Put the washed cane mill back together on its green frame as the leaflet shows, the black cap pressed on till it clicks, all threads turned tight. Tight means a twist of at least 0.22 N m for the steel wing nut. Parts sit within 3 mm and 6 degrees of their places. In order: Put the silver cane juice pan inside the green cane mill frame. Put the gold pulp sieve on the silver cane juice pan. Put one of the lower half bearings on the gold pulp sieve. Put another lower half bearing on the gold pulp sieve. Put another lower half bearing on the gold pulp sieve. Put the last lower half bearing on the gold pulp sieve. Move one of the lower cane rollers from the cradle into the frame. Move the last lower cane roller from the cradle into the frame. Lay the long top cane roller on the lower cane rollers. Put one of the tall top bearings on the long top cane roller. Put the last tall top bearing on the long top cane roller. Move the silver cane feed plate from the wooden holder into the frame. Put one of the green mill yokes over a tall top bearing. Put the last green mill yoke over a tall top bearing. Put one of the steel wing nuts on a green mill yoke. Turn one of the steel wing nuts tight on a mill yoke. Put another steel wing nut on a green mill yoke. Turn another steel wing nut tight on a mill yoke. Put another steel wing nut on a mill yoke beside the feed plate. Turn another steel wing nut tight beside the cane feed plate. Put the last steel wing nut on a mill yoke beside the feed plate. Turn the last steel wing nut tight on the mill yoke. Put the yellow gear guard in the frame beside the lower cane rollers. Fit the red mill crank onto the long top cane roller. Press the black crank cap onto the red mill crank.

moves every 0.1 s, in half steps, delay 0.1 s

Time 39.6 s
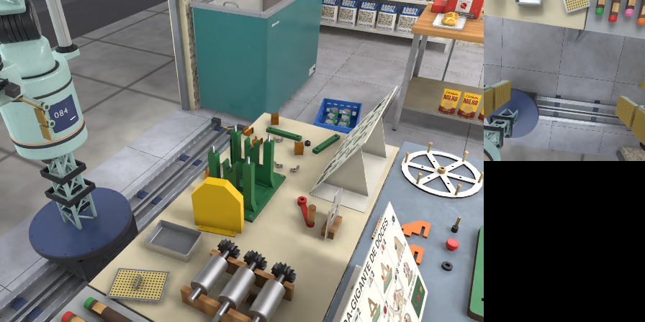C536 R352648464500600500450500413176e325473535

hold
R512508500500496500500
R532522499500488500500
R557540497500476500500
R577554499500464500500
R589562499500456500500
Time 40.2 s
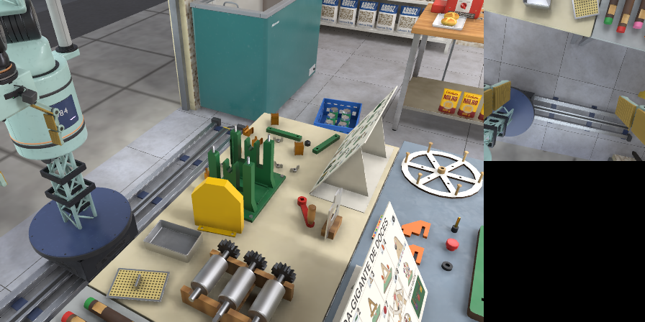C536 R361654464500600500463500407176e330476532

R592564500499452498500
R592564497498450497500
R593564499498448497500
R595566498498444497500
R595566498498442497500
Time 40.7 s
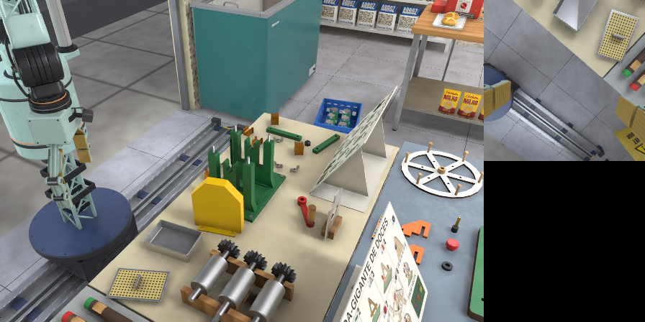C536 R386672464498600501510501400176e350489523

R593564499500444496500
R595566498500444496500
R593566499497444495500
R593566499497444495500
R593564499499446494500
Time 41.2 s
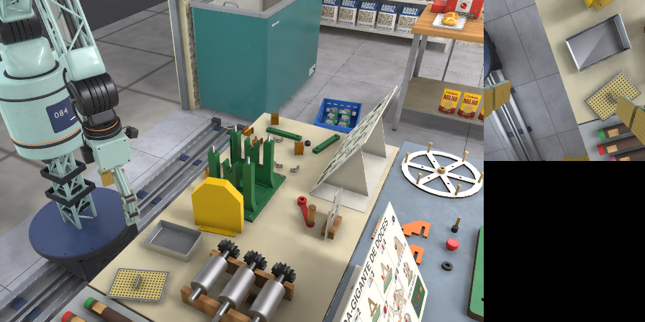C536 R411690464498600501560502420176e370507517

R595566498500450496500
R591564498498454497500
R588562497497458495500
R572550498499468494500
R553536498499480494500
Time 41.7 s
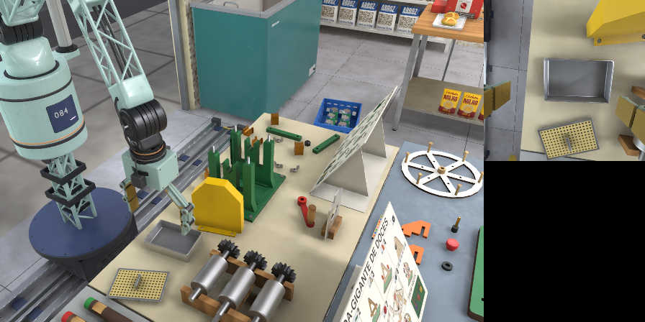C536 R436707463497600501589503454176e389526514

R529520498497490495500
R512506500497496495500
hold
R499498498
hold
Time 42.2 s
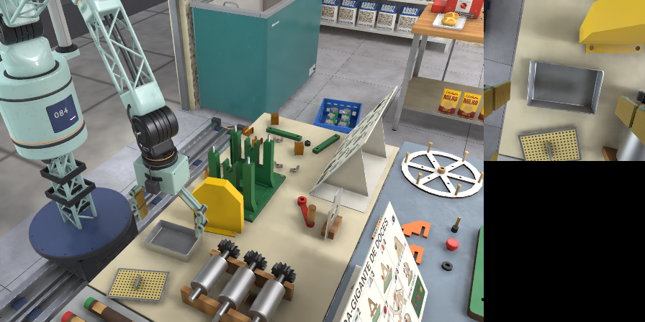C536 R441711463499600500592501461176e393531514

hold
R500526500
R501552502
R499566503
R499558503
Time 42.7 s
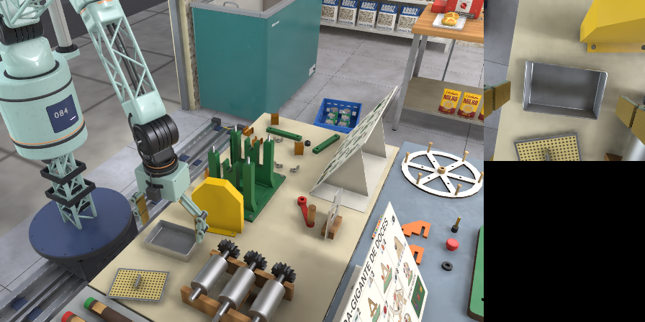C536 R441718463499600500592501461176e395535513

R501534502
hold
R498496501
R500500500499500498462
R500502500
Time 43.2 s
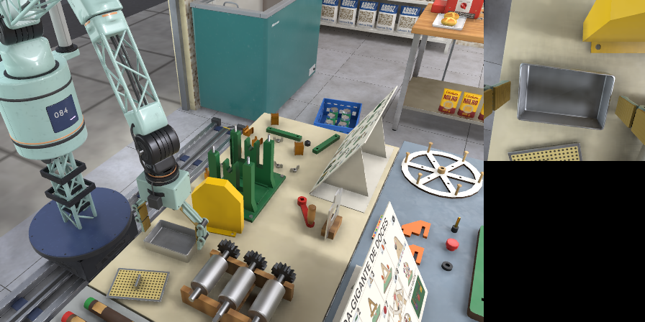C536 R441724464500600500592500461176e397541511

hold
hold
hold
hold
hold
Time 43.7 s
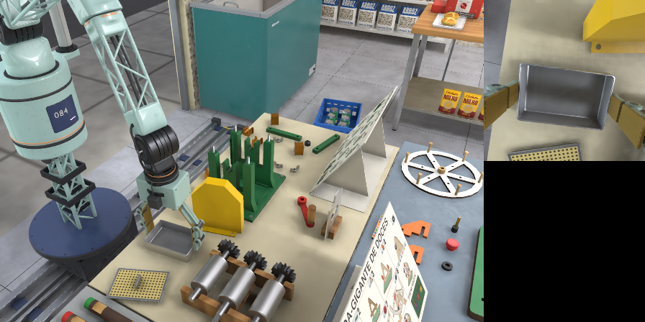C536 R441724464500600500592500461149e396541511

hold
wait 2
R500476500
R500450500
R500416500501502502500
R500400500
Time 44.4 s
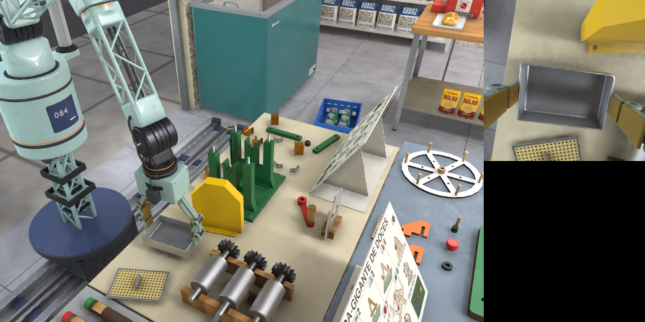C536 R441717464501600499592499460149e395537512

R498388501501502502500
R500386500501502502500
R503386501503504501500
R506388506
R518394522501502502500
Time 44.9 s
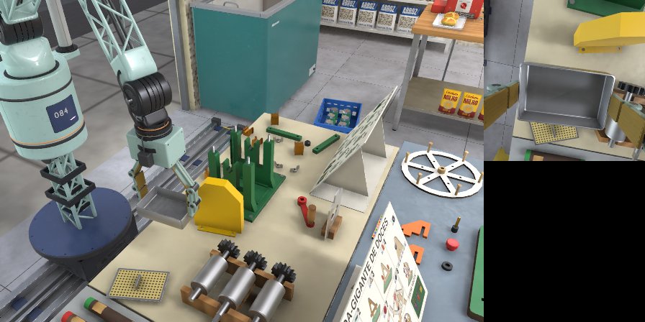C536 R442687464501600499591499458149e387516521

R535402537501504502500
R554424556
R565446570502502503500
R573464580501502502500
R574470581503504501500
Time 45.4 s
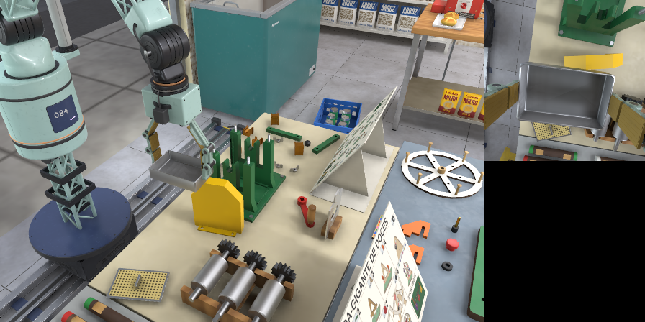C536 R454666478500600499589500455149e387503535

R574474581
R577480582503502498500
R575488583
R575496583501502497500
R576500585501504497500
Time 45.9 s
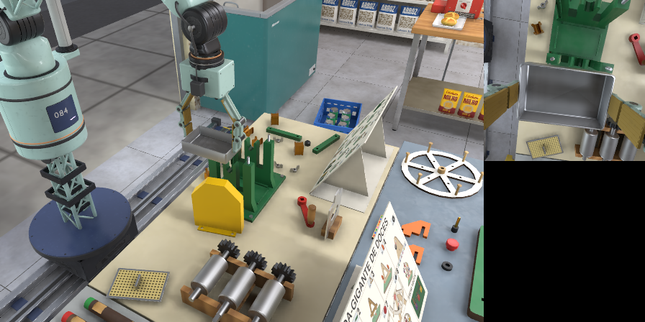C536 R474661501499600499588500453149e396502550

R575500583
R572502578502502499500
R563508567
R537522541
R512532516502500496500
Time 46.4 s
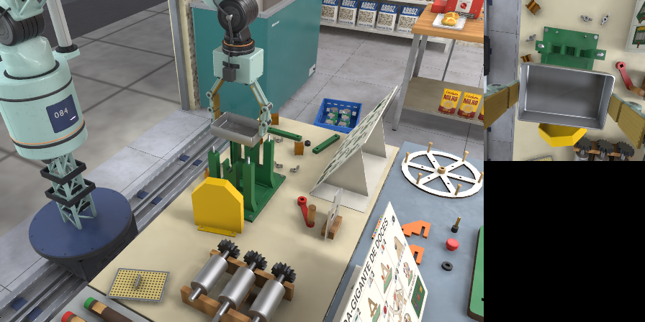C536 R493662522498600499587501451149e408506563

R500524500
R498508497
hold
hold
R500522500
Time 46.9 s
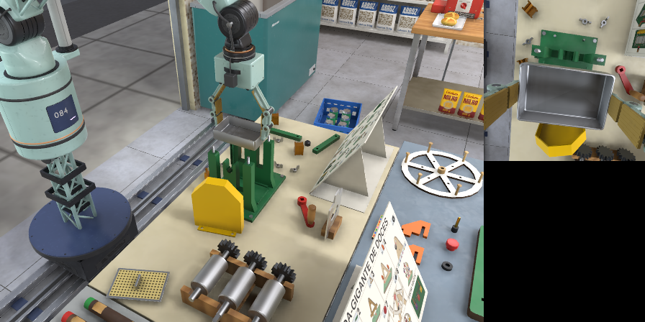C536 R493666522500600500587500451149e410508562

R500546500
R502570499
R500576500
R500582500
R498582501
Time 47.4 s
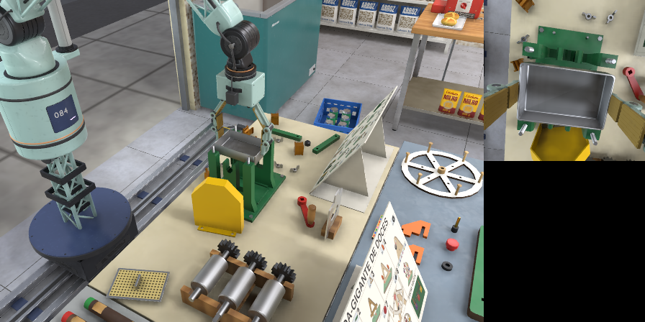C536 R494682522499600500587501451149e415516560

R498582501
R500582500
R500580500
R500582500
R498580501
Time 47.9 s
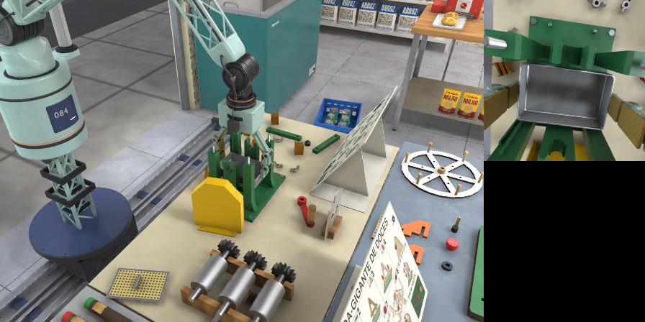C536 R494705522499600500587501451149e423530556

R500574500
R500556500
R500538500
R500516500
hold
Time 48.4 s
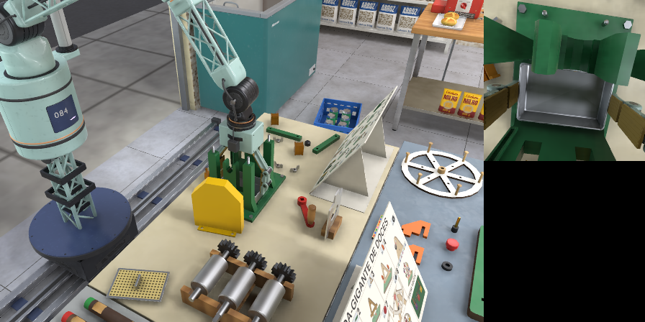C536 R494721522500600500587500451149e429543553

hold
hold
R500502500500502500523
hold
hold
hold
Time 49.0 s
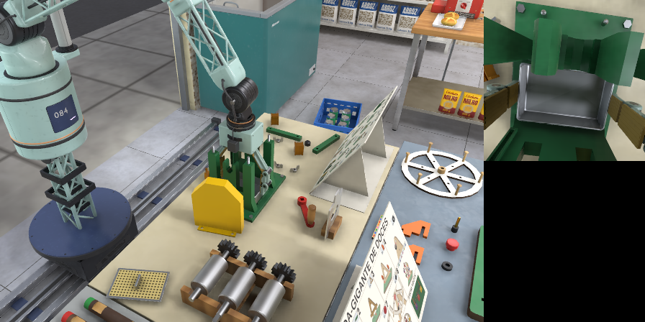C536 R494721522500600500587500450153e429543553

hold
hold
R500494500
R500474500
R500446500
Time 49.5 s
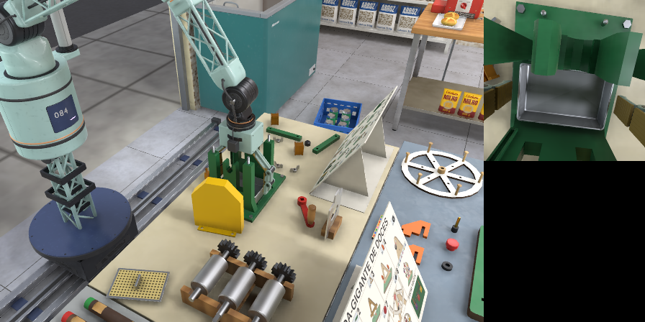C536 R494721522500600500587500450172e429543553

R500416500
R498394501
R500384500
R500380500501500502460
R500382500501500502460
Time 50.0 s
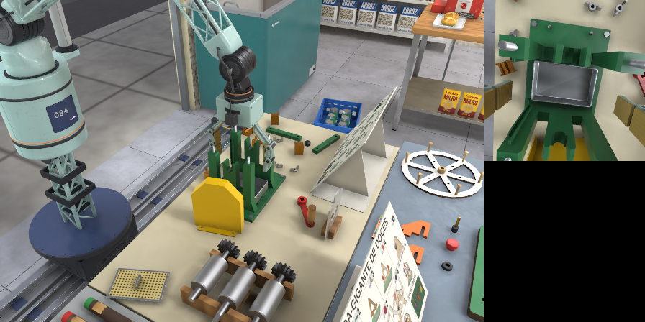C536 R493695522502600499587498450172e421526557

R496384493502498503460
R477398467502496503460
R456420440502494503460
R440448422501492502460
R434476412501490502460
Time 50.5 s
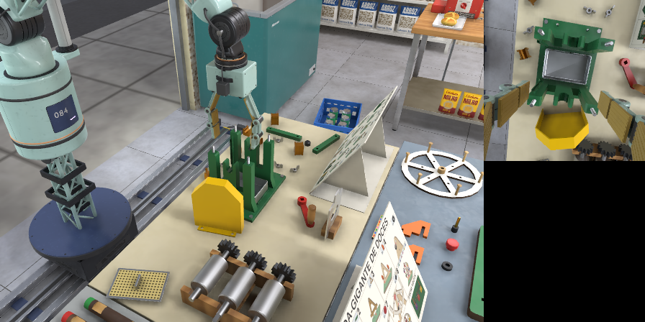C536 R487668514501600499588499453118e408508558

R430502407501490502460
R429516405501490502460
R430524407499490503460
R430528407499490503465
R431532408498488501500
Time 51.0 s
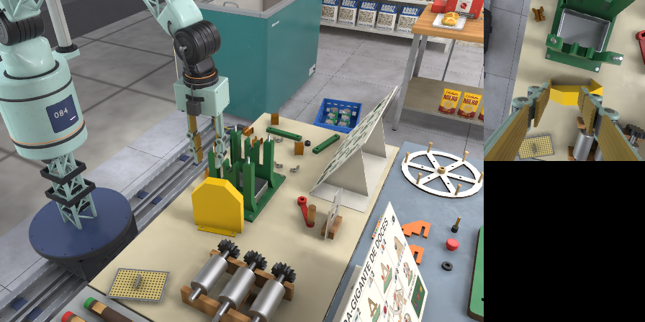C536 R468670488501600501593500462046e397507543

R431536408497488502500
R435542413497488502500
R436548415497488502500
R435558418498490501500
R439562418497490499500
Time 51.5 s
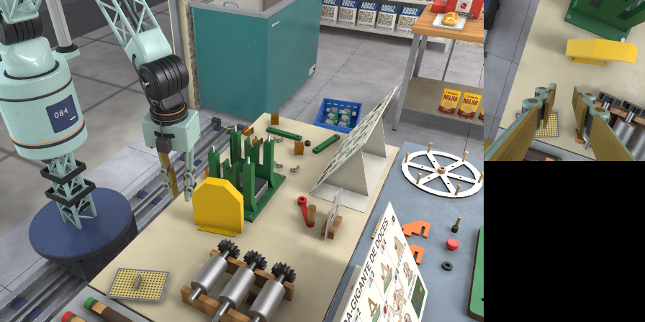C536 R450681464500600501596500473032e390515525

R441566419496488500500
R440566422496488500500
R441566424496490500500
R442564421496492500500
R443564423496492500500
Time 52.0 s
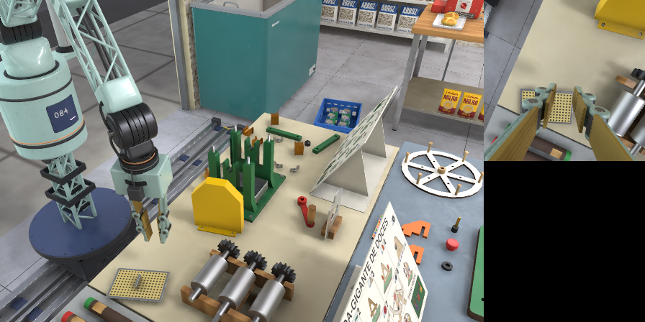C536 R433699442500600502599500483032e383529507

R447560429497492499500
R459546445497494499500
R472530463496496500500
R487514482
hold
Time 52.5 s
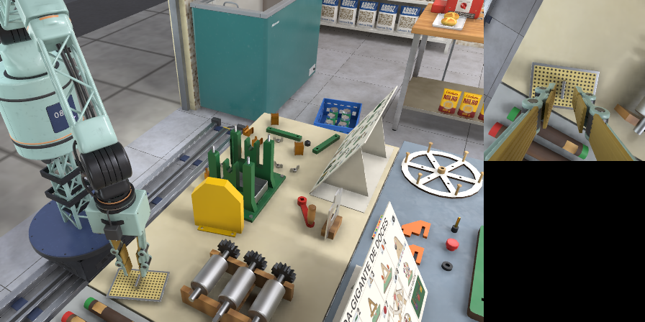C536 R422712427500600502599500489032e377542494

R501500502
hold
hold
hold
R500520500
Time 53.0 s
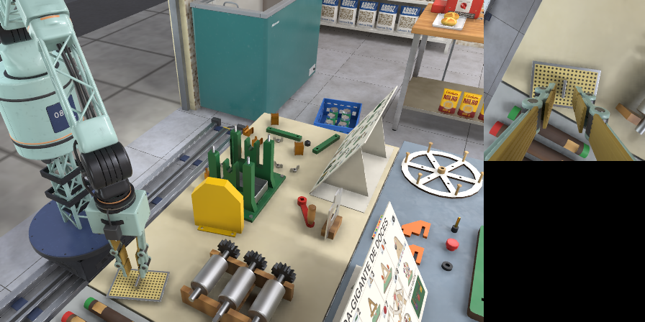C536 R422712427500600500599500489032e377542494

R500542500
R499554498
R499546498
R498526501
R500510500
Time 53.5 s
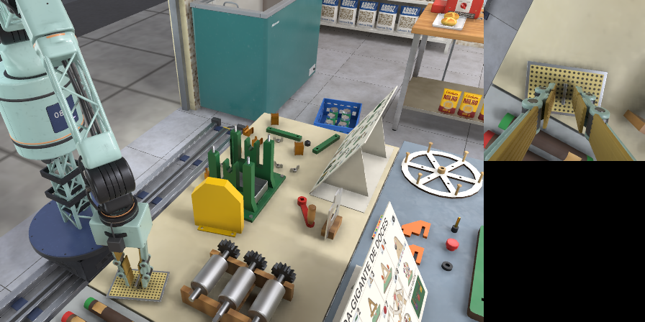C536 R422722426499600501599501489032e379549492

R500498500
R500500500499500498468
hold
hold
hold
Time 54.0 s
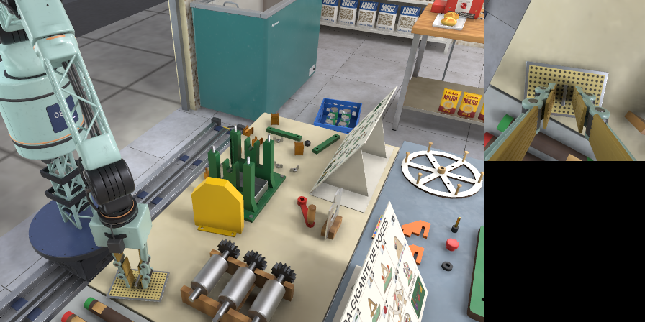C536 R422723427500600500599500489028e378550492

hold
hold
hold
hold
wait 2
R501474502
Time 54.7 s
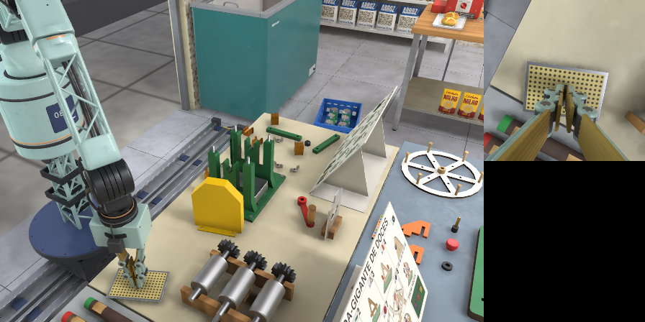C536 R422723427500600500599500489005e378550492

R507448507
R523428530500502500500
R539424551501506502500
R547420565502508503500
R551416567502508503500
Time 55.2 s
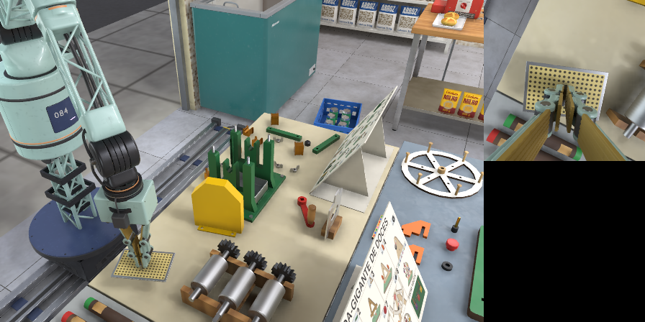C536 R428707435501600499599499486005e379538499

R553420566503508501500
R551420567503510501500
R551418567504510500500
R552420569506510501500
R553426571504510502500
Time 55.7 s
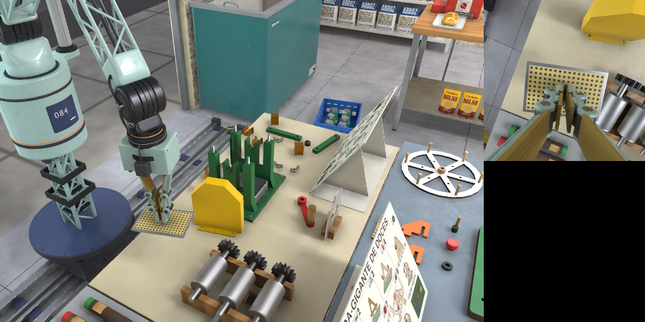C536 R441685453501600498597499477005e384519516

R558434575503510501500
R561442580503510501500
R564450585503510501500
R568462587503512501500
R567468590503510501500
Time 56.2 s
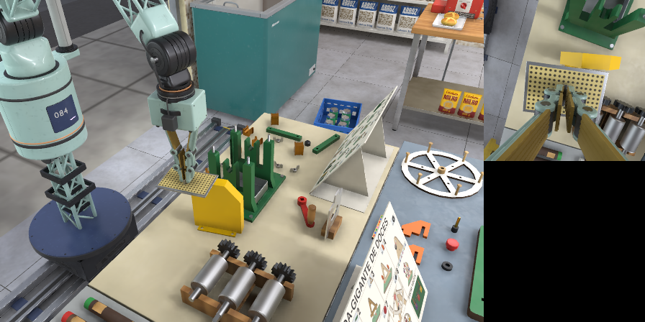C536 R458668475500600498595500467005e389507533

R570472591503510498500
R570474591503510498500
R570484591503510498500
R570496593503510501500
R570500593502510499500
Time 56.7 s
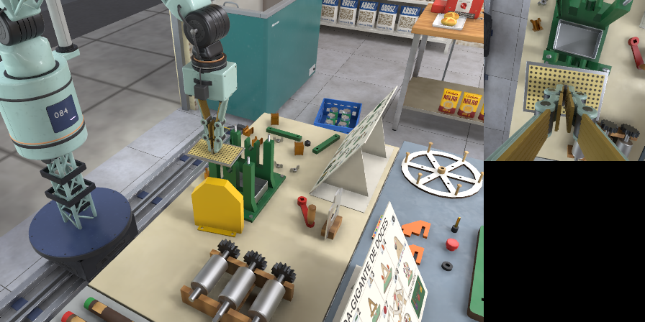C536 R476662500500600499591500458005e398504549

R570504591502508499500
R563518583502506499500
R553536571503506498500
R531544542502506496500
R512540516
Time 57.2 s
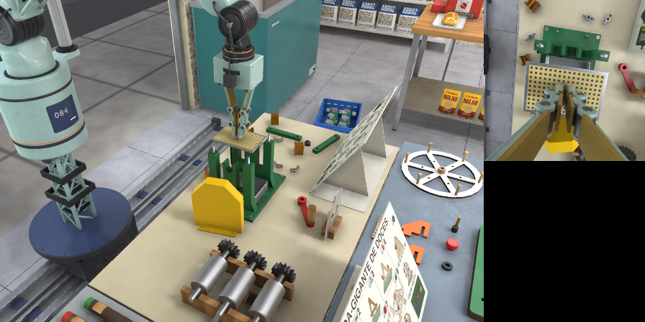C536 R493668522498600499587501451005e410508562

R503524501502502496500
R499508498
R497498499
hold
R500504500
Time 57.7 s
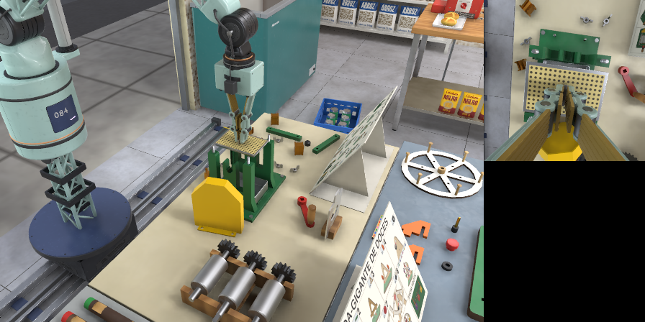C536 R493672523500600500587500450005e412511562

R501518497
R502538496498500501500
R501558497
R500570500
R500574500
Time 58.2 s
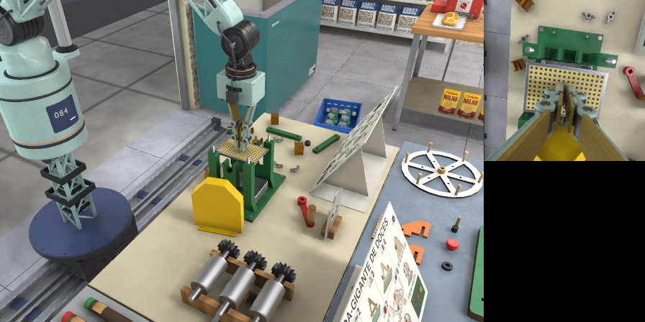C536 R494682522499600500587501450005e415516560

R500576500
R498576501
R500574500
R500570500
R500564500
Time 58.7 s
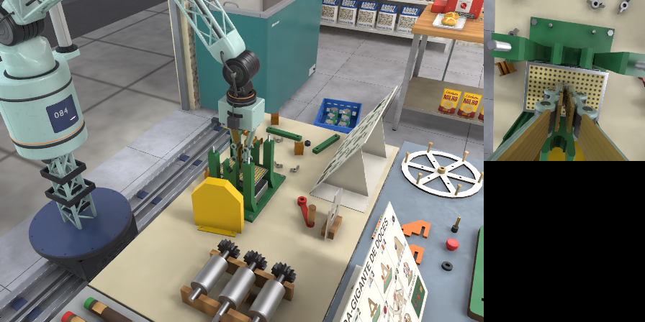C536 R494703522499600499587501450005e422529557

R500552500
R499534498
R499514498
R500502500
hold
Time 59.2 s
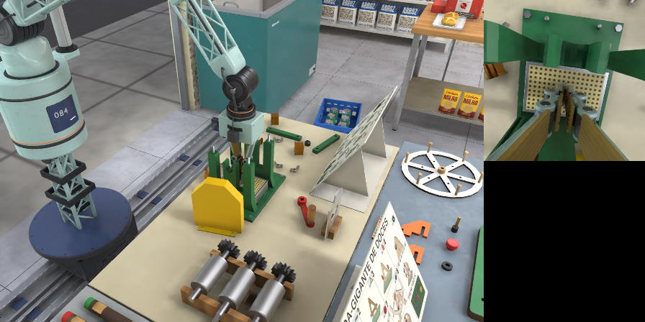C536 R493713522500600499587500450005e426537555

hold
R500500500500500500515
hold
hold
hold
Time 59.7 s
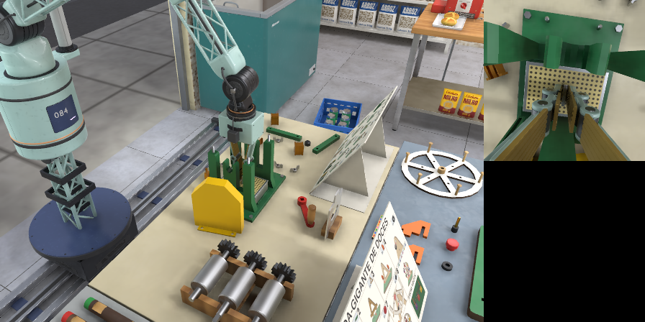C536 R494713522500600499587500450018e426537555

R500496500
R500474500
R500444500
R500412500
R500392500
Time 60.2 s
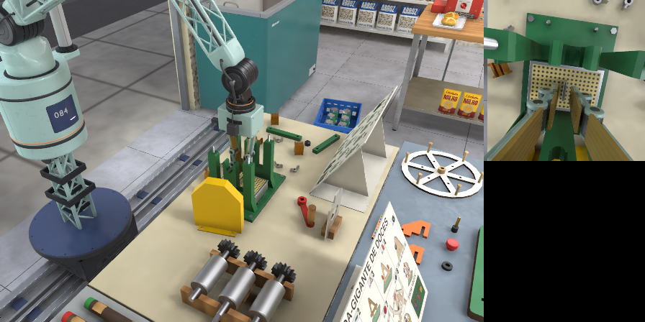C536 R493704522500600499587499450021e424532556

R500382500
R497382502501502502535
R478402518502510503500
R454426536502520503500
R430460555501538502500
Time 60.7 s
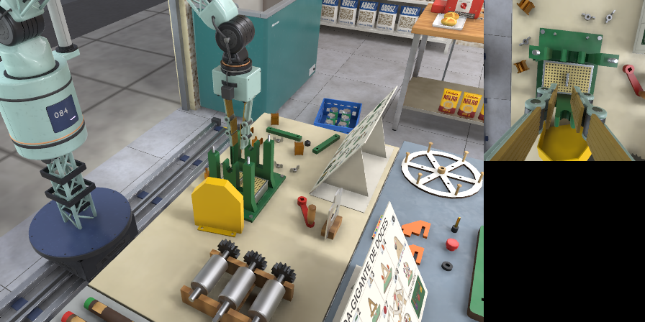C536 R490675525500600499584499446033e413512562

R415492567501554502500
R423542562502564503500
R441584546504566502500
R457612534504568502500
R465614527504568502500
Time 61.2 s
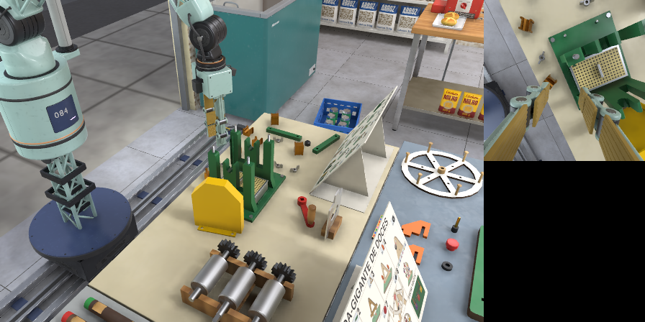C536 R471684539501600499543499410056e406502568

R470610523502562503500
R474604519501552502500
R479578515500538500500
R486552511501524497500
R493526507
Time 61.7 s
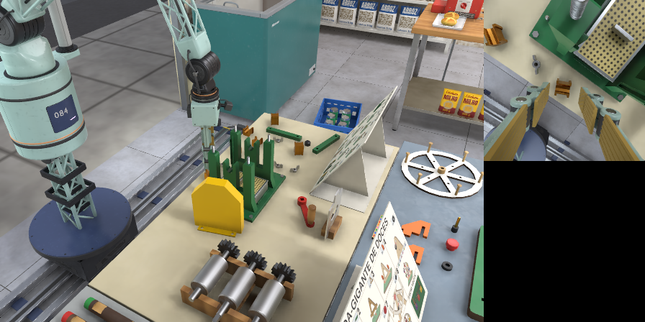C536 R464710544499600500495500400056e418518565

R497508502500502500500
hold
hold
R500522500
R500544500
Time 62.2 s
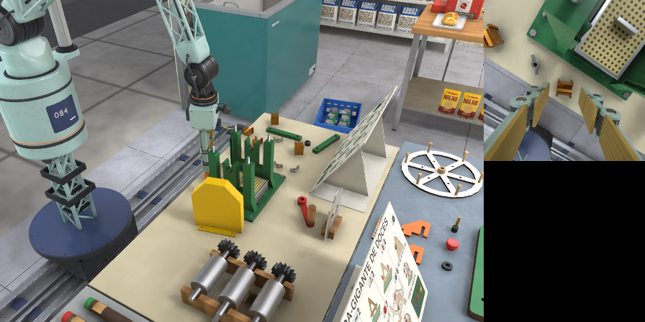C536 R464713545500600500493500400056e420520564

R501554497
R499546498
R500528500
hold
R498498501
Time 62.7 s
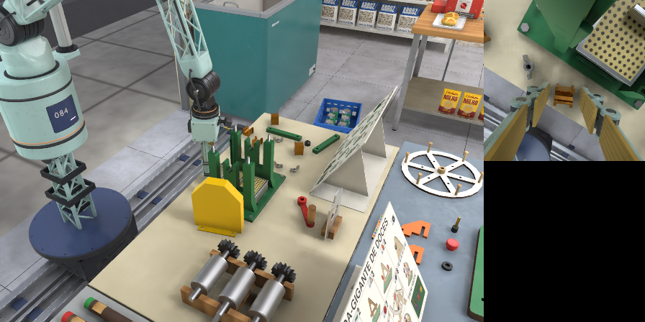C536 R464724545499600500493500400056e425529562

R500500500499500498464
hold
hold
hold
hold
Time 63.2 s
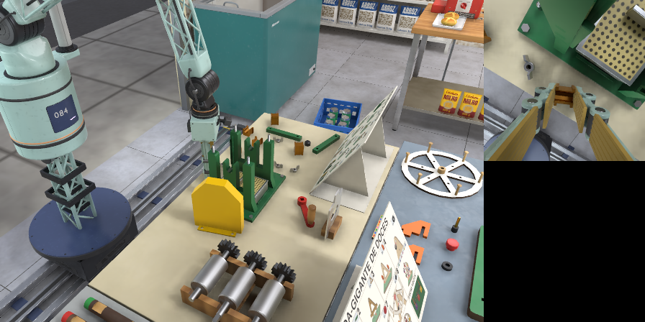C536 R464724545500600500493500400033e425529562

hold
hold
hold
R500474500
R502446496
R508416486500504500500
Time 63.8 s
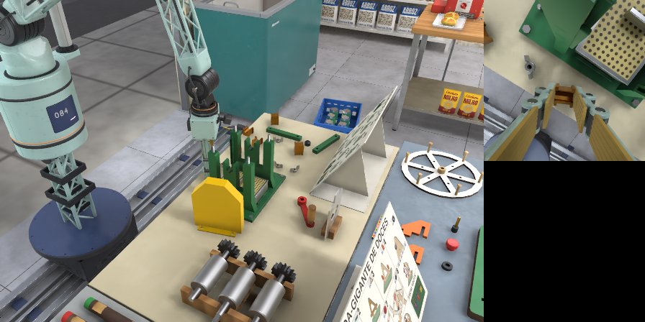C536 R464720545500600499493499400032e424527562

R516402476501510502500
R520390471502514503500
R522386467501516502500
R524390466500518500500
R524390466500520500500
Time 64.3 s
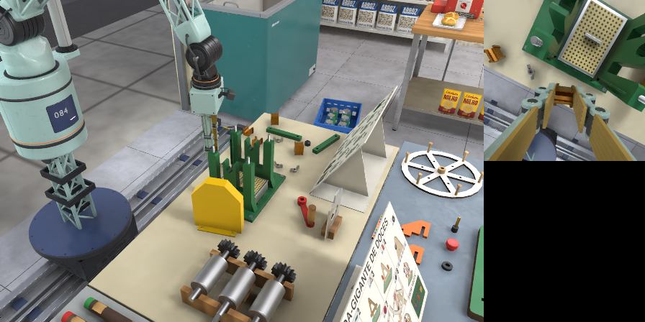C536 R468692538500600500482500402032e412510564

R528392462500520500500
R531398455501518502500
R540418440501518502500
R551440426500520500500
R561468413500518500500
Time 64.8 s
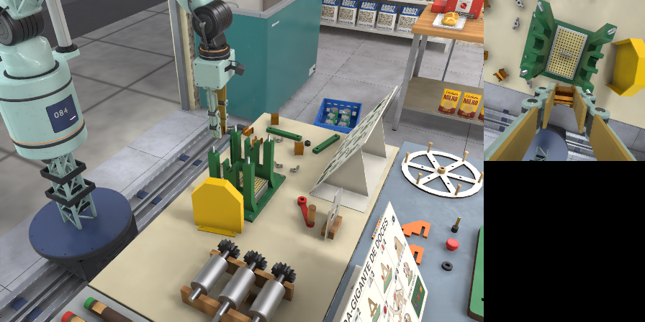C536 R477666525500600500464500407032e402499564

R565492408499518498500
R563522412496516498500
R551540426496512498500
R531546455495508496500
R511544484
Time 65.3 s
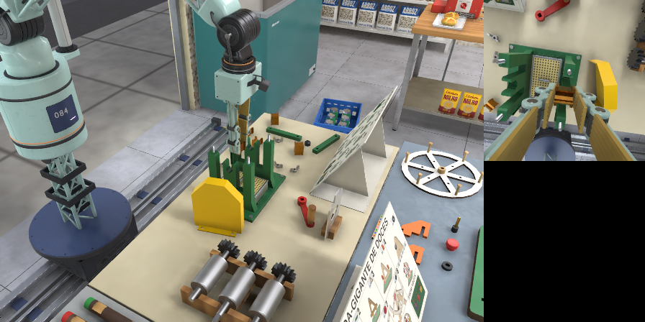C536 R492668503497600502451500413033e409515552

R502528499
hold
hold
hold
hold
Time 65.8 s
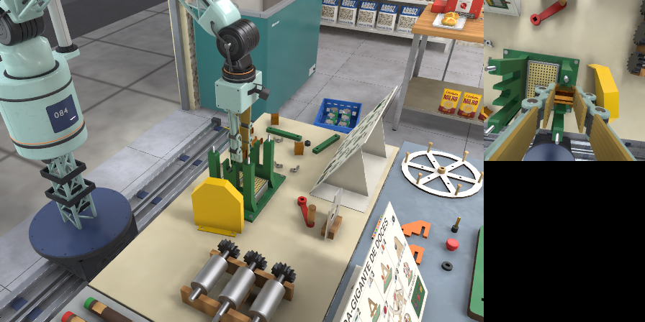C536 R493673503500600500451500413032e411518550

R500504500
R500506500499502498500
R500508500
R501508502
R501510502
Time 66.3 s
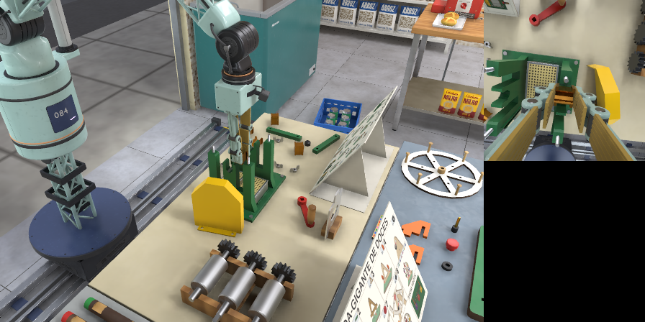C536 R493674503500600499450500414032e411518550

R500510500
R499508498
R500508500
R500508500
R500508500
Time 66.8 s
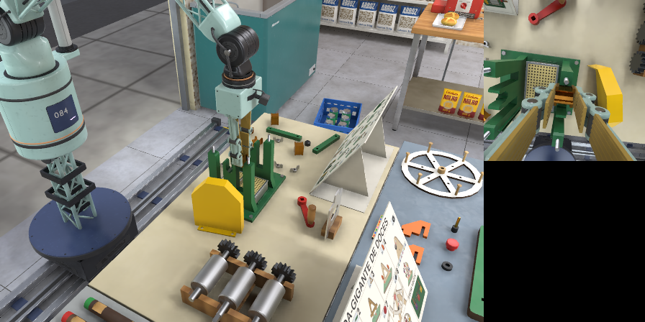C536 R493677503500600500450500414032e412520550

R500508500
R500510500
hold
hold
hold
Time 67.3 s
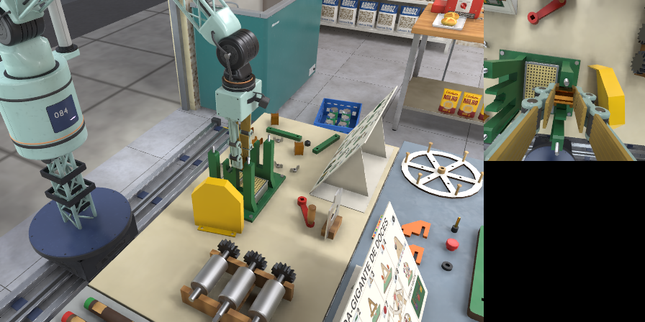C536 R493679503500600499450500414032e413521549

R500520500
R500542500
R500564500
R500570500
R500570500
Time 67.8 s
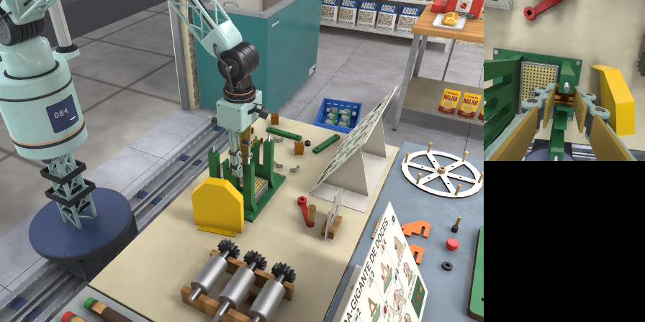C536 R493689503500600500450500414032e416526548

R500566500
R500546500
R500526500
R500510500
hold
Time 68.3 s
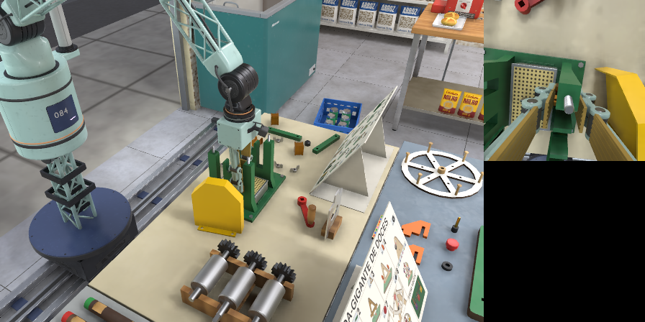C536 R493703503501600499450500414032e420535545

hold
hold
R500500500500500500512
hold
hold
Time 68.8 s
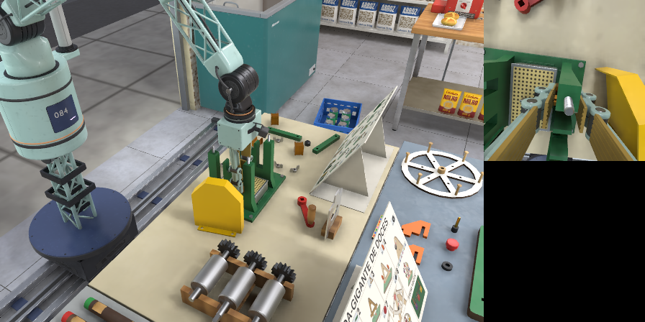C536 R493703503500600499450500413038e420535545

hold
R500496500
R500476500
R500448500
R500416500
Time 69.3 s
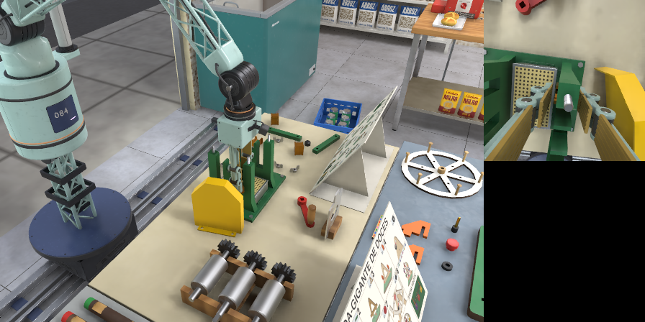C536 R493699503500600499450500414045e419534545

R500396500
R498386501
R500388504501500502511
R507410534
R513440567501498502500
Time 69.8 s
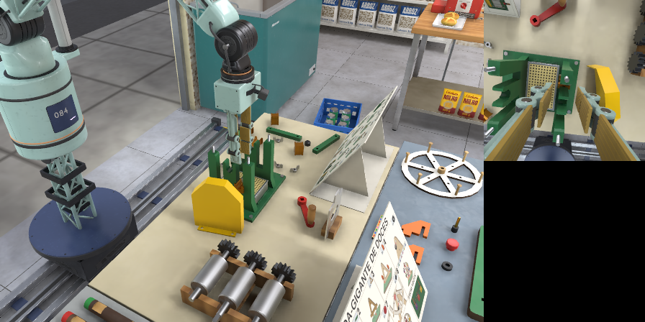C536 R493671504501600499450500414049e411517551

R519472594
R521492609502498503500
R522500616
R521500617501498502500
R519500615503498501500
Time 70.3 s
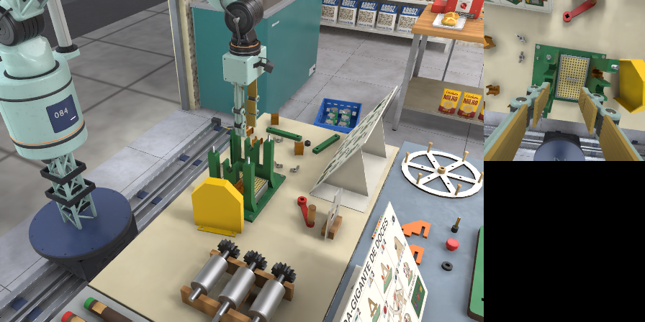C536 R498665531500600499451499413056e412508566

R521502614503498501500
R521518607503498501500
R518536602503496501500
R516564591
R515582580
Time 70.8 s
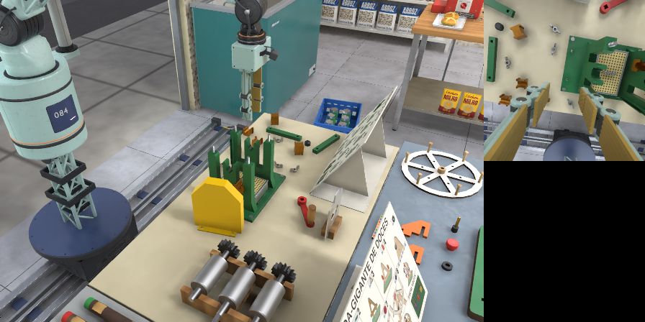C536 R503671561500600498453498412056e417507584

R513590574503498498500
R515590573
R513590574503498498500
R513592574502498499500
R513586570502498499500
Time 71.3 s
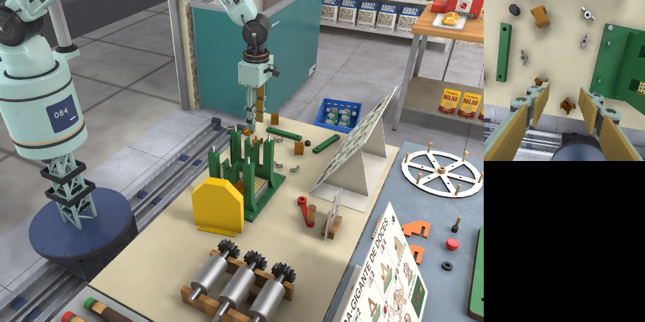C536 R507695582499600499455499411056e429521594

R512578565
R510562550
R507542534502498496500
R502518515
R500506504
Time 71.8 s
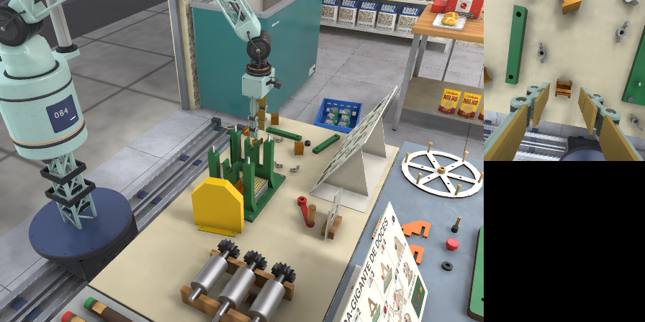C536 R509712596499600499456499410056e438534603

hold
hold
R499522498
R499544498
R499556498
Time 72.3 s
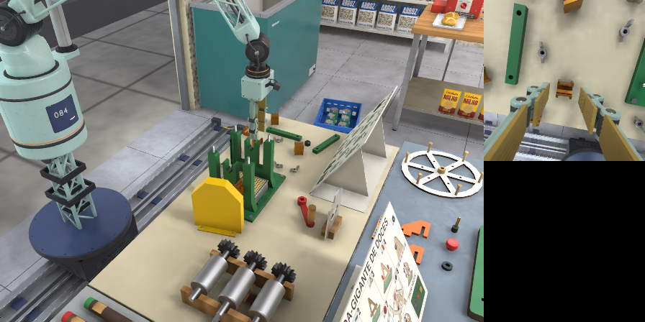C536 R509715596500600500456500410056e439535603

R500546500
R498526501
R500510500
hold
R500500500500500500464
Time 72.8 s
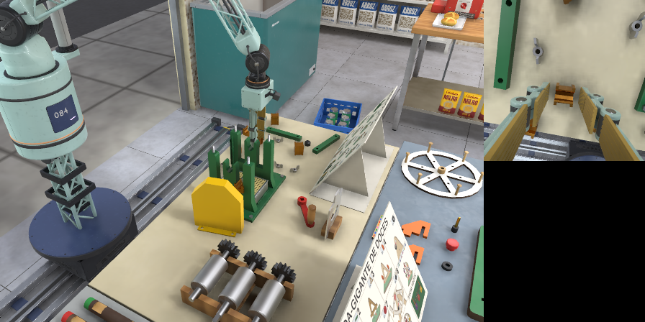C536 R509724596500600500456500410056e442542602

R500500500
hold
hold
hold
hold
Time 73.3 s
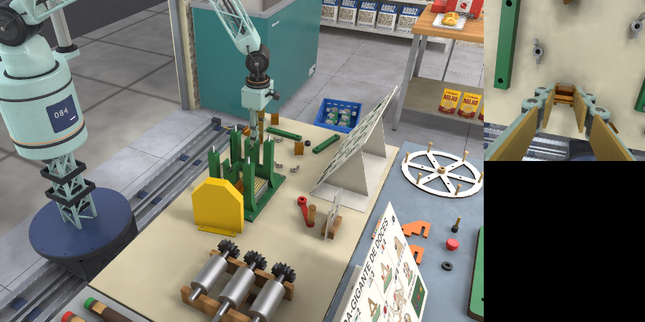C536 R509724596500600500456500410033e442542602

hold
hold
R501476497
R500450488
R500426465500502500500
R500420439
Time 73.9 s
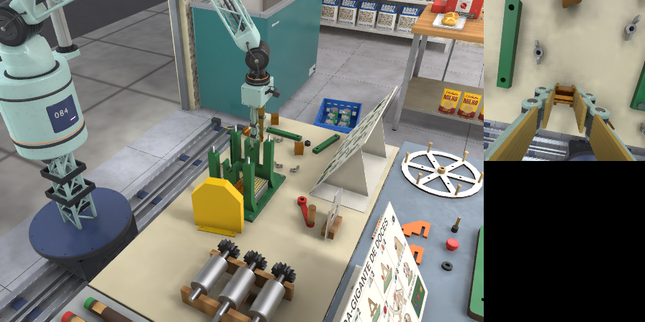C536 R509718595501600500456500410032e440538602

R499418423
R501416417501502502500
R503418418499504503500
R502418419
R501418417498502501500
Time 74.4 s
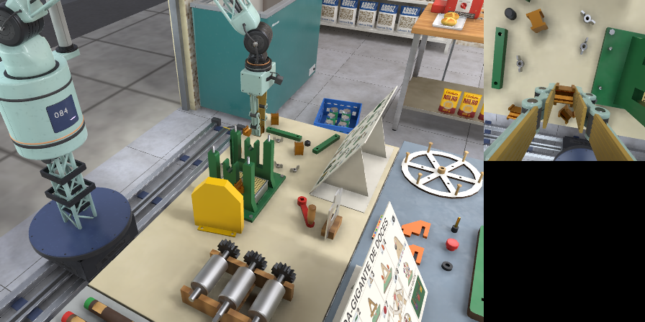C536 R509696575501600501454501411032e431524590

R502418416
R501418417498504501500
R502422416
R500426413498502501500
R501438410498502501500
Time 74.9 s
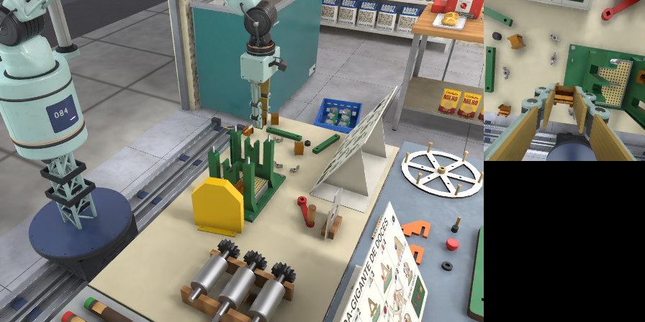C536 R510674552500600501452501412032e421515578

R502474416
R502512431498502501500
R502540458
R500542488
R501526502
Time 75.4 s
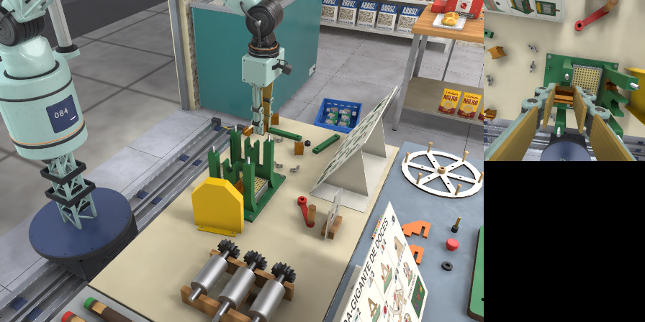C536 R510669532499600502450501413033e420519567

R499508503
hold
hold
hold
R500504500
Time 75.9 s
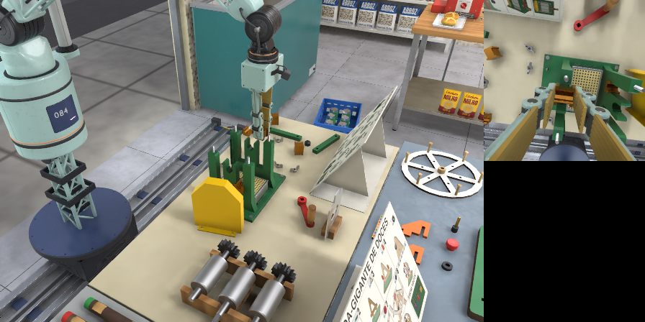C536 R510673533499600500450500413032e421520568

R500508500501500497500
R500510500
R500506500
R500508500
R500510500
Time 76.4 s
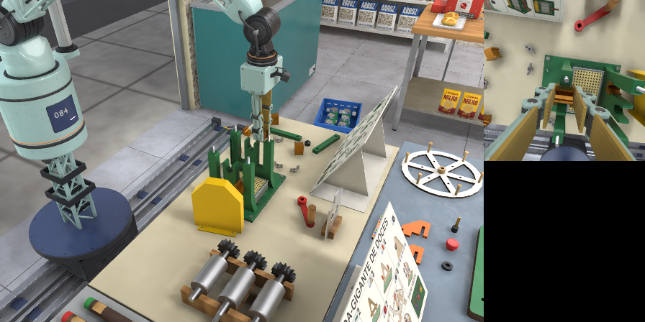C536 R510675533501600501450501413032e421520567

R500510500
R500508500
R500510500
R500508500
R500508500
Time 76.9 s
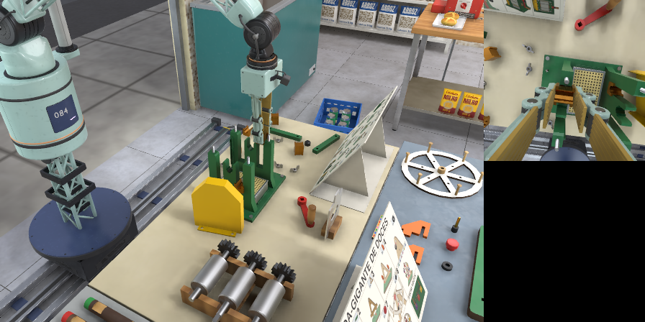C536 R510678533501600501450501413032e422521567

R500508500
hold
hold
hold
hold
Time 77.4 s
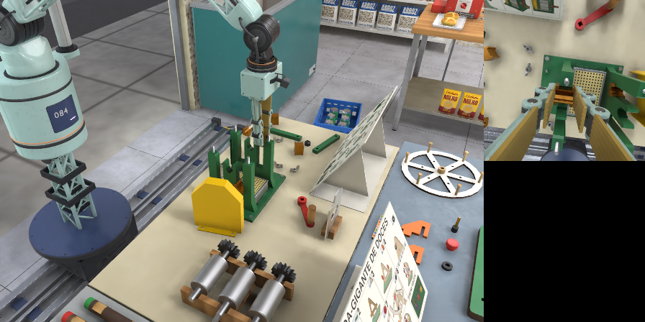C536 R510679533501600500450501413032e422522567

R500520500
R500544500
R502566499
R500572500
R500570500
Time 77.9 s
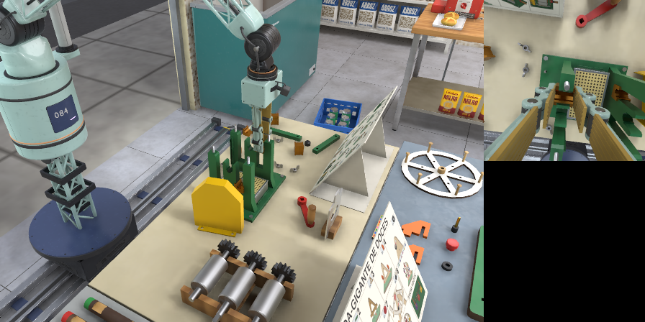C536 R510688533500600501450501413032e425528566

R500562500
R500544500
R500528500
R500512500
hold
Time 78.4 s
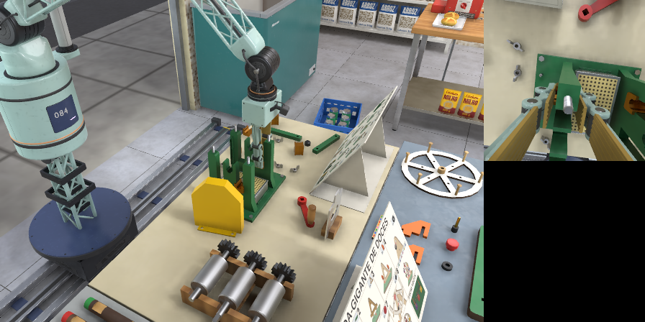C536 R510703533500600501450501413032e430537564

hold
R500500500500500500512
hold
hold
hold
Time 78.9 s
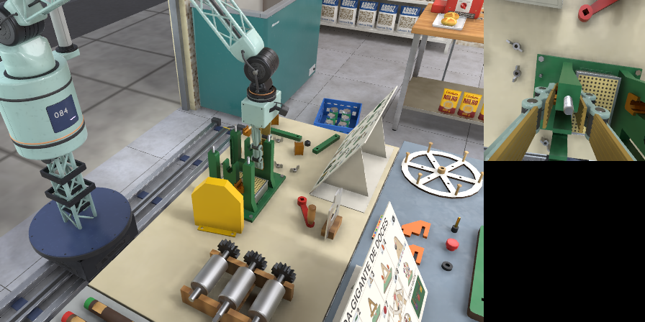C536 R510703533501600500451501413034e430537564

hold
hold
R500496500
R500476500
R500450500
R500420500
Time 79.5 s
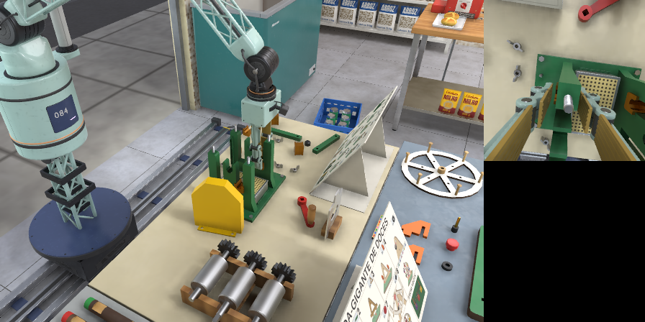C536 R510701533501600500450501413045e429535564

R500402500
R500390500
R499390503499500503511
R498410523500502504500
R496440550502502503500
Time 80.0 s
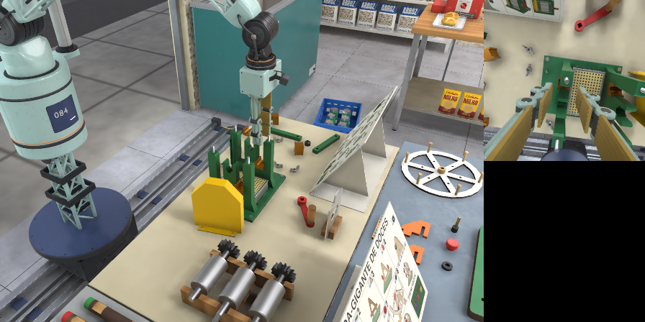C536 R510675533502600500451501413045e421519568

R493486580
R490524598501502502500
R490548602
R489556601501502502500
R488558599501502502500
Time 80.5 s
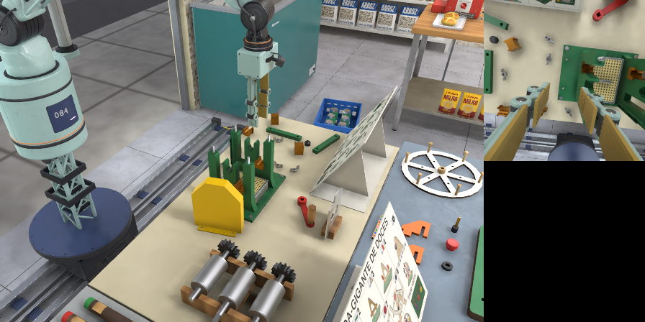C536 R508673554501600500449500414056e420512580

R489560596501502502500
R488560595503502501500
R490560593
R489560596502502499500
R489560596
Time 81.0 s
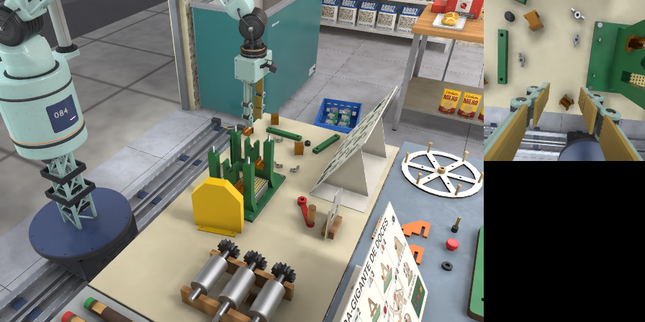C536 R504689580500600499447500415056e427517594

R490560593502502499500
R490560593503502501500
R490558591503502501500
R491554583
R492540564
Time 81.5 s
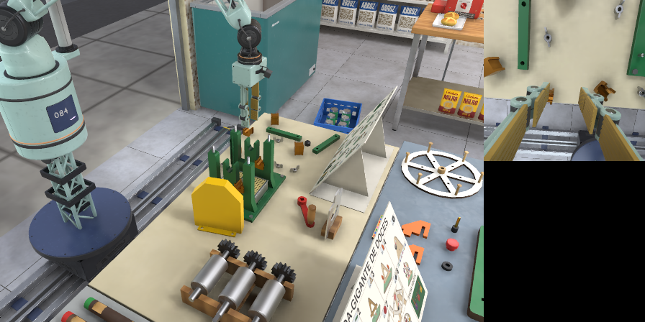C536 R502706606500600499445499416056e434525610

R496528543
R497512521
hold
R502500499502502499500
R502500499
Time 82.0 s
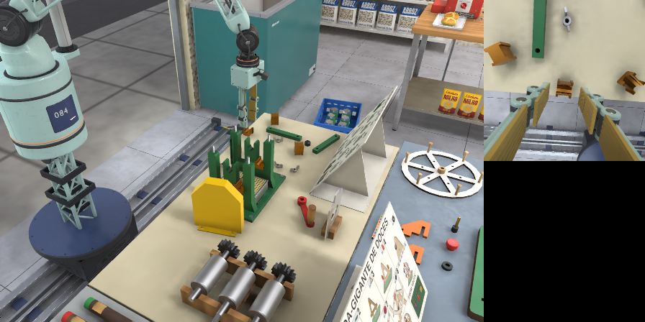C536 R500713617500600499445500416056e436529617

R500500500
R499502498
R500520500
R498542501
R498554501
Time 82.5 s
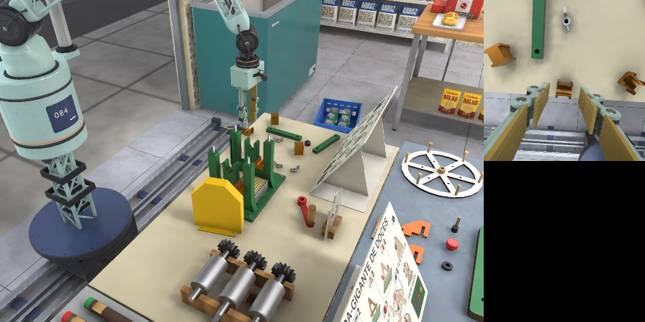C536 R500714616500600500445500417056e437530617

R500548500
R500528500
hold
hold
R500500500502500499464
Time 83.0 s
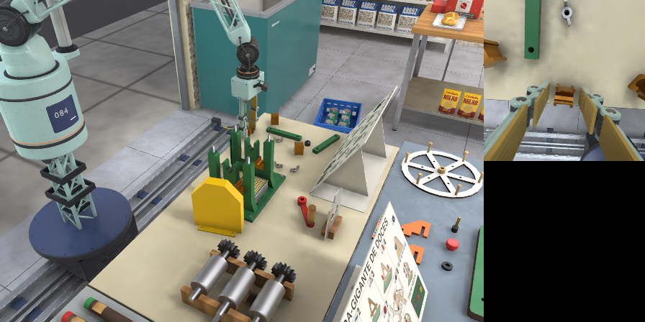C536 R500724617500600500445500417056e441537617

hold
hold
hold
hold
hold
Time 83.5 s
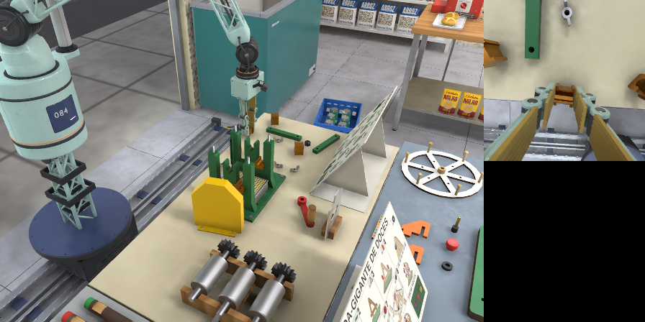C536 R500724617500600501445501417033e440537616

hold
hold
R499476498
R498452489
R496432463
R496428437499498503500
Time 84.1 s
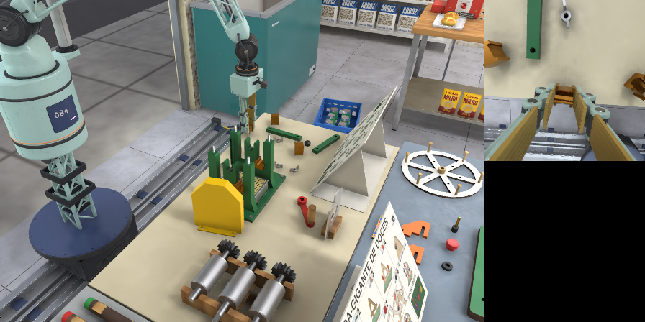C536 R500719616501600500445501417032e438533616

R494426422
R494424414499498503500
R493428413
R494426414498498501500
R494428414498498501500
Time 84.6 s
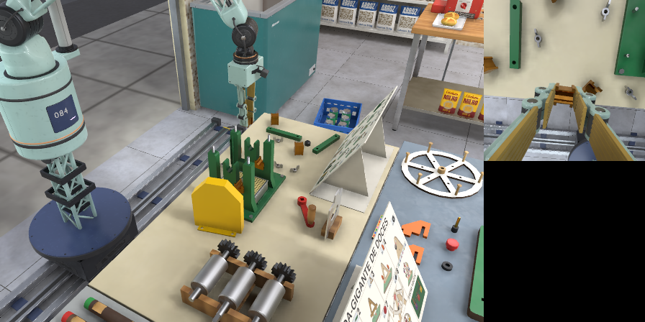C536 R498699595501600501446501416033e429519602

R491428414498498501500
R494426414498498501500
R494426414499496503500
R494428414
R495432412498498501500
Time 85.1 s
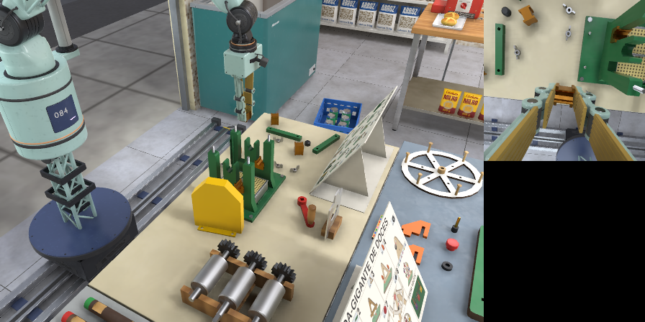C536 R497678572501600501448502414033e418507589

R494436407
R492452404498498501500
R493490413
R493522429
R499542461
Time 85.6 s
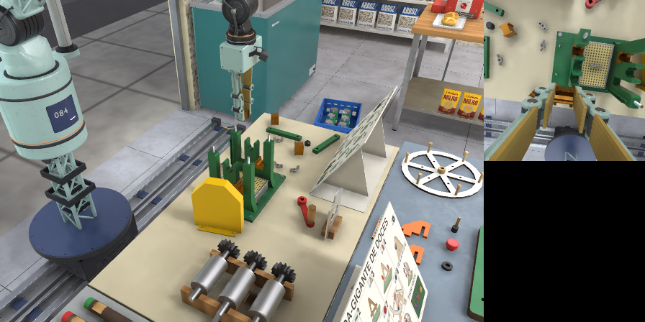C536 R495665547500600502450502413033e411503575

R500542488
R501526502
hold
hold
hold
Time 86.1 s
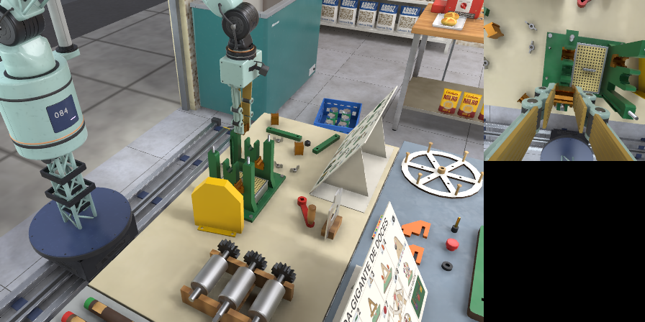C536 R494673542500600501450501414032e414508572

hold
R500502500500498500500
R500506500499498498500
R500510500
R498508501
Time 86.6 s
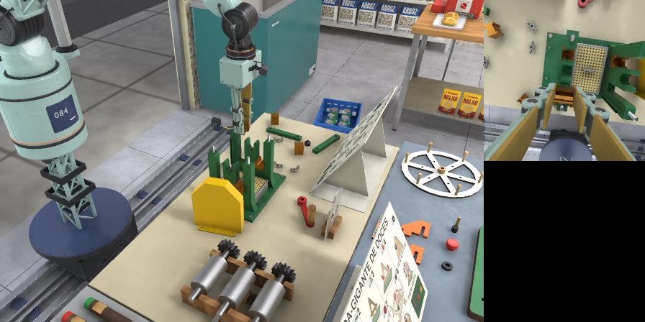C536 R494674542500600500451501413033e414508572

R500508500
R500508500
R500510500
R500508500
R500508500
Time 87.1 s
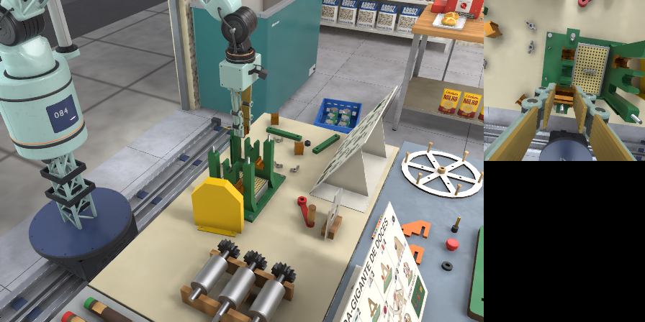C536 R494677542501600500451501413033e415510572

R500508500
R500508500
R500506500
R500504500
hold
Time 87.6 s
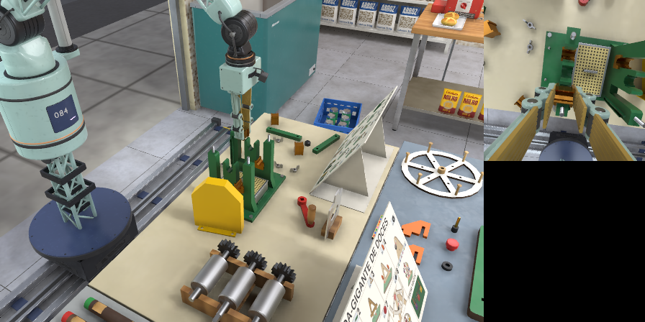C536 R494679542501600500451501413033e416511571

hold
hold
R500518500
R500542500
R500564500
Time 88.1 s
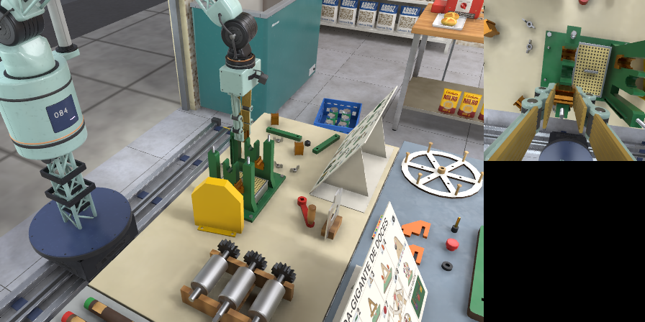C536 R494682542501600500451501413033e416512571

R500572500
R500570500
R500564500
R500544500
R500528500
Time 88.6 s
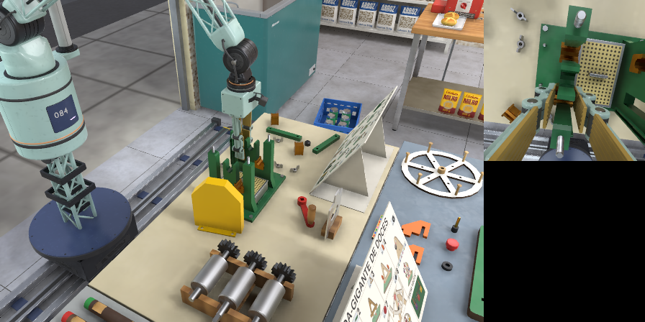C536 R494700542500600500451501413032e424523568

R500512500
hold
hold
R500500500500500500512
hold
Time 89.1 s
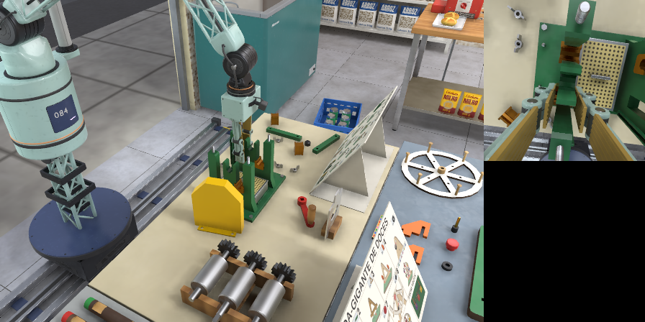C536 R494703542501600500451501413033e425526568

hold
hold
R500496500
R500476500
R498448501
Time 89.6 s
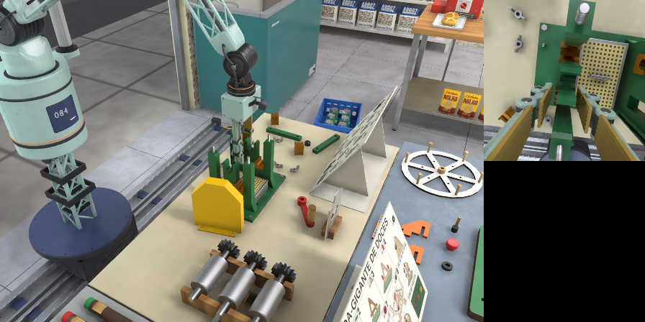C536 R494702542501600500451501413045e425526568

R498418501
R500400500
R500390500
R499388503501502502511
R497402521501508502500
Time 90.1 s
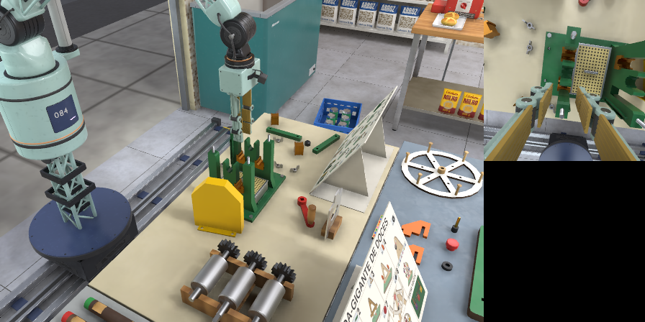C536 R494677542502600500450501413045e416511571

R494424544502514503500
R491462576500520504500
R486496598499526503500
R486542596501528502500
R488576576501530502500
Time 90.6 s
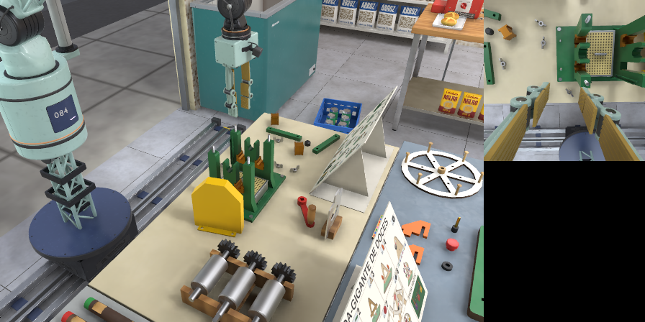C536 R492665560502600499436500424056e409499582

R493600556504530502500
R491604550503530501500
R492604545502530499500
R492604545502530499500
R493600542502528499500
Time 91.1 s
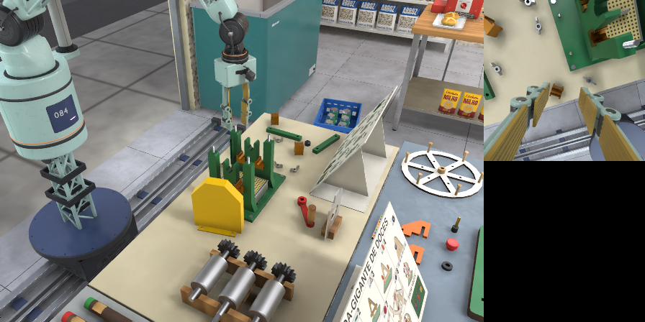C536 R489693575500600499416499445056e421510589

R494594539502522499500
R494570532502516499500
R495548522501510497500
R497522511501504497500
hold
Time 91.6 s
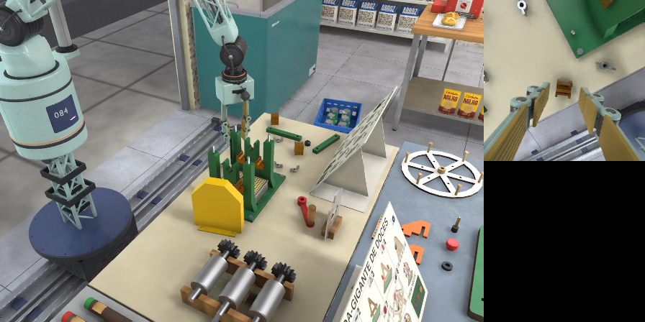C536 R487712583499600500408499460056e431524593

hold
hold
R500522500
R500544500
R500556500
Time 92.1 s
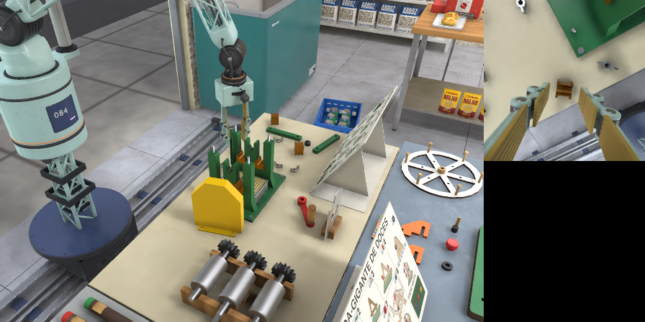C536 R487715583500600500408500460056e432526593

R500546500
R498526501
hold
R498500501
R500500500500500500464
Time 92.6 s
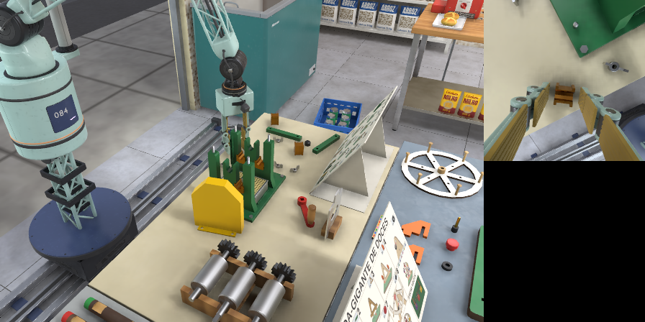C536 R487723583500600500408500460056e436533592

hold
hold
hold
hold
hold
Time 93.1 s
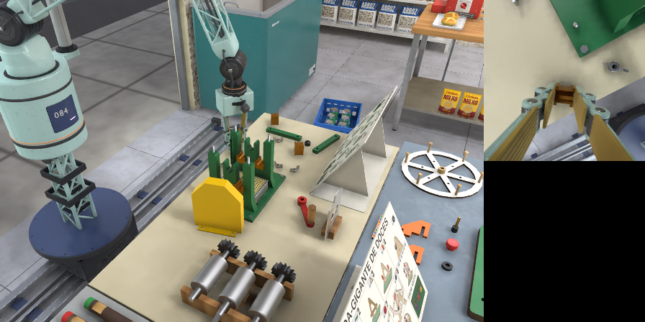C536 R487724583500600500408500460033e436533592

hold
hold
R499474498
R500444493
R497414476500494500500
R494402459501486502500
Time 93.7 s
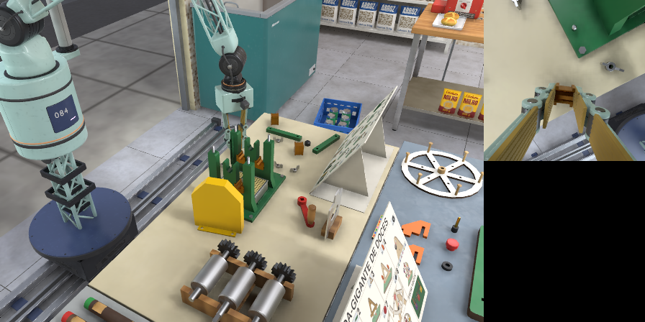C536 R487718583501600500408500460032e434528592

R492394449501482502500
R491390444501480502500
R493392443499478503500
R491392444499478503500
R491392444499478503500
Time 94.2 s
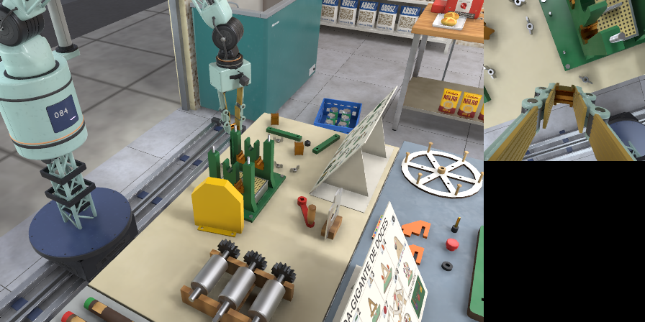C536 R485689569501600501417502445033e418508586

R493396439499478503500
R490412424499476503500
R488436409499476503500
R485466392498478501500
R484490383498478501500
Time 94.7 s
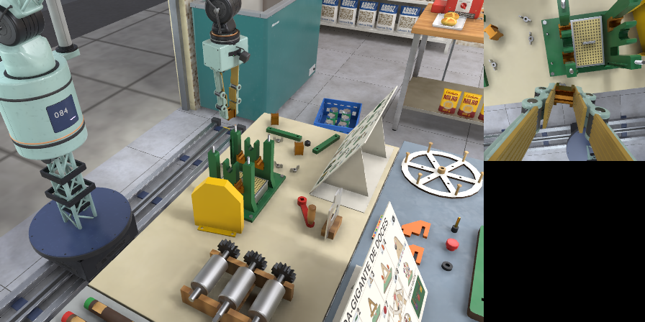C536 R483664551500600501431501428033e404496578

R484500378498478501500
R482504380498480501500
R484518390497482499500
R487534407494484499500
R492544446494490499500
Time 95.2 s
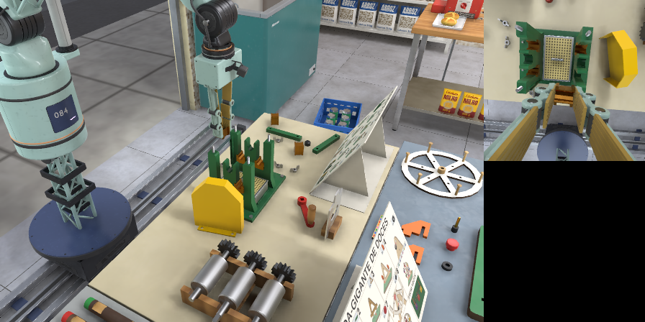C536 R478664519499600503446502416033e401501559

R498542482
R500528500
hold
hold
hold
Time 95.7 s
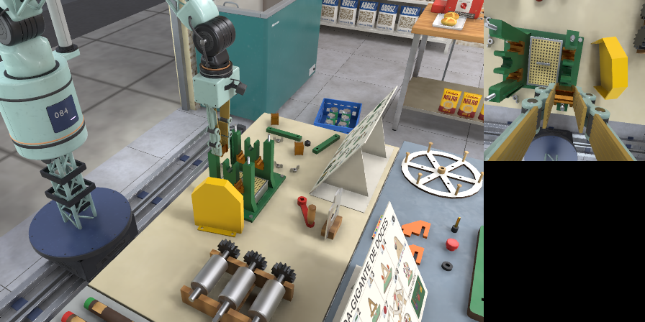C536 R477673512500600500450500413033e404507554

hold
R500504500
R500508500
R500510500
R500508500499500498500
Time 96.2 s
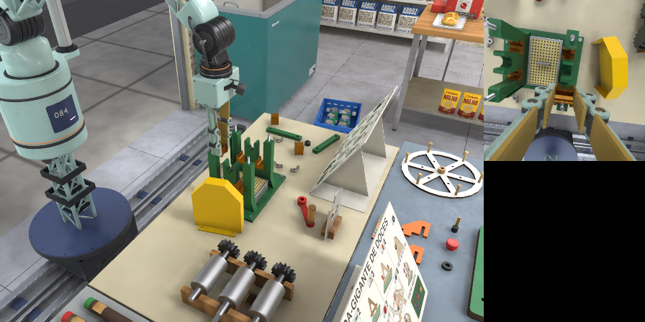C536 R477674512500600500450500413033e404507554

R500508500
R500508500
R500508500
R500508500
R500508500
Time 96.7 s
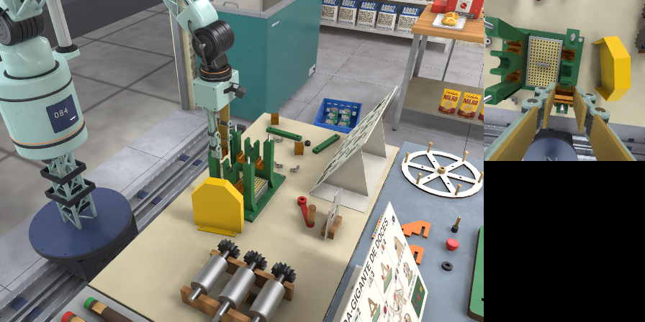C536 R477676512500600500450500413033e405508554

R500508500
R500508500
R500508500
hold
hold
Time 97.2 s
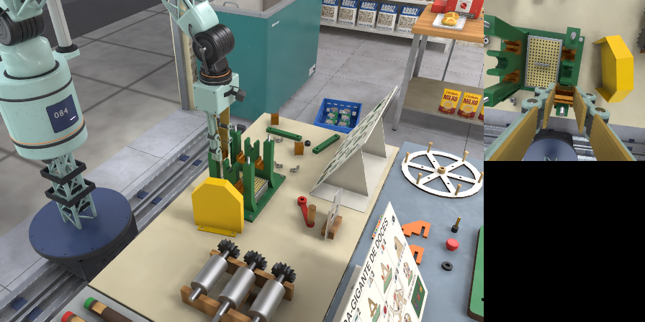C536 R477679512500600500450500413033e406509553

R500498500
hold
R500504500
R500520500
R500540500
R500560500
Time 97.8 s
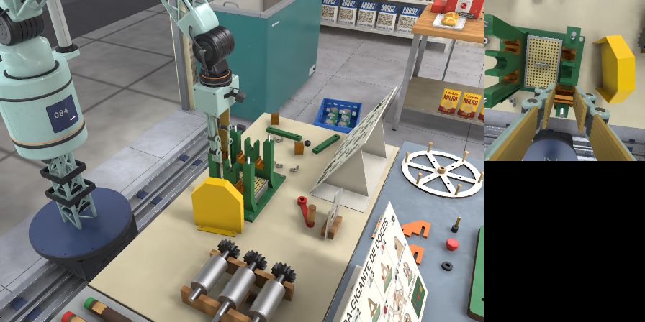C536 R477681512500600500450500413033e407511553

R500570500
R500572500
R500564500
R500544500
R500528500
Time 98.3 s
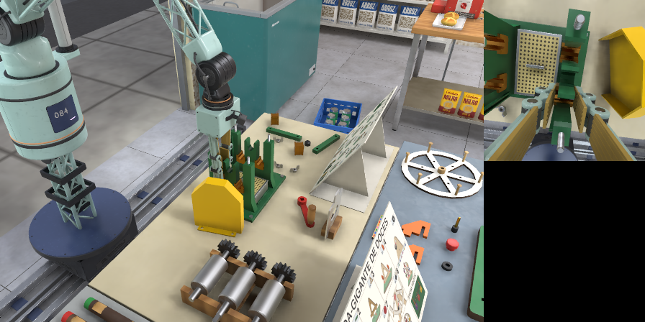C536 R477699512500600500450500413033e413522549

R500510500
R500502500
hold
hold
R500500500500500500512
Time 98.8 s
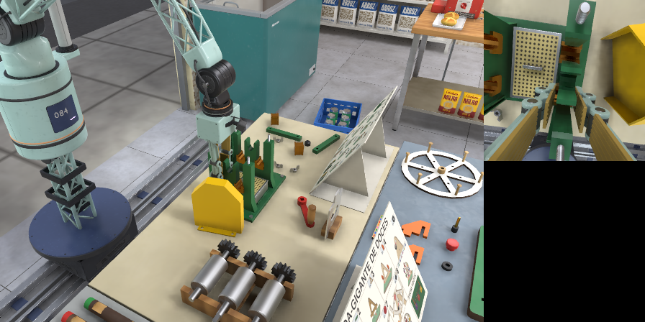C536 R477703512500600500450500413033e415524548

hold
hold
hold
hold
hold
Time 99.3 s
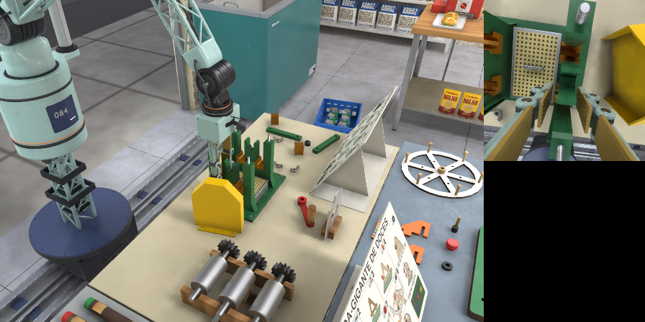C536 R477703512500600500450500413045e415524548

R500486500
R500462500
R500428500
R500402500
R498388501
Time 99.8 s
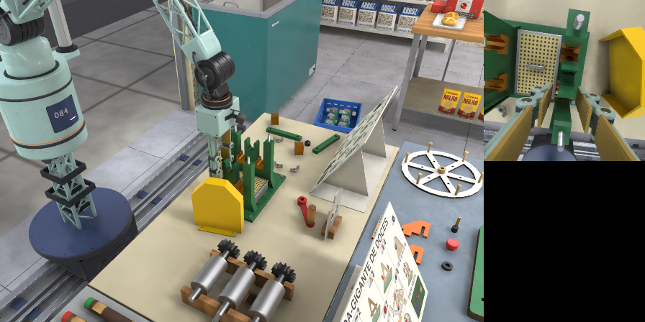C536 R477694512501600500450500413045e412519550

R500382500
R509398485501490502520
R528428457500474500500
R547462428499458498500
R560488411496448498500
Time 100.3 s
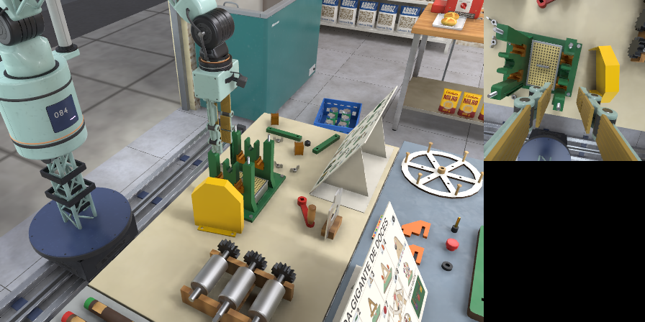C536 R480667508502600499458500409055e402504554

R567502400494444494500
R571510397491440494500
R568520397490438492500
R565536401488436491500
R561552405488436491500
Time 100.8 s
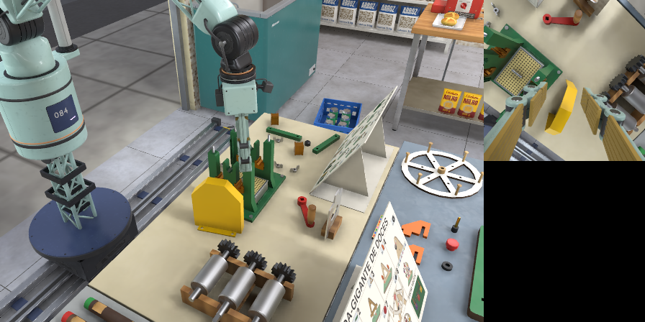C536 R497666482505600498511497401065e408522541

R561560408485436491500
R559568409483438492500
R558568412483440492500
R558566415485446491500
R554564417485452491500
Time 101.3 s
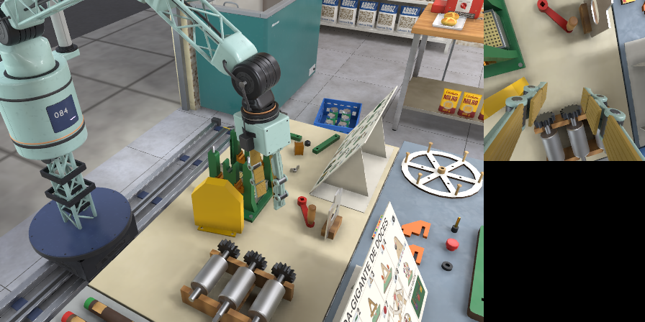C536 R514681458511599494565488425065e417550528

R547556428486462492500
R537546446489472493500
R524530466491484494500
R511514484
R503504493495498496500
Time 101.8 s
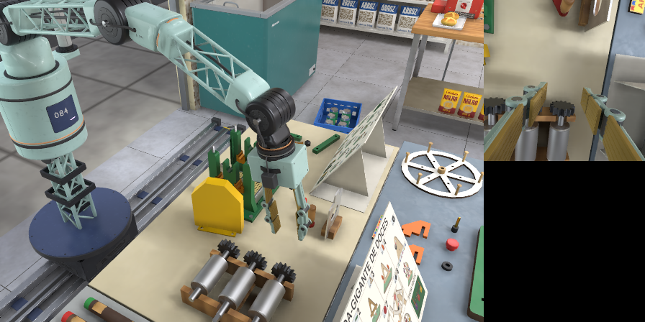C536 R524694442516598492585482450065e421579519

hold
hold
hold
hold
B500493500
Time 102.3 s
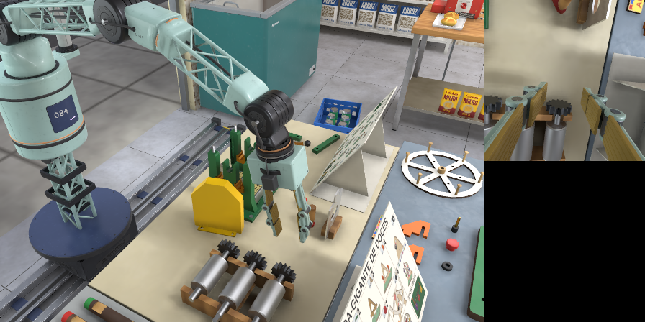C536 R525694442518598490585479452065e420577520

B500480500
B500465500
B500454499
B500448500
B500448500
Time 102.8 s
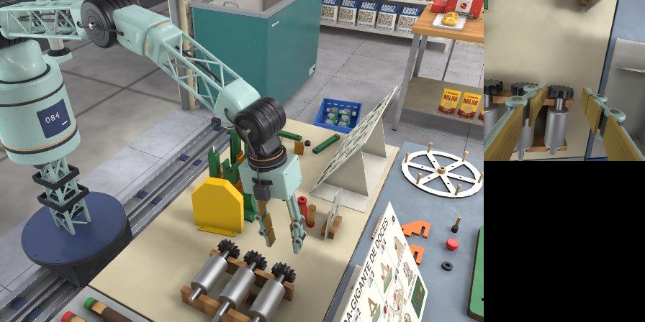C536 R518694430518598489585479452065e414576508

B500452500
B500460500
B500473500
B500488500
R502500503
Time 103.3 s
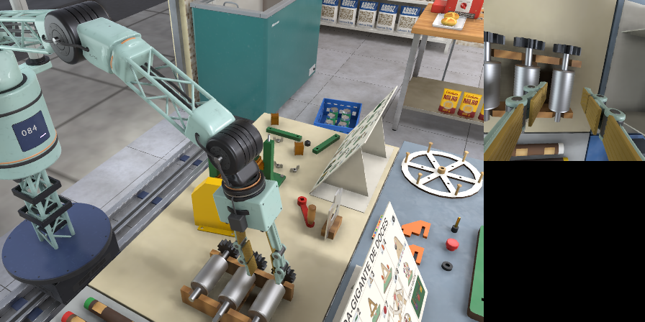C536 R506694409518598490585479451065e402577487

hold
hold
hold
hold
hold
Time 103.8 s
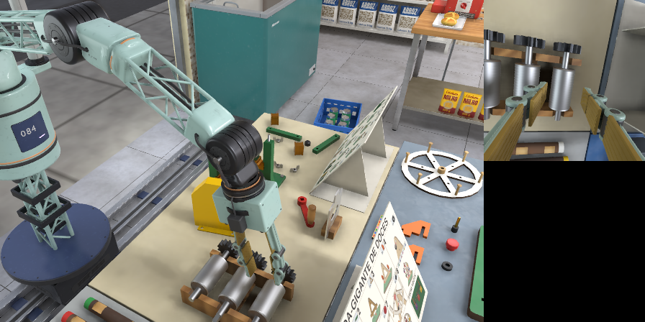C536 R506694409518598490585479452065e402577487

R501518502
R501534502
R501540502
R501530502
R503514501
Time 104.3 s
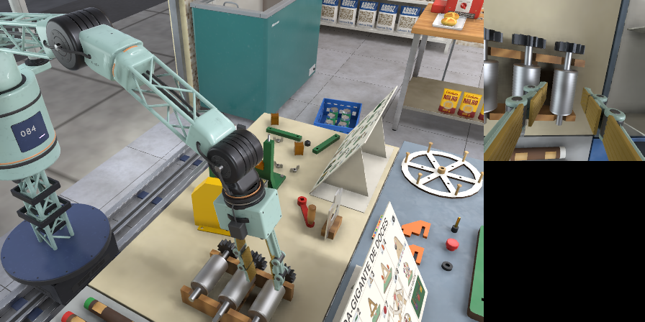C536 R506700409518598490585480451065e402581487

hold
hold
hold
R504526495
R509552492
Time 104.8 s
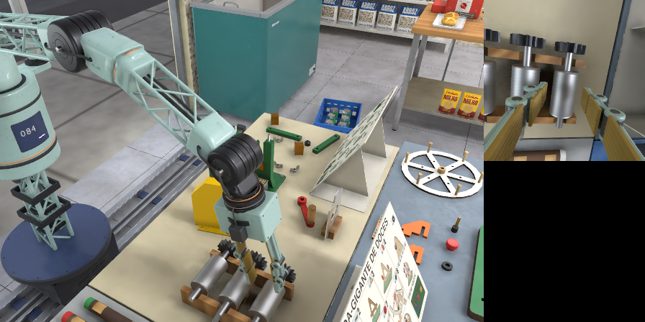C536 R506702409518598490585479452065e403582487

R513568490
R512558493
R507534496
R503514498
hold
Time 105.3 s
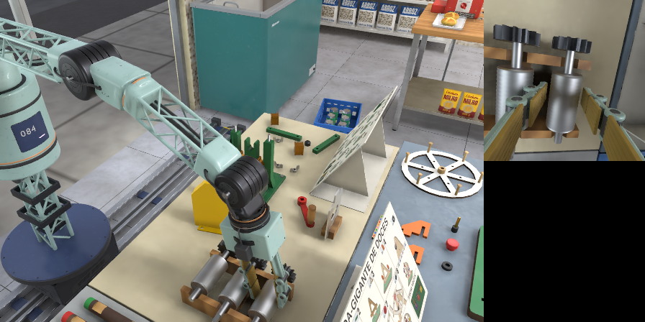C536 R509715408517598490585480451065e404599485

R500500500499502498475
hold
hold
hold
hold
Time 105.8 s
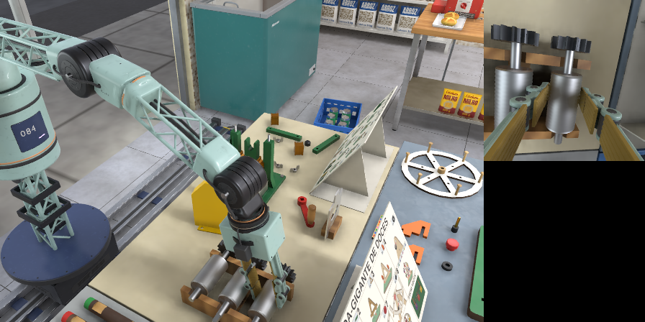C536 R509715408518598490585479451055e404597486

hold
hold
hold
R500476500
R500446500
R499406506500500500500
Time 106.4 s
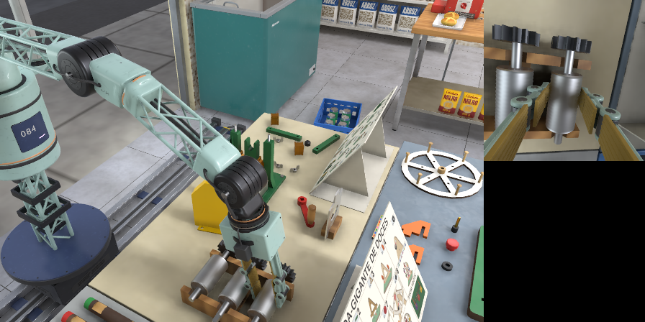C536 R509714408518598490585480451055e404596486

R497374518
R492384540501500502500
R489402561502500503500
R487422581
R484428595503500505500
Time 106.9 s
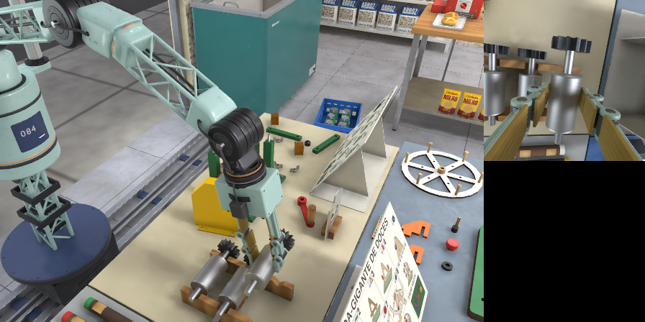C536 R507689418518598490585479451055e402568491

R481430601
R482434603506498506500
R482434603
R483434602504500507500
R481436601504500507500
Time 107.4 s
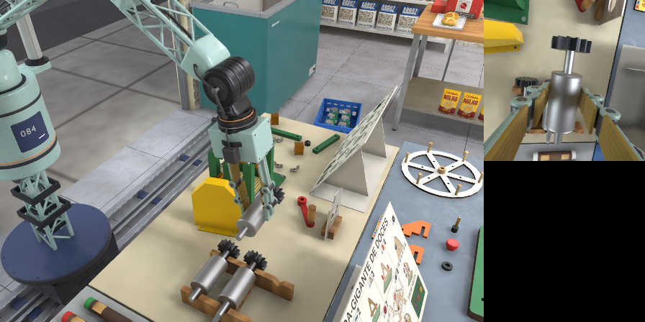C536 R502673445516598490585481451055e399537507

R482436603506500506500
R481442606506500506500
R483450609
R483464612503500505500
R479474614
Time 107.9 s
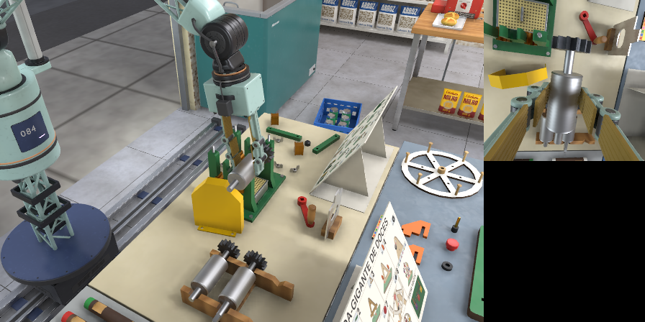C536 R497660474514599492585484450055e395517524

R482482615505498504500
R480486616506498506500
R480488616
R480492616503500505500
R478496617505500504500
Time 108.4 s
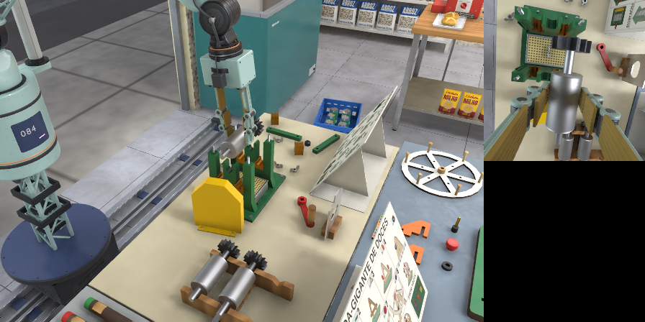C536 R491658506511599493586487451055e393504542

R481504613505500504500
R483530590
R489566558503500505500
R496574528
R501554509
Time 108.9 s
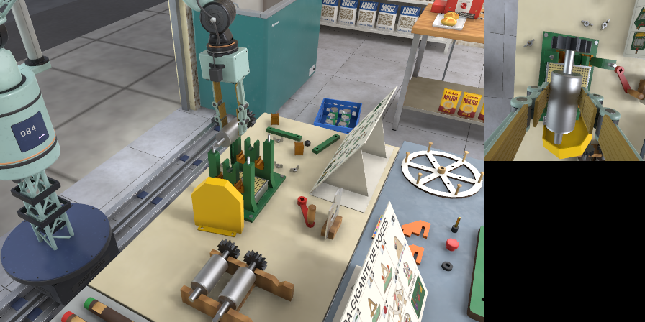C536 R487669529508600494586491450055e395502555

R498522501
hold
hold
hold
hold
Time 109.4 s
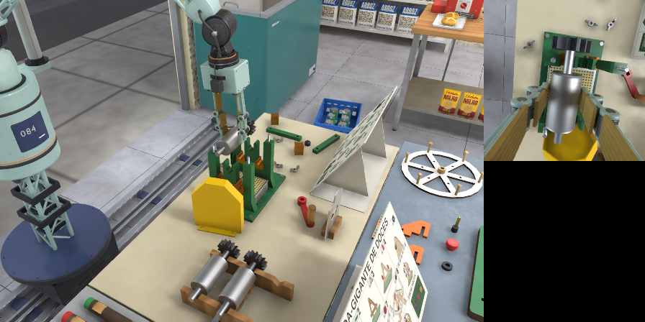C536 R487675529508600495586491450055e399507554

hold
R501510502
R499530503
R499548503
R498550501
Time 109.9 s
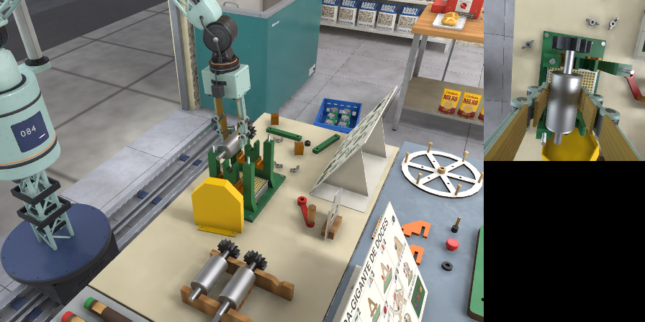C536 R487681530507600495586491450055e401510554

R500552500502500499500
R498554501
R500548500
R498542501
R497528499
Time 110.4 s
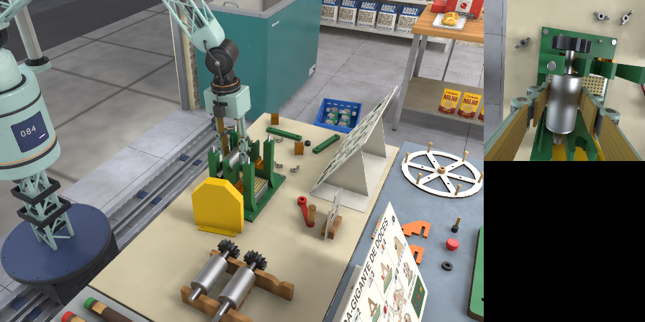C536 R487697530507600496586492450055e408520551

R497516499
R498502501
hold
hold
R500492500
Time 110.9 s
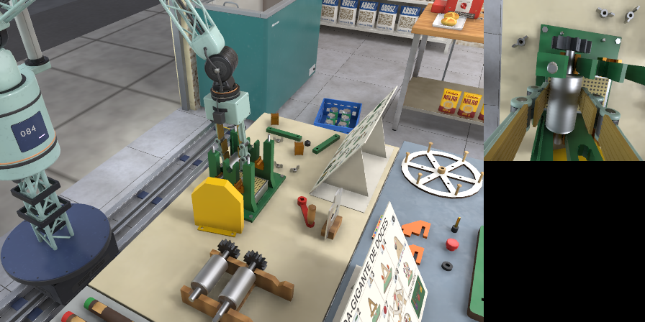C536 R487701530508600496586491450055e410524551

hold
hold
hold
R500500500500500500510
R500500500500500500507
hold
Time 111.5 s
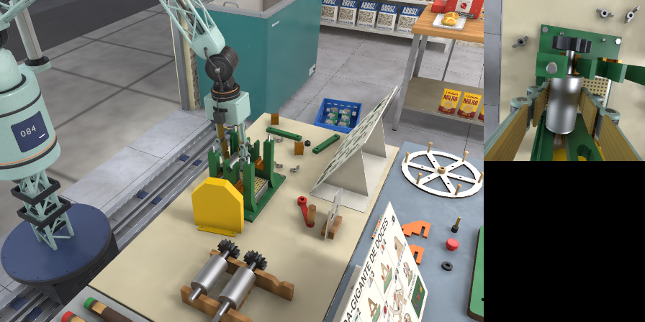C536 R487701530507600496586492450055e410524551

hold
R498492501
R497472502
R495442503
R493412500
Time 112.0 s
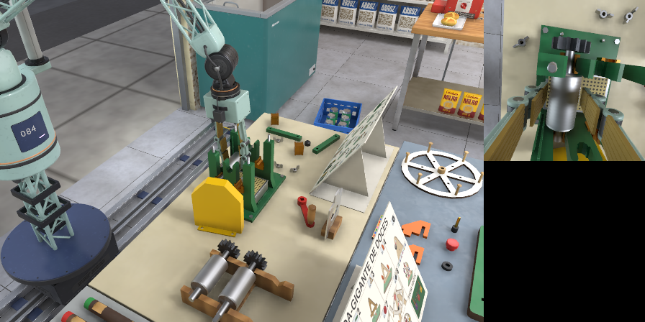C536 R487698530508600496586491450062e409522551

R492396486501500502503
R491394463
R491406440500500504500
R488422420
R489442406503500505500
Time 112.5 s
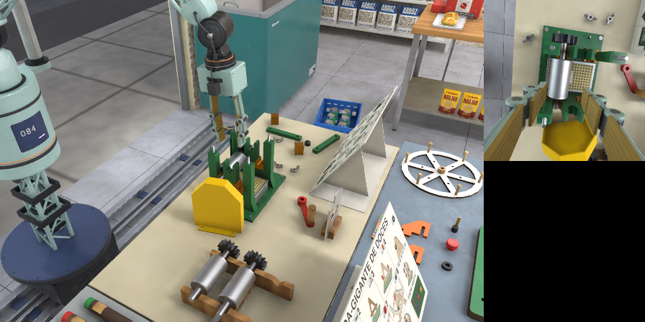C536 R485672523508600496586491450065e397506550

R487474392
R487504384
R485522382500500504500
R484528383
R484532383499500503500
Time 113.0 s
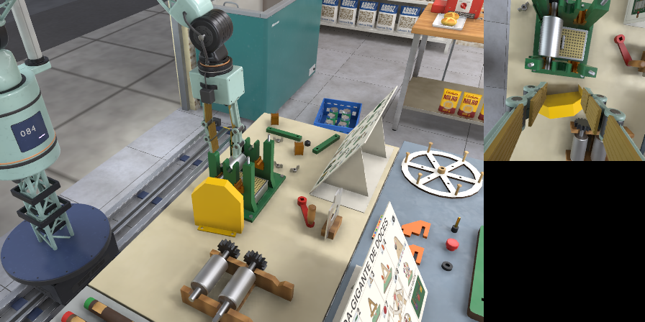C536 R481666494505600498587495450065e393508533

R483532386
R486538386498502501500
R486546391498502501500
R487556395498500501500
R484564399
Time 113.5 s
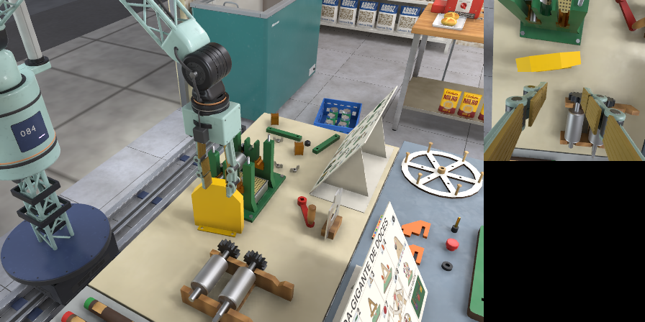C536 R478675463502600500587498450065e394523513

R487570402497500499500
R487574407497500499500
R489574410497500499500
R491566421497500499500
R492550441
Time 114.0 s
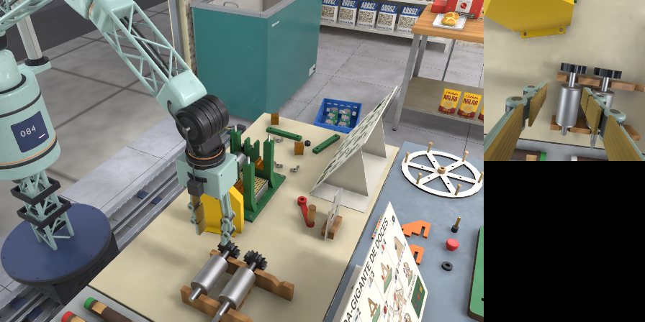C536 R474694437500600502587501450065e395544495

R497532464
R498512485
R501504497
hold
hold
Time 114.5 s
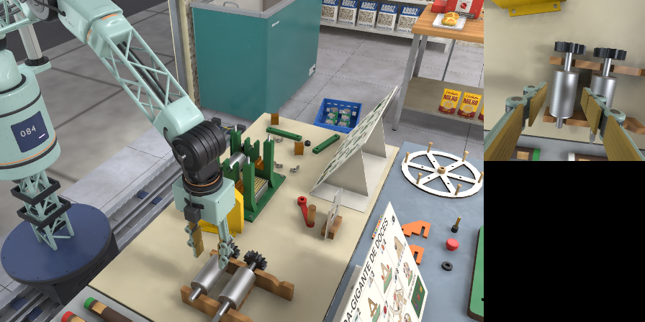C536 R473701428501600501587500450065e395553490

R499528498498500501500
R499552498
R500568500
R500556500
R500534500
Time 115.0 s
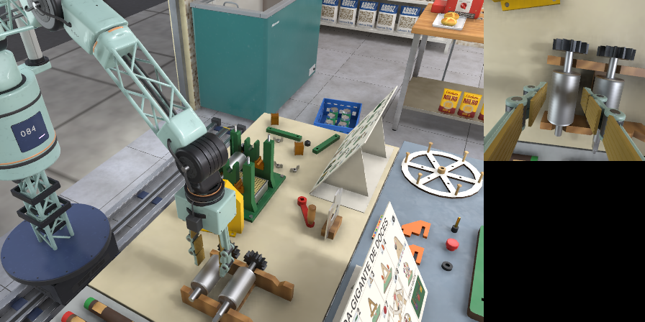C536 R473710428500600501587501450065e397559489

hold
R500498500
R500500500499500498475
hold
hold
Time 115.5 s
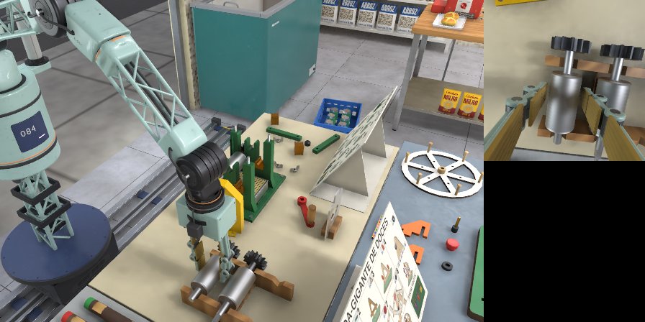C536 R473715428500600500587500450065e398561488

hold
hold
hold
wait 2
R500474500
R500446500
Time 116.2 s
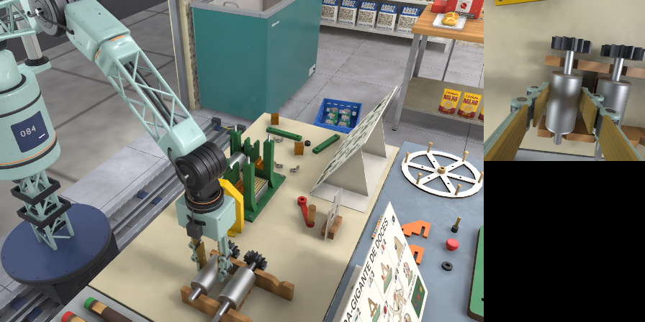C536 R473715428501600500587499450055e398561488

R501406502501500502500
R504376507502500503500
R508372521504500507500
R512378535503500508500
R520390547503500508500
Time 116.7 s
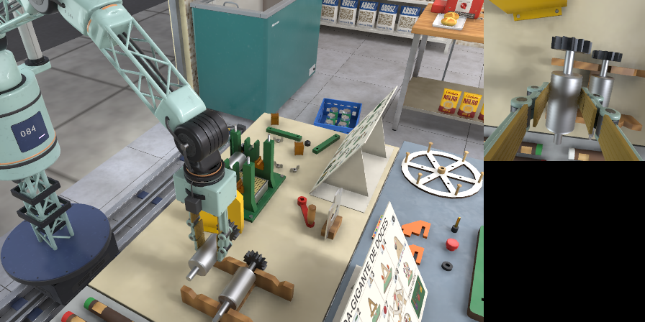C536 R473692431498600502587502450055e395548492

R524396561505500508500
R528408575505500508500
R531420584504500507500
R534434597505500508500
R536446603505500508500
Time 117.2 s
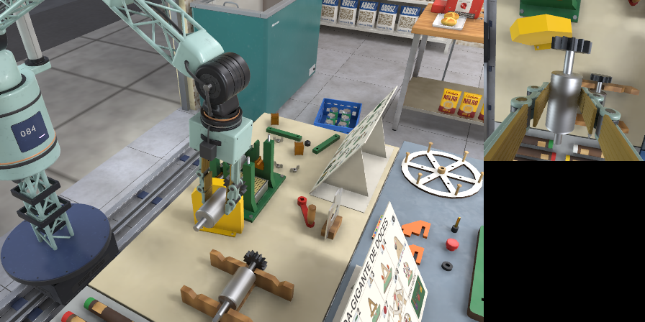C536 R480668448491600504586510450055e397536504

R539456605505500508500
R538460606507500507500
R539466608507500507500
R540474610507500507500
R541484611507500507500
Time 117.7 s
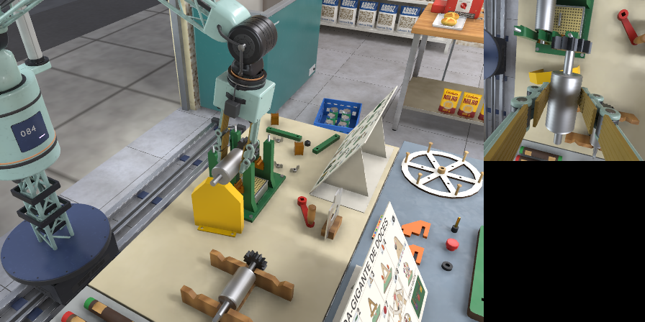C536 R489658476484598508585518451055e404533520

R538490611507500507500
R538492611507500507500
R539492608507500507500
R538500603506500506500
R534516592506500506500
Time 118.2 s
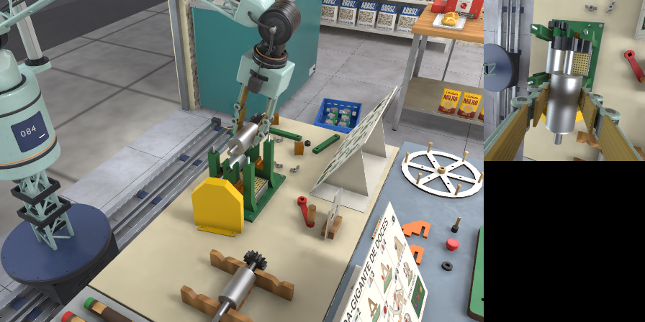C536 R500657507477596513583527452055e414539535

R520550558506500506500
R508578521505500504500
R500576500
R498546497503500501500
R499514498
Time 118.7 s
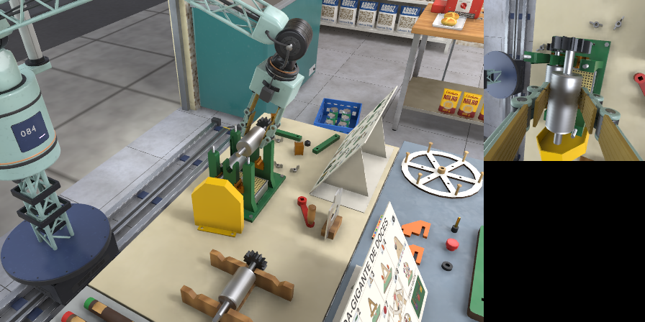C536 R504672520472595516582533453055e422553540

hold
hold
hold
hold
hold
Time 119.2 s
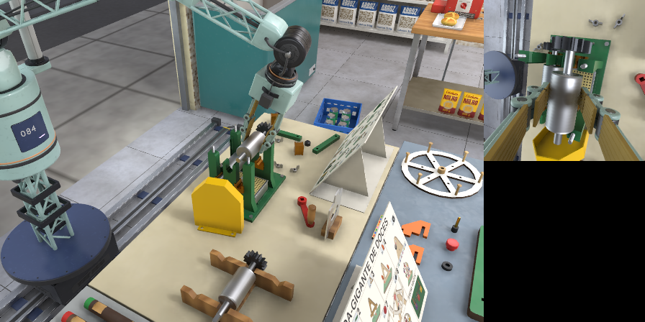C536 R504675520472595515582532453055e422554540

R500512500
R500530500
R500548500
R502550499
R502554499
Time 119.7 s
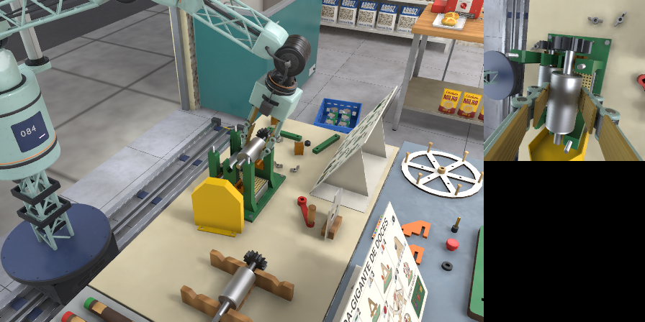C536 R504682520472595516582532453055e424558539

R499552498
R499548498
R500544500
R500530500
R500516500
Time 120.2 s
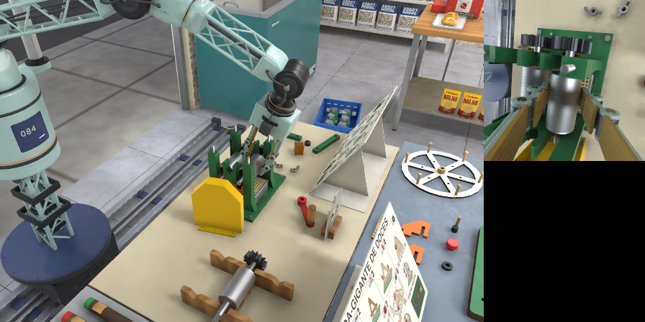C536 R504699520472595516582532453055e426568538

R500502500
R500496500500500500500
hold
hold
R500492500
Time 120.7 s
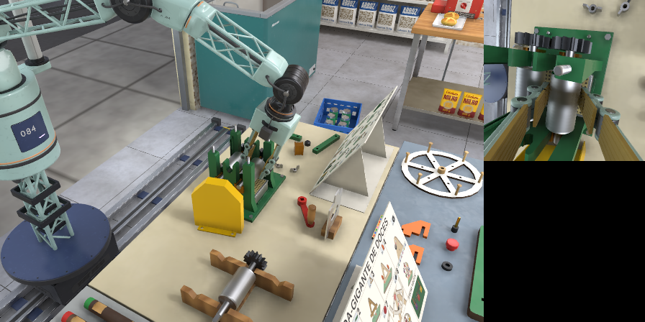C536 R504701520472595516582533453055e427570538

hold
hold
hold
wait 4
R500500500500500500510
R500500500500500500507
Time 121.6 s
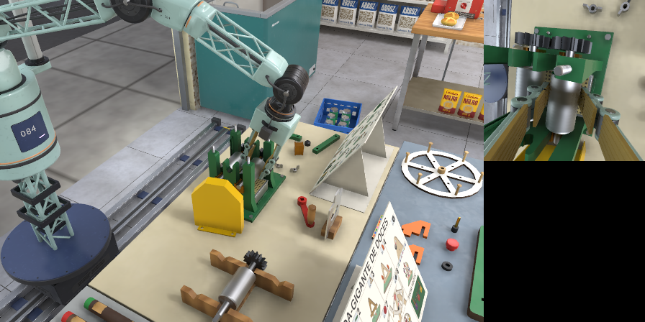C536 R504701520472595516582532453055e427569538

hold
hold
R500496500
R507476496
R515448491
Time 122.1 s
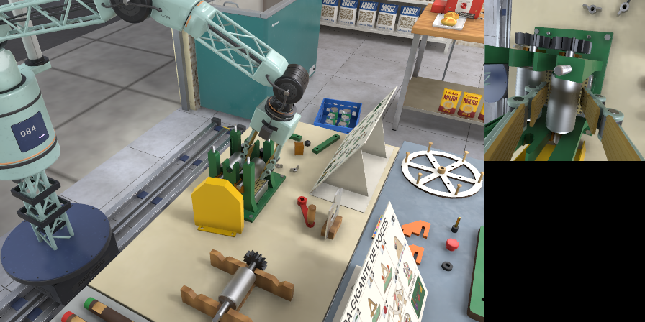C536 R505700520472595516582532453062e427569538

R522418486
R522398486500500500506
R511386484498500497500
R500384477497500495500
R491388459497500495500
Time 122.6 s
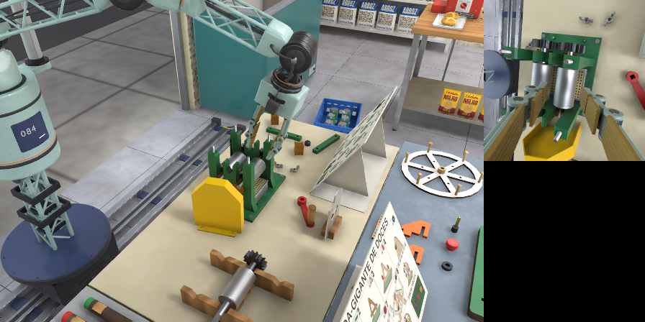C536 R509675516474596514583529453067e424561538

R488406435496500493500
R482436410496500493500
R477462394496500493500
R478492384496500493500
R475506384495500492500
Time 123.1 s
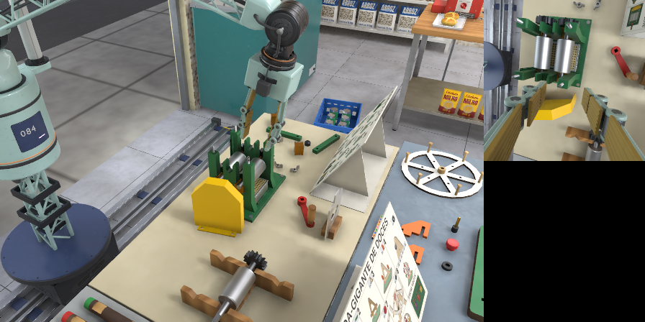C536 R505656494481598511585521452068e415545530

R477520383494500490500
R478532384493500488500
R478538384491500489500
R477542387491500489500
R478548389491500489500
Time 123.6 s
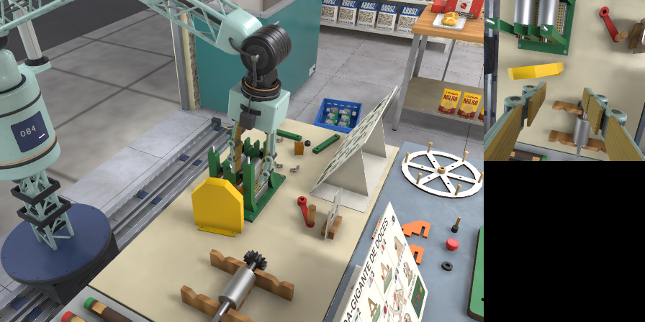C536 R498663462490599507586512451068e408547513

R477556392491500489500
R480560395491500489500
R481564397491500489500
R482568398491500489500
R483572405491500489500
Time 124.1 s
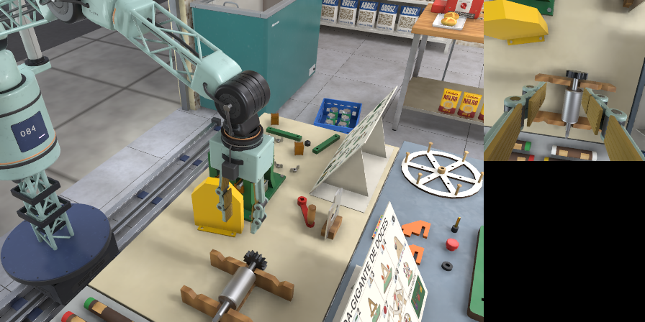C536 R493678433498600502587503451068e403556498

R486586424491500489500
R491592447492500491500
R496578472493500493500
R500554488494500494500
R501524497
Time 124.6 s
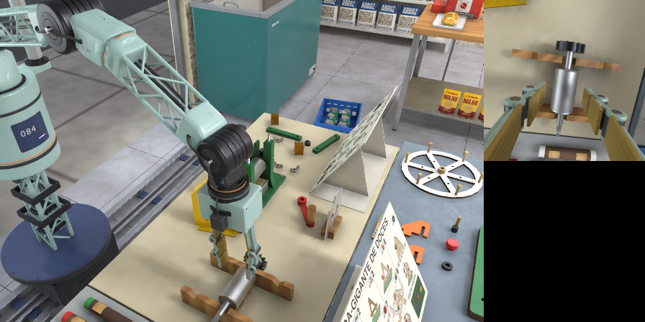C536 R490699417504600499587495451068e400570487

hold
R501502502
hold
R500508500
R502530499
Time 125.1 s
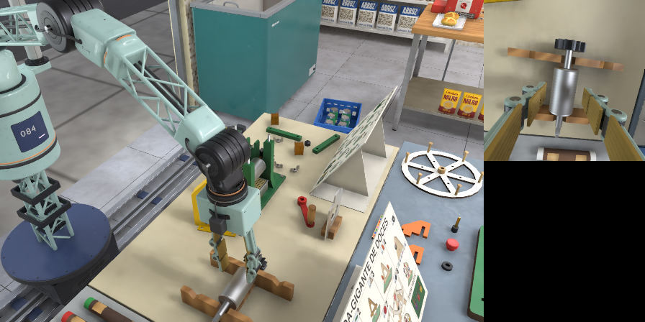C536 R490701417506600497587493451068e400570487

R503552498499502498500
R503566498
R502556496
R503532498
R500512500
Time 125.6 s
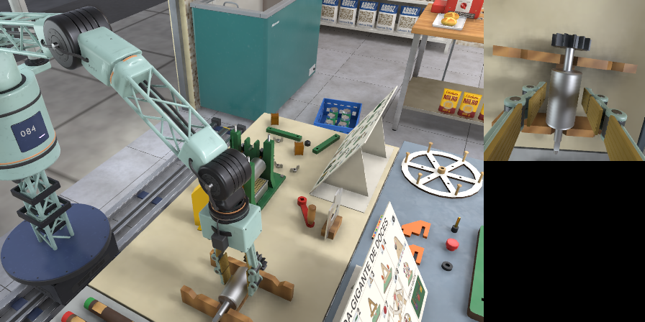C536 R491715417506600497586493450068e402579486

hold
R500500500500500500472
R500500500
hold
hold
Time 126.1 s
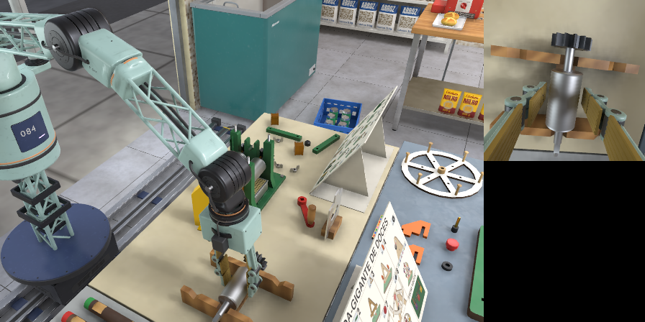C536 R491715417506600497586493450061e402580486

hold
hold
hold
hold
R500474500
R501446502
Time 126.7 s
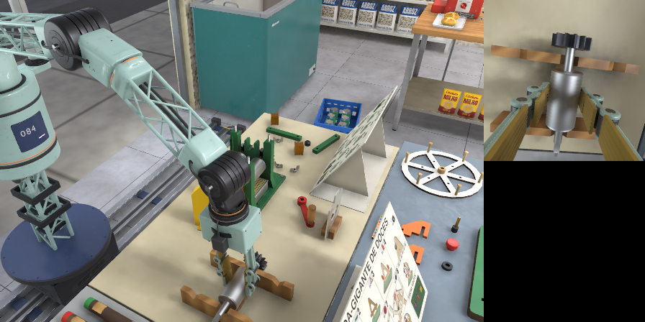C536 R490715417506600497586493450054e402580486

R502406511
R500376523
R501376547500500500500
R503388569
R505402580
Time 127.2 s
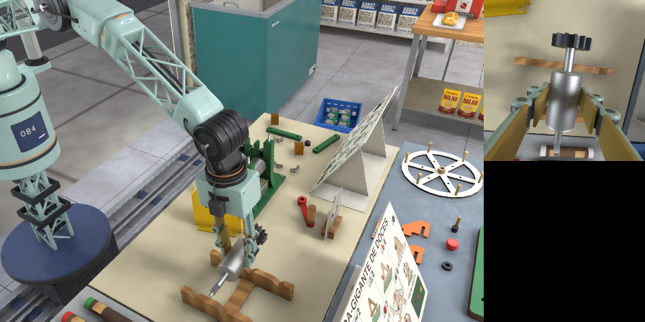C536 R491691424508600496586491450054e399560491

R505404584
R504406587
R505414591503500501500
R505424598
R504432606
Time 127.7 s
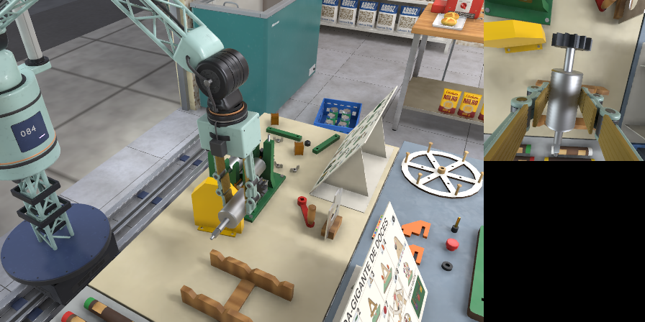C536 R492669448508600495586491450054e397533507

R505442610
R504452613501500502500
R506468616
R506484619503498501500
R506490619
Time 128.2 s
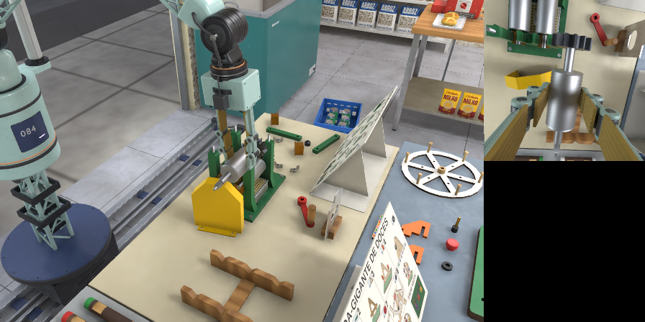C536 R493659478508599494586490450054e395515526

R506490619503500501500
R504490620
R504492620
R503498616
R504510606
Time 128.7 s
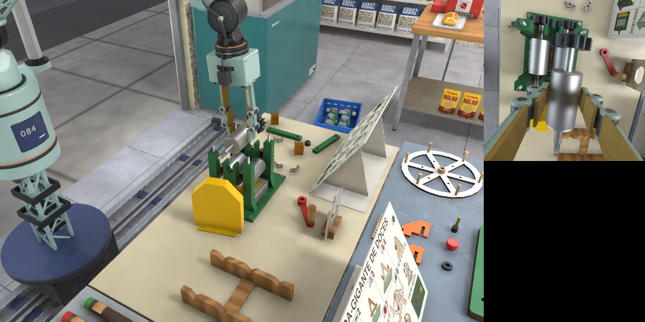C536 R494659511508599494586490450054e395507544

R503546573
R502576537503500498500
R499576510
R496546500
R499514498
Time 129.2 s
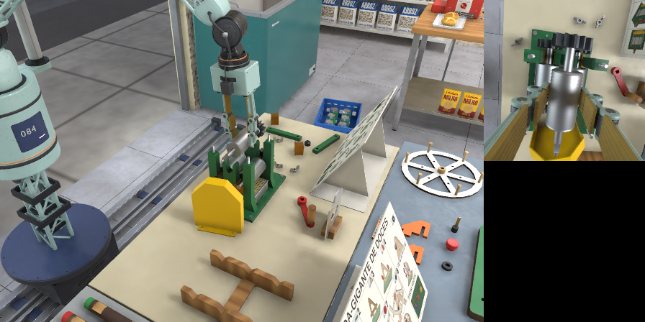C536 R494676525508600495586490450054e402512552

R499500498
hold
hold
R500510500
R500528500
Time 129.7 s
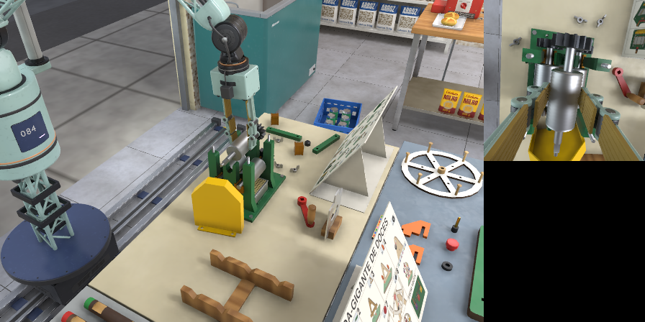C536 R494678524509600495586490450054e403513551

R499542498
R496540500
R498528501499500498500
R498516501
R498500501
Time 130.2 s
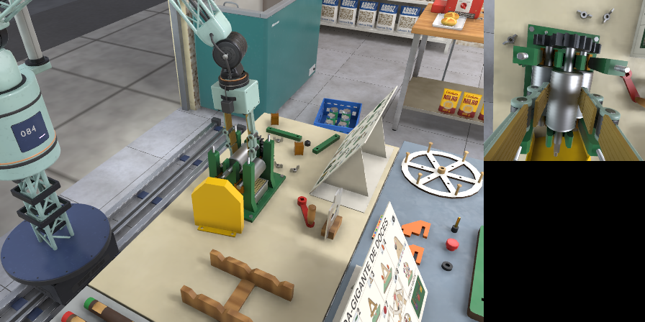C536 R494689524509599495586490450054e407520550

hold
hold
R500492500
hold
hold
hold
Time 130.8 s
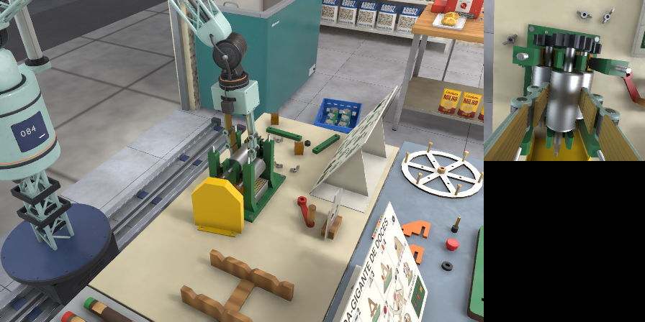C536 R494690524509599495586490450054e408520550

R500500500500500500511
hold
hold
hold
R498500501
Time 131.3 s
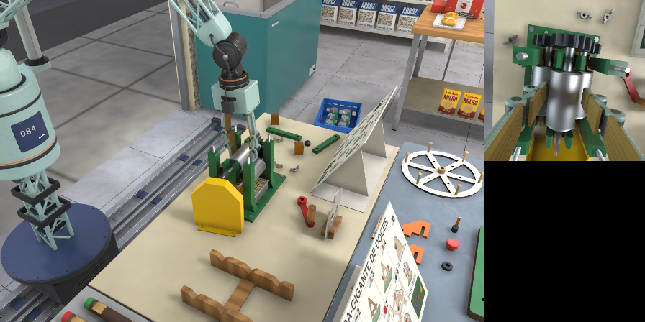C536 R494689524509600495586490450066e408520550

R498482501
R500458500500500500490
R501428502
R501406506
R508406532499496503500
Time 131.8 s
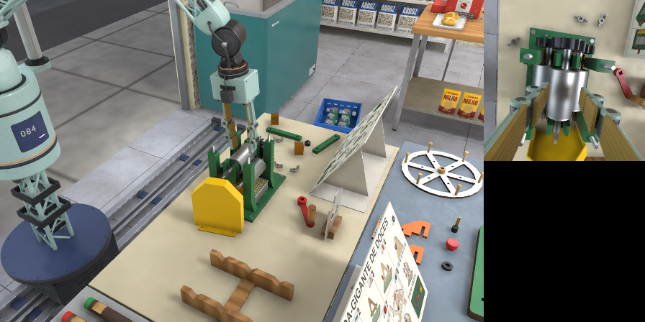C536 R494678525509599495586489450056e404515551

R518422564499492503500
R531458591500490504500
R535486605500488504500
R537514609500488504500
R534530608500488504500
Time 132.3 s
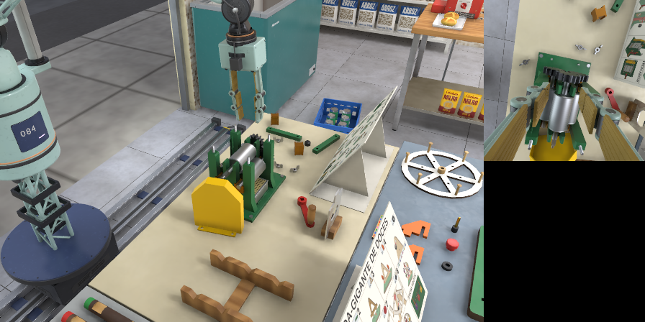C536 R501664546508600495590491458056e401507563

R534542604502486503500
R534548601503486501500
R532550600503486501500
R532550600503486501500
R532550600503484501500
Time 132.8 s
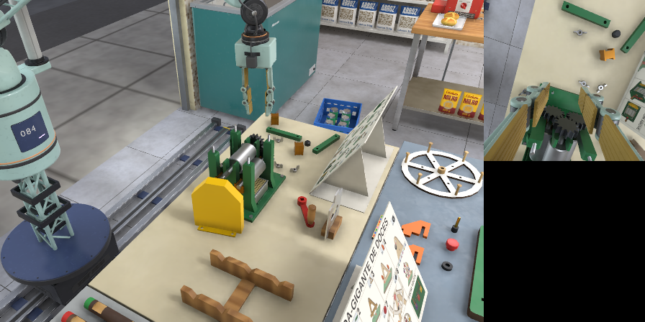C536 R510676574504600496595495469056e411519579

R532550600503484501500
R533550599503486501500
R532552598504486500500
R532550598504486500500
R532550598504486500500
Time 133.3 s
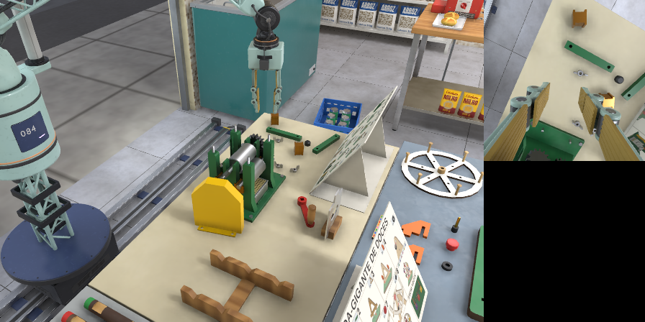C536 R518690601502600497599498483056e420535595

R532552600504488500500
R532552600503488498500
R531548596503488498500
R530546590503490498500
R524538570503492498500
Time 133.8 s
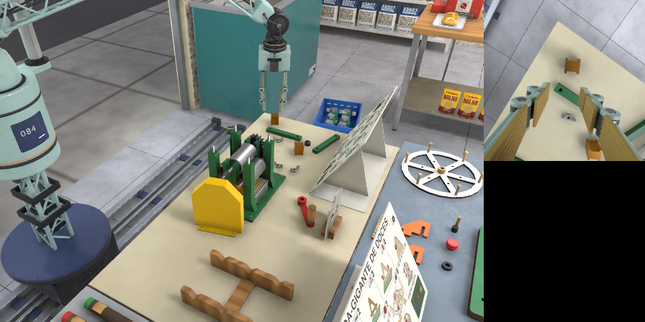C536 R526703628499600499600501494056e427555610

R516526549
R511512526502498496500
hold
R500500500
hold
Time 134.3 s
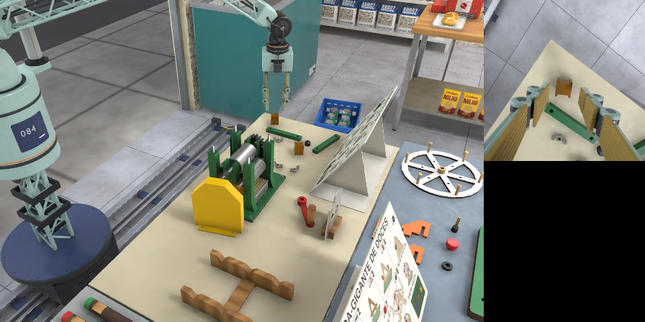C536 R530708637500600499600500498056e429565617

hold
R502514499
R499532498
R499546498
R499542498
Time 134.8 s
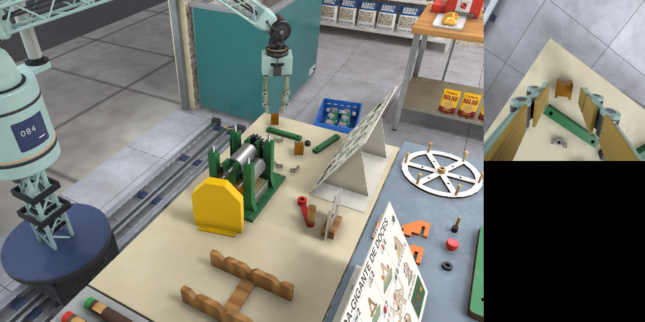C536 R529713637500600500600500498056e430566617

R499528498
hold
R500498500
R501500502500498500464
hold
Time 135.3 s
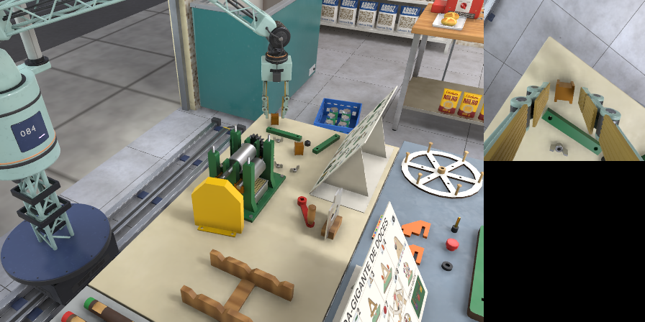C536 R529717637500600500600500498056e431570617

hold
hold
hold
hold
hold
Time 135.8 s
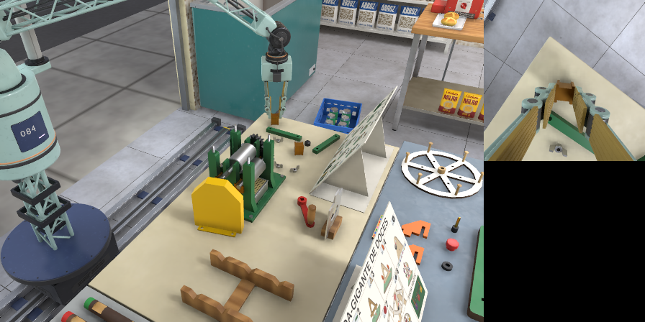C536 R529718637500600500600500498032e431570617

hold
R499474498500502500500
R496448490502506499500
R487430456500520500500
R477434420501538502500
R472438402502550503500
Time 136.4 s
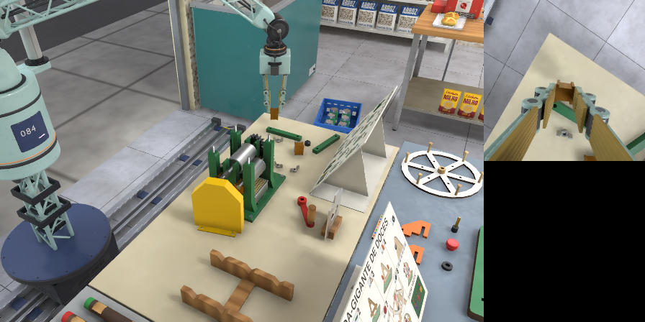C536 R528707631502600499599498487032e429561615

R471438396502556503500
R471442396499560506500
R472442398499564506500
R473440396498566504500
R472442395498568504500
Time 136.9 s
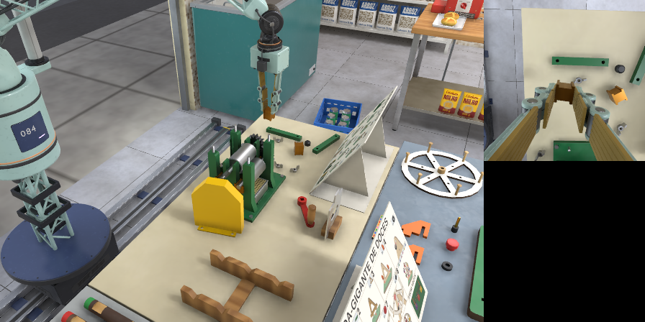C536 R520691603501600501577499436032e423540597

R471442396498570504500
R470442399499570503500
R472442398499568503500
R471442396499568503500
R471444396499566506500
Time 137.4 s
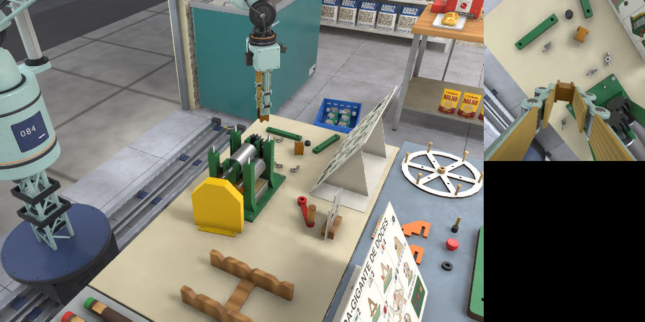C536 R513676575502600501522500402032e415525580

R471444396498564504500
R471452393499562503500
R470462391498558501500
R473488399498550501500
R478512415499540503500
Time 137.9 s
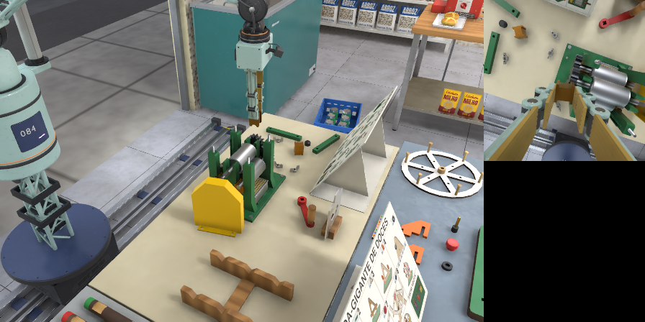C536 R505664546501600501464501407032e407515564

R487530449497524502500
R497538483
R501526502496500500500
hold
R499496503
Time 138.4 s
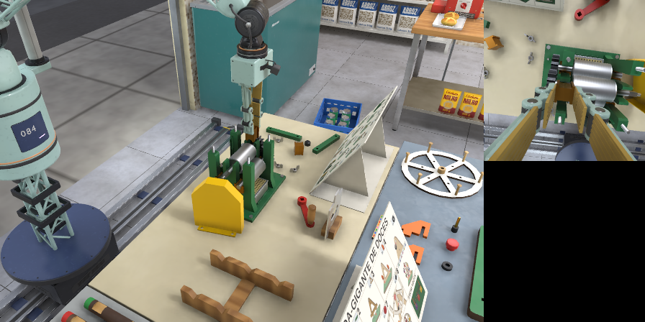C536 R502671537499600500450499413032e408518557

hold
R500500500
R500502500
R498506501501500497500
R498508501
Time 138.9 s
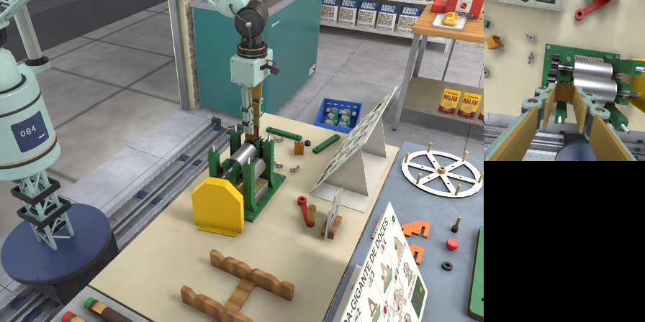C536 R502671537500600500450500413032e408518557

R498506501
R500508500
R500510500
R500508500
R500508500
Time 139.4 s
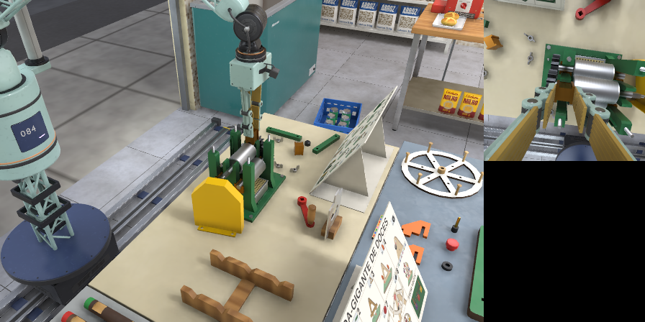C536 R502674537500600500450500413032e408519557

R500508500
R500508500
R500508500
R500508500
R500510500
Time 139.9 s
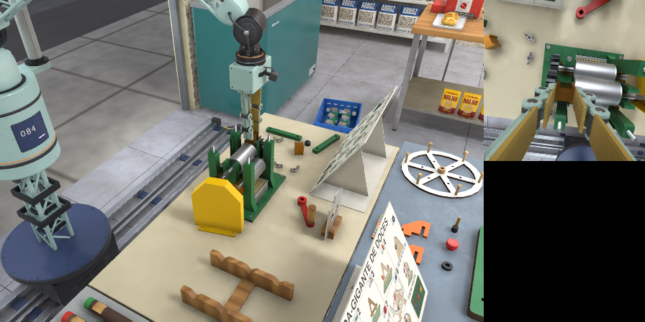C536 R502677537501600500450500413032e409520557

R500508500
R500508500
R500508500
hold
hold
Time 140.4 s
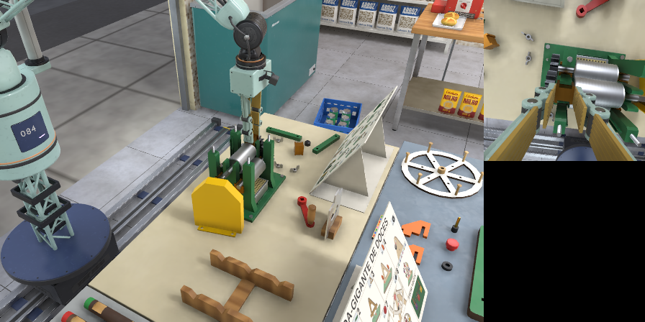C536 R502679537500600500450500413032e410522557

R500498500
hold
hold
hold
R500500500500500500511
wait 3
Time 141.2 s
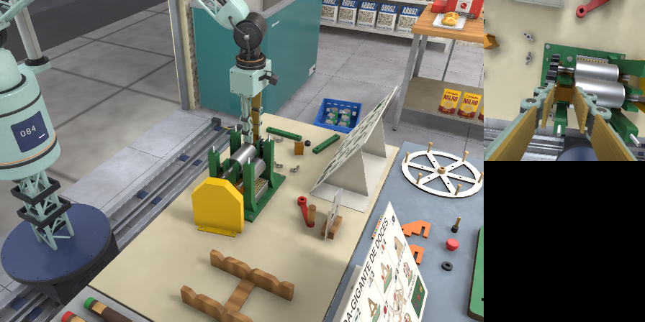C536 R502679537501600500450500413042e410522557

R500498500
R500480500
R501458502
R524456523500508500500
R553472547500520500512
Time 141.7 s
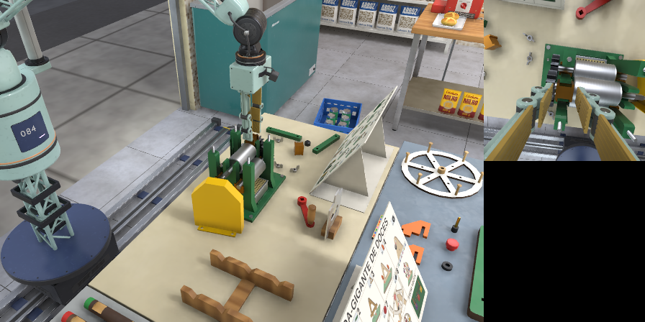C536 R502675537501600500450500413044e409519557

R574496567499532503500
R583512573499540503500
R582536572500546500500
R574560567501550497500
R568572561500554496500
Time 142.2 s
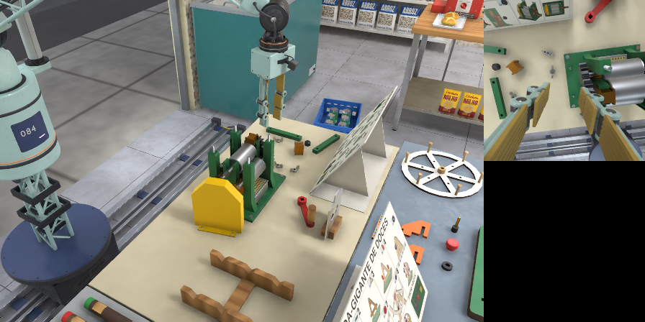C536 R520674554499600499426499433056e419533567

R567580559500554496500
R566582558501552494500
R564582557501550494500
R563580555500546496500
R560576552500540496500
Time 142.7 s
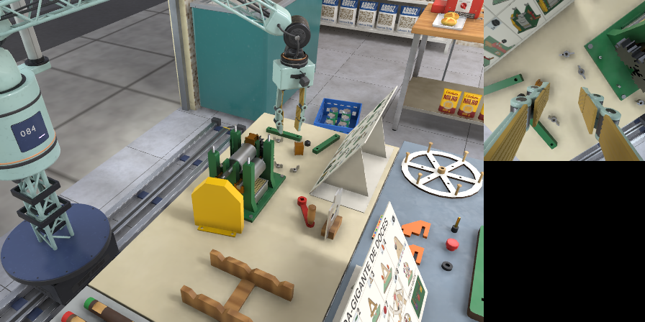C536 R538694570498600499403498477056e432562577

R549562540501530494500
R534546528501520494500
R519524516501510494500
hold
hold
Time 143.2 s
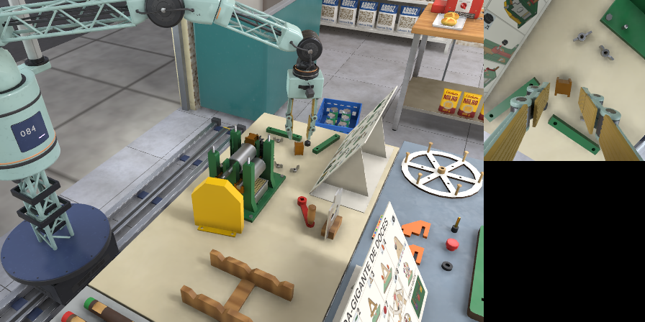C536 R549708580498600499400498502056e437588582

hold
hold
hold
R500518500
R500538500
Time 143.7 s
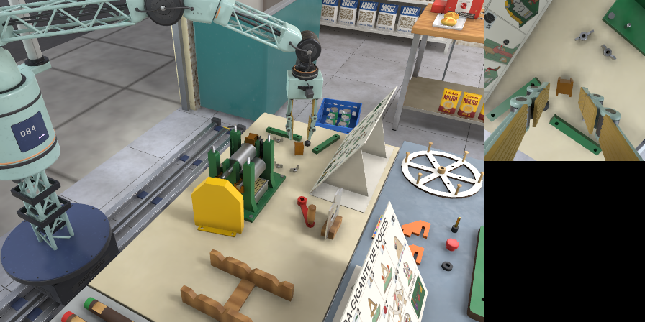C536 R549708580500600500400500502056e437586582

R500548500
R500542500
R502522499
hold
hold
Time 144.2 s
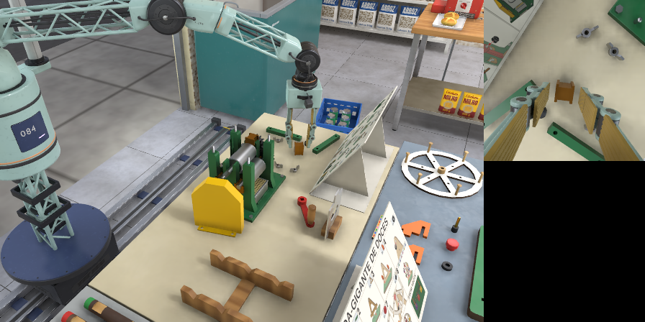C536 R549717580499600500400499502056e438593582

R500500500499498498464
hold
R498500501500500500500
hold
R500500500
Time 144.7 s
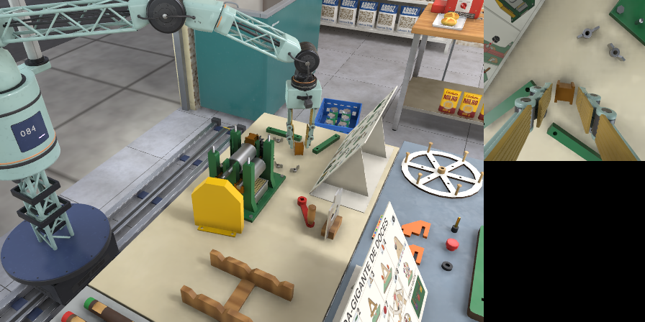C536 R549717580500600500400500501040e438592582

hold
hold
hold
R499476498
R494450494
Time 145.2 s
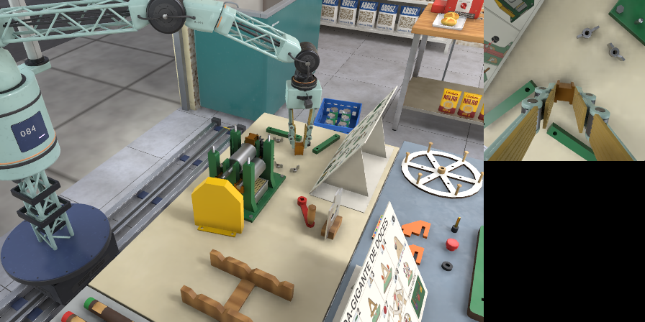C536 R549717580500600500400500501032e438592582

R478424476500492500500
R461416456501482502500
R449412445501478502500
R449410440501476502500
R447414441500472504500
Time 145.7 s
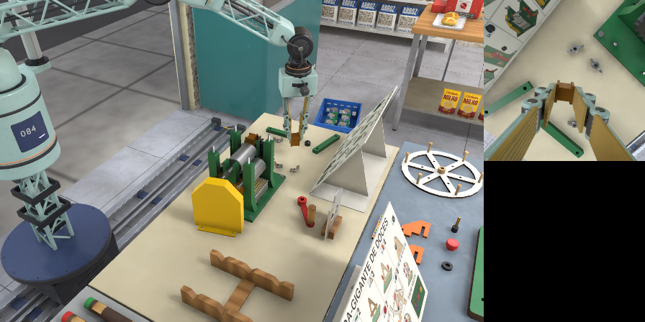C536 R542700572502600500401502490032e433566577

R447414441500470507500
R449414440499470506500
R450414442499470506500
R450414442499468506500
R449416440500468504500
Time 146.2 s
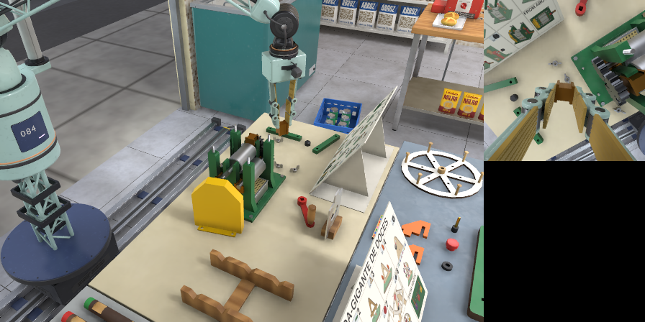C536 R528677556502600500407502463032e421538568

R448418438499468503500
R445424438499468503500
R438448430498468504500
R430478418499468506500
R426502414500470504500
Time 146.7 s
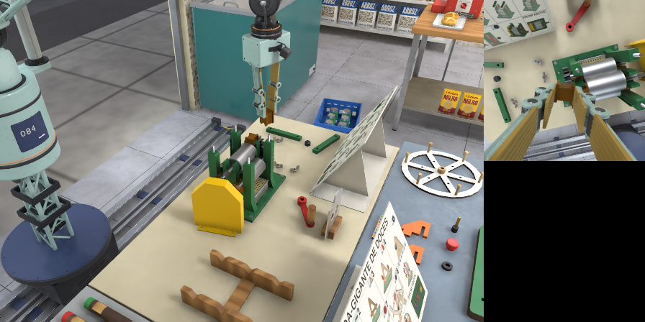C536 R512657539502600500423501436032e408518559

R426508414499472503500
R426510414499472503500
R427516416499474503500
R436530427499478503500
R448542443498482504500
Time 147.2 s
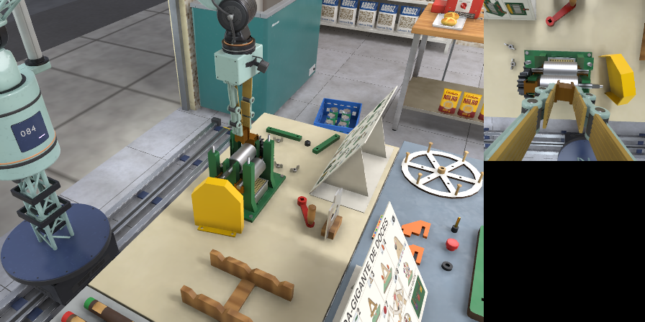C536 R492660515502600501443501418032e398509545

R471546469
R492540491
R501522502498500501500
hold
hold
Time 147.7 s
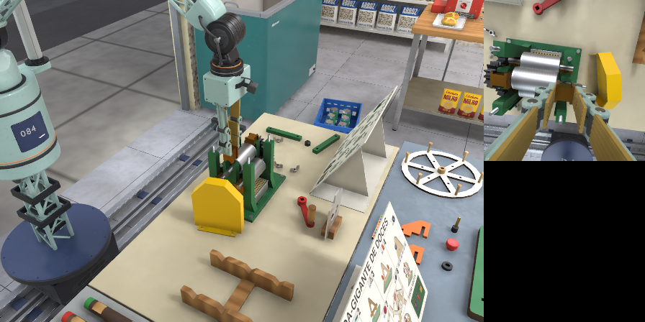C536 R485671507500600500450500413032e398512540

hold
hold
R497502499
R497506499499500498500
R499510498
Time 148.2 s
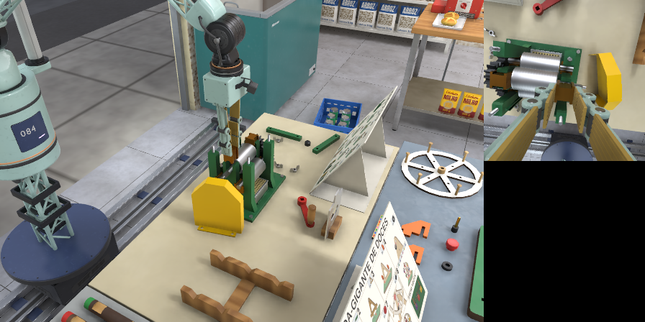C536 R485671507500600500450500413032e398512539

R500508500
R500508500
R500508500
R500508500
R500508500
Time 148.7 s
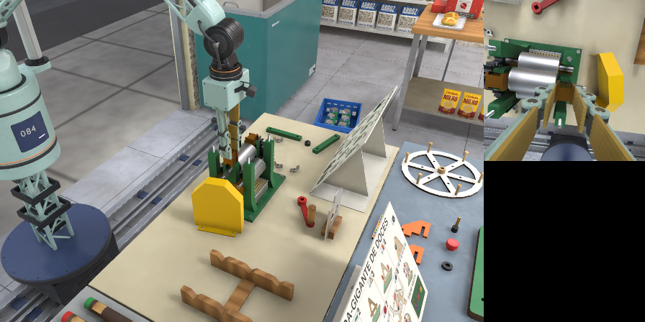C536 R485674507501600500450500413032e399513539

R500508500
R500508500
R500508500
R500508500
R500506500
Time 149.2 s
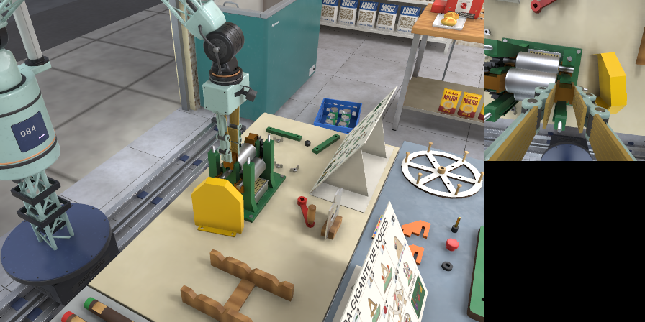C536 R485677507501600500450500413032e400515539

R500508500
R500508500
R502508499
R500504500
hold
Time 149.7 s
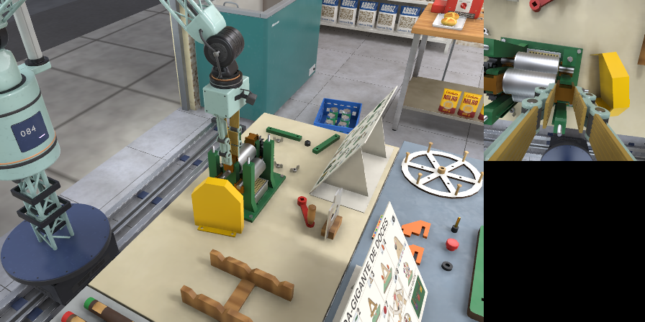C536 R485679507501600500450500413032e401516538

hold
R500502500500500500511
hold
hold
hold
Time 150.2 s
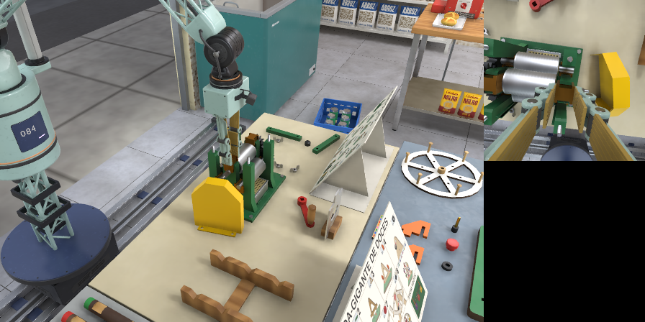C536 R485679507501600500450500413036e401516538

hold
hold
R500486500
R500462500
R511440495499486498500
R532432487497462495500
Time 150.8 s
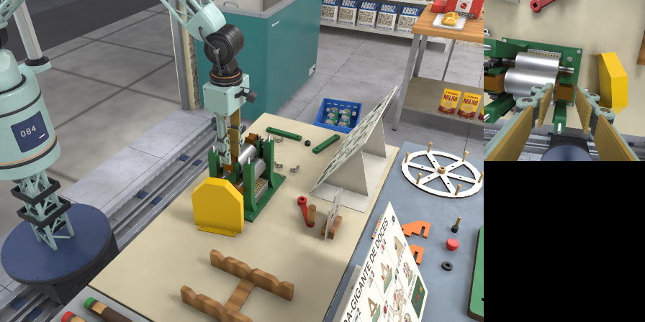C536 R485676507501600500450500413044e400514539

R552446482494442494518
R565470476490428495500
R571488475486420492500
R569494474486418492500
R566492473483418492500
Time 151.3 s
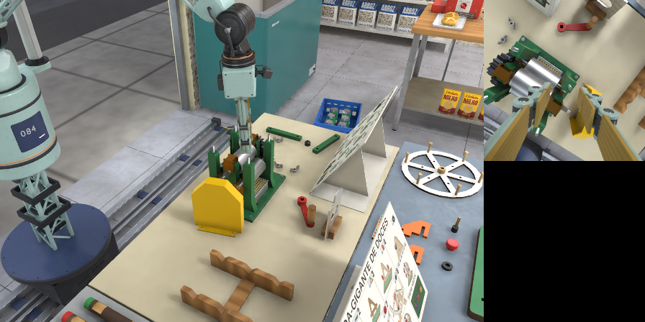C536 R499664502508600495504495400058e400514540

R564496474483420492500
R562506478480420491500
R561516476477420493500
R557522479475420494500
R556528480474420495500
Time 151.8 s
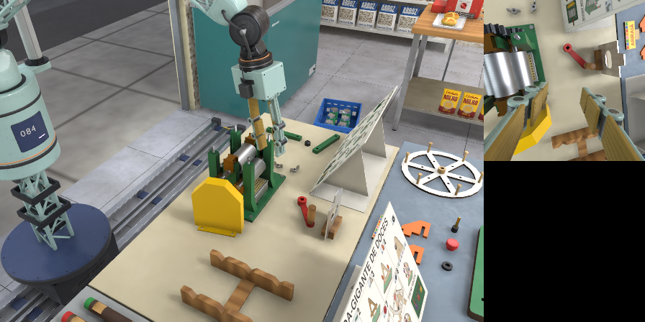C536 R516664496518598490572480433062e405522539

R557526479474420495500
R557528479472422496500
R557530479470422497500
R557530481467422499500
R560530479465424501500
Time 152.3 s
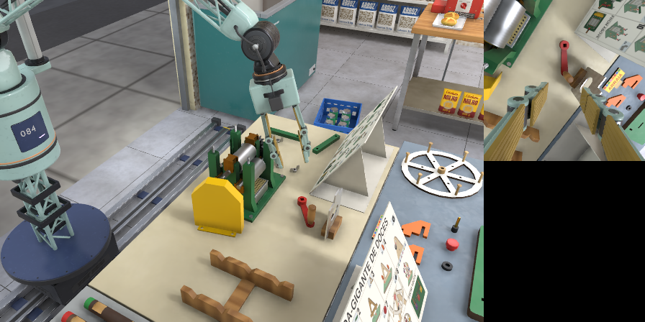C536 R531671490528595484596473506062e411532537

R562532478465426501500
R565534476465426501500
R565536476463430502500
R559530477468442501500
R546524483476456499500
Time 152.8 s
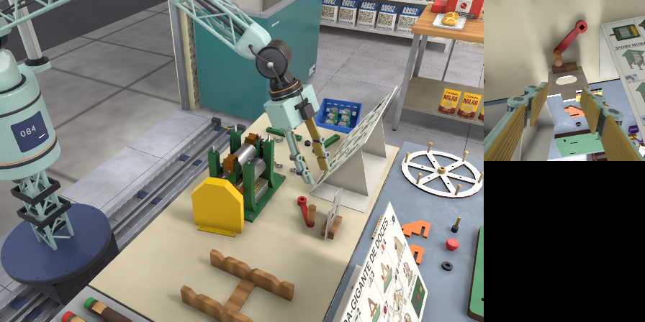C536 R548679484537590478567490573062e418547536

R529516489485474498500
R513508494491490496500
hold
hold
hold
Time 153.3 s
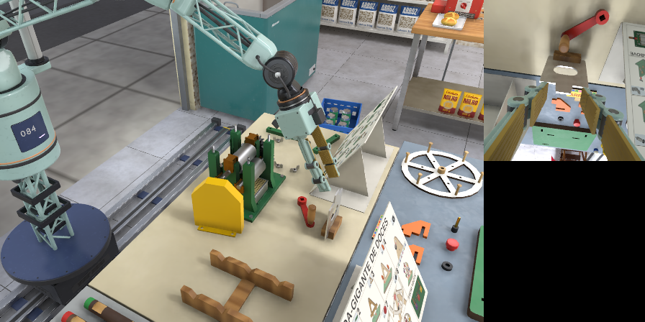C536 R555683482541588476550501587062e421554536

R510522494
R519542488
R523556484
R521548485501500497500
R514528492
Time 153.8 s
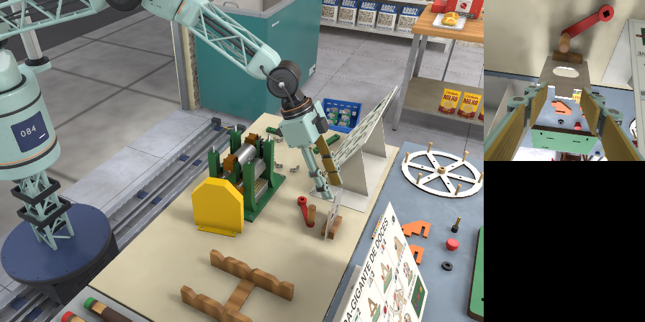C536 R558690480541588476550501587062e424563534

hold
hold
R500498500499500498460
R502502499500500500460
R500498500500500500460
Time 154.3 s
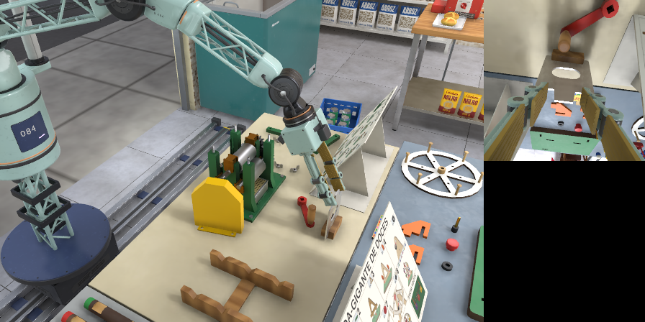C536 R560694478542587476550500587061e424567533

R500500500
hold
hold
hold
hold
R500476500
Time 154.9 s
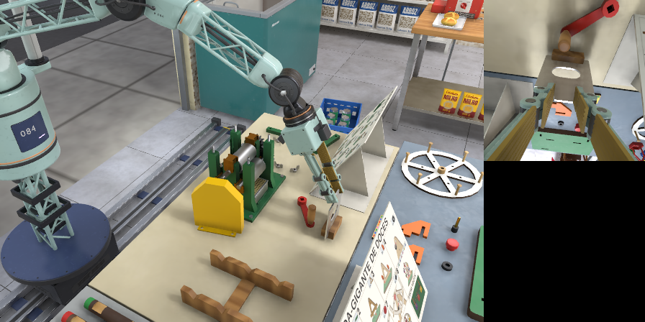C536 R560693478542587476550500587036e424567534

R500448500502502499500
R497410502510514501500
R492394505521532503500
R476392518530550507500
R457398529535564507500
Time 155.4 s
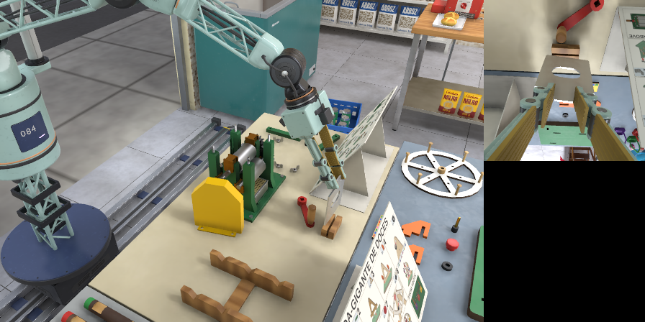C536 R559677479540589478560493580036e422558534

R443414538536572508500
R433428544536576513500
R430440546535576514500
R430444546531578516500
R431444545529578520500
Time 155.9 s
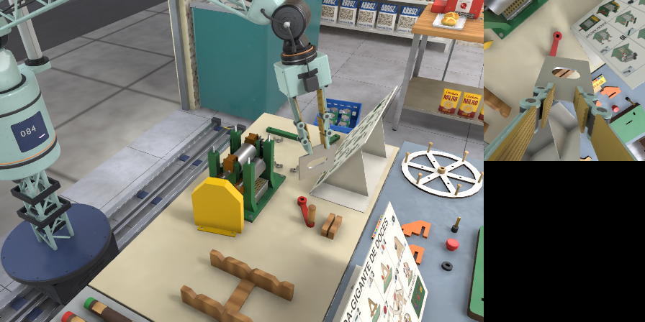C536 R544655489522597487596481521036e417543537

R433448544526578524500
R431454545522578524500
R428456547519580526500
R426464548515580528500
R424470547512580530500
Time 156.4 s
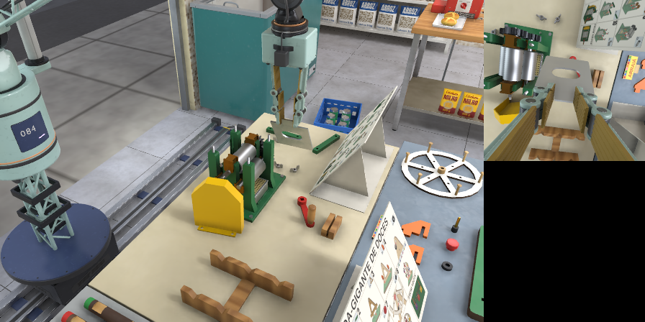C536 R525641501502600499585498447036e414536539

R420478550508578532500
R419484552505578535500
R418488553503578536500
R413490557499576536500
R408492560495576538500
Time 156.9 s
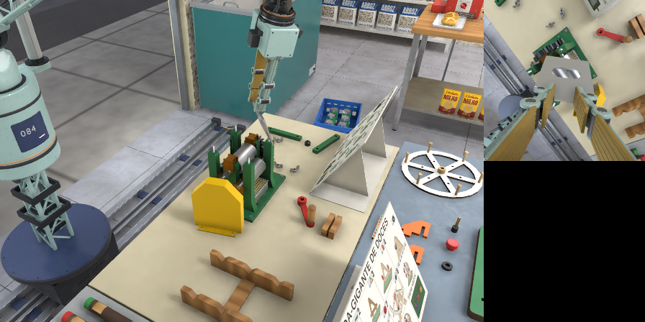C536 R504636515480597511523516404036e411529541

R408494560492574540500
R421514551492568540500
R440536540492558536500
R468550520494536525500
R488544507498514513500
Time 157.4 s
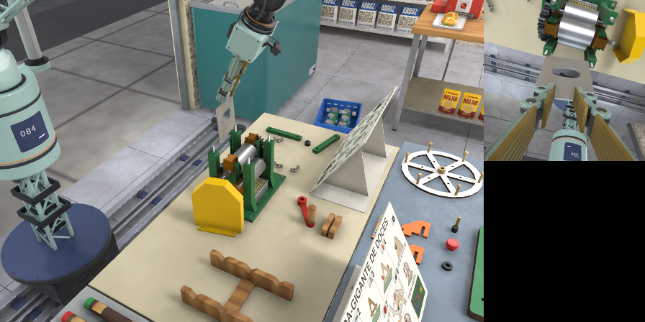C536 R482638529461590522456503410035e408524544

R498528501500504504500
hold
hold
hold
hold
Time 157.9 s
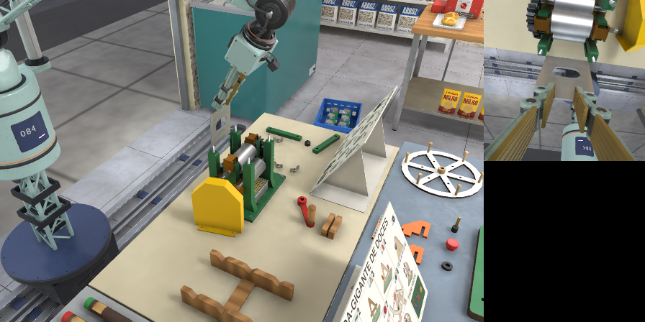C536 R480644530458587524450500413035e411529543

R503502501
R504506502
R502510503
R501512502
R500512500
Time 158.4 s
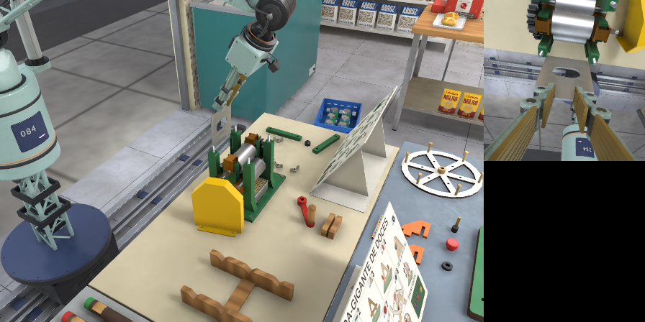C536 R481646530458587524450500413035e411529543

R499510498
R500510500
R500510500
R500510500
R502508499
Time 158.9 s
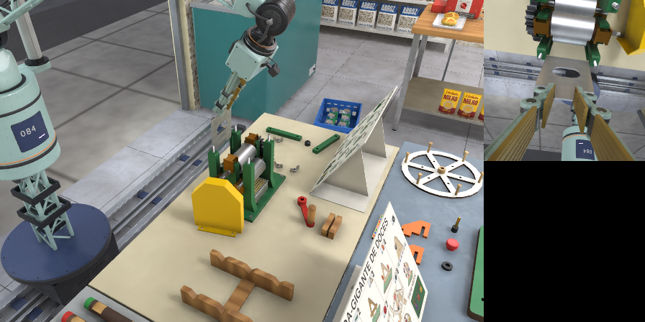C536 R481649530458587524450500413035e412531542

R505506497
R508506495
R505506497
R502510499
R500510500
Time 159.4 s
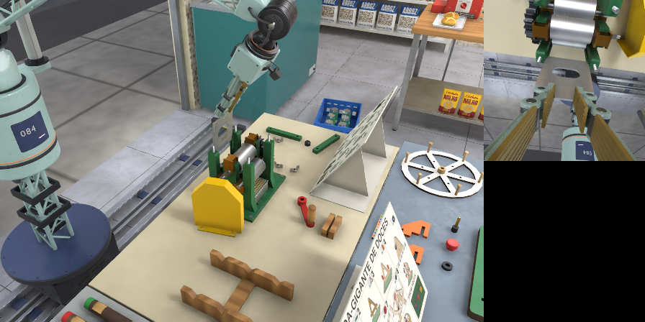C536 R482651529457587524450500413035e413533542

R500510500
hold
hold
hold
R498520501
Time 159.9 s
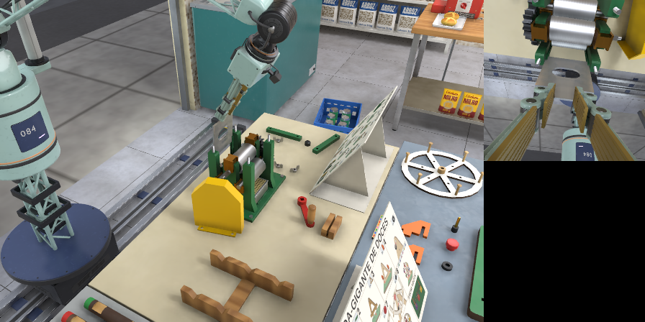C536 R482653529458587524450500413035e414534542

R496544500
R496566500
R500576500
R502574499
R502568499
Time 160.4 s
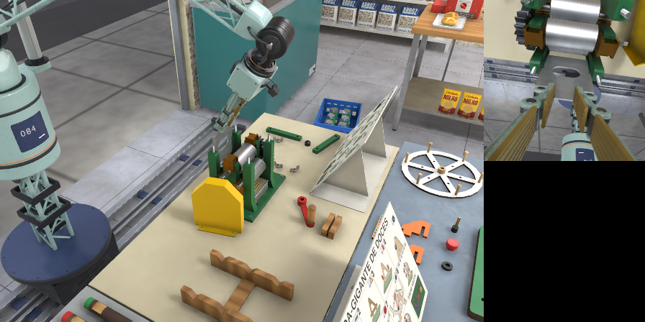C536 R481665530457587524450500413035e416539541

R502552499
R502530499
R503510498
hold
hold
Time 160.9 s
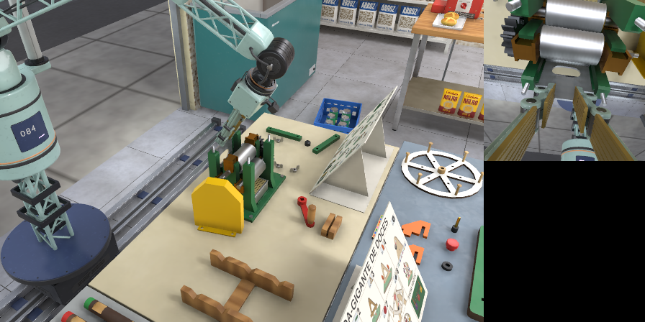C536 R481677530457587525450500413035e419546540

R502500499500500500500
hold
hold
hold
R500500500500500500500
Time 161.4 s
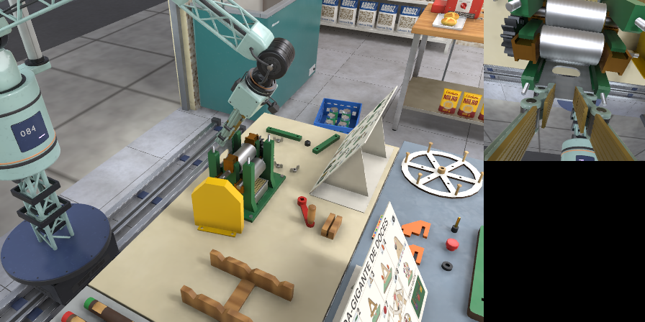C536 R481677530456587525450500413035e419546540

hold
hold
hold
R500500500500500500517
hold
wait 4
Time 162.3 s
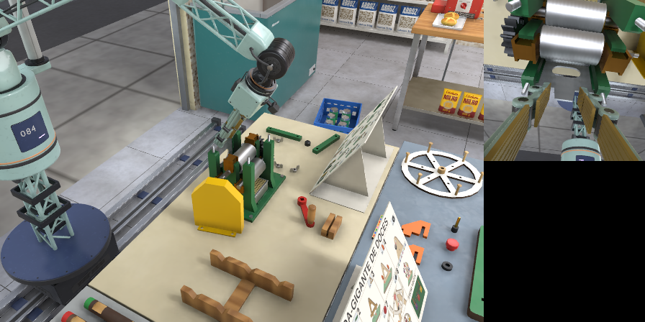C536 R481677530456587525450500413052e419546540

R500494500
R502474499498500497500
R507454503498500497494
R518440524497500495500
R535448549496500493500
R549466575495500492500
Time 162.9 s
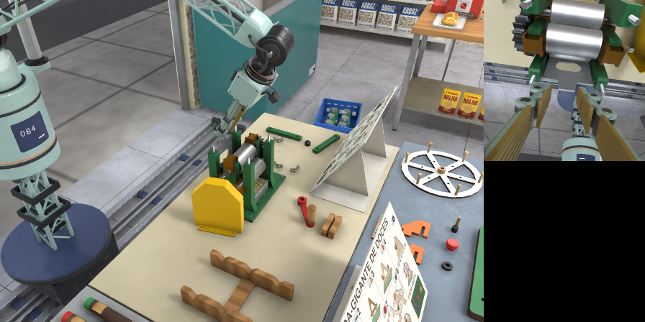C536 R483668531459588524450500413046e417540542

R561492591494500490500
R566512598494500490500
R565522596493500488500
R562544589492500484500
R558564582492502484500
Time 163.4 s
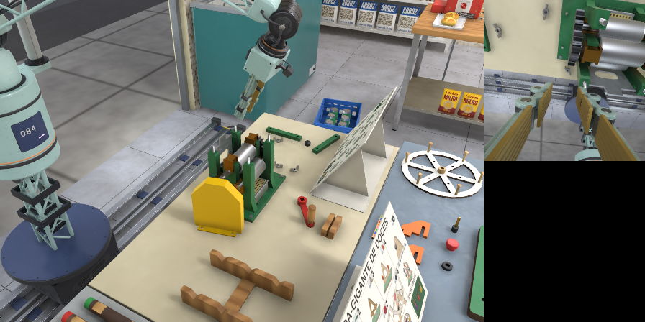C536 R498666555467593517450499413046e421539559

R554570579494502483500
R557572580493500481500
R554572579493500481500
R557572580492502479500
R557572580492502479500
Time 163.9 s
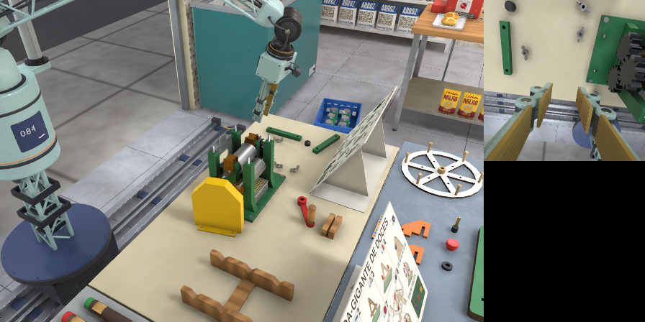C536 R513684578479597510450498413046e427548576

R555570581493500481500
R556574578493500481500
R556574578493500481500
R553568578494500483500
R550564570495500484500
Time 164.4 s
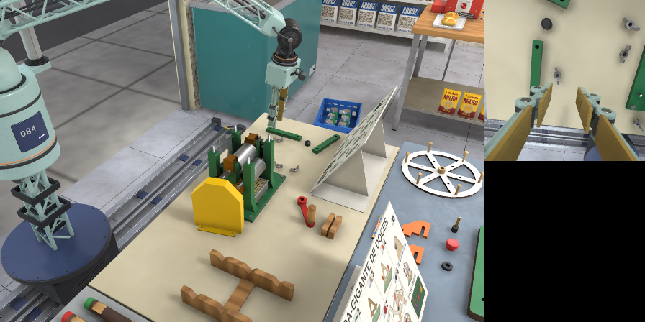C536 R528703600492600503450498414046e432562592

R540550553497500488500
R525534536498500489500
R512516516
hold
hold
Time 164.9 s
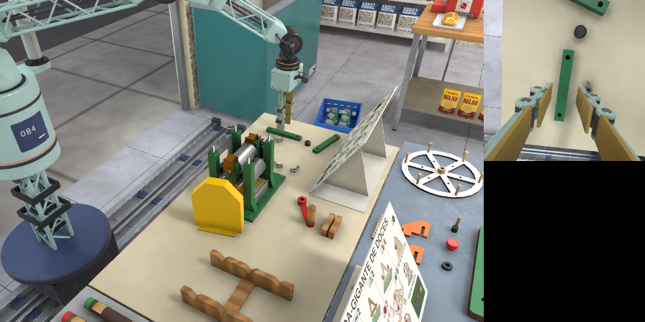C536 R537715613499600499450499414046e434575602

hold
R500522500
R500542500
R501554502
R501546502
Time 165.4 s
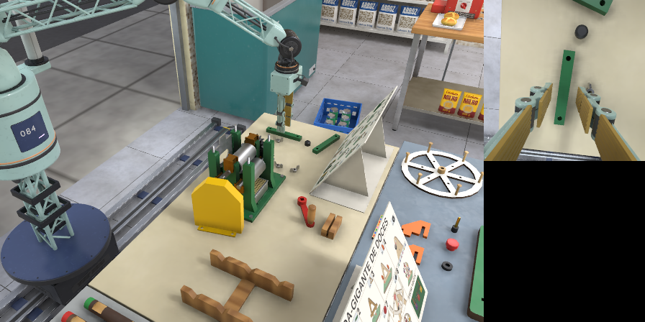C536 R537719612500600500450500414046e435577602

R501528502
hold
hold
R500500500500500500463
hold
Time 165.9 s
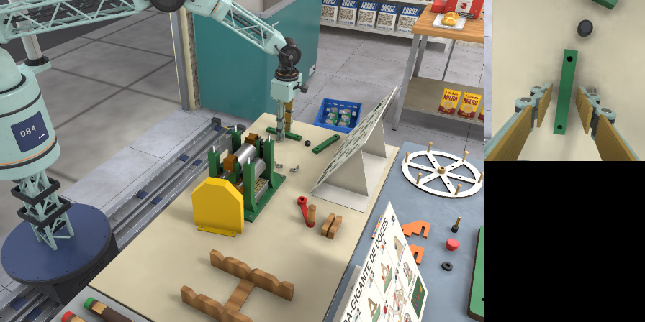C536 R537725613500600500450500414046e436581602

hold
hold
hold
hold
hold
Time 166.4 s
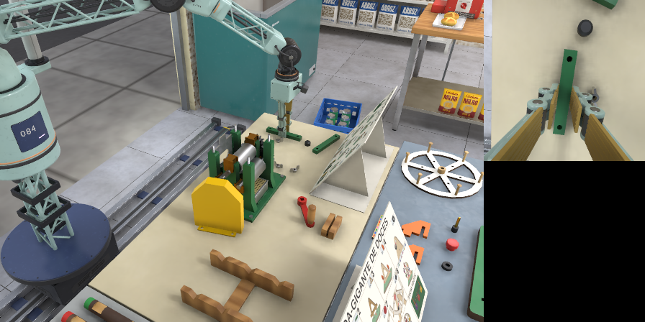C536 R537725613500600500450500414021e436582602

hold
R502476499
R499450494
R488426472
R475418448
R465422428
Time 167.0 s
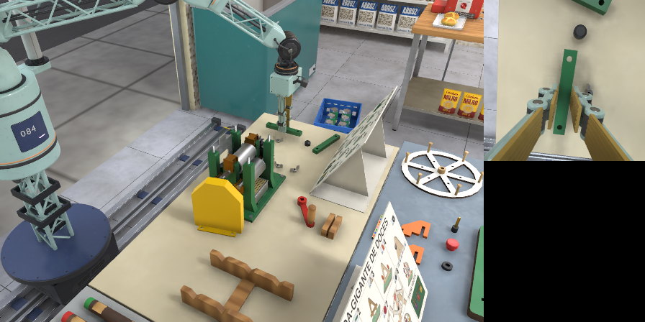C536 R536717610501600499450500414021e434573601

R460426417
R458432413
R460430412
R459430415
R458432413
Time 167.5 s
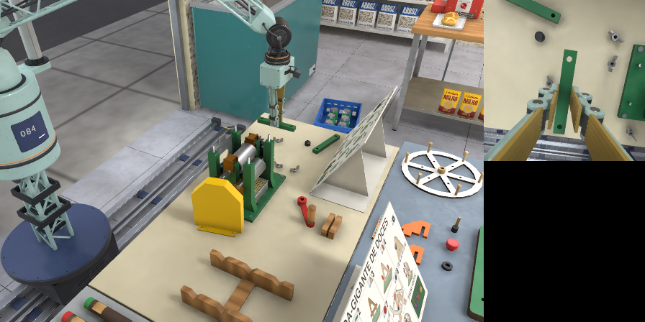C536 R526697589502600501450501414021e426547587

R460432412
R460432412
R460432412
R459432415
R460434412
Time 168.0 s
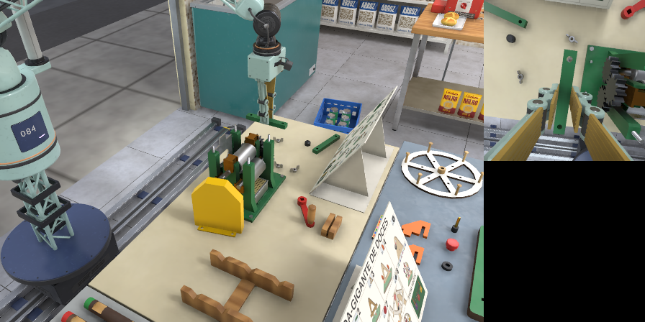C536 R515679565501600501450501414021e417528573

R458440410499498503500
R457450409
R459464415
R472494440
R487518471
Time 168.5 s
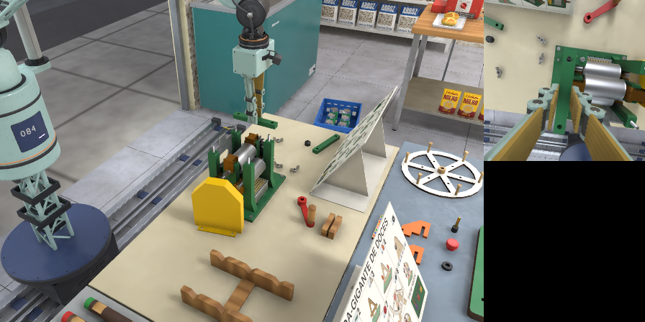C536 R504665541501600501451502413021e406515559

R496520490
hold
hold
hold
hold
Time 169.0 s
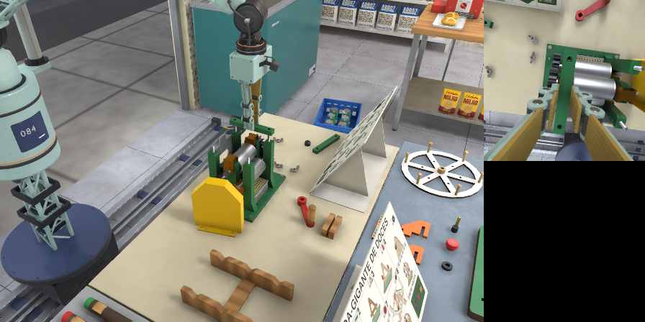C536 R502668537500600500451500413021e407516557

R500502500499500498500
R502506499498500497500
R500508500
R500508500
R500508500
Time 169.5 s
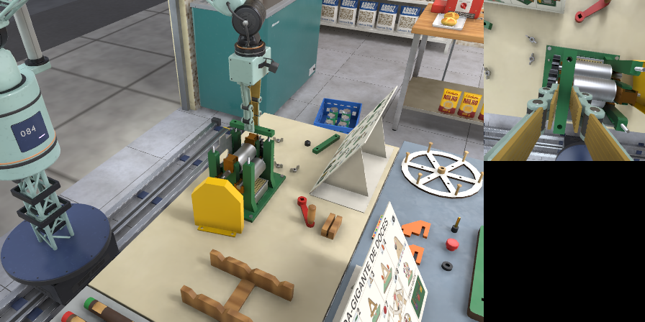C536 R502670537502600499451500413021e407516558

R500508500
R500508500
R500506500
R500506500
R500506500
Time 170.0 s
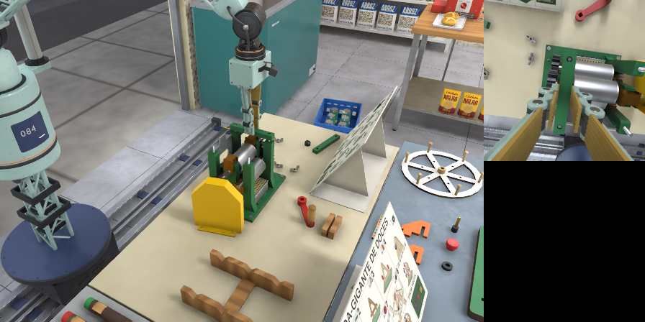C536 R502673537501600499451500413021e408518557

R500508500
R500508500
R500506500
R500506500
hold
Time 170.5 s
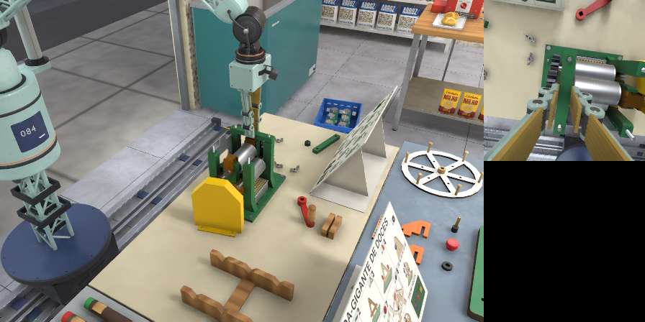C536 R502675537501600499451500413021e409519557

hold
R500502500
hold
R500498500500500500500
hold
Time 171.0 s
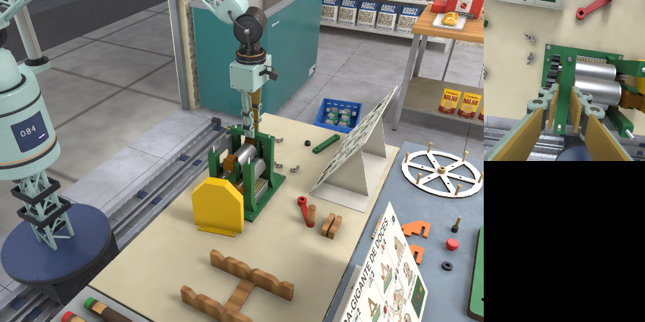C536 R502675537501600500451500413021e409520557

hold
hold
hold
R500500500500500500515
R500500500
hold
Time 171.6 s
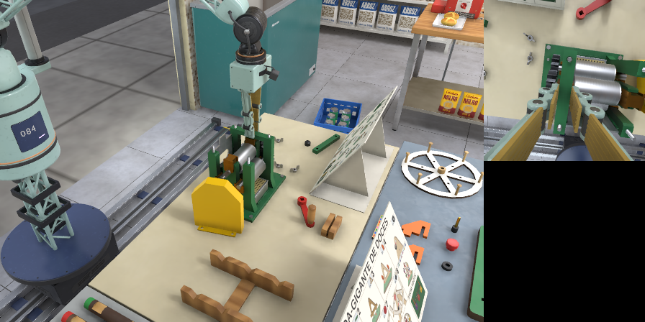C536 R502675537501600500451500413024e409520557

hold
R500494500500500500510
R500474500499500498500
R508456497499492498500
R535452485500464500500
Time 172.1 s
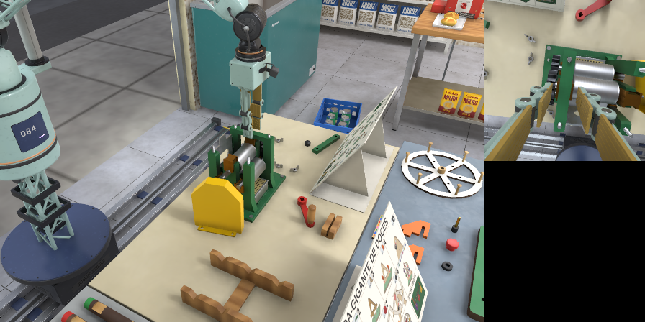C536 R502672537501600499451500413046e408518557

R561466474499438503500
R571486470499426503500
R572492472498422501500
R573498469500422500500
R573500469500424500500
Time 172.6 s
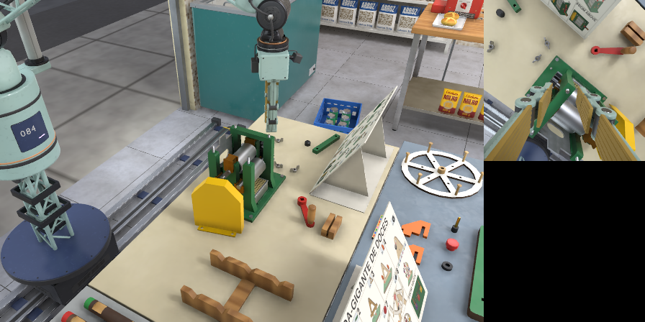C536 R519664531500600500511500401046e414528555

R572500467499426498500
R571500470501430497500
R559502473501446497500
R546504479500464496500
R526502489498482497500
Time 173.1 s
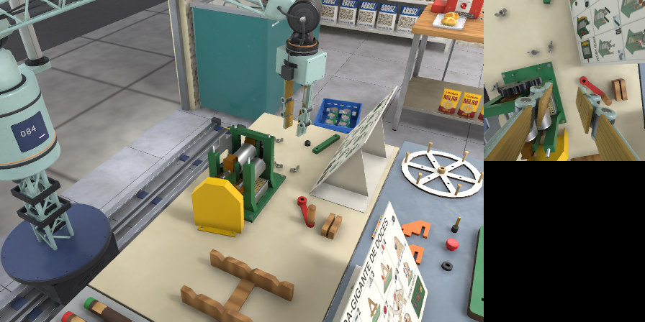C536 R536664523498600501566502425046e425553550

hold
hold
hold
hold
B500505500
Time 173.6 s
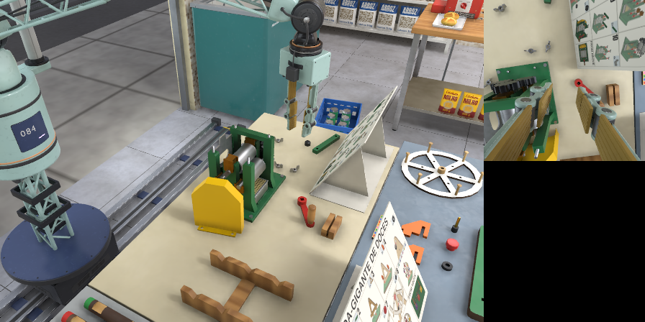C536 R538664522499600500569500428046e426557549

B500515500
B500526500
R502500503500500500500 B500535500
R501500502 B500543500
B500550499
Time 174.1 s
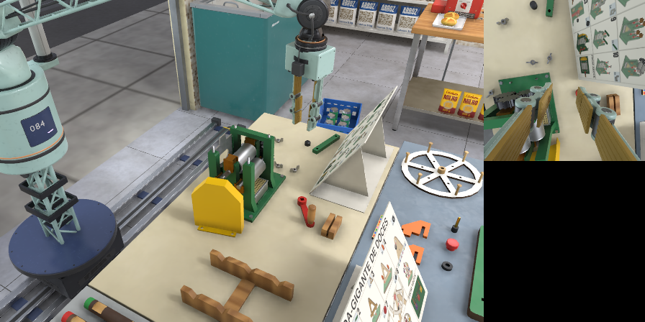C536 R545664533500600500569500428046e431557558

B500556499
B500560500
B500562500
B500562499
B500561499
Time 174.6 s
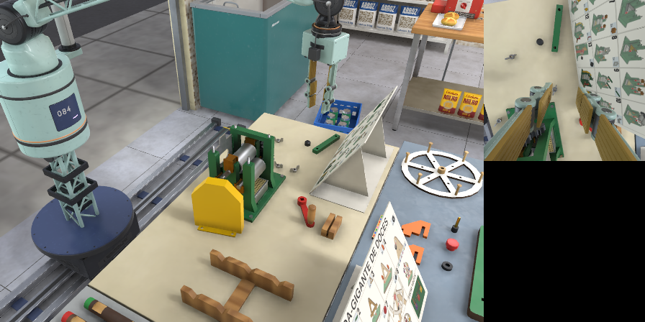C536 R561664560500600500569500428046e446557584

B499558499
B499554500
B500547500
B500539500
B500530500
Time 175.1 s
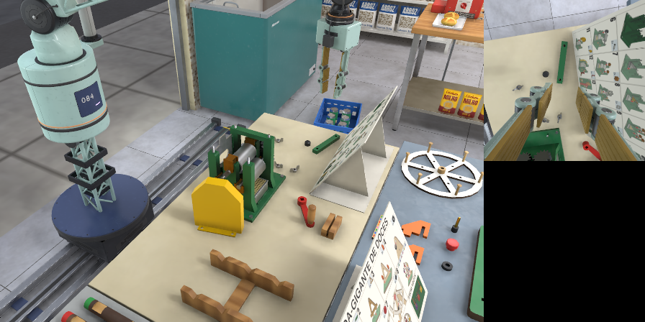C536 R575664585500600500569500428046e461557611

B500520500
B500510500
hold
hold
hold
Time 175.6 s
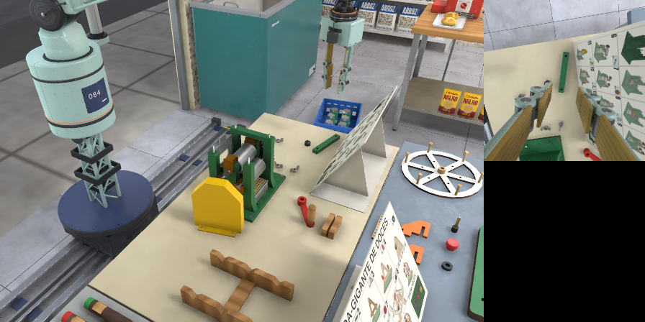C536 R579664592500600500569500428046e466557619

hold
R500504500
R500522500
R501544502
R501570502
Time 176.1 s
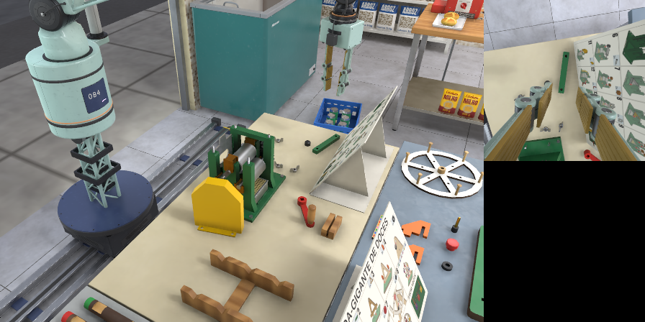C536 R579667592500600500569500428046e466558619

R501586502
R501594502
R500596504
R500594504
R501596502
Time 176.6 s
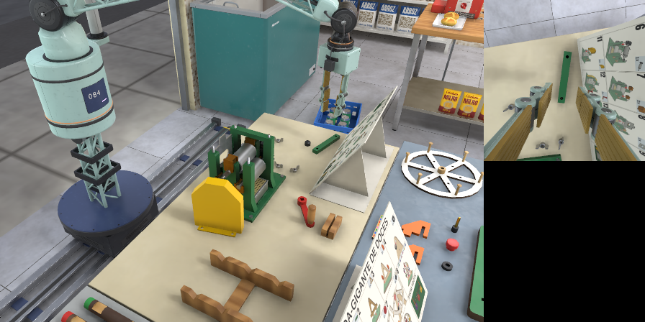C536 R579691592499600500569501428046e470569618

R503592501
R501584502
R501566502
R501546502
R500522500
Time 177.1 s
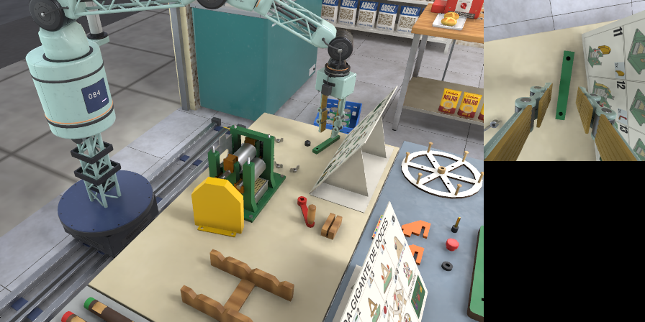C536 R579713593499600500569501428046e473584618

R500504500499498498500
hold
hold
hold
hold
hold
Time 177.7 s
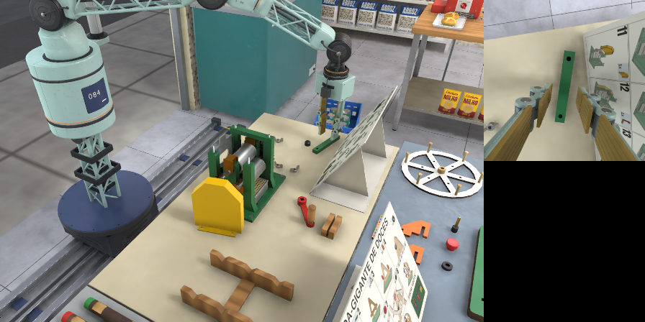C536 R579715593500600500570500428046e473585618

R501500497
hold
hold
hold
R500520500
R498540501
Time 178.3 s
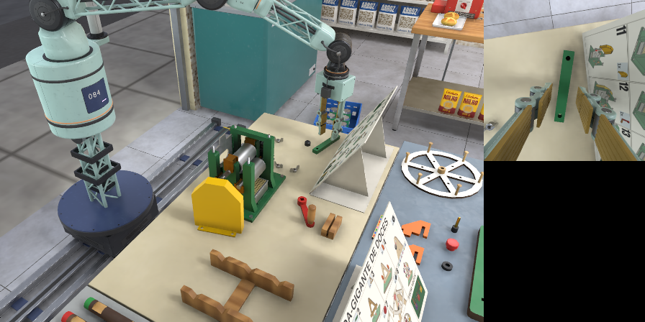C536 R579715593500600500570500428046e473585618

R499552503
R499546503
R500528500501500497500
hold
hold
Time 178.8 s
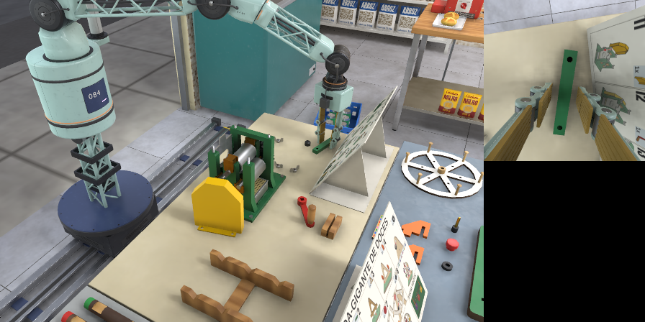C536 R579725593500600500570500428046e474593618

R500500500500500500463
hold
hold
hold
hold
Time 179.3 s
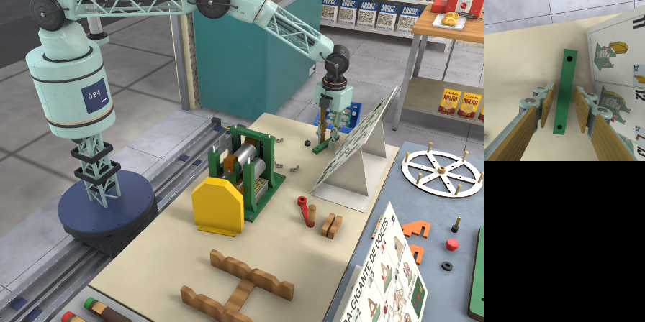C536 R579725593500600500570500428031e474592618

hold
hold
hold
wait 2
R500474500
R494448494500502500500
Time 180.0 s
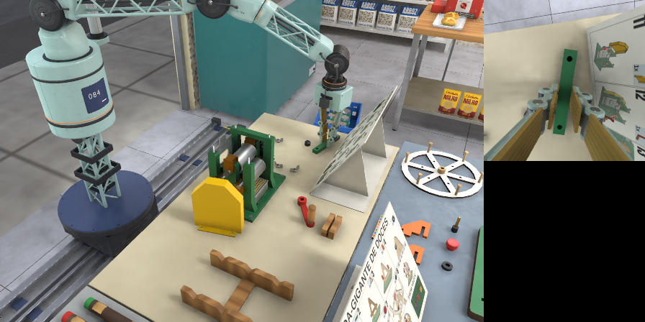C536 R578725593500600500570500428021e474592618

R472424475500510500500
R449420452500520500500
R432420441501524502500
R427418437502526503500
R429422436500530504500
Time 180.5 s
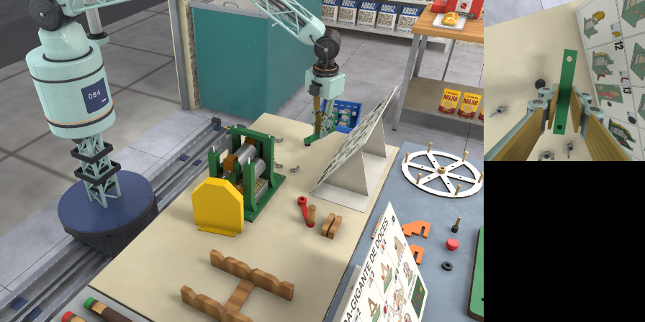C536 R567706582503600500558498419021e468567613

R429424436500530504500
R430424438500530504500
R429424436501532506500
R432424436501534506500
R431426435500534504500
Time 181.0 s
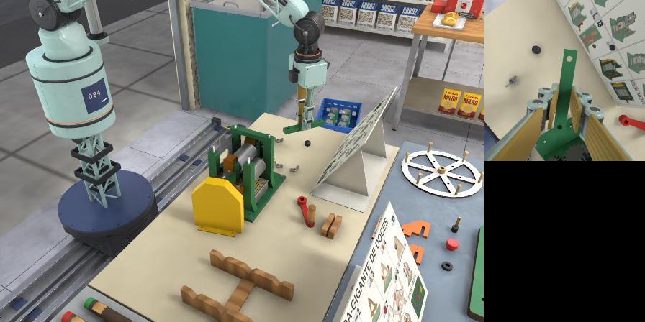C536 R548686565502600500531499405021e454541603

R429426436500534504500
R428428434500534504500
R426436431500534504500
R422448428502534503500
R417464424501534502500
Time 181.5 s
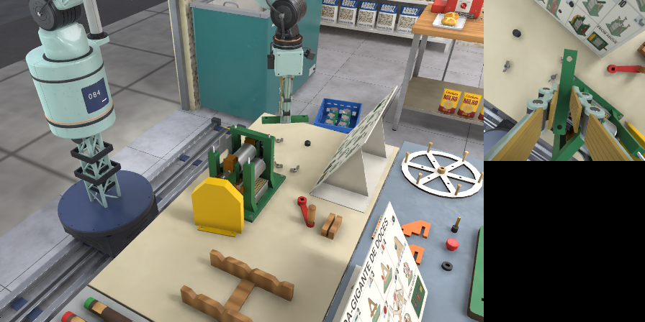C536 R528668547501600500499500400021e439522594

R415482421499534503500
R412492420499532503500
R411496419500530504500
R411496419499530503500
R412498420499528503500
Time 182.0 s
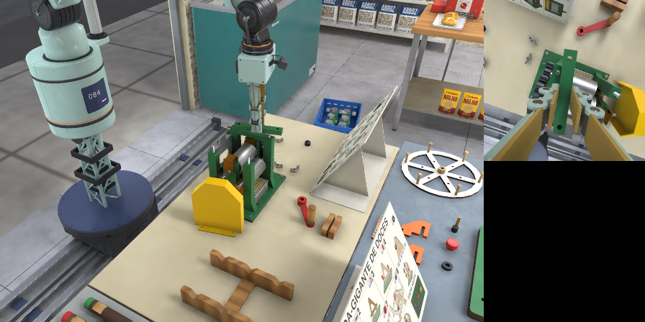C536 R504664525501600500469501405021e425513582

R414496424499524503500
R423498430499522503500
R446510451499514503500
R472524475498508504500
R492520491
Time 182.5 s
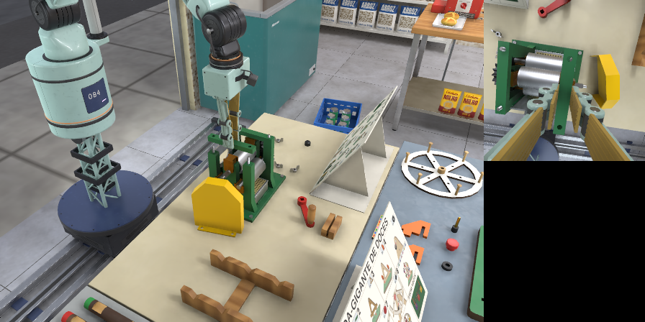C536 R485666508501600501451502413021e413510570

R499504498497500502500
hold
hold
hold
hold
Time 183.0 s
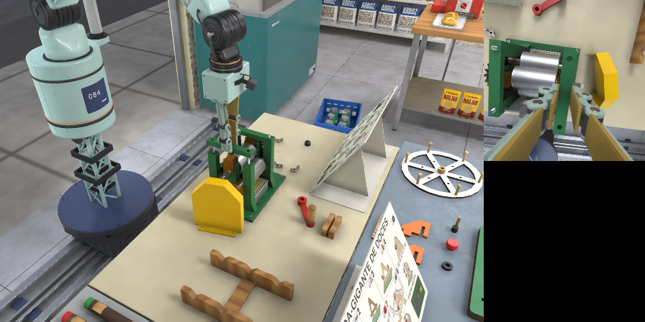C536 R485668507500600499450499413021e414512570

R501500502
R501504502
R501508502
R500508500
R500508500
R500508500
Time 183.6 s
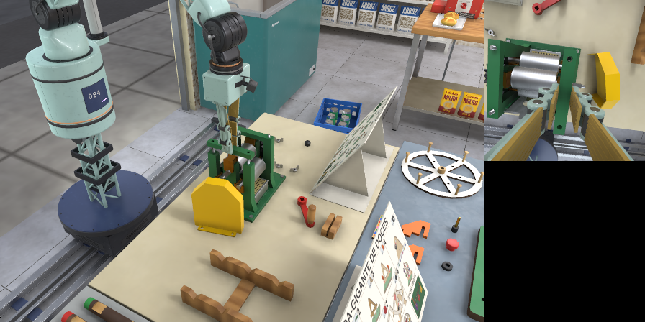C536 R485670507500600499450500413021e415513569

R500508500
R500508500
R500508500
R500508500
R500506500
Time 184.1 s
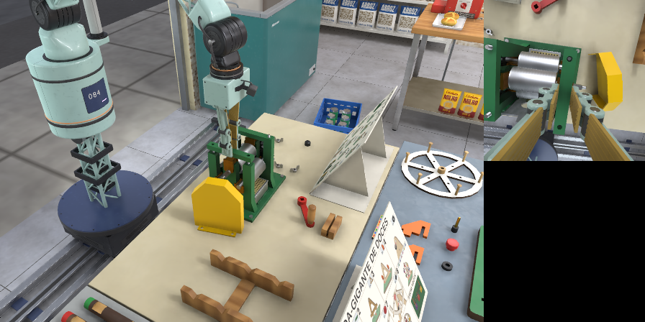C536 R485673507500600500450500413021e416514568

R500506500
R500508500
R500508500
R500506500
hold
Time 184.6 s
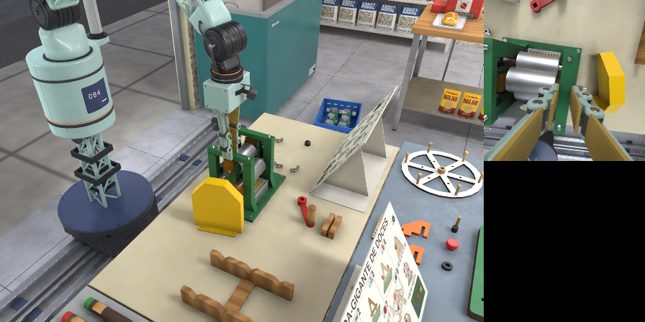C536 R485675507500600500450500413021e416516568

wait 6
R500498500
hold
R500500500500500500515
hold
hold
hold
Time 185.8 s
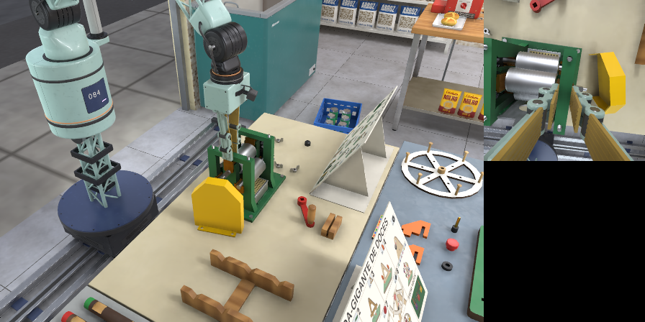C536 R485676507500600500450500413023e416516568

hold
hold
R500494500500500500526
R500474500
R504454507500496500500
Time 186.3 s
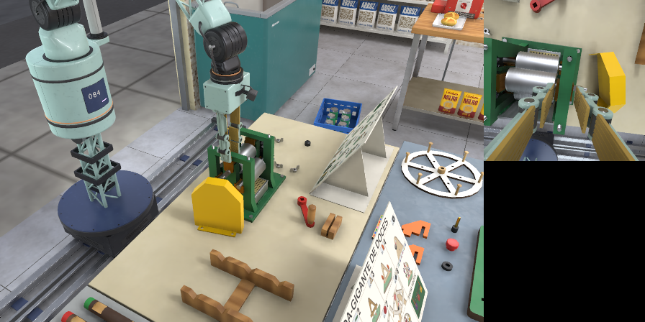C536 R485676507500600500450500413045e416516568

R526452533500484500500
R552464560500472500500
R568482578501464502500
R572490585501458502500
R573498586500454500500
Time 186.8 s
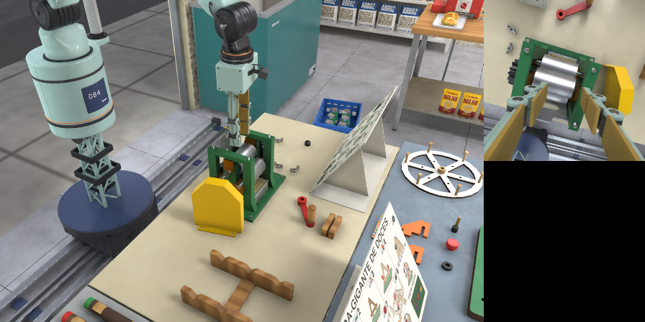C536 R494666519500600500468500405062e419510577

R573500586500454500500
R573500586502452499500
R571510583502450499500
R557540568502450499500
R541574550502450499500
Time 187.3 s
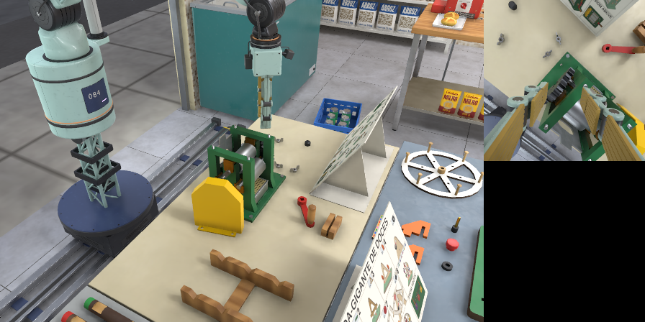C536 R514666542500600499513499401062e430513591

R530598533503450498500
R524606527502452496500
R522610524501454497500
R518610524501456497500
R519606523501462497500
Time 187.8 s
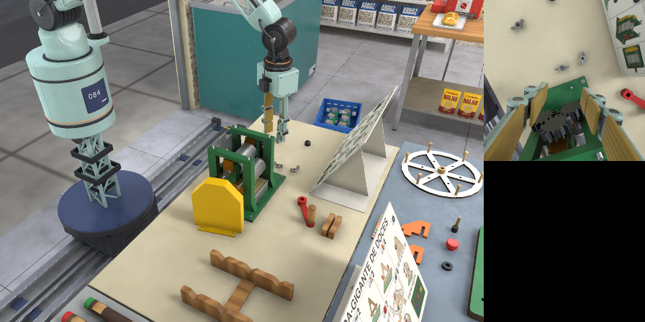C536 R523691553499600500557501418062e443529593

R517596520500468496500
R514572515500476496500
R508546509500486496500
R502522503
hold
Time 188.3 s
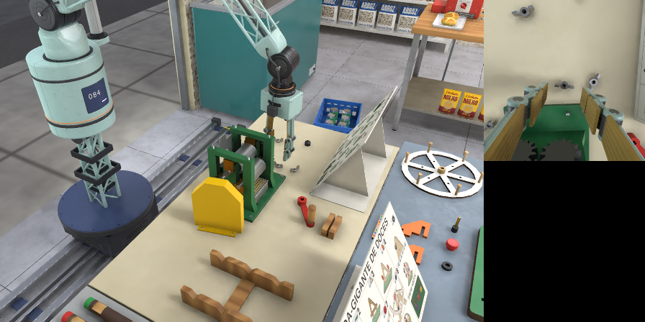C536 R527713558499600500577501436062e452545593

hold
hold
R500520500
R500538500500498500500
R502548499
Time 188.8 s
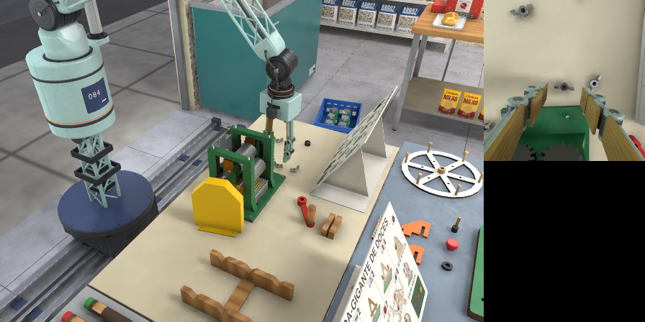C536 R527715558500600500577500436062e452546592

R501542502
R499526503
R500508500
hold
R500500500500500500468
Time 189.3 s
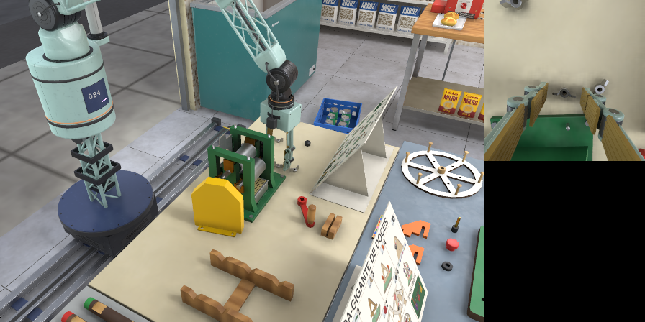C536 R527724558500600500578500437062e455552592

hold
hold
hold
hold
hold
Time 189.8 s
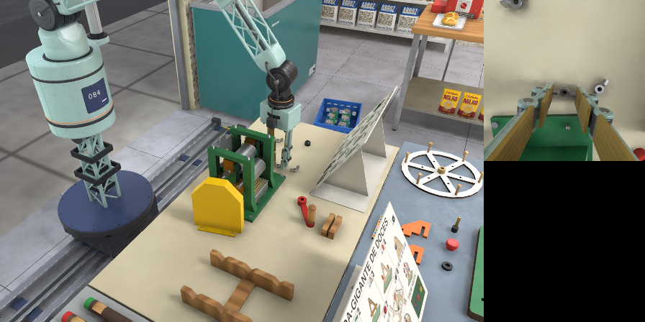C536 R527724558500600500578500437041e455552592

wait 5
R501502502
hold
hold
hold
R498476501
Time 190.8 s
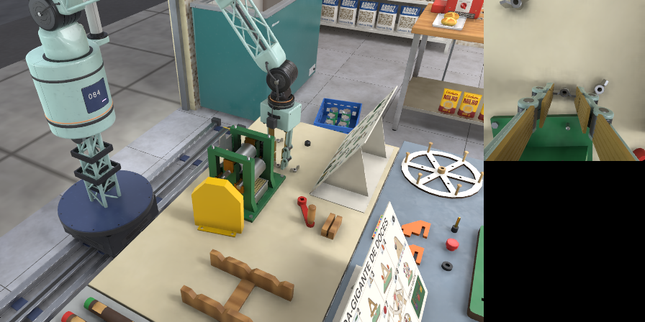C536 R527724558500600500578500437041e455552592

R499450498500498500500
R496416490500478500500
R495402484501458502500
R492390479501442502500
R491388478501434502500
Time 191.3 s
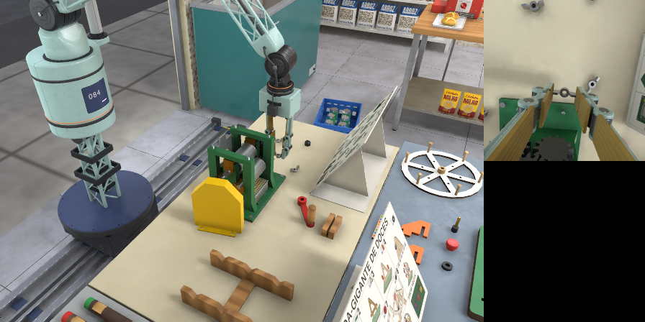C536 R526708557501600499587499450041e450540593

R490392476502430503500
R490394473500428504500
R487398468499428503500
R483402461499430503500
R477412441501430502500
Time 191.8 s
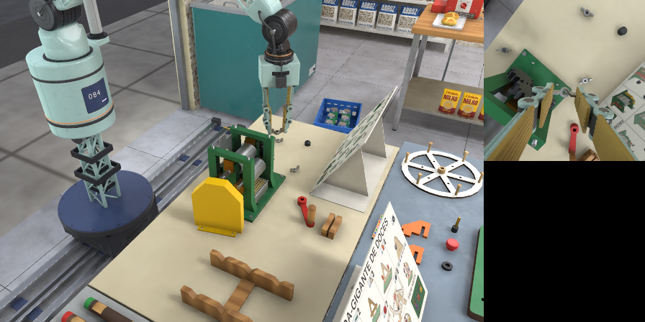C536 R524678550501600499599499515041e439522593

R471428424502432503500
R468454419501440502500
R471482424498450501500
R482514452498472501500
R494534483
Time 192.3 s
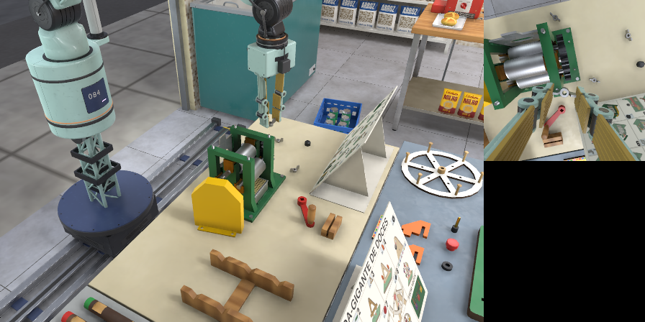C536 R516662531501600501574499568041e430517585

R500528500
hold
hold
hold
hold
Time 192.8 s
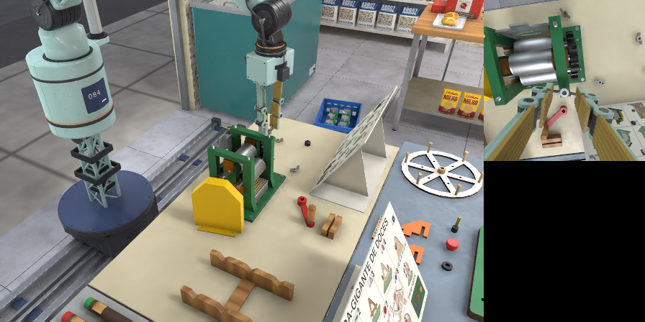C536 R515667529500600500571500570041e431519583

R502502499
R502506499
R502510499
R500510500
R500510500
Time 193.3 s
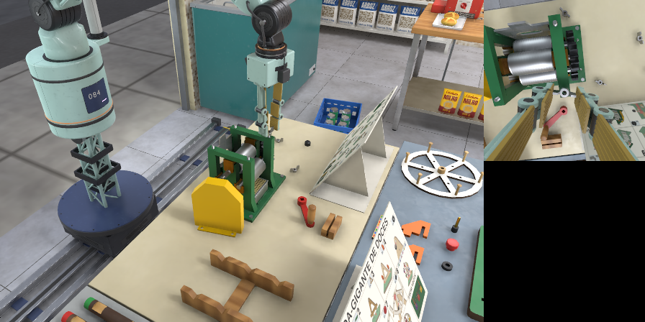C536 R516668529500600500571500570041e431520583

R501508502
R500504500
R500500500
hold
hold
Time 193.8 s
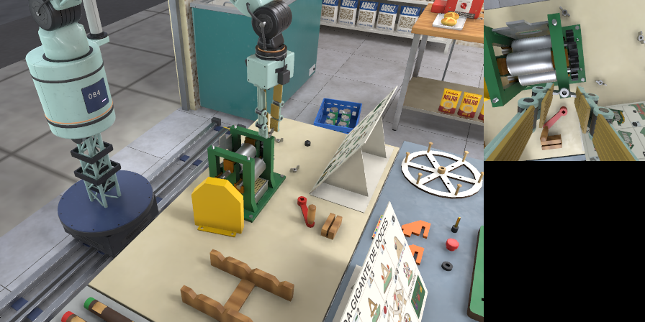C536 R516669529500600500571500570040e432521583

hold
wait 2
R500500500500532500500
R500500500500564500500
R500500500500574500500
R500500500500574500500
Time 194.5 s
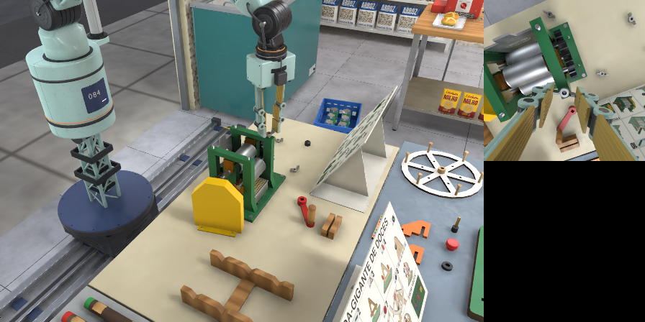C536 R516669529500600500589500545040e432521583

R500500500500574500500
R500500500500574500500
R500500500500574500500
R500500500500574500500
R500500500500574500500
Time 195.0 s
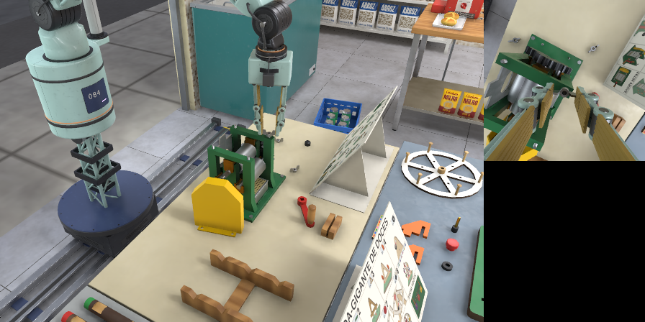C536 R516669529500600500597500475040e432521583

R500500500500574500500
R500500500500574500500
R500500500500574500500
R500500500500574500500
R500500500500574500500
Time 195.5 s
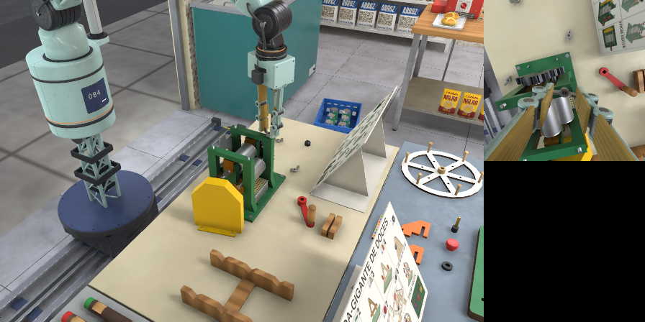C536 R516669529500600500556500417040e432521583

R500500500500574500500
R500500500500574500500
R500500500500576500500
R500500500500576500500
R500500500500574500500
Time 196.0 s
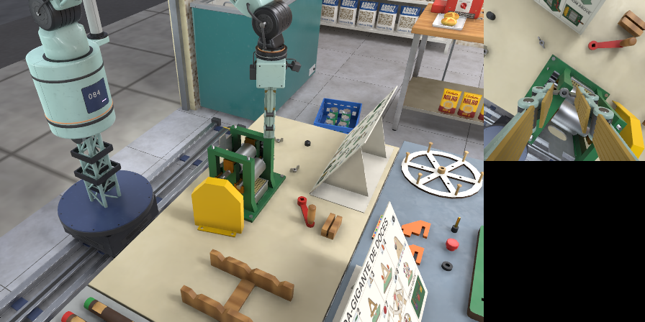C536 R516669529500600500487500401040e432521582

R500500500500574500500
R500500500500574500500
R500500500500574500500
R500500500500574500500
R500500500500574500500
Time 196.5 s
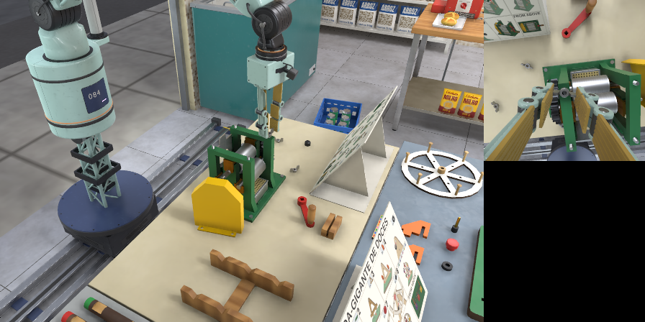C536 R516669529500600500425500434040e432521582

R500500500500574500500
R500500500500570500510
R500500500500544500509
R500500500500516500500
hold
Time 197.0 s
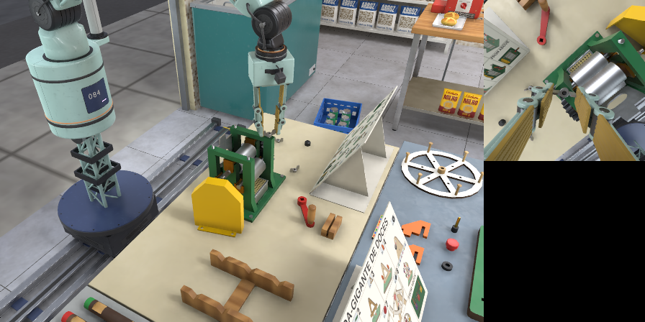C536 R516669529500600500401500483047e432521582

R499500503
R497500518
R496500535
R497500537
R504498528500498500460
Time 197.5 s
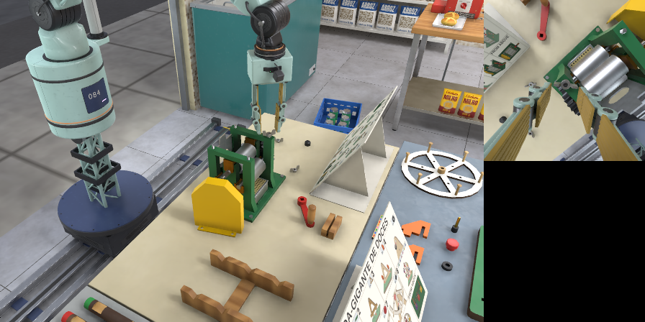C536 R515669534500600500401500484050e432519584

R520500513500500500460
R537500503500500500460
R528502499501500502460
R511500498500500500470
hold
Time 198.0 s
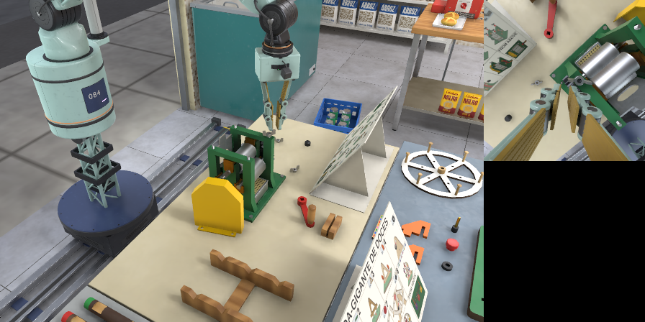C536 R521669537499600500401499483010e435521587

hold
hold
hold
R508500476
R514500451
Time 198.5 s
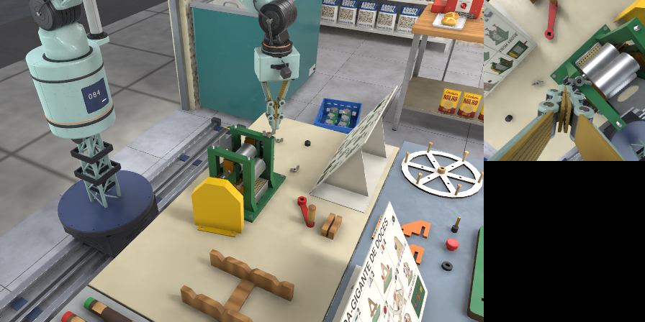C536 R521669536500600499401500483000e434521587

R510504437
R500502439
R478502457
R459500476
R446498489
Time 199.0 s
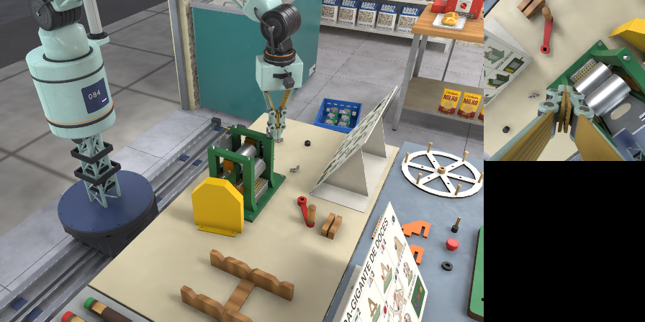C536 R520670523500600501401500483000e434527579

R445498499
R459500525
R477498550
R489500561
R501498561
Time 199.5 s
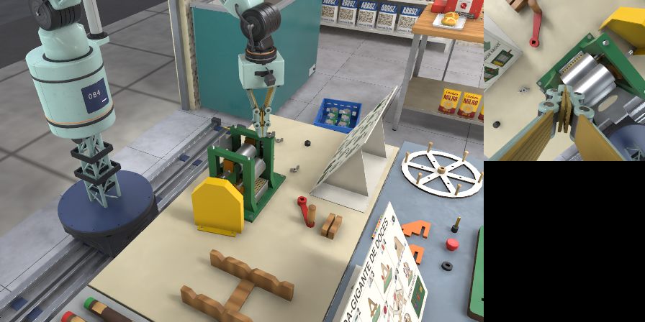C536 R509670528502600499401501484000e428517581

R522500543
R544500525
R554500511
R554500499
R541502475
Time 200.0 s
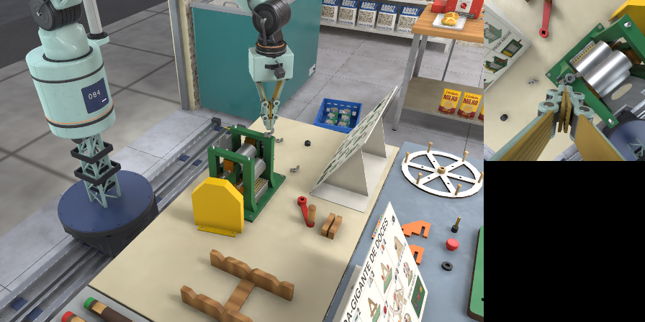C536 R518669537500600499401500484000e432518587

R526504451
R511502439
R501502438
R479502454
R458500474
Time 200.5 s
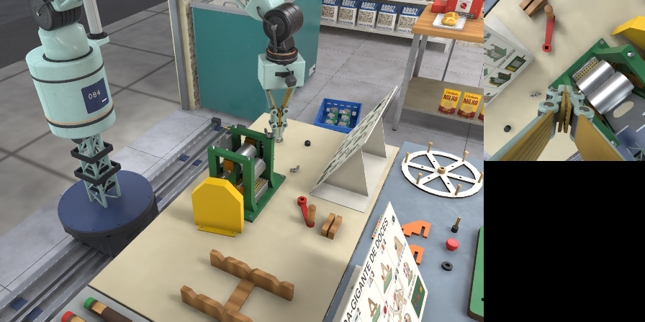C536 R522670524499600500401499483000e435528580

R446498489
R446498501
R459500525
R476498548
R489500561
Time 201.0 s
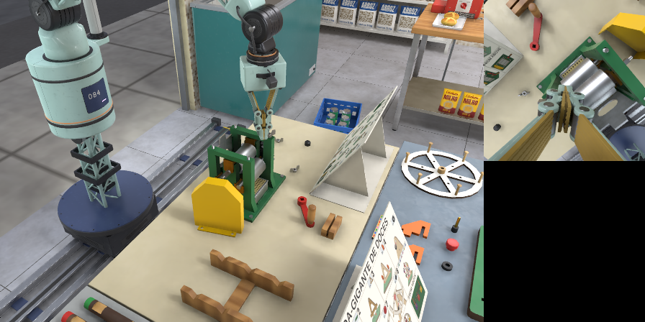C536 R510670525502600500401501484000e428519579

R499500562
R521500546
R542500526502500503500
R556500510
R556502498
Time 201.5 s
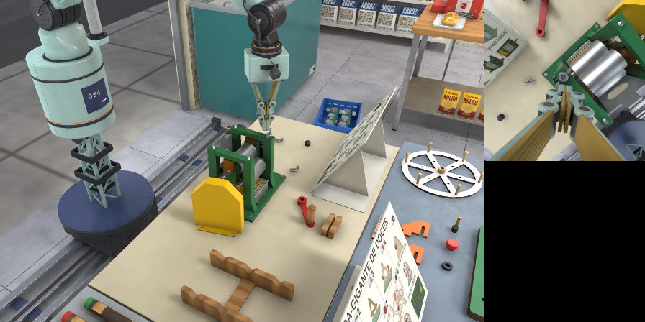C536 R515670537500600499401500484000e431516587

R541502475
R524502452
R513502438
R501502438
R479502454
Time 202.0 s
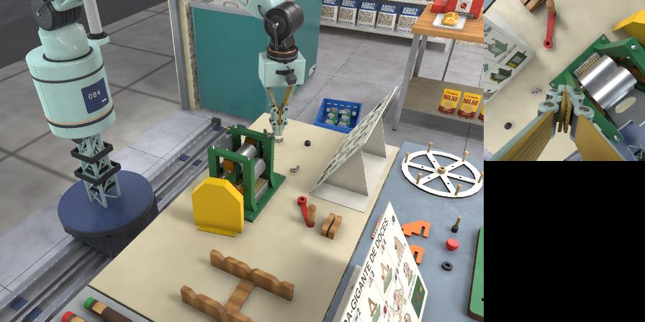C536 R523670527499600500401499483000e436527582

R458500474
R446498489
R444498497
R458498524
R476500548
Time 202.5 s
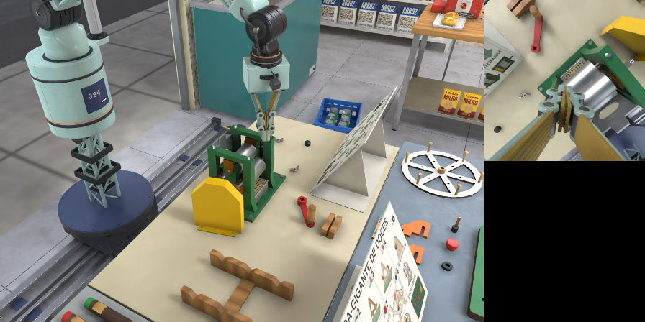C536 R511670522501600500401501484000e430522578

R488500564
R501498561
R522500543
R544502525
R554502511
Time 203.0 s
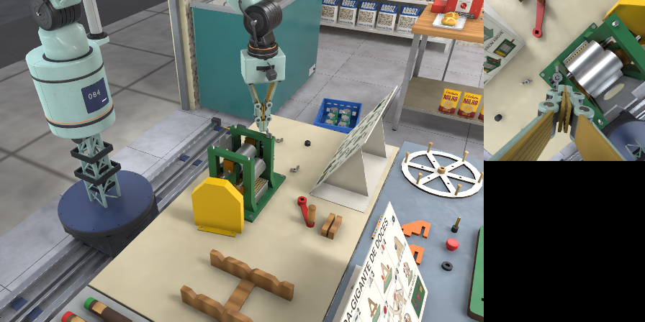C536 R512670536500600499401500483000e429515586

R553502505
R533502500
R512500500
hold
R499500498
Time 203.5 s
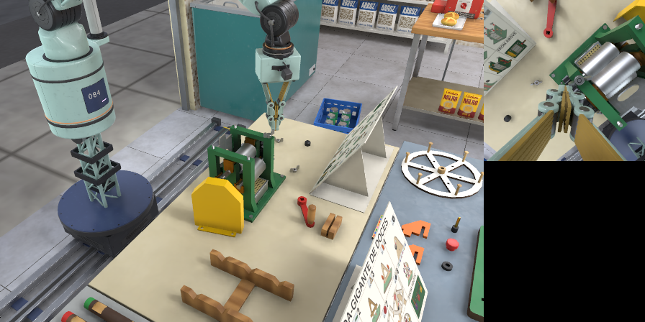C536 R521670537499600500401499483000e435522587

hold
hold
R505500473
R506498454
R503490460
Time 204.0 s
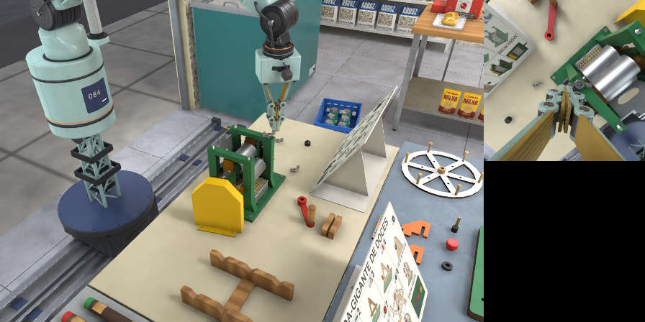C536 R521670534500600500401500483000e435522586

R499478484499500498538
R487478494
R476488496
R473498495
R477502498500500500528
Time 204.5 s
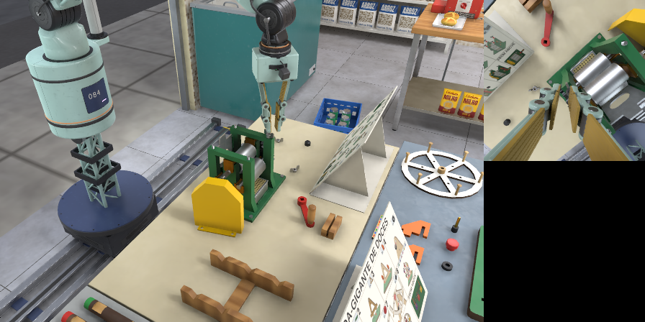C536 R518666529500600500401500483025e432521583

hold
hold
R500498500
R500502500
R500514500
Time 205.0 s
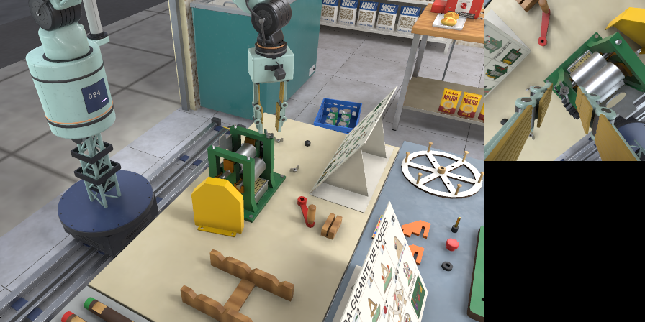C536 R516667529501600500401500483046e431519583

R500526500501500502460
R500520500500500500460
R500506500500500500460
R498498501500500500466
hold
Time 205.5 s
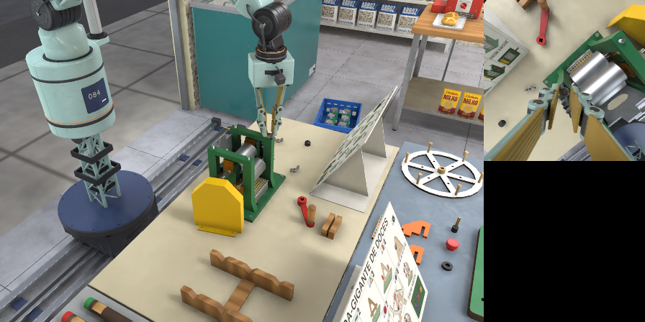C536 R516670529500600500401500483014e432521582

hold
hold
hold
R500500500500504500500
R500500500500526500500
R500500500500550500500
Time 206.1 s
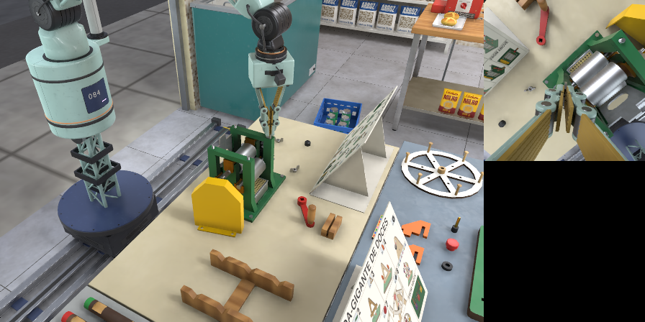C536 R516670529500600500401500484003e432521582

R500500500500562500500
R500500500500562500500
R500500500500562500500
R500500500500562500500
R500500500500562500500
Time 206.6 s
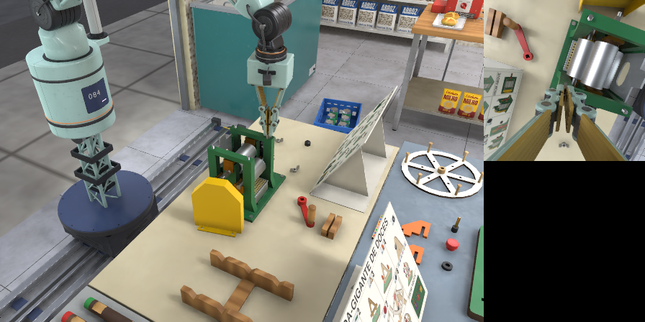C536 R516670529500600500408500539003e432521582

R500500500500560500500
R500500500500550500500
R500500500500540500500
R500500500500536500500
R500500500500536500500
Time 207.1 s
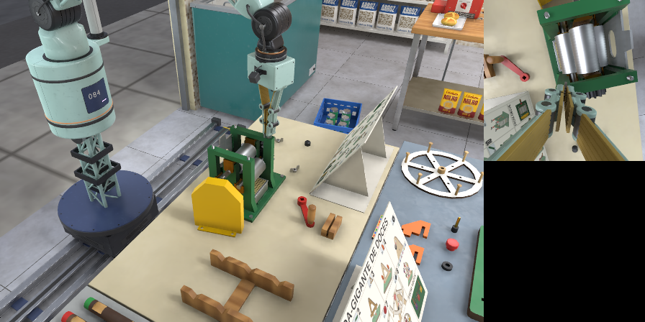C536 R516670529500600500438500579003e432521582

R500500500500536500500
R500500500500536500500
R500500500500536500500
R500500500500536500500
R500500500500528500500
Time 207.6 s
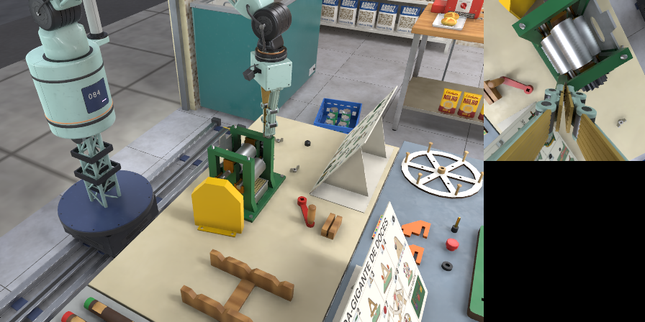C536 R516670529500600500467500595003e432521582

R500500500500518500500
R500500500500500500500
hold
hold
hold
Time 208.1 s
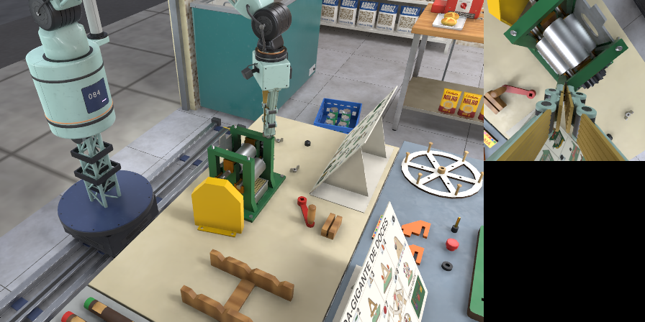C536 R516670529500600500478500597003e432521582

hold
R500500500500498500518
hold
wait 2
R500500500500500500539
R500484500500498500500
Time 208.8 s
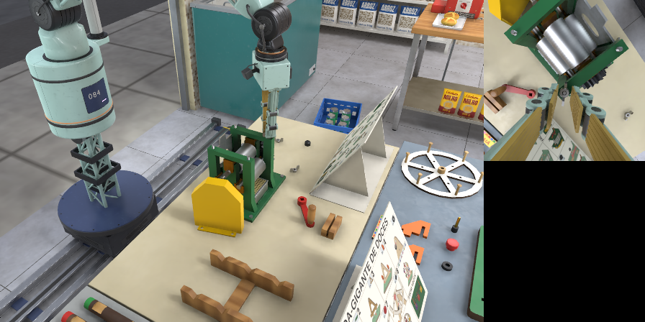C536 R516670529500600500477500597024e432521582

R501460502
R521454518500480500500
R549468540500454500500
R568490556499438503500
R573500560498430501500
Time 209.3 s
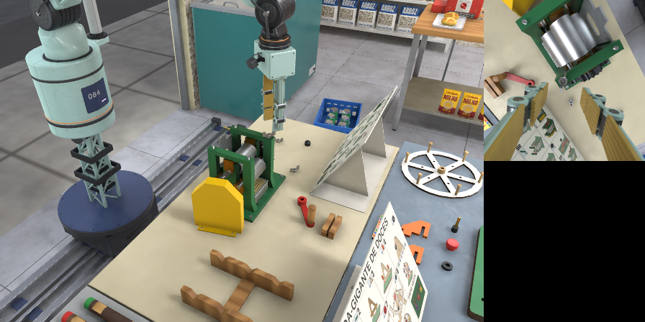C536 R521662533501600500461500592062e432519586

R562526551500428500500
R543558535502430499500
R528578522502430499500
R521582518501430497500
R520584516501430497500
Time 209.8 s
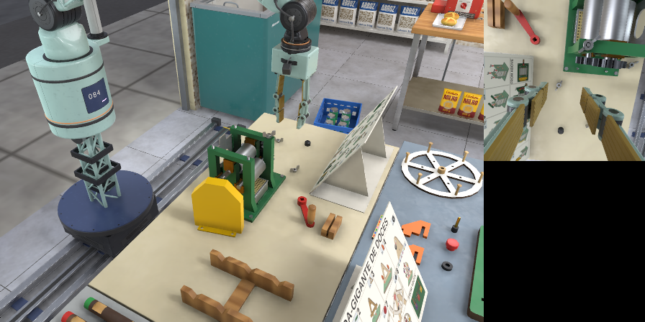C536 R535672545498600500412499547062e444530592

R516584514501430497500
R515586512501430497500
R515588512500432496500
R516594511500434496500
R512594511499438498500
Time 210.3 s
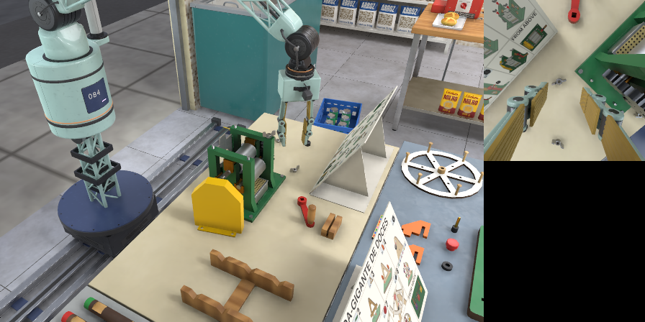C536 R540695549499600500402499482062e452546591

R510576508499450498500
R507556507499466498500
R505530504500484496500
hold
R499500498499500498500
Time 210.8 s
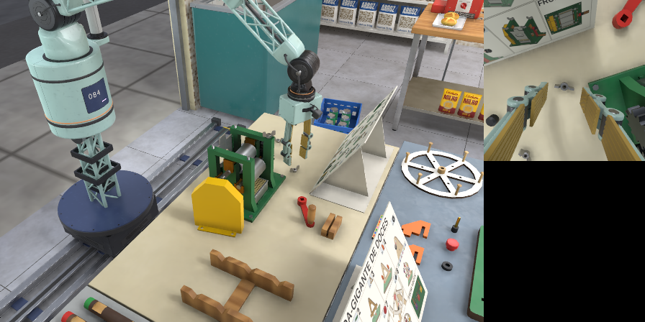C536 R542714551499600500417499444062e457558591

hold
hold
R498514501
R498532501500502500500
R500546500500504500500
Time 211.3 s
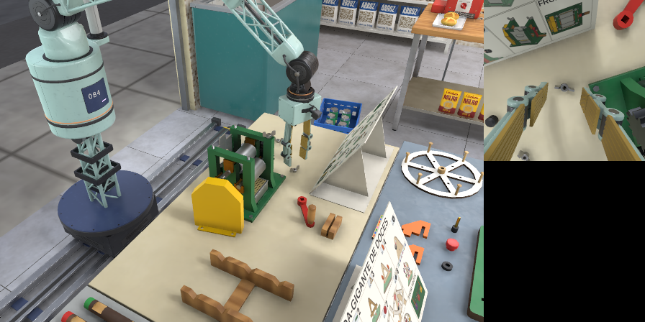C536 R542714551500600500417500444062e457558591

R500546500
R500530500
R500514500
hold
R500498500499502498468
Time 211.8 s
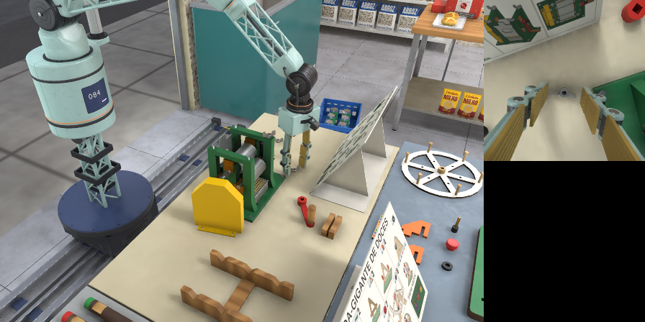C536 R542724551499600500416499446062e459565590

hold
R500498500500500500500
hold
hold
hold
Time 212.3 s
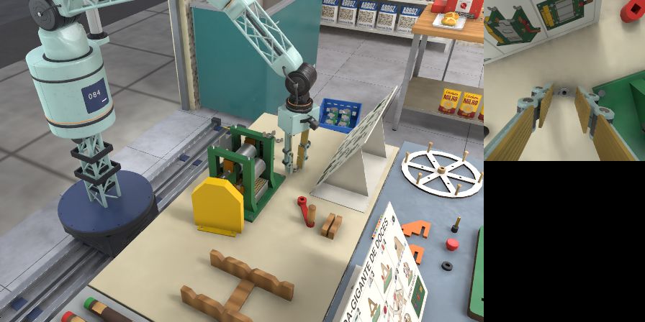C536 R542724551500600500416500446041e459565590

hold
hold
R499474498
R498444497500494500500
R493412493500468500500
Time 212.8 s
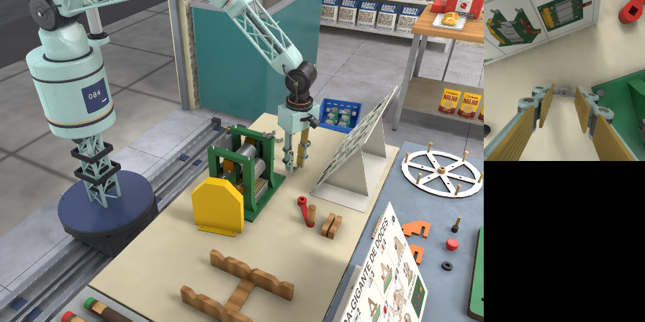C536 R542720551500600499416500446040e458563590

R490400487501440502500
R486396485502426503500
R485402483502424503500
R488410484500424504500
R488412484500424504500
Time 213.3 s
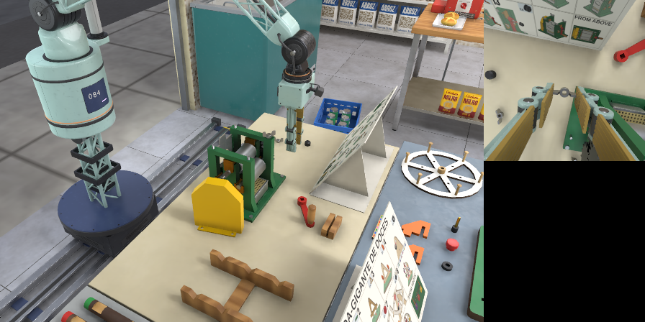C536 R539694548501600500462500408040e450544591

R488416484499424503500
R488418484501422502500
R485420483501422502500
R482426478501424502500
R476434470499426503500
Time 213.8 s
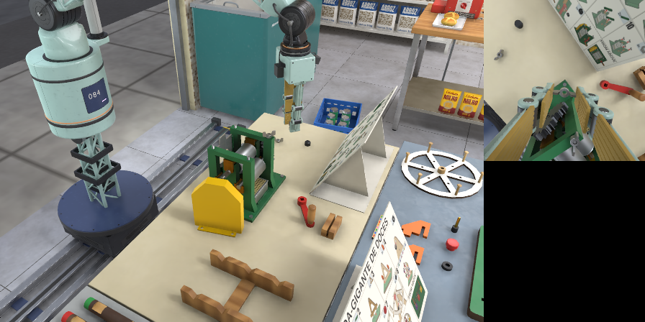C536 R535671543501600500534499406040e443530591

R471442464499428503500
R462462455501430502500
R455482448501430502500
R452496443501430502500
R451498444499432503500
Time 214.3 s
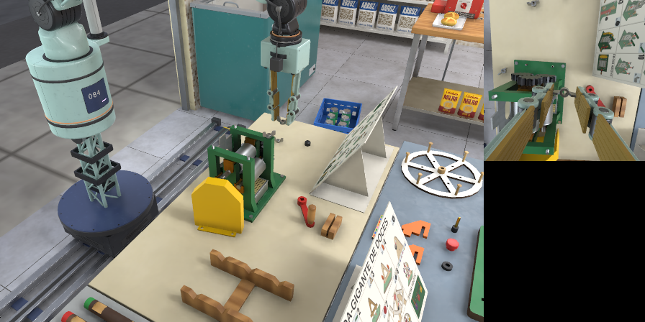C536 R525660531501600500587500450040e435522586

R451498441498432501500
R450498439498432501500
R446500437498432501500
R445500435498430501500
R443500432498432501500
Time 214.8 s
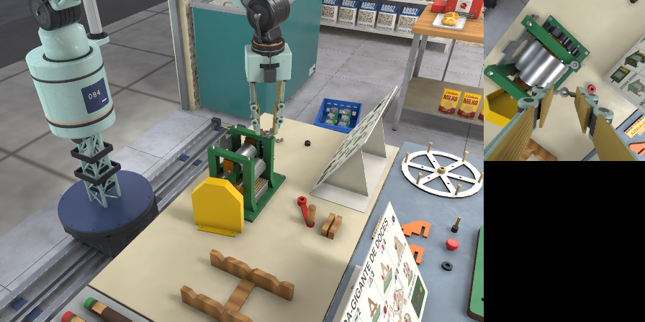C536 R511660515500600500599500514040e427520577

R440506431498432501500
R444516433500438500500
R465530458498462501500
R488540484498486501500
R500530500
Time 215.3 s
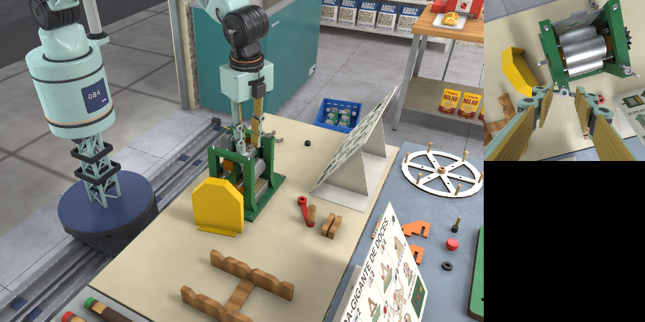C536 R498664499501600501580499560040e420521566

hold
hold
hold
hold
R500504500
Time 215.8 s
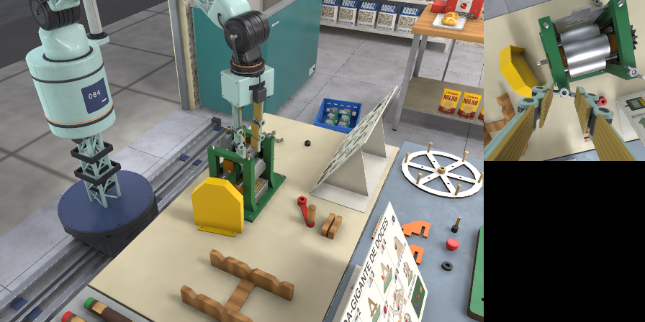C536 R499667499500600500580500560040e421523566

R499508498
R499510498500498500500
R500508500
R501508502
R500508500
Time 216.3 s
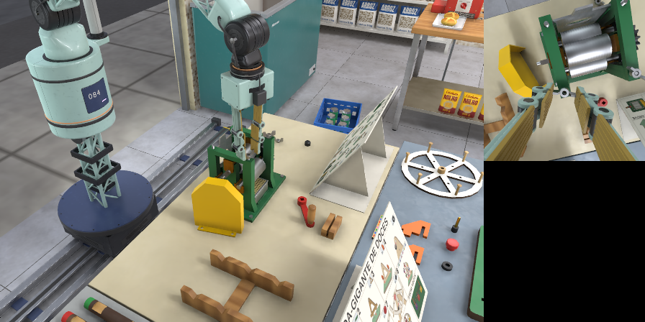C536 R499669499500600500579500561041e421524565

R500504500
R500500500
hold
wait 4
R500500500500532500500
R500500500500564500500
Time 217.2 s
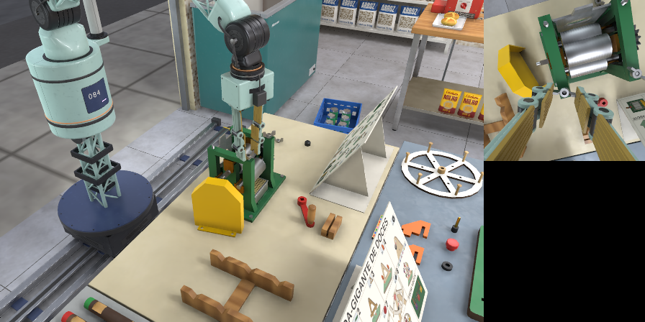C536 R499669499500600500581500558040e422524565

R500500500500574500500
R500500500500574500500
R500500500500574500500
R500500500500574500500
R500500500502574499500
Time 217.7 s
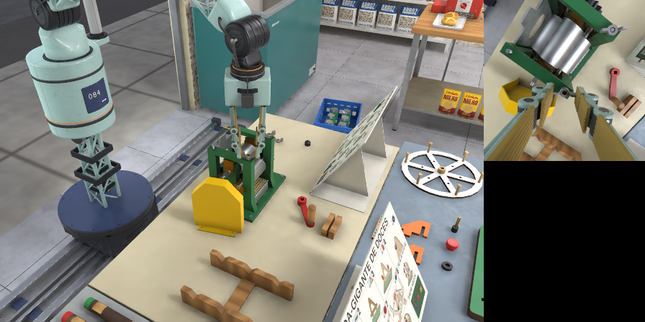C536 R499669499500600500600500491040e422524565

R500500500500574500500
R500500500500574500500
R500500500500574500500
R500500500500574500500
R500500500500574500500
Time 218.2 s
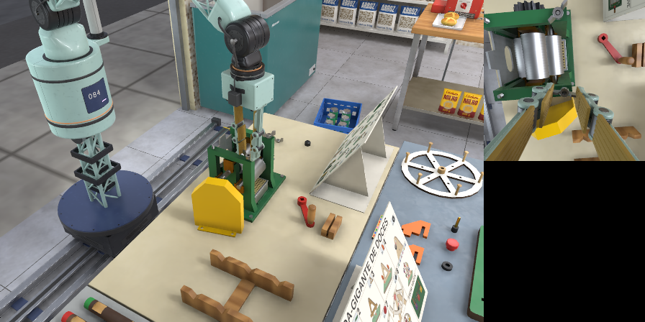C536 R499669499500600500569500428040e422524565

R500500500500574500500
R500500500500576500500
R500500500500574500500
R500500500502574499500
R500500500499574498500
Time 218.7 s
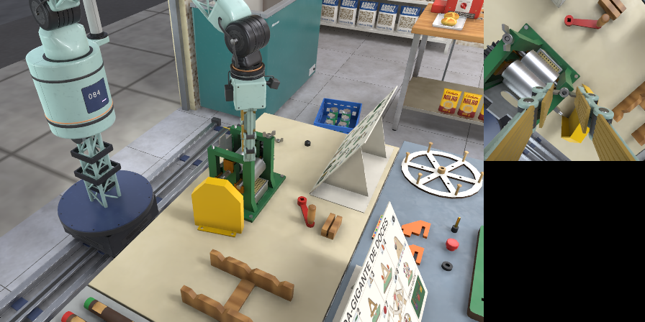C536 R499669499500600500504500400040e422524565

R500500500500574500500
R502500499500576500500
R502500499500574500500
R502500499500574500500
R502500499500574500500
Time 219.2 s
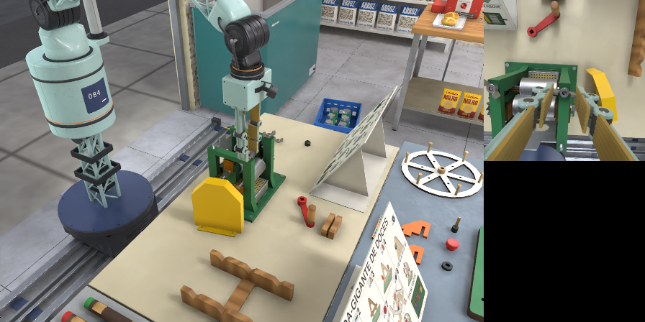C536 R499669499500600500437500422040e422524565

R502500499499574498500
R502500499499574498500
R502500499500576500500
R502500499500572500510
R500500500500544500509
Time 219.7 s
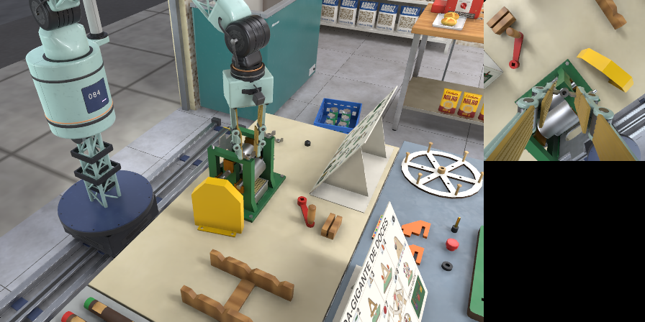C536 R499669500500600500401500483040e422524565

R500500500500514500500
hold
R499500503
R500500519
R499500536
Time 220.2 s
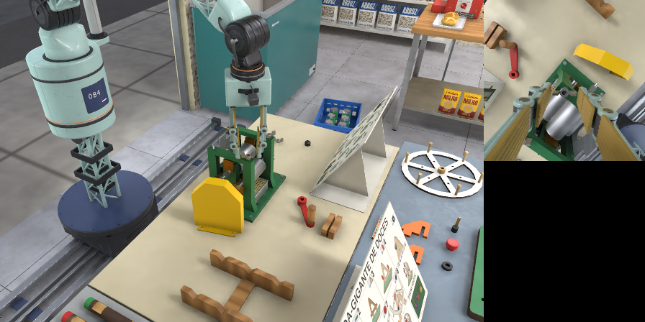C536 R499669500500600500400500496050e422524565

R501498539
R508498528500500500460
R524500511500500500460
R536502497500500500460
R527502495501500502460
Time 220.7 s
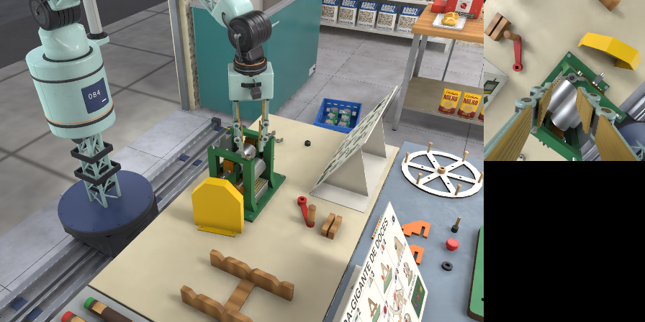C536 R502669507500600499400500496039e423521570

R510502496503500501467
hold
R499500498499500498500
hold
hold
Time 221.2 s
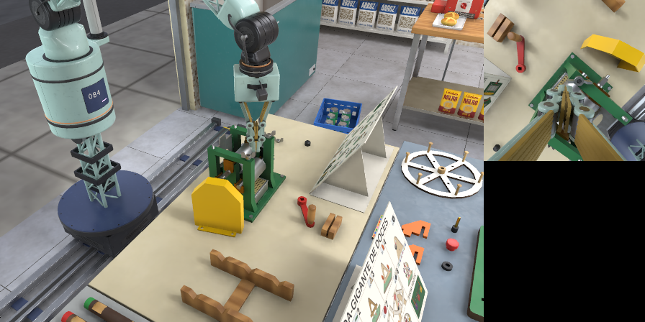C536 R504669506500600500400500496000e425524569

hold
hold
R505500473
R508500448
R503502437
R493500440
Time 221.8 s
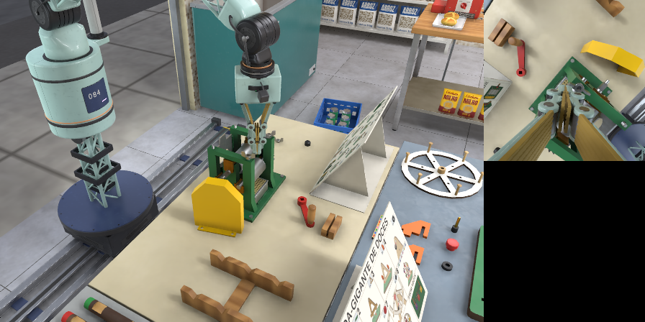C536 R505669501499600500400499496000e425528567

R473500460
R455502481
R447498498
R448500507
R461500529
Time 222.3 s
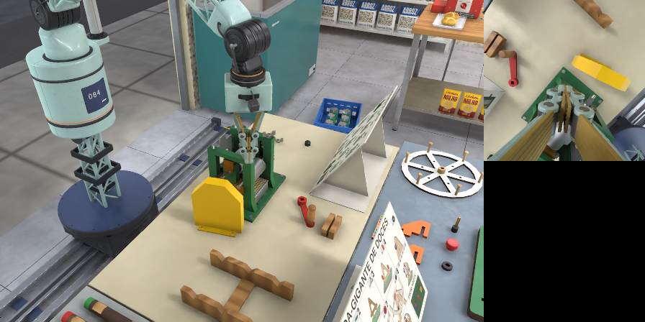C536 R497669492500600500400500496000e421527561

R482498551
R500498564
R508500561
R525500541
R547500518
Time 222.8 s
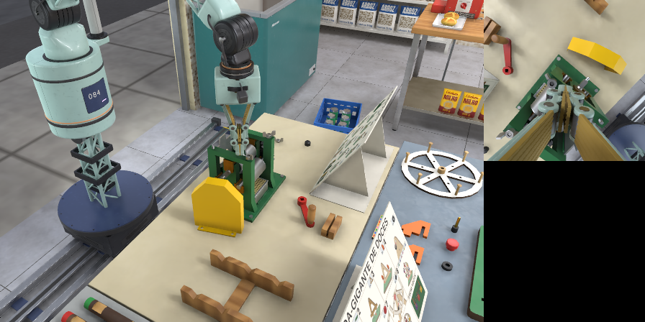C536 R492670504501600499400501496000e418517568

R556502503
R555502494
R539500471
R516502447
R500502436
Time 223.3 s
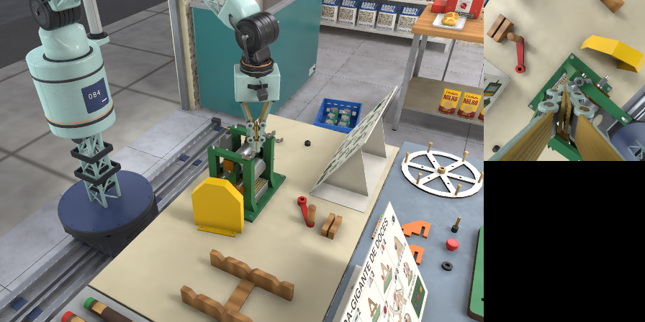C536 R505669505499600500400499496000e426526569

R492502439
R475502459
R454500479
R446498496
R446498508
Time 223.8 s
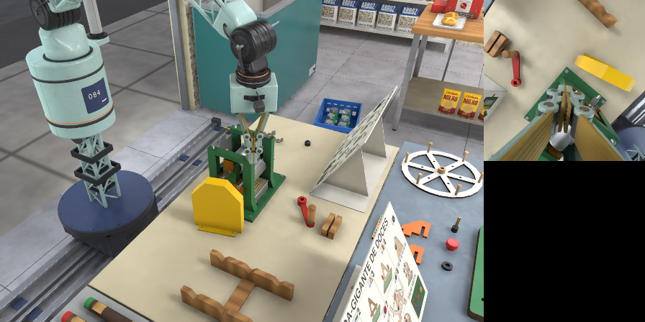C536 R500670492500600501400500496000e423530561

R461500529
R482498551
R497500563
R508500561
R527498540
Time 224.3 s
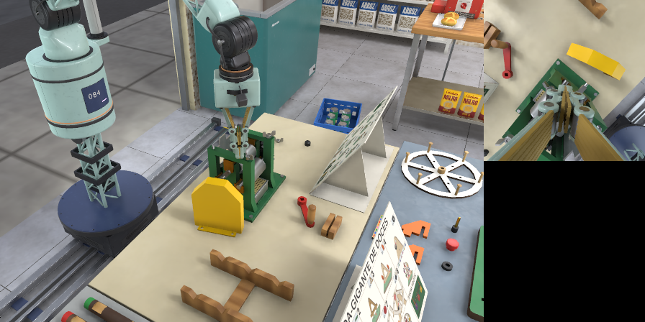C536 R492670501501600499400501496000e418519566

R548500520
R556502503
R554502492
R539502471
R518502449
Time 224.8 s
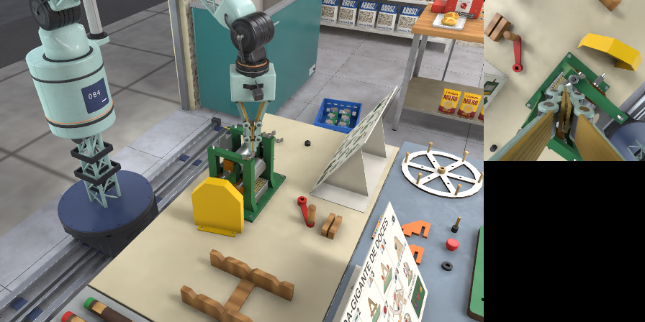C536 R503670506499600500400499496000e425524569

R503502437
R494500438
R473502460
R454500479
R446498496
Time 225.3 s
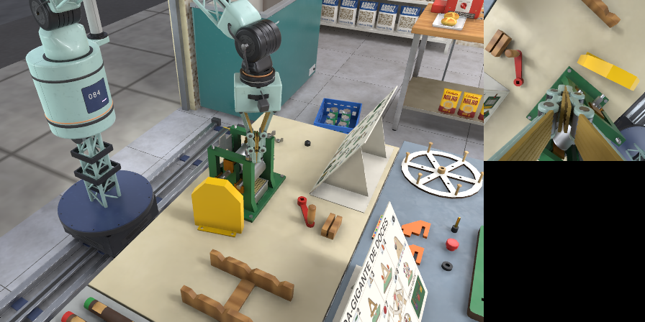C536 R503670493499600501400499496000e424532561

R446498508
R460500530
R482498551
R499500562
R507500560
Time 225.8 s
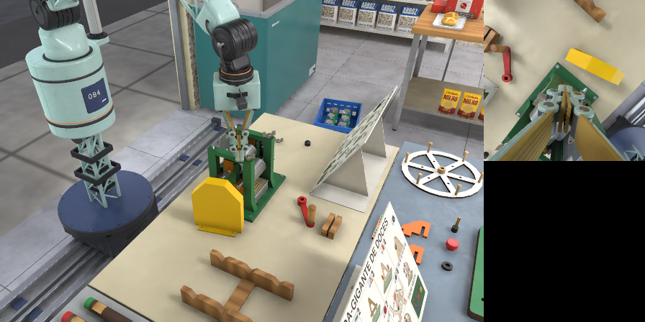C536 R492670497501600499400501496000e418521564

R525500541
R545500519
R556502503
R554502497
R536502497
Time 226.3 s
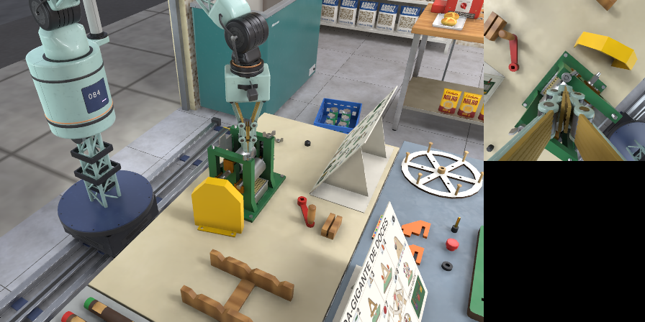C536 R500670507499600499400499496000e423521570

hold
hold
hold
R499500472
R500498451
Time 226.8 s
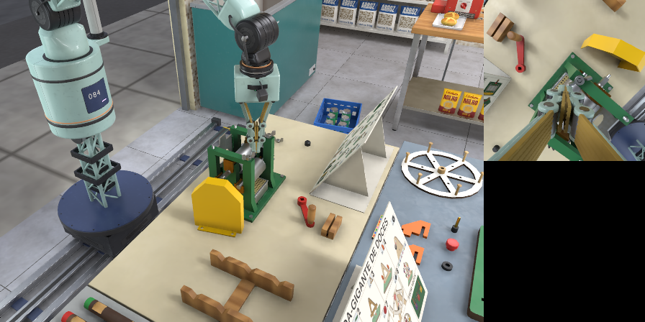C536 R504670506500600500400500496000e425525569

R498490459
R498478485499500498538
R487478499
R476488499
R473500498
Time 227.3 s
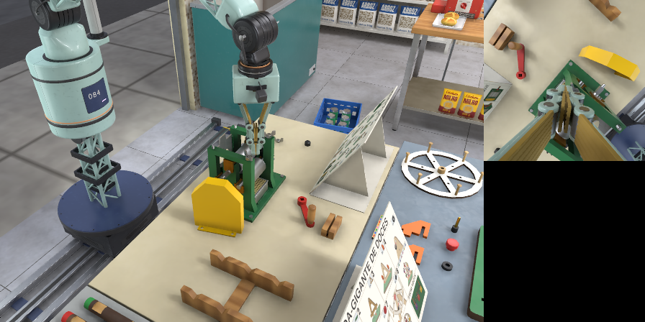C536 R503667500500600500400500496000e423526566

R478500499500500500538
R488500500
hold
hold
R500504500
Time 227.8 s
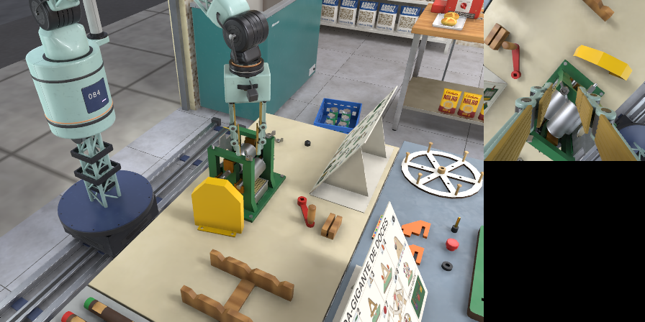C536 R499666499501600499400501496046e421522566

R500514500
R500524500
R500520500
hold
hold
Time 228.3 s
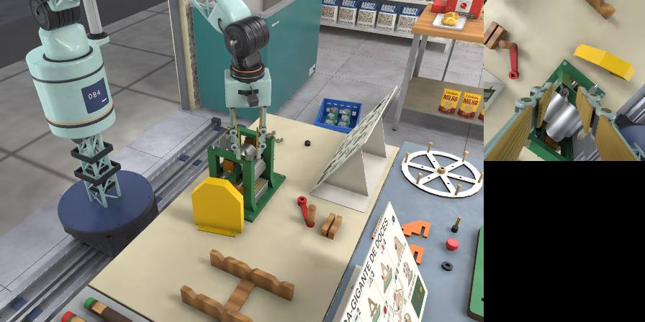C536 R499670499500600500400500496046e422524565

R500500500500500500460
R500500500500500500460
R500500500500500500460
hold
hold
R500500500500500500463
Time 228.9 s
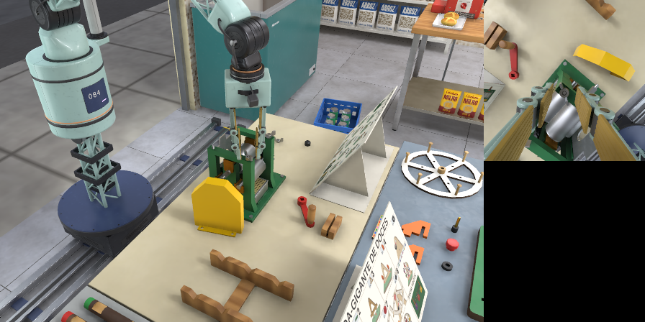C536 R499670499500600500400500496037e422524565

hold
hold
hold
hold
R500500500500514500500
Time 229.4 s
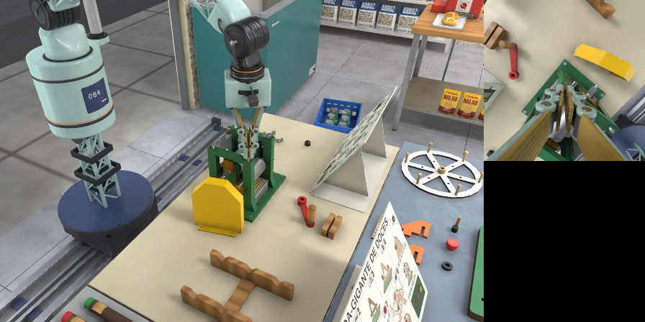C536 R499670499500600500400500496003e422524565

R500500500500538500500
R500500500500556500500
R500500500500562500500
R500500500500562500500
R500500500500562500500
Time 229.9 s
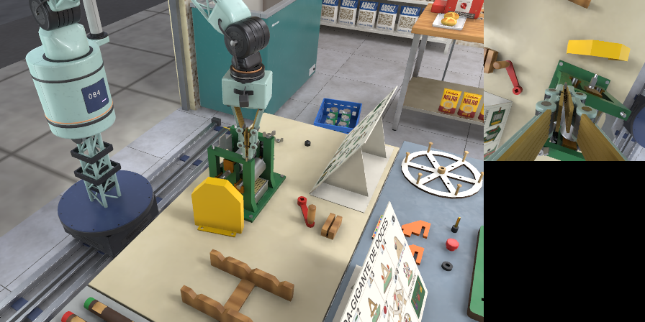C536 R499670499500600500406500533003e422524565

R500500500500562500500
R500500500500562500500
R500500500500550500500
R500500500500530500500
R500500500500516500500
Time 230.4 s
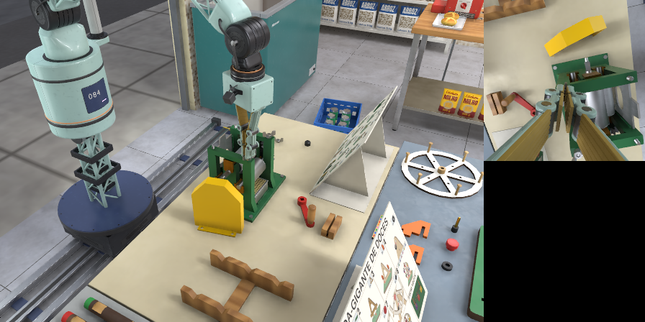C536 R499670499500600500438500579003e422525565

R500500500500512500500
R500500500500512500500
R500500500500512500500
R500500500500518500500
R500500500500528500500
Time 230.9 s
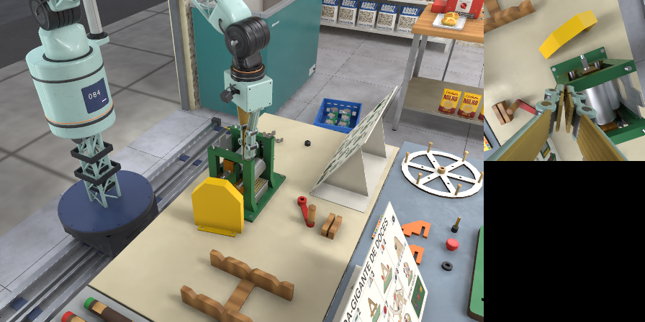C536 R499670499500600500449500586003e422525565

R500500500500534500500
R500500500500536500500
R500500500500536500500
R500500500500536500500
R500500500500532500500
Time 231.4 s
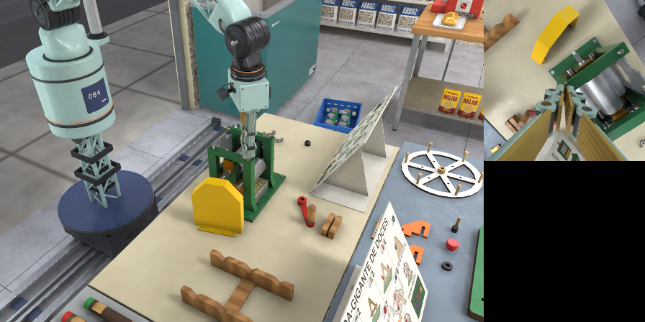C536 R499670499500600500476500597003e422525565

R500500500500524500500
R500500500500492500500
hold
hold
hold
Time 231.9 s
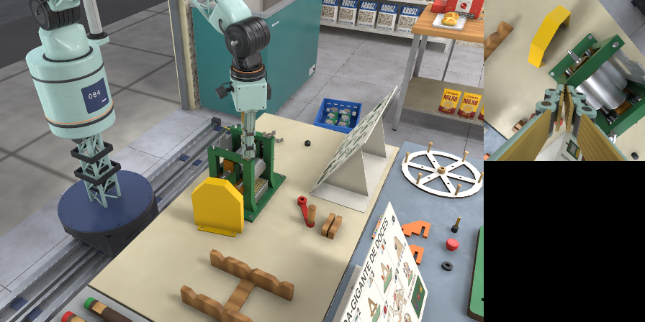C536 R499670499500600500485500599003e422525565

hold
R500500500500498500518
hold
hold
hold
R500490500500498500538
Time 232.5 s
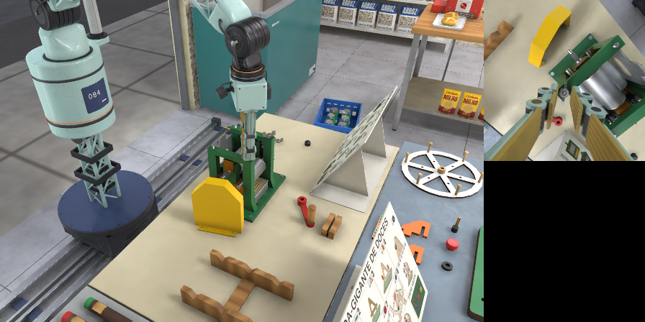C536 R499670499500600500484500599024e422525565

R501468502
R504454514500488500500
R514462545500460500500
R524480572500438500500
R529494583501428502500
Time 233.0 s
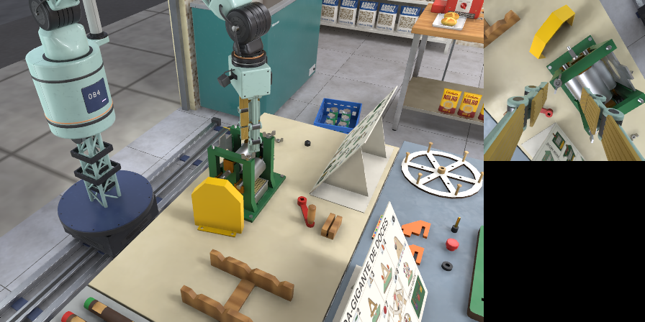C536 R500663506500600500464500593062e421519569

R526498583501426502500
R524500577501428502500
R524500572501428502500
R523498571503428501500
R522500569503428501500
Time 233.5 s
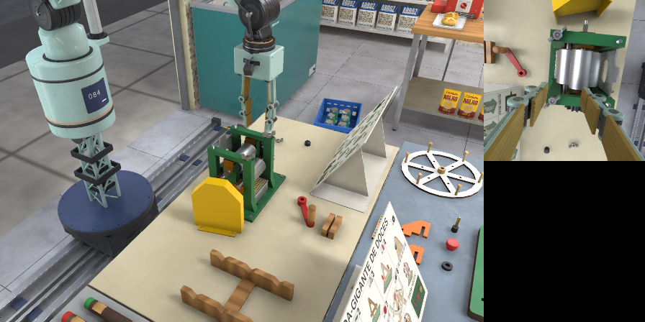C536 R507662528499600499412500548062e425513582

R521500567503428501500
R523502566503428501500
R521500564503428501500
R520504563502428499500
R518516559502428499500
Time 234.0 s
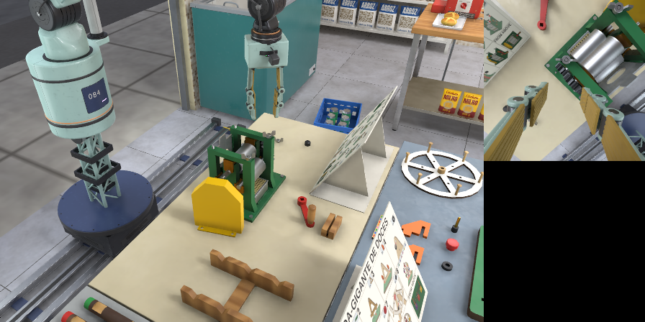C536 R513662546500600499402499480062e429510592

R518530555503428501500
R516540552503428501500
R516542549502428499500
R515544547502428499500
R514546545500430500500
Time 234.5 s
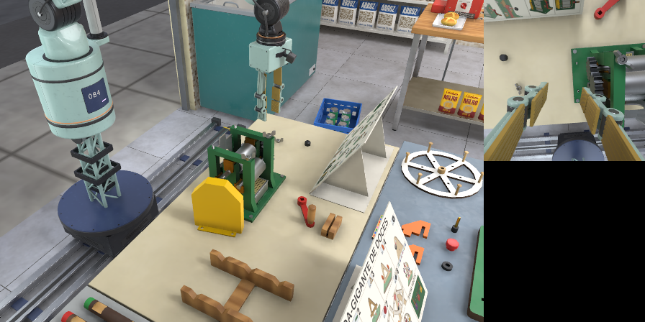C536 R518671560500600500438499421062e434512599

R514548545500428500500
R514546545502428499500
R516548544502428499500
R515550547502428499500
R516548549501428497500
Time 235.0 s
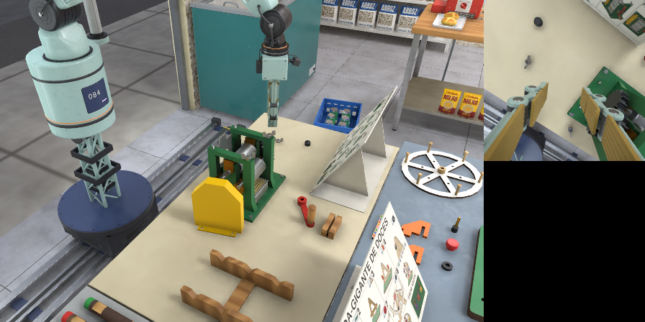C536 R522685573499600500504500400062e442519605

R515550547501428497500
R515554550502428499500
R516554552500428500500
R518554555499428498500
R519558557501430497500
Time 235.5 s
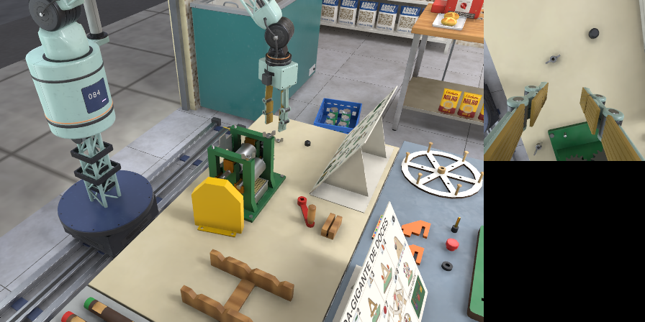C536 R526699587499600500567500426062e450527611

R516558556502432499500
R516554552502440499500
R514542541501456497500
R509526525501472497500
R504510510
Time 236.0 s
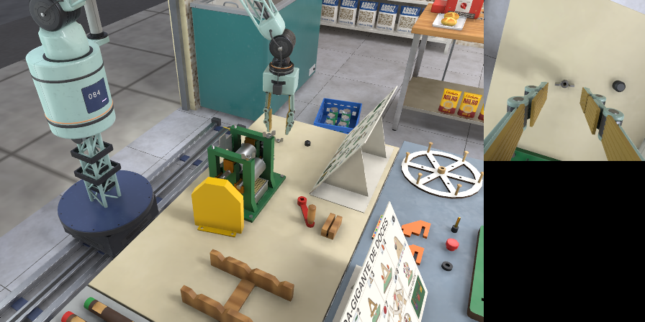C536 R530713600499600499596500472062e457537619

R501502502502498499500
R500500500
hold
R498508501
R498526501
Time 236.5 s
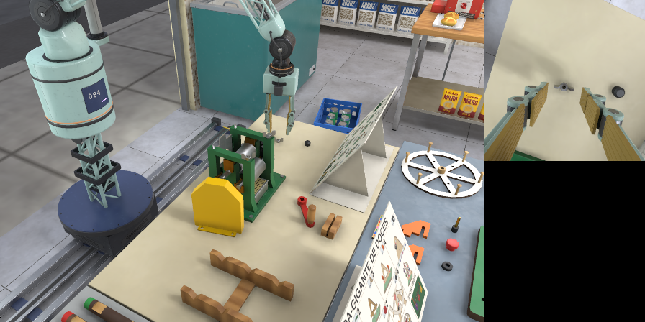C536 R531714601500600500597500474062e458538619

R500542500500498500500
R500546500
R500536500
R498520501
hold
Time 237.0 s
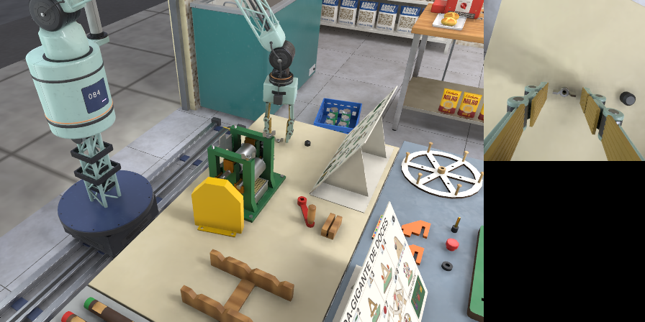C536 R530724601499600500597501475062e461545618

hold
R500498500499500498468
hold
hold
hold
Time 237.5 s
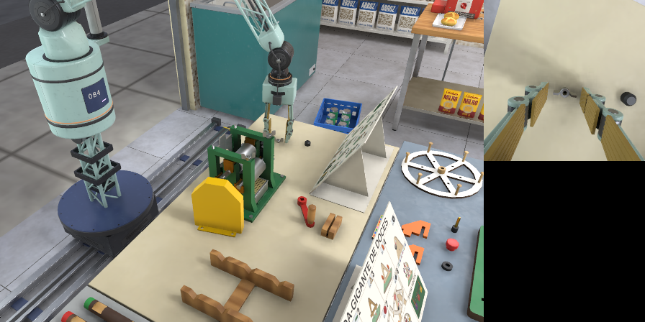C536 R530724601500600500597500475056e461545619

hold
hold
hold
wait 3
R499478498
R496452493500498500500
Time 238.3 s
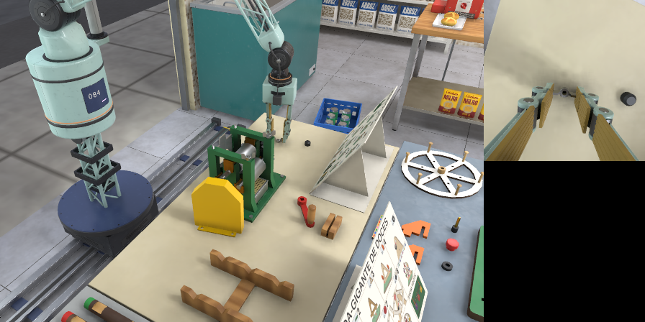C536 R530724601500600500597500475041e461545619

R480430475501490502500
R465424456501480502500
R457420442501472502500
R453418440502468503500
R452420438500466504500
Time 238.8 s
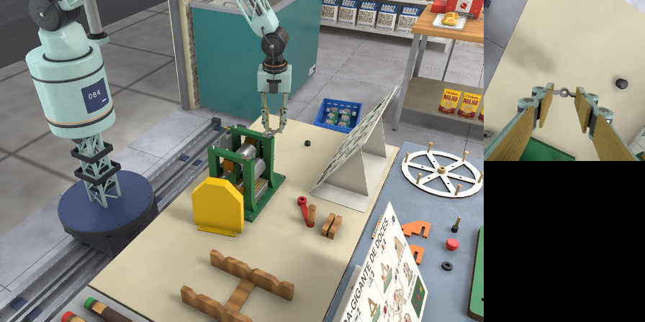C536 R524706592502600499599498489041e452529614

R454418437500464504500
R454418437499462503500
R454418437500460504500
R453418440499460506500
R453420440498462504500
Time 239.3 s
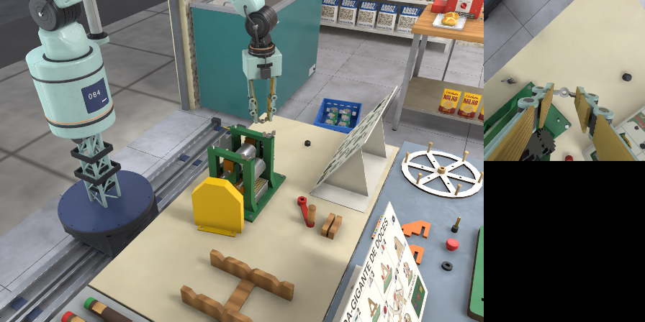C536 R511683576502600500597498524041e436511606

R452420438499462503500
R451422436499462503500
R447436430500464504500
R443458425500468504500
R445488424499472503500
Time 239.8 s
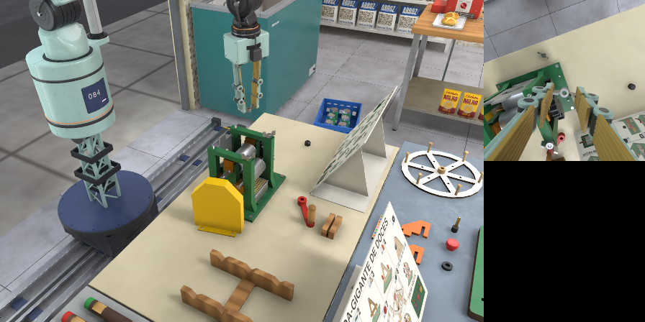C536 R498662559502600500582499557041e421498599

R449514433499476503500
R470532460497486502500
R490538488
R499524503
R501508502
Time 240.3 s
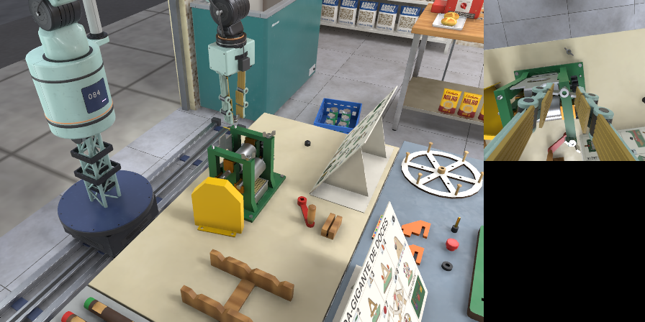C536 R488666545501600501571499570041e417499590

hold
hold
hold
R500504500502500499500
R502508499
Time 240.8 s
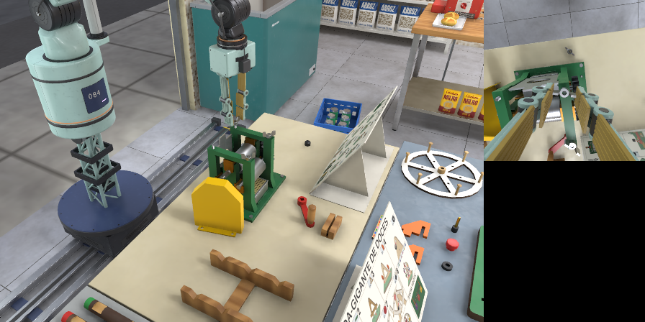C536 R488667545500600500571500570041e417499591

R501510497
R499508498
R500508500
R500510500
hold
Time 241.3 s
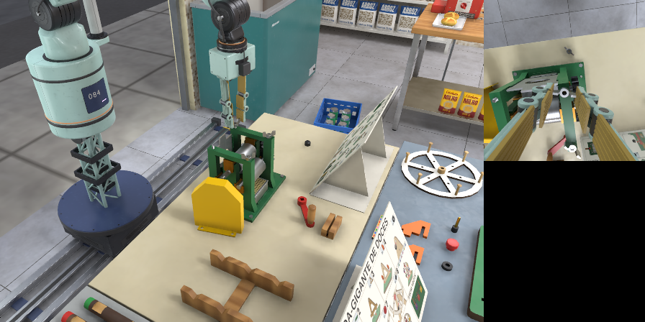C536 R488669545501600501571499570041e418501590

R500500500
hold
hold
hold
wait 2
R500500500500532500500
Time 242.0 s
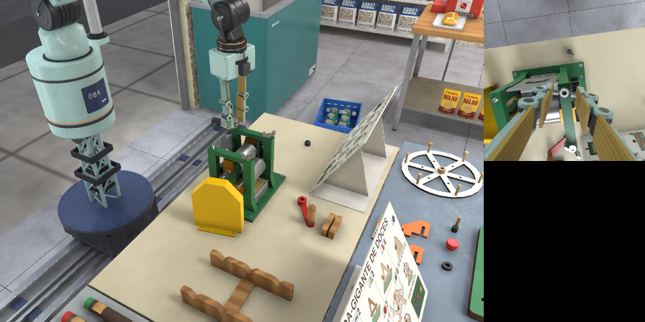C536 R488669545501600500571499570040e418501590

R500500500499564503500
R500500500499574503500
R500500500501572502500
R500500500500574500500
R500500500498574501500
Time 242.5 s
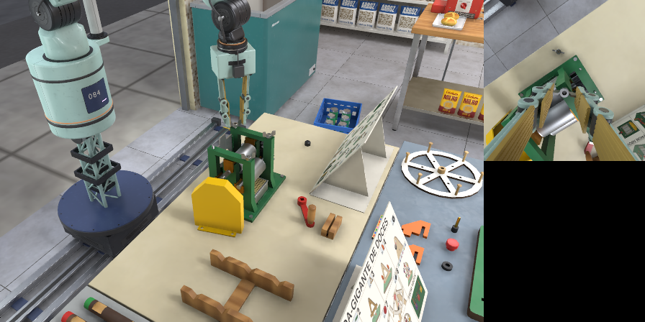C536 R488669545500600501597500525040e418501590

R500500500500574500500
R500500500500574500500
R500500500502574499500
R500500500500574500500
R499500498500574500500
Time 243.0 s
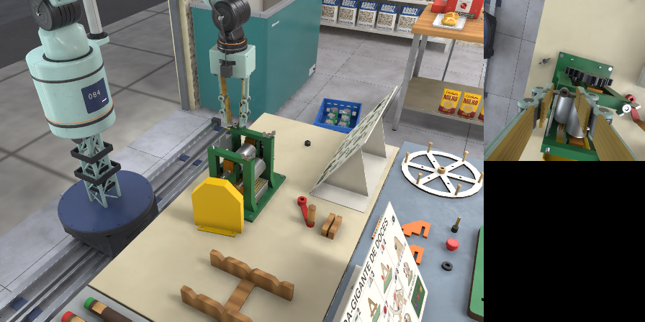C536 R488669545500600500590500455040e418501590

R500500500500576500500
R499500498500574500500
R500500500500574500500
R500502500500574500500
R500502500500574500500
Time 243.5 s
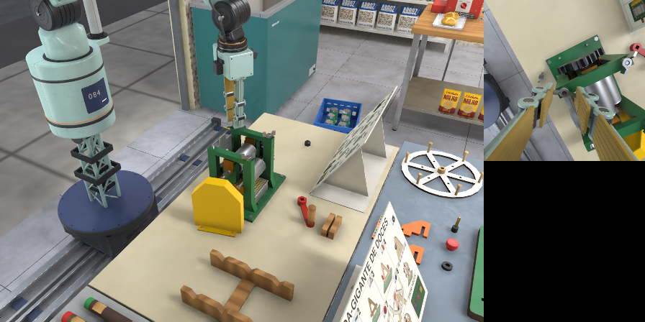C536 R488669545500600500538500407040e418501590

R499502498500574500500
R499502498500574500500
R499502498500574500500
R499502498500576500500
R499502498500576500500
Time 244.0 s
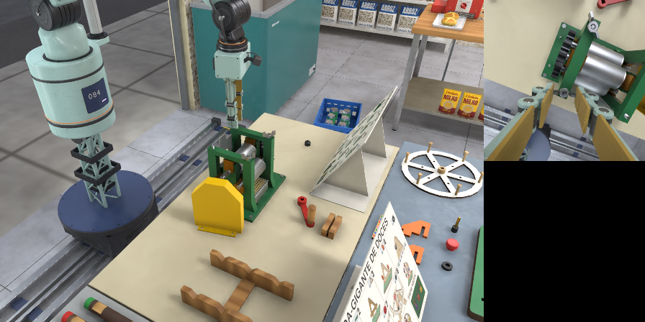C536 R488669545500600500468500405040e418501590

R500502500500574500500
R499502498500574500500
R499502498500574500500
R499502498500574500500
R499502498500570500510
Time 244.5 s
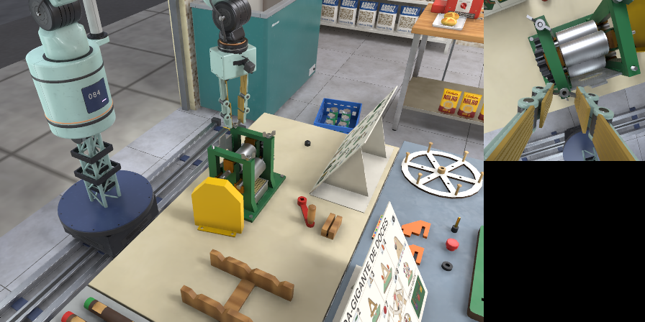C536 R488669545500600500413500451040e419501590

R499502498500544500509
hold
hold
R500500504
R498498520500500500500
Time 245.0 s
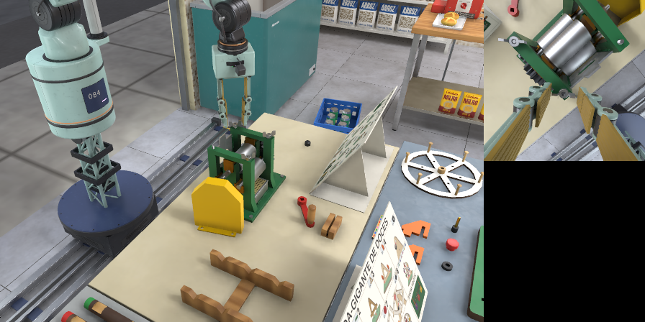C536 R488670545499600500402499483050e419501590

R496498535
R496498538
R503500531500500500460
R523500514500500500460
R536500501500500500460
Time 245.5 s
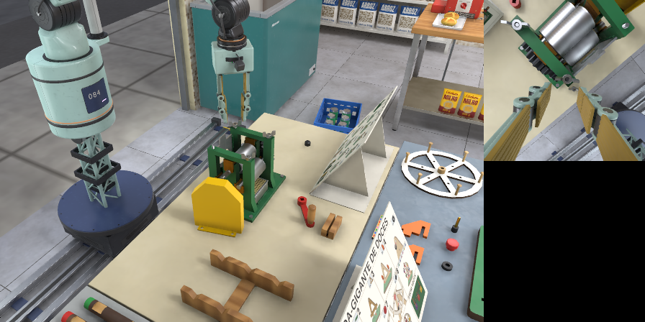C536 R488669552500600499401500483049e419499594

R528502496500500500462
hold
hold
hold
hold
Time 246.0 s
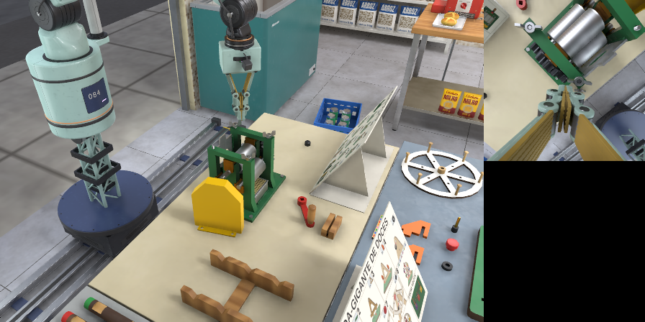C536 R493670552500600499401500483000e421501595

hold
R508500476
R514500451
R510502437
R501500438
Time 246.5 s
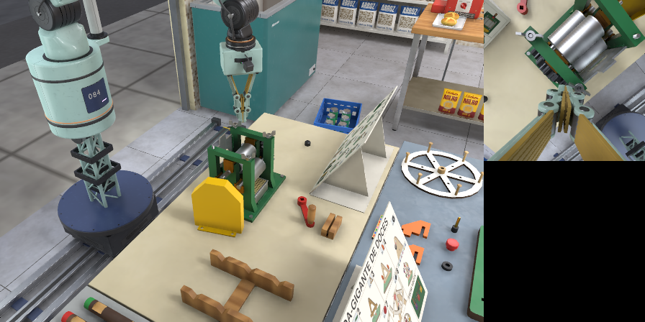C536 R495670548500600499401499483000e422503592

R480500456
R459502476
R446498489
R446500501
R459500525
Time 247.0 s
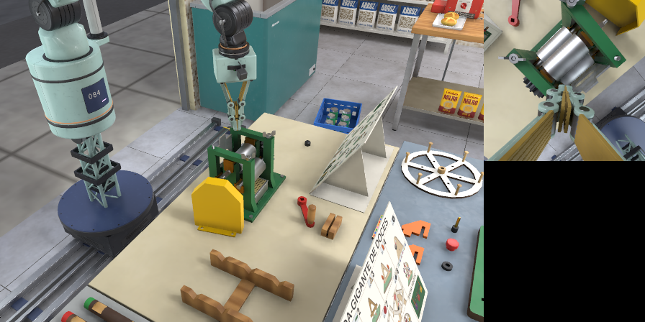C536 R488670537500600500401500483000e418503586

R474498549
R487500562
R501500561
R522500543
R543500523
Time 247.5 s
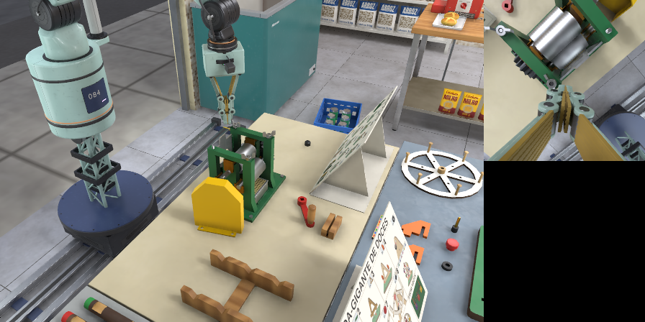C536 R482670549501600499401501483000e415497592

R554502511
R555502501
R541500475
R524500452
R511502439
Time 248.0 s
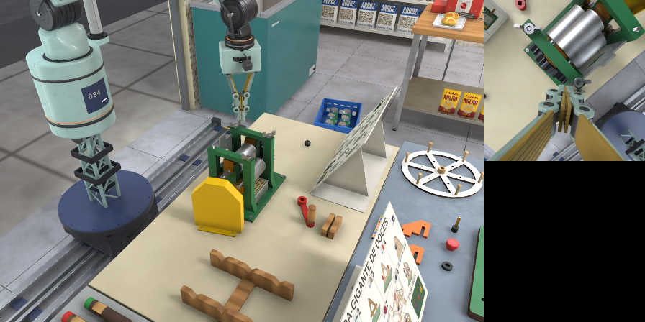C536 R494670551499600499401499483000e422502594

R501502438
R479502454
R456500475499500498500
R446498489
R446498501
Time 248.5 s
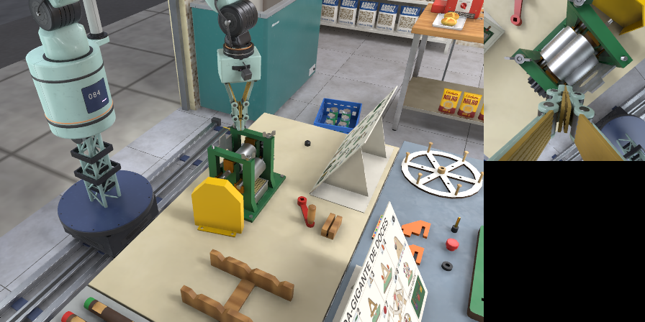C536 R491670538500600500401500483000e420505586

R459500525
R474498549
R489500561
R498500560
R521500546
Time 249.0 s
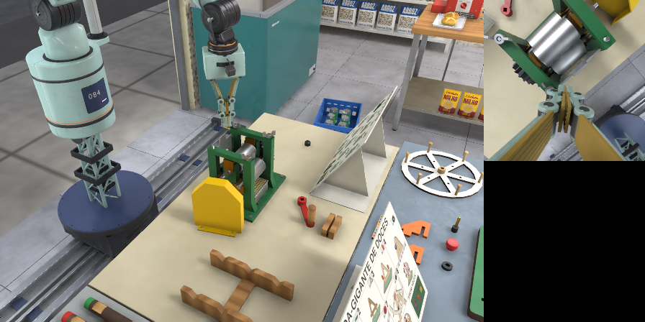C536 R482670546501600499401501483000e415498590

R544502525
R556502510
R554502499
R541500475
R524502452
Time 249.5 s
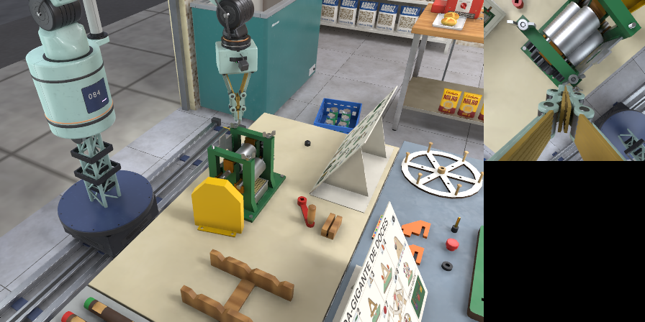C536 R492670552499600499401499483000e421501594

R511502439
R500500439
R479500454
R458500474
R446500489
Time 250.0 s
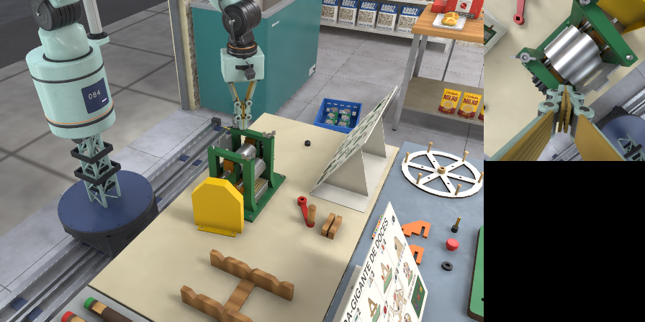C536 R494670539499600500401499483000e421506586

R444500502
R459500525
R476498548
R489500561
R498500560
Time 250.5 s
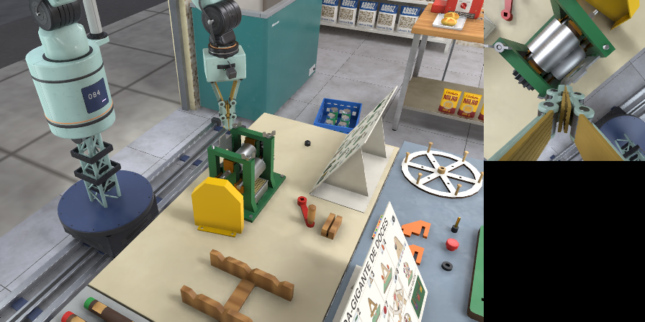C536 R482670542501600499401501483000e415499588

R521498546
R544500525
R556502510
R552502503
R533500500
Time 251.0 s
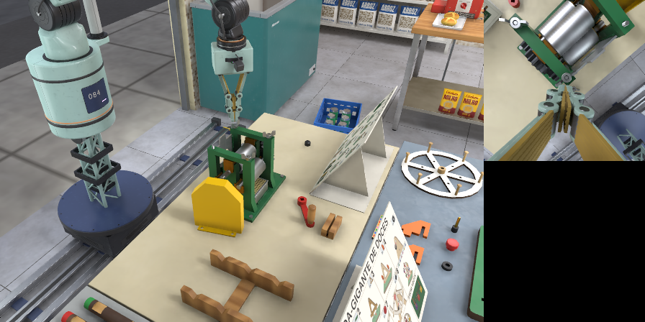C536 R489670552499600499401499483000e420500594

hold
hold
hold
hold
R505500473
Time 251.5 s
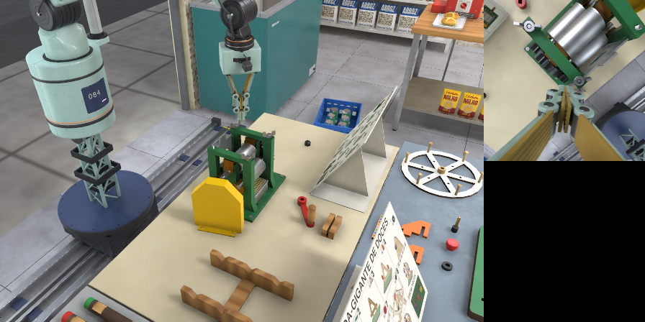C536 R493670553500600500401499483000e422502594

R508498453
R503490460
R499478484500500500538
R486478497
R476490496
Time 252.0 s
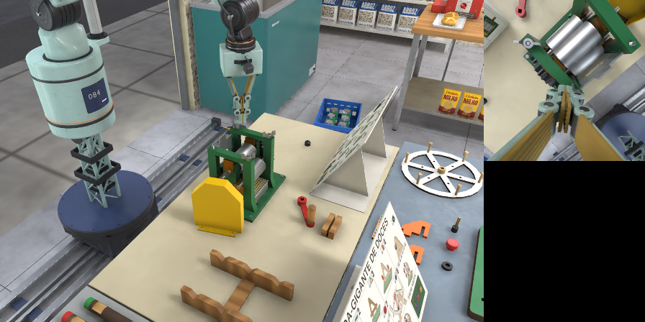C536 R494668546499600500401499483000e421503591

R473498495499500498500
R479500497500500500521
R487502499
R497504499
R500514500
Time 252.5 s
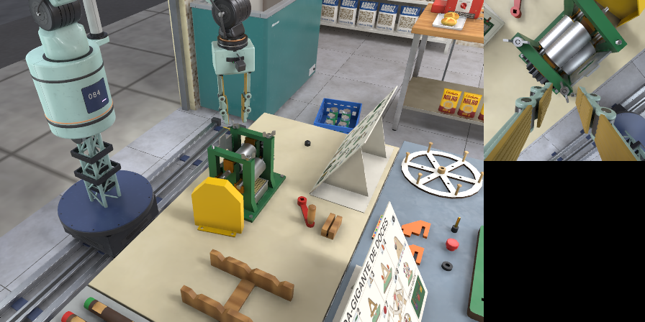C536 R488667545500600500402500483046e417500591

R500524500
R500520500
hold
R500498500
R500500500499500498460
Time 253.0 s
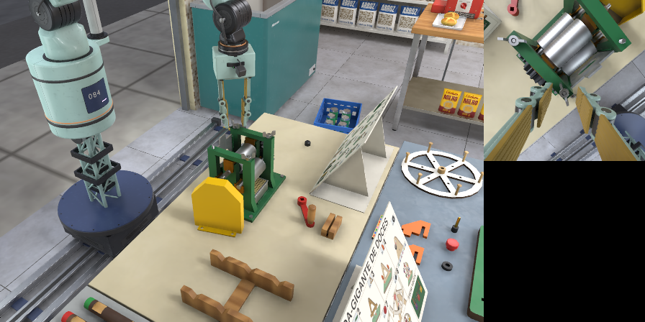C536 R488670545499600500402499483046e419502590

R500502500500500500460
R500500500500500500460
hold
R500498500500500500464
hold
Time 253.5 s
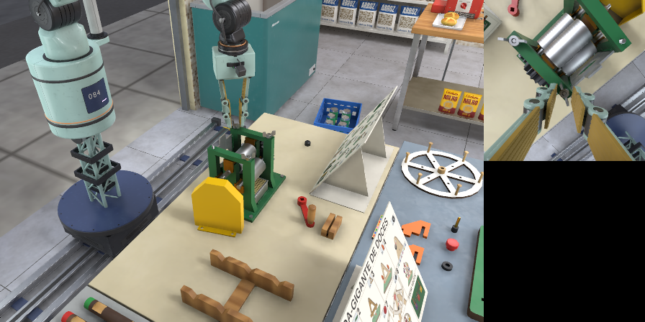C536 R488671545500600500402500483022e419502590

hold
hold
hold
hold
R500500500500514500500
R500500500500540500500
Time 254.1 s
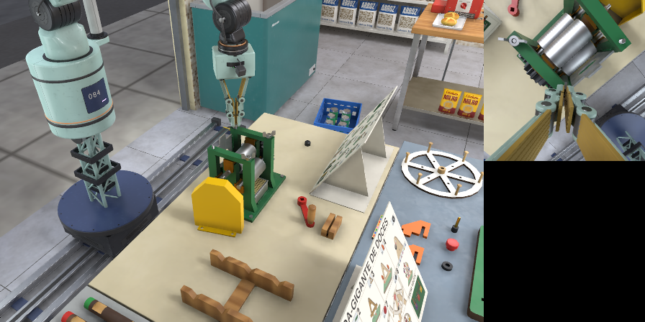C536 R488670545500600500401500483003e419502590

R500500500500558500500
R500500500500562500500
R500500500500562500500
R500500500500562500500
R500500500500560500500
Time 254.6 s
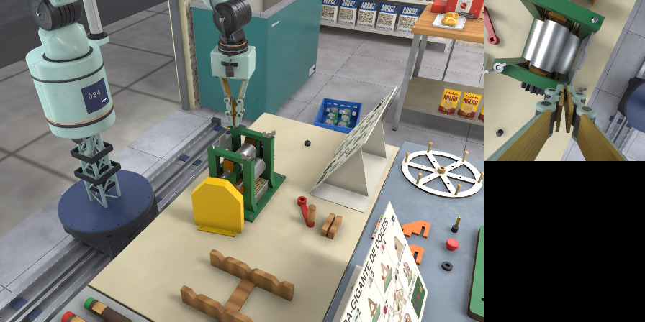C536 R488670545499600500405499533003e419502590

R500500500500562500500
R500500500500556500500
R500500500500544500500
R500500500500538500500
R500500500500536500500
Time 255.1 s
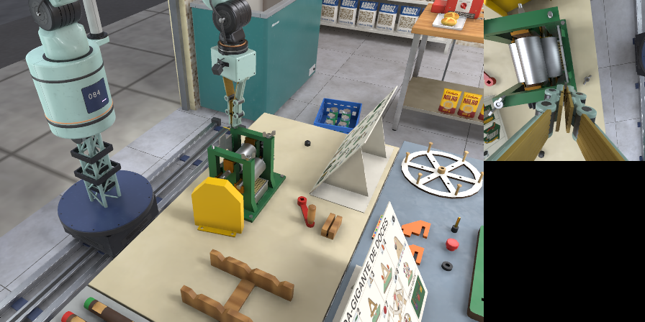C536 R488670545500600500435499576003e419502589

R500500500500536500500
R500500500500536500500
R500500500500530500500
R500500500500522500500
R500500500500516500500
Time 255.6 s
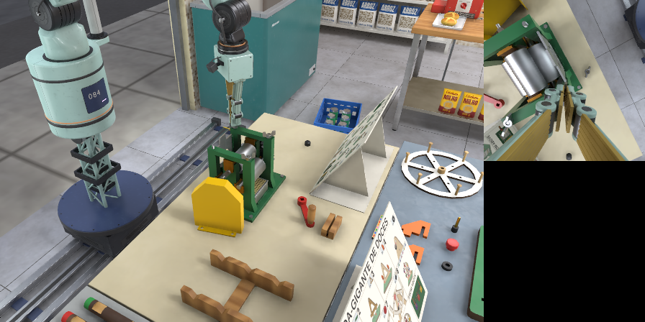C536 R488670545500600500462500593003e419502589

R500500500500496500500
hold
hold
hold
hold
R500500500500498500518
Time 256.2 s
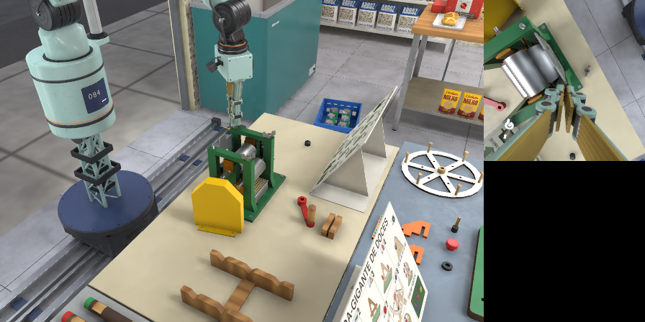C536 R488670545500600500464500593003e419502589

hold
hold
hold
R500494500500500500526
R500474500
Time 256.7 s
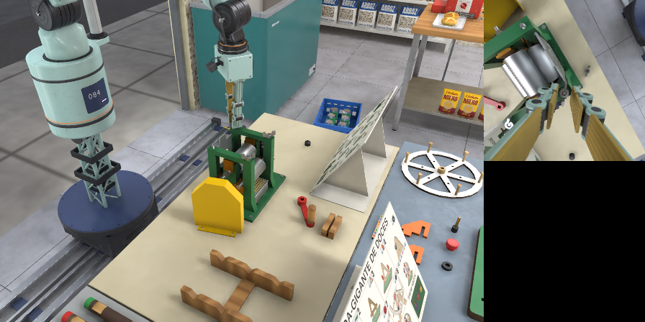C536 R488670545500600500464500593027e419502589

R494458509500494500500
R476460534500476500500
R460476556500458500500
R447496573500446500500
R449522570501440502500
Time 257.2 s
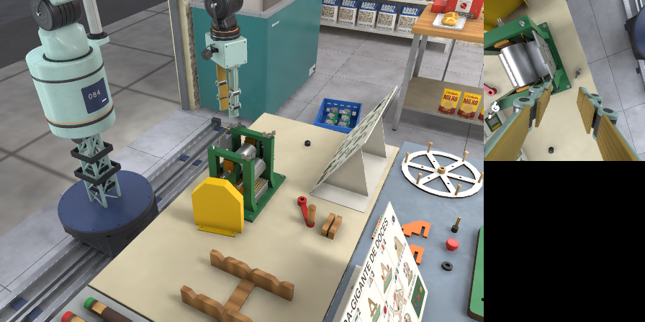C536 R482662553501600500444501583050e413493595

R468562546501436502500
R487596520502434503500
R495610508502434503500
R495608508503434501500
R493604507502434499500
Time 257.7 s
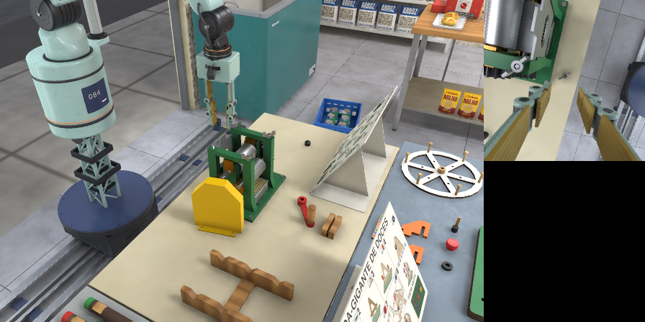C536 R475684563499600500406499534050e419498596

R496606505499438498500
R496600505499446498500
R498588504499456498500
R499564503499468498500
R501540502498482497500
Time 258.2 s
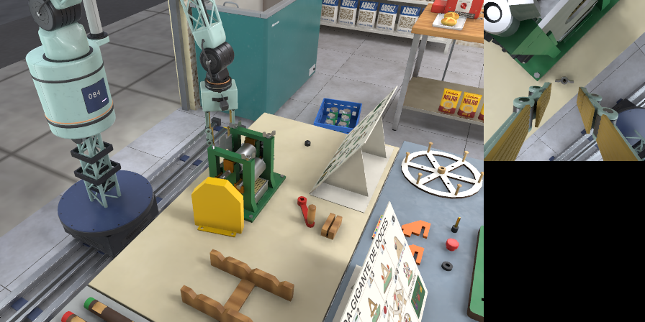C536 R474710564499600501401499483050e432517588

R500516500499492498500
hold
R500500500
hold
R500506500
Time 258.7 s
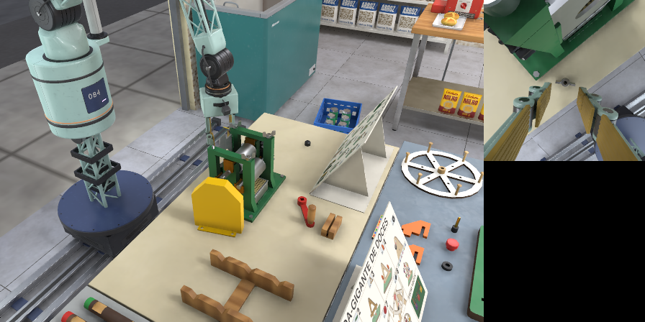C536 R474714564500600500403500477050e434521587

R498522501499502498500
R500540500
R500548500500502500500
R500538500
R498522501499502498500
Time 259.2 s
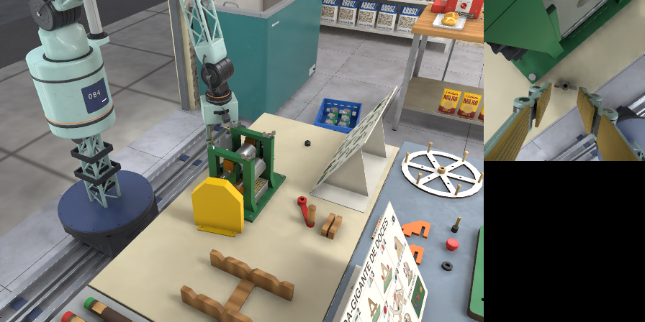C536 R474722564500600500402500478050e438526585

hold
hold
R500498500500500500480
R500500500
hold
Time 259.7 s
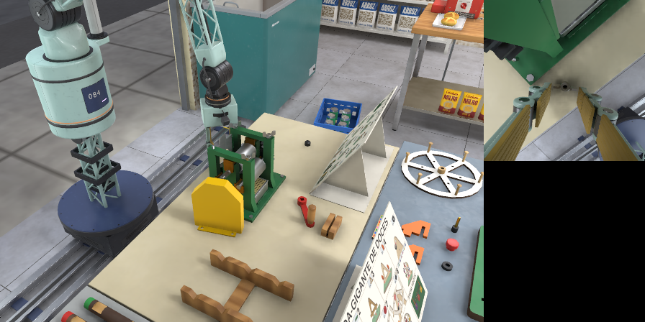C536 R474724564500600500402500479050e439528585

hold
hold
hold
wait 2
R500474500500498500500
R500444500500490500500
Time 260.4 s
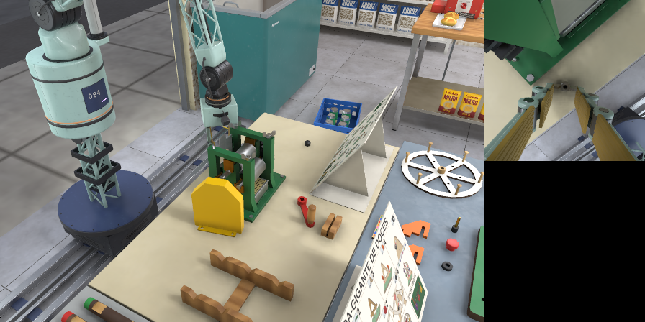C536 R474724564500600500402500479041e439528585

R499418498500466500500
R500414496501440502500
R499414494502426503500
R500416493501424502500
R501422490501424502500
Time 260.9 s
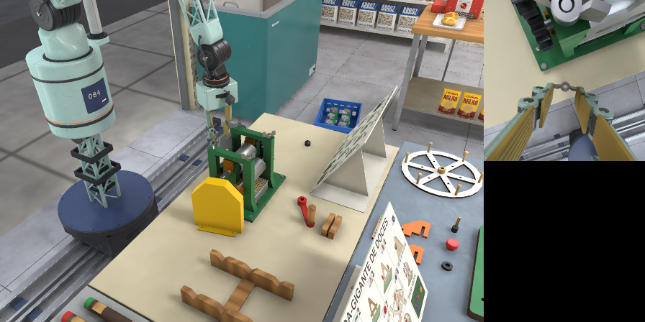C536 R474703563501600500418501442041e429512589

R499424491501422502500
R498428489501422502500
R498430489499424503500
R501432490499424503500
R501434490501424502500
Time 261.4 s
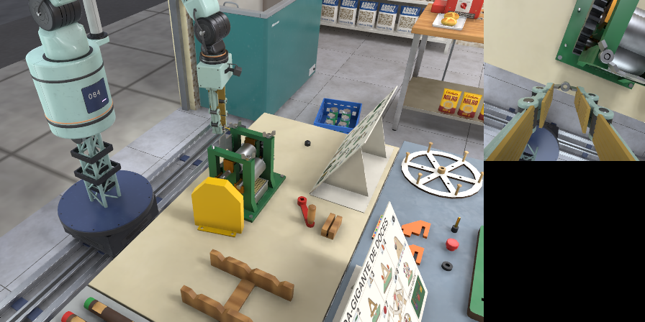C536 R474683561501600500479500402041e418499594

R500434488501424502500
R499436487501424502500
R498440482501424502500
R501448471500424500500
R500468455500424500500
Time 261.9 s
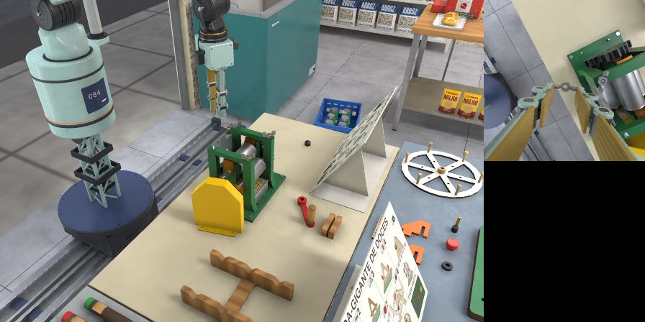C536 R474665557500600501550500414041e409489597

R499488442500426500500
R498498433500428500500
R498498433498428501500
R497500431497428499500
R498500428497428499500
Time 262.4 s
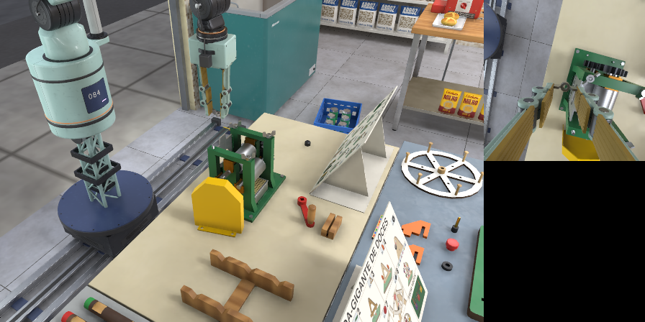C536 R474660542499600502595501468041e407492589

R498500426497428499500
R498500426497430499500
R499504423497430499500
R497510419498430497500
R497526436499446498500
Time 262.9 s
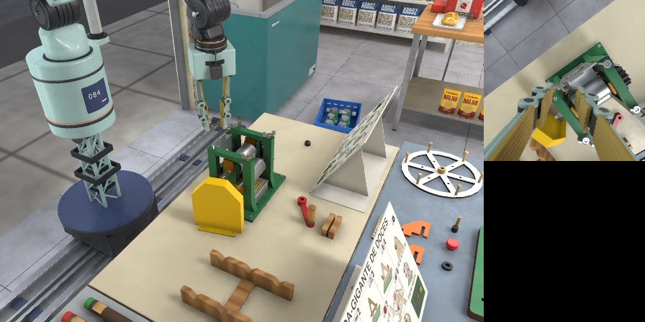C536 R473660522499600501593501536041e407498578

R499538468497474499500
R500536493
R499518503
hold
hold
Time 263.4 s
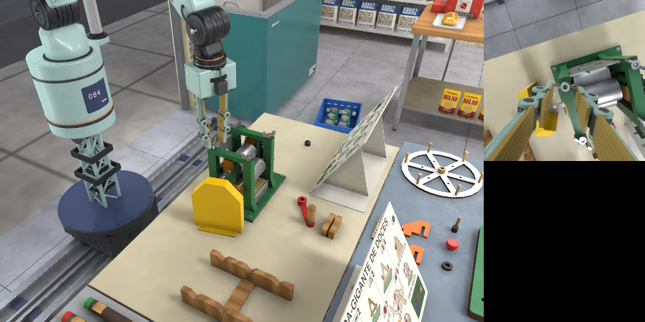C536 R473667513499600500582501558041e408504572

hold
R500502500
R500506500
R500508500499500498500
R500508500
R500508500
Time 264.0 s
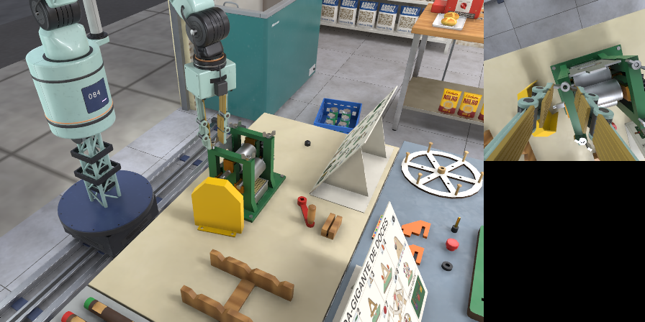C536 R473668513499600500582501558041e408504572

R500508500
R500506500
R500500500
hold
hold
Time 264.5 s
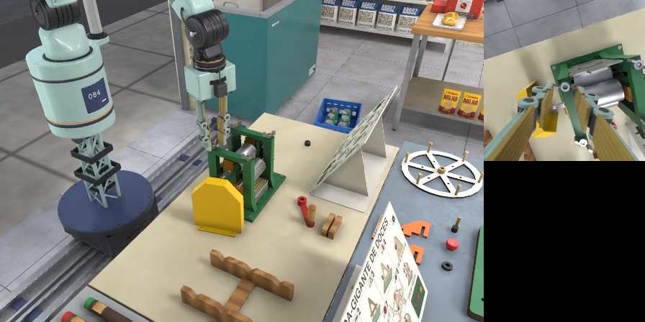C536 R473669513500600499582501558040e409505572

hold
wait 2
R498500501502516499500
R497500499502532499500
R497500499502538499500
R497500499502538499500
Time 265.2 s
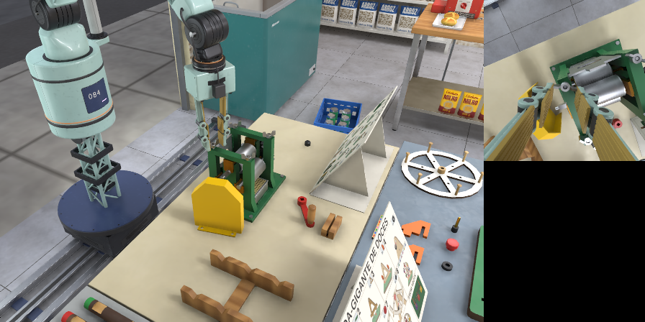C536 R473669513500600500588500547040e409505571

R496500500502536499500
R496500500500536500500
R496500500500538500500
R497500502500538500500
R497500502500536500500
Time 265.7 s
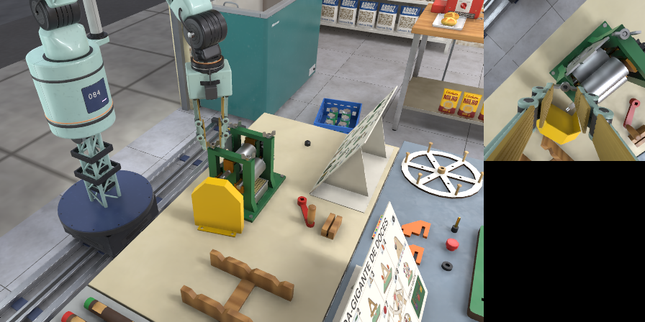C536 R472669512500600500599500513040e408505571

R497500502500536500500
R497500502502538499500
R497500502502538499500
R497500502500538500500
R497500502500536500500
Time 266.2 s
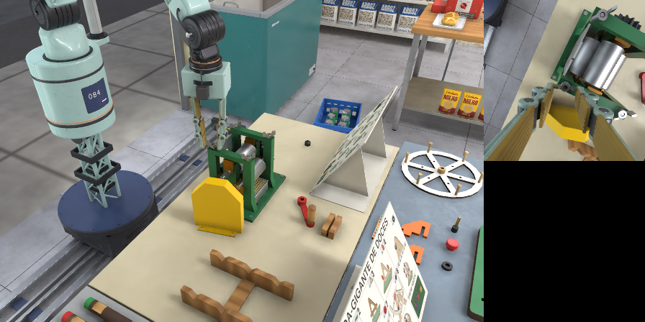C536 R471669512500600500597500477040e407504571

R497500502500536500500
R497500502502538499500
R498500504500538500500
R498500504500536500500
R498500504500536500500
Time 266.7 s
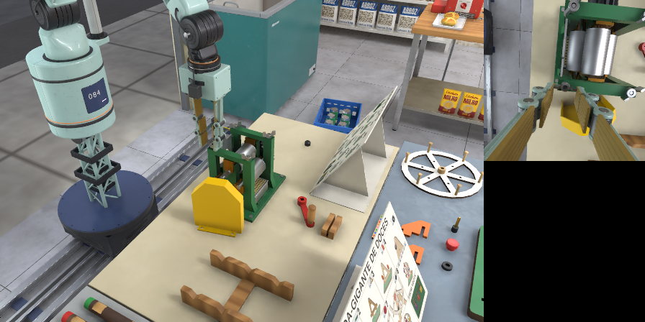C536 R470669513500600500583500444040e407504571

R498500504502536499500
R498500504502536499500
R498500504500538500500
R498500504500538500500
R499500506500536500500
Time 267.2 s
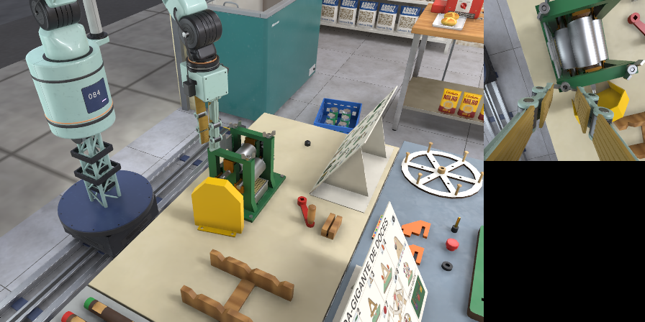C536 R469669513500600500558500419040e406503572

R499500506500536500500
R499500506500536500500
R499500506502536499500
R499500506500536500500
R500500504500538500500
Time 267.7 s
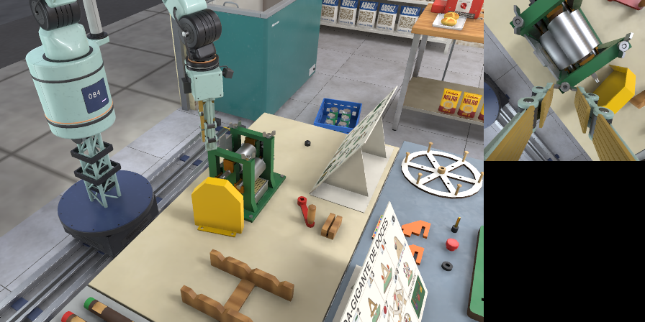C536 R468669514500600500526500403040e406502572

R500500504500538500500
R500500504502536499500
R500500504502536499500
R500500504500536500500
R501500506500536500500
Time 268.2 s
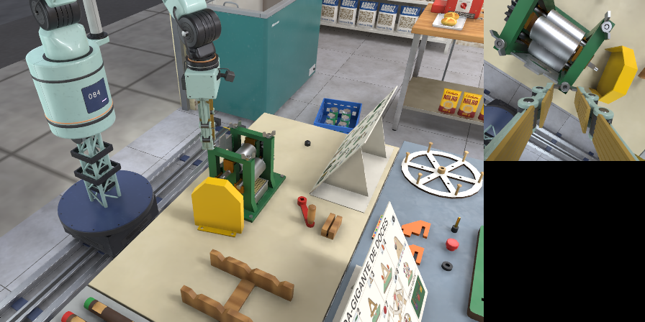C536 R468669515500600500490500401040e406502573

R501500506502536499500
R500500504502538499500
R502500503500538500500
R502500503500536500500
R503500505502536499500
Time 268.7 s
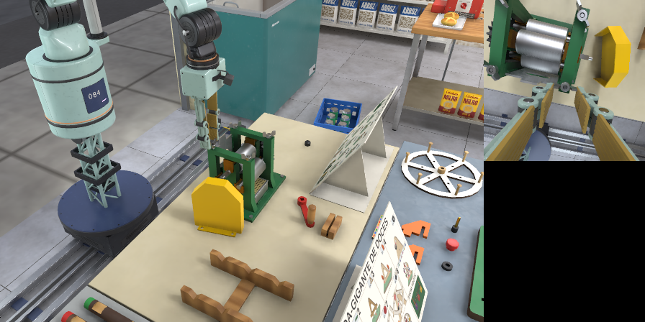C536 R469669516500600500455500411040e407502573

R503500505502536499500
R502500503502536499500
R502500503502536499500
R502500503502536499500
R503500505502538499500
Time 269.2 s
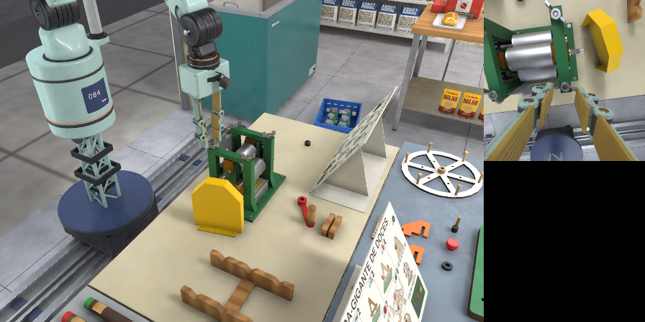C536 R469669517500600500427500432040e407502574

R504500502502538499500
R504500502502536499500
R504500502502536499500
R504500502502534499500
R501500502502520499500
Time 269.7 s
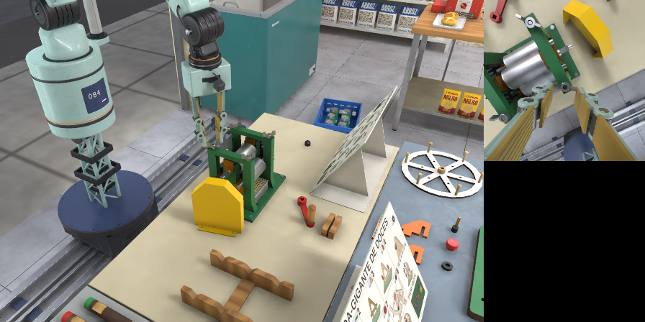C536 R470669518500600500407500462040e408502574

R501500502502506499500
hold
hold
R501500502500516500500
R504500502500532500500
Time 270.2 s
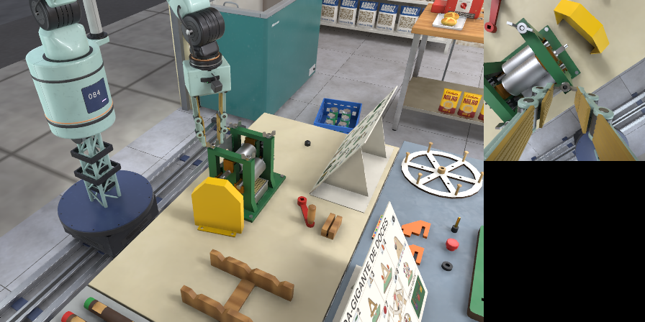C536 R470669518500600500404500471040e408502574

R504500502502536499500
R504500502502534499510
R503500501500520500509
R501500502500506500500
hold
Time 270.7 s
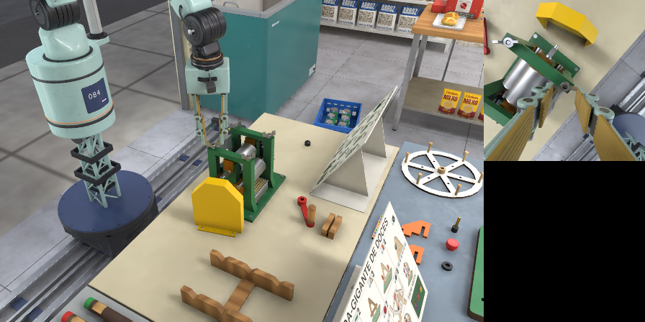C536 R471669518500600500400500499047e408502574

R500498500
R500498507
R501498516
R502498522
R508500524500500500460
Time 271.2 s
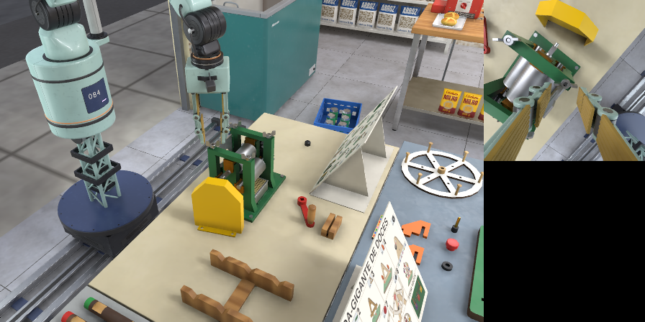C536 R471669520500600500400500499050e408501575

R524500511500500500460
R536500497500500500460
R526502493503500501465
hold
hold
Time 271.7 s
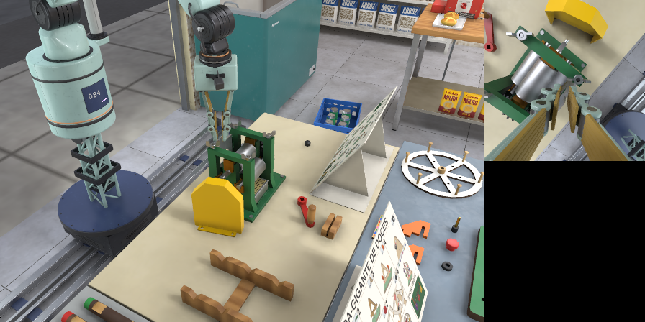C536 R477669522499600500400499499007e411503577

R500500500499500498500
hold
hold
R503500475
R506500449
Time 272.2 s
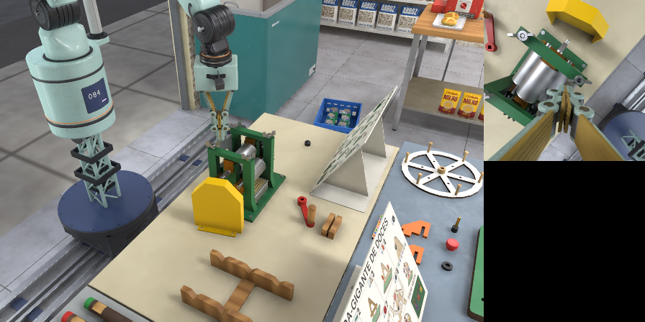C536 R477669522500600500400500499000e411503577

R502502435
R492502439
R473500460
R454500484
R445500499
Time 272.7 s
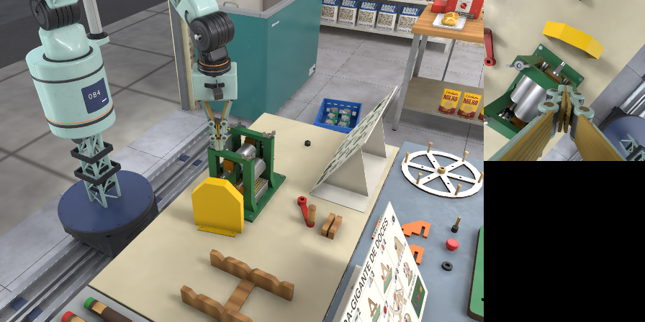C536 R475669508500600501400500499000e410508569

R446500508
R461500532
R484500553
R502500563
R509500560
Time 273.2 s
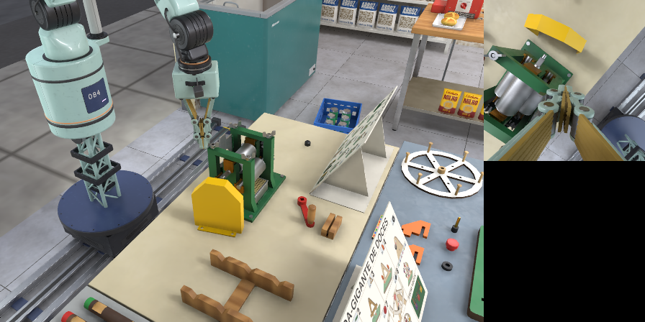C536 R464669514501600499400501500000e404501572

R528500541
R547500518
R555500501
R555500489
R537502469
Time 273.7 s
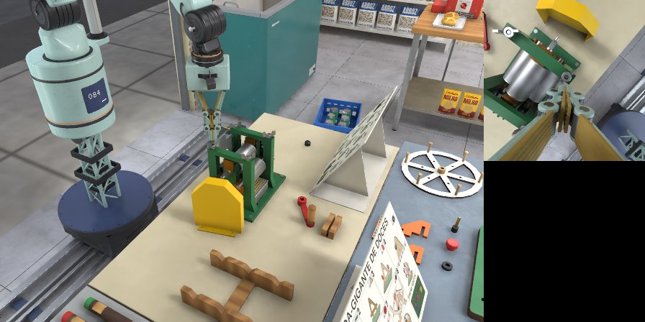C536 R473669523500600499400500499000e409501577

R516502447
R500502436
R492500439
R473500460
R452500483
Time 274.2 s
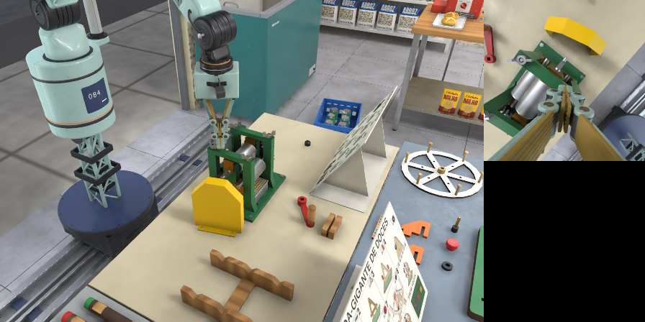C536 R477669510499600501400499499000e411508570

R445500499
R447500510
R462500531
R482500551
R502500563
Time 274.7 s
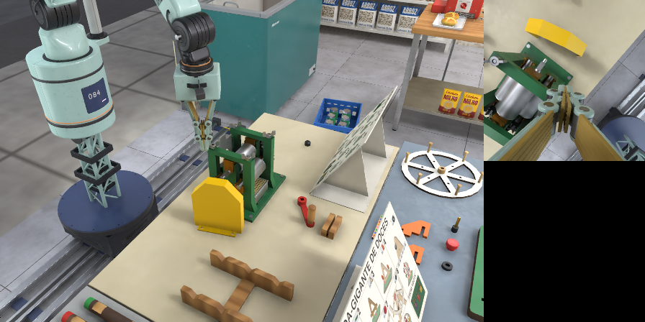C536 R465670510501600500400501499000e404502570

R509500560
R527500540
R547500518
R556500503
R556500491
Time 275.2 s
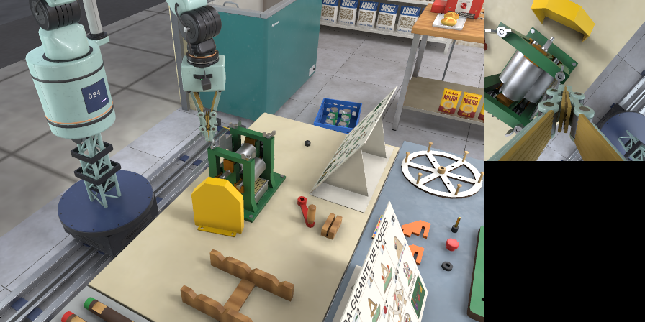C536 R470670523500600499400500499000e408500577

R536502468
R517502447
R500502436
R491500440
R471500461
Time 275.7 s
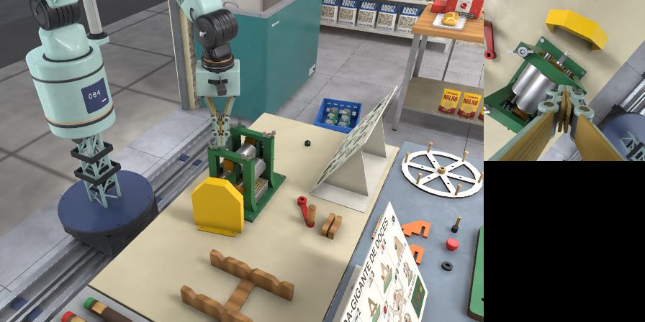C536 R478670513499600501400499499000e412508572

R453502482
R444500497
R446500508
R464498532
R484500553
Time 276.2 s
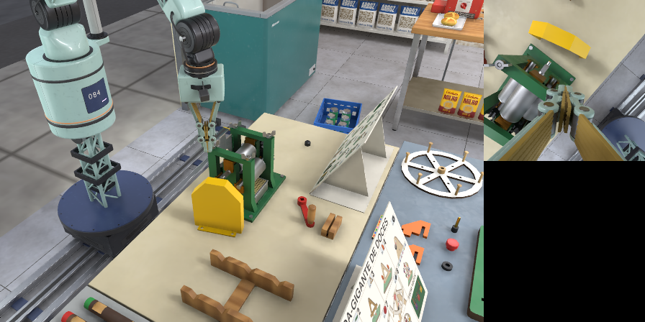C536 R467670508501600500400501499000e405504569

R500500564
R509500560
R530500540
R547500518
R555500501
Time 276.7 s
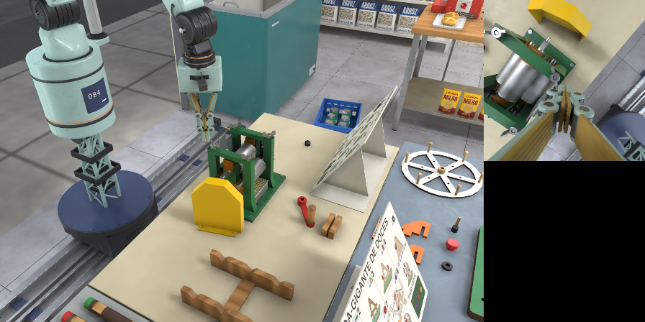C536 R467670522501600499400501499000e406499576

R553502495
R532502494
R510500496
hold
hold
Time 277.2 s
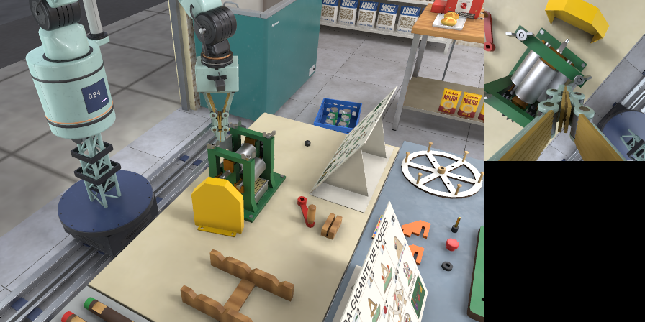C536 R477670522499600500400499499000e412504576

hold
R500500474
R499498453
R496490460
R497478483499500498538
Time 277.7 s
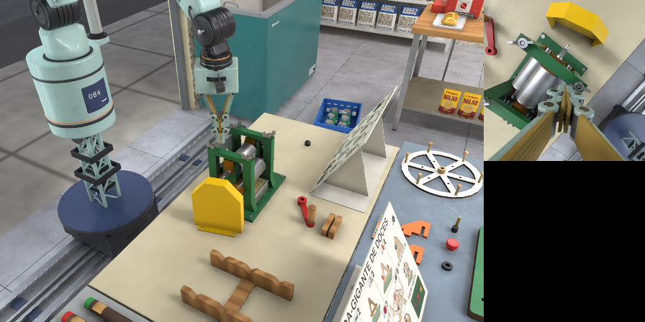C536 R477670517500600500400500499000e411505574

R487478499
R475490502
R474498500
R478500499501500502528
R488500500
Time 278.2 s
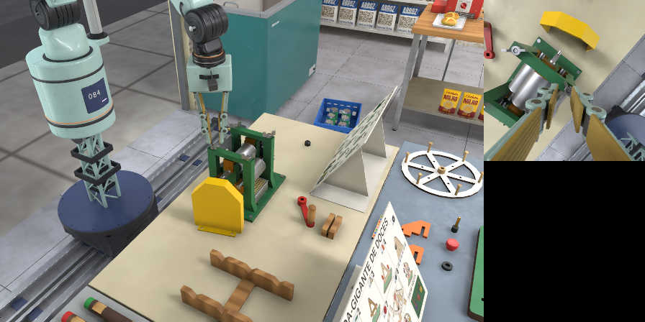C536 R473666515501600500400501499032e407502574

hold
hold
R500502500
R500516500
R500526500500500500460
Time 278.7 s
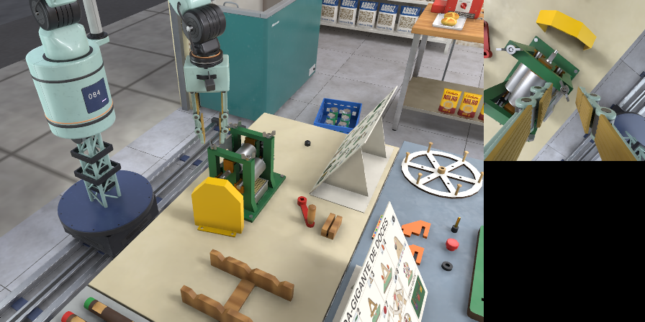C536 R471667515500600500400500499046e407502573

R502520499500500500460
R500506500499500498460
R498498501
R498500501500500500466
hold
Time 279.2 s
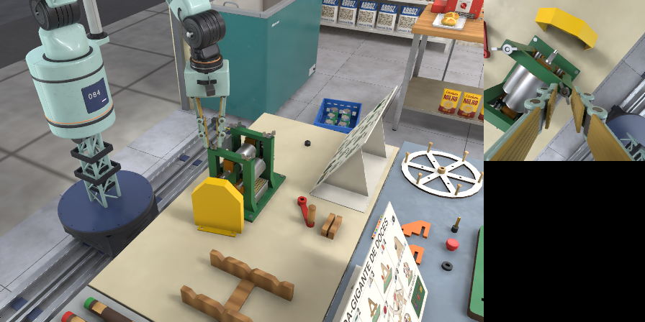C536 R471670515500600500400500499020e408504572

hold
hold
R500500500500504500500
R500500500500526500500
R500500500500552500500
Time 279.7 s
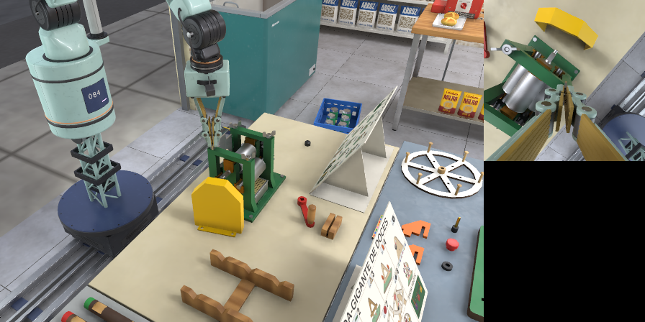C536 R471670515500600500400500500003e408504572

R500500500500562500500
R500500500500562500500
R500500500500562500500
R500500500500562500500
R500500500500562500500
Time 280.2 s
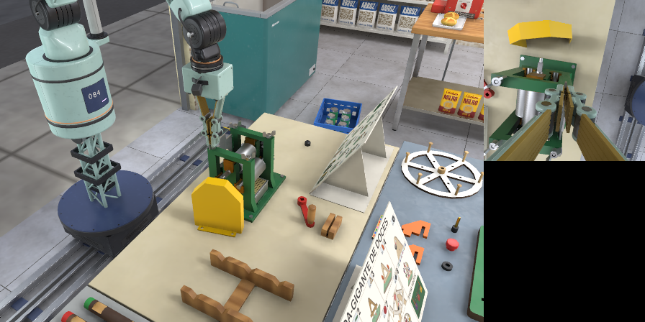C536 R471670515500600500415500553003e408504572

R500500500500560500500
R498500501500550500500
R498500501500540500500
R498500501500536500500
R498500501500536500500
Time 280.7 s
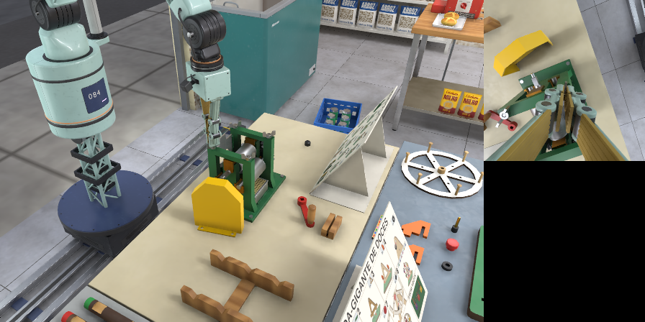C536 R472670515500600500452500588003e408504573

R498500501500536500500
R498500501500536500500
R498500501501536502500
R498500501500534500500
R500500500500496500500
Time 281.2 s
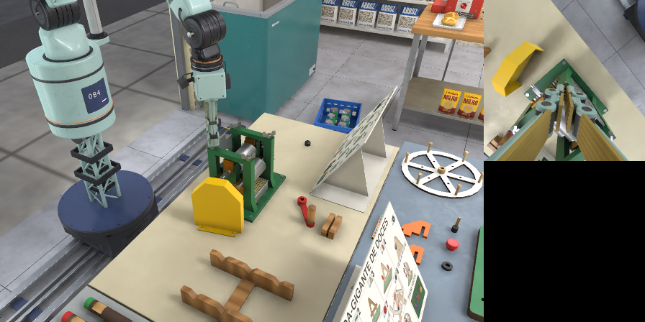C536 R472670515500600500484500599003e408504572

hold
hold
R500500500500498500500
hold
R500500500500498500518
hold
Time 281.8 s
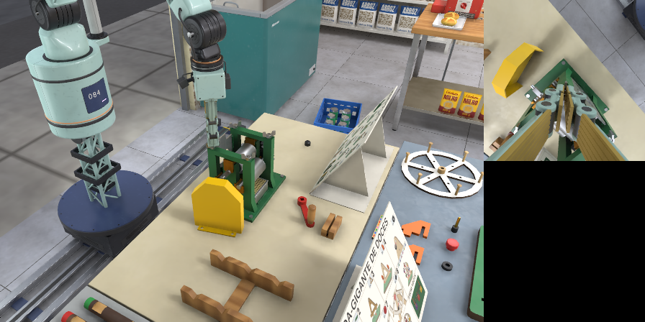C536 R472670515500600500483500599003e408504573

hold
hold
hold
hold
R500498500500500500540
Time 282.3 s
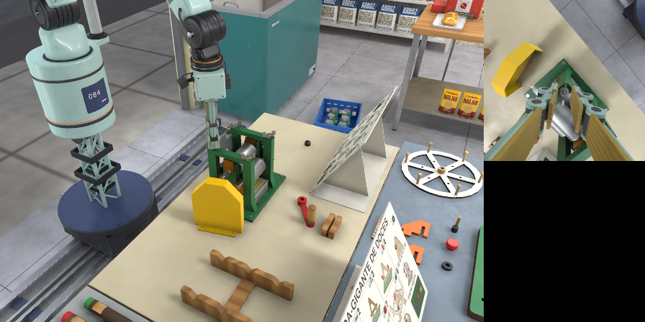C536 R472670515500600500482500598024e408504572

R500482500500500500540
R499462498500498500540
R502458473500480500540
R506470442500456500540
R507492420501438502540
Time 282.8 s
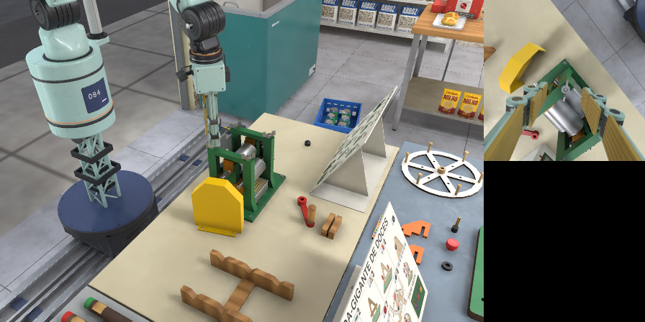C536 R472664513500600499476501597065e406501573

R506502416500430500540
R507520418500428500540
R508540422499428498540
R508556429497430499540
R505558436496434498540
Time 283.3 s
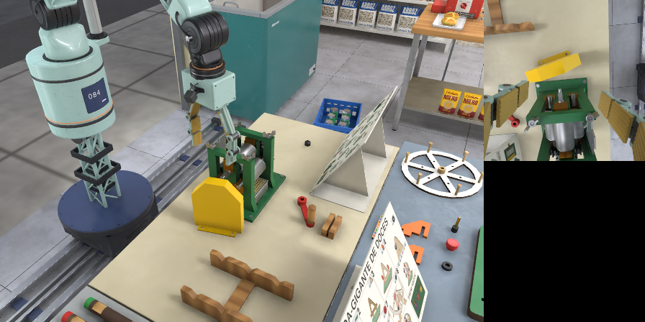C536 R474666492500600501422499563134e407514560

R504554453496450498527
R500546474496468498500
R502528492496484498500
hold
R500502500
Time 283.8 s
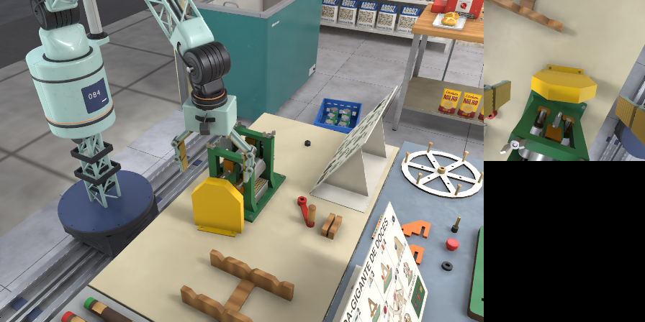C536 R475679481500600501403499526176e410526552

hold
hold
R500520500
R500544500
R499570498
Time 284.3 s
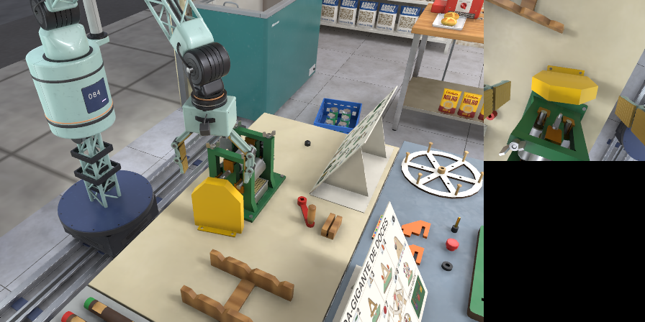C536 R475680481500600500404500526176e410526552

R499580498
R499578498
R500568500
R498542501
hold
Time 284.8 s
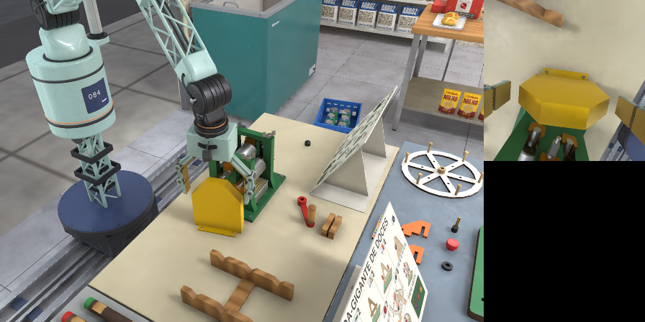C536 R474700481500600501404499526176e414538547

hold
R500498500497500499464
hold
R500500500500500500500
hold
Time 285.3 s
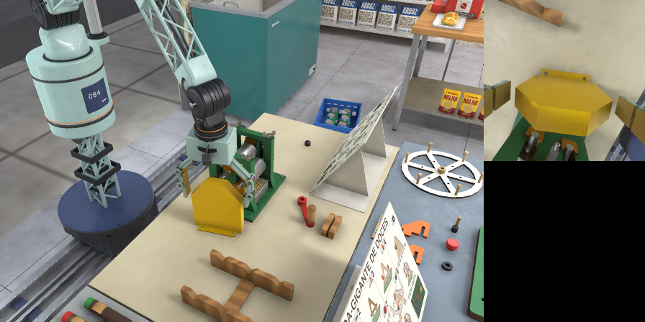C536 R474702481500600499404500526174e415539547

hold
hold
hold
hold
R500476500
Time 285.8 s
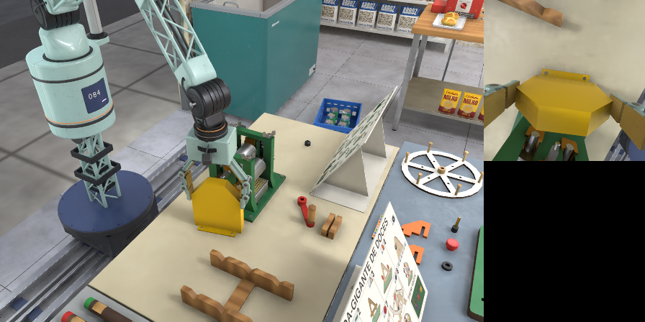C536 R474702481500600500404500526153e415539547

R500446500500498500500
R500410500500484500500
R502390499500468500500
R500380500501460502500
R500378500501456502500
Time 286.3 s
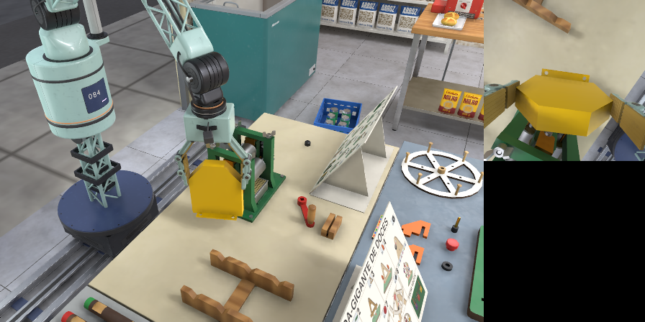C536 R474682481501600499401501510153e411528551

R500380500501452502500
R501380502501450502500
R503380505501448502500
R506384510502448503500
R517402532501446502500
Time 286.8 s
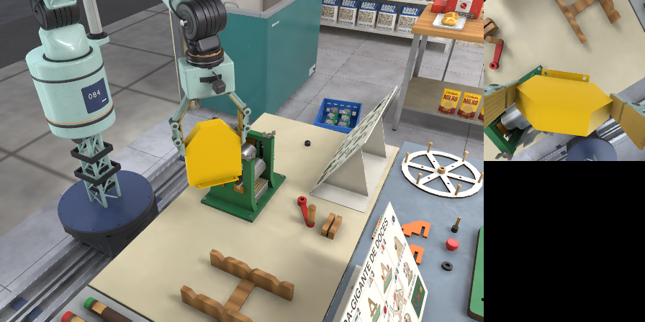C536 R475649482501600499407501463153e404511559

R531428556501444502500
R544462581501442502500
R553486599501440502500
R557498606501440502500
R555496607503442501500
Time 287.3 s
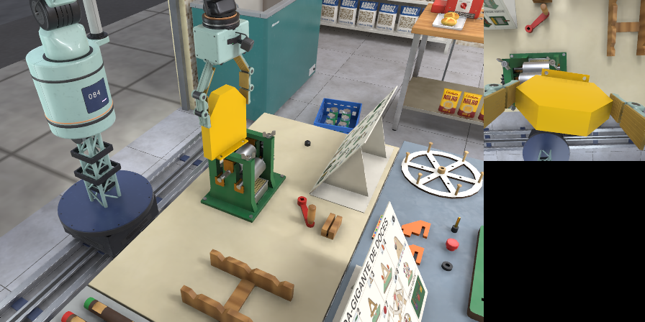C536 R485637502500600499441499419153e405501572

R555498603503442501500
R553498604503440501500
R554498605502440499500
R554498605503442498500
R554498605504444500500
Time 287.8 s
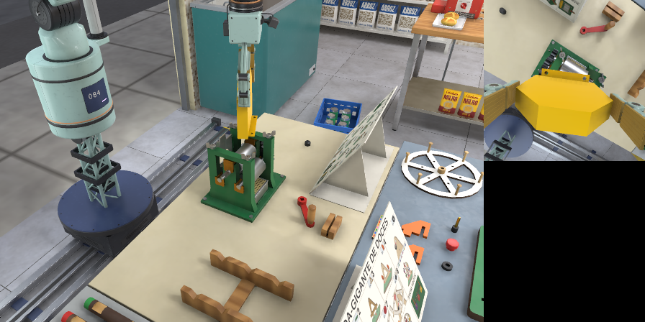C536 R500636531500600499495499400153e413497588

R555502603503444501500
R551516593502444499500
R542538578502446499500
R524574546503448498500
R509606518503448498500
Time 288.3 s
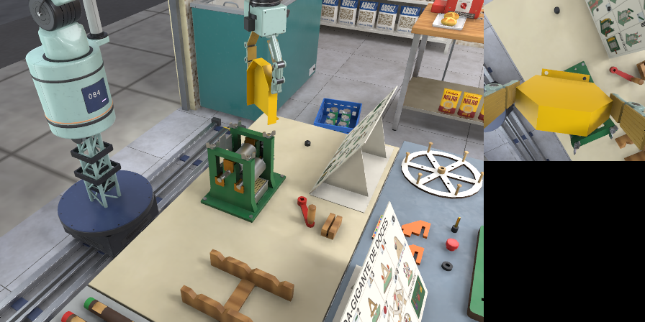C536 R513642556499600499548499412153e421497602

R501620502503452498500
R497616495502454499500
R484604475501458497500
R474594455499462498500
R474588455501474497500
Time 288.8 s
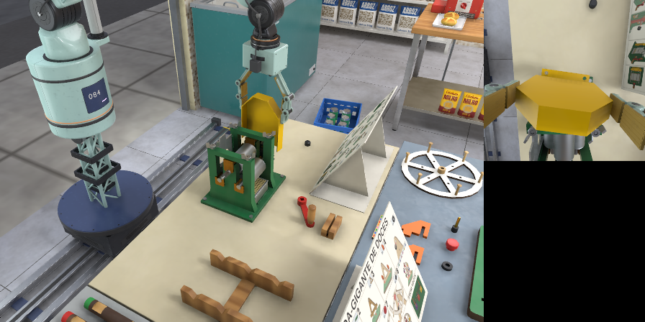C536 R511673554499600501582501443153e432511596

R479586466499488498500
R488572481497496499500
R494550494
R497526499
hold
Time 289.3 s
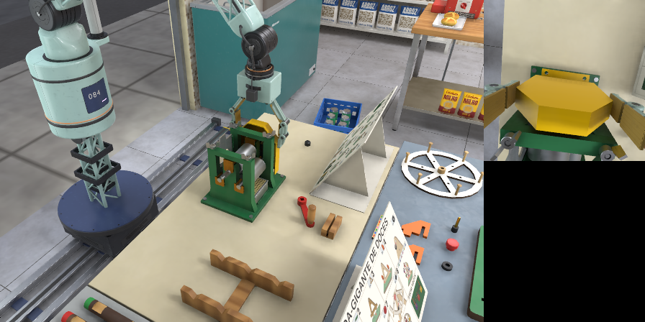C536 R508692548500600501587501451153e436522588

R499496498
hold
hold
hold
R499500498
R497502495
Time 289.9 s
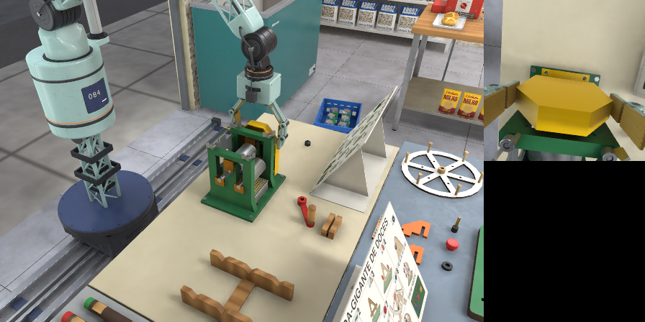C536 R508692548500600500587500451153e436523588

R497504495
R497504495
R498506497
R499506498
R500506500
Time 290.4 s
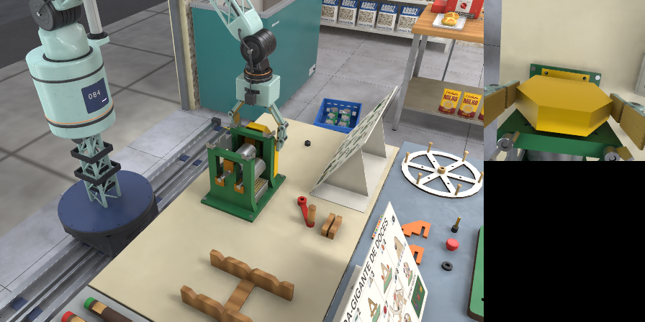C536 R507694546500600500587500451153e437524587

R501506502
R501508502
R500508500
R500508500
R500508500
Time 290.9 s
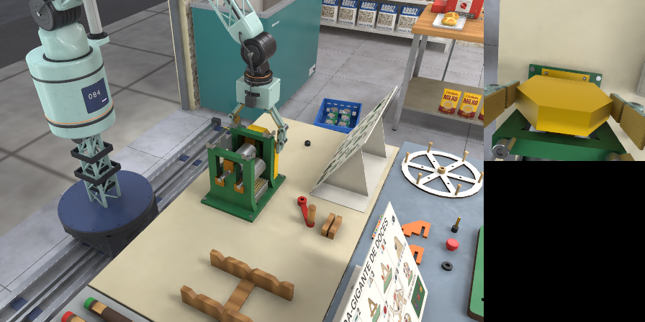C536 R507696546500600500587500451153e437525586

R500508500
R500506500
R500504500
hold
hold
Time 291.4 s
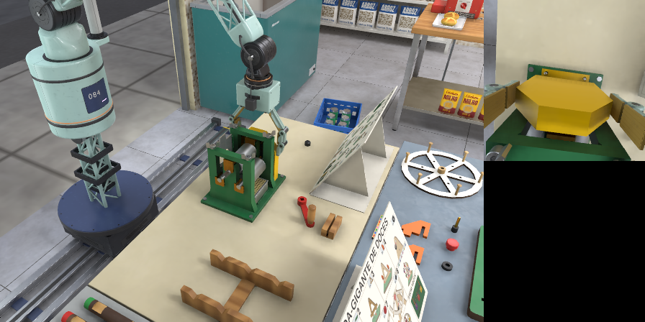C536 R507699546500600500587500451153e438527586

hold
R500500500500500500521
hold
hold
hold
hold
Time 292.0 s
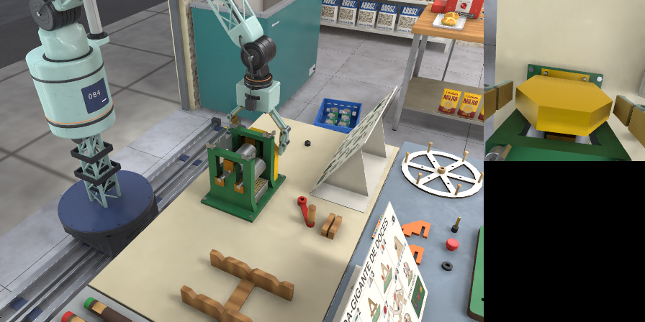C536 R507699546500600500587500451175e438527586

hold
R500486500
R500462500
R498432501
R498408501
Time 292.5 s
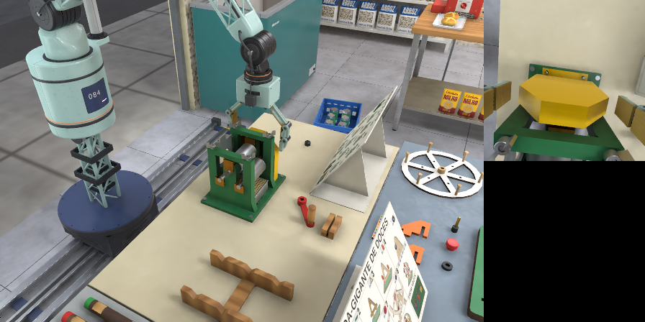C536 R507693546500600500587500451174e437524587

R502392499502502499460
R502386499502506499460
R509400485503514498460
R526422462504522495460
R545456436503526493460
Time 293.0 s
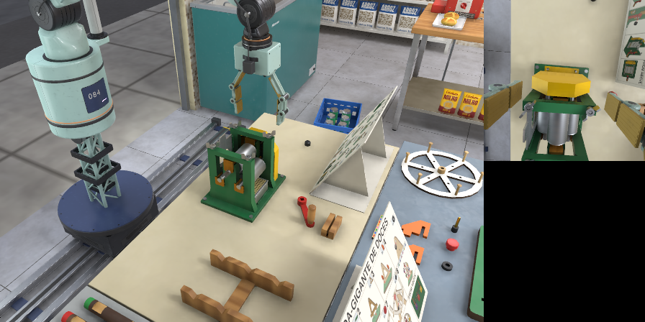C536 R509665544503600500583497444139e427508591

R561482417505530492460
R566498406505532490460
R569504403504534488460
R568512405503534486460
R568528408505534485470
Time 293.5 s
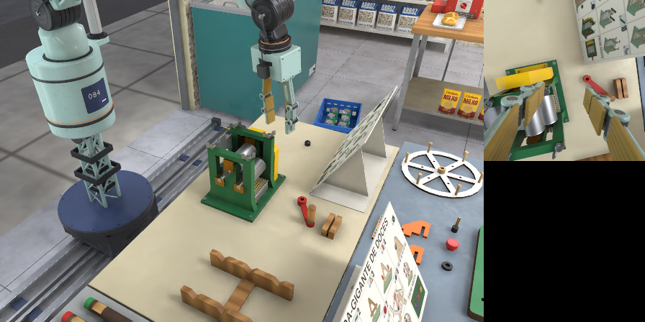C536 R525660522510599503563496422067e429520580

R554558421505534485500
R537588446505534485500
R522610472504534483500
R510618486504532483500
R503616493503530486500
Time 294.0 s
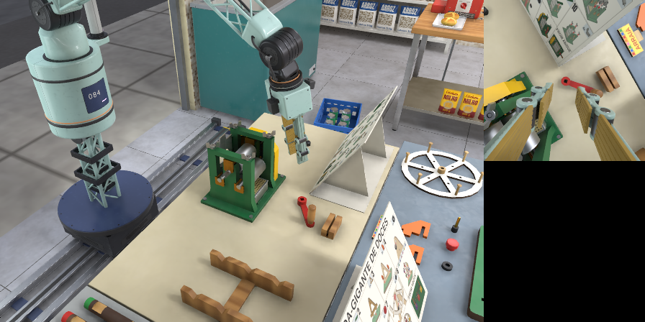C536 R536681507520598505535498406044e435543566

R501612497504526488500
R501596502504520491500
R498570501502514492500
R498542501501508494500
R497518499501504497500
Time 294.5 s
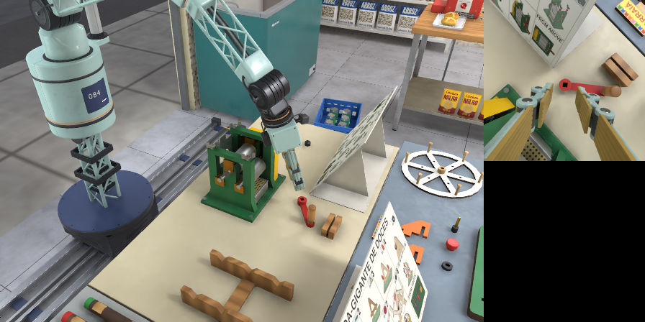C536 R537705507528596505517500401044e437554561

hold
hold
hold
R507520500
R512538500
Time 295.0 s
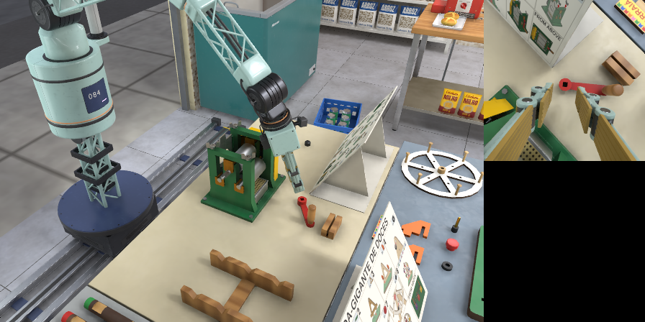C536 R537706506529596505516500401044e437555561

R517556501
R517560501
R517556501
R513546501
R506522501
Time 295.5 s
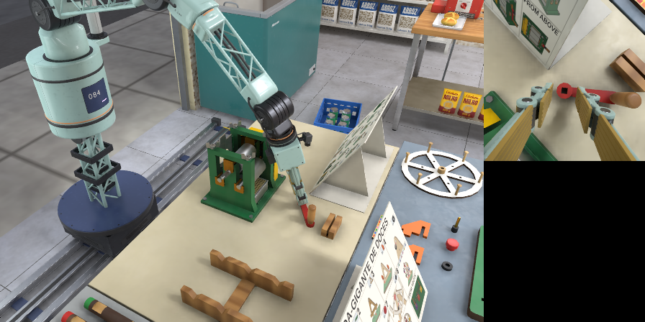C536 R541721507528596506516501401044e441568560

R503506501
hold
R500500500497502499471
hold
R500498500500500500500
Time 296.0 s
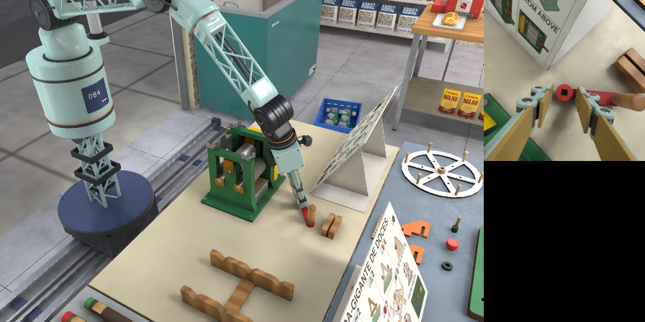C536 R541723507529596504515500401040e442570560

hold
hold
hold
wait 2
R500474500
R500444500502500499500
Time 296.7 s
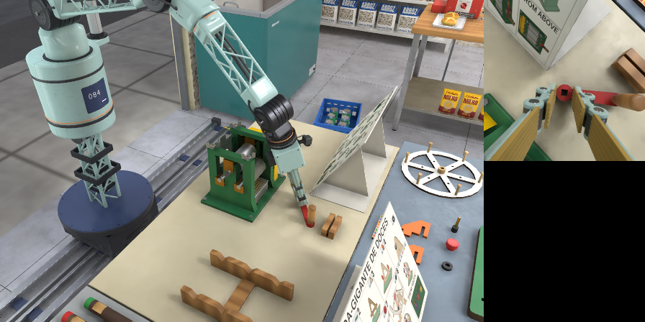C536 R541723507529596504515500401029e442570560

R496408498508506495500
R492392498518510491500
R480384494525512487500
R466384488528512485500
R452392480533514484500
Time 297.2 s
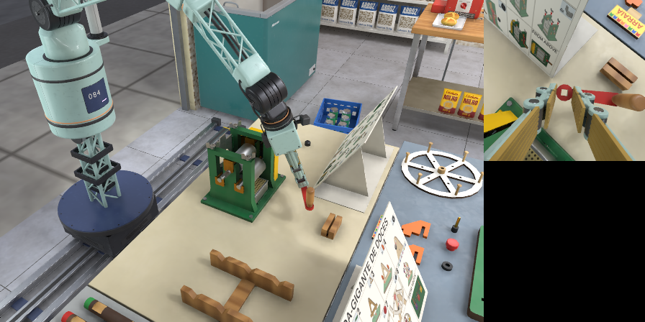C536 R539699506535593511508509401029e434553558

R439398477535514485500
R429404474537514484500
R426406473538514486500
R425406471541514486500
R426408473541512486500
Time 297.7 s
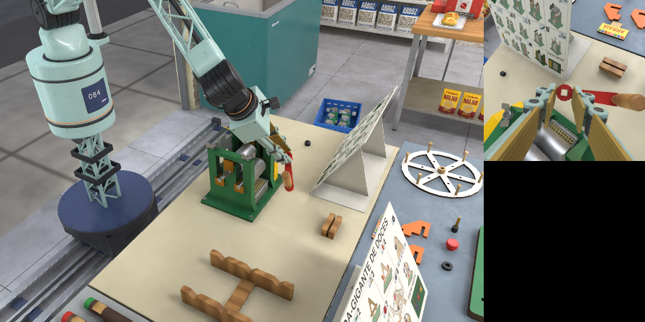C536 R523672500551580530496537407029e414538547

R425408471543510485500
R423412471544510487500
R416428468544510487500
R409450467544508487500
R399490464546508487500
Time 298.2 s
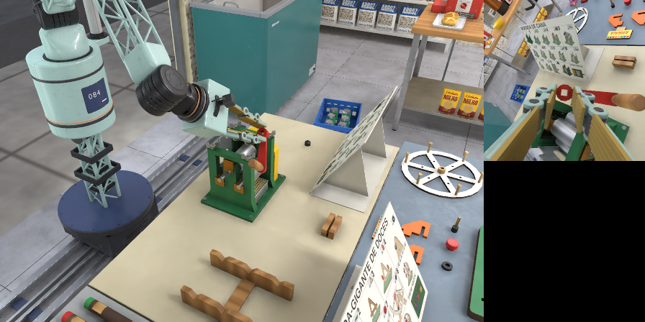C536 R502648493564560549491569428029e395534534

R397528460546506487500
R407560464545504489500
R420582470543504490500
R442594479539504490500
R460598485535502492500
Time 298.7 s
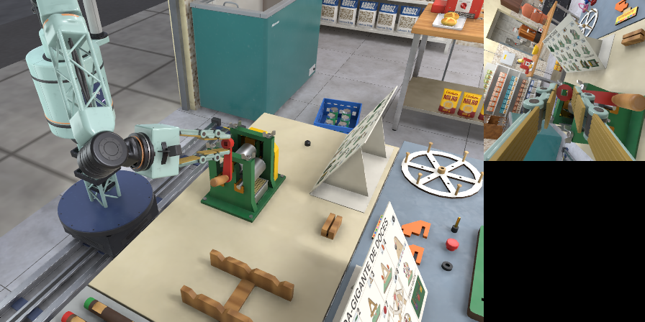C536 R477657483571532563494592460029e379556515

R473598491532502494500
R477596493529502494500
R480594498526504493500
R491594508526504493500
R499582522523502495500
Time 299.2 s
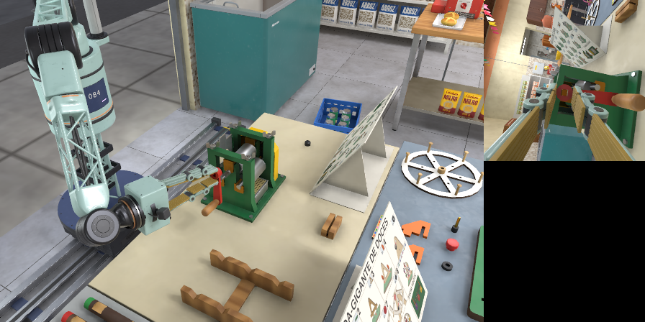C536 R469683481572509568498599488029e376596505

R511546533512502497500
R517512534504502500500
R511496521
R503498505
hold
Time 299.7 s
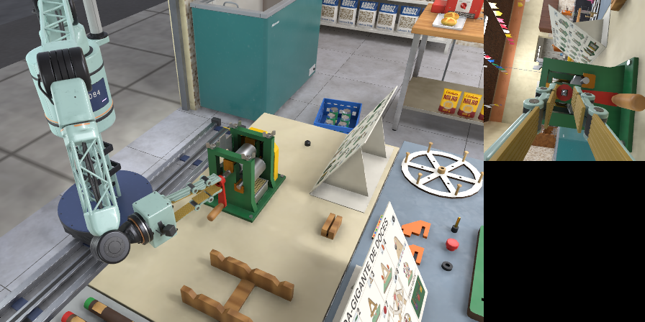C536 R471694487574499567501600500029e378608505

hold
R501500502
R504500502500500500500
R506500506501498502500
R505500508
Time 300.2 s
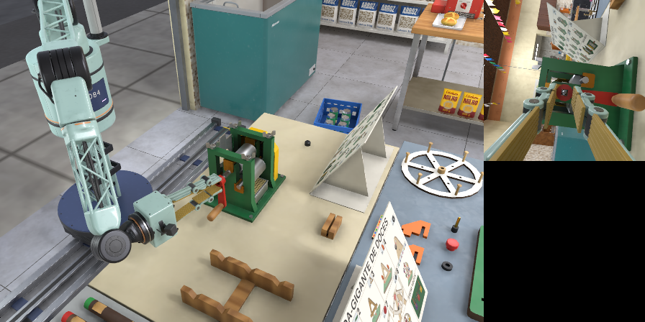C536 R472694488573500568500600500029e379608505

R505500508
R505500508
R506500510
R505498508
R505498508
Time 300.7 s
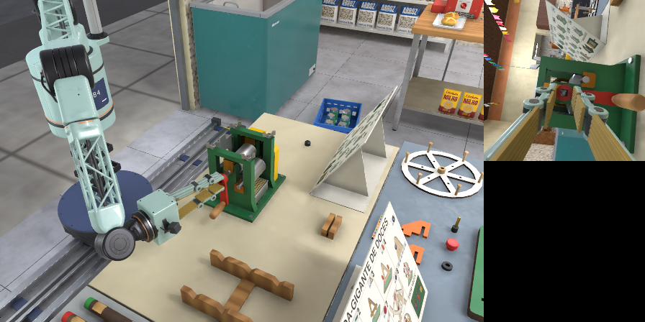C536 R473694490573500569500600500029e380608506

R504498510
R506500510
R506500510
R505498508
R505498508
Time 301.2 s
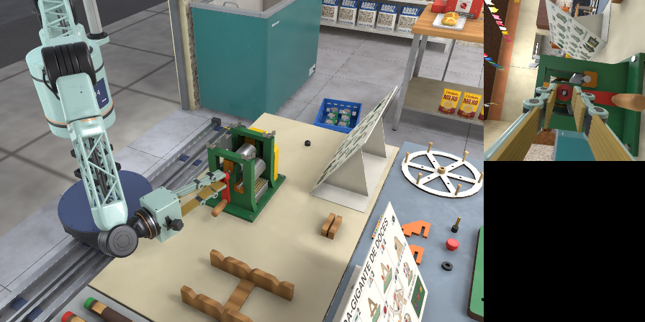C536 R475694493572500569500600500029e382606506

R505498508
R506500510
R505500508
hold
hold
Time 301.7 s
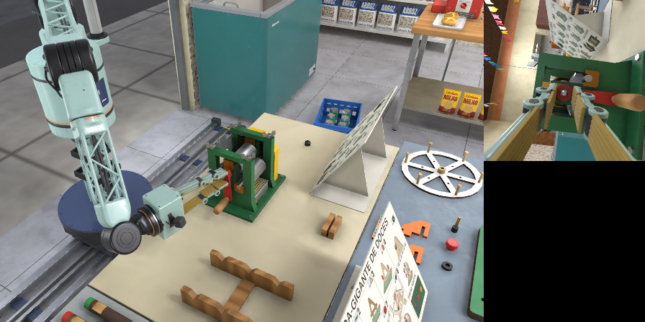C536 R476694495573500569500600500029e383604507

R500500500498500501521
hold
R500500500500500500500
hold
hold
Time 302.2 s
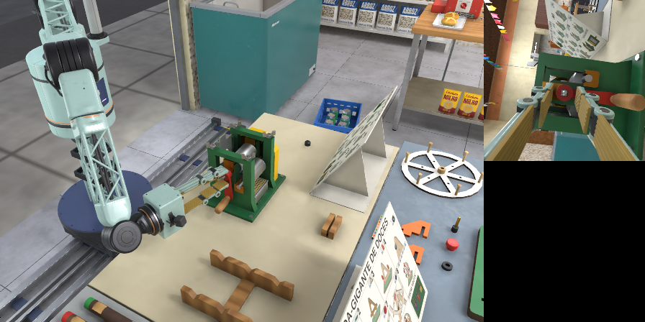C536 R476694495572501569499600499050e383604507

R490500485
R479498463
R473476453497500499500
R476442458490500499500
R485410476482500497497
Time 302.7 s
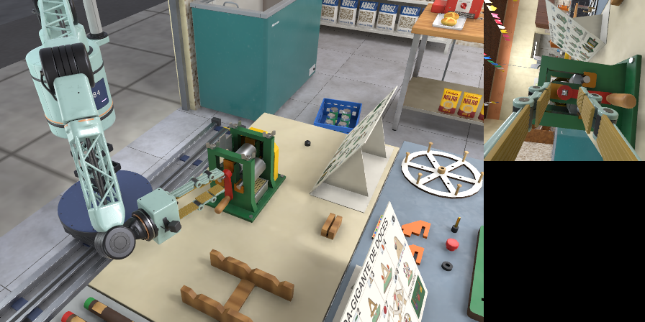C536 R472692489572501569499600499050e380606506

R495394492476500499500
R506392506474498500500
R511390514472496501500
R524398530469494500500
R535406549468492501500
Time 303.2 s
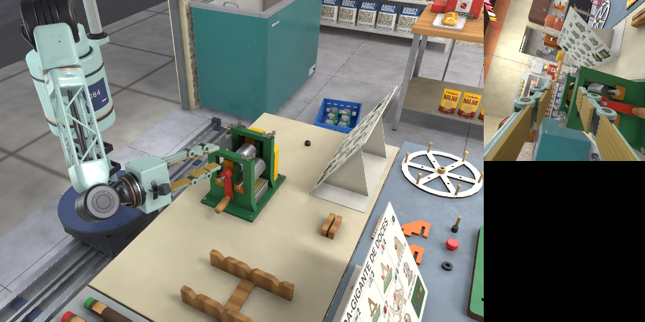C536 R472665487573514567501598478047e377572509

R550422565468490501500
R560440578468490501500
R566460586468488501500
R569476591465488501500
R571490590465488501500
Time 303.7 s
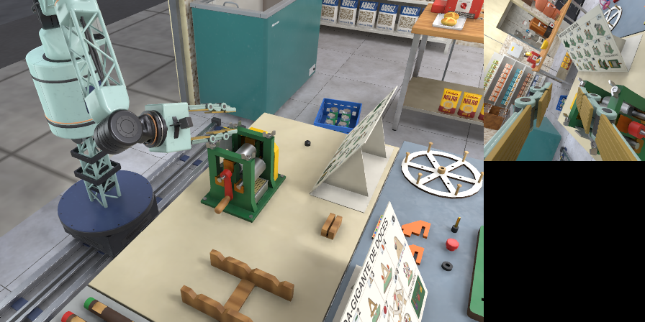C536 R485646505569533565505587450047e386538527

R570496593464486503500
R571500590464486503500
R572500592464486503500
R569502591464484503500
R570502593464482503500
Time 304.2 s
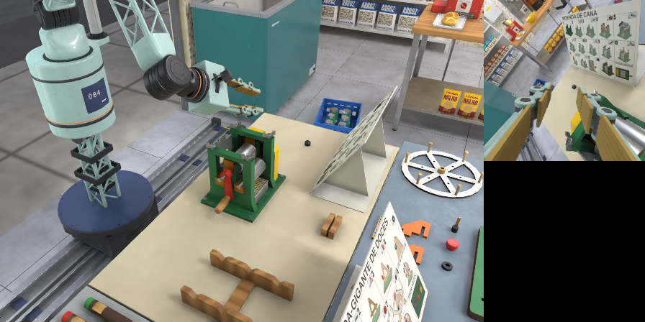C536 R505645531561553558513566426047e400519549

R569512591464482503500
R567526588465482505500
R566540586465482505500
R565548585465480505500
R564550583467478504500
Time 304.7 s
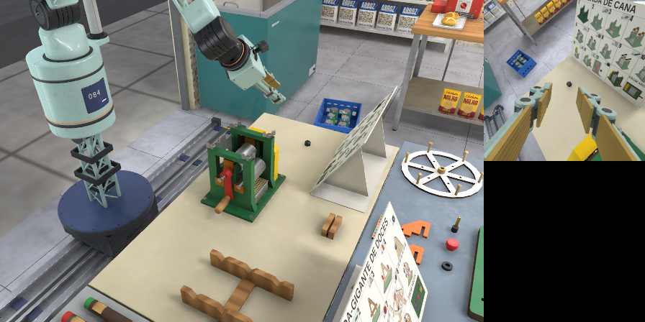C536 R524651555550572548527540413047e415511571

R563552581468478506500
R563554581469478507500
R564554583469478507500
R564554583471478506500
R562552584472478508500
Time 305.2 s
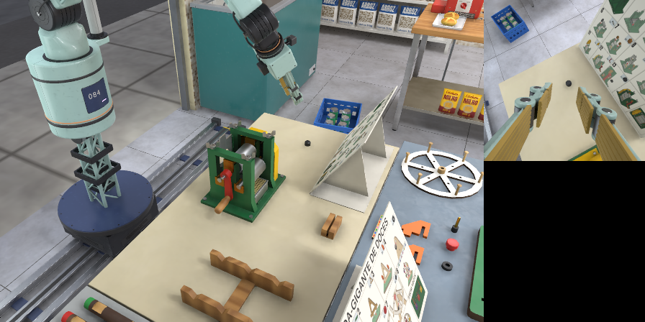C536 R541666578535586536546518413047e433515591

R561554582474478507500
R564556583475476509500
R563556581476476508500
R564556583476478508500
R563554581479478508500
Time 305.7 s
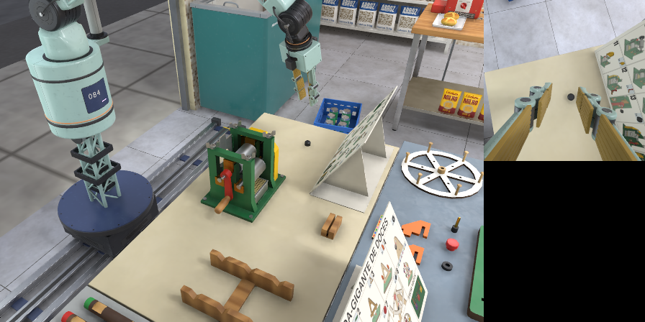C536 R558680601521595522565503424047e451528611

R564554583480478510500
R563558581482478509500
R561558582482478509500
R556566574484480508500
R546580558486482508500
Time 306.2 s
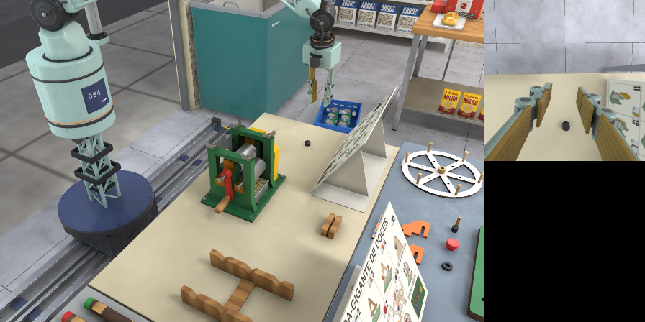C536 R575695623507599508580500440047e467553632

R529580536490486506500
R513566518494490501500
R503538505496494498500
R502516499
hold
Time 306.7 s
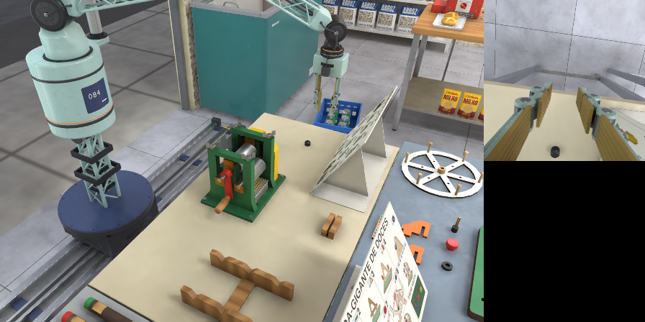C536 R582712633499600500587500451047e475578642

hold
hold
B500497500
B500487500
B500473500
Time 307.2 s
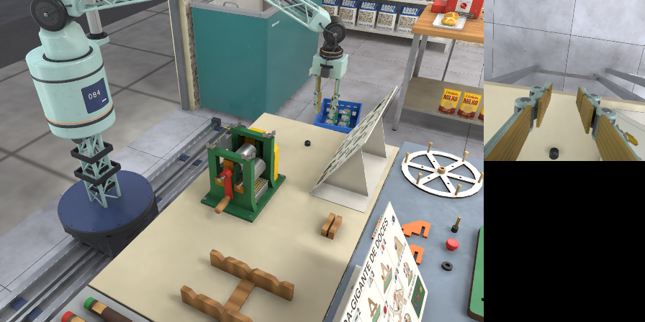C536 R582713632500600500587499451047e475577642

B500460499
B500451499
B501446499
B501445499
B500448499
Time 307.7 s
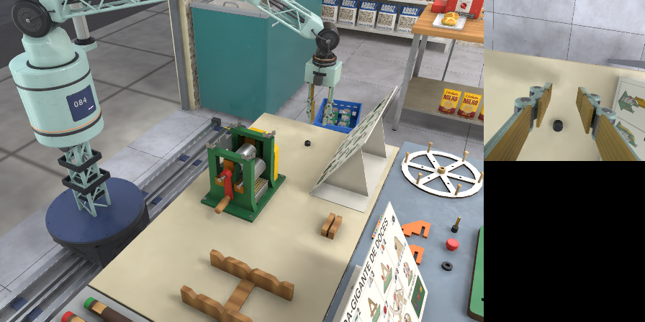C536 R571712613500600500587499450047e464577622

B500455500
B500466500
B500479500
hold
hold
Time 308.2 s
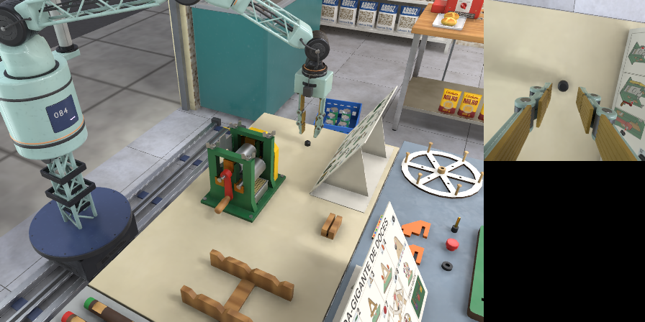C536 R560712593501600500587499450047e453577603

hold
hold
hold
hold
R499524503
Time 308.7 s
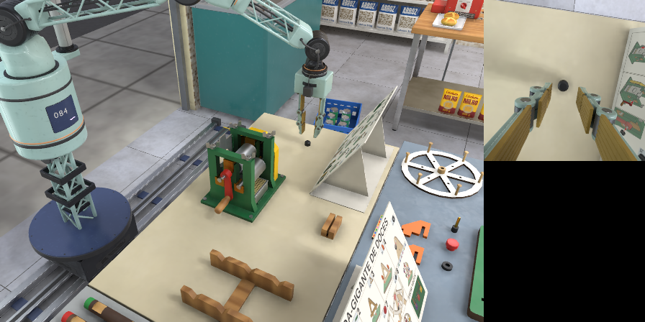C536 R560712594501600500587499450047e453577603

R499548506
R499564506
R501554502
R500532500
R500512500
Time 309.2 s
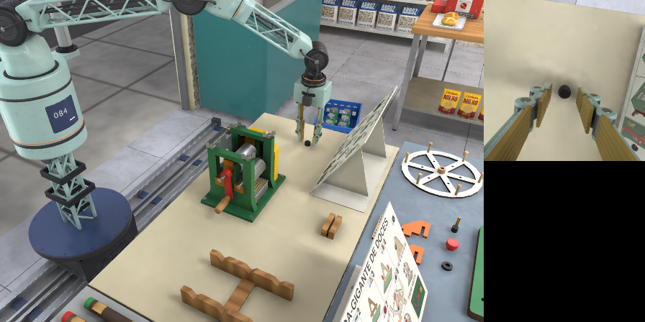C536 R560724594500600500587500450047e455586603

hold
R500500500500500500463
hold
hold
hold
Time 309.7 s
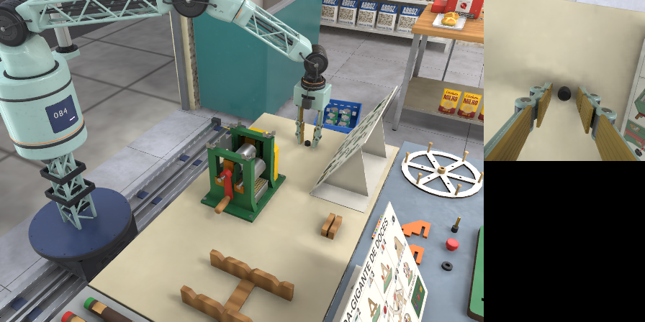C536 R560725594500600500587500450042e455586603

hold
hold
hold
hold
R498474497
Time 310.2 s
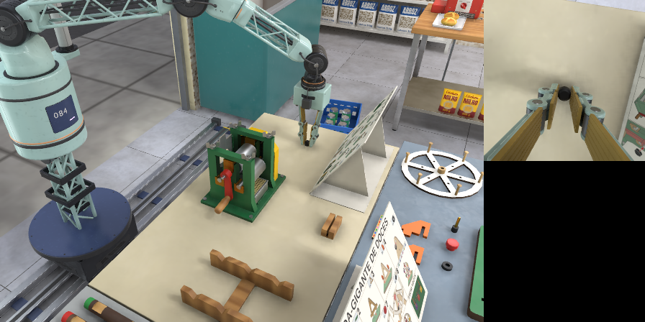C536 R560725594500600500587500450022e455586603

R492448491502500499500
R477428472508508497500
R460428452516516495500
R449424438522520493500
R445416431523522492500
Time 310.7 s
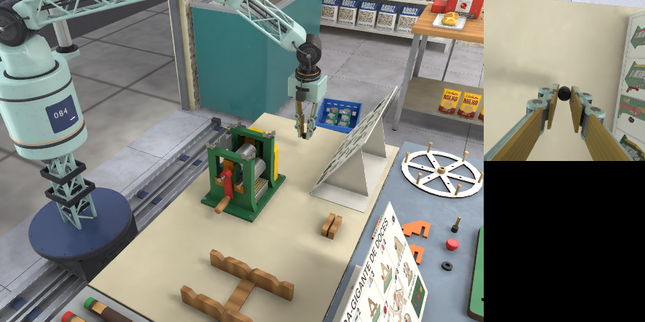C536 R554710587505600506583499444022e451568598

R445418428527524495500
R446420430528524496500
R446420430531526497500
R445420431533526496500
R446420430536526496500
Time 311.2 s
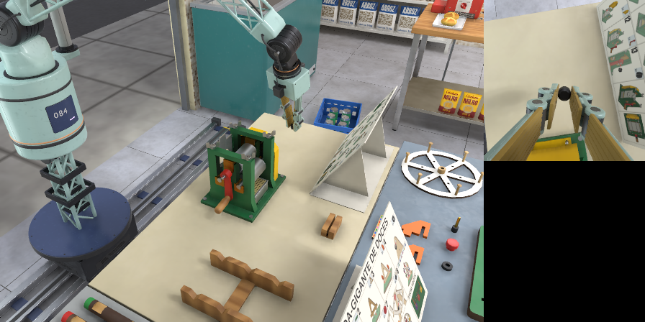C536 R539688568517595526567508426022e436539577

R447420432537526498500
R447422432538524500500
R445422431538524500500
R444426426540524500500
R440434424543522501500
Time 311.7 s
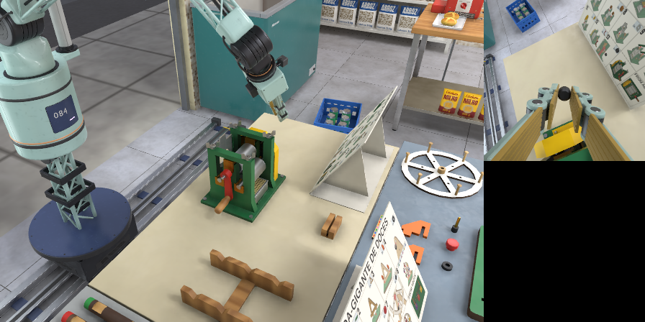C536 R524667550530583547547531417022e419524555

R436456417544522503500
R430480412544520503500
R429496406545520504500
R426502405545518504500
R427504407545516504500
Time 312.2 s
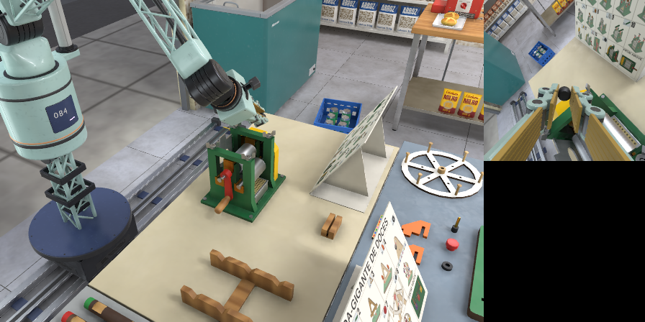C536 R506658527539562567528562426022e404527530

R427506407545516507500
R427506407545514507500
R425510408544512506500
R429524410544510506500
R432540415542508507500
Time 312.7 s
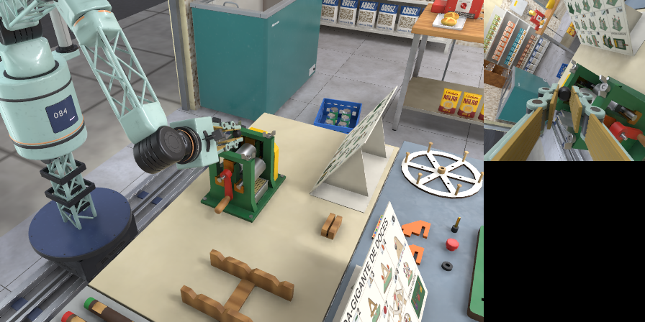C536 R486660502547537580513587452022e392546503

R439558422542506507500
R445572431539506506500
R456584445536506505500
R465588460532506506500
R483590480529504505500
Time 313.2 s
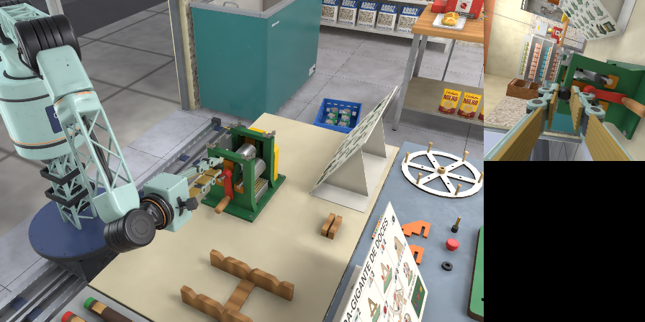C536 R472677483548514587504598483022e383582484

R498592504527504505500
R513574525523504502500
R519538538
R516512533
R508502516
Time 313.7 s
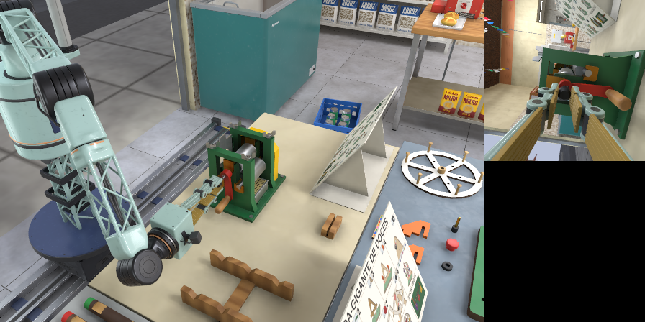C536 R473694487550498587501600501022e385611482

hold
hold
hold
R500500500
hold
R502500503
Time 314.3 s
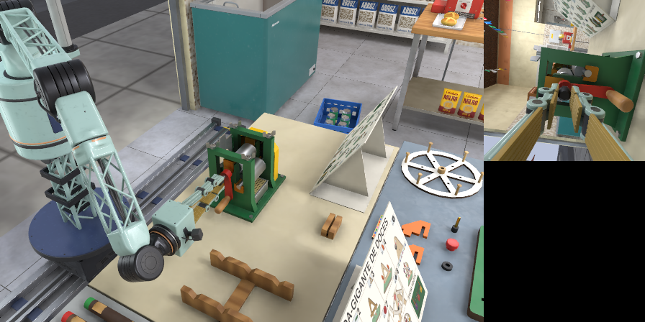C536 R474694488550500587500600500022e386609483

R504502507501498502500
R505502508
R505500508
R505498508
R505500508
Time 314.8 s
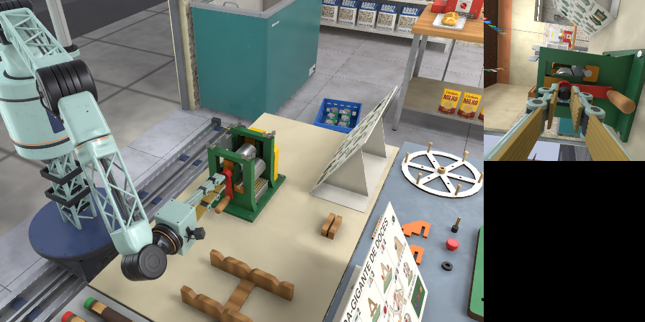C536 R475694490549500587500600500022e387609483

R505500508
R505500508
R504500510
R504500510
R505500508
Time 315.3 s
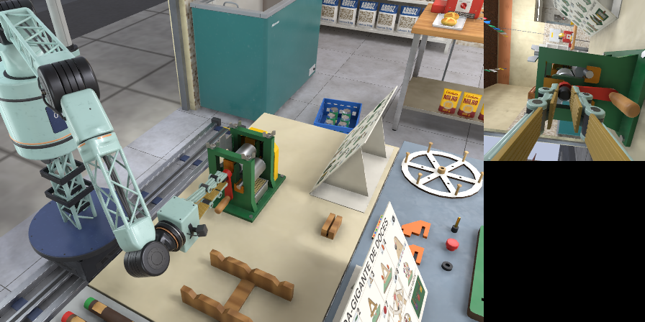C536 R476694492549500587500600500022e388608484

R507500512
hold
hold
R501500502
R497500495
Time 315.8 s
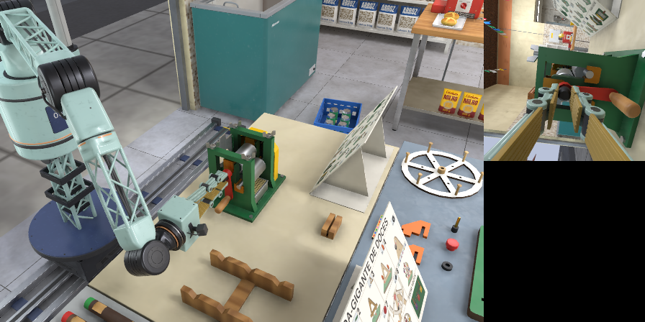C536 R476694492549500587499600500022e388607484

R495500492
R494500490
R494500490
hold
hold
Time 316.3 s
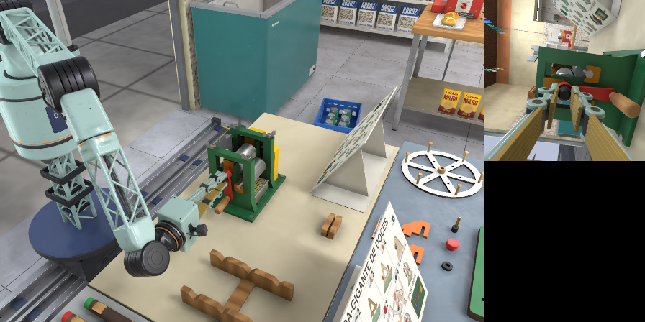C536 R476694492549500587499600500022e388608484

R500500500
R502500503500500500518
hold
hold
hold
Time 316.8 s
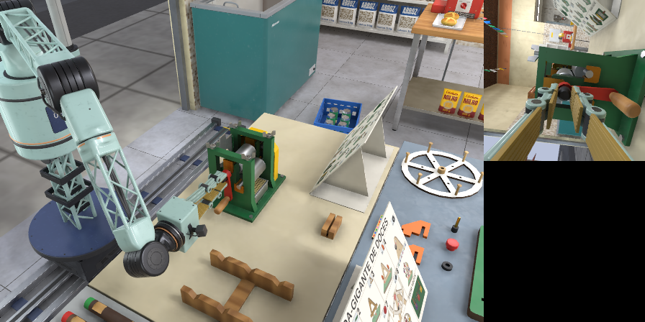C536 R476694492549500587500600500030e388608484

R498500497
R488498477
R475490457
R465470441
R463448438
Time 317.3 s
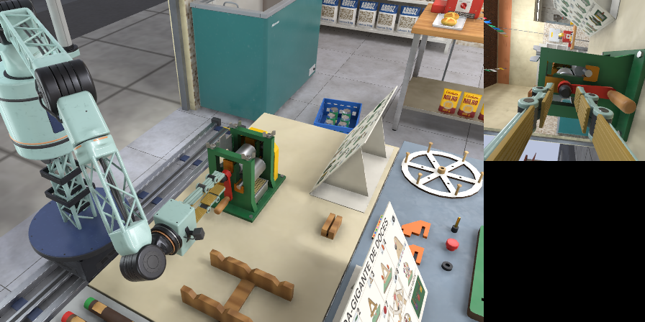C536 R473693487549500587499600500040e385609482

R467428445
R477418460
R486426474
R488446481
R496474490
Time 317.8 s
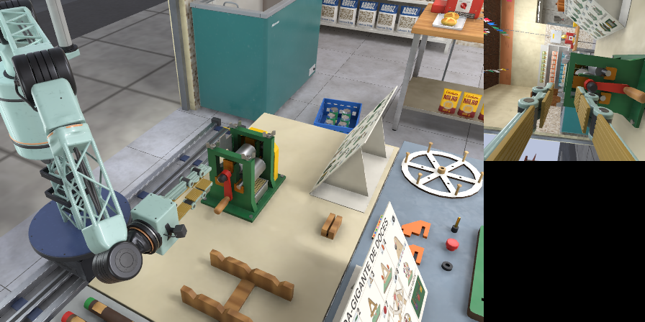C536 R466675474549501587499600499040e378598478

R499492498
hold
hold
hold
hold
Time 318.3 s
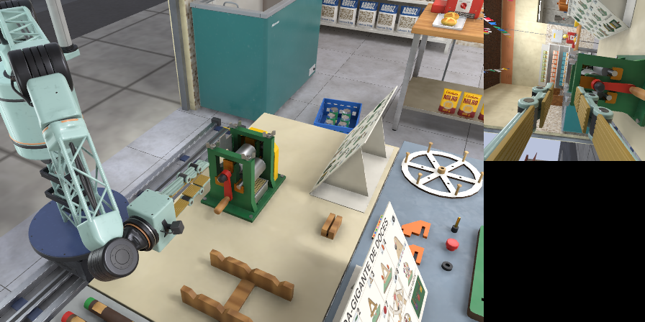C536 R465672473549500587499600500040e377597478

R501502502
hold
hold
hold
hold
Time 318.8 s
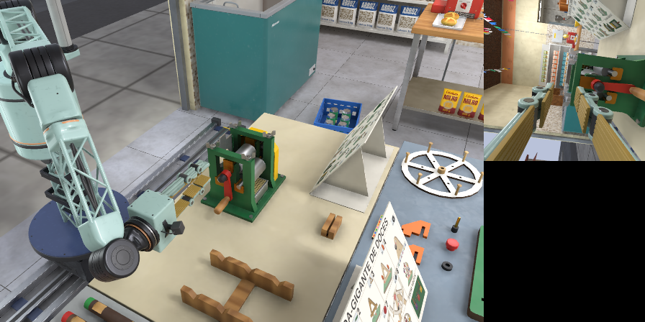C536 R465672473549500587500600500040e377597478

hold
hold
hold
hold
hold
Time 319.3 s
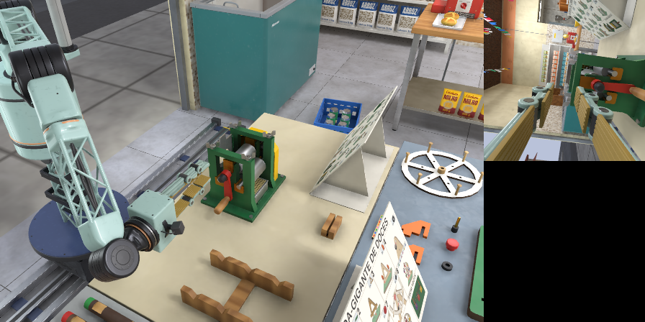C536 R465672473549500587500600500040e377597478

hold
hold
hold
hold
hold
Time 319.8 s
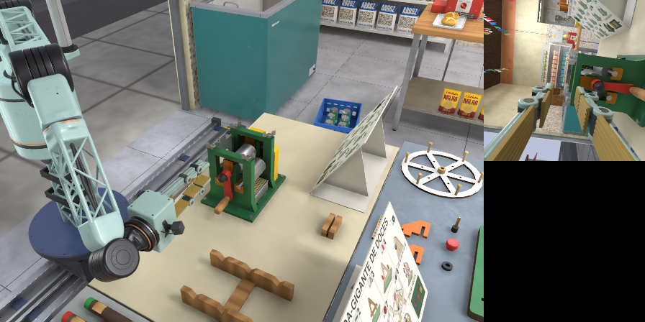C536 R465672473549500587500600500040e377597478

done
